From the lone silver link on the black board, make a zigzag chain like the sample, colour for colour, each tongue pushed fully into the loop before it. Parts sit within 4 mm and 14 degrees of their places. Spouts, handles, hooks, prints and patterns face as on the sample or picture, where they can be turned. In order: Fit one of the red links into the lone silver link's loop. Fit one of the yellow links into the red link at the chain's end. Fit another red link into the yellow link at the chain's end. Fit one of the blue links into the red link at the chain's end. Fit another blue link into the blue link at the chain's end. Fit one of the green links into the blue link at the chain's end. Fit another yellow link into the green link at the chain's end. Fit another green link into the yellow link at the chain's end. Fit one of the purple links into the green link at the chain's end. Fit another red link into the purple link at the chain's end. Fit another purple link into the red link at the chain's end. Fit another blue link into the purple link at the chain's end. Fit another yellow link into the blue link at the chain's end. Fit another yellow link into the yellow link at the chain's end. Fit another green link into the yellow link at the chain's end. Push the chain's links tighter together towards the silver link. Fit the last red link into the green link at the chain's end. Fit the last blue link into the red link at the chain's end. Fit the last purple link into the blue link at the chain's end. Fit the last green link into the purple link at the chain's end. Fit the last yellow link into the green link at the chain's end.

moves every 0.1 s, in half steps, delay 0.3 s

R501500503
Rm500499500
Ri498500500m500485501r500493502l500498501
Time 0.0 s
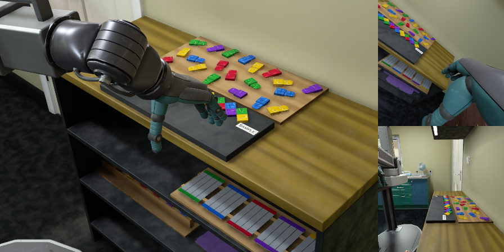C537 R487642439500600501574499568093t515490622i521603619m504605623r487605619l472601598e448596431

Ri496500500m500461494r500464501l501481507
Ri495500500m501443477r501442485l504457503
Rm502450466r503441464l509440482
Rm502472471r504464462l509453467
Rm501490485r503485473
Rm501497494l502495488
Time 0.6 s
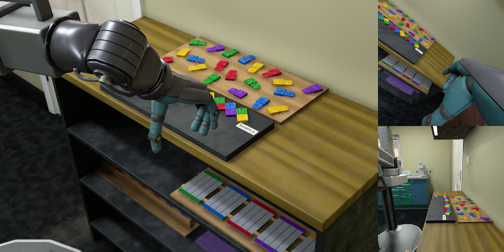C537 R487642439500600501574499568070t515490622i516603619m505547603r489546606l475557601e448596431

Rr500499495l502499498
Rl501499497 B500498500
Rr500500498l501499498 B498492500
Rl501500498 B496483500
Rl501500499 B495475500
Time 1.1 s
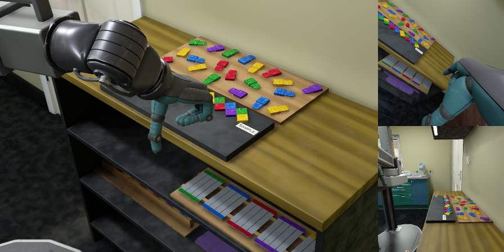C537 R487642439500600501574499568065t515490622i516603619m507536587r491532580l481533574e448596431

B494468500
B492461501
B490456501
B490452501
B489448500
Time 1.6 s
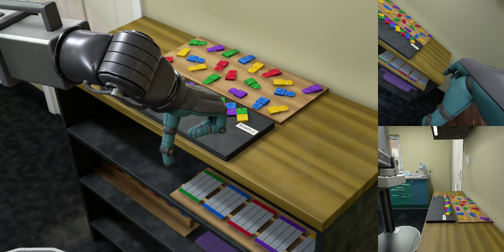C537 R494642429500600501574499568065t515490622i516603619m507536587r491532578l481532571e454596422

R503500502 B489446500
B489446501
B489447501
B489449501
B490452501
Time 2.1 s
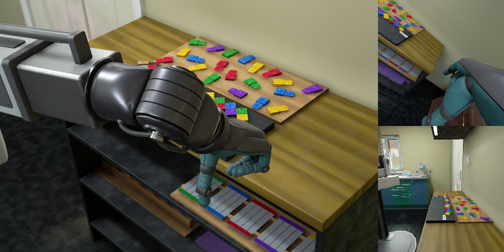C537 R510642402500600501573499568065t515490622i516603619m507536587r491532578l481532571e471596393

B491457500
B492463500
B494471501
B496478501
B497485500
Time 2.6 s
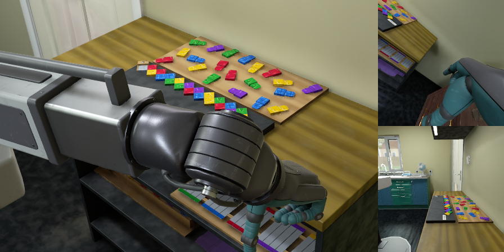C537 R523642380500600501573499568065t515490622i516603619m507536587r491532578l481532571e484596372

hold
hold
hold
hold
hold
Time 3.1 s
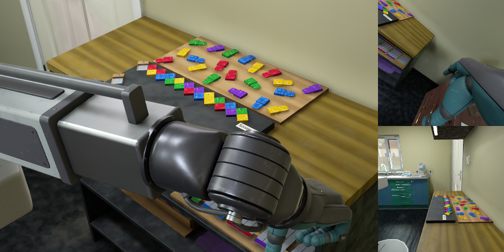C537 R526642374500600501573499568065t515490622i516603619m507536587r491532578l481532571e488596366

hold
hold
R500504521500502500500t500502500i500499500
R497510540500506500500t500505500i499496501
R496516562500508500500t500508500i499493502
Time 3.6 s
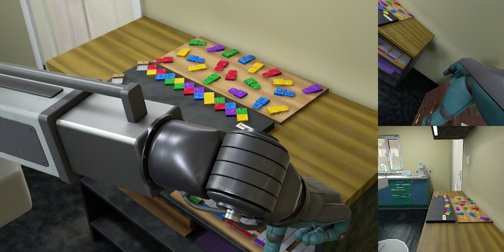C537 R526642374500600501573499568065t515490622i516603619m507536587r491532578l481532571e488596366

R494520582500512500500t500510500i500491503
R494524594500514500500t500510499i500491501
R494526598498514499500t500510493i500492497
R496526597498514499500t500511488i500492492
R504526597501514498500t500509487i500491487
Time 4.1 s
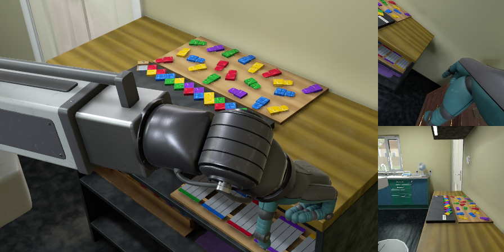C537 R525646389500600501578500562051t515500622i515595621m507536587r491532578l481532571e485599378

R520526593501514498500t501509490i501490487
R533526591500512500500t501506495i501495492
R538526594500512500500t501505497i501496496
R535526599501514498500t500501500i500501500
R527526604501514498500t500504499i501496499m500500498r500499498l501500498
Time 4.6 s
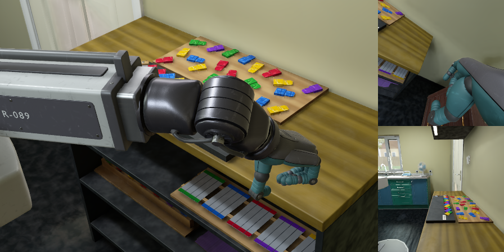C537 R527654415500600500586500551026t516517607i516579607m507536587r491532578l481532571e480605403

R523526608501514498500t500501500i500498500m499500500r500499500l501500500
R516526611501514498500t500502499i500498499l501500500
R508526613501514498500t500500499i500499500m500500501
R500526616500514500500
R492526616502514501500t500499500
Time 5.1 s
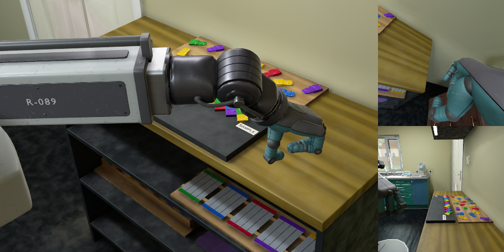C537 R535662446500600500592500538020t517521605i517576605m506536587r492531578l482532571e486612432

R485528614503514499500r500500499
R477528611501514498500
R468526606500514500500
R464526602502514501500
R459526594503514499500
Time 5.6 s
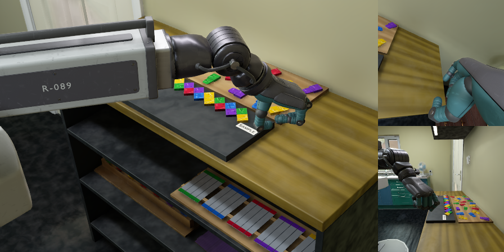C537 R532669474500600500596500526020t516521605i517575605m506536587r492531578l482532570e483617454

R455528589502512501500
R450528582502512501500
R454526579500514500500
R469526584500514500500
R487526594502514501500
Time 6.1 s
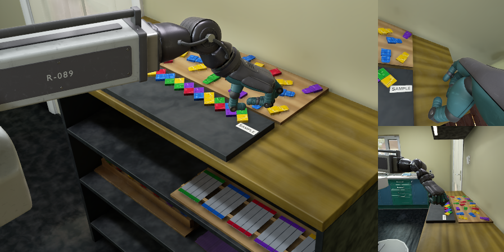C537 R519677502500600500599500512020t516521605i517575605m506536587r492531578l482532570e471624482

R494528598502514501500
R494528598502514501500
R494528598502514501500
R494528598502514501500
R494526598500514500500
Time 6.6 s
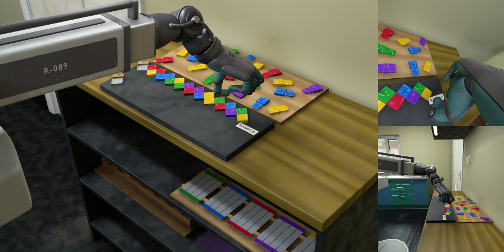C537 R514684528501600500600499498020t516521605i517575605m506536587r492531578l482532570e468630507

R494526598500514500500
R494526598502512501500
R495526596502512501500
R496522590500512500500
R497518581500512500500
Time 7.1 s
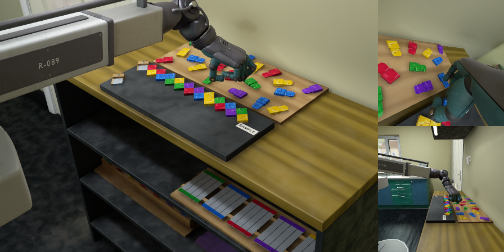C537 R512691552501600500599499486020t516521605i517575605m506536587r492531578l482532570e469636530

R496516562502510501500
R497516540
R501510519502502501500
hold
hold
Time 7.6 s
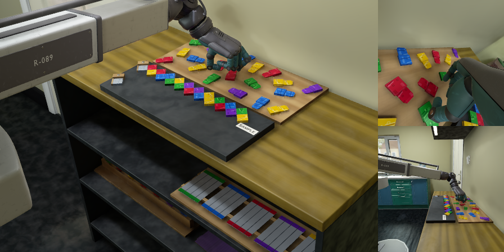C537 R510696574500600500597499475020t516521605i517575605m506536587r492531578l482532570e469641555

R501498498
hold
hold
hold
R504500498
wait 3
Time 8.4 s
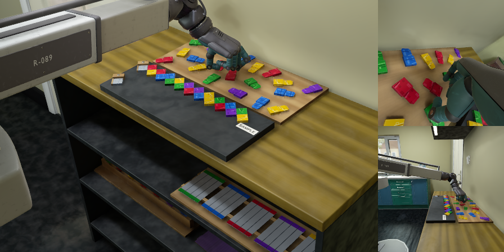C537 R510697575500600500597500475020t516521605i517575605m506536587r492531578l482532570e469642557

R504508498503500518500
R506518497507498532500
R506518497505498524500
R504514498502500508500
R501512498
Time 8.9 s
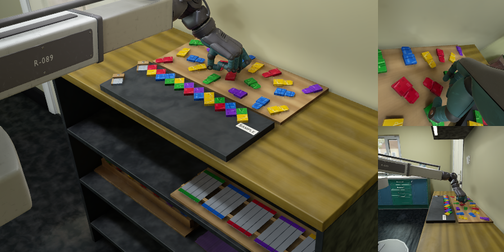C537 R510698575492600502596509475020t516521605i517575605m506536587r492531578l482532570e472642557

R501508498
R501504498
hold
hold
R503502499
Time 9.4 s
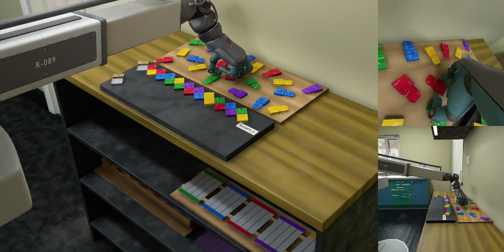C537 R510702575485599504596516476020t516521605i517575605m506536587r492531578l482532570e477643555

R503504499
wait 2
R500502500496500484500t500501500i500499501
R499500502492500470500t501505499i501496501
R499500502494500478500t501508499i501492500
Rt501510499i501490499
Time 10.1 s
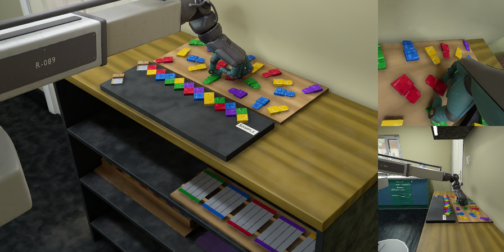C537 R510702574490599502596510475020t516521605i517574605m506536587r492531578l482532570e475644556

Rt501509500i500495500
Rt500507500i500495499
Rt500498500i500498499
Rt500497498i501495498m500499497r500500497l501500498
R500502500t500501497i501492496m500498496r500499496l502499496
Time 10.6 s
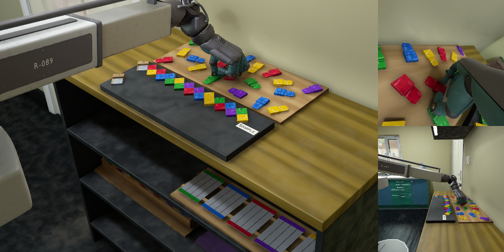C537 R511702575500600500597500475005t517531605i518566605m506536587r492531578l482532570e470646557

Rt500504497i501494497m500498496r500499496
Rt501508497i502492497m500498496r500499496l502499496
Rm500498496r500499496l501499496
Rm500499496r500499496l501499496
R503500499i501491496m500499496r500499496l501500496
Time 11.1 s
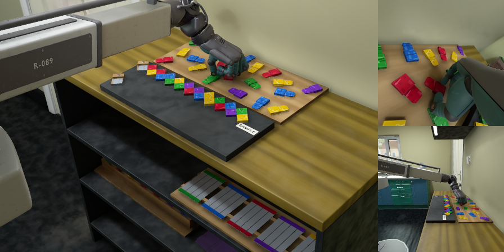C537 R510702575500600500597500475005t518529604i518564604m506534582r492530574l483531566e470646557

R503494499m500499496r500499496l501500497
R498482499500496500500i501490495m500499496r500499496l501500498
R489472498500490500500m500499496r500499496l500500498
R471468497500476500500
R454470496500458500500m500500497r500500496l500501499
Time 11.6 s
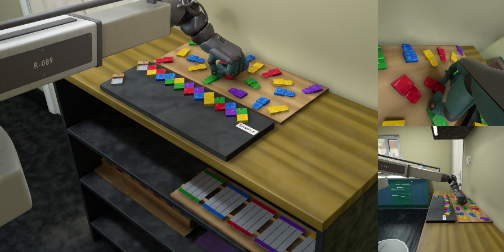C537 R510700575500600500597500476003t519530604i519564605m507532576r492528569l484530560e470645557

R435478497500440500500
R420490495500428500500
R411498494500422500500m500501498r500501498l501501499
R407500497499418502500
R407500497501418503500
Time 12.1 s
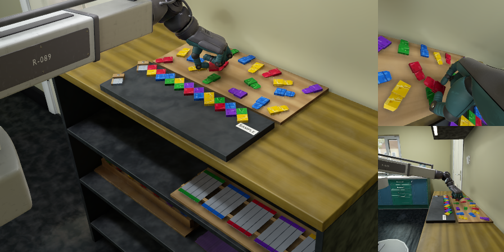C537 R495694574500600499598500521003t519530604i519564605m507532572r492528565l483531557e457639543

R408500495501418503500
R408500495501418503500
R409502498501418503500
R415506499501422503500
R422508499501430503500
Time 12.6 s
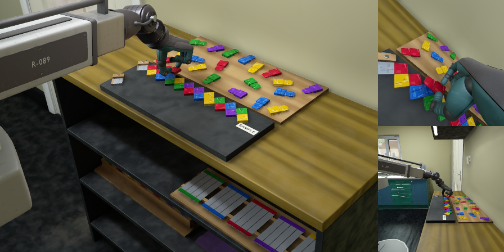C537 R472694573501600499562500579003t519530604i519564605m507532570r493529564l483531556e446638529

R443512499501448503500
R462518498501464503500
R479524500500480504500
R493524500
R500516500
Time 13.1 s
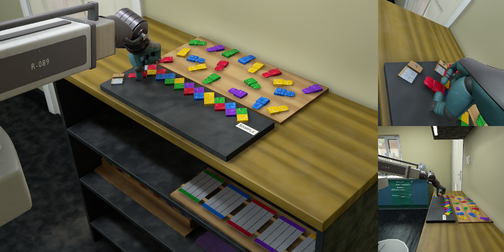C537 R451696572502600500502500600003t519530604i519564605m507532570r493529564l483531556e442640523

hold
Rt498506497r499500499
hold
hold
R501500498500502500500
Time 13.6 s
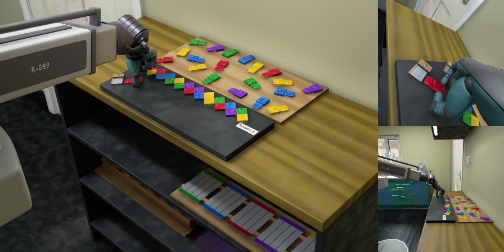C537 R449699573500600500499500600003t519530605i519564605m507532570r492529564l483531556e442642524

R499500497500504500500
R492500498
R487500499
R488500500
hold
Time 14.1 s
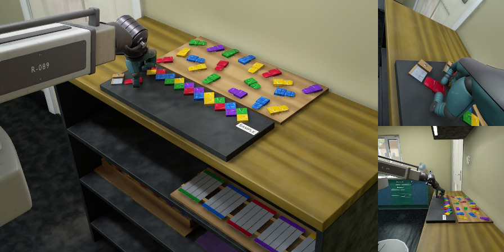C537 R449699572500600500501500600003t518530605i519564605m507532570r492529564l483531556e441642523

hold
hold
Rt500503498i501495497
R503498499499500502500t499500500i499500500r501500500l501500500
Rt500499500i500501500r501500500l501500500
Rr499500500l500500501
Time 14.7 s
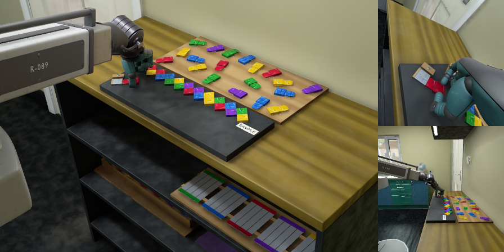C537 R447699572500600500501500600004t518530605i519564605m507532570r492529564l483531556e439642523

R506496501500498500500t500498500i500502500m500500501r499500501
R513492498501496498500t500498499i499504500m500501508r499501507l499500505
R526494487i499503500m500501511l500500508
R535498476m500502511r500501504l500501510
R528508477m500501504r500501507l500501508
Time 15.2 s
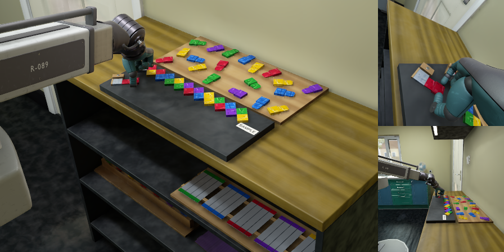C537 R448698572500600500499500600007t517528605i518566605m507532572r492529567l483531558e441641523

R512516484m500501503r500500505
R498512492m500501503r499501503l500500504
R490504497r499501502l500501502
R483498497m500501503l500501502
R477498496m500501502
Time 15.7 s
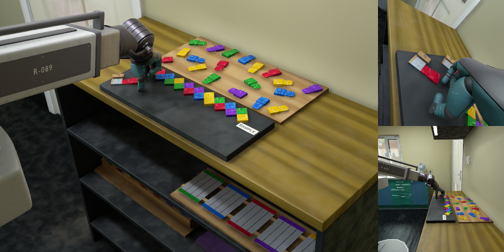C537 R452700568500600500499500600009t517527604i518568605m507534583r492530577l482532569e444643519

R480500498m500501502
R491500499m500501501
R498500499
hold
hold
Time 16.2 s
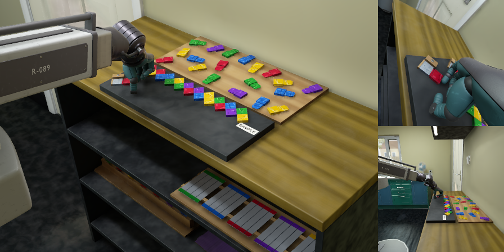C537 R447700567500600500499500600010t517527604i518568605m507535586r491531578l482532570e440643518

hold
R500500500
hold
R500500500
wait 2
R503488499t500498500i500502500
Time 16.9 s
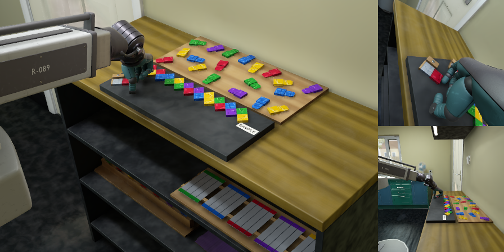C537 R447700567500600500499500600010t517527604i518568605m507536586r491531578l482532570e439643518

R502478501t499495501i499505500
R508472507500508500500t499494501i499507500
R513474514500520500500
R522484526500538500500
R531494539500554500500
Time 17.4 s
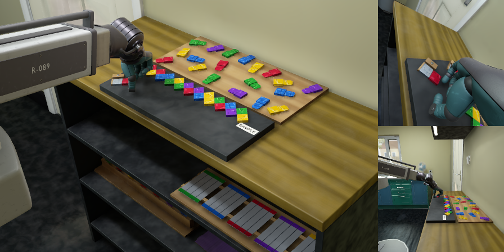C537 R447698567500600500499500600013t517525604i517570605m507536586r491531578l482532570e439641518

R536498549502564501500
R537500552503570499500
R539500553501572498500
R539500553501572498500
R539500555501572498500
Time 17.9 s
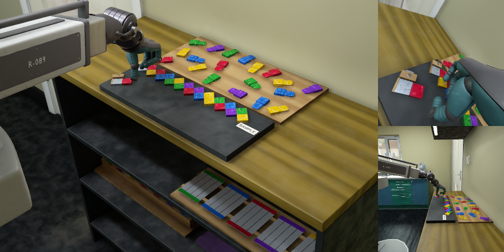C537 R454694577499600500544501590020t517521605i517575605m507536586r491531578l482532570e435638530

R539500555501572498500
R540500554498574499500
R539500553498574499500
R540500554501572498500
R539502555501572498500
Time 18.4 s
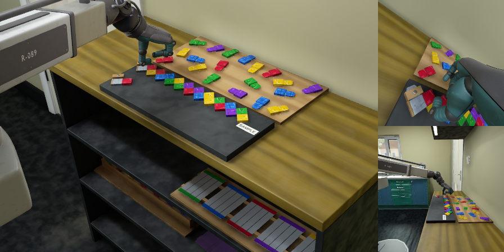C537 R463694590499600500588500548020t517521605i517576605m507536586r491531578l482532570e433639550

R537508552500568500500
R534514545500560500500
R526516534500546500500
R517516522499530502500
R508510510499514502500
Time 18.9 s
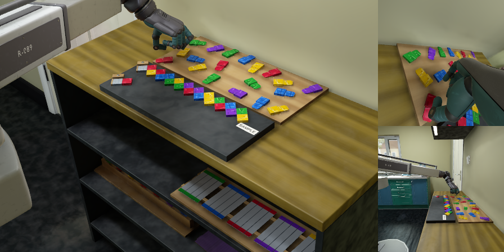C537 R473695604500600501598500482020t517521605i517576605m507536586r491531578l482532570e438640582

R503504502498504499500
hold
hold
R500514500t500501499i500498500
R502526501502500501500t501505499i501495500
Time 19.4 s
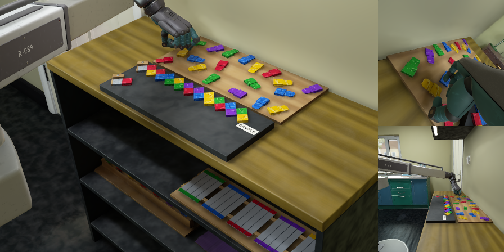C537 R477698610500600500591500458020t517521605i517576605m507536586r491531578l482532570e443643595

R503522499t501508499i501492500
Rt501510499i501490499
Rt501509500
Rt500506500i501495499
Rt499495499i500499499r500500499
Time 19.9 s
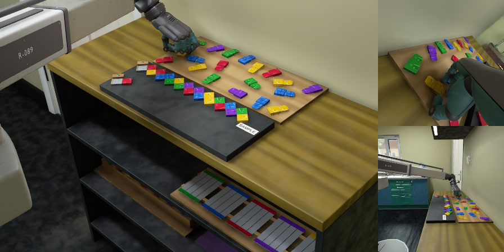C537 R477702610500600500591500458013t517525604i517571605m507536586r491531578l482532570e443647595

R502502501t500498498i501495498m500499497r500499496l501499498
Rt500499498i501495498m500498496l501499496
Rt501504499i501494498m500498496r500499496l502499496
R501500498t501507498i501493498m500498496r500499496l502500496
Rt500507498i501492497m500498496r500499496l502500496
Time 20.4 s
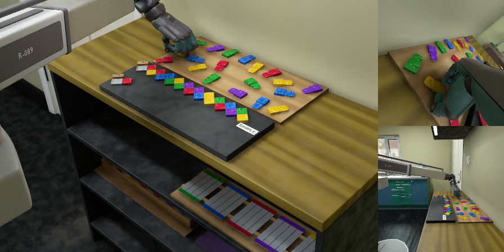C537 R477702610500600500591500458007t517528604i518564604m507536586r491531578l482532570e443647595

Rt500507497i502491496m500499496r500499496l501499496
R503498499i502490495m500499496r500499496l501499496
R501494498m500499496r500499496l500500496
R499482495m500499496r500499496
R495470488500498500500m500499496r500499496l500500498
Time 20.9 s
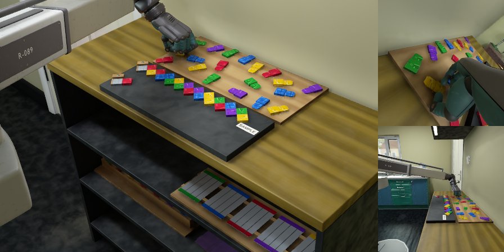C537 R477702610500600500591500458004t518529604i518563605m507533579r491530572l484531562e443647595

R486466473500494500500m500500497r500500496
R473470459500490500500
R461480440500486500500t499507495m500501498r500500497
R451492425500484500500
R446498418500482500500
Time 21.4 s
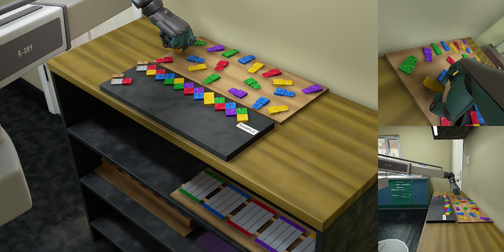C537 R475696607500600500592500460003t518529605i519563605m507531573r492528567l483531557e441642591

R446500418499482502500
R444500417497482501500
R445500415497482501500
R445500415500482500500
R446500418500482500500
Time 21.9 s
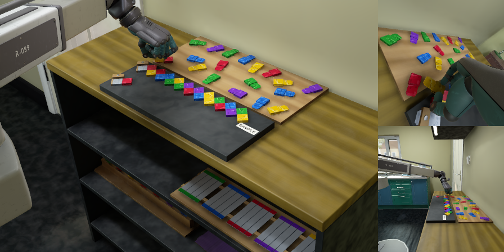C537 R460694585500600500597500476003t518530605i519564605m507532571r492528566l483530557e425639561

R450504422499482502500
R454508432499484502500
R466512448499488502500
R479516465499492502500
R492520486
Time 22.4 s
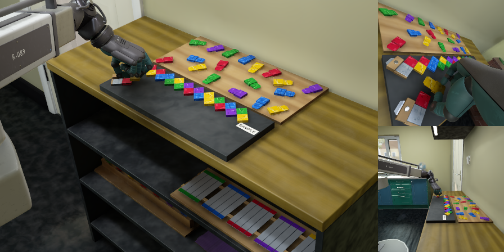C537 R446694565500600500600500492003t518530605i519564605m507532571r492528566l483530557e414638539

R500524500
R502516504
R502504501
hold
hold
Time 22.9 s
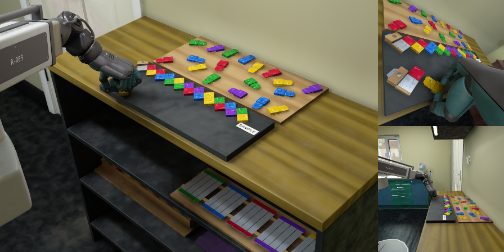C537 R441699557500600500600500498003t518530605i519564605m507532571r492528565l483530557e409642530

hold
hold
hold
R503502502
hold
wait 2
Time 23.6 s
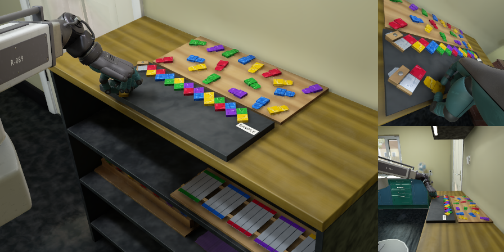C537 R441700557500600500600500498003t518530605i519564605m507532571r492528565l483530557e409642530

R503500502500502500500
R504500505500504500500
R503502515
R502502524
R503500518
hold
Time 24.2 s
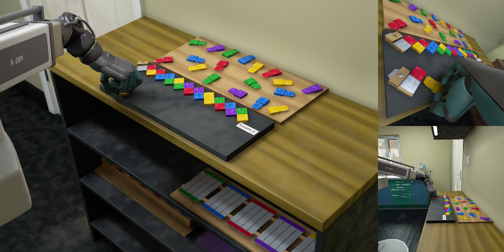C537 R441700558500600500600500497003t518530605i519564605m507532571r492528565l483530557e409642531

hold
hold
Rt499503498i501495497m500500499r500500499
R503500499502500501500t499500500i499500500m501500500r500500501l501500500
Rt500499500i500501500m500500501r499500500l500500499
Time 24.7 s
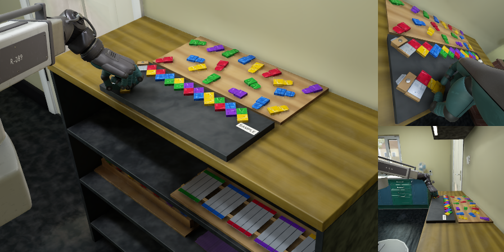C537 R441700561500600500600500497003t518530605i519564605m507532571r492528565l483530557e409643534

Rm500500501r500500499l499500500
R501494498500498500500t500498500i500502500r500500499l500500501
R500490493498496499500t500498500l500500501
R489494480t500498500i499503501m500501506r500500503l500500502
R479500469i499502500m499502509l500501509
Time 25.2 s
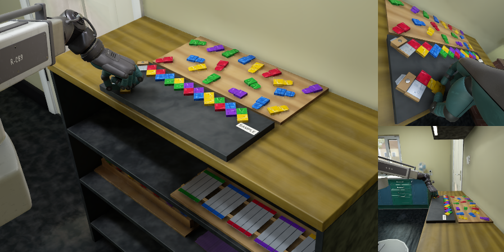C537 R441699561500600501600500497005t518529605i519564605m507532571r491528566l483530556e409642534

R479508476t499500500m499502509r500502507l500500507
R485514489m499503508r500502506l500501509
R494512503m500501503l500501506
R500504512t500500499m500501503r500501503l500502505
R504500516m500501503r500501503l500501502
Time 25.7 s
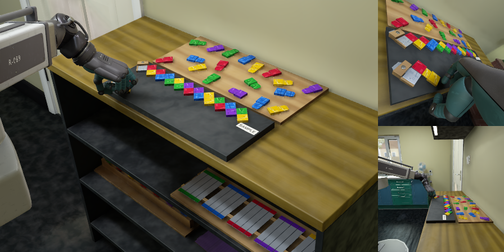C537 R436700555501600500600499498009t517527605i518568605m506535582r492529573l482531565e405643528

R503500518l500501502
R503500515m500501502l500500502
R501500510
R502500504
hold
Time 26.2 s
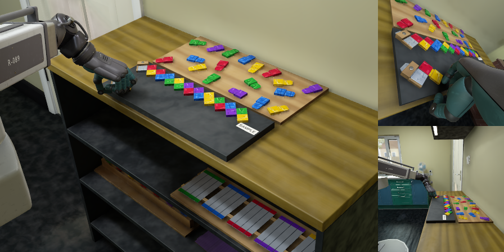C537 R436701559500600500600500498010t517527604i518568605m506536586r492531578l482532569e405643532

hold
hold
R503490499t500497500i500504500
R503478502t499494501i499507500
R508472510500490500500
R518474520500476500500t499496501
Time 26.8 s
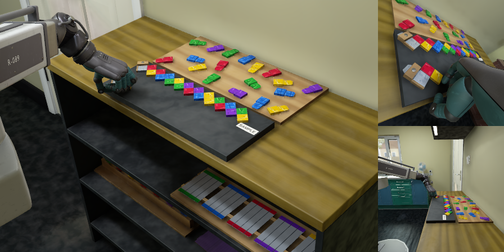C537 R436701560500600500600500498010t517527604i518568605m506536586r492531578l482532570e405643533

R532482537499458502500t500498501
R545492554499440502500
R552498565500426500500
R556500570503420499500
R558500571502418501500
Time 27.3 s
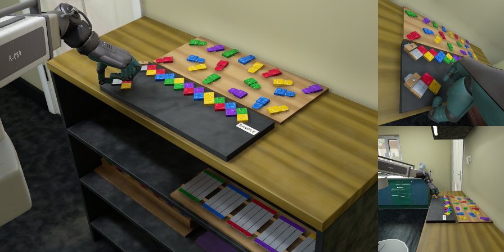C537 R440694565500600500599500516020t516521605i517575605m506536586r492531578l482532570e409638533

R558500571502418501500
R559500574503418499500
R559500574503420499500
R556506570502424501500
R552514563502430501500
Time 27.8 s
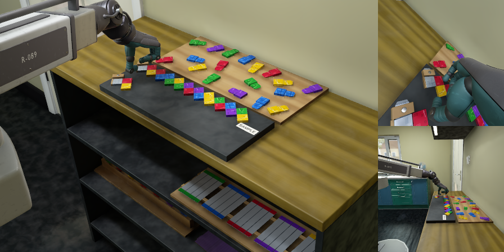C537 R454694584499600498562502578020t517520605i517575605m506536586r492531578l482532570e432638537

R539518548502446501500
R526516531502466501500
R513510514502482501500
hold
hold
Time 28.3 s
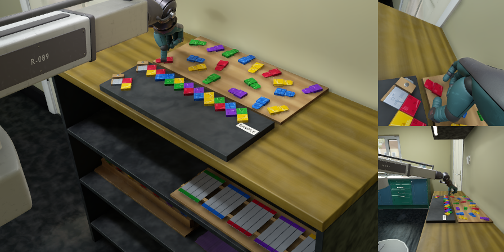C537 R468697602501600499498501600020t517520605i517575605m506536586r492531578l482532570e461642554

hold
hold
hold
R503516499t500503499i500496500
R503528499t501507499i501493500
R501522498t501509499i501490500
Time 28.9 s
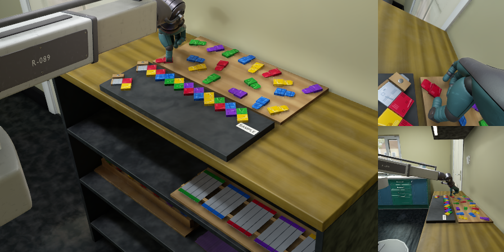C537 R468698603500600500493500600020t517520605i517575605m506536586r492531578l482532570e462642554

R501508498t501510499i502490499
Ri501495499
Rt499500500i500499499
Rt500498498i500496498m500499498r500500498l501500499
Rm500498496r500499496l501500497
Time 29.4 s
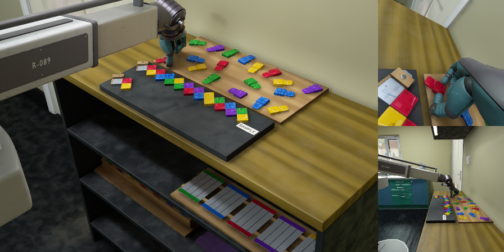C537 R468702603500600500493500600007t517529604i518565605m506536586r492531578l482532570e462646554

Rt501502498i501494498m500498496r500499496l501499497
Rt501504499i501495498m500498496r500499496l501499496
Rt500505499i501494498m500499496r500499496l501499496
Ri501493497m500499496r500499496
Rt499505497i501492496m500499496r500499496l501500497
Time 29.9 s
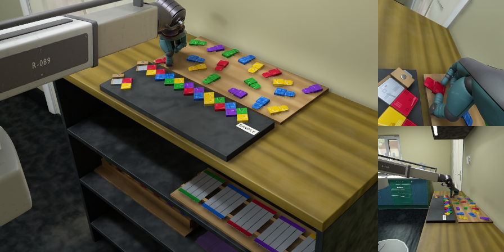C537 R468702603500600500493500600006t518528604i518563604m506534582r492530575l482531567e462646554

R502500501i502491495m500499496r500499496l501500497
R502494501t500506496i502490495m500499496r500499496l501500497
R500482496500502500500m500499496r500499496l501500497
R498470487
R494466471t499506496m500500497r500500497l501501498
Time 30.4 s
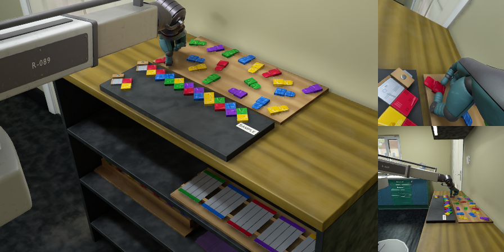C537 R468702603500600500493500600004t518529605i518563605m507533576r492529569l483530561e462646555

R488470453500502500500
R482480436500504500500
R476492421500506500500t498505496m500500498r499501498l500500499
R474498413499506502500
R475500411499506502500
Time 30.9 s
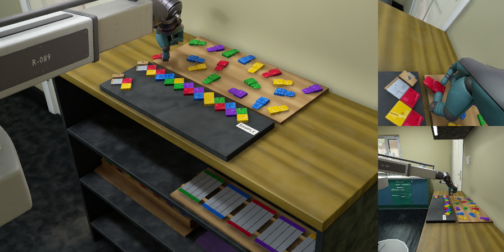C537 R467695597500600500494500600004t519530605i518563605m507532572r492528566l483531558e460640548

R477504417499506502500
R477508424500504500500
R484512444500504500500
R492518463
R495522481
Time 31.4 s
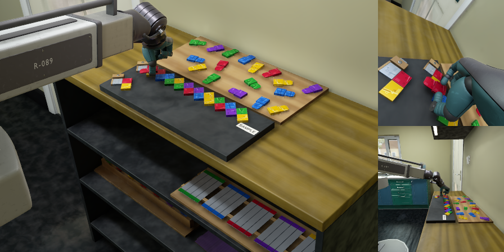C537 R459694572500600500500500600004t518530605i518563605m507532570r492529564l483531557e449639522

R496522495
R500516500
hold
hold
R498502499500502500500
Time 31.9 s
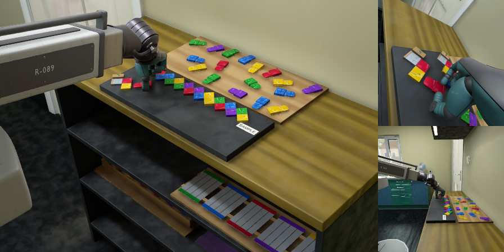C537 R456699566500600500502500600004t518530605i518563605m507532570r492529564l483531557e447643517

R495500497
R485500498500502500500
R478502501
R486502501
R496500500
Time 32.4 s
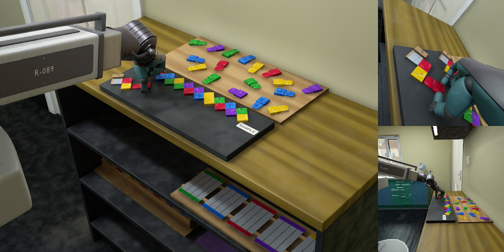C537 R454700565500600500503500600004t518530605i518563605m507532570r492529564l483531557e445642517

hold
hold
R503500499499500502500t498504498i501492495r500500499
Rt499501499i500497499
R502500501499500502500t500499500i500501500r499500500
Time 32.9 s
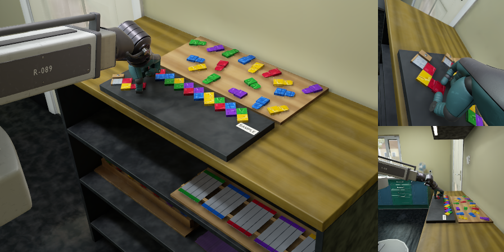C537 R452700565500600500503500600004t518530605i518563605m507532570r492529564l483531557e443642517

Rr499500500
R506494501500498500500t500499500i500502500r500501500
R512490500501496498500t500498500r501500500
R523494488i500504500m500501507r500500503l500500506
R531500474m500501511l500500505
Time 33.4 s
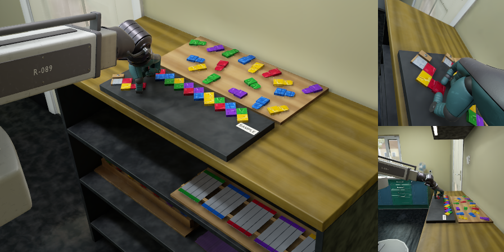C537 R452699565499600500503500600005t518529605i518565605m507532570r492529565l483531556e443642517

R526508476m500502511r499501509l500501509
R512516484t499500499m500503509l500500504
R500512493i499500500m500503506r500502506l500500506
R492504498r500501503l500500505
R488500500m500501502r500501503l500502505
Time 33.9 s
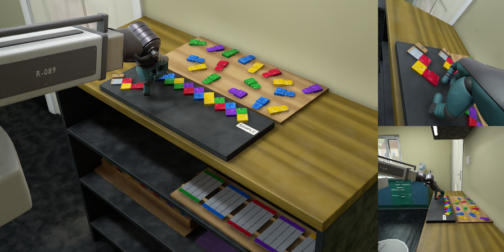C537 R458700561500600500502500600010t518527604i518568605m507534582r492530573l482531564e448643513

R486500501l500501502
R486500501i500499500l500501502
R490500501
hold
hold
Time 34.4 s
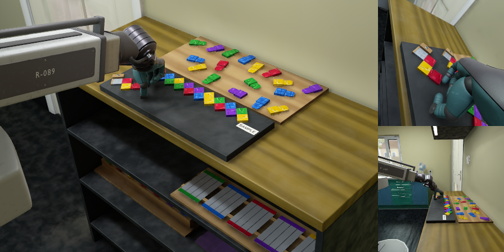C537 R454700561500600500502500600010t517527604i517568605m507536586r492531578l482532570e444643513

hold
R503488499t500499500i500501500
R502478501t500496501i500505500
R508472510500504500500t499494502i499507500
R518474520500506500500t499495501
R532484537500512500500
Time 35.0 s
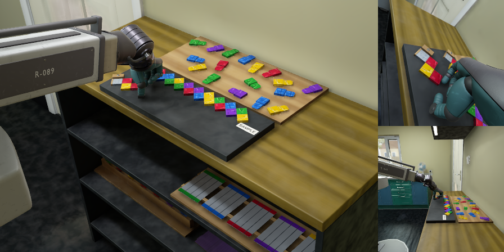C537 R453699561500600500502500600011t517526604i517568605m507536586r492531578l482532570e444641513

R545492554500518500500t500499500
R552498565500522500500
R555500569500522500500
R556500570500524500500
R558500571501524498500
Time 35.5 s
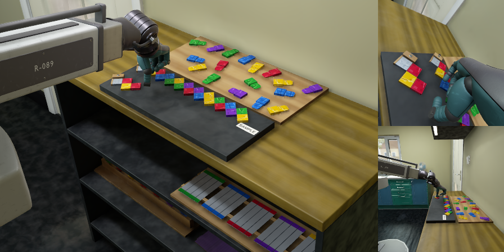C537 R461694571500600500513500599020t516521605i517575605m507536586r492531578l482532570e449638524

R556500570503524499500
R555500569503524499500
R552506565501522498500
R549514559501520498500
R537516544501514498500
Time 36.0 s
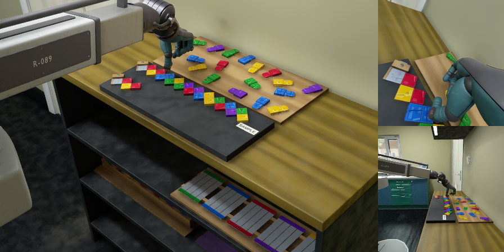C537 R476694590499600500535501594020t516521605i517575605m507536586r492531578l482532570e459639544

R523516528501508498500
R513510514500506500500
R505504503500502500500
hold
hold
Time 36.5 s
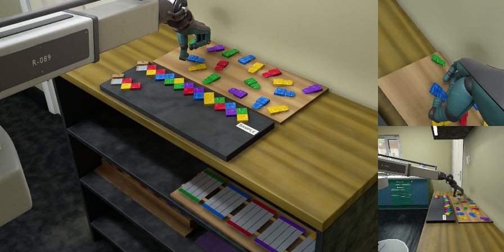C537 R485698602500600500547500588020t516521605i517575605m507536586r492531578l482532570e464642555

hold
hold
R501514498t501503499i501496500
R501526498500502500500t501507499i501493500
R503522499t501509499i501490499
Rt500510500i501490499
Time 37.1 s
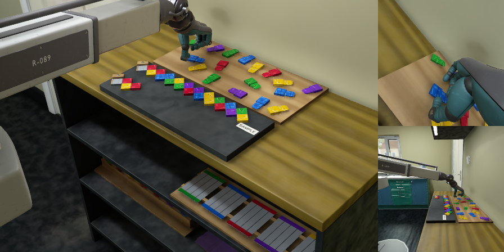C537 R486698603500600500548500588020t516521605i517575605m507536586r492531578l482532570e464644555

Rt500508500i500495500
Rt500500499i500499500
Rt500498498i500497498m500499498r500500498l501500499
Rt500499497i501495497m500498496r500499496l501499496
Rt500504498i501492497m500498496r500499496l502499496
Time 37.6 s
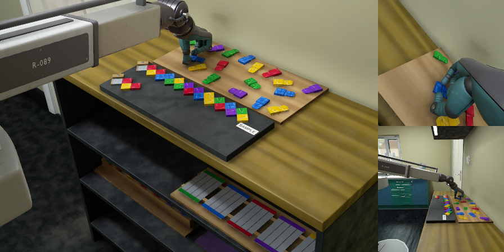C537 R486702603500600500549500587006t517530605i518565605m507536586r492531578l482532570e464646556

Rt501506498m500498496r500499496l502499496
Rt501507498i502492497m500498496r500499496l501500496
Rt500507496i502491496m500499496r500499496l501499496
Rm500499496r500499496l501500496
Rm500499496r500499496l501500497
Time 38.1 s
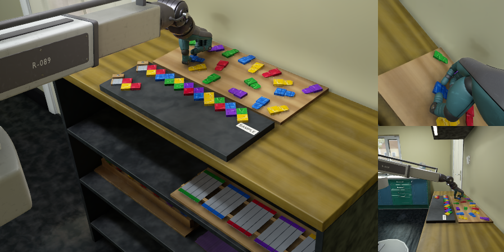C537 R486702603500600500549500587005t518529604i518563605m507534582r492530574l483531566e464646555

R501494498m500499496r500499496l501500497
R499482497500496500500m500499496r500499496l500500498
R496470491500490500500m500500496r500500496l500500498
R487468479502476501500
R476470465499460502500
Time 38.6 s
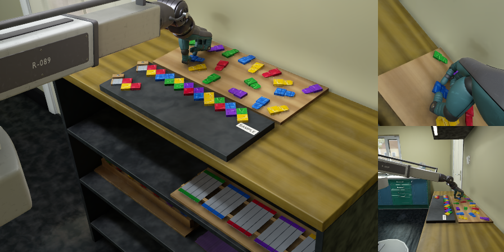C537 R486701602500600500548500588003t518530604i519564606m507532575r492529568l484530559e464644555

R466480450499444502500i501490494m500501498r500500497l500501500
R459490439499432502500
R453498433499424502500
R453500431499420502500
R453500431499420502500
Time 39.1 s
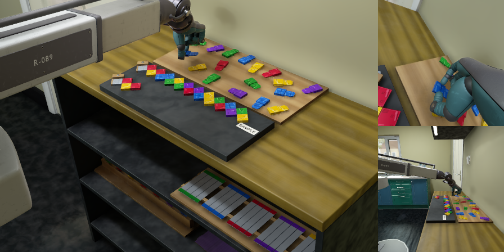C537 R479694594500600500514500599003t518530604i518564606m507532571r492529565l483531557e466639543

R452500432499420502500
R450500431498418503500
R451502430498418503500
R451502430496420502500
R452500432496420502500
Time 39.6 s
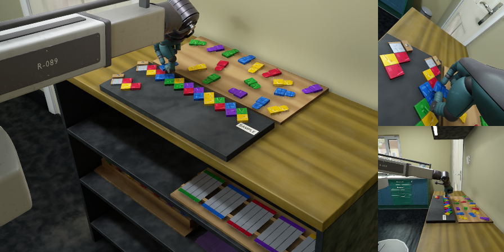C537 R467694577501600500450500586004t519530604i518564606m507533570r492529564l483531557e469638535

R454504436497424501500
R457508443497432501500
R468512456496448502500
R480518470496466502500
R490524485497482501500
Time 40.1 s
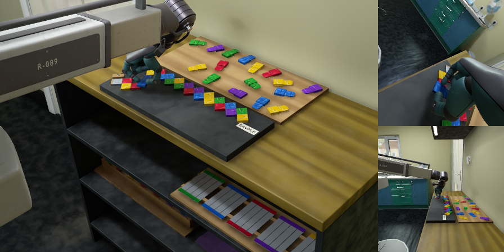C537 R453694559501600501404501529004t519530604i518564606m507533570r492529564l483531557e466639534

R498524499t498505497i502489494
R503514502
hold
hold
R503502502500500504500
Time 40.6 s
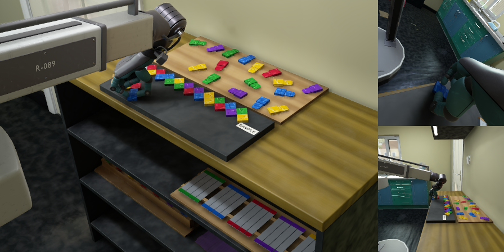C537 R448699552500600500400500501004t518530604i518564605m507533570r492529564l483531557e462643536

R506502506501502510500
R505502515499502509500
R503502523
R502502517
hold
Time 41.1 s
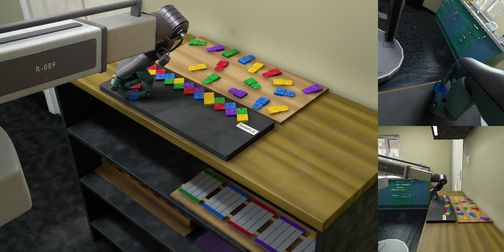C537 R448699553496600500400496502004t518530605i518564605m507533570r492529564l483531557e465645537

hold
R502500501t499504498i502492496
Rt500502499i501497499r500500499
R500500500498500499500t500499500i500501500r499500500
R501498498r499500500
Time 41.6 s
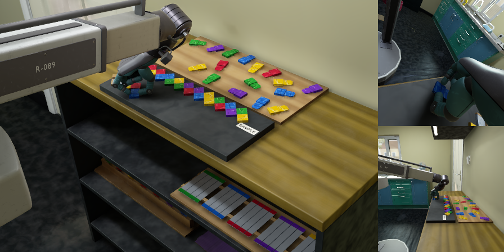C537 R448699556495600499400495502004t518530605i518564605m507533570r492529564l483531557e465645539

R502494497500498496500t500498500i499502500r501500500
R503490490503498490500t500497500i499504501m500500504r500500503l500500502
R513492478t500498499i500503500m500502509l500500508
R525498466t500500499i500502500m500502509r499502509l500500505
R524508475m499503509l500501508
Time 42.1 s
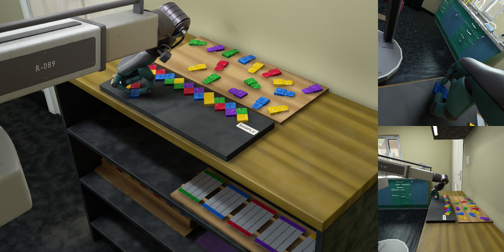C537 R448698555499600500400499501007t518528605i518566605m507533571r492528565l483531557e463643539

R518514489m499502507r500501505l500501505
R511512502m500501506r500501503l500500502
R504504509r500501503l500501502
R503500515l500501504
R502500520m500501501
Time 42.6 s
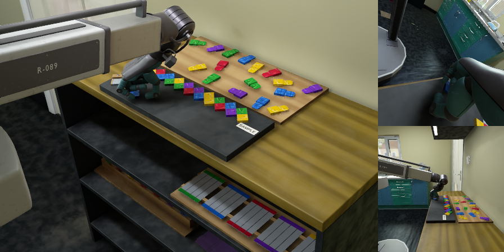C537 R453700551500600500400500501010t518527604i518568606m506536583r492530575l482532566e466644534

R503500515l500500503
R501500510
hold
hold
hold
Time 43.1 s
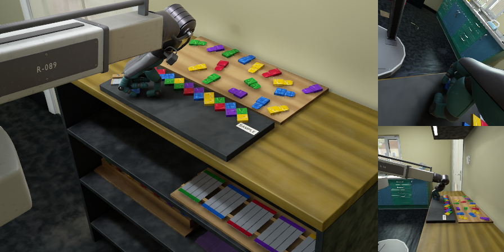C537 R453700555500600500400500501010t518527604i518568606m507536586r492531578l482532570e467644538

R503488499t499497500i499503500
R503478499500502500500t499494501i499507500
R508474502498510499500t499494501
R517474507497522501500
R529484514495542501500
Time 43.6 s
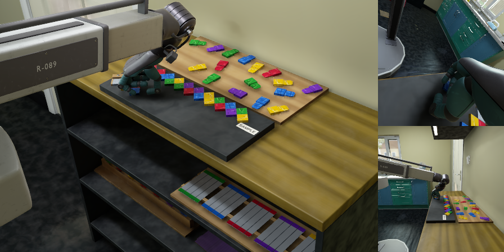C537 R453698555500600500400500502015t517524604i517571606m507537586r492531578l482532570e467642538

R539494520495558501500
R546500524494570503500
R549500527494578503500
R552500526495580504500
R550500525494578506500
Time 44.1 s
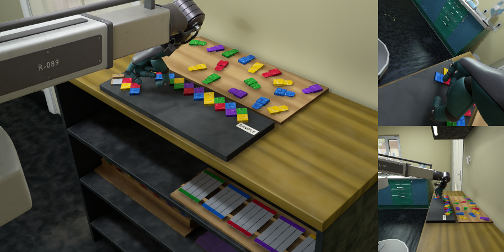C537 R461694559498600495410500543020t517521605i517575606m507537586r492531578l482532570e473640534

R550500525496580507500
R549500527499580506500
R548500526499580506500
R549502524500580507500
R549502524500580507500
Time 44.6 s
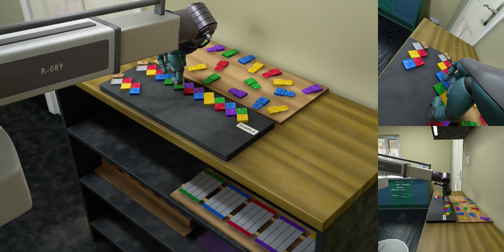C537 R474694567487599495464500593020t517521605i517575606m507537586r492531578l482532570e478640527

R548500526502580508500
R547500527503578506500
R548500526504578505500
R547500527507580504500
R545500526507580504500
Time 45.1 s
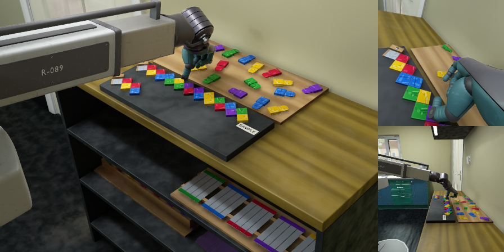C537 R486694574478597507537501593020t517521605i517575606m507537586r492531578l482532570e474641525

R545500526507578504500
R546500529508578502500
R545500531509580501500
R545500531509580501500
R545500531510580499500
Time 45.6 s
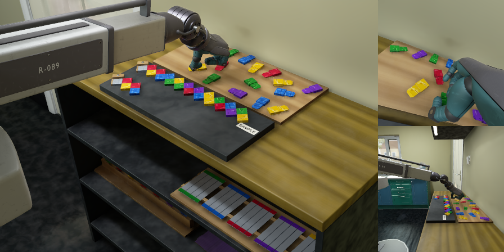C537 R499694582486595527590501543020t517521605i517575606m507537586r492531578l482532570e468642534

R547500530508580498500
R547500530507580495500
R546500532507578495500
R543506530507574495500
R540512526506568494500
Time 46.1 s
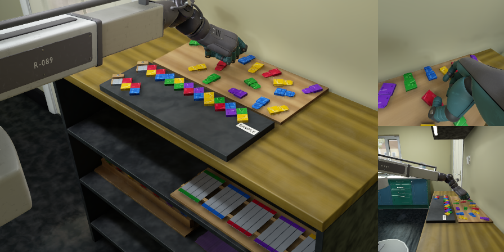C537 R512694591511592537595501470020t517521605i517575606m507537586r492531578l482532570e467644556

R533516519503552495500
R521516512501534498500
R510510506500518500500
hold
hold
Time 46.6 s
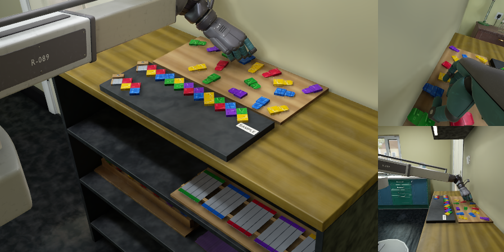C537 R522697596533590529566500425020t517521605i517575606m507537586r492531578l482532570e473649579

hold
hold
R501516498t500501499i500498499
R501528498t501505499i501494500
R503522499t501508499i501491499
Rt501510500i501490500
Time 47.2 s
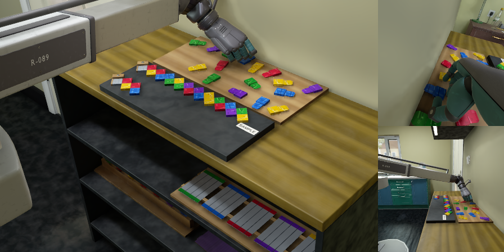C537 R522698597533590528564500423020t517521605i517575606m507537586r492531578l482532570e474649580

R501500498t500509500i500495500
Ri501495500
Rt499496499i500497499
Rt500498498i501494497m500498497r500499497l501500498
Rt500503496i501492495m500498496r500499496l502499496
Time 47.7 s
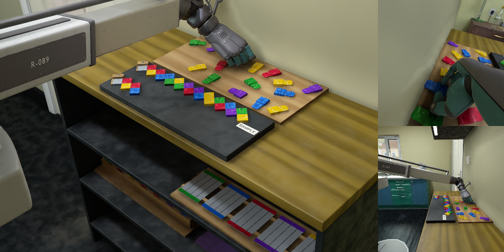C537 R522702597533590528564500423005t518531605i518565606m507537586r492531578l482532570e474653580

Rt501506497i501494497m500498496r500499496
Rt500508497i501493497m500498496r500499496l502499496
Rt500504498i501494498m500498496r500499496l501499496
Rt499502498i501495498m500499496r500499496l501499496
R503498499m500499496r500499496l501500497
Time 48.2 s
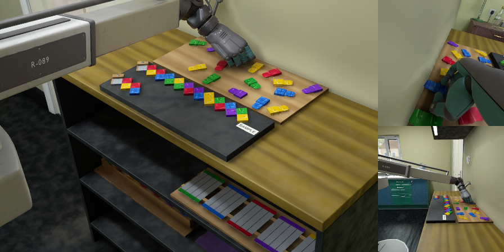C537 R522702597533590528564500423005t519529604i518563605m507534582r492530575l483531566e474653580

R501494498m500499496r500499496
R499482497500496500500m500500497r500500496l500501499
R494470494500492500500
R482466487500480500500
R471470478500464500500
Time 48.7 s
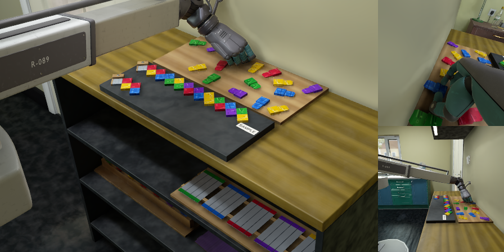C537 R522700597533590528565500424004t519530604i518564605m507532576r492529569l484530561e473651580

R460480470500448500500m500500499r499500497
R451490465500436500500
R444498461502430501500t499503498i501493497m500500499l501500500
R443500460502426501500t499504498m500500498r500500497l501500499
R443500460500426500500i501492496m500500497r500500496l501500498
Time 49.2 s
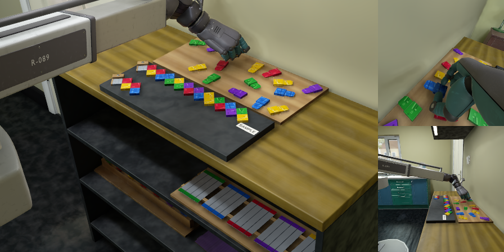C537 R512694591520590538589500454004t519530604i518564605m507533574r492529568l483531560e464645560

R444500461500426500500t500505497i502491495
R444502461501428503500t500506497i502490495m500500498r500500497
R447502460501428503500t499507496
R446500462499426502500
R445500463500426500500m500500499
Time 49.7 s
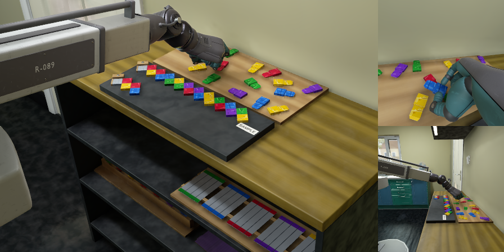C537 R495694580490590542598500522004t519530605i518564605m507533571r492529565l483531557e460644530

R446500466501426503500
R444500465501426503500
R444500465501424503500
R443500467500424504500
R446504469500430504500
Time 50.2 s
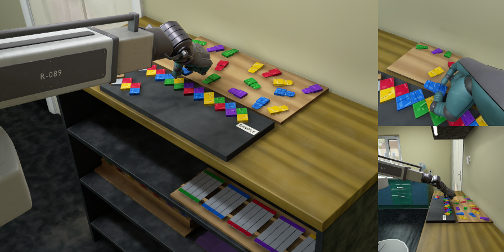C537 R478694570467591526562500579004t518530605i518564605m507533570r492529564l483531557e465643514

R452508472500436504500
R465512477498452503500
R477518484499468502500
R486522492499482502500t500505497i502491495
R494524499t499504497i501492496
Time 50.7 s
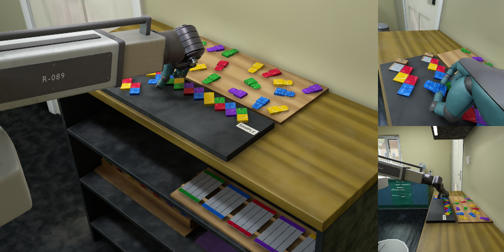C537 R464695561457590503507500600004t518530605i518564605m507533570r492529564l483531557e471645514

R500516500t499502498i501494497
Rm500500502l500500502
Rr500501499
Rt499504498i501493497m500500501l501500501
Rt499505497i501492496m500500499r500500499
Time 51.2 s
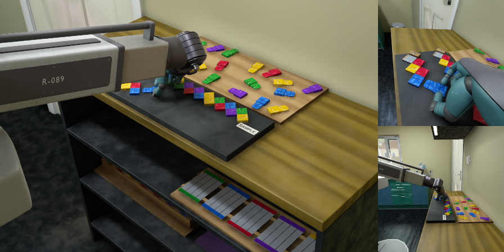C537 R462699560457590500499500600004t519530605i519564605m507533570r492529564l483531557e471648515

R499502497t499506496i501491495l501500500
R493502496499498502500t499507496i501490495r499500498
R483502497t500507496m500500499
R478502499l501500500
R482502499
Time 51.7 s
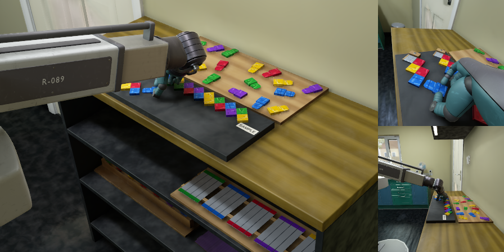C537 R461699559457590499499500600004t518530605i518563605m507533571r493529564l483531557e471648515

hold
hold
hold
R501502503500490500500
R500502504500482500500
R500502504
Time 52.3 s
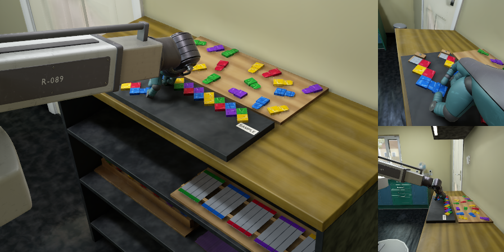C537 R458699559456590499498500600004t519530605i518563605m507533570r492529564l483531557e468648514

R499502502499496502500
hold
hold
R502502501t499505498i501493497r500500499l501500500
R502500501499500502500t500502499i501498499l501500500
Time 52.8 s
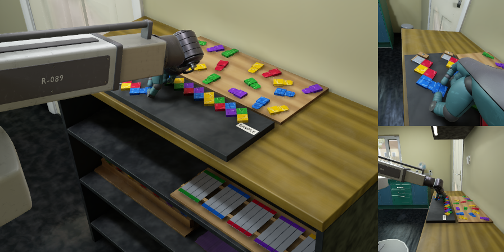C537 R457699559456590495490500599004t519530605i518563605m507533570r492529564l483531557e470649517

Rt500499500i500501500r499500500l500500501
R502500501500502500500r499500500l500500501
R503494499501510491500t500498500i499501500l501500500
R505490499501518482500t500498500i500503501m500500503r500500502l501500502
R514488492501514466500t499498499i499504500m500501508r500499505l500501505
R524492486501504454500t499500499m500502509r500501509l500500505
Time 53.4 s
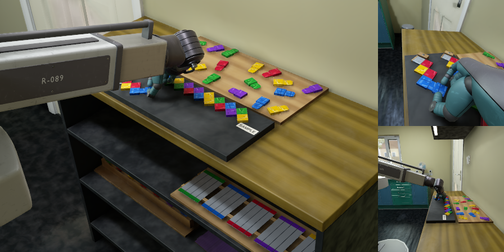C537 R457699560456590495490500600005t519529605i518564605m507533570r492529564l482530557e470649517

R524498482502500453500m499503509l500501508
R520504482501500459500r499502507l500502507
R512510484500500472500t499500500r499502505l500502507
R506514490499500486500m500501503r500501503l500501502
R499512495l500500502
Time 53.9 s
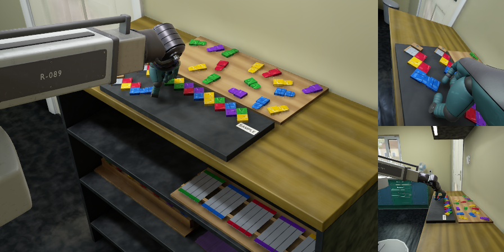C537 R463698557486599500499500600009t518527604i517568605m507535579r492529572l482531563e458642511

R491504499m500501502
R487500502m500500502l500500502
R487500502m500500502
R488500500
R491500499m500500502
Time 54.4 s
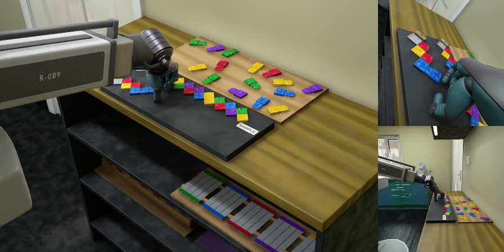C537 R463700555500600500499500600010t517527604i517568605m506536584r492531578l482532569e452643509

Rm500500501
hold
hold
R500500500
R498500499
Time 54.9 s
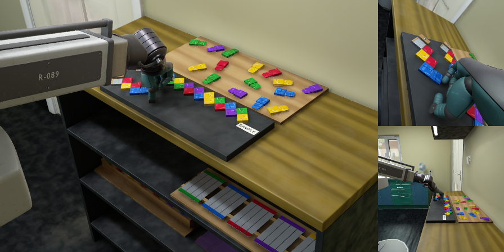C537 R460700555500600500499500600010t517527604i517568605m506536587r492531578l482532570e450643508

R498500499
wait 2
R502480501t500498500i500502500
R502462501t499495500i499505500
R506454510500504500500t499492502i499508500
R508458526500508500500t498490503i498510502
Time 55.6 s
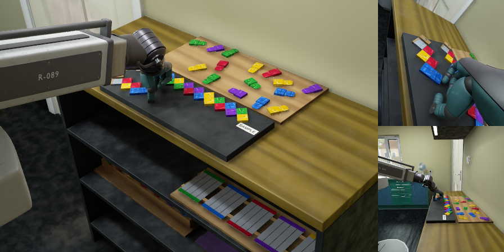C537 R460700555500600500499500600010t517527604i517568605m506536587r492531578l482532570e450643508

R516470549500516500500t498489506i498510507
R522484569500524500500t499489511i499511512
R524494581498530499500t500490512i500510513
R527498585497532501500t499491510i500507509
R527500588500532500500t501490505i500506503
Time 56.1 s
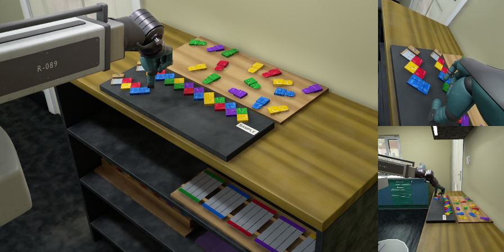C537 R462690563500600499508501600031t515514609i515582610m506536587r492531578l482532570e450634517

R526500590500532500500t502489503i500510499
R526500590500534500500t503488501i501512497
R526500590500534500500t502491500
R526504590500532500500t498495500
R527508588500532500500
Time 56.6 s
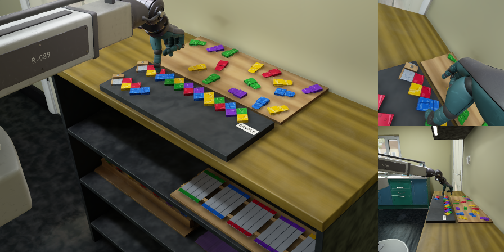C537 R469689587498600497538504593055t516497622i515597620m506536587r492531578l482532570e451634542

R525516584500530500500
R524524574500528500500
R516524556500520500500
R512518535500514500500
R507508516
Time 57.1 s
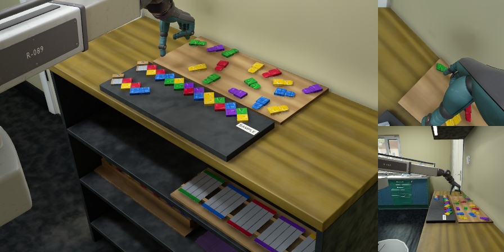C537 R475692610497600496564505577065t515490622i516604619m506536587r492531578l482532570e453637568

R502502504
hold
hold
hold
hold
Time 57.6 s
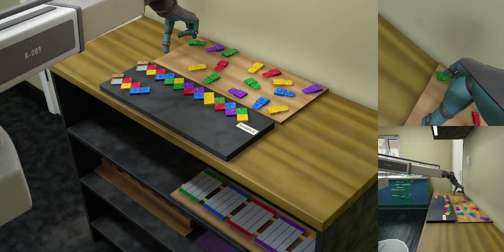C537 R477695617496600496570505571065t515490622i516604619m506536587r492531578l482532570e453639574

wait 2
R502510504
R504520509
R503518506
R502510501
hold
Ri500499500
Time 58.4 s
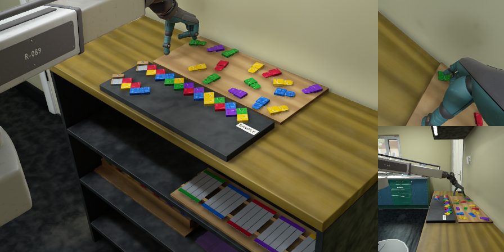C537 R477697618496600496570505571065t515490622i516604619m506536587r492531578l482532570e453641575

R501502494
R499502490
R498502487
R497502485
R497502485i500497501
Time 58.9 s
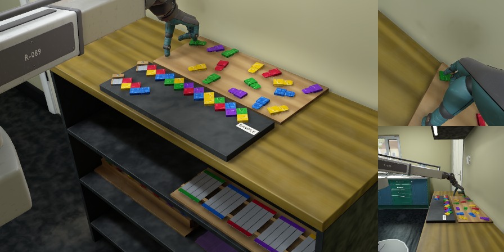C537 R477698618497600497570505571066t515490622i516605618m506536587r492531578l482532570e453642574

R499502486
R499502486
R500500488i500496501
R500498493
R502494497
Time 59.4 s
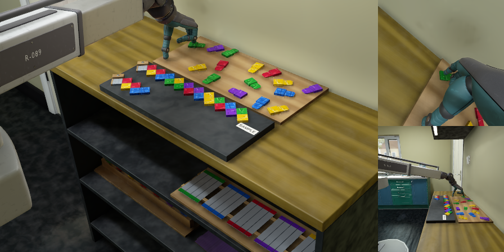C537 R476698615497600497570504571066t515490622i516605618m506536587r492531578l482532570e452642571

R501488498i500496501
R503482499
Ri500502500
R501496498
hold
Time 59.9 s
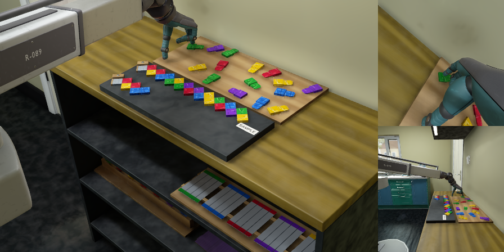C537 R476696613497600496570505571063t515490622i516600619m506536587r492531578l482532570e452640570

Ri500501500
Rt500502499i500499500
R503500502500498500500t500505499i500496501
R505498503500496500500t500508500i500493502
R508498502500492500500t500510500i500491502
R510500503500488500500t500510499i499491501
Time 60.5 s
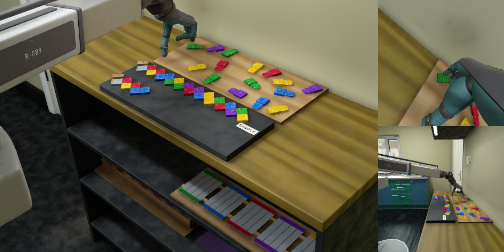C537 R476695613496600496570505571064t515491622i516602619m506536587r492531578l482532570e452640570

R510500506503486499500t500510493i499490494
R510500506503484499500t500511487i500490489
R510500506501484498500t500510487i501490485
R510500506501484498500t501509491i502490490
R509500508502484501500i501496495
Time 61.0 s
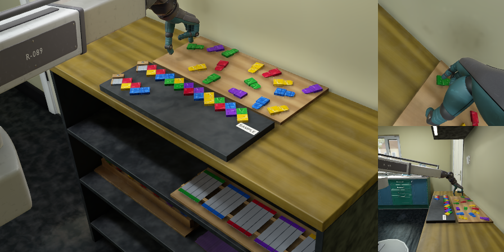C537 R478695614497600497564504577042t515505620i515589620m506536587r492531578l482532570e455640570

R510500506502486501500t501505497i501497498
R510498506503486499500t500504499i500498499
R510498506503484499500t500501500
R510500506500484500500t500502500i500498500
R510500506500486500500t500500499i500499500
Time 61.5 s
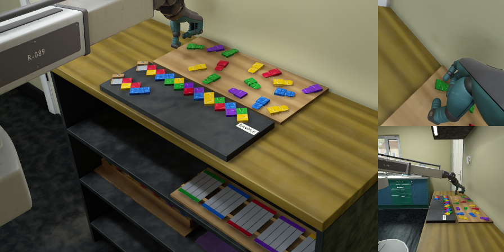C537 R480695617499600498550503586022t517520606i517576605m506536587r492531578l482532570e460640569

R510500506503486499500
R510498506503484499500i500501500
R510500506502484501500
R510500506502486501500
R510502506500486500500
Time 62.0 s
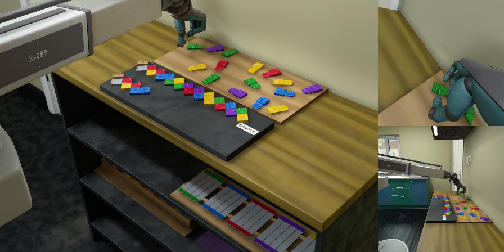C537 R482695618500600499538501592020t517521605i517575605m506536587r492531578l482532570e465640570

R509504505500488500500
R507510504502490501500
R503514502502494501500
R503510499
hold
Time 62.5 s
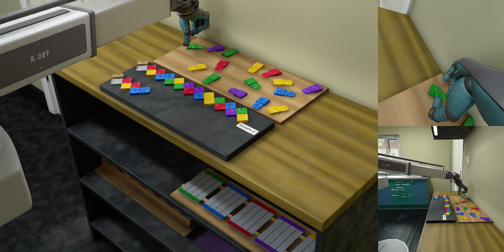C537 R485696621500600500524501597020t517521605i517576605m506536587r492531578l482532570e471642571

hold
hold
R503514499t500503499i500497500
R503526499500502500500t501507499i501493500
R503522499t501510499i501490500
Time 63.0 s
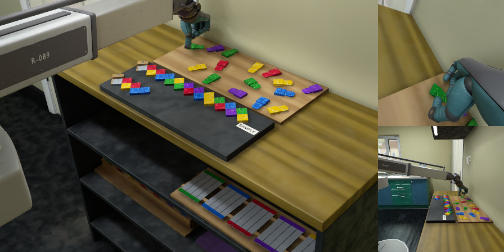C537 R485698621500600500523500597020t517521605i517576605m506536587r492531578l482532570e471643571

Rt500510500i501490500
R501502498t500507500i500495500
Rt500500501i500500499
Rt500496498i500497498m500500499r500500499l501500499
Rt500498498i501495498m500498496r500499496l501499497
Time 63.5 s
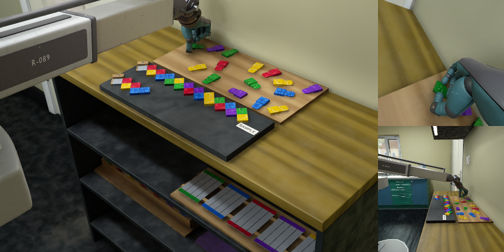C537 R485702621500600500524500597005t517531605i518565605m506536587r492531578l482532570e471647571

Rt500502497i501492497m500498496l502499496
Rt501505498i501493498m500498496r500499496l502499496
Rt501507498i502492497m500498496r500499496l502500496
Rm500498496r500499496l501499496
Rt500507496i502490495m500499496r500499496l501499496
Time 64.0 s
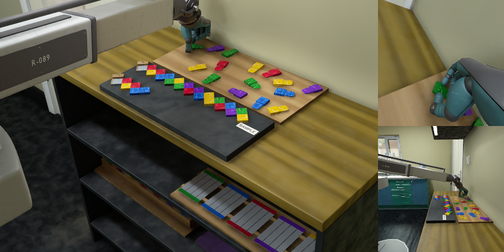C537 R485702621500600500523500597005t518529604i518563604m506534583r492530574l483531566e471647571

R501498498m500499496r500499496l501500497
R501494498m500499496r500499496l501500497
R500482496500498500500m500499496r500499496l500500498
R497470489500492500500m500500496r500499496l500500498
R493464473500482500500
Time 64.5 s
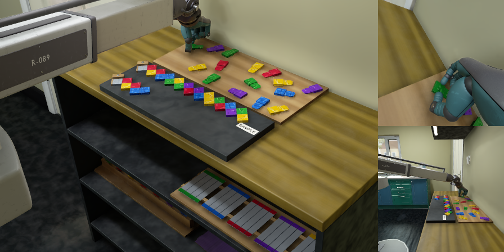C537 R485701621500600500523500597003t518530604i519564605m507532576r492529569l484530560e471646571

R485468454500470500500
R476480438500456500500i501490495m500501498r500501498l500501499
R471492423499446502500
R469498415499440502500
R467500414499438502500t499506497m500500499r499501498
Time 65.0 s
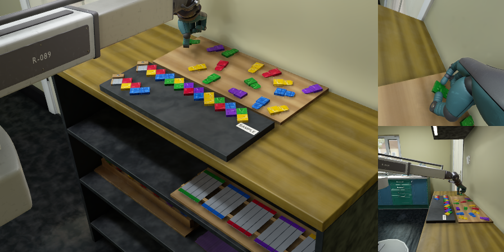C537 R482694613500600500506500600003t519530604i519564605m507532572r492528566l483530557e472640565

R466500411499438502500
R466502411497438501500
R466502411497438501500
R465502413496436502500
R466500411496436502500
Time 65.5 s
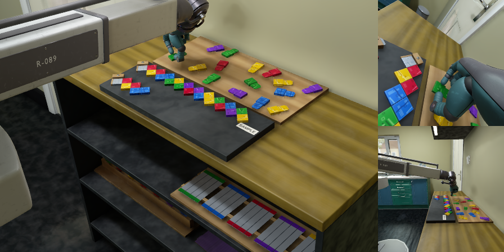C537 R472694588501600501447500585004t518530605i519564605m507532570r492529564l483531556e475639546

R466500411496438502500
R465502413497438501500
R465502413497438501500
R468504416496442502500
R472508426496446502500
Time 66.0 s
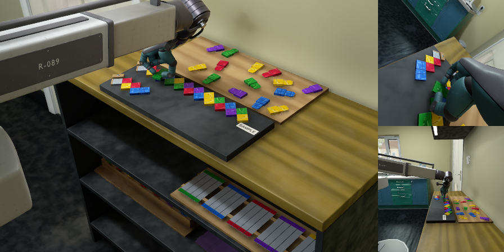C537 R463694566501600501411500546004t518530605i519564605m507532570r492529564l483531556e475639538

R478512443497458501500
R485518461497474501500
R494524483497486501500
R499524497
R503514502
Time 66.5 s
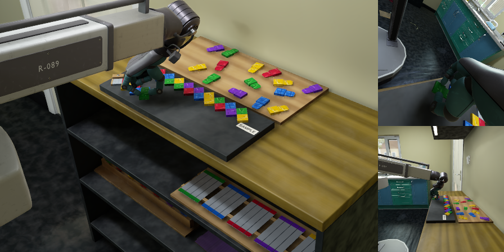C537 R455696546500600501400500499004t518530605i519564605m507532570r492529564l483531556e468641530

hold
hold
R502502504500504500500
R503502511500508500500
R502502520
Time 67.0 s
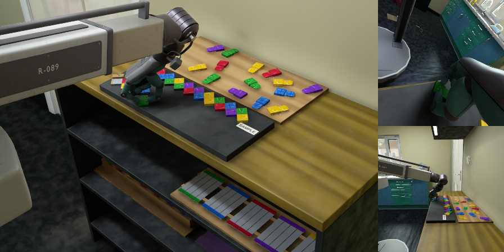C537 R455699546500600500400500497004t518530605i519564605m507532570r492529564l483531556e468643531

R501502526
R502500517
R503500506
hold
hold
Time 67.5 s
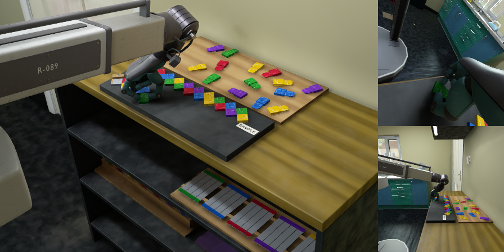C537 R455699550500600500400500500004t518530605i519564605m507532570r492529564l483531556e468644534

Rt499504498i501492496r500500499
R502500501497500501500t499502499i500497499
Rt500499500i500501500r499500500
R501498498500500500500r499500500
R500494493503496499500t500498500i500502500r500500499
R503490488503494499500t500497500i500504501m500500504r500500503l500500503
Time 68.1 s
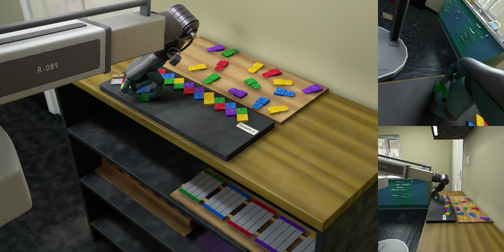C537 R455699551500600499400500500004t518530605i518564605m507532570r492529564l483531556e469644535

R514494476t500499499i499503500m500502510r500499506l500500504
R525500468500498500500m500502511r500501509l500500509
R526508476m500503510r500502507l500501510
R518514489m500502507r500501504l500500506
R510512503m500501503r500501503l500500504
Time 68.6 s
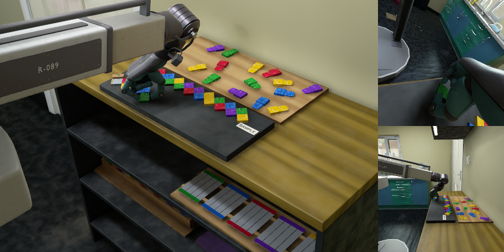C537 R457698546501600500400501497009t518527604i518568605m507534579r492529571l483531561e470642531

R504504509m500501503r500501503l500501502
R501500514l500501502
R500500516l500501502
R499500513l500501502
R501500510
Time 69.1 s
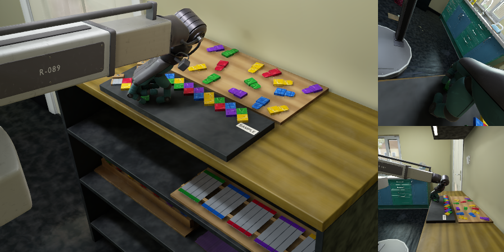C537 R460700546501600500400501497010t518528604i518568605m507536586r492531577l482532568e472644531

hold
Rl500500501
hold
hold
R501488498t499497500i500503500
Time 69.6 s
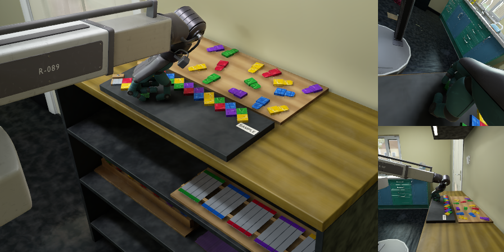C537 R459700549501600500400501497010t518528604i518568605m507536587r492531578l482532570e472644534

R503478499499502502500t499493501i499507500
R510474503499510502500
R518474508500522500500t499496501
R531484514497542501500
R542494520495562501500
R550500525495574501500
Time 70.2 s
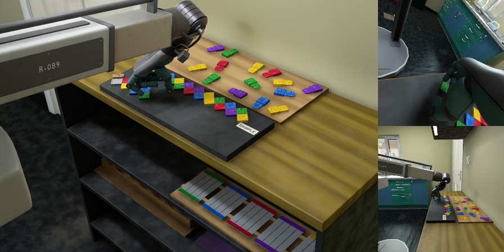C537 R461695550500600499400500506020t517521605i517575605m507536587r492531578l482532570e474640533

R555500525494580503500
R557500526495582504500
R557500526496582502500
R555500525497582505500
R555500525499582506500
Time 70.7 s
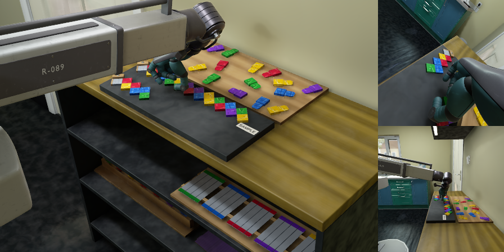C537 R472694555496600494421500561020t516520605i517575605m507536587r492531578l482532570e482640527

R555502525500582504500
R553502524500582504500
R552500526501582505500
R552500526501582505500
R552500526504582505500
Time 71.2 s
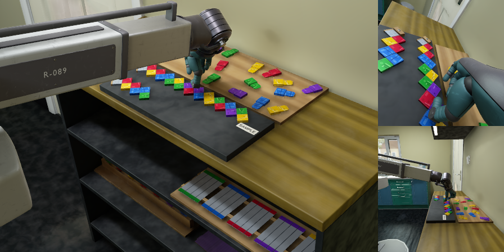C537 R488694563485599499495501600020t516520605i517575605m507536587r492531578l482532570e484640519

R552500526505582503500
R551500528505582503500
R550500529505582503500
R550500529505582503500
R550500529506582501500
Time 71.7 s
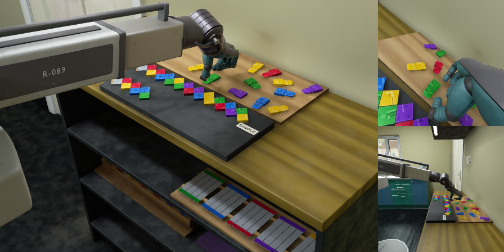C537 R502694571483598514566501575020t516520605i517575605m507536587r492531578l482532570e479641523

R550502529507582500500
R550502529507582500500
R552500530506582497500
R552500530506582497500
R547506530506578497500
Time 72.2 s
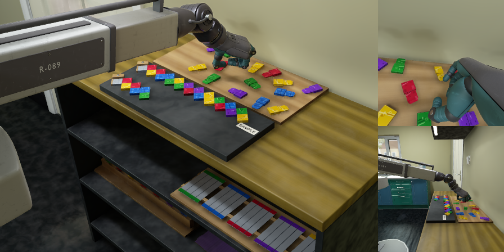C537 R515694579494596527599501515020t516520605i517575605m507536587r492531578l482532570e476642536

R545512526505572496500
R535516520502554497500
R522516513502536497500
R510510506499518497500
hold
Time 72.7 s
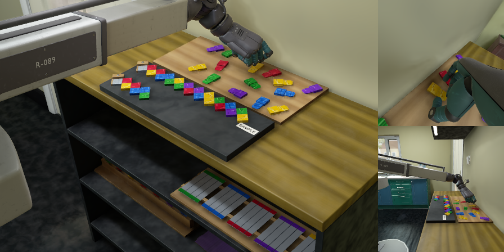C537 R529697587518594528583501444020t516520605i517575605m507536587r492531578l482532570e482646564

hold
hold
R503516499t501503499i501496500
R501528498502502501500t501506499i501493500
R501522498t501509499i501491500
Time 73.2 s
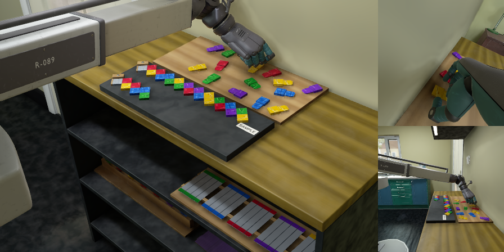C537 R530698587522594526578500438020t516520605i517575605m507536587r492531578l482532570e483647568

R501508498t500510499i501490499
Rt500508499i500495499
R503500499t500503500i500499500
Rt500497499i500497499m500500499r500500498l501500499
Rt500499498i501493497m500498496r500499496l501499496
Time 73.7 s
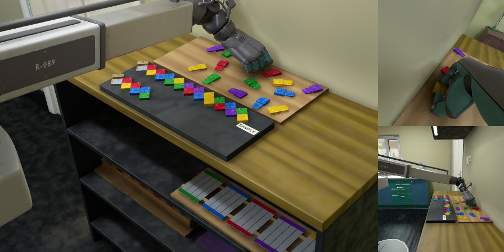C537 R530702587522594527578500437006t517530604i518564605m507536587r492531578l482532570e483651568

Rt500502497i501492496l502499496
Ri501496498m500498496r500499496l502499496
Rt500505498i501495498m500498496r500499496l502499496
Rt500503498i501495498m500498496r500499496l501499496
R501500498t500502499m500499496r500499496
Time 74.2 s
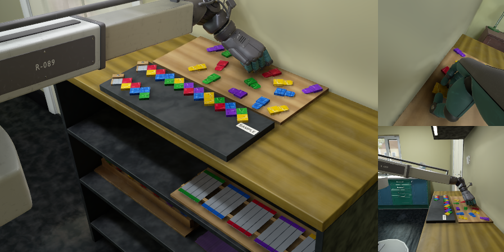C537 R531702587522594527578500437005t518529604i518563604m507534583r492530575l483531566e483651568

R501498498m500499496r500499496l500500498
R501492498r500499496
R497480498500502500500m500500497l500501499
R490472494500504500500
R476468486500510500500
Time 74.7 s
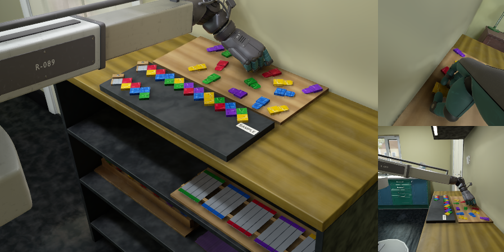C537 R531702587522594527578500437004t518529605i518563605m507532577r492529570l483530561e483651568

R460470477500516500500
R445480468500524500500t499502498m500500499r500501498
R430494461499530502500t499503497i501493497m500500498r500500497l501500499
R421500456499532502500t499504497m500500497
R420500455500534500500t499505497i501491496m500500497r500500496l500500498
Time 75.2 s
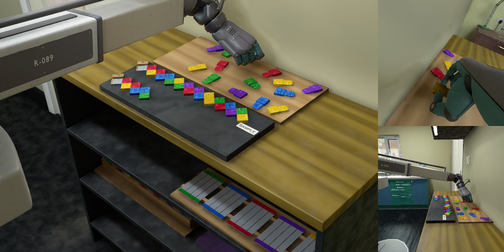C537 R522694582525594524569500428004t518529605i518563605m507532575r492529568l483531560e475644567

R419500457500536500500t500505497i502490495
R419502457499534502500t500506496i502489494m500500498
R420502455499534502500r499500498
R420502455499534502500l501500500
R420502455499536502500
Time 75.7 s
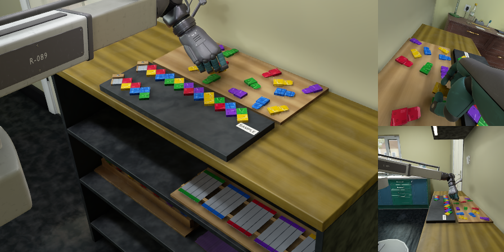C537 R499694570531594516544500410004t518530604i518564605m507532571r492529565l483531557e458643564

R420502455499536502500
R423504457499532502500
R430510461499528502500
R450514471499524502500
R467518481501516503500
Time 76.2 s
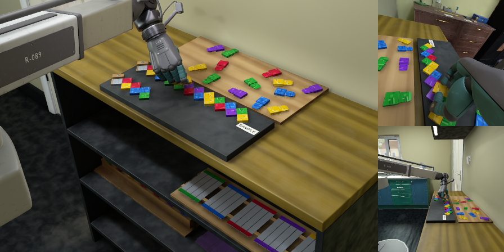C537 R480694559535594506516500401004t518530604i518564605m507532570r492529564l483531557e447643561

R482524492501508503500
R493524496t499503498i502491496
R500516500t498501499i501494497
Rm500500502r500501499l501500502
Rt498502498i501494497r500501500
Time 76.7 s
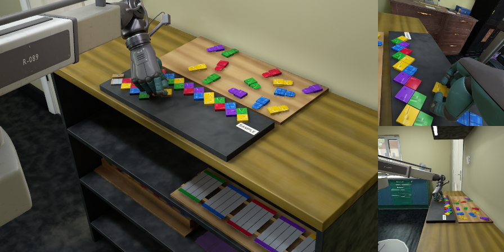C537 R469699553535594501501501400004t518530604i518564605m507532570r492529564l483531557e439646558

Rt499503498i501493497
Ri501494497m500501500l500500501
R503502499500500500500t500501499i500498499m500500499r500500499l500500499
Rt500499500i500501500
R503500499499500497500
R503500499500500504500t500498500i500501500
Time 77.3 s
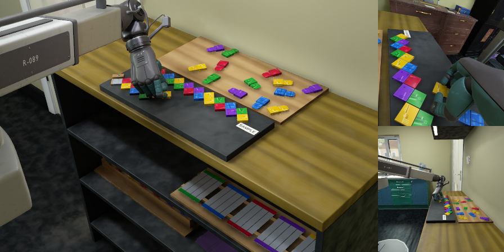C537 R468700553534594501501500400004t517529605i518563605m507533572r492529565l483531558e439648558

R504500500499498541500t500498500i500502501
R506498501498494571500t500497500i500503501
R505498503500496551500t500499500i499503501m500500504r500500503l500500502
R503498502501498519500t500501500i499502500m500502508r499501505l500500505
Rm500502509r499501506l500501509
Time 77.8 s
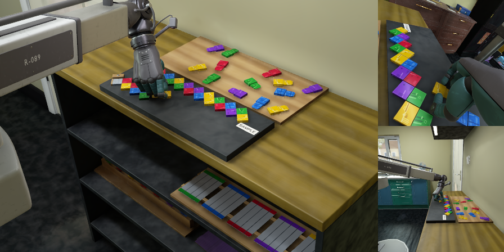C537 R468700553509600500503500400008t517527605i518566605m507532571r492529565l483531557e449645559

Rt500501499m499503509l500500505
R503500499t500502499i500498499m499503509r500501508l500502509
R502502501500498500500t500505499i501495499
Rt500505500
Rt500502500i500498500m500500501
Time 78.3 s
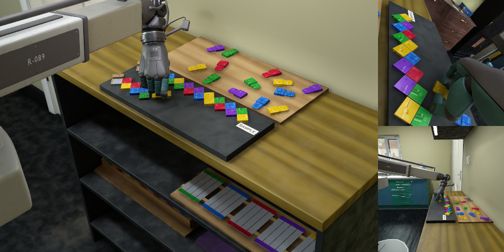C537 R468700554500600500504500400009t518527604i517568605m506535582r492530572l482531564e453644559

Rt500501499i500498499m500500499r500500499
Rt501503498i501496498m500498496r500499497l501499497
Rt501505498i501494498m500498496r500499496
Rt500506498i501494498m500498496r500499496l501499496
Rt500507497i501493497m500498496r500499496l501499496
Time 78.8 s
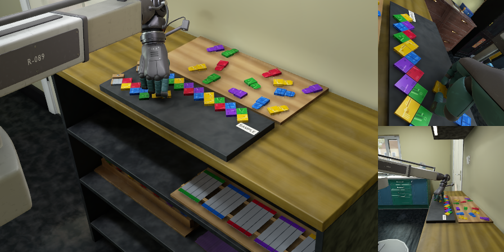C537 R468700554500600500505500400006t518530604i518564604m506536585r492531577l482532569e452644559

Rt500508496i501492496m500499496r500499496l501500496
Rt500509496i501491496m500499496r500499496l501500496
Rm501499496r500499496l501500496
R499502497499508502500m501499496r500499496l501500496
R493502496500518500500m500499496r500499496l501500497
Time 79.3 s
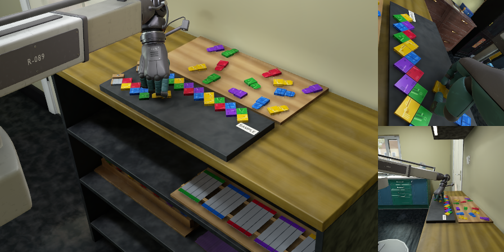C537 R468700554501600500505500400004t518530604i518564605m506533579r492529572l483531563e452644559

R483502497500514500500m500499496r500500496l500500497
R478502499
R485502498m500500497r500500497
R494502499
hold
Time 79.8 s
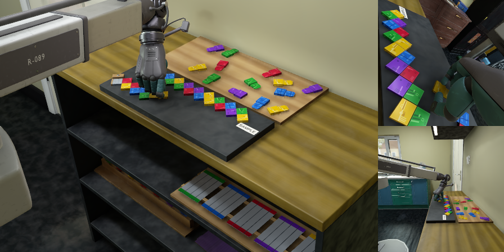C537 R465700553501600500497500400003t518530605i518564605m507532573r492528566l483531557e452644559

hold
Rt500507497i501493497
R501500498501500498500t500502499i500498499
Rt500499500i500501500r500500501
R503500499r500500501
R509494501499496502500t500498500i500501500r500500499
R515490497501490503500i500502500r500500499
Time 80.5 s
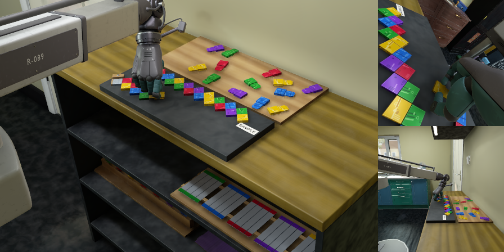C537 R463700553501600500497500400004t518530605i518564605m507532571r492528565l483531556e450644559

R527492486t500498500i499503501m500501506r500500503l500500502
R534498474m500502509r499501506l499500509
R527508474m500502509r499501506l499500506
R512516484m499503509r499503506l500501509
R500512493m499502507r500502505l500501506
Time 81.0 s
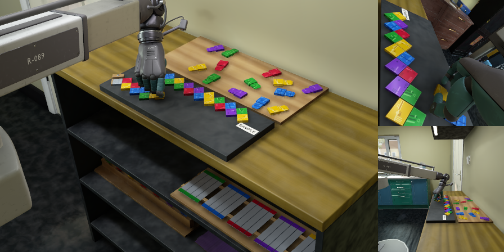C537 R466698552500600500501500400007t518528605i518566605m507532572r492528566l483531557e452643557

R493504496t500501499r500502504l500501506
R487500499m500501503r500501503l500501502
R484500500l500501502
R488500500i500500499m500501501
R494500499
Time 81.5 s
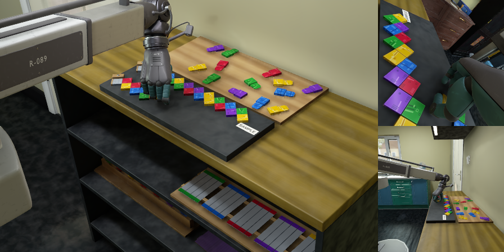C537 R469701548500600500501500400010t518527604i517568606m506535585r492531576l482532568e454645554

R498500499
Rl500500501
hold
hold
R503488499t499496501i499504501
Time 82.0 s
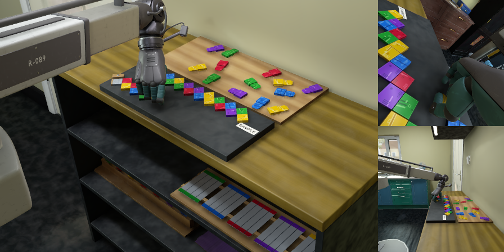C537 R466701548500600500501500400010t518528604i518568605m506536587r491532578l482532570e451645554

R504478500500498500500t499493501i499507500
R511472502500490500500
R520474505499480502500t500496501
R540484512500462500500i500501500
R557492517500446500500
R567498520498434499500
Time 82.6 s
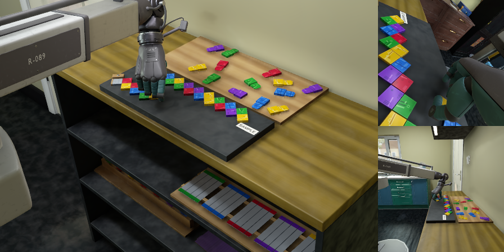C537 R467696548500600500506500400019t517522605i517574605m506536587r491532578l482532570e451640554

R571500521498428499500
R573500522501426498500
R575500523501426498500
R576500521501426498500
R576500521501426498500
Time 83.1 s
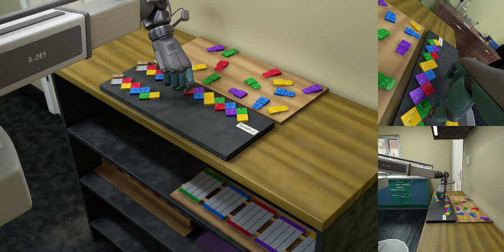C537 R483694553499600499558500419021t517520605i517575605m506536587r491532578l482532570e454639551

R575498523501424498500
R575500523503426499500
R576500521503426499500
R576502521503426499500
R571506521503430499500
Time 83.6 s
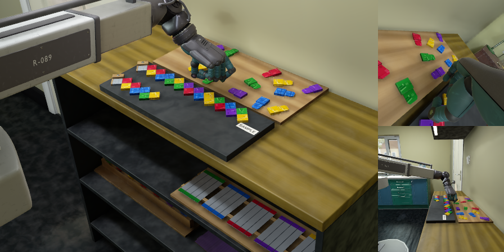C537 R501694559499600499595500469021t517520605i517575605m506536587r491532578l482532570e461639544

R565512519504438498500
R551516516502454497500
R534518509501470498500
R519512504503484499500
hold
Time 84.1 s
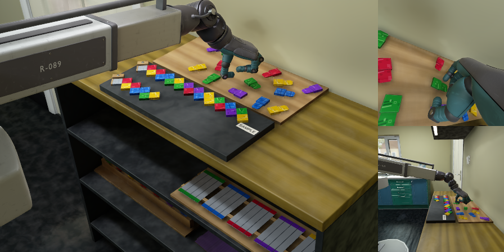C537 R522696566500600499593500538021t517520605i517575605m506536587r491532578l482532570e483641533

R500500500
R500500500500500500500
hold
R500504500t500502499i500499500
R500516500t500505499i500495500
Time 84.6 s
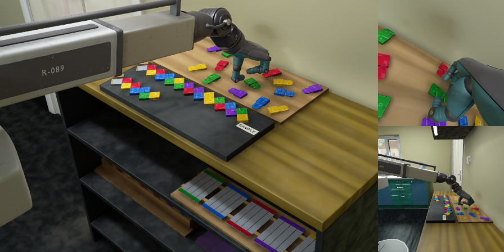C537 R525698567501600500588499547021t517520605i517575605m506536587r491532578l482532570e485643532

R501526498t501508499i501492500
R501520498t500510500i501490500
R503508499t500509500
R502502501499500502500i501495500
Rt500496499i500499499
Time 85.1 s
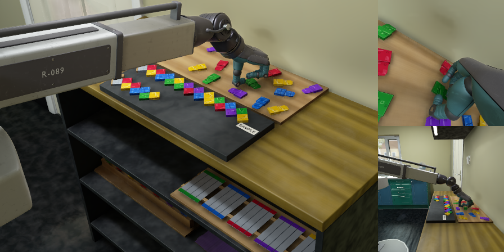C537 R525702566500600500588500547011t517527604i517569605m506536587r491532578l482532570e485645532

Rt501498497i501495497m500499497r500499497l501500498
Rt500500497i501495497m500498496r500499496l502499496
Rt500504498i501493497m500498496r500499496
R501500498t500506498m500498496r500499496l501499496
Rt500507498i501492497m500498496r500499496l501499496
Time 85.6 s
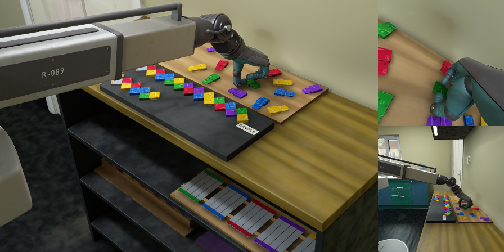C537 R525702567500600500588500547007t518528603i518563604m506535584r492531576l482532568e486646532

Rt500506497i502490496m500499496r500499496l501500496
Rm500499496r500499496l501500496
R502500501m500499496r500499496l501500496
R500496500m500499496r500499496
R498482499500496500500m501499496r500499496l500500497
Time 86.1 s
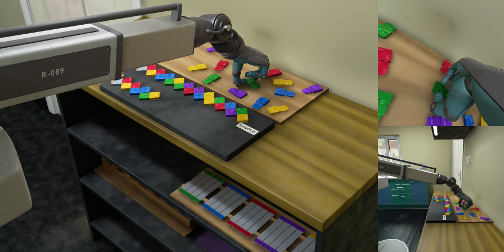C537 R525702566500600500588500547004t518529604i519563605m506533578r492529571l483531562e486646532

R493470496500490500500m501500496r500500496
R483466490500476500500
R470470485500462500500
R458480478500444500500i501490494m500500498r500500497
R447492471499430502500
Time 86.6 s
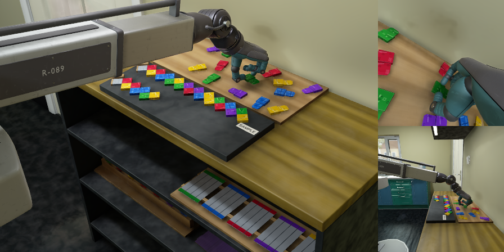C537 R522697566500600499583500555004t519530605i519563605m507532572r492529566l483531557e485641529

R441498470501424503500
R440500472501422503500
R437500473501420503500
R438502471499418502500
R437502473499418502500
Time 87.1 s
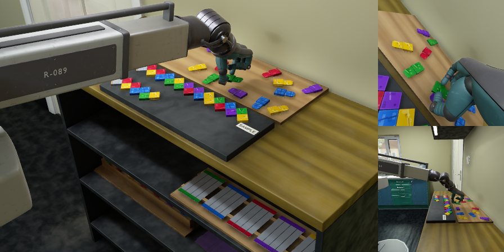C537 R507694559501600499534500594004t519530605i518563605m507532570r492528564l483531557e483638515

R437502473500420504500
R436500472498420503500
R436500472498420503500
R436502472498420503500
R436502472498418503500
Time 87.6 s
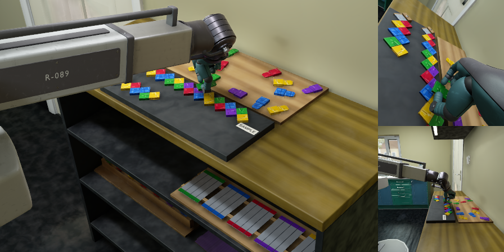C537 R490694551501600500460500592004t519530605i518563605m507532570r492528564l483531557e485638511

R434500471496418502500
R436502472496420502500t498506496
R440504472496426502500
R445508475496432502500
R458514480499448502500
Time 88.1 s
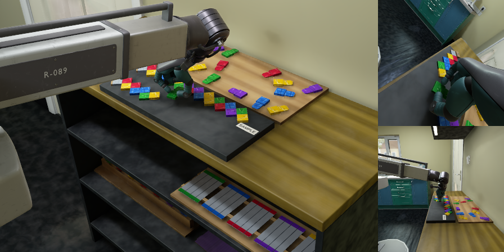C537 R472694544501600501408501539004t519530605i518563605m507532570r492528564l483531557e481638519

R473518487499466502500
R487522495497482501500
R497524501
R502516501
hold
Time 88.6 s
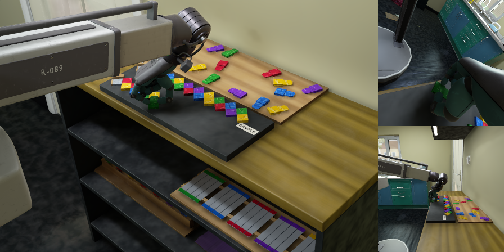C537 R462697539500600501400500499004t518530605i518564605m507532570r492528564l483531557e474641524

R502502501
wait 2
R504502505500504500500
R505502512500506500500
R502502520
R502502524500502500500
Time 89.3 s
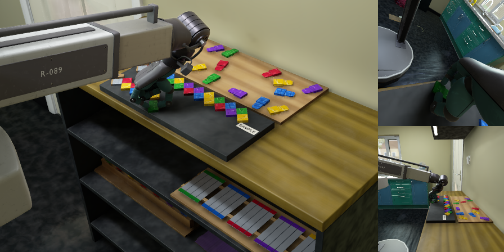C537 R461699539500600500400500498004t518530605i518564605m507532570r492528564l483531557e473643525

R502502517
R502502508
hold
hold
Rt498504498i501492496
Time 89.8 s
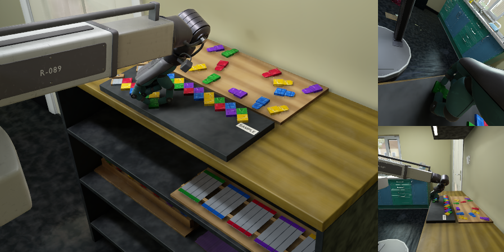C537 R461699544500600500400500500004t518530605i518564605m507532570r492528564l483531557e474643529

R503500499497500501500t499501499i500497499r500500499
Rt500499500i500501500r499500500
Rr499500500
R500496496502498501500t501499500i500502500r500500499
R503490488503496499500t500498500r500500499
R514492476i500503501m500501506r500500503l500500502
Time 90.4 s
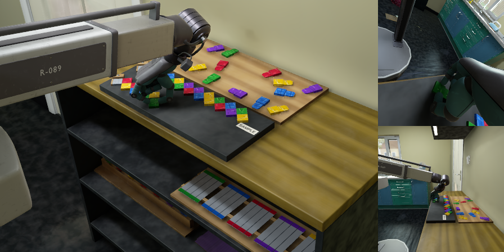C537 R462699544500600499400500500004t518529605i518564605m507532570r492528565l483531557e474643530

R525498468500498500500i499503500m499502510r500501506l500500508
R524508475m499502511l500500506
R518516489m499503509r499502508l500501509
R510512503t500500499m500502507r499502506
R504504509m500501503r499502506l500501505
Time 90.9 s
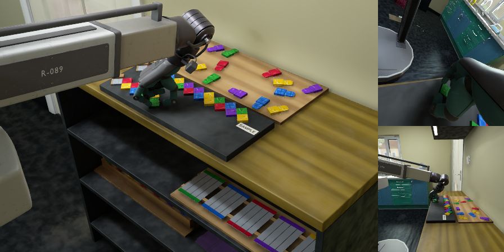C537 R465698539500600500400500498009t518527605i518568605m507533578r492529569l482530561e476642525

R499500513i500499500m500501502
R500500516l500501502
R502500513m500501501l500501502
R502500508
hold
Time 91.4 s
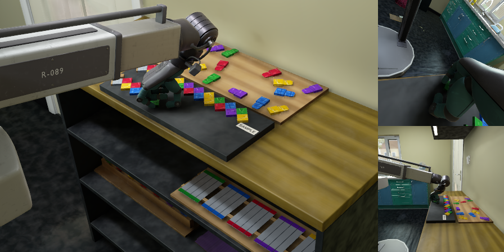C537 R466700540500600500400500498010t518527604i517568605m507536586r491531578l482531569e478644526

hold
hold
R500480500t499497500i499504500
R502462501500502500500t499494501i499507500
R507454508500510500500t499491503i499510500
R512458519500520500500t498489505i498510504
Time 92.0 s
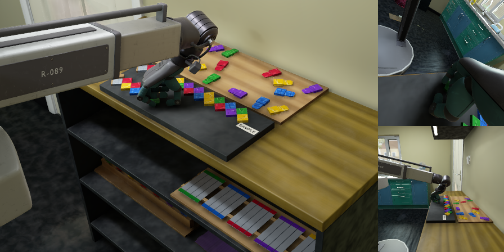C537 R466700542500600500400500498010t518527604i517568605m507536586r491532578l482532570e478643528

R520470537500538500500t498489508i498511509
R527484553501556498500t498489512i499511513
R532494565501568498500t499490512i500507512
R534498569501574498500t499490508i500507507
R535500571501576498500t502490503i501507501
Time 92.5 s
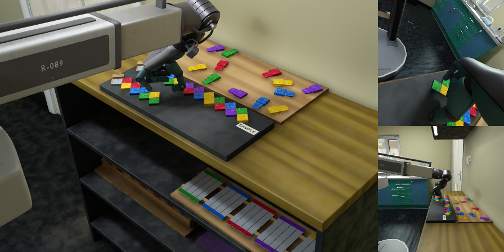C537 R468690547501600500401501514031t516514609i515582610m507536586r491532578l482532570e480635528

R533500570501574498500t503489501i501511498
R533500570501576498500t503489500i501510497
R533500570502576497500t500493500i500507498
R533500570502576497500t498497500
R533500570501576498500
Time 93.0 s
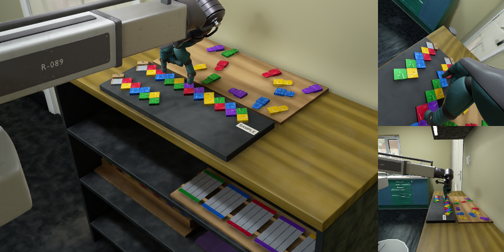C537 R477689565501600497431503573055t516497622i516596621m507536586r491532578l482532570e482634530

R531500569501574498500
R530500571501574498500
R530504571501576498500
R530508571499574497500
R530516568499570497500
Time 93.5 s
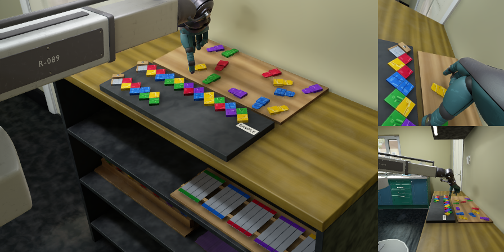C537 R485689584499600495496504600065t516491622i516603619m507536586r491532578l482532570e476634539

R526524562501564498500
R520524544501548498500
R513518529501532498500
R508510514501516498500
R502504504
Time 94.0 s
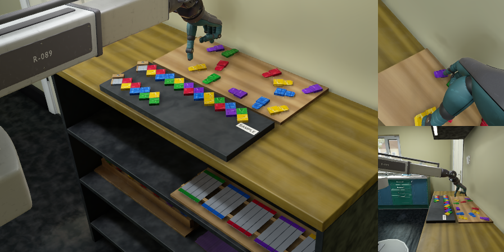C537 R493693604496600496562506578065t516491622i516603619m507536586r491532578l482532570e469638562

hold
hold
R505512503
R509522508
R509518505
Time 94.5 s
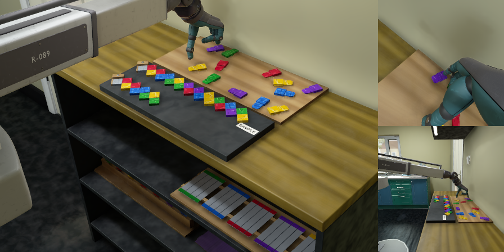C537 R495695606496600496570505571065t516491622i516603619m507536586r491532578l482532570e468639564

R504508500
hold
R499504497
R497504494
R495502493
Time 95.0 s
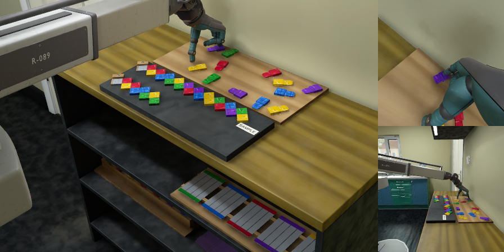C537 R496698608496600497570505571065t516491622i515604618m507536586r491532578l482532570e469642565

R493502492i500497501
R492502490
R491502488
R491502488i501496501
R493502489
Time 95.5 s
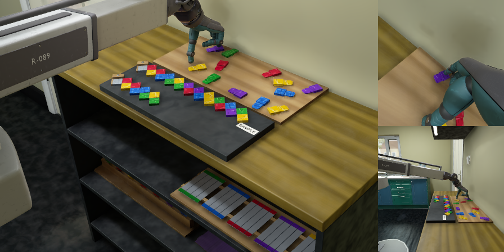C537 R495698606497600497570504571066t516491622i515605618m507536586r491532578l482532570e468642564

R492502490
R492502490
R493502489
R493502489i500497501
R491502488
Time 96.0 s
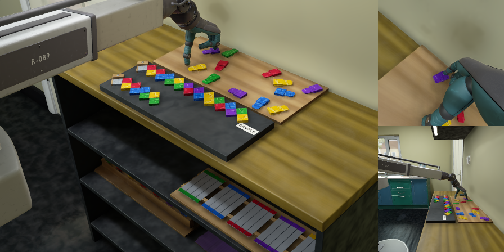C537 R492698604497600497570504571065t516491622i516604618m507536586r491532578l482532570e465642561

R491502488
R492502490i501496501
R492502490i501494502
R493502489i501493502
R493504489i500492502
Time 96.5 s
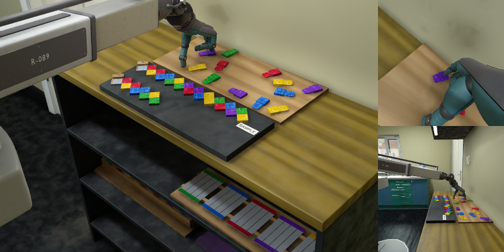C537 R489698601497600497570504571065t516491622i516603618m507536586r491532578l482532570e462642558

R493504492i500492502
R496500495i500492502
R499496497i500492502
R501490498i501493501
R503484499
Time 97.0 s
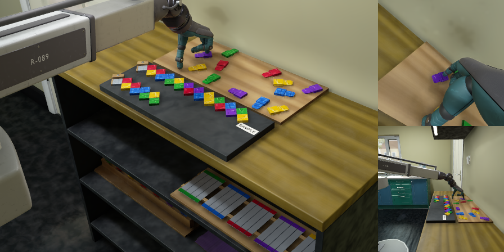C537 R487698599497600497570504571062t516491622i516598620m507536586r491532578l482532570e460642556

Ri500506499
Ri499512498
Ri499511498
Ri500506498
Rt500502500i500501500
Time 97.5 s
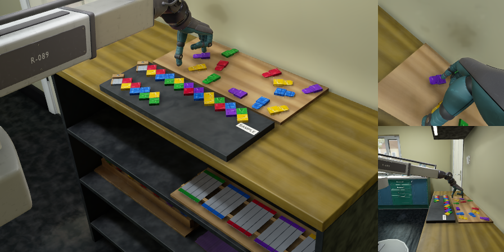C537 R487695599496600497570505571059t515491622i516592621m507536586r491532578l482532570e460639556

R503498499500496500500t500506500i500496501
R505498503500492500500t500509500i500493502
R507500504500486500500t499510500i499491502
R509500505501482498500t499509498i499493502
R510500506501480498500t500511491i500493498
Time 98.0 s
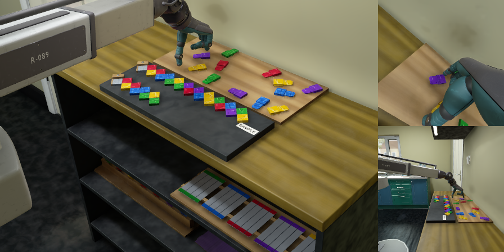C537 R487695599496600496569505572061t516493622i516601619m507536586r491532578l482532570e461639556

R512500507503478499500t500511487i500491492
R512500507502476501500t501509488i501490487
R510500506502476501500t501507492i501490486
R510500506503478499500t501505496i501491491
R513500505501478498500t501505498i501496496
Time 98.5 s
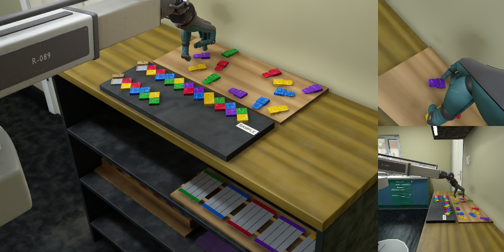C537 R489695601498600497554504584034t515512612i515586617m507536586r491532578l482532570e467640556

R512500507500476500500t500502499i500501500
R510500506502476501500t500504499i500498499r500499498
R510500506503478499500t500501500i500498500r500500499
R510500506503478499500t500502500i501497499
R510500506502478501500t500499500i500499500
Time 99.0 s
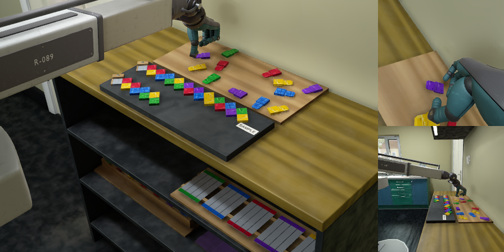C537 R492695603499600497534503594023t517520606i516577606m507536586r491532578l482532570e474640556

R512500507502478501500
R510500506502478501500i500501500
R509504505502480501500
R507510504500486500500
R505514503500490500500
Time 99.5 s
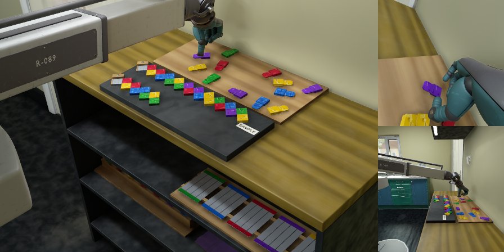C537 R494695605500600499513501599021t517520605i517575605m507536586r491532578l482532570e481641557

R503510502
hold
hold
hold
R501514498t500503499i500497500
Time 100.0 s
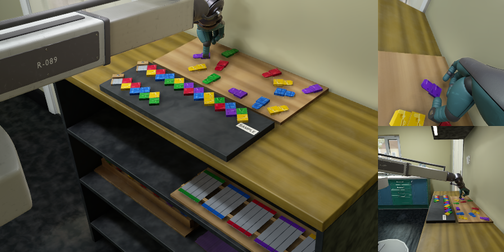C537 R496698606500600500502500600021t517520605i517576605m507536586r491532578l482532570e484643558

R501528498t501506498i501493500
R503522499t501509499i501490500
R503508499t501511499i501490499
Rt500509500i500495500
Rt500503500i500499500
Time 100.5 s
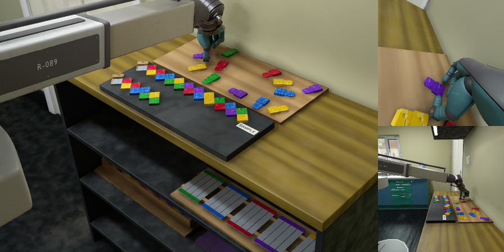C537 R495702606500600500503500600015t517524604i518571605m507536586r491532578l482532570e484646558

Rt500496499i501497499m500500499r500499499
Rt500498498i501495498m500498496r500499496l501500497
Rt500501498i501492497m500498496l502499496
Rt501505498i501493497m500498496r500499496
Rt500507498i501492497m500498496r500499496l501499496
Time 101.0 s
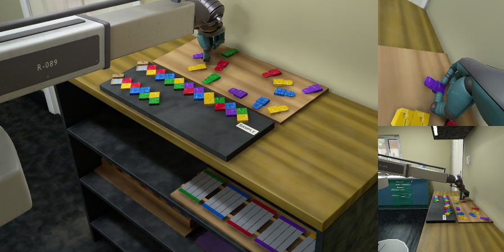C537 R496702606500600500503500600007t517528604i519563604m507536585r491531577l482532569e485647558

Rt500507497i502491496m500499496r500499496l501499496
Rt500507496i502490495m500499496r500499496l501500496
R500500500m500499496r500499496l501500496
R501494498m500499496r500499496
R499482495m500499496r500499496l501500497
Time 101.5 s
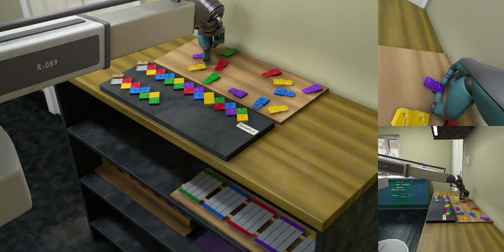C537 R496702606500600500503500600004t518529605i519563605m507533578r491530572l483530562e485646558

R498470487m500499496r500500496l500500498
R494466471500498500500m500500496r500500496
R488468453
R479480432t499506496m500501498r500500496l501501500
R475492416
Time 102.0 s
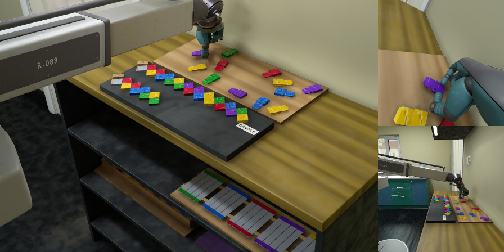C537 R495696603500600500502500600003t519530605i518563605m507532572r492529567l483530557e483642555

R474498410499498502500
R473500408
R472502405
R471500407
R473500408500498500500
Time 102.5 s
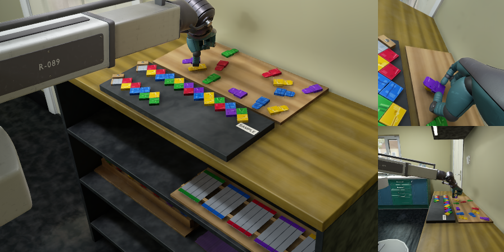C537 R488694583500600500501500600004t519530605i518563605m507533570r492529565l483531556e477639539

R473500408
R474504413497498501500
R476508421
R483512442
R490518462
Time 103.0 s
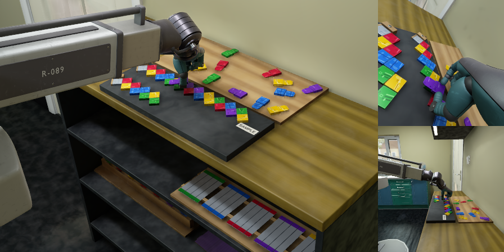C537 R480694558501600501500499600004t519530605i518563605m507533570r492529565l483531556e468638514

R495522481
R499524495
R500516500t498506496
hold
hold
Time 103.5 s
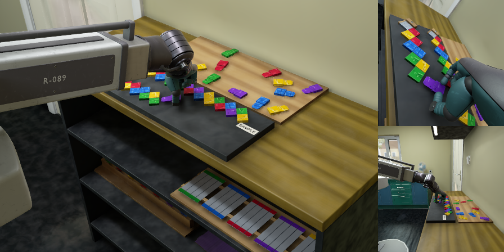C537 R476698546500600500500500600004t519530605i518563605m507533570r492529565l483531556e463641502

R499502502
R496502502
R486502501
R478502501
R484502500
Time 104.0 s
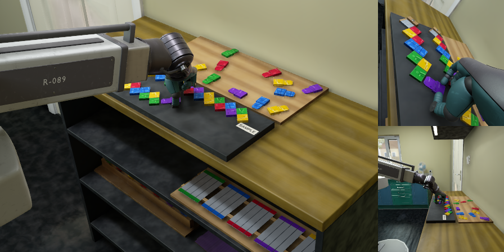C537 R476700546500600500500500600004t518530605i518563605m507533570r492529565l483531556e463642502

hold
hold
hold
R502500501501498503500t499503498i501494497r500500499l500500501
Rt499500500i500500499r500500501l500500501
Rt500499500i500501500r499500500l501500500
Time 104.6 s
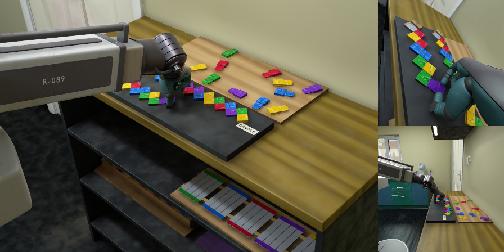C537 R472700546500600500500500600004t518530605i518563605m507533570r492529565l483531556e460642502

Rr500500499l501500500
R504494500500502500500t501498500i500502501r500500499
R511490497t500498500
R522494485499502497500i499504500m500501506r500500503l499500504
R531500474i499503500m500502509r500499505l499500505
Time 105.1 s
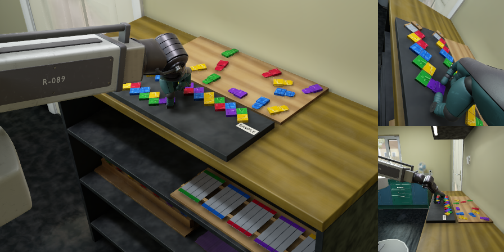C537 R473699546499600500500500600006t518528605i518565605m507533570r492529565l483531556e460642502

R526508476500500500500m500502509r500502509l500500509
R512516484t500500499m499502508l500500505
R500512493m500501503r499503506l500501508
R492504498m500501503r499501504l500501506
R487500499m500501503l500501505
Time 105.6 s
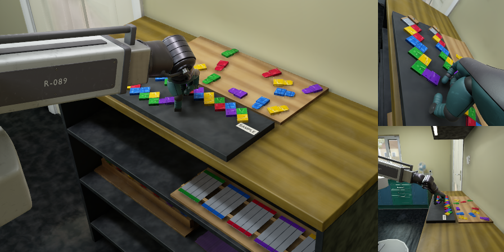C537 R478700542500600500500500600010t518527605i517568606m507535580r492530574l483531564e464643498

R483500497r500500501
R485500498m500501503
R491500499
Rm500500502
R500500500
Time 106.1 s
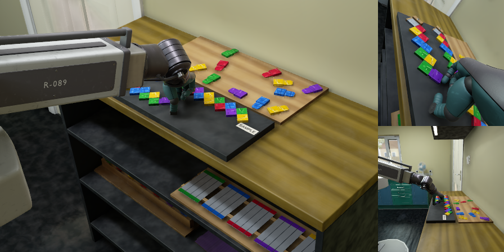C537 R474700541500600500500500600010t518527604i517568606m506536584r491531578l482532570e461643497

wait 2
R502482501t500498500i500501500
R503462502t499495501i499505500
R511454504500504500500t499493502i499508500
R524458510499510502500t498491503i498510501
R548470521497516501500t498489506i498510506
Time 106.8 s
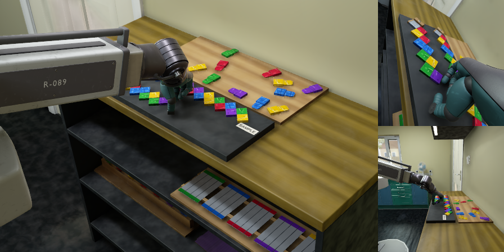C537 R474697541500600500500500600012t518526604i517569606m507536587r491531579l482532570e460639497

R566484529497524501500t499488510i499511511
R578494536497530501500t499490512i499510513
R582498538498532499500t499491510i500510509
R585500540498532499500t500490506i501509503
R586500539497532501500t501489503i501509499
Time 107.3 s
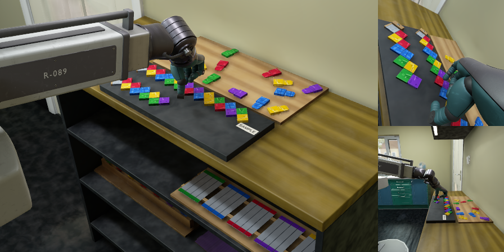C537 R485689546499600498515502599036t516510614i515586615m507536587r491531579l482532570e469634504

R586500539497532501500t501488501i501509498
R584500538496532500500i500507498
R586502539496532500500t499495500
R586506539498532499500
R580514537498530499500
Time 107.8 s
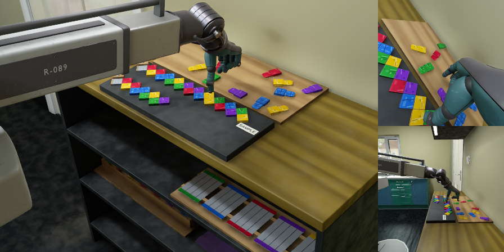C537 R508689557497600495544506590061t516493622i516601619m507536587r491531579l482532570e484633517

R571522532497528501500
R553524524500522500500
R535520516500514500500
R517512507
R506504501
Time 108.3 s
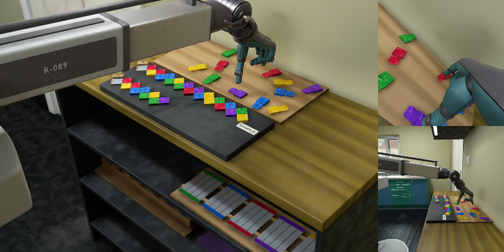C537 R527692566494600493565509575065t515490622i516603619m507536587r491531579l482532570e497636529

hold
hold
R505512503
R508522507
R506518506
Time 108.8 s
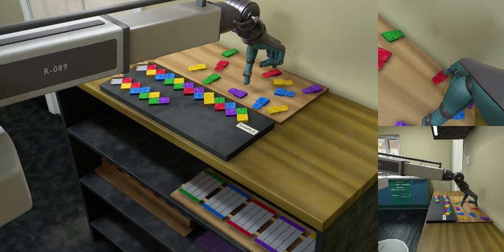C537 R532695568494600494570509571065t515490622i516603619m507536587r491531579l482532570e500638532

R503508502
R501504498
hold
R498504496
R495504493
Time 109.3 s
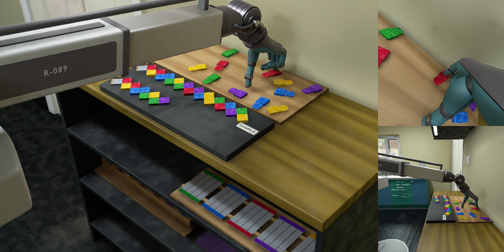C537 R533697569494600494570509571065t515490622i515603619m507536587r491531579l482532570e501641533

R493504492
R492504490
R491502488
R491502488i501498501
R490504489
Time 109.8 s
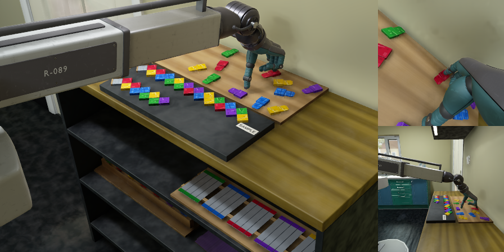C537 R531698568494600494570508571066t515490622i515605618m507536587r491531579l482532570e500641532

R490502489i501497501
R490502489
R493504489
R493504489i500497501
R492502490
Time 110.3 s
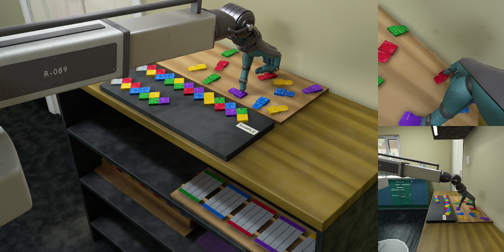C537 R529698565494600494570508571066t515490622i516604618m507536587r491531579l482532570e497641529

R490502489
R490504489
R493504489i500497501
R493502489i500496501
R492502490
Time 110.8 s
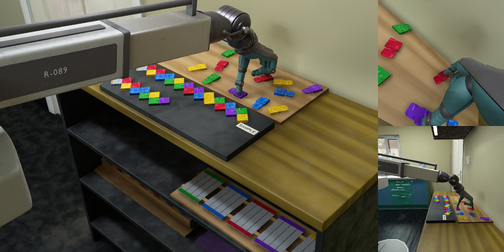C537 R526698563494600494570508571066t515490622i516604618m507536587r491531579l482532570e495641526

R493502492
R498500496
R501496498
R501488498i501498501
R501484498i500498501
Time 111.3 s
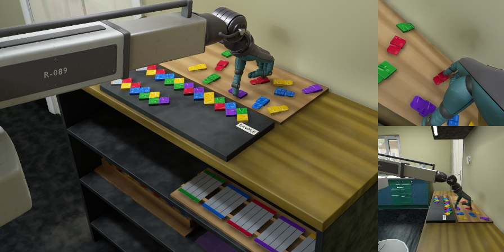C537 R524697560494600494570508571064t515490622i515602619m507536587r491531579l482532570e492640524

R502488501i500502500
R502496501i500503499
Ri500503499
hold
Rt500502500i500499501
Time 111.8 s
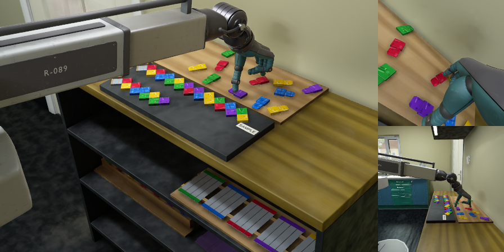C537 R524695560494600494570509571065t515490622i516602619m507536587r491531579l482532570e493638524

R503500499500496500500t500505500i499495502
R505500503501490498500t500508499i499492502
R507500504501482498500t500510499i500491502
R509500505501474498500t500510499i500491500
R509500508503470499500t500510494i500491495
R509500508503470499500t500511488i500491490
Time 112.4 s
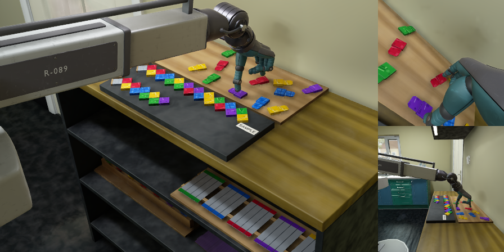C537 R525695561495600494564508576052t515498622i515595621m507536587r491531579l482532570e494638524

R509500508503470499500t501509487i501491485
R512500507503470499500t501509490i501490489
R512500507502470501500i501496494
R509500508502470501500t501505497i501496498
R509500508503470499500t500503499i500498499r500500499
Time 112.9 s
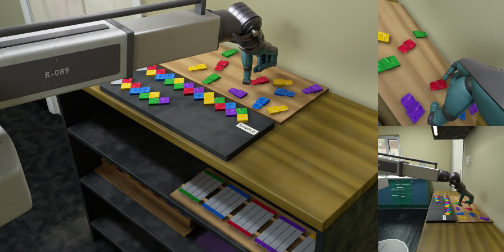C537 R527695563498600495542506590030t516514609i516581609m507536587r491531579l482532570e500639523

R510500506503470499500t500505499i500495499m500499498r500499497l500500499
R510502506502468501500t500501500i500499500m500501500r500500499l500501501
R509502508502468501500m500501501
R511500509502470501500
R511500509502470501500l500500501
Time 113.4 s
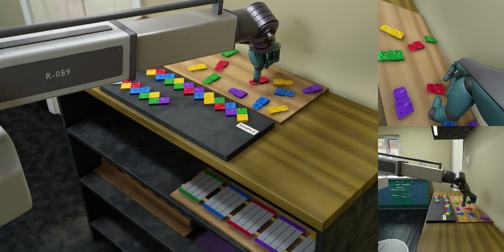C537 R529695565500600496515504599019t516522605i517574605m507535586r491531578l482532569e509639523

R509500508502470501500
R509500508503470502500
R510502506503472502500
R509506505502474501500
R506512506502480501500
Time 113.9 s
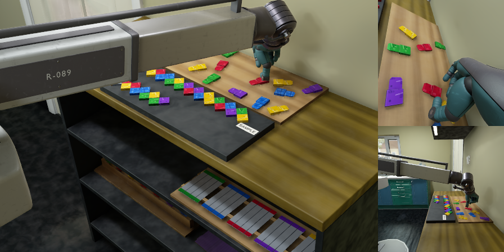C537 R532695568500600499482501598020t517521606i517575605m507537587r491532578l482532570e521640527

R504516505500488500500
R502512501500494500500
hold
hold
hold
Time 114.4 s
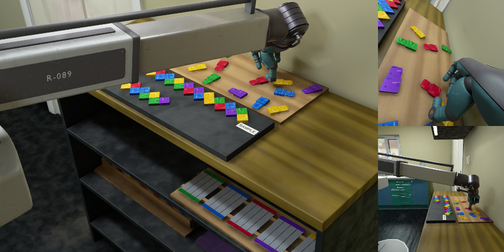C537 R533698569500600500467500594020t517521606i517575605m507537587r491532578l482532570e526643529

R500514500t500503498i500497500
R500528500t501506498i501493500
R502522501t501509499i501491500
R502508501t501511500i502490500
Rt500500499i500499500m500500499
R501500498t500501498i500498498m500499497r500499497l501500498
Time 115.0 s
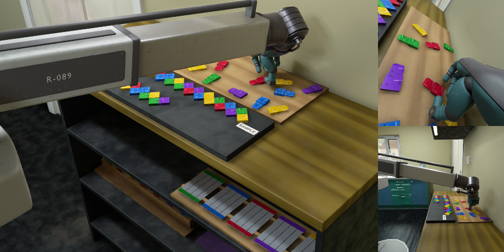C537 R533701569500600500467500594016t517524604i517572605m507537587r491532578l482532570e527646529

Rm500498496r500499496l501499496
Rt500503500i500497499m500498496r500499496
Rt500503500i500497500m500498496r500499496l501499497
Rt501504499i501496499m500498496r500499496l501500497
Rt501506498i501495498m500499496r500499496l501500497
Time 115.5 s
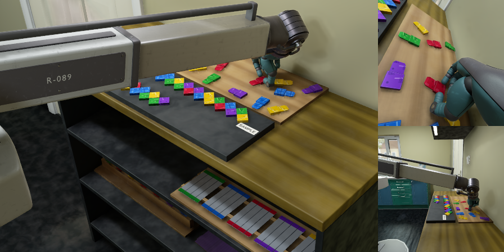C537 R533702569500600500467500594006t517529603i518565604m507536584r491531576l482532568e527647529

Rt500507497i501494497m500499496r500499496l501500497
Ri501493497m500499496r500499496l501500497
R500498500t500508497i501492497m500499496r500499496l501500497
R500494500t500508496m500499496r500499496l501500497
R500482500
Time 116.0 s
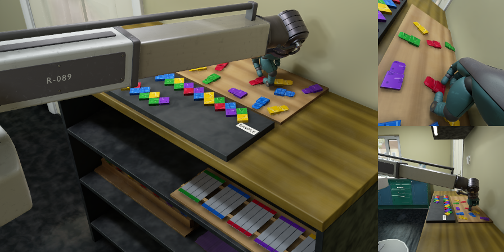C537 R533702569500600500467500594004t518530604i518565604m507533578r492529570l483531562e527647529

R502470501i502491496m500500497r500500497l501500498
R500466500
R501470498
R501482498m500500498r500501497
hold
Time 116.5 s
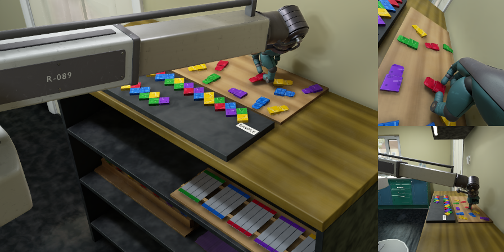C537 R533698569500600500467500594003t518531604i518565605m507532573r492528566l483531558e527643529

hold
R502500501 B500499500
B496492500
B489481500
B484471500
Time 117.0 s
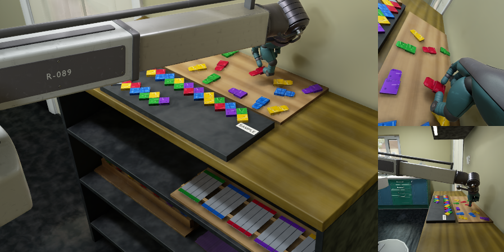C537 R533694569500600500466500594003t518531604i519565605m507532570r492529564l483531557e526640529

B484469501
B487475501
B493487500
hold
hold
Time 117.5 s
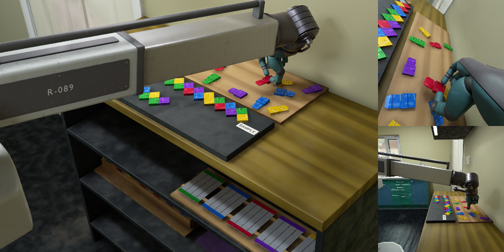C537 R537694555500600500466500594003t518531604i519565605m507532570r492529564l483531557e530640517

hold
hold
R486498492500514500500
R464500486500528500500
R439500478500546500500
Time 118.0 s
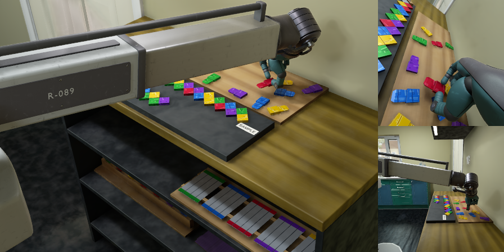C537 R537694554500600500466500594003t518531604i519565605m507532570r492529564l483531557e530640514

R423498473500562500500
R410498468501572498500
R405500468501576498500
R404500467500576500500
R404498467500576500500
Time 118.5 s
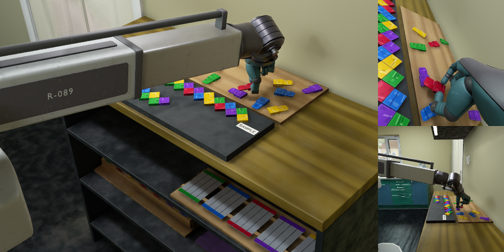C537 R523694548500600500507500600003t518531604i519565605m507532570r492529564l483531557e510639506

R403500469500576500500
R403500469500578500500
R403500469500578500500
R406502471500576500500
R412504472499572502500
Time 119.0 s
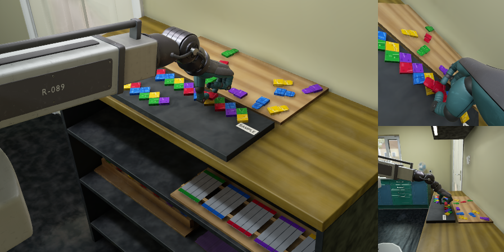C537 R496694539500600500571500570003t518531604i519565605m507532570r492529564l483531557e467638498

R422508475497566501500
R442514480497552501500
R461518487497534501500
R481524496497518501500
R496526502
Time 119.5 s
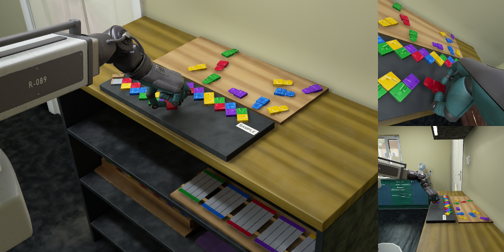C537 R471695531501600501599499512003t518531604i519565605m507532570r492529564l483531557e436638501

R502516504
hold
R503502499
Rt501507497i501491495
hold
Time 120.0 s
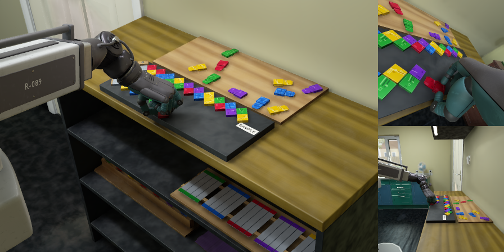C537 R468700531501600500600499500003t518531604i519565605m507532570r492529564l483531557e431642505

hold
hold
R503502502
hold
hold
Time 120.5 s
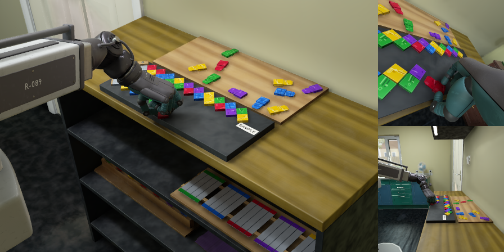C537 R468700531501600500600499500003t518530604i518564605m507532570r492529564l483531557e431642505

R503502499
hold
R502502501501502503500
R501502505501504503500
R502502513500504500500
R502502524
R502502524
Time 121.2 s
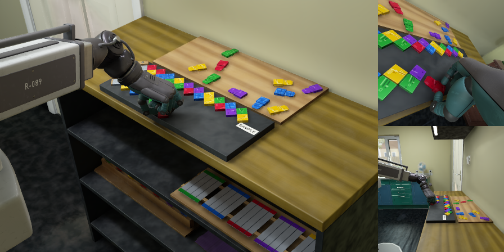C537 R468700531500600500600500499003t518530604i518564605m507532570r492529564l483531557e431642505

hold
hold
hold
Rt500504498i501495498r500500499
R502502501502500501500t499500500i500500501r500500499l500500499
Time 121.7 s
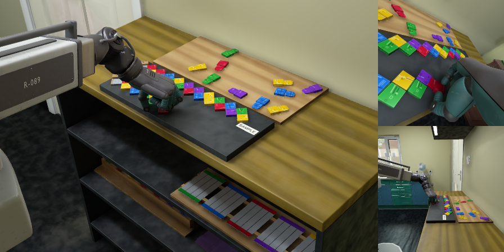C537 R468700535500600500600500498003t518530604i518564605m507532570r492529564l483531557e431643509

Rt500499500i500501500r499500500l499500500
R503500499r499500500l500500501
R503496495500498500500t500498500i499502500r500500501l501500501
R502492489498496499500t500498500r501500500l501500500
R491492476498496499500i500502501m500501507r500500503l500500506
R479498469m500502509l500500505
R479508476t499500500i500501500m500503510r499502509l500501509
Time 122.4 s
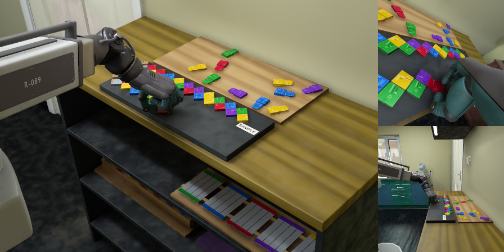C537 R468699534500600500600500499006t518528604i518566605m507532570r492529565l483531557e431642508

R485516489m499503509l500501506
R495512501m499502507r499501506l500501503
R499504509m500501505r500501503l500501502
R503500515r500501503l500501502
R504500521l500501505
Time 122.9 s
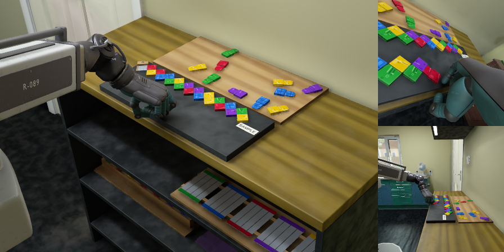C537 R463701529501600500600499500009t517528604i518568605m506535583r492530574l482531566e427643503

R503500518
R503500511l500500502
R501500505l500500501
hold
hold
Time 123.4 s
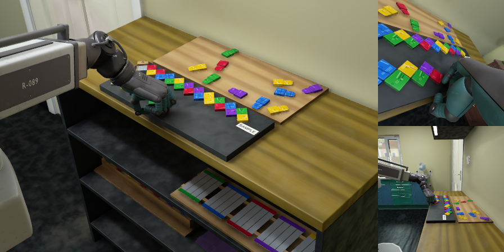C537 R463701533501600500600499500009t517528604i518568605m507536586r492532578l482532570e427643507

hold
R503482499t500496500i500503500
R504462500t499493501i499507500
R513454505501504503500t499491502i499510500
R524456514501512503500t498490503i498510503
R542468527501522503500t498490506i498510508
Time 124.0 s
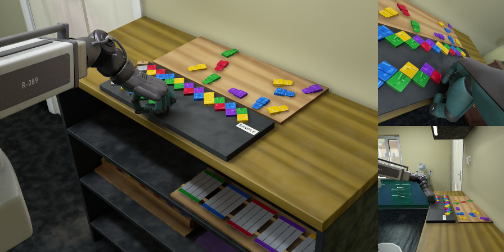C537 R463698534501600500600499500012t517526604i518569605m507536586r492532578l482532570e427640507

R559484537501528503500t499489512i499510513
R570494543501534503500t500490513i500510513
R574498548500538504500t501490509i500509507
R576500549500538504500t500489504i500509501
R576502549502538504500t500489502i500510498
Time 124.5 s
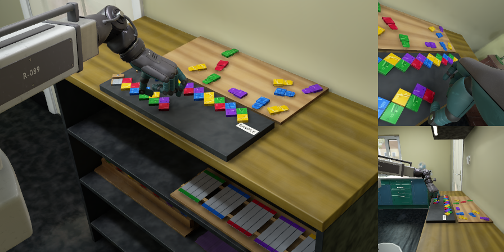C537 R473689540498600501598502482037t515509615i515587617m507536586r492532578l482532570e439634521

R577502547503538502500t500489500i500509497
R577504547502538504500
R572514547502536504500t499496500
R564522542502530501500
R547524530502522501500
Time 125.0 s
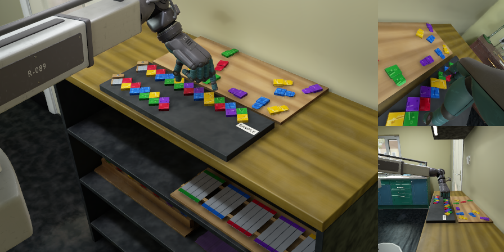C537 R491689553495600503587506451060t516494622i515601619m507536586r492532578l482532570e457634539

R533520519502516501500
R518510508
hold
hold
hold
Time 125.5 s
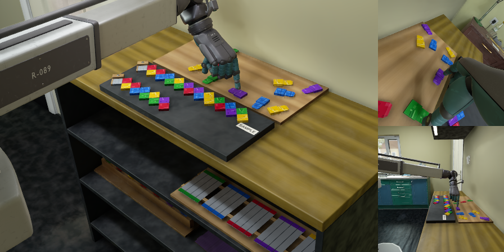C537 R506695563494600506571509430065t515490622i515603619m507536586r492532578l482532570e476639555

hold
hold
R501498498
hold
hold
hold
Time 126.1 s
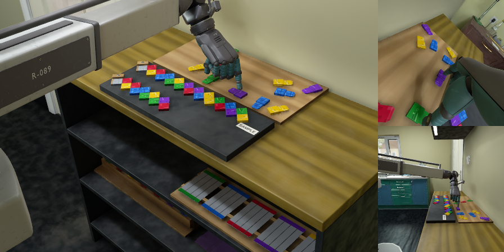C537 R506695563494600506571509430065t515490622i515603619m507536586r492532578l482532570e475639555

R500512493
R500522488
R501516491
R502508497
Ri501500500
hold
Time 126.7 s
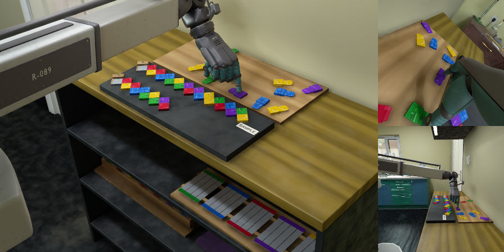C537 R506697562494600506571509430065t515490622i515603619m507536586r492532578l482532570e475641554

R502502504
R504502509
R505502512
R506502513
R505502515
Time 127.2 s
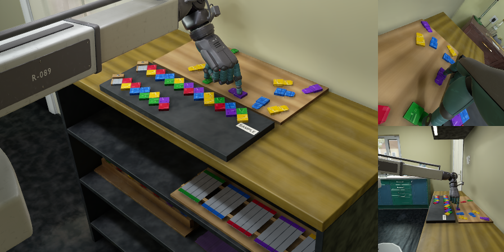C537 R506698562494600506571508430065t515490622i515604618m507536586r492532578l482532570e475641554

R505502515
R505502512
R504502509i501498501
R503498506i501497501
R503494502
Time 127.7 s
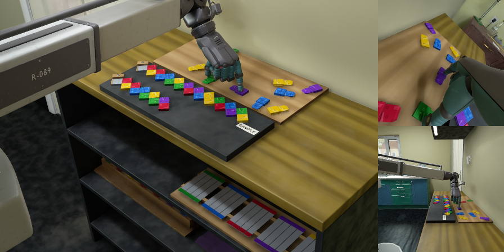C537 R507698565494600506571508430066t515490622i515605618m507536586r492532578l482532570e476641558

R503488499
R503482499i500499500
R501486498i499501500
Ri499502500
hold
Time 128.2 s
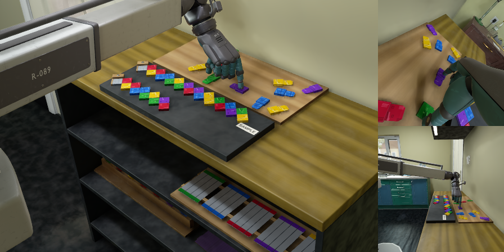C537 R508696567494600506571508430064t515490622i516602619m507536586r492532578l482532570e477639559

hold
R504498498500494500500t501504500i500497501
R506494497500484500500t501507500i500494502
R508494493500474500500t500510500i499491503
R510498492498464499500t500510499i500490502
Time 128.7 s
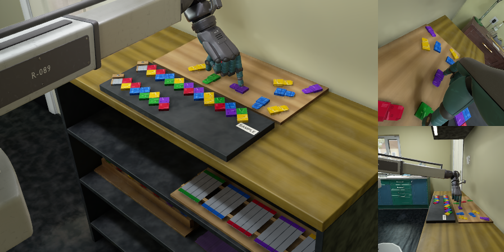C537 R507695567494600506571509430065t515490622i516603619m507536586r492532578l482532570e476638558

R511500490499458497500t500509497i500490498
R511500490499458497500t500511489i500490491
R511500490499456497500t500510486i500490486
R511500490499456497500t501510488i501490487
R511498490499456497500i501496493
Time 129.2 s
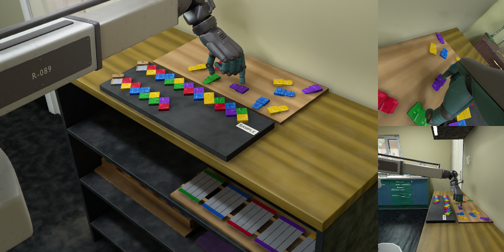C537 R509694565493600503587507452045t515504621i515590621m507536586r492532578l482532570e475638552

R511498490501456498500t501505497i501497497
R512500491501456498500t500501499i500501500
R512500491501456498500t500503500i501497499m500500499r500499498l500500499
R512500491501458498500t500501499i500500499m500501501r500500499l500500501
R511500490502458497500t500502499i500497499l500500501
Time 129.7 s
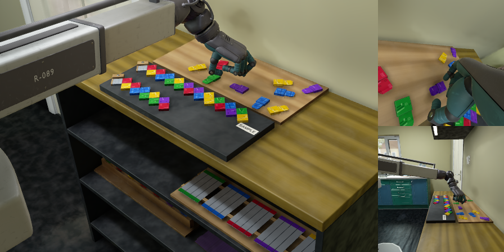C537 R512694562495600500600505496024t517518606i516578606m507536586r492532578l482532570e474638538

R511500490502456497500t500504499m499500500l501500500
R513500489501456498500t500501499i500499500m499500500l500500501
R512500491501456498500
R512502491501456498500t500499500
R510508492501458498500
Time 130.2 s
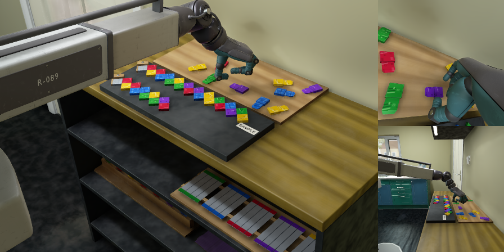C537 R515694560498600499593502537020t517522605i517575605m506536587r492532578l482532570e478639526

R510514492501464498500
R508516493503472499500
R507516495503482499500
R504510498500492500500
hold
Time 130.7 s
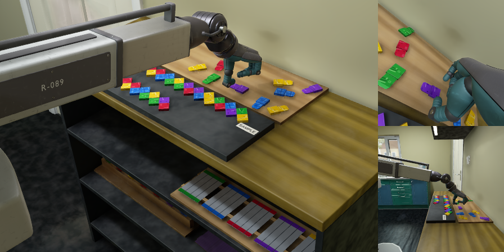C537 R518696558500600499574501567020t517521605i517576605m506536587r492532578l481532571e484640519

hold
R500516500500498500500t500501499i500498500
R502530501t501505499i501495500
R503522499t501508499i501492500
R501508498t501510500i501490500
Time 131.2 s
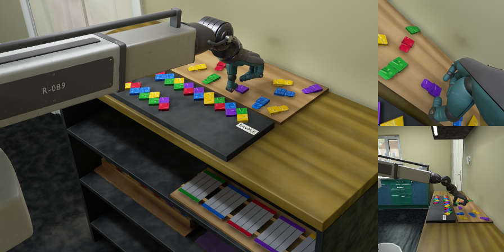C537 R518698558500600500568500573020t517521605i517576605m506536587r492532578l481532571e486643517

Rt500509500i501490499
Rt500506500i500495500
Rt500496499i500499499l501501500
Rt500498498i501496498m501499498r500499497l501500498
Rt500499498i501495497m501498496r500499496l502499496
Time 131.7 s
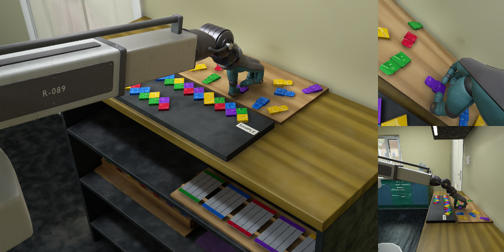C537 R518702558500600500568500573005t517531605i518565605m506536587r492532578l481532571e486646517

Rt500504498i501493497m500498496r500499496
Rt501507498i501493497m500498496r500499496l502499496
Rt501507497i502492496m500498496r500499496l502500496
Rt500507497i502490496m500499496r500499496l501500496
R502498501m500499496r500499496l501499496
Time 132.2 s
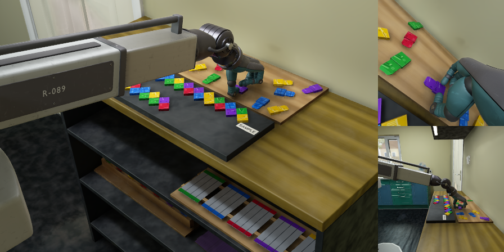C537 R518702558500600500568500573005t518529604i518563604m506534583r492531574l483531567e486646517

R502494501i501490495m500499496r500499496l501500496
R497482498500498500500m500499496r500499496
R491472492500494500500m500499496r500499496l500500498
R476466486500484500500m500500496r500500496l500500498
R462470478499474502500
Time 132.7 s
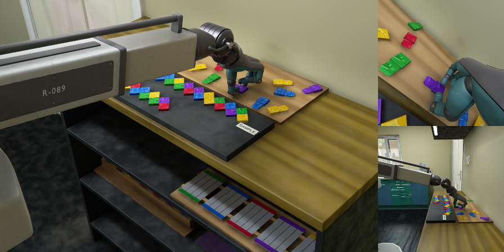C537 R518701558500600500568500573004t518529605i519563605m507532577r492529569l483530561e486645517

R443482467499464502500
R428492460500456500500m500500498r499500497
R421496456500452500500
R420500455499450502500
R423506457501454503500
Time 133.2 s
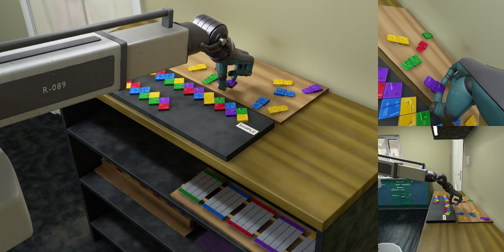C537 R507694552501600499549500587004t518529605i518563605m507532572r492529565l483530557e479639506

R430510461501458503500
R447514471499466502500
R466518483498478503500
R483524490498490503500
R493524496499496502500
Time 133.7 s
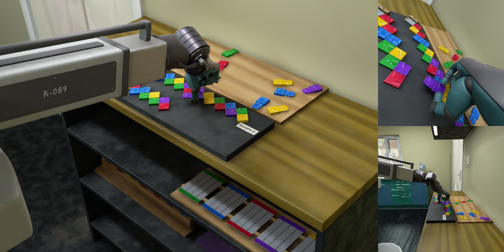C537 R488694542501600500512499599004t518529605i518563605m507532570r492528564l483530557e471639496

R500514500
R502504501
hold
hold
hold
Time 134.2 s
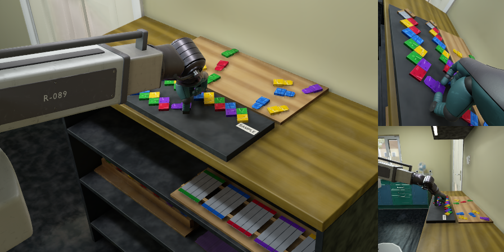C537 R483699539500600500501500600004t518529605i518563605m507532570r492528564l483530557e470642494

R499502502500498500500
R495500501500494500500
R486500501
R478502501
R484502500t498507496l501501500
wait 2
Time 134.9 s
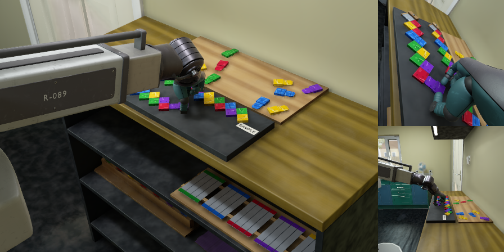C537 R480699539500600499498501600004t518530605i518563605m507532570r492528564l483530557e469642494

hold
R502500501t500503498i501495498r500500499
R502500501501500503500t501500500i500499500r500500501l500499500
Rt500499500i500501500r500500501l500499500
R503498499r499500500l501500500
R505494499500502500500t500498500i500502500r500500499l500501500
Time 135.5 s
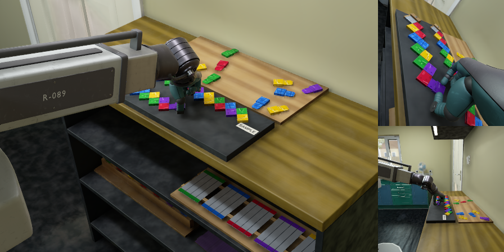C537 R479699539500600500498500600004t518530605i518563605m507532570r492529564l483531556e467642494

R510492494499504497500t499497499i499504500m500501506r500500503l500500503
R522494485499504497500t500499499m500502510l500500508
R533500475m500502511r500502509l501499508
R526508476m500500507l500501508
R512514484m500501505r500501504
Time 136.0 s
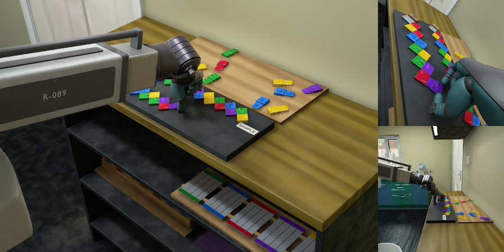C537 R480698539500600500500500600008t517527604i518567605m507532574r492529566l482531558e467642494

R500512493r499501503l500501504
R492506498m500501502r499501503
R485500498m500501502r500501503l500501502
R482500499m500501502l500501502
R486500501m499501502r500500501l500501502
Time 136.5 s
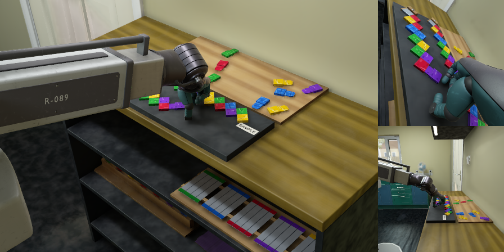C537 R484700534500600500501500600009t518527604i517568605m507534584r491531575l482531567e471643490

R492500502m499502501l500501502
R497500501
R500500500
hold
hold
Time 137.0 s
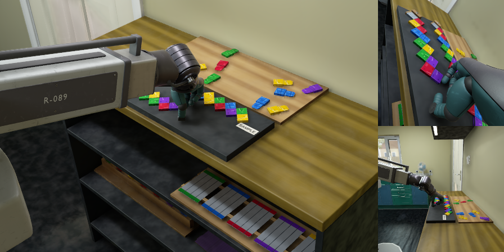C537 R480700534500600500501500600010t518527604i517568605m506536586r491531578l482532570e467643489

hold
R502490501t499497500i499503500
R503478499t499494501i499507500
R512472503500502500500t499494501
R528474507502506501500
R549484515502510501500
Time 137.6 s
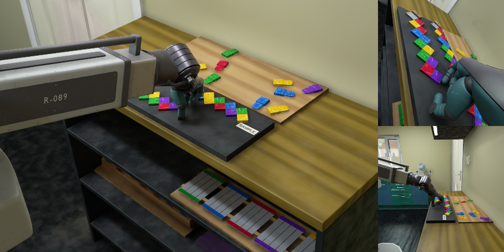C537 R480699534500600500501500600012t517527604i517569606m506537586r491531578l482532570e467642490

R570494520500512500500
R584498523500516500500
R590500525500518500500
R592500526500518500500
R592500526500518500500
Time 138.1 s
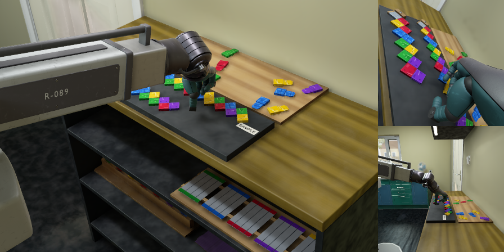C537 R492694538500600500509500600021t517521605i517575606m506537586r491531578l482532570e478638494

R592500526501518498500
R592500526501516498500
R592500526501516498500
R590500525501518498500
R585506524499518497500
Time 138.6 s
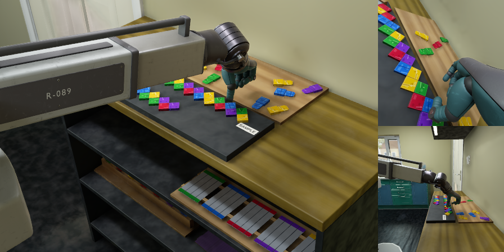C537 R514694544499600500524500597021t517521605i517575606m506537586r491531578l482532570e493639500

R576514521500516500500
R558518515500510500500
R538518511501506498500
R518510506501504498500
hold
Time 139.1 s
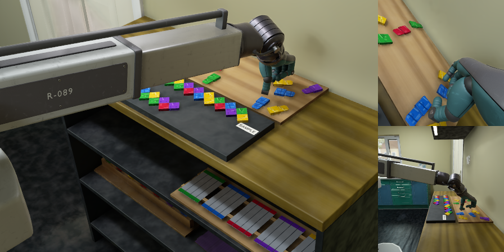C537 R539696552499600500540501592021t517521605i517575606m506537586r491531578l482532570e514642510

hold
R500514500t500501499i500498499
R502528501t501505499i501494500
R502522501t501508499i501491500
R501510498t501510499i502490499
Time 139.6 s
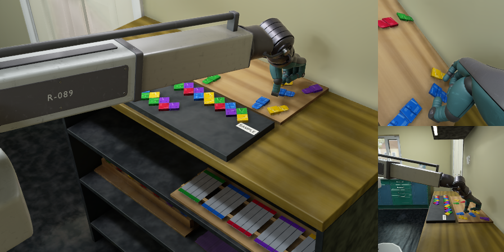C537 R543698553500600500542500591021t517521605i517575606m506537586r491531578l482532570e516644510

Rt500509500i500495499
Rt500506500i500495499
R500500500t500495499i500498499r500500499
Rt500497498i501494498m501498497r500499496l501499498
Rt500499498m501498496l501499496
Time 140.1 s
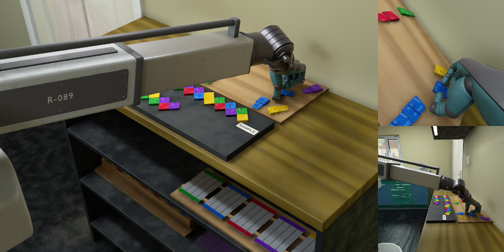C537 R543702553500600500542500591006t517530604i518565605m506537586r491531578l482532570e516647510

Rt500505498i501494497m500498496r500499496l502499496
Rt500507498i501493497m500498496r500499496l502500496
Rt500507497i501492496m500498496r500499496l502500496
Rt500507497i502490495m500499496r500499496l501499496
R502498501m500499496r500499496l501499496
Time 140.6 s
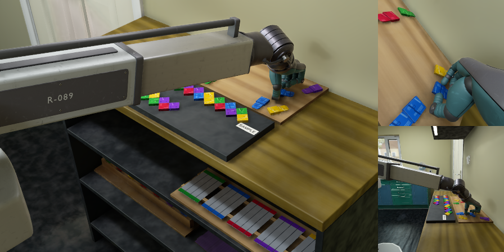C537 R543702553500600500542500591006t518528604i518563604m507535583r492530575l482531567e516647510

R500494500t500506497m500499496r500499496l500499496
R497482498500498500500m500499496r500499496
R490472494500492500500m500499496r500499496l500500498
R474468489500476500500
R457468482500462500500m500500497r500500497l500501499
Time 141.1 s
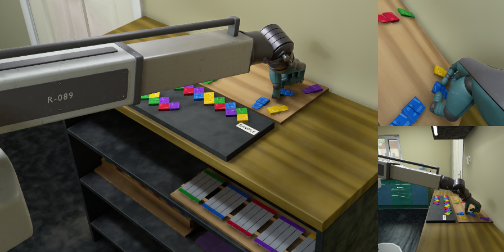C537 R543701553500600500542500591004t519529605i518563605m507532576r492529569l483530559e516645510

R437480473500446500500
R421492468499432502500
R413498466499426502500m500501498r500501498l501500500
R412500465499422502500
R410502464499422502500
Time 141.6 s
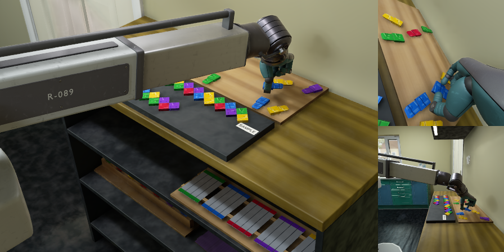C537 R531694548501600500508500600004t519529605i518563605m507532571r492528565l483531557e512639504

R410502464498422503500
R408502463498422503500
R407500464498422503500
R407500464498422503500
R408502463498422503500t498507495r500500498
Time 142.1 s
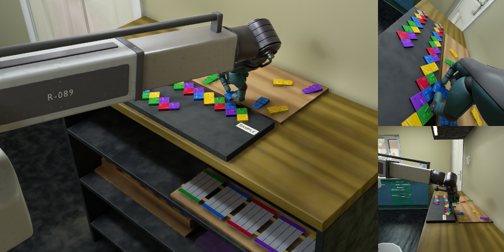C537 R506694538501600500440500580004t519529605i518563605m507533570r492529565l483531556e505639503

R413506466497426501500
R423508469497434501500
R442512476496448502500
R462516485498466503500
R481522493499484502500
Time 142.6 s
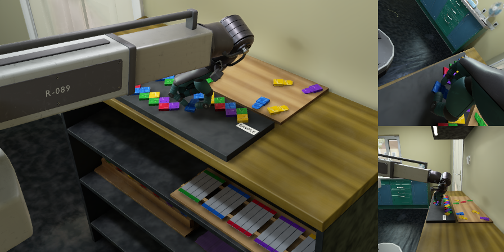C537 R482694529501600501402501522004t518530605i518564605m507533570r492529564l483531556e490639509

R496524500
R501516503
hold
hold
R502502504500502500500
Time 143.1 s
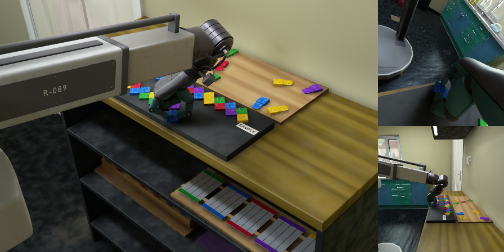C537 R474699526500600500400500501004t518530605i518564605m507533570r492529564l483531556e485643511

R504502509500506500500
R504500521
R503502527
R503502518
hold
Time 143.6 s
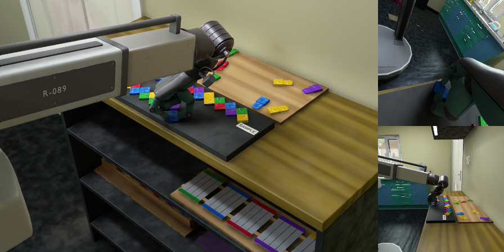C537 R474699527500600500400500503004t518530604i518564605m507533570r492529564l483531556e486644512

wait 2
R500500500t499503498i501495498r500500499
R500500500497500501500t501500500i501500500r500501500l501500500
Rt500499500i500501500r499500500l500500499
R503498499r500500499l499500500
R501494494503498499500t499498500i499502500r500500499l500500501
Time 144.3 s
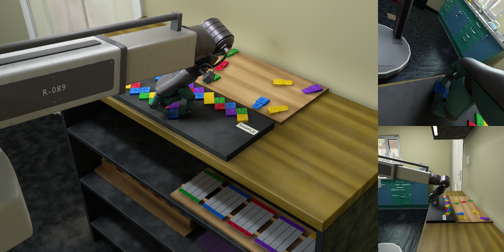C537 R474699531500600500400500503004t518530605i519564605m507533570r492529564l483531556e486644516

R501492487503494499500t499497500i499504500m500500504r500500503l500499504
R512494475t499499500i499503500m500502509l500500504
R525498468m500502509r499501509l499501507
R524508475m500503509r499501506l500501506
R519516488m500501503r499502508l500501509
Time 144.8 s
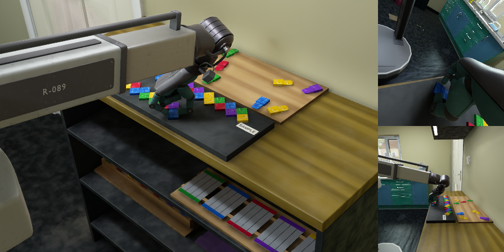C537 R475698529500600500400500501008t517527604i518567605m507533572r492529566l483530558e487642513

R511512502m500501503l500501508
R503504511m499501503r500501503l500500504
R500500516r500501501l500501502
R501500519m500501503l500501502
R503500515
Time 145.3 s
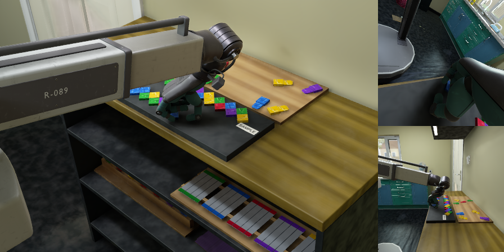C537 R479700525500600500400500501010t517527604i517568605m507535582r491531577l482532569e490644512

R501500510m500500502
Rm500500502
R502498501
hold
hold
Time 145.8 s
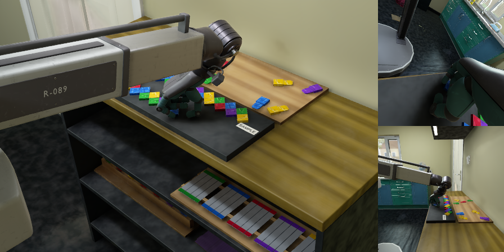C537 R479700529500600500400500500010t517528604i517568605m506536586r491532578l482532570e490644515

R503490499t500498499i500502500
R502480501t500495500i499505500
R503474511500506500500t499493501i499507500
R506474525500516500500
R512482547500530500500
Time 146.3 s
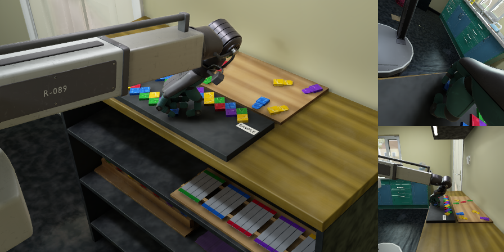C537 R479699529500600500400500500011t517527604i517569605m507536587r491532578l482532570e490644515

R517492566502544501500t500499500
R519498578502552501500
R520500586502556501500
R520502588502556501500
R521502587503556499500
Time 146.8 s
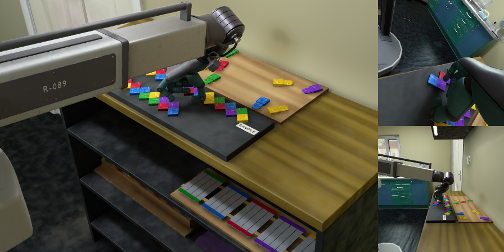C537 R482694541500600500404500527021t516520605i517576605m507536587r491532578l482532570e493639520

R521500587501558498500
R520500586503558499500
R519500587503558499500
R520500586503558499500
R519506583503554499500
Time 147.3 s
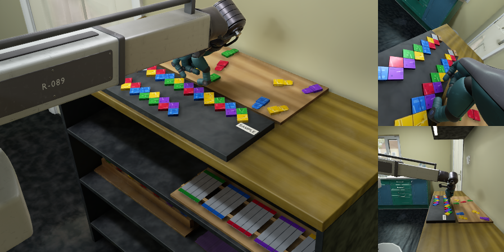C537 R487694565500600499431501572021t516520605i517576605m507536587r491532578l482532570e493639530

R517514575502548497500
R512518555502538497500
R508516535503526499500
R504510516
R501504505501504498500
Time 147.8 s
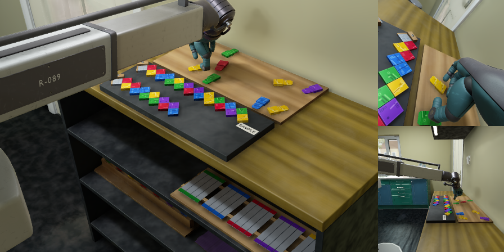C537 R491696587500600499473501596021t516520605i517576605m507536587r491532578l482532570e488641542

hold
hold
R501516498t500501499i500498500
R503528499t501505499i501495500
R503522499t501508499i501492500
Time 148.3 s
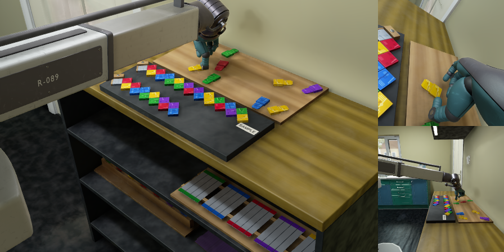C537 R492698590500600500481500598021t516520605i517576605m507536587r491532578l482532570e487643543

Rt501510499i501490499
Rt501509500
R501500498t500506500i500495500
Rt500497500i500499500
Rt500497498i501496498m500499497r500499497l501500498
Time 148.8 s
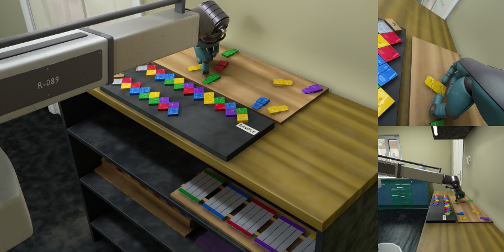C537 R492702590500600500481500598009t517528604i518567605m507536587r491532578l482532570e487646543

Rt500499497i501495497m500498496r500499496l501499496
Rt500504498i501493497m500498496r500499496
Rt501506498i501493498m500498496r500499496l501499496
Rt500507498i501492497m500498496r500499496l501500496
Rt500507497i502491496m500499496r500499496l501500496
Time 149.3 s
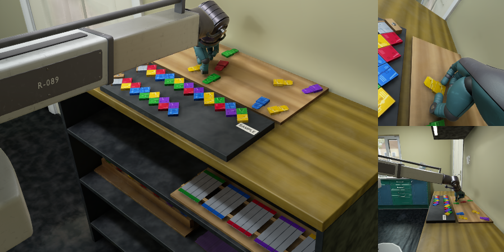C537 R492702590500600500481500598007t517528604i518563604m507535584r491531577l482532568e487647543

R502498501m500499496r500499496l501500496
R501494498m500499496r500499496l501500496
R500482496m500499496r500499496l501500496
R500470488i501490495m500499496r500499496l500500497
R500466472500504500500m500500496r500500496
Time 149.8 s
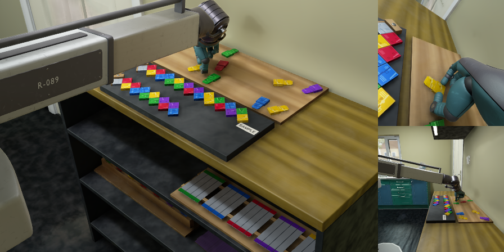C537 R492702590500600500481500598004t518529605i519563605m507533578r491530571l483531561e487646543

R501468454
R501480436499506502500m500501498r500500497
R500492421499508502500
R497500415500508500500
R496500412500508500500
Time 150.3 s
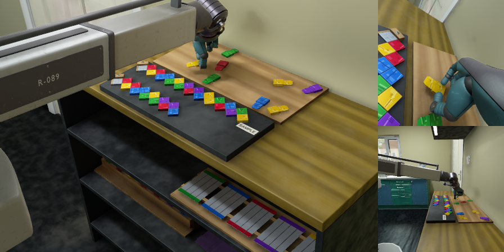C537 R492695584501600500483500599003t518530605i518563605m507532572r492529566l483531557e486640537

R499500411500508500500
R499500411500508500500
R499500411499508502500
R498500413499508502500
R496504419497506501500
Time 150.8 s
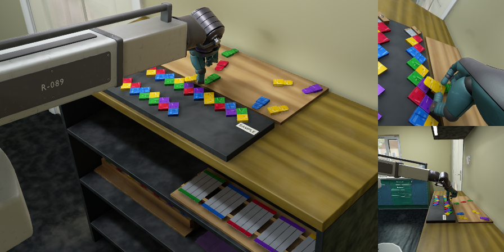C537 R491694561500600500491500600004t518530605i518563605m507532571r492528565l483531556e481639515

R498508425497506501500
R500512444498506499500
R501516463
R499522481
R499524495
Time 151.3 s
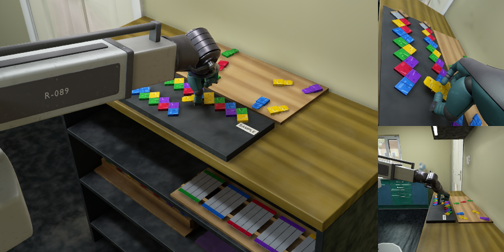C537 R490695538500600500498500600004t518530605i518563605m507532571r492528565l483531556e477639493

R499516502
hold
hold
R498502499500502500500
R492502498502504501500
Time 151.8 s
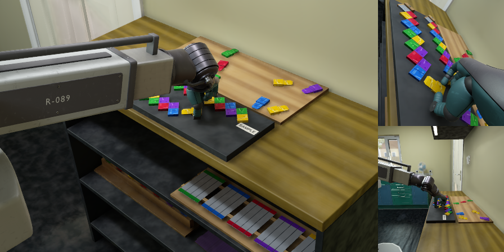C537 R489699533500600500499500600004t518530605i518563605m507532571r492528565l483531556e475643489

R482500499
R477500500500502500500
R484502500
Rt498506496m500500499r500500498
hold
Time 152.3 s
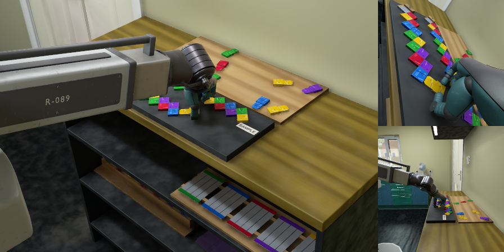C537 R486699533500600500501500600004t518530605i518563605m507532571r492528565l483531556e472643488

hold
R502500501499500502500t499503498i501495497r500500499
Rt501500500i500499500m500500501r500500501
Rt501499500i500501500
R503498499
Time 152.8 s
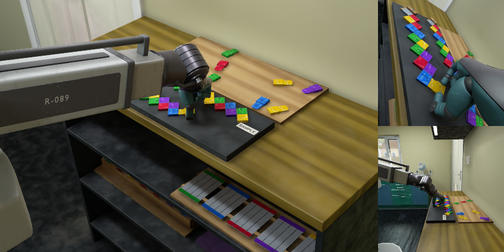C537 R485699533500600500502500600004t518530605i518564605m507532570r492528565l483531556e471643488

R505494499t500498500i500502500r500500499
R511492497t499497500i499504501m500501505r500500503l500500502
R521494487t499499499i499503500m500502510r500500505l500500509
R532500477m500502511r499502509l499500506
R526508476m500501506l499501509
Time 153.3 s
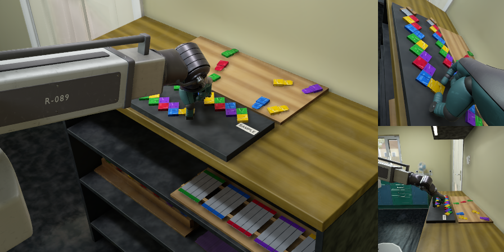C537 R485699533500600500502500600006t518528605i518565605m507533571r492528566l483531557e472642488

R512514484m499501505r500502505
R501512491r500501503l500501506
R492506498m500501503r500501502l500501502
R486500501m500501502l500501502
R485500503m500501502
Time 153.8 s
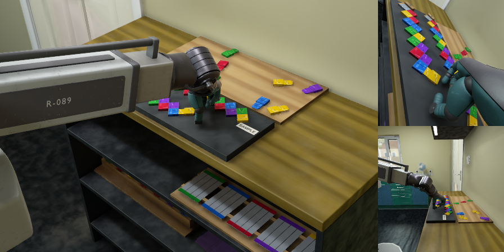C537 R490700528500600500502500600009t517527604i517568605m507534583r491530576l482531567e476643485

R487500502m500501502
R493500500m500501501
hold
R500500500
hold
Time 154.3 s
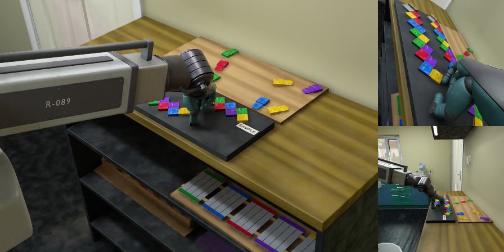C537 R487700528500600500502500600010t517527604i517568605m506535586r491531578l482532570e473643484

hold
R502490501t500498500i500502500
R503478502t499495501i499505500
R512472507t499494501i499507500
R524474514
R545482526500502500500
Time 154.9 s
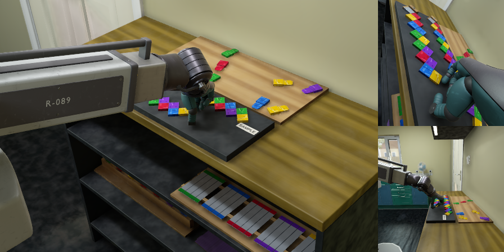C537 R486699528500600500502500600012t517526604i517569605m506536587r491531578l482532570e472642484

R563494539500504500500
R577498547500504500500
R582500550501504498500
R584500551501504498500
R582500550500504500500
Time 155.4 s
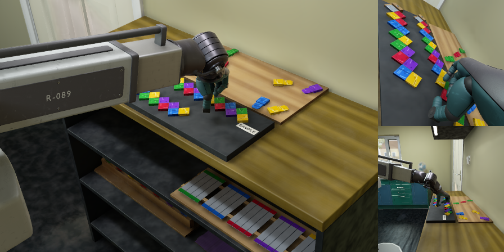C537 R499694537499600499504501600020t517521605i517575605m506536587r491531578l482532570e484638493

R582500550500506500500
R582500550
R582500550501504498500
R582502550501504498500
R576508549501504498500
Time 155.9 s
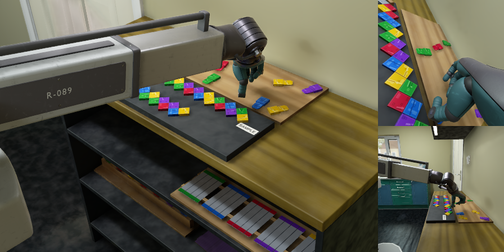C537 R520694549499600499507501600020t517521605i517575605m506536587r491531578l482532570e501639504

R568512542503504499500
R552516530503504499500
R535516520
R517510510
hold
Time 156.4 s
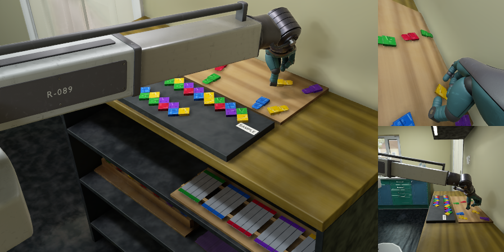C537 R540696562499600500511500599020t517521605i517575605m506536587r491531578l482532570e521641518

hold
hold
R500514500t500501500i500498500
R500528500500502500500t501505499i501495500
R500522500t501508499i501491500
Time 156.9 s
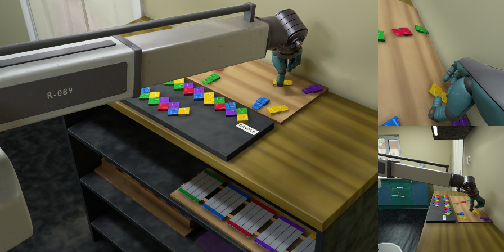C537 R543698564500600500511500599020t517521605i517575605m506536587r491531578l482532570e525643520

R503508499t501510499i502490499
Rt500509500i500495500
R501500498t500506500i500495499
Rt500495499i500498499
Rt500497498i501495497m500499497r500499497l501499498
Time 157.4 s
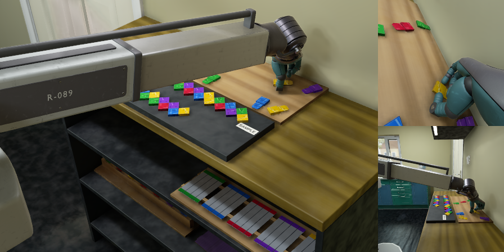C537 R543702564500600500512500599007t518530604i518566605m506536587r491531578l482532570e525647520

Rt500499498i501495498m500498496r500499496l501499496
Rt500504499i501494498m500498496r500499496l502499496
Rt501506498i501493498m500498496r500499496l502500496
Rt500507498i501492497m500498496r500499496l501500496
Rt500507497i502490495m500499496r500499496l501499496
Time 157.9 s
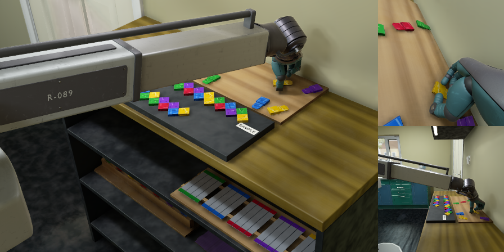C537 R543702564500600500512500599006t517528603i518563604m506535584r492531575l482531567e525647520

R502500501m500499496r500499496l501499496
R500494500m500499496r500499496l501500496
R497482498500496500500m500499496r500499496
R491470492500492500500m500499496r500499496
R476466481500482500500
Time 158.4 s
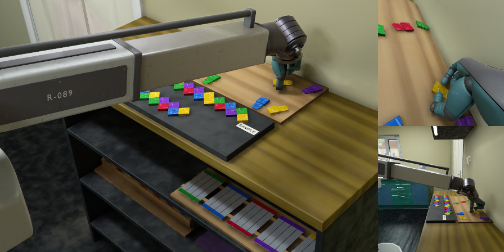C537 R543702564500600500512500599004t518529605i519563605m507533577r492529570l484530560e525647520

R460470470500468500500m500500497r500500497l500500499
R442482457499454502500
R429492447499442502500
R420498442499436502500m500501498r500500497
R419500441499436502500
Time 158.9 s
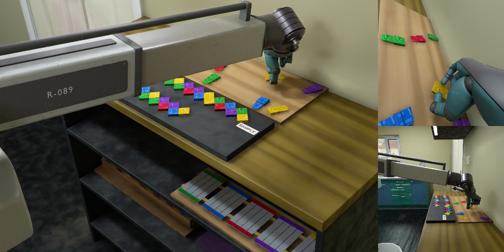C537 R536694559501600500494500600003t518529605i519563605m507532572r492528566l484531557e523641517

R417500440499436502500
R417500440499434502500
R417502440496434502500
R417502440496434502500
R415500439498434503500
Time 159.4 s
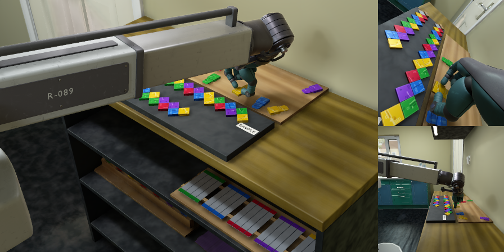C537 R512694542501600501434500575004t518529605i519563605m507533570r492528564l483531556e513639507

R417500440499436502500
R422504443497438501500
R428510449496444502500
R446514462496458502500
R466518475499472502500
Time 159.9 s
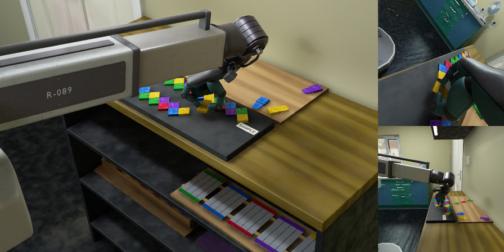C537 R489694525501600501403501524004t518529605i519563605m507533570r492528564l483531556e498639505

R484522488499484502500
R496524500
R501516503
hold
hold
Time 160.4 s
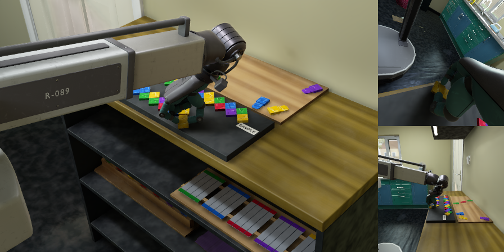C537 R481699519500600500400500501004t518529605i519563605m507533570r492528564l483531556e491643506

R501502505500504500500
R502502513500506500500
R503502523
R503502527500502500500
R503502518
hold
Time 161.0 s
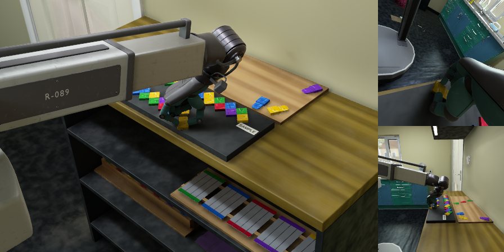C537 R481699521500600500400500503004t518529605i519563605m507533570r492528564l483531556e491644507

hold
hold
R502500501t499504498i500495498r500500499
R502500501498500499500t501500500i500500501r500500501l500500501
R502500501t500499500i500501500r499500500l500500499
Rr500500499l501500500
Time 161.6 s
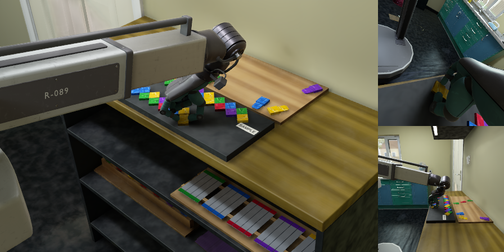C537 R481699524500600500400500504004t518529605i519563605m507533570r492528564l483531556e492644510

R500496493502498501500t500498500i500502500r500500499l501500500
R500490484502496501500t500498500i500502500l500500501
R512492472502496501500i500504500m500500505r500500503l500500505
R524498467t499500499i499503500m500501510r500500505l499500505
R523508476m500502511r499502508l499501509
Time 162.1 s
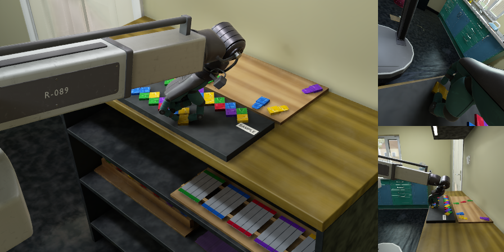C537 R480699523500600500400500503006t519528605i518565605m507533570r492528565l484531556e491643510

R518516489m500503510r499501505l500500505
R511512502m500501503r500501503l500500506
R504504509m500501503r500501503l500500505
R503500515m500501503r500501503
R503500518
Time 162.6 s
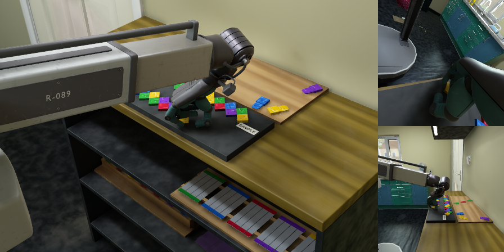C537 R485700518500600500400500502010t518527604i518568605m507535583r491529573l482531564e495644505

R503500515m499501502r500501502l500501502
R503500511
hold
Rl500501501
hold
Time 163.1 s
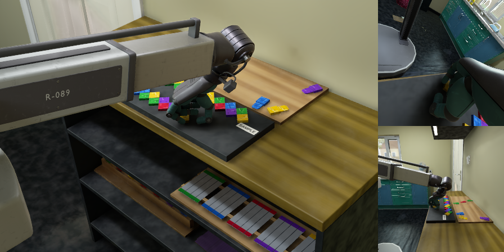C537 R485700522500600500400500501010t518527604i518568605m506536586r492531577l482531569e496645508

hold
R500490500
R500478500
R502472501
R503472499
R501482498
hold
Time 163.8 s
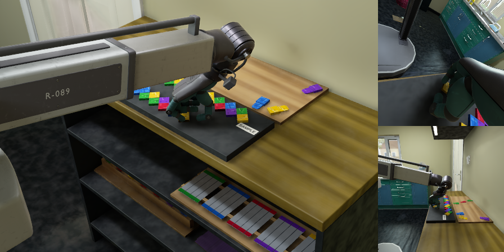C537 R485697522500600500400500501010t518527604i518568605m506536586r492531578l482532570e496641509

R502500501
hold
hold
hold
B503503500
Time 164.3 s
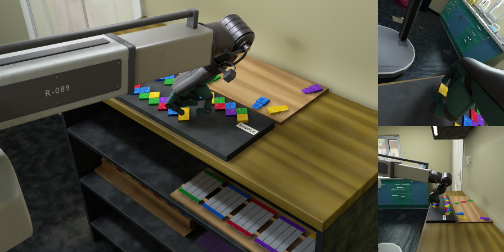C537 R485694522500600500400500501010t518527604i518568605m506536586r492531578l482532570e496639509

B513511500
B524521500
B530527500
B529527500
B522520500
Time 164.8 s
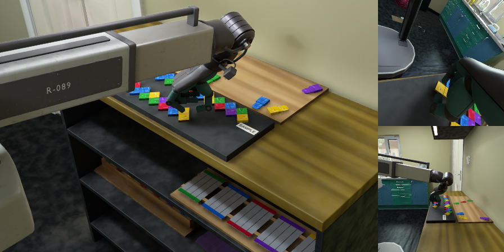C537 R486694529500600501400500501010t518527604i518568605m506536586r492531578l482532570e497639516

B510509500
hold
hold
hold
hold
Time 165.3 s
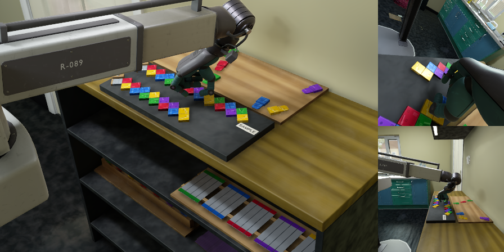C537 R487694542500600500400500501010t518527604i518568605m506536586r492531578l482532570e498639528

hold
hold
hold
R505500507500514500500t499496500i499503500
R509500517497530501500t499493501i499507500
R513502526495546501500
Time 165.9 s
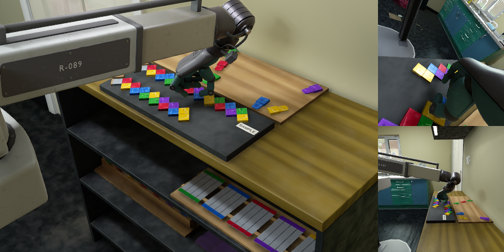C537 R487694542500600500400500501010t518527604i518568605m506536586r492531578l482532570e498639528

R515502534494562503500
R517500538494572503500
R520500542494578503500
R519500543495580504500
R517500542497580505500
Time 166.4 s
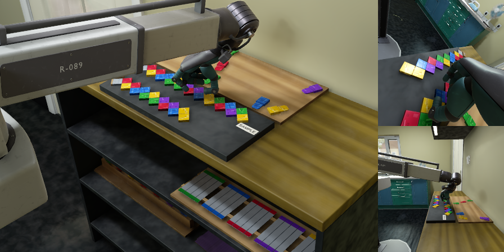C537 R490694548498600496409500541020t517521605i517575605m506536586r492531578l482532570e500640526

R518500541496578507500
R518500541498578508500
R517500542500580507500
R517500542500580507500
R515500541500580507500
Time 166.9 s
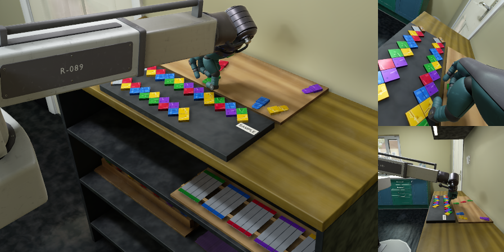C537 R494694558489599494453500588020t517521605i517575605m506536586r492531578l482532570e498640522

R515500541503580506500
R515500541504578505500
R515500541506578506500
R514498543506578506500
R514498543507580504500
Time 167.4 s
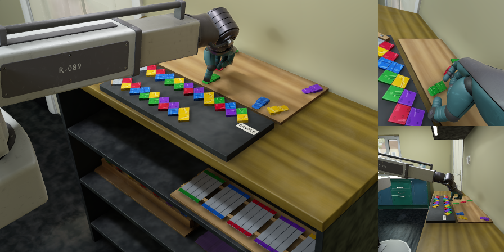C537 R498694570480598505526500597020t517521605i517575605m506536586r492531578l482532570e487641523

R513500545508578502500
R513500545508578502500
R515498546509580501500
R515498546509580501500
R514500548510578499500
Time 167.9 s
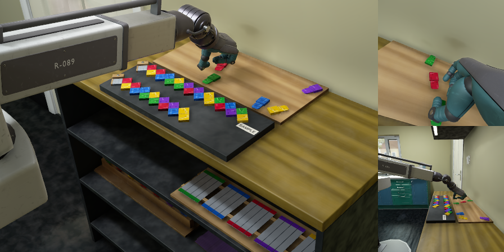C537 R502695584485596525588501547020t517521605i517575605m506536586r492531578l482532570e471642537

R515500546509578496500
R515498546509580496500
R515500546507578495500
R516506544506574494500
R514512540505568496500
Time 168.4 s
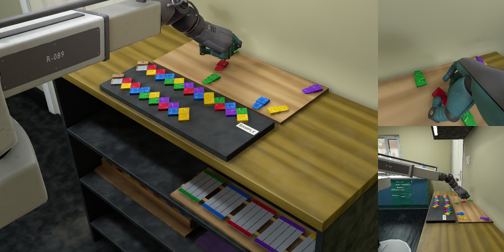C537 R506694595506593536598500482020t517521605i517575605m506536586r492531578l482532570e464644557

R510514531504550498500
R508516518502532497500
R505510507501518498500
hold
hold
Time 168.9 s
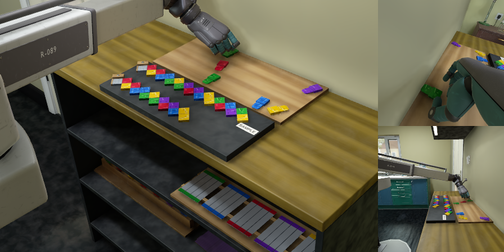C537 R510697606532590529567500425020t517521605i517575605m506536586r492531578l482532570e464649589

hold
R502516501t500501499i500498500
R502528501t500505499i500495500
R500522500t501508499i501492500
R501508498t501510499i502490499
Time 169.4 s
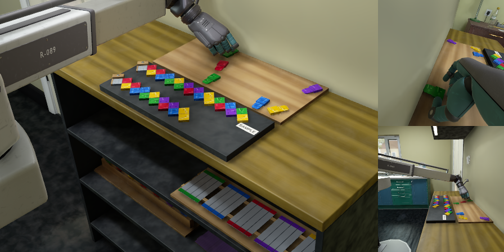C537 R511698607534590528563500422020t517521605i517575605m506536586r492531578l482532570e464649590

Rt501509500
Rt500506500
Rt500498500i500499500
Rt499497498i500496498m501499499r500500498l501500499
Ri500495498m501498496r500499496l502499496
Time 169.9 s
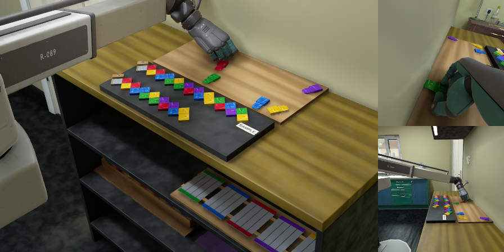C537 R511702607534590527563500422005t518531605i519566605m506536586r492531578l482532570e464653590

Rt500501499i500495499r500499496
Rt501503499m500498496r500499496l501499496
Rm500498496r500499496l501499496
Ri501495498m500499496r500499496
R502498501m500499496r500499496l501500497
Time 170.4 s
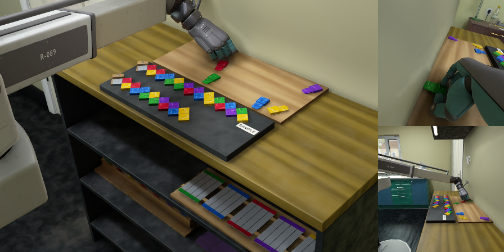C537 R511702607534590528563500422005t518529604i518563605m507534582r492530574l483531566e464653590

R503494499t499502499m500500497r500499496
R500482496500496500500
R500470488500490500500m500500497r500500497l500500499
R497466473500478500500
R494470455500466500500
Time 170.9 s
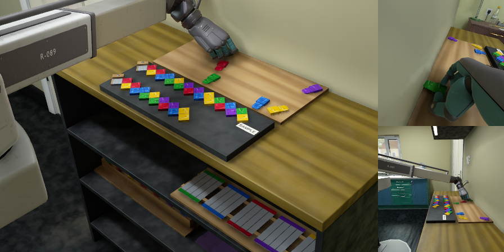C537 R511700607534590528564500423004t518529604i518563605m507533577r492529569l483531561e464651589

R492480438500450500500r500500497
R491490425500436500500
R488498417500428500500t498503498i501494497m500500499l501501500
R488500414499426502500i501493496m500500498r499500497l501501499
R488500414499426502500t499505497i502492496m500500497l501500498
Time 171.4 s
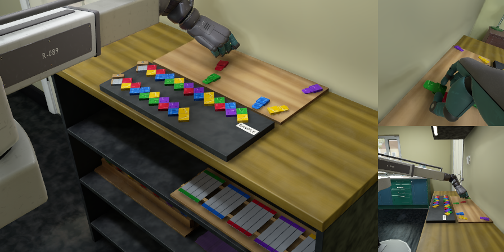C537 R508694594521590538588500453004t518529605i518563605m507533574r492529567l483530560e461645563

R489502415500428500500i502491495m500500497r500500497
R491502421502432501500t500506496r500500497
R494500427502438501500i501490494
R495500430500438500500m500500499
R493502429499438502500
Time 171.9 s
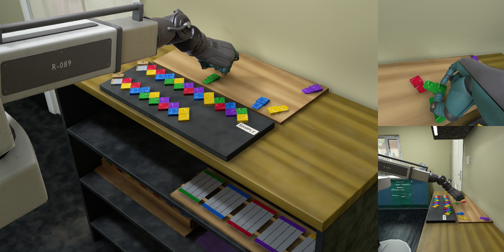C537 R504694574494590543599500513004t518530605i519563605m507533571r492529565l483531557e464644530

R491502428499434502500t498506496
R491500425499430502500
R490500422501426503500
R489500420501424503500
R488502421499426502500
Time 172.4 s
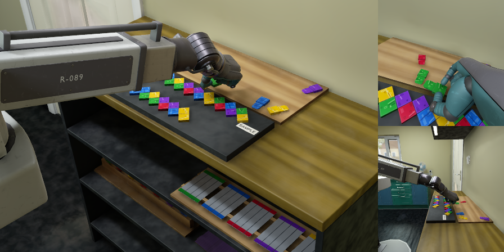C537 R500694554472590532575500567004t518530605i518563605m507533570r492529564l483531557e476643503

R490506427498430503500
R491510437498438503500
R492514454498454503500
R496520472498472503500
R496524486
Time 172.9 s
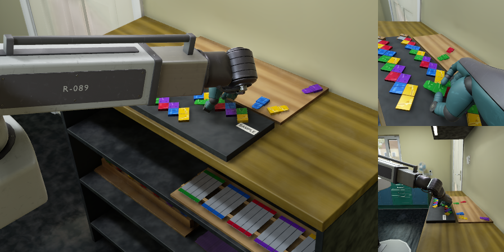C537 R497694532458591509518499598004t518530605i518563605m507533570r492529564l483531557e493644489

R498522496496496502500t499504497i502492496
R500512500t498501498i501494497
Rm500500502l500500502
R502502501500500500500r499501499
Rt499502498m500500503r499501500
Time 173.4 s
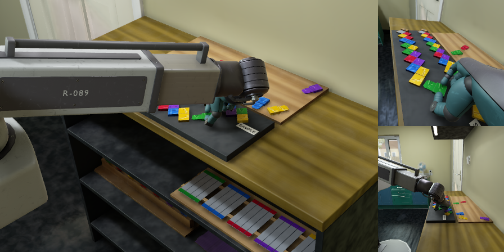C537 R495699526456590500500500600004t518530605i518563605m507533570r492529564l483531557e499648487

R499502502t499503498l501500502
R496502502500502500500t499504498i501494497m500500501r500500499
R492502502t499505497i501493496m500500499r500500498l501500500
R481502501i501492496m500500498
R477502500t500506496i502491496m500500498l501500499
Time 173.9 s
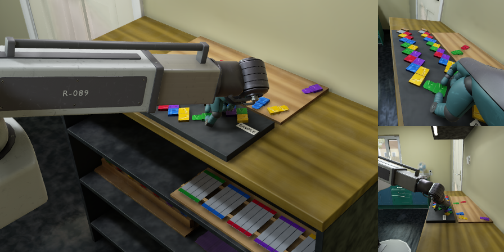C537 R495699526457590500500500600004t517529605i518563605m507532573r492529565l482531558e499649487

R486502501t500507495i502490495m500500498r500500498
hold
hold
R502500501499500502500t499506497i501492496
Rt499502499i500496499
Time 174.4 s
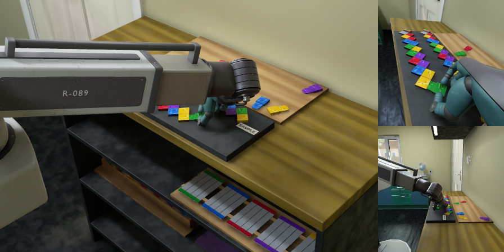C537 R491699527457590501501500600004t518529605i519563605m507532570r492529564l483530557e495648487

R502500501501500503500t500499500i501500500r500500501l500500501
R500500500500500500500i500501500r500500501l500500501
R501496498500498493500t500498500r500500499l501500500
R504490498499494481500i499502500m500500501r499500500l500500501
R515490495500496465500t500498499i499504500m500501508r499501505l500500506
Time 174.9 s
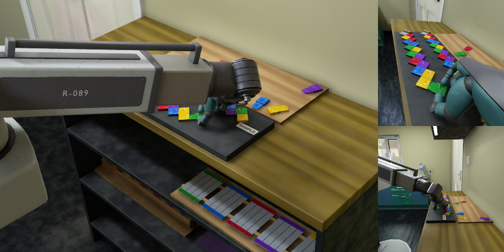C537 R491699527456590501501500600004t518529605i519563605m507532570r492529565l482530557e495648487

R525492489501498454500t500500499m500501511r499501506
R524498482499498453500m499502511l500501509
R519504479501500459500m499502507r500501503
R511510485500500472500m499503505r500501503l500502505
R505514491499500486500m500501503r500501503l500502504
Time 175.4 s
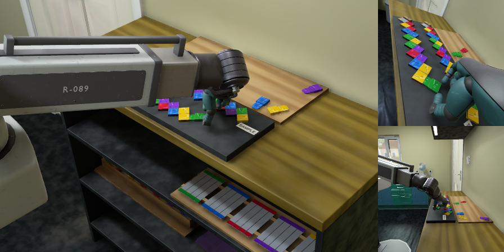C537 R496698524486599500498500600009t518527604i518568605m507533580r492530571l482530564e486642485

R499510497m500501503r500501503
R491504499m500501502l501501502
R487502502r500500502
R485500503l501500501
R487500502
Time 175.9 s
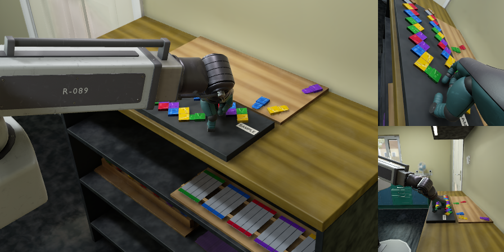C537 R497700522500600500498500600010t518528604i518568605m506536586r492532576l481532569e480643482

R490500501
hold
hold
hold
hold
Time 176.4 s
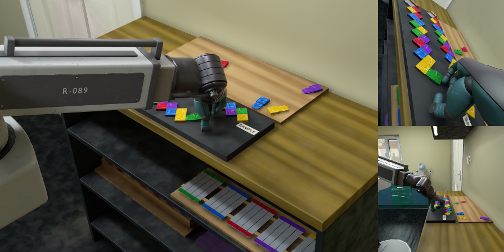C537 R494700522500600500498500600010t518528604i518568605m506536587r492531578l482532570e478642482

R502490501
R502480501
R500472500
R502470501
R503482499
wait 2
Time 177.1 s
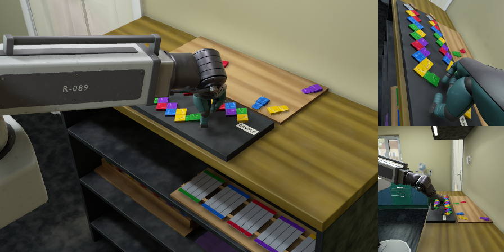C537 R493695522500600500498500600010t518528604i518568605m506536587r492531578l482532570e477638482

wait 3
R502502501
hold
hold
R502500501
hold
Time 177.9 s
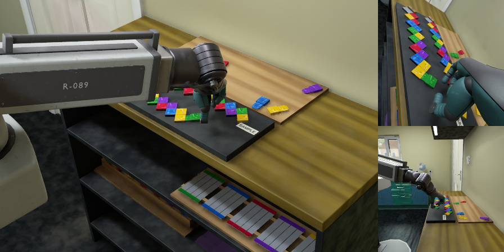C537 R494694522500600500498500600010t518528604i518568605m506536587r492531578l482532570e477637482

B499500500
B490500500
B476499500
R498496496501500498500 B466499500
B465499500
B475499500
hold
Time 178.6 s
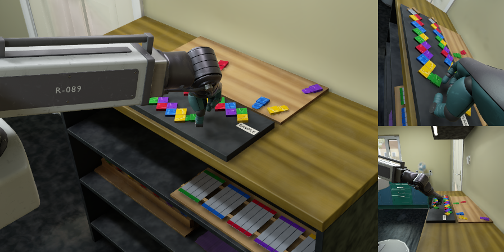C537 R489695518500600500498500600010t518528604i518568605m506536587r492531578l482532570e474638479

hold
hold
hold
hold
hold
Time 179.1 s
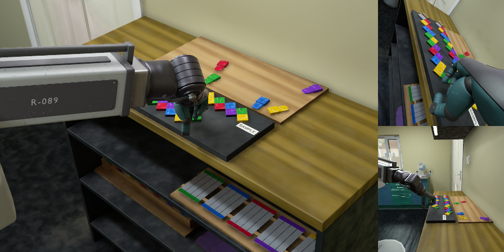C537 R483694512500600500498500600010t518528604i518568605m506536587r492531578l482532570e467638472

hold
R502498504500502500500t500499500i500501501
R504494509500506500500t499495500i499505500
R504494516500514500500t499493501i499507500
R507498523500524500500
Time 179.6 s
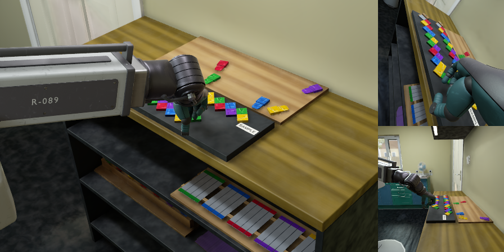C537 R483694512500600500498500600010t518528604i518568605m506536587r492531578l482532570e466637472

R515500530500536500500
R521500535500548500500
R523500539500562500500
R522500541501572498500
R514500536501576498500
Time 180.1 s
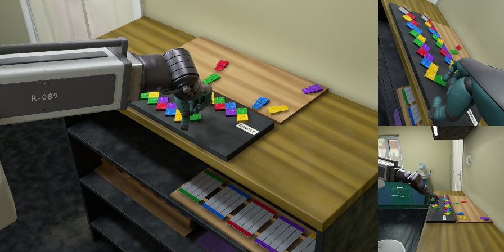C537 R486693518500600499526501596021t517521605i517575605m506536587r492531578l482532570e462637477

R503500530501580498500
R492500518501582498500
R481500505501586498500
R478498494501584498500
R483498493501572498500
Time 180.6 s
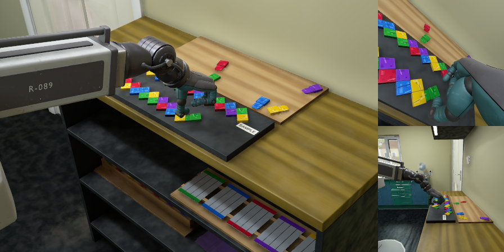C537 R488693527499600500584501555021t517521605i517575605m506536587r492531578l482532570e450637491

R490500494498552499500
R498500496498528499500
R501500498
hold
hold
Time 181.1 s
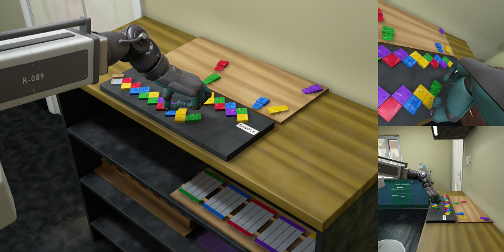C537 R483693526500600501600500503021t517521605i517575605m506536587r492531578l482532570e442637501

hold
Rt500497504i499504506
Rt503489511i498514512
Rt500479515i499522513
Rt497475511i500519507
Rt499482505
Rt500490501i500507499
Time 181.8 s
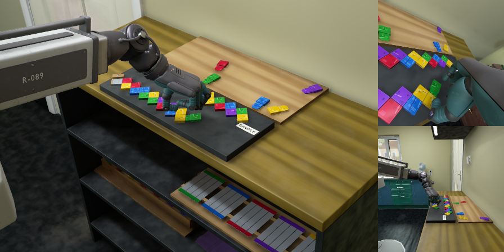C537 R483693525500600500600500501033t518513613i515585615m506536587r492531578l482532570e442637502

Ri500504499
Rt499498500
Rt498503500i500499500
R503502499499502502500t498507500i500495502
R503502499499504502500t499510500i500493502
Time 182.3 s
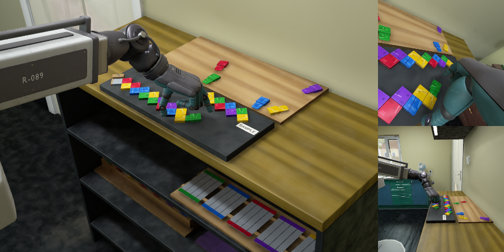C537 R483693525500600500600500501064t517491622i515603619m506536587r492531578l482532570e442637502

R502504501500504500500t500506500i500491502
R500506500t500505500i500493502
R501506498i500502500
R503506499t500510501i500498501m500499497r500499497l501500498
R502508501t500502500i500502499m501500500r499500500l500500501
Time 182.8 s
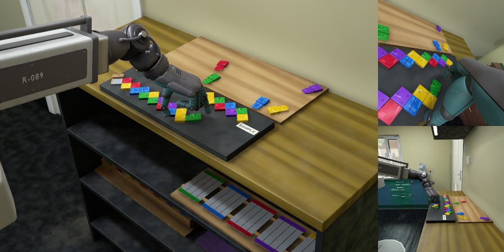C537 R484694525500600500600500499052t515500622i515596621m506536587r492531578l482532570e442637502

R502510501i500498501m500500501
R502510501t500501500i500496501m500500501r500500501l500500501
R503510499t500508500i500490502m500499497r500499497l501500498
Rt500499500i500499500m500501500r501500500l501500500
Rt500497500m500501501r500500501
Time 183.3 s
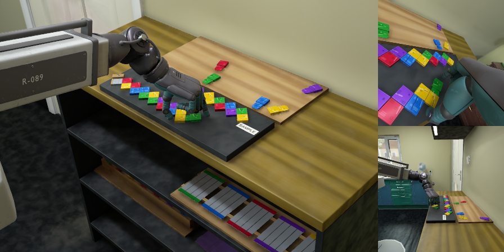C537 R483696525500600500600500499046t515505622i515594621m507536586r491531578l481532570e442639502

Rt500496500
Rt500496500
Rt499500500i500498500
R500502500t500504500i500494501
R498502499t500508500i500491501
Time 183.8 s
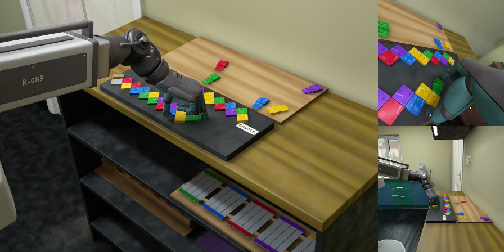C537 R484696525499600500600501499044t515505622i515591622m506537587r491531578l482532570e442639502

R496502500t500510500i500491501
R496502500t500509500i500493500
Rt500499500i500496500
R500502500t500501500i500492500m500499498r500500498l501500499
R500502500t500506500i501489500m500498496r500499496l502499496
Rt500507500i501489500m500498496r500499496
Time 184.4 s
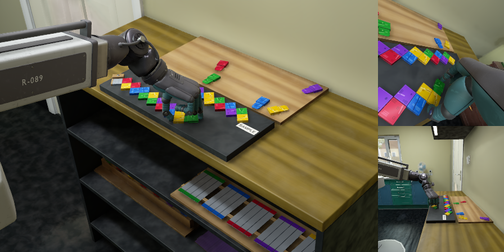C537 R482696525500600500600500499034t515511622i515582623m506537587r491531578l482532570e441639502

Rt500512499i501487499m500498496r500499496l502499496
Rt500514498i501486498m500498496r500499496l502499496
Rt499505500i499504500m500501503r500501503l500501503
Ri500505500m500501503r500501503l499501504
Rt500505500i500505500m500501503
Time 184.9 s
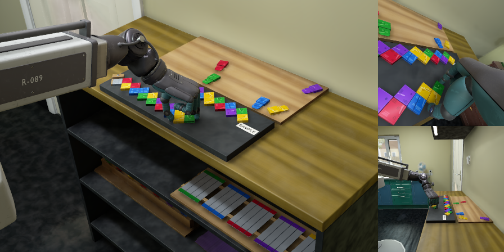C537 R482696525500600500600500499027t515513622i515575623m507534581r492530574l483530565e441639502

R504502500500498500500t500505499m500501503r500501502l500501502
R508500502500496500500t500505499i500499500l500501502
R510500506500494500500t500504499m500501502l500501502
R512500507500492500500i500497500l500501502
R510500506500494500500
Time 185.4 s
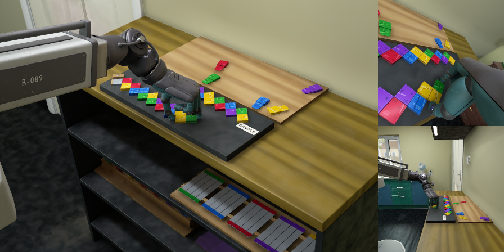C537 R482696525499600500600501500027t515516622i515581623m507535585r492531578l482531568e441639502

R509500505500496500500i500496500
Rt500502500
hold
Ri500496500
hold
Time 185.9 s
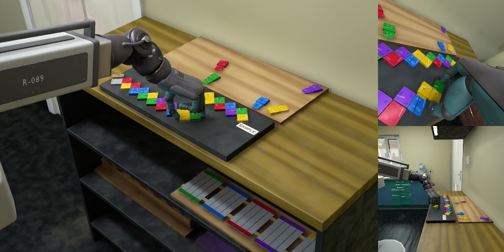C537 R484696527499600500600501505026t515517622i515580623m507536586r492532579l482532570e443639503

Ri500496500
R501502498i500496500
R499502497500502500500i500495500
R499502497
R498502499500502500500t501502500
hold
Ri501495500
hold
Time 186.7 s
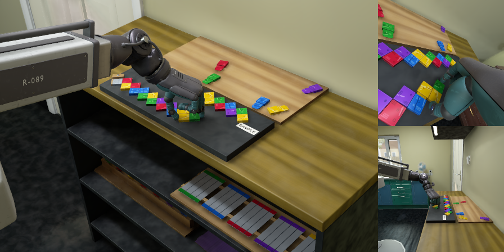C537 R484696527500600500600500504027t515516622i515580623m507536586r492532579l482532570e443639502

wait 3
Ri500495500
Rt500499500i500498500
Rt500495500i500503500
Rt500493500i500505500
Rt500493501i500506500
hold
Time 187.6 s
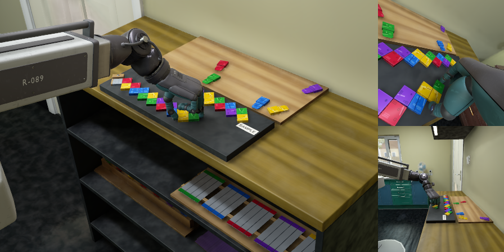C537 R484696527500600500600500503027t515515622i515579623m507536586r492532579l482532570e443639502

Rt500496500i500502500
R503502499t500496500
R503500499i500501500
R503496499
R502484501t500500499
R502478501t500502499
R503486499
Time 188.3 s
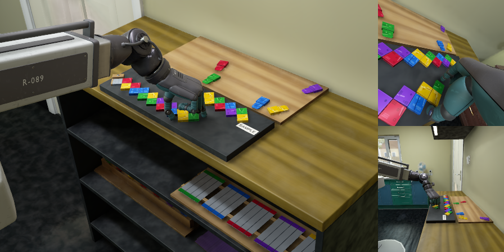C537 R484696526499600500600501503040t515507623i515586623m507536586r492532579l482532570e443639502

hold
hold
R488500512i500501500
R471500525500502500500
R454500543500504500500
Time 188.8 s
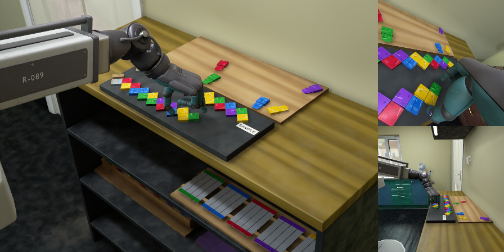C537 R484693526500600500600500503038t515508622i515586623m507536586r492532579l482532570e443637502

R443502555
R435502559500504500500
R440500555
R454500543501502503500
R470500527501502503500
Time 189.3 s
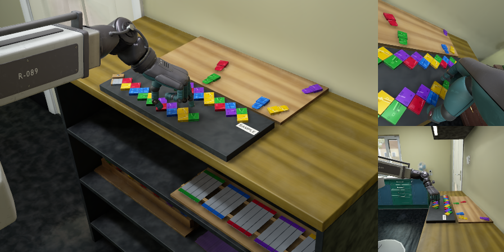C537 R474693535500600500600500502038t515508622i515587623m507536586r492532579l482532570e435637510

R486500515
hold
hold
hold
hold
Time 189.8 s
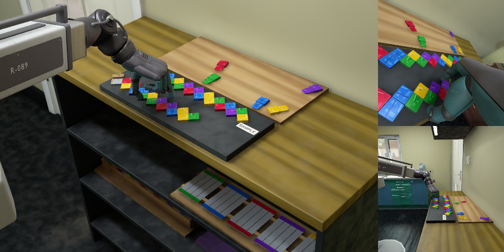C537 R463693545500600500600500499038t515508622i515587623m507536586r492532579l482532570e426637519

R503504499
R503512499
R503518499
R503516499
R503510499
R503504499
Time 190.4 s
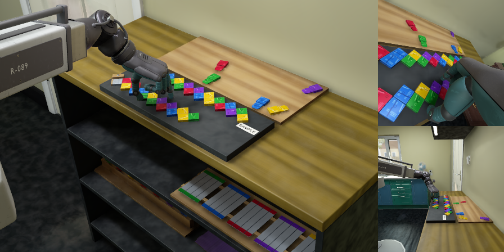C537 R463695545500600500600500499038t515508622i515587623m507536586r492532579l482532570e426639519

R503502499
hold
Rt500500501
Ri500497500
Rt500504500i500494500
Ri500496500
Ri500495500
hold
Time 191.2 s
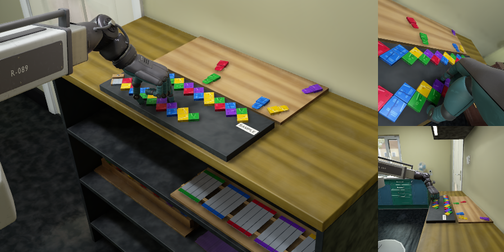C537 R463696545499600500600501499038t515508622i515586623m507536586r492532579l482532570e427640519

Rt500503500
Rt500504500
Rt500504500
Rt500505500
Rt500503500i500495500r500499499
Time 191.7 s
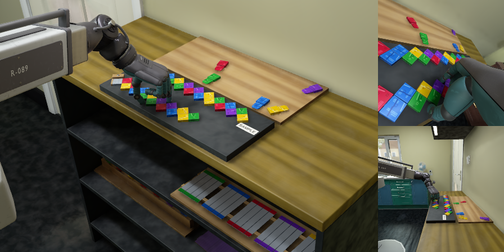C537 R463697545499600500600501499032t516511622i515580623m507536586r492532579l482532570e427640519

Rt500508499i500491500m500499497r500499496l500499498
Rt500512498i501486499m500498496l501499496
Rt499503500i500501500m500501501r499500500l500500501
Ri500502500
Rt499503500i500502500r500500502
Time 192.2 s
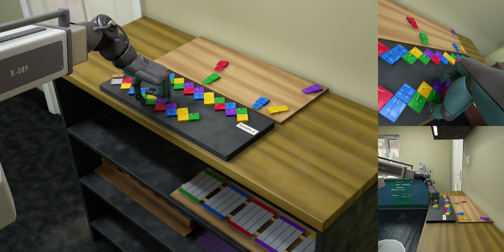C537 R463696545499600500600501499028t516514622i515577623m507536586r492531578l482532570e427640519

hold
Rt499503500
hold
Rt499504500
Ri500499500
Ri500498500
Rt499504500
hold
R504502500500498500500
R506500501500496500500t499505500i500497500
R505500503501494498500
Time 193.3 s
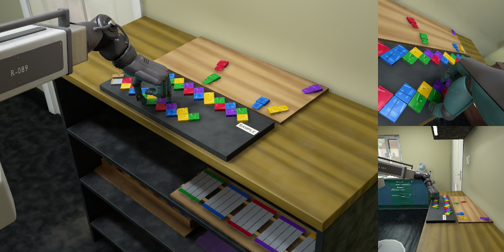C537 R463696545499600500600501499028t515515622i515580623m507536587r491531579l482532570e426640519

R507500504501492498500
R507500504500494500500
Rt501504499
Ri500496500
hold
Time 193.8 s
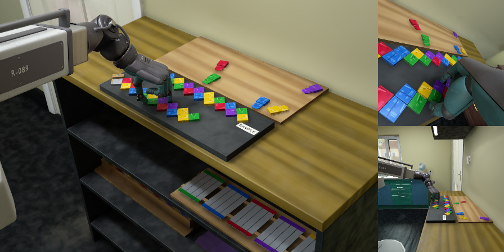C537 R464696546500600500600500503027t514517622i515580623m507536587r491531579l482532570e427640519

Rt501503499
Rt501498500i500501500
Rt501494500i500505500
Rt501493501i501506500
Rt500494500
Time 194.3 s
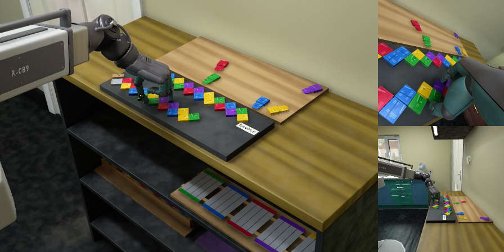C537 R464696546500600500600500505027t514517622i515580623m507536587r491531579l482532570e427640519

Ri500502500
hold
hold
hold
R503492499
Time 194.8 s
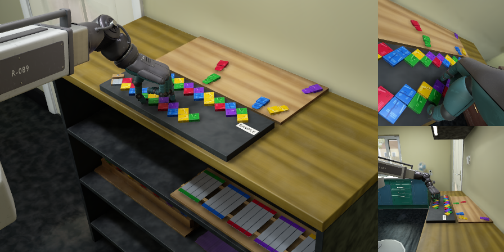C537 R464696546500600500600500504038t515509622i515586623m507537587r491531579l482532570e427640519

R501480498
R501480498
R503490499
hold
hold
hold
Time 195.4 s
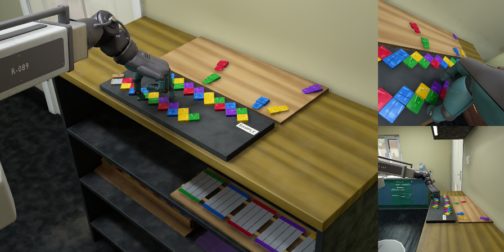C537 R464693546500600500600500504038t515509622i515586623m507537587r491531579l482532570e427637518

Ri500501500
Rt500496501i500505499
Rt500489501i500511498
Rt500485500i500514496
Rt500486499i500512497
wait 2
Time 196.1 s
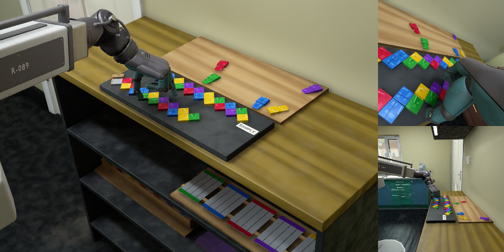C537 R464693546500600500600500504053t515499623i515597621m507537587r491531579l482532570e427637518

hold
hold
B502496500
B509486500
B516475500
B520470500
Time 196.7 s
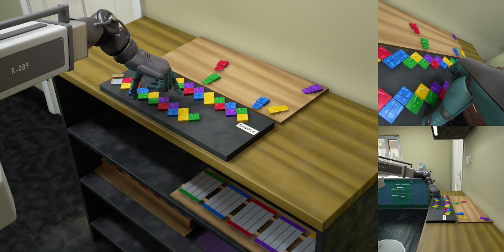C537 R464693546500600500600500504065t515490622i515603619m507537587r491531579l482532570e428637518

B517475500
B509487500
hold
hold
hold
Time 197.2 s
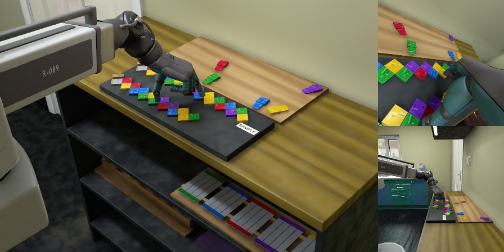C537 R480693542499600501600501504065t515490622i515603619m507537587r491531579l482532570e442637515

hold
R509500508500502500500t500502500i500499500
R513500517500506500500t500505500i500496501
R518500529500508500500t500508500i500493502
R523500539500510500500t500510500i500491503
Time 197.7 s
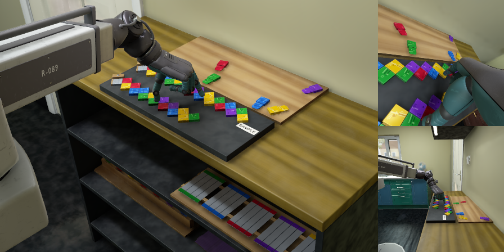C537 R479693543500600500600500504064t515491622i515603619m507537587r491531579l482532570e442637516

R527500546500512500500t500510499i500491502
R528500547502514501500t500510493i500490495
R528500547500514500500t500511487i500490489
R528500547500514500500t501510487i501490484
R528500547500514500500t501509491i501490489
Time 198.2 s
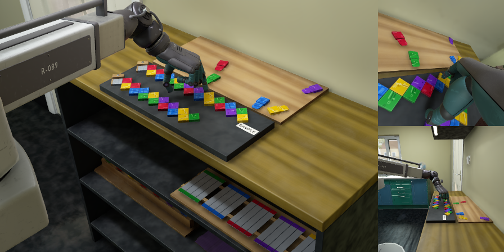C537 R485693554499600500600501493043t515506620i515590621m507537587r491531579l482532570e448637529

R528500547500512500500i501496494
R530500548502512501500t501505497i501496498
R528500547502514501500t500503499r500500499
R528500547500514500500t500506499i501495499m500499497r500499497l501500498
R528500547500512500500t500501500i500499500m499500500r500500499l500501500
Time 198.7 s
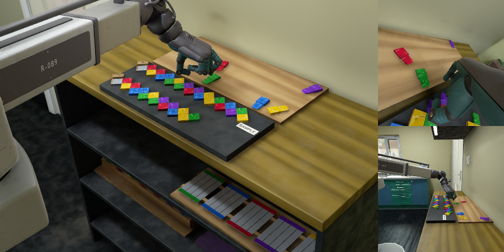C537 R491693565499600500598501482024t516518606i516577606m507537587r491531579l482532570e453638542

R528500547501512498500
R528500547501514498500t500498500
R528502547500514500500m500500501l500500501
R528504547500512500500
R528512544500512500500
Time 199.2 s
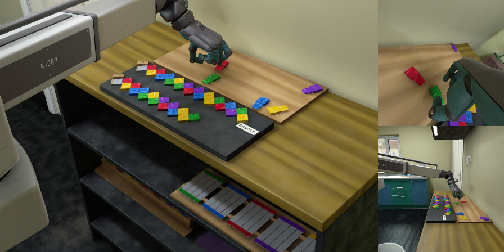C537 R499693579500600500595500469019t517521605i517575605m506536586r491531578l482533570e461638559

R523522539502512501500
R518524529502508501500
R512518519500504500500
R508510507
R503502502500502500500
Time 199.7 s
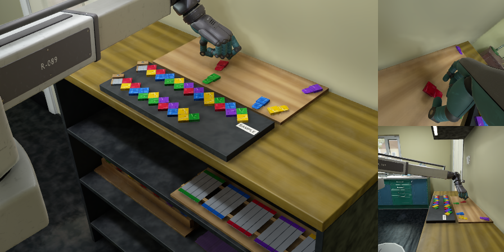C537 R506697591499600501591501458020t517521605i517575605m506536587r491531578l481532570e470642576

hold
R501500498
hold
hold
R501498498
hold
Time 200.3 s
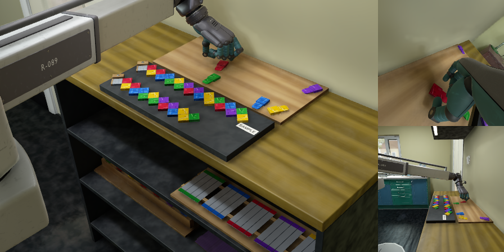C537 R506698592499600500590501457020t517521605i517575605m506536587r491531578l481532570e471644578

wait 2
R501514498t500503499i500497500
R501528498500498500500t501506499i501493500
R500522500t501509499i501490500
R500508500t501510499i501490499
Ri500495500
Rt500501500i500499500
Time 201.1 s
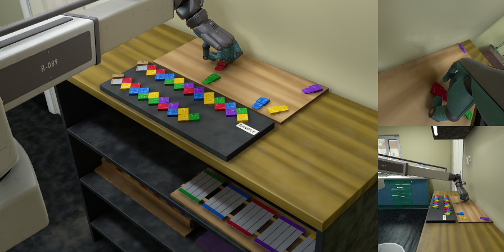C537 R506702592500600500590500457014t517525605i517570605m506536587r491531578l481532570e470647578

Rt500497498i501497498m500500498r500500498l501500499
Rt500498498i501496498m500499496r500499496l501499497
Rt500502498i501494498m500498496r500499496l501499496
Ri500496499m500498496r500499496l501499496
Ri500495499m501499496r500499496l501500497
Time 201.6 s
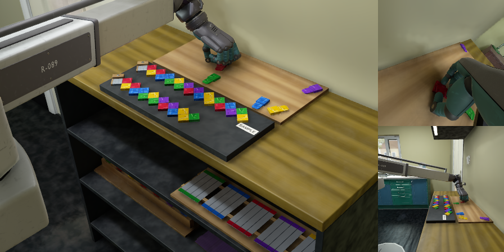C537 R506702592500600500590500457007t517529604i518565605m506536586r492531578l482532570e470647578

Rt500503498i501494497m501499496r500499496l501500497
Rt500504498i501493497m500499496r500499496l501500497
R503498499i502492496m500499496r500499496l501500497
R503494499t500505497i502491496m500499496r500499496l501500497
R500482496500496500500t500506496m500499496r500500496l501500497
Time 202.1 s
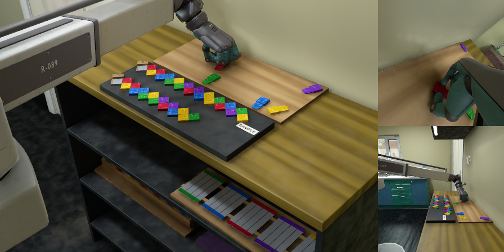C537 R506702592500600500591500457005t518529604i518563604m507534579r492530571l483531563e470647578

R499470490500490500500t499506496i501490495m500499496r500500496
R498466480500476500500
R496470467500460500500m500500497r500500497l501500499
R493480452500444500500
R489490443500430500500
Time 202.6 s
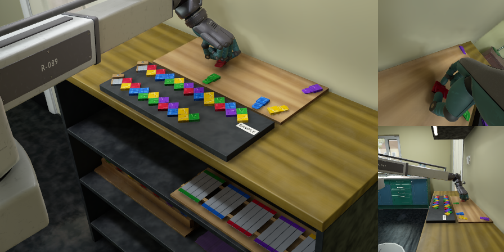C537 R506698591500600500592500461004t519530604i519564605m507532573r492529567l483531559e470644576

R488496437500424500500
R489500436502422501500
R489502436502420501500
R489500436500420500500
R488500437500420500500
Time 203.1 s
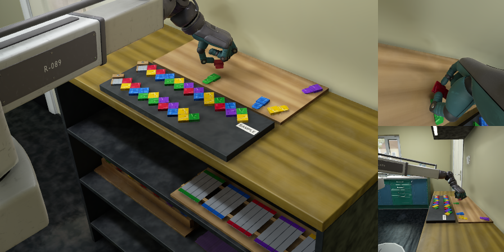C537 R504694579500600500599500515004t519530605i518563605m507532571r492529565l483531557e466639549

R490500438500420500500
R491502437499420502500
R490502438500420504500
R490502438500418504500
R489502440501418503500
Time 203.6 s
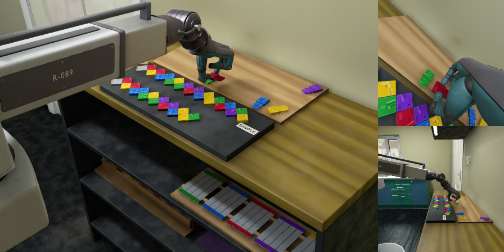C537 R499694560501600499555500584004t519530605i518563605m507532571r492529565l483531557e474638513

R486502441499420502500
R486500441498418503500t497505496m500500499r499500498
R487500439498418503500
R487502439498418503500
R487502439498418503500
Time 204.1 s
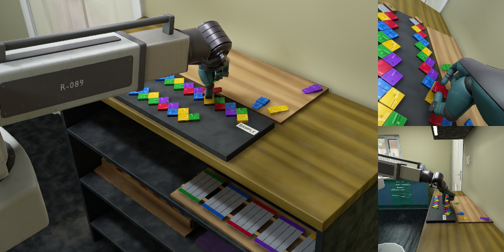C537 R496694543502600500482500598004t519530605i518563605m507532570r492529565l483531557e488638499

R486500441495418504500
R485500438495418504500
R486502441496420502500
R487504444496424502500
R486506448496430502500
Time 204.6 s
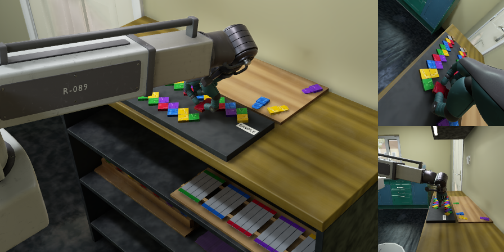C537 R492694527501600501419501558004t517530605i518564605m507532570r492528564l483531557e497638498

R491512460496446502500
R495518474496464502500
R497522489496482502500
R500522500497494501500
R503514502
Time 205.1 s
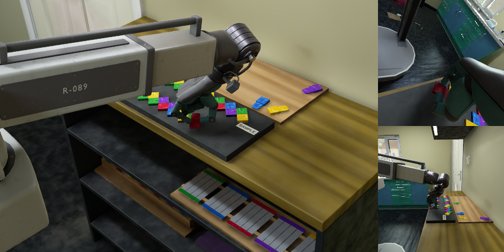C537 R488695514501600501400501504004t517530605i518564605m507532570r492528564l483531557e497640500

R502506501
hold
hold
R502502504500506500500
R503502511500512500500
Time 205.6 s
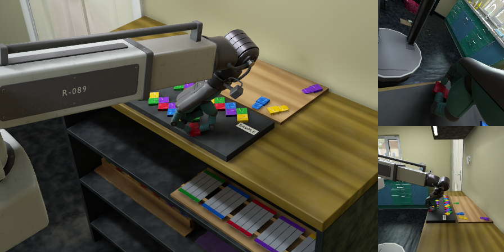C537 R488699513500600500400500496004t517530605i518564605m507532570r492528564l483531557e497643502

R502502520
R501502526
R501502519500502500500
hold
hold
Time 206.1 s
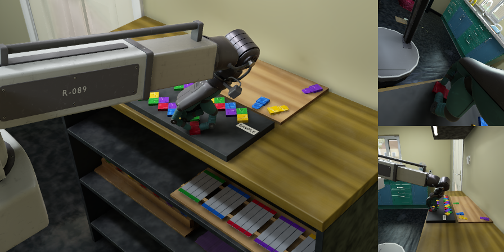C537 R488699516500600500400500501004t517530605i518564605m507532570r492528564l483531557e497643504

hold
R502502501498500499500t500503498i501495497r500500499l501500500
Rt500501500i500500501r500501500l499500500
R502500501t500499500i500501500r499500500l500500501
Rr499500500l501500500
R501496494500494500500t500498500i500502500r500499500l501500500
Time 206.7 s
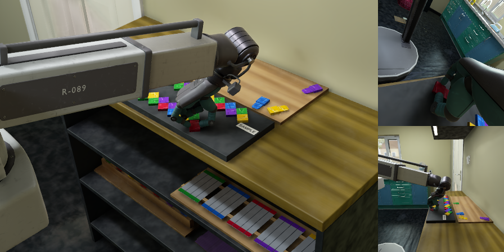C537 R488699517501600499400501501004t517530605i518564605m507532570r492528564l483531557e497643505

R504492486502490501500t500498500
R516492477i499503501m500501505r500500503l500500504
R527498469500498500500m500502509r500501506l500500505
R525508477t500500499m500502509r500501506l500501509
R517516491m499502506r499502508l500501506
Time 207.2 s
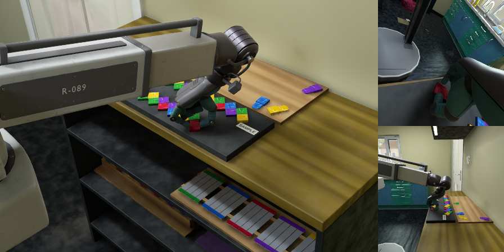C537 R488698515500600500400500497007t517527605i518566605m507532570r492528565l483531557e498642503

R511512502i500500499l500501505
R504504509m500501503r499502504l500501504
R500500516m500501503r500501502
R499500518m500501503l500501502
R501500514m500501503r500500501l500501502
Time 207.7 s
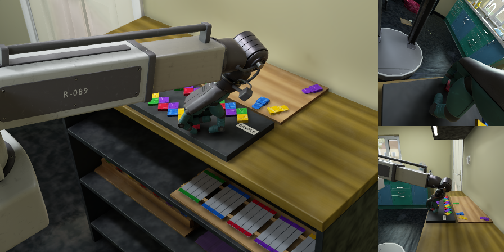C537 R493700512500600500400500496009t517527604i517568606m506535580r491530575l482531566e501644501

R501500510
R500500507m500501502
R501500503m500500502l500500501
hold
Rm500500502
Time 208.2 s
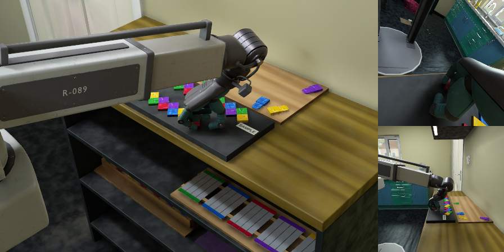C537 R492700515501600500400501496010t517527604i518568605m507536584r491531578l482533569e501644504

Rt500498500i500502500
R500490500t500495500i499506500
R503478502t499494501i499507500
R512472507500506500500
R525474517500512500500
R545484531500522500500
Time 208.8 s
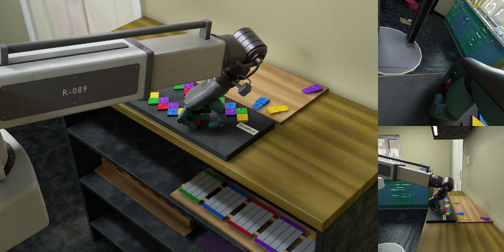C537 R492700516501600500400501496013t517525604i517570605m507536587r491531579l482533570e501644505

R564492545500534500500
R575498553500540500500
R581500556502542501500
R582502557502544501500
R582502557501544498500
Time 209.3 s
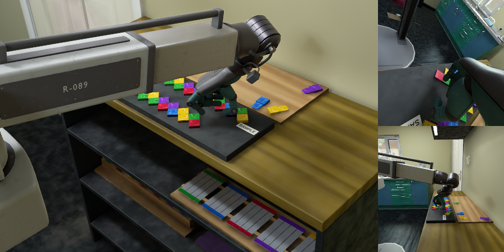C537 R501694522501600499401501513020t516521605i517575605m507536587r491531579l482533570e510639507

R577508554501542498500
R570514550501538498500
R554518538503530499500
R535516523503520499500
R517510510
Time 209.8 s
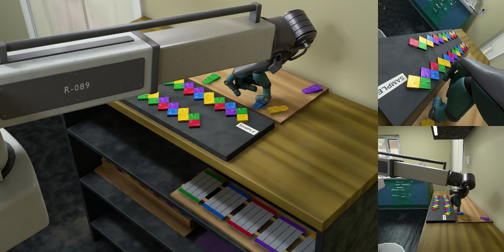C537 R525695539499600499416500554020t516521605i517575605m507536587r491531579l482533570e532641514

hold
hold
hold
R500516500t501501499i500498500
R500528500500498500500t501505499i501495500
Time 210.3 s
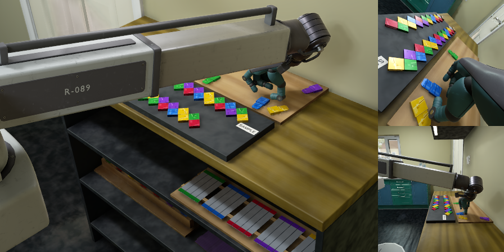C537 R531698544500600500423500564020t516521605i517575605m507536587r491531579l482533570e535643515

R500522500t501508499i501492500
R502508501500498500500t501510500i501490500
R500502500t501509500i501493500
Rt500506500i500495500
Rt500496499i500498499m500500499r500500499
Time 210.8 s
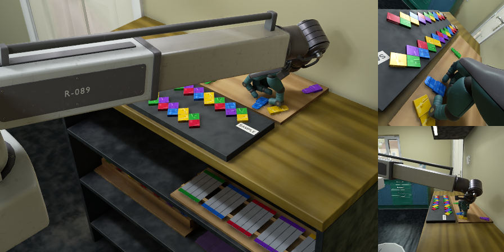C537 R531702544500600500422500563013t517525604i517570605m507536587r491531579l482533570e535647515

Rt500497498i501496498m500499497r500499497l501499498
Rm500498496r500499496l501499497
Rt500503498i501495498m500498496r500499496l501499496
Rt500504499m500499496r500499496l501500497
Rt500504499i500496499m500499497r500499496l501500498
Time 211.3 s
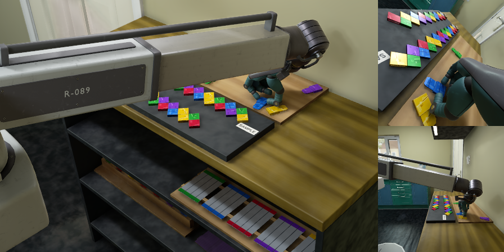C537 R531702544500600500422500562008t517527604i518563604m507536585r491531577l482532569e535647515

Rt500504498i501495498m500499496r500499496l501500498
R502498501t500505497i501494497m500499496r500499496l501500497
R502494501i501493497m500499496r500499496l501500497
R498482496500504500500i501492496m500499496r500500496l501500497
R491470492500508500500t500505496i502491495m500500496r500500496l501500498
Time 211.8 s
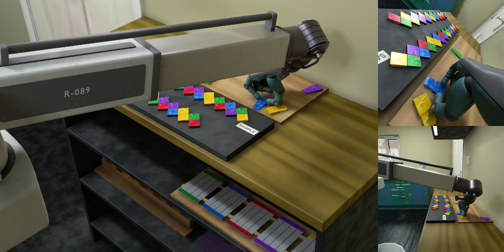C537 R531702544500600500422500562005t518529605i518563604m507534580r491529573l483531564e536647515

R481466482500518500500t499507496i502489494r500500496l501500498
R468470472500528500500t499507497m500500497r500500496l501500498
R453482458500542500500
R441492450500552500500
R435498446500556500500t499506497m500500498r500500497l500500499
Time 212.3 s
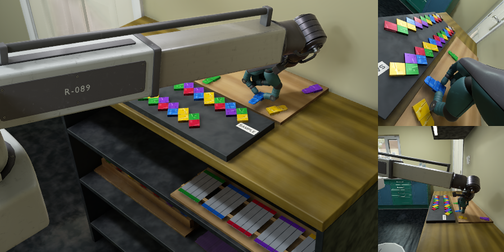C537 R529696542500600500427500568003t519530604i518563605m507533573r492529568l483531559e532642512

R436500444500558500500
R441504447500554500500
R445508452500550500500
R458512464500538500500
R472516477500524500500
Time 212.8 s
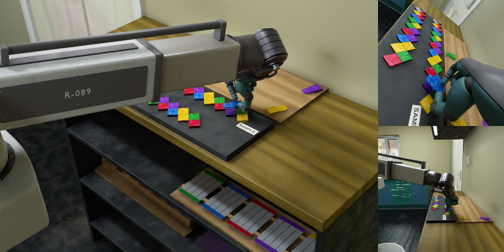C537 R513694529500600500466500594003t518530604i518563605m507533570r492528564l483531557e506639490

R485522489500510500500
R495524497
R499516502
hold
Rt499503498i502492496m500500501r500501499l501500501
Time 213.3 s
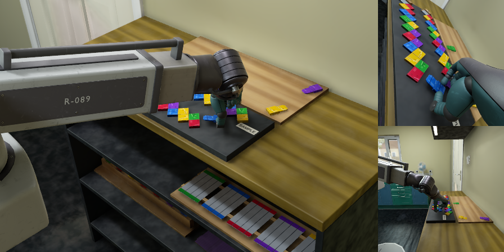C537 R503698520499600500497500600003t518530604i518563605m507533570r492528564l483531556e488641479

Ri502491496m500500502r500501500l501500502
Rt499503498i502493497
R503502499t500501499i500498499m500500499l500500501
R503500499499500502500t500499500i499500500r500499499l500500499
Ri499501500
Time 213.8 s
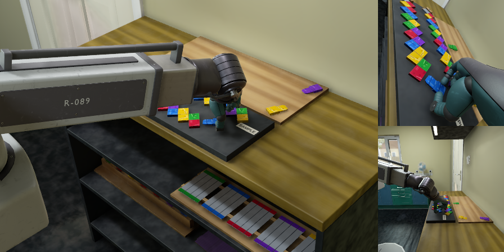C537 R502699520500600500496500600003t518530605i519563605m507533571r492529565l483531557e488643479

R502502501499502502500t500499500
R500502500500514500500t500498500i500502500
R501502498499524497500t500497500i499504501
R501500498499518497500i499504501
R502500501t500499500
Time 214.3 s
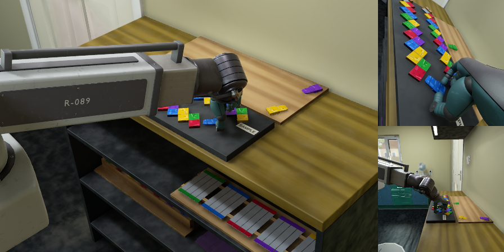C537 R502699520499600500499500600005t518529605i518564605m507533570r492528564l483531556e487643479

Ri500501500m500501506r499501505l500501504
Rt499501500m500502509r499501506l500500508
Rm500502509l500500510
Rt500501499m499502508r500502507l500500505
Rm499501503r500502506l500500505
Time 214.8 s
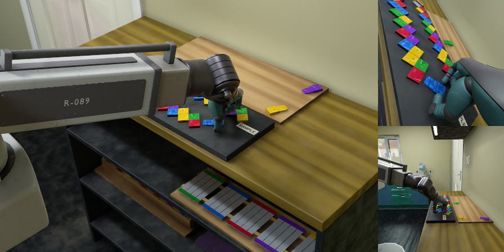C537 R502700520500600500509500600009t518526605i517568606m507533572r492528565l483531557e484642479

R502502501m500501503r500501503l500500504
Rm500501503r499501503l500501505
Rl500501502
R500500500m500501503l500501502
hold
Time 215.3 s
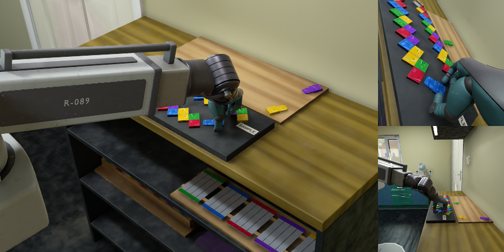C537 R502700520500600500509500600010t518528604i518568606m506535582r492531576l482531567e484643479

Rt500503500i501496499m500500502
R503502499500498500500t500505500i501495499
R504502498500496500500i501495499m500500501
Rt500500499i500499499
Rt500503498i500496498m500499498r501499497l501500499
Rt500503498m500498496r501499496l501500497
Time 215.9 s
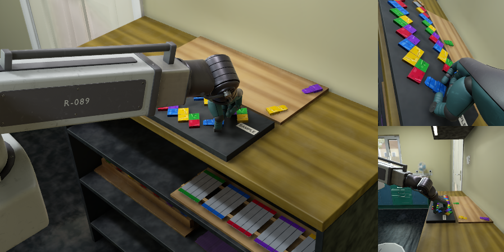C537 R502700520500600500508500600007t518530604i518566605m506536587r491532578l482532570e484643479

Rt500504499m500498496r500499496l501499496
Ri501495499m500498496r500499496l501499496
Rt500505498i501494498m500499496r500499496l501500496
Rt500506497m500499496r500499496l501500497
R500502500t500507496i501493497m500499496r500499496l501500497
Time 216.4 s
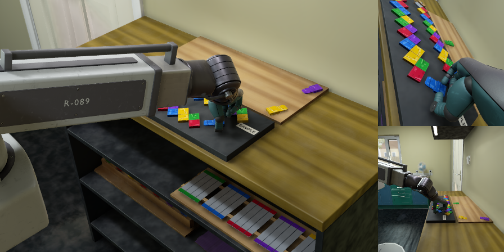C537 R503700520500600500507500600005t518530604i518564604m507534583r492531575l482531566e485643478

R497502501500498500500t500508496i501492497m500499496r500499496l501500497
R492502502500494500500t501509496m500499496r500499496l501500497
R485502503500492500500i502491496m500499496r500499496l501500497
R476502502m500500496r500500496
R477502500
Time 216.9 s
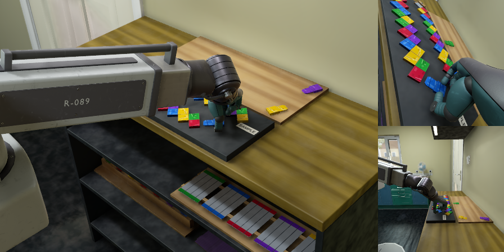C537 R502700520500600500507500600004t518530604i518564605m507533577r492529570l483531561e485643478

Rm500500497r500500497l500500499
hold
hold
R502502501501500503500t500505498i500496498r500500499
Rt499500500i499500500m500500501r500500501
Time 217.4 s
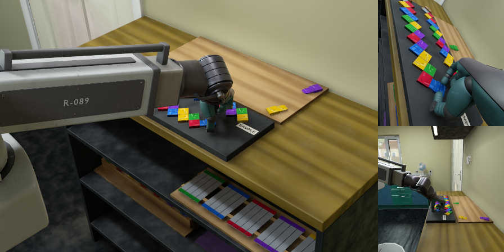C537 R498700520500600500503500600003t518530605i519564605m507532572r492529565l483531557e481642478

R502500501499500502500t500499500i500501500
hold
R506496501500492500500t500498500i500502500
R512490500501486498500t500498500
R525492489500490500500i500503501m500501505r500500503l500500504
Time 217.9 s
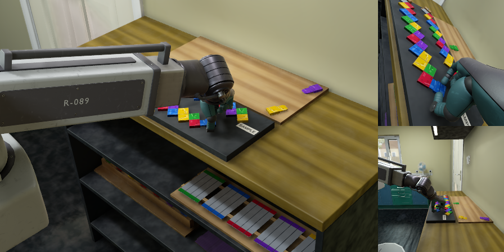C537 R497700520499600500503500600004t518529605i518565604m507532571r492528565l483531557e482642478

R534500478i500502501m500502509r500500505l500500505
R526510478m500502509r499502508l500501509
R512516484i499500500m500503509l500501506
R500512493r499501503
R492504498m499502504r500501503l500501502
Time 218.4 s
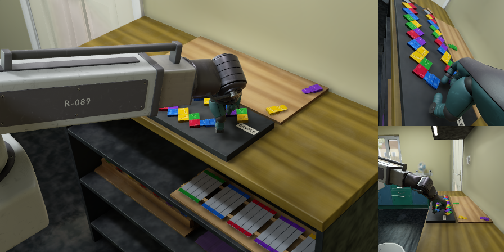C537 R503699517499600500496500600009t518527605i518568605m507534580r492529571l483531563e488642476

R488500500t499500499r500501503l500501502
R488500500l500501502
R488500500m500500501l500500504
R491500499l500500503
hold
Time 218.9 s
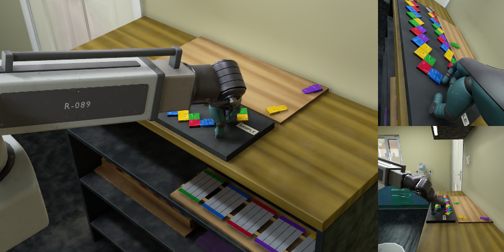C537 R501700516499600500496500600010t517527604i518568605m506536586r491531577l482532567e487643475

hold
hold
R502482501t500497500i500504500
R502462501t499494501i499507500
R510454506498504499500t499491503i499510500
R525458512498510499500t498489504i498510503
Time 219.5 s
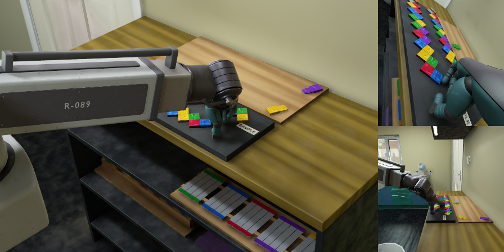C537 R500700516499600500496500600010t517527604i517568605m506536586r491531578l482532570e485642475

R544470523500518500500t498489507i498510508
R561484534498526499500t499489512i499510513
R575494539497530501500t500490513i500510513
R580498542497532501500t500491509i500510507
R581500543496534500500t500489504i500509501
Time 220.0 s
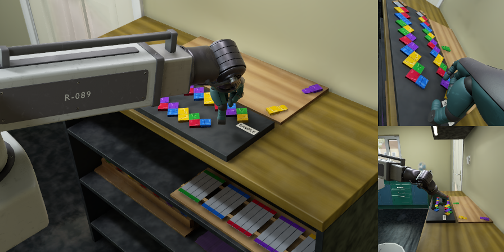C537 R505690518500600499504501600030t515514609i515581609m506536586r491531578l482532570e487635477

R581500543496534500500t500488501i500509498
R581500543498534499500t501489500i501509497
R581502543498534499500t500493500i501506498
R581502543497534501500
R581504543497534501500
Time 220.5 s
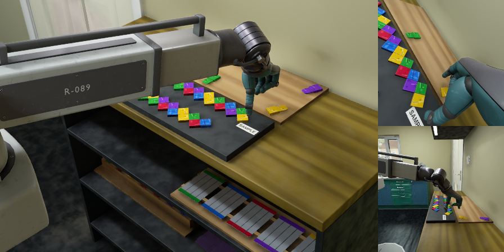C537 R526689529497600495534505594055t515497622i515598620m506536586r491531578l482532570e501633490

R576516540498532499500
R567524537498528499500
R551524528498522499500
R534520517498514499500
R517512507500506500500
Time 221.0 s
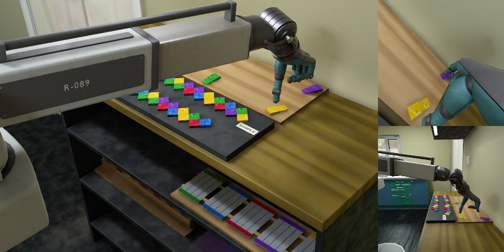C537 R549691542494600494563508577065t515490622i516604618m506536586r491531578l482532570e519636508

R505504503
hold
hold
R506510501
R511520502
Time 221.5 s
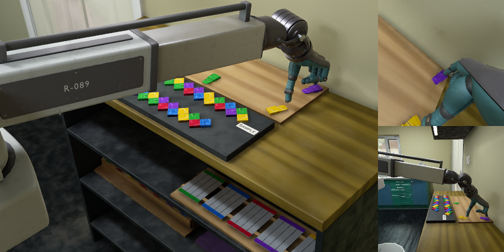C537 R555695546493600494570509571065t515490622i516604618m506536586r491531578l482532570e522638511

R509518501
R504510500
R500504500
R498504499
R494504499
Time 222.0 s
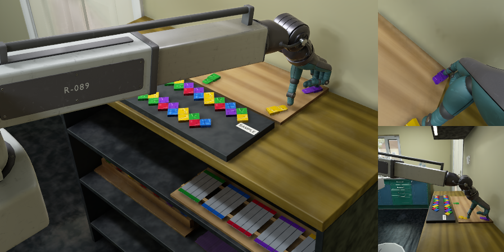C537 R557697546494600494570509571065t515490622i516604618m506536586r491531578l482532570e524641512

R492504498i500498501
R489504496
R486502496i500497501
R486502496i500496501
R488504497
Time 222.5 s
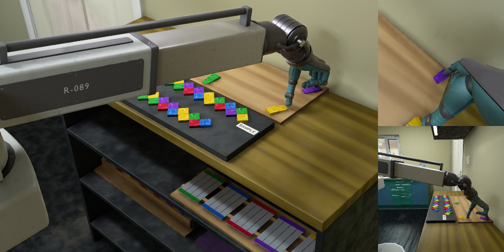C537 R556698546494600494570508571066t515490622i515605618m506536586r491531578l482532570e523641511

R487504495
R487504495i501497501
R486504496
R486504496i501496501
R486504496i501494502
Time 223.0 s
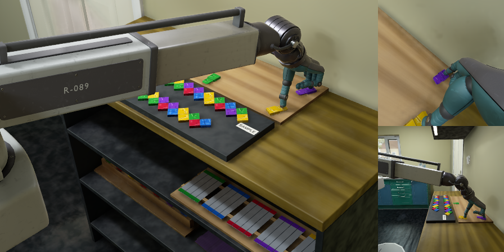C537 R551698545494600495570508571065t515490622i515604618m506536586r491531578l482532570e518641510

R486504496i501493502
R487504495i501492503
R487504495i501492502
R486504496i501492502
R486506496i501493502
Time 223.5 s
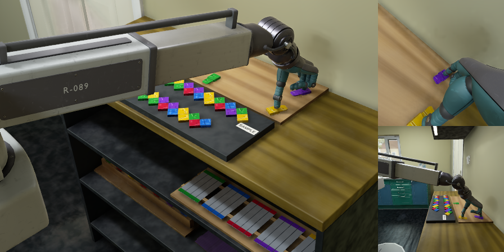C537 R548697544494600495570508571064t515490622i516601619m506536586r491531578l482532570e515641509

R486506496i501494501
R486506496
R488508497
R489506498
R494502499i501494502
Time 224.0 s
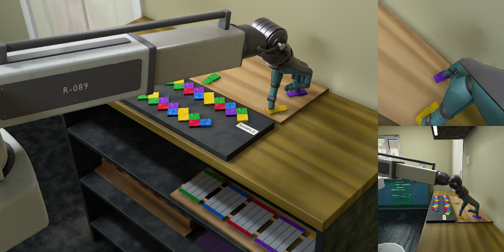C537 R544697543495600495570507571062t515490622i516596620m506536586r491531578l482532570e511640507

R498498499
R500492500i500495501
R502484501i500499500
Ri499509498
Ri499512497
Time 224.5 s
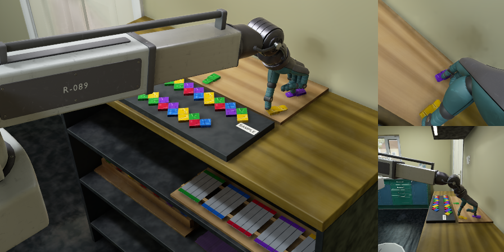C537 R543696542494600494570508571059t515490622i517591622m506536586r491531578l482532570e510639507

R500500500
Ri500505499
Rt500502500i500498501
R504500500500496500500t500505500i500494502
R506500501501490498500t500508500i500491503
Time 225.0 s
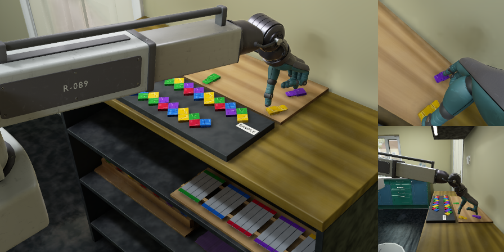C537 R543695542494600494570509571065t515490622i516602619m506536586r491531578l482532570e510638508

R509500505499482497500t500510500i499491502
R511500509499474497500t500510499i499490496
R516500509501470498500t500510493i500490490
R516500509502470497500t500511487i501490485
R516500509502470497500t500509487i501491488
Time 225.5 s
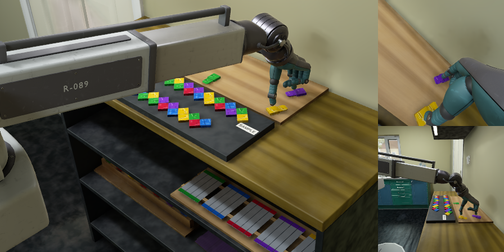C537 R544695543496600493562508578049t515500622i515592622m506536586r491531578l482532570e512638507

R516502509501470498500t501509491i501496493
R516502509501470498500i501496497
R515500511502470497500t501505497
R513500510504470498500t500502499i500499499
R514500508503468499500t500505499i500496499m500500498r500499498l500500499
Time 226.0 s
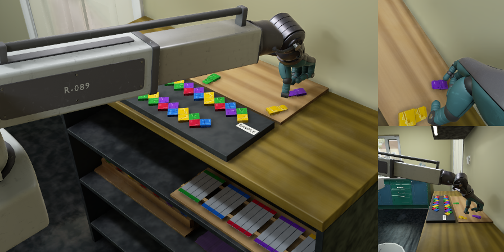C537 R548695546501600494535505594025t516517607i516578605m506536586r491531578l482532570e522639507

R516500509501468498500t500501499i500499500m500501500r499500500l500500501
R515500511502470497500t500502500i500497500m501500500r500500499l500500501
R515500511504470498500t500499500i500501501m500500502r500500501
R514500508503470499500m500500501
R514504508503472499500i500501500
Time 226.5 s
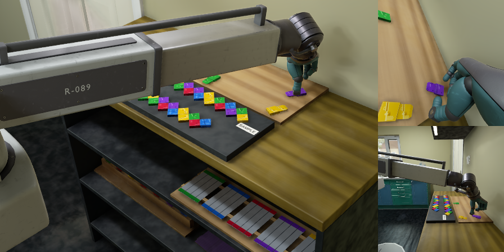C537 R552695549505600496508503600020t516521605i517575605m506536585r491531578l482532569e530640508

R512508507503474499500
R510514506502480501500r500500499
R507516504500488500500
R503510502500494500500
hold
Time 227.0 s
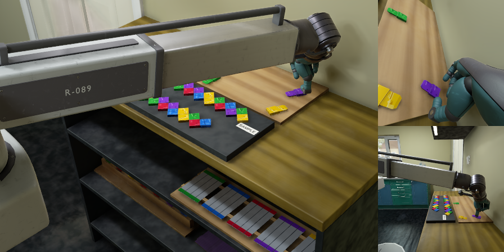C537 R555696551507600501482500598021t516520606i517575605m506536587r491531579l482532570e539641510

R500500500
hold
R500502500t500501499i500498500
R500516500t501505498i500495500
R500526500t501508499i501492500
R500520500t501510499i501490499
R500508500t501508500
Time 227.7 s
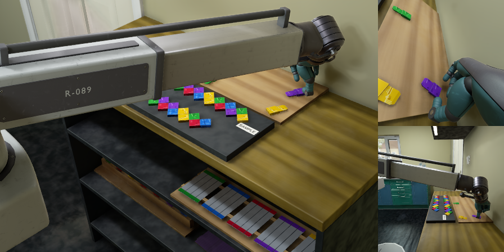C537 R556698552507600501478500597020t516521605i517575605m506536587r491531578l482532570e542643511

Rt500499499i500499499m500500499r500500499
Rt500500498i500499499m500499497r500499496l501500498
Rt500502498i500497499m500498496l501499497
Rm500498496r500499496l501499496
Rt500503499i500496499m500499496r500499496l501500497
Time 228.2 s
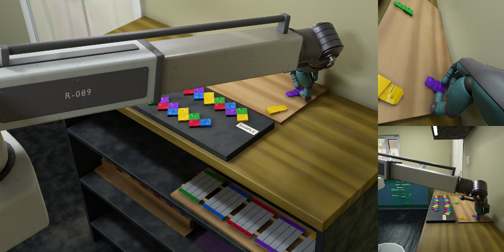C537 R556702552507600501478500597007t517529604i518565604m506536586r491531578l482532570e542647511

Rt500504499i501495499m500499496r500499496l501500497
R502502501t500505498i501494498m500499496r500499496l501500497
Rt500506498i501493498m500499496r500499496l501500497
Rt500507497i501492497m500499496r500499496l501500497
R502500501
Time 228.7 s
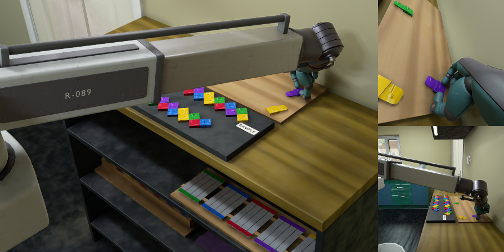C537 R556702552507600501478500597004t518530604i518564604m507534580r492530572l483531564e542647511

R503496499t501508496i502491496m500499496r500500496l501500497
R501484498
R500470500m500500497r500500496l501500498
R500466500
R500470500m500500497r500500497l500500499
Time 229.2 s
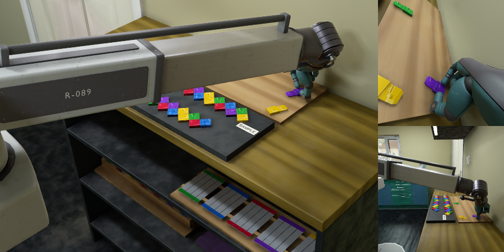C537 R556701552507600501478500597003t518530604i518564605m507532574r492529567l483531559e542645511

R502480501
hold
hold
hold
B497497500
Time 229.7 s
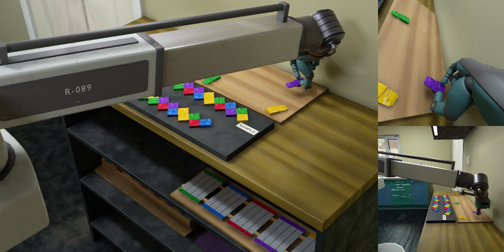C537 R556694552507600501478500597003t518530604i519564605m507532570r492528564l483531557e542640511

B489490500
R500498496 B479480500
B472474500
B472473500
B478479500
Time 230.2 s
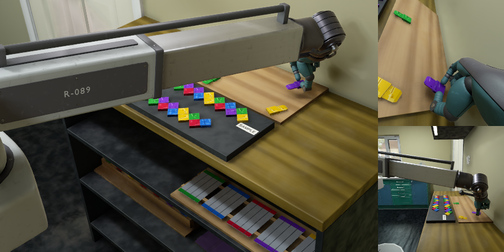C537 R555695549507600501478501597003t518530604i519564605m507532570r492528564l483531557e542640509

B488489500
hold
hold
hold
hold
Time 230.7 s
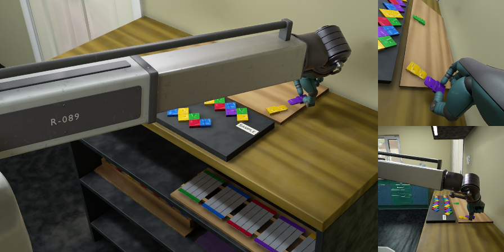C537 R554694532507600502478500598003t518530604i519564605m507532570r492528564l483531557e540640492

hold
hold
hold
R486500492500512500500
R470500485500528500500
R450500475500544500500
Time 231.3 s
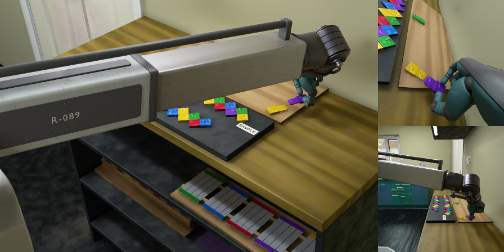C537 R554694533507600501478500597003t518530604i519564605m507532570r492528564l483531557e540640492

R433500468500558500500
R420498463501568498500
R417498461501570498500
R417500461500572500500
R416500462500572500500
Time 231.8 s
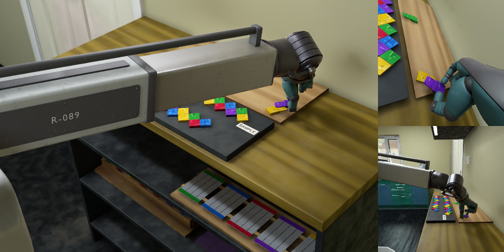C537 R544694528506600499509500600003t518530604i519564605m507532570r492528564l483531557e522639486

R416500462500572500500t499507497i501490495
R416500462499572502500
R417500463497572501500
R419500464498572499500
R423504465498568499500
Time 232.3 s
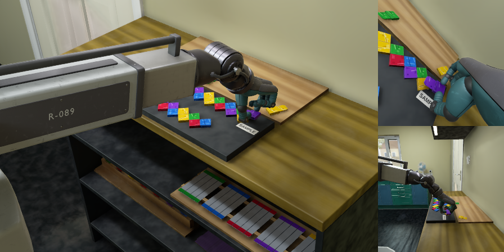C537 R520694516504600496570500571003t518530604i518564605m507532570r492528564l483531557e484638480

R430508469497562501500
R449514477497548501500
R467520485497532501500
R485524494499516502500
R497524501499506502500
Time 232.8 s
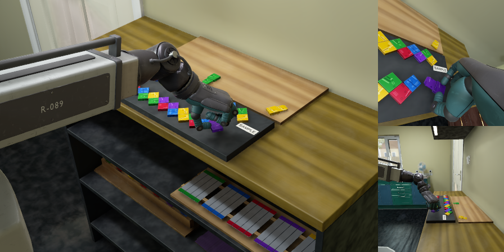C537 R497695506501600494599500510003t518530605i518564605m507532570r492528564l483531557e454639483

R502516504
hold
hold
R503502499
hold
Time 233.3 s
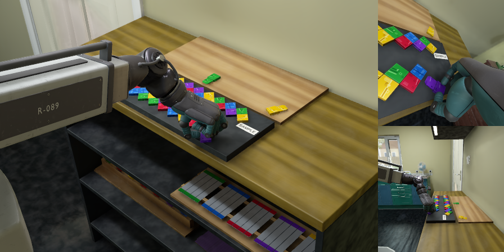C537 R494700505500600494600500499003t517530604i518564605m507532570r492528564l483531557e453642485

R502502504499504502500
R502502508499510502500
R502502520
R502502524500502500500
R503502518
R502502508
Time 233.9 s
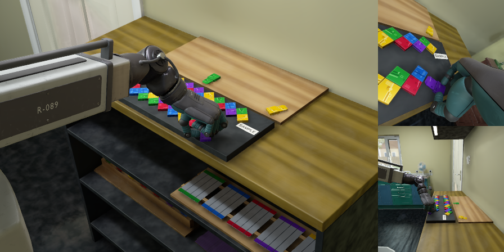C537 R493700506499600493600500495003t517530605i518564605m507532570r492528564l483531557e453642486

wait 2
Rt500506497i501493496
R503500499502500501500t500502499i501498499
Rt500499500i500501500r501500500
Rr500500499
R503496495503494499500t500498500i499501500r499500500
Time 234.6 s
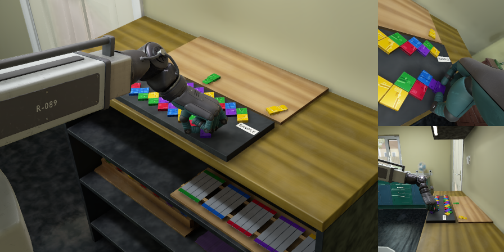C537 R494700509500600493600500495003t517530605i518564605m507532570r492528564l483531557e453642490

R500492488504492500500t500498500i499502500r499500500
R489492475506494501500t500498500i500503501m500501508r500500504l500500506
R479498469507498500500i500502500m500502509r500502509l500500505
R479508476505500499500m500503510l500501509
R485516489504500500500m500503509r499501504l500501505
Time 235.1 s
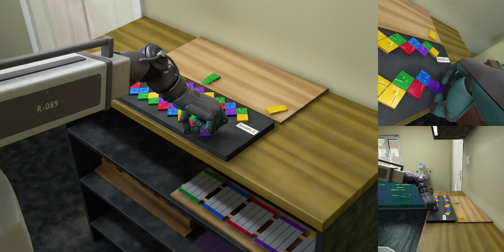C537 R493698508500600496600500498007t517528604i518566605m507532570r492528565l483531557e452641484

R495512501502500501500m500501503r499501505l500501507
R499506509m500501503r499501503l500501502
R503502515m499501503r500501503l500501502
R503500518l500501502
R503500515m500501502
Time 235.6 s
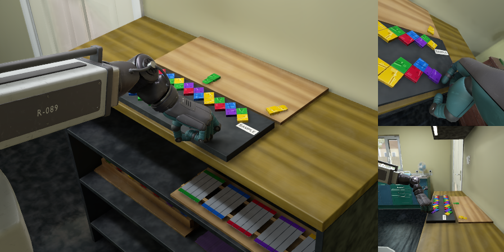C537 R489701504500600500600500499010t517527604i518568605m507535583r491530576l482531567e449643481

R503500511m500500502
Rm500500501l500500501
R502500501l500500501
hold
Rl500500501
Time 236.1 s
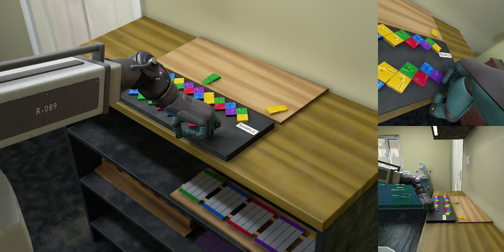C537 R489701508500600500600500499010t517527604i518568605m506536587r491531578l482532569e449643484

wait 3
R503500499
hold
hold
R503490499t500499499i500502500
R503480502500498500500t499495500i499505500
R504474509500490500500t499494501i499507500
R507472520500480500500
R510480538497462501500
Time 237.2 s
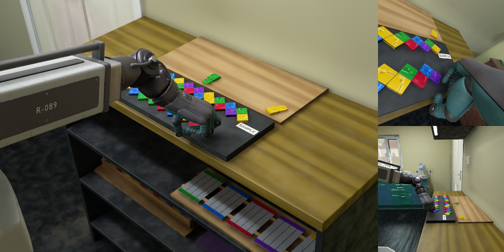C537 R489699508500600500600500499011t517526604i518569605m506536587r491531578l482532570e449642484

R512490555497444501500t500499500
R513496565498434499500
R515500569500428500500
R518500573500426500500
R518500573501426498500
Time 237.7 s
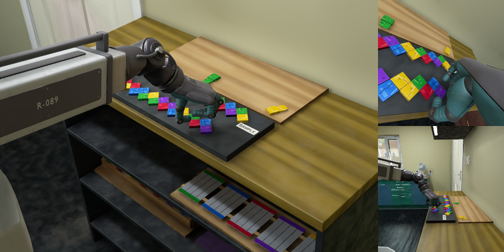C537 R491694518500600498594501533020t517521605i517575605m506536587r491531578l482532570e452638485

R518500573501426498500
R517500575498426499500
R517502575500426500500
R515502574501426498500
R514500575501426498500
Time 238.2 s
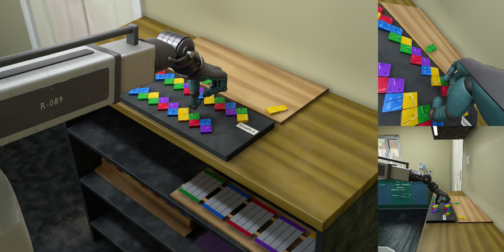C537 R495694540503600497545501589020t517521605i517575605m506536587r491531578l482532570e470638495

R514500575500426500500
R516502576502426501500
R515504574502426501500
R512508570502430501500
R511514564502436501500
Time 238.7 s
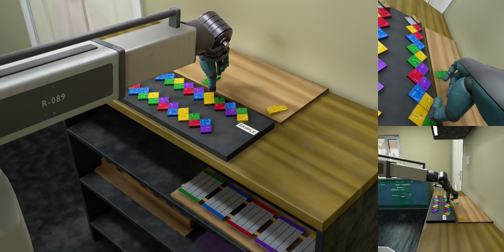C537 R498694558506600500484501599020t517521605i517575605m506536587r491531578l482532570e486639510

R509518547500452500500
R508516530500470500500
R504510514502486501500
hold
R501500498500500500500
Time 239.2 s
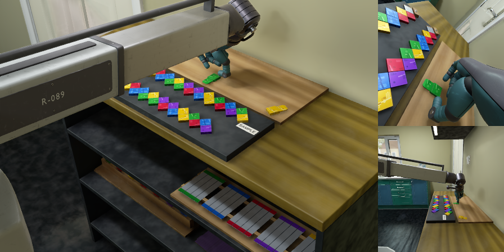C537 R501697575505600504432501574020t517521605i517575605m506536587r491531578l482532570e505643536

hold
R500500500t500501499i500498500
R500514500t500505499i500495500
R501526498t501508499i501492500
R501520498t501510499i501490499
R501508498t501509500
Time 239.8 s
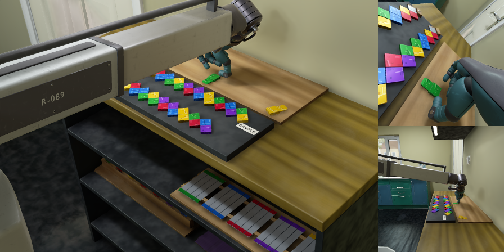C537 R501699576505600504431501572018t517522604i517573605m506536587r491531578l482532570e506644537

Rt500506500
R503500499500498500500t499496499i500499499
Rt500498498i501496498m500499497r500499497l501500498
Rt500500498i501493498m500498496r500499496l501499496
Rt501503498i501494498m500498496r500499496l502499496
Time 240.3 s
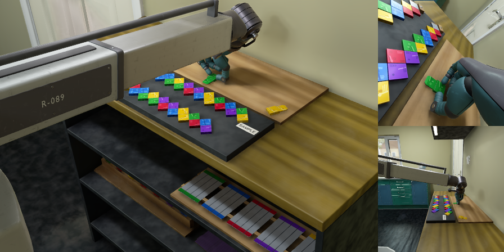C537 R501702576505600504431500572006t517530605i518565604m506536587r491531578l482532570e506647537

Rt501506498i501493498m500498496r500499496l501499496
R500500500t500507497i501492497m500498496r500499496l501500496
Rt500507497i502491496m500499496r500499496l501500496
Ri502490495m500499496r500499496l501500496
R501500498m501499496r500499496l501500496
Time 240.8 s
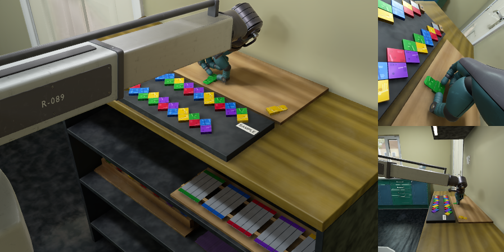C537 R501702576505600504430501572005t518529604i518563604m506533581r492530573l483531565e506647537

R501494498m501499496r500499496
R501482494500502500500m500499496r500499496l500500497
R503470488500506500500
R506466469500510500500m500500497r500500497
R509470449500516500500
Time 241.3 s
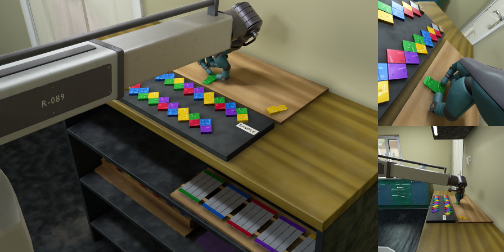C537 R501700576505600504431501572003t518529605i518563605m507532574r492528567l484531558e506645536

R511480430500524500500
R513492415500530500500t499507495m500501498r500501498
R515498407500532500500
R515498402500534500500
R515500402500534500500
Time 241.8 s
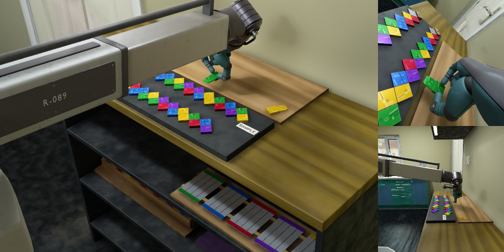C537 R503694563506600503443501582003t518529605i518563605m507532571r492528565l483531557e504639524

R515500402500532500500
R514500404500532500500
R514502404500534500500
R514504409498532499500
R512506419498528499500
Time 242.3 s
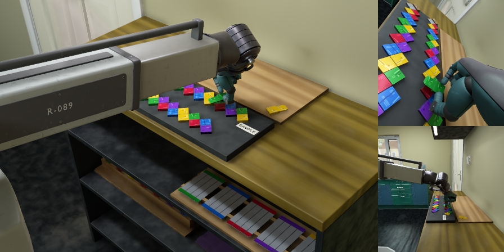C537 R507694536507600502471500596004t518530605i518563605m507532570r492529564l483531556e498639495

R509512441500520500500
R507518460499514502500
R502522480
R499524495498502499500
R500516500
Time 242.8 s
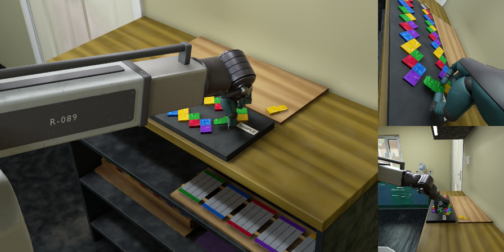C537 R510696515506600501497500600004t518530605i518563605m507532570r492529564l483531556e492640472

hold
Rt498506496
hold
hold
R497502501
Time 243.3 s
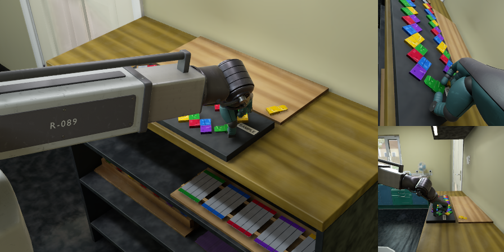C537 R509699514507600500498500600004t518530605i518563605m507532570r492529564l483531556e491643471

R493502500500502500500
R484502500
R477500500
R484500500
hold
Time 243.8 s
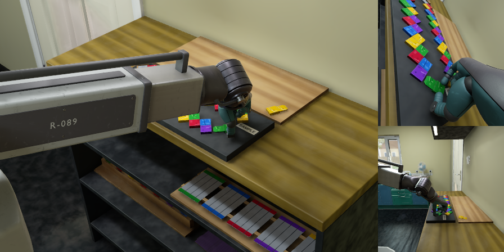C537 R508699514507600500499500600004t517530605i518564605m507532570r492529564l483531556e489643471

R500502500
hold
hold
hold
R502500501t499503498i501495498
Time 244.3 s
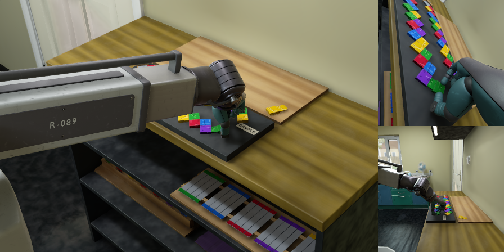C537 R505699514507600500499500600004t517530605i518564605m507532570r492529564l483531556e487643471

R502500501499500502500t500501500i500500501r500499500
Rt500499500i500501500r500500501
R502500501r500501500
R504496500501502503500t500498500i499502500r500500499
R511492497501502505500t500498500r500500499
R524494486500502507500i499503500m500501508r500500504l500500506
R533498475499502509500t500499499m500501511r500499506l500500505
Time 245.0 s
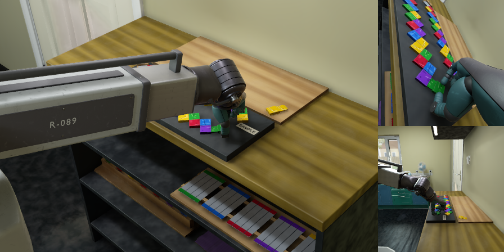C537 R505699514506600499500501600005t517529605i518564605m507532570r492529565l483531557e488642471

R526508476t500500499m499502511r499502509l499501509
R512516484m499503509r499502506l500500504
R501512491m499503506r499501504l500500505
R492504498m500501503r500501503l500500504
R484500500m500501502r500501503l500502505
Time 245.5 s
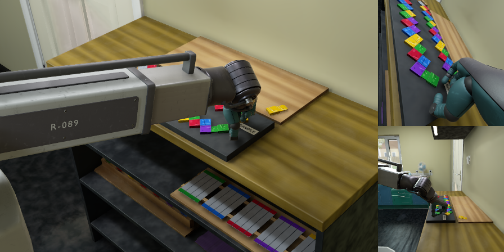C537 R511699509500600500501500600009t517527604i517568605m507534581r492529573l482531564e494643468

R480500498
R485500498l500501502
R491500499
R496500500l500500501
Rm500500501
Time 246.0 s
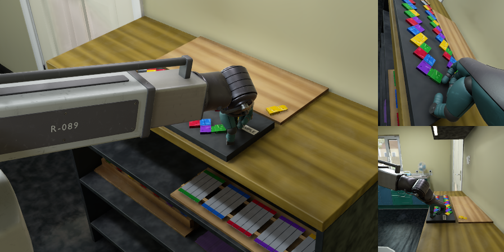C537 R507700508501600500501500600010t517527604i517568605m506536586r492531578l482532570e491643467

hold
hold
R502490501t500497500i500503500
R503480502501498503500t499494501i499507500
R512474507499496502500t499494501
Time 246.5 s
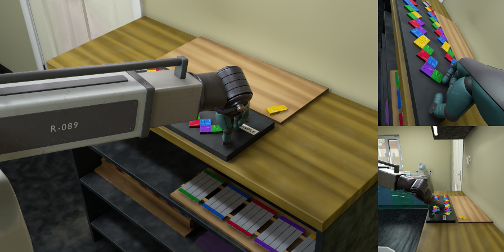C537 R506700508501600500501500600010t517527604i517568605m506536587r492531578l482532570e490643467

R525474517500492500500
R546482536500486500500
R565492552500480500500
R576498560500476500500
R580502565500476500500
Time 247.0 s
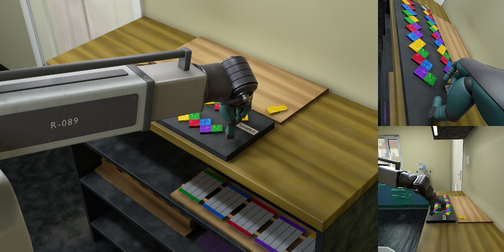C537 R508695510500600500498500600020t517521605i517575605m506536587r492531578l482532570e493639469

R579508563502476501500
R572514556502478501500
R554516543500484500500
R535516527500490500500
R516510512
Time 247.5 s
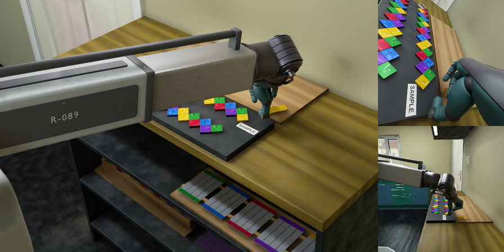C537 R528695526500600499476500597020t517521605i517575605m506536587r492531578l482532570e519640486

hold
R500500500501500498500
hold
hold
hold
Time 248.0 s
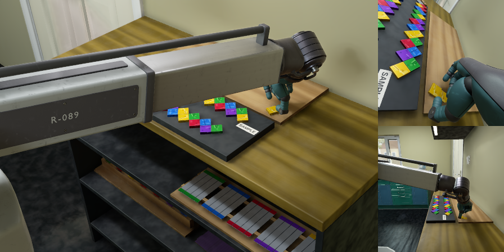C537 R536698533499600499468500595020t517521605i517575605m506536587r492531578l482532570e529643494

hold
R500514500t501503499i501496500
R500528500500498500500t501507499i501493500
R500522500t501510499i501490499
R501508498t500510500i501490499
R501502498t500507500i500495500
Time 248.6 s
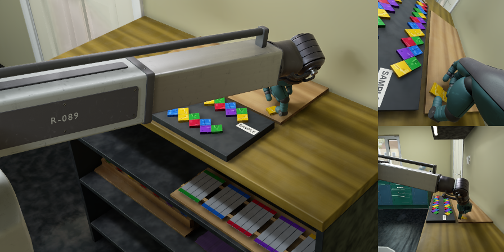C537 R536700533500600500468500595017t517522604i517573605m506536587r492531578l482532570e529644494

Rt500499500i500499500
Rt500497498i501497498m500499498r500500498l501500499
Rt500499497i501495497m500498496r500499496l501499496
Rt500504498i501492497m500498496
Rt501506498m500498496r500499496l501499496
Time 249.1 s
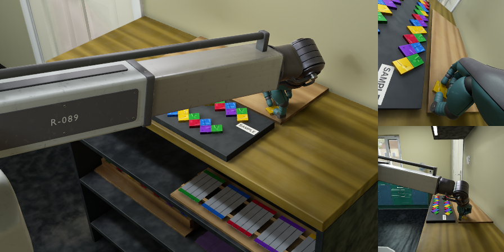C537 R536702533500600500467500594006t517530605i518565605m506536587r492531578l482532570e529646494

Rt500507498i501492497m500498496r500499496l501499496
Ri502491496m500499496r500499496l501500496
Rt500506496m500499496r500499496l501500496
R502500501m500499496r500499496l501500496
R500494500m500499496r500499496l501500497
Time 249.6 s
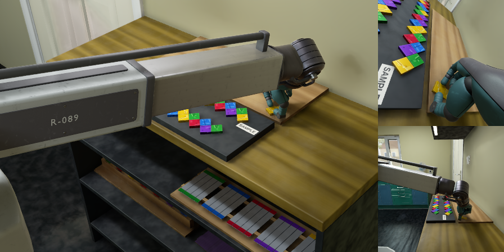C537 R536702533500600500467500594004t518529604i518563605m506533580r492530573l483531564e529647494

R497482498499498502500m501499496r500499496l500500497
R492470493500492500500t499505497i501490495m501500496r500500496
R482466480500478500500
R468470467500466500500
R455482455499452502500m500501498r500500497
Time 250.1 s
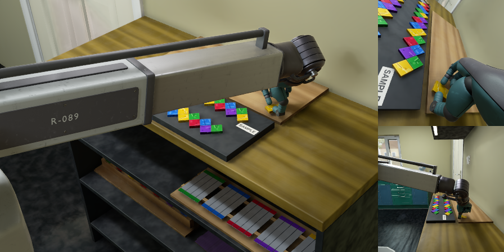C537 R535698532500600500464500593003t518530604i519564605m507532574r492528567l483531558e529643493

R444492444499440502500
R437498438499432502500
R433500436499430502500
R432500437499430502500
R434502438497430501500
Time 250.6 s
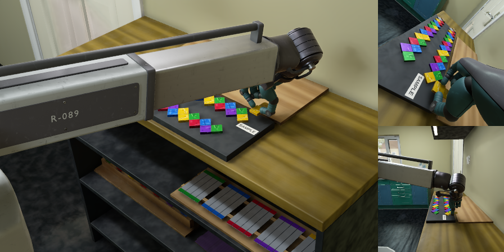C537 R522694520501600500426500567004t518530604i518564605m507533571r492528565l483531557e525639489

R438504440497434501500
R443508446496440502500
R457514459496454502500
R471518474499470502500
R487522490499486502500
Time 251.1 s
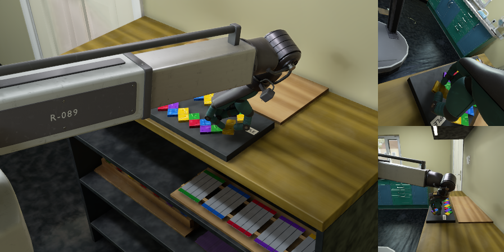C537 R506694505501600501401501516004t518530604i518564605m507533571r492528564l483531557e516639488

R498524499
R502516501
hold
R500502500
hold
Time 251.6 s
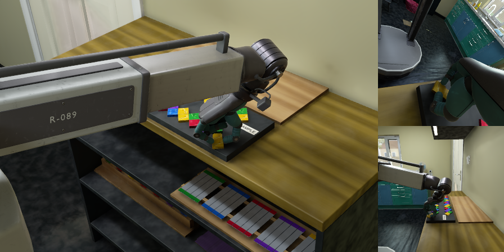C537 R501699500500600500400500497004t518530605i518564605m507533571r492528564l483531557e510644489

R502502501
R501502505
R501502510
R502502520
R501502526
R501502519t497505496i502489494m500500499
hold
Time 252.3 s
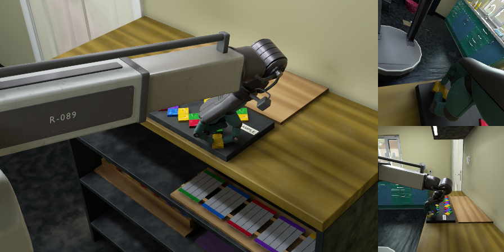C537 R501699501500600500400500497004t518530605i518564605m507533571r492528564l483531557e510644490

hold
hold
hold
hold
R502500501t499504497i502491495
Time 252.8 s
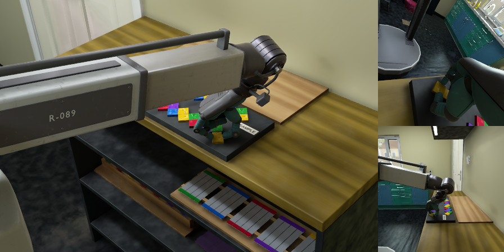C537 R501699505500600500400500497004t517530605i518564605m507533570r492528564l483531557e510644493

R502500501498500499500t500502499i501497498r500500499
Rt500499500i500501500r500500501
R500498500r499500500
R500494496t500498500r500500499
R503492488502500501500t500497500i499504501m500500504r500500503l500500502
R514494476t500499499m499502509l500500508
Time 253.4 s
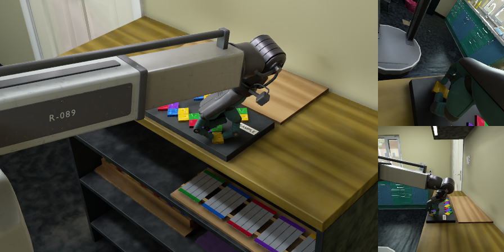C537 R501699505501600499400501497004t517530605i518564605m507533570r492528565l483531557e510644494

R525498468m499502509r499502509l500500506
R526508476i500501500m499503509l500500506
R518516489m500502505r500501503l500502507
R508512502m500501503r500501503l500501504
R504504509m500501503r500501503
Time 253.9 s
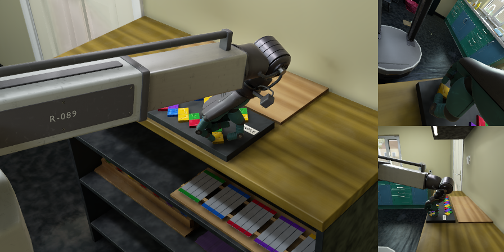C537 R503698500500600500400500498009t517527604i517568606m507534577r492529570l483530562e512643489

R501500514l500501502
R498500515m500501502l500501502
R499500513m500500502l500501502
R500500512l500500502
Rm500500502l500500502
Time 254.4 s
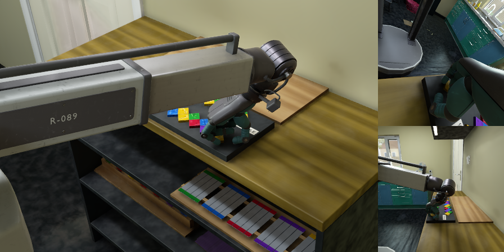C537 R506700501500600500400500497010t517528604i518568606m507536584r492531577l482532568e514645491

hold
hold
R500486500t500496500i500503499
R502472501t499493501i499506499
R507456504t499491503i499509500
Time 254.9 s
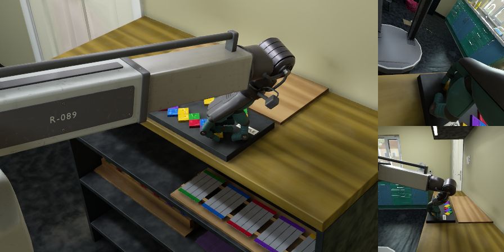C537 R505700503500600500400500497010t517528604i518568606m507536587r492531578l482532570e514645492

R515448511t498490504i498510504
R522456522t498490507i498508507
R530466532t499489512i499511513
R535474535t500490513i500511513
R535476535t500491508i500511507
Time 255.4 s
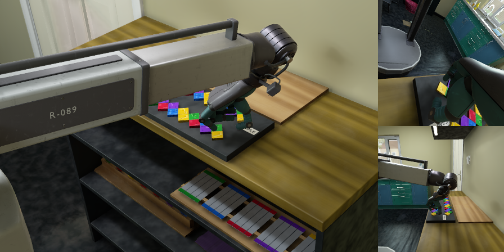C537 R507690505500600500400500497027t516516607i516579608m507536587r492531578l482532570e516635495

R528486528t502491504i501508501
R518496517t501493501i500505499
R509500508t501495501
Rt499498500
hold
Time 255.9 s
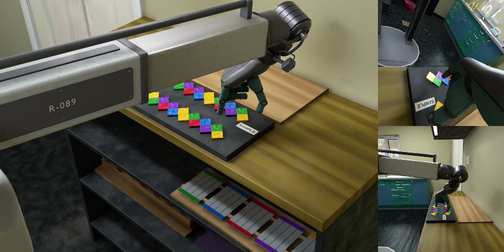C537 R515684513500600499400500497049t516502621i515595621m507536587r492531578l482532570e523631502

Rt499500500
hold
hold
hold
hold
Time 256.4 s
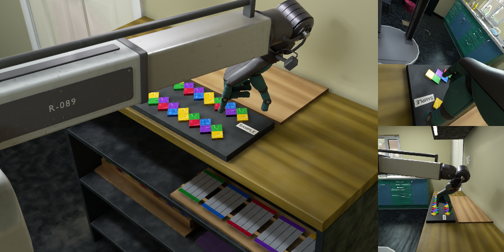C537 R516684514500600500400500497055t515497622i515597620m507536587r492531578l482532570e524631503

hold
hold
hold
hold
hold
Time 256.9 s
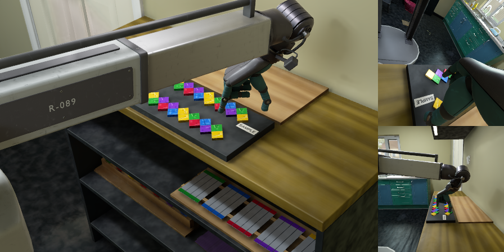C537 R516684514500600500400500497055t515497622i515597620m507536587r492531578l482532570e524631503

done
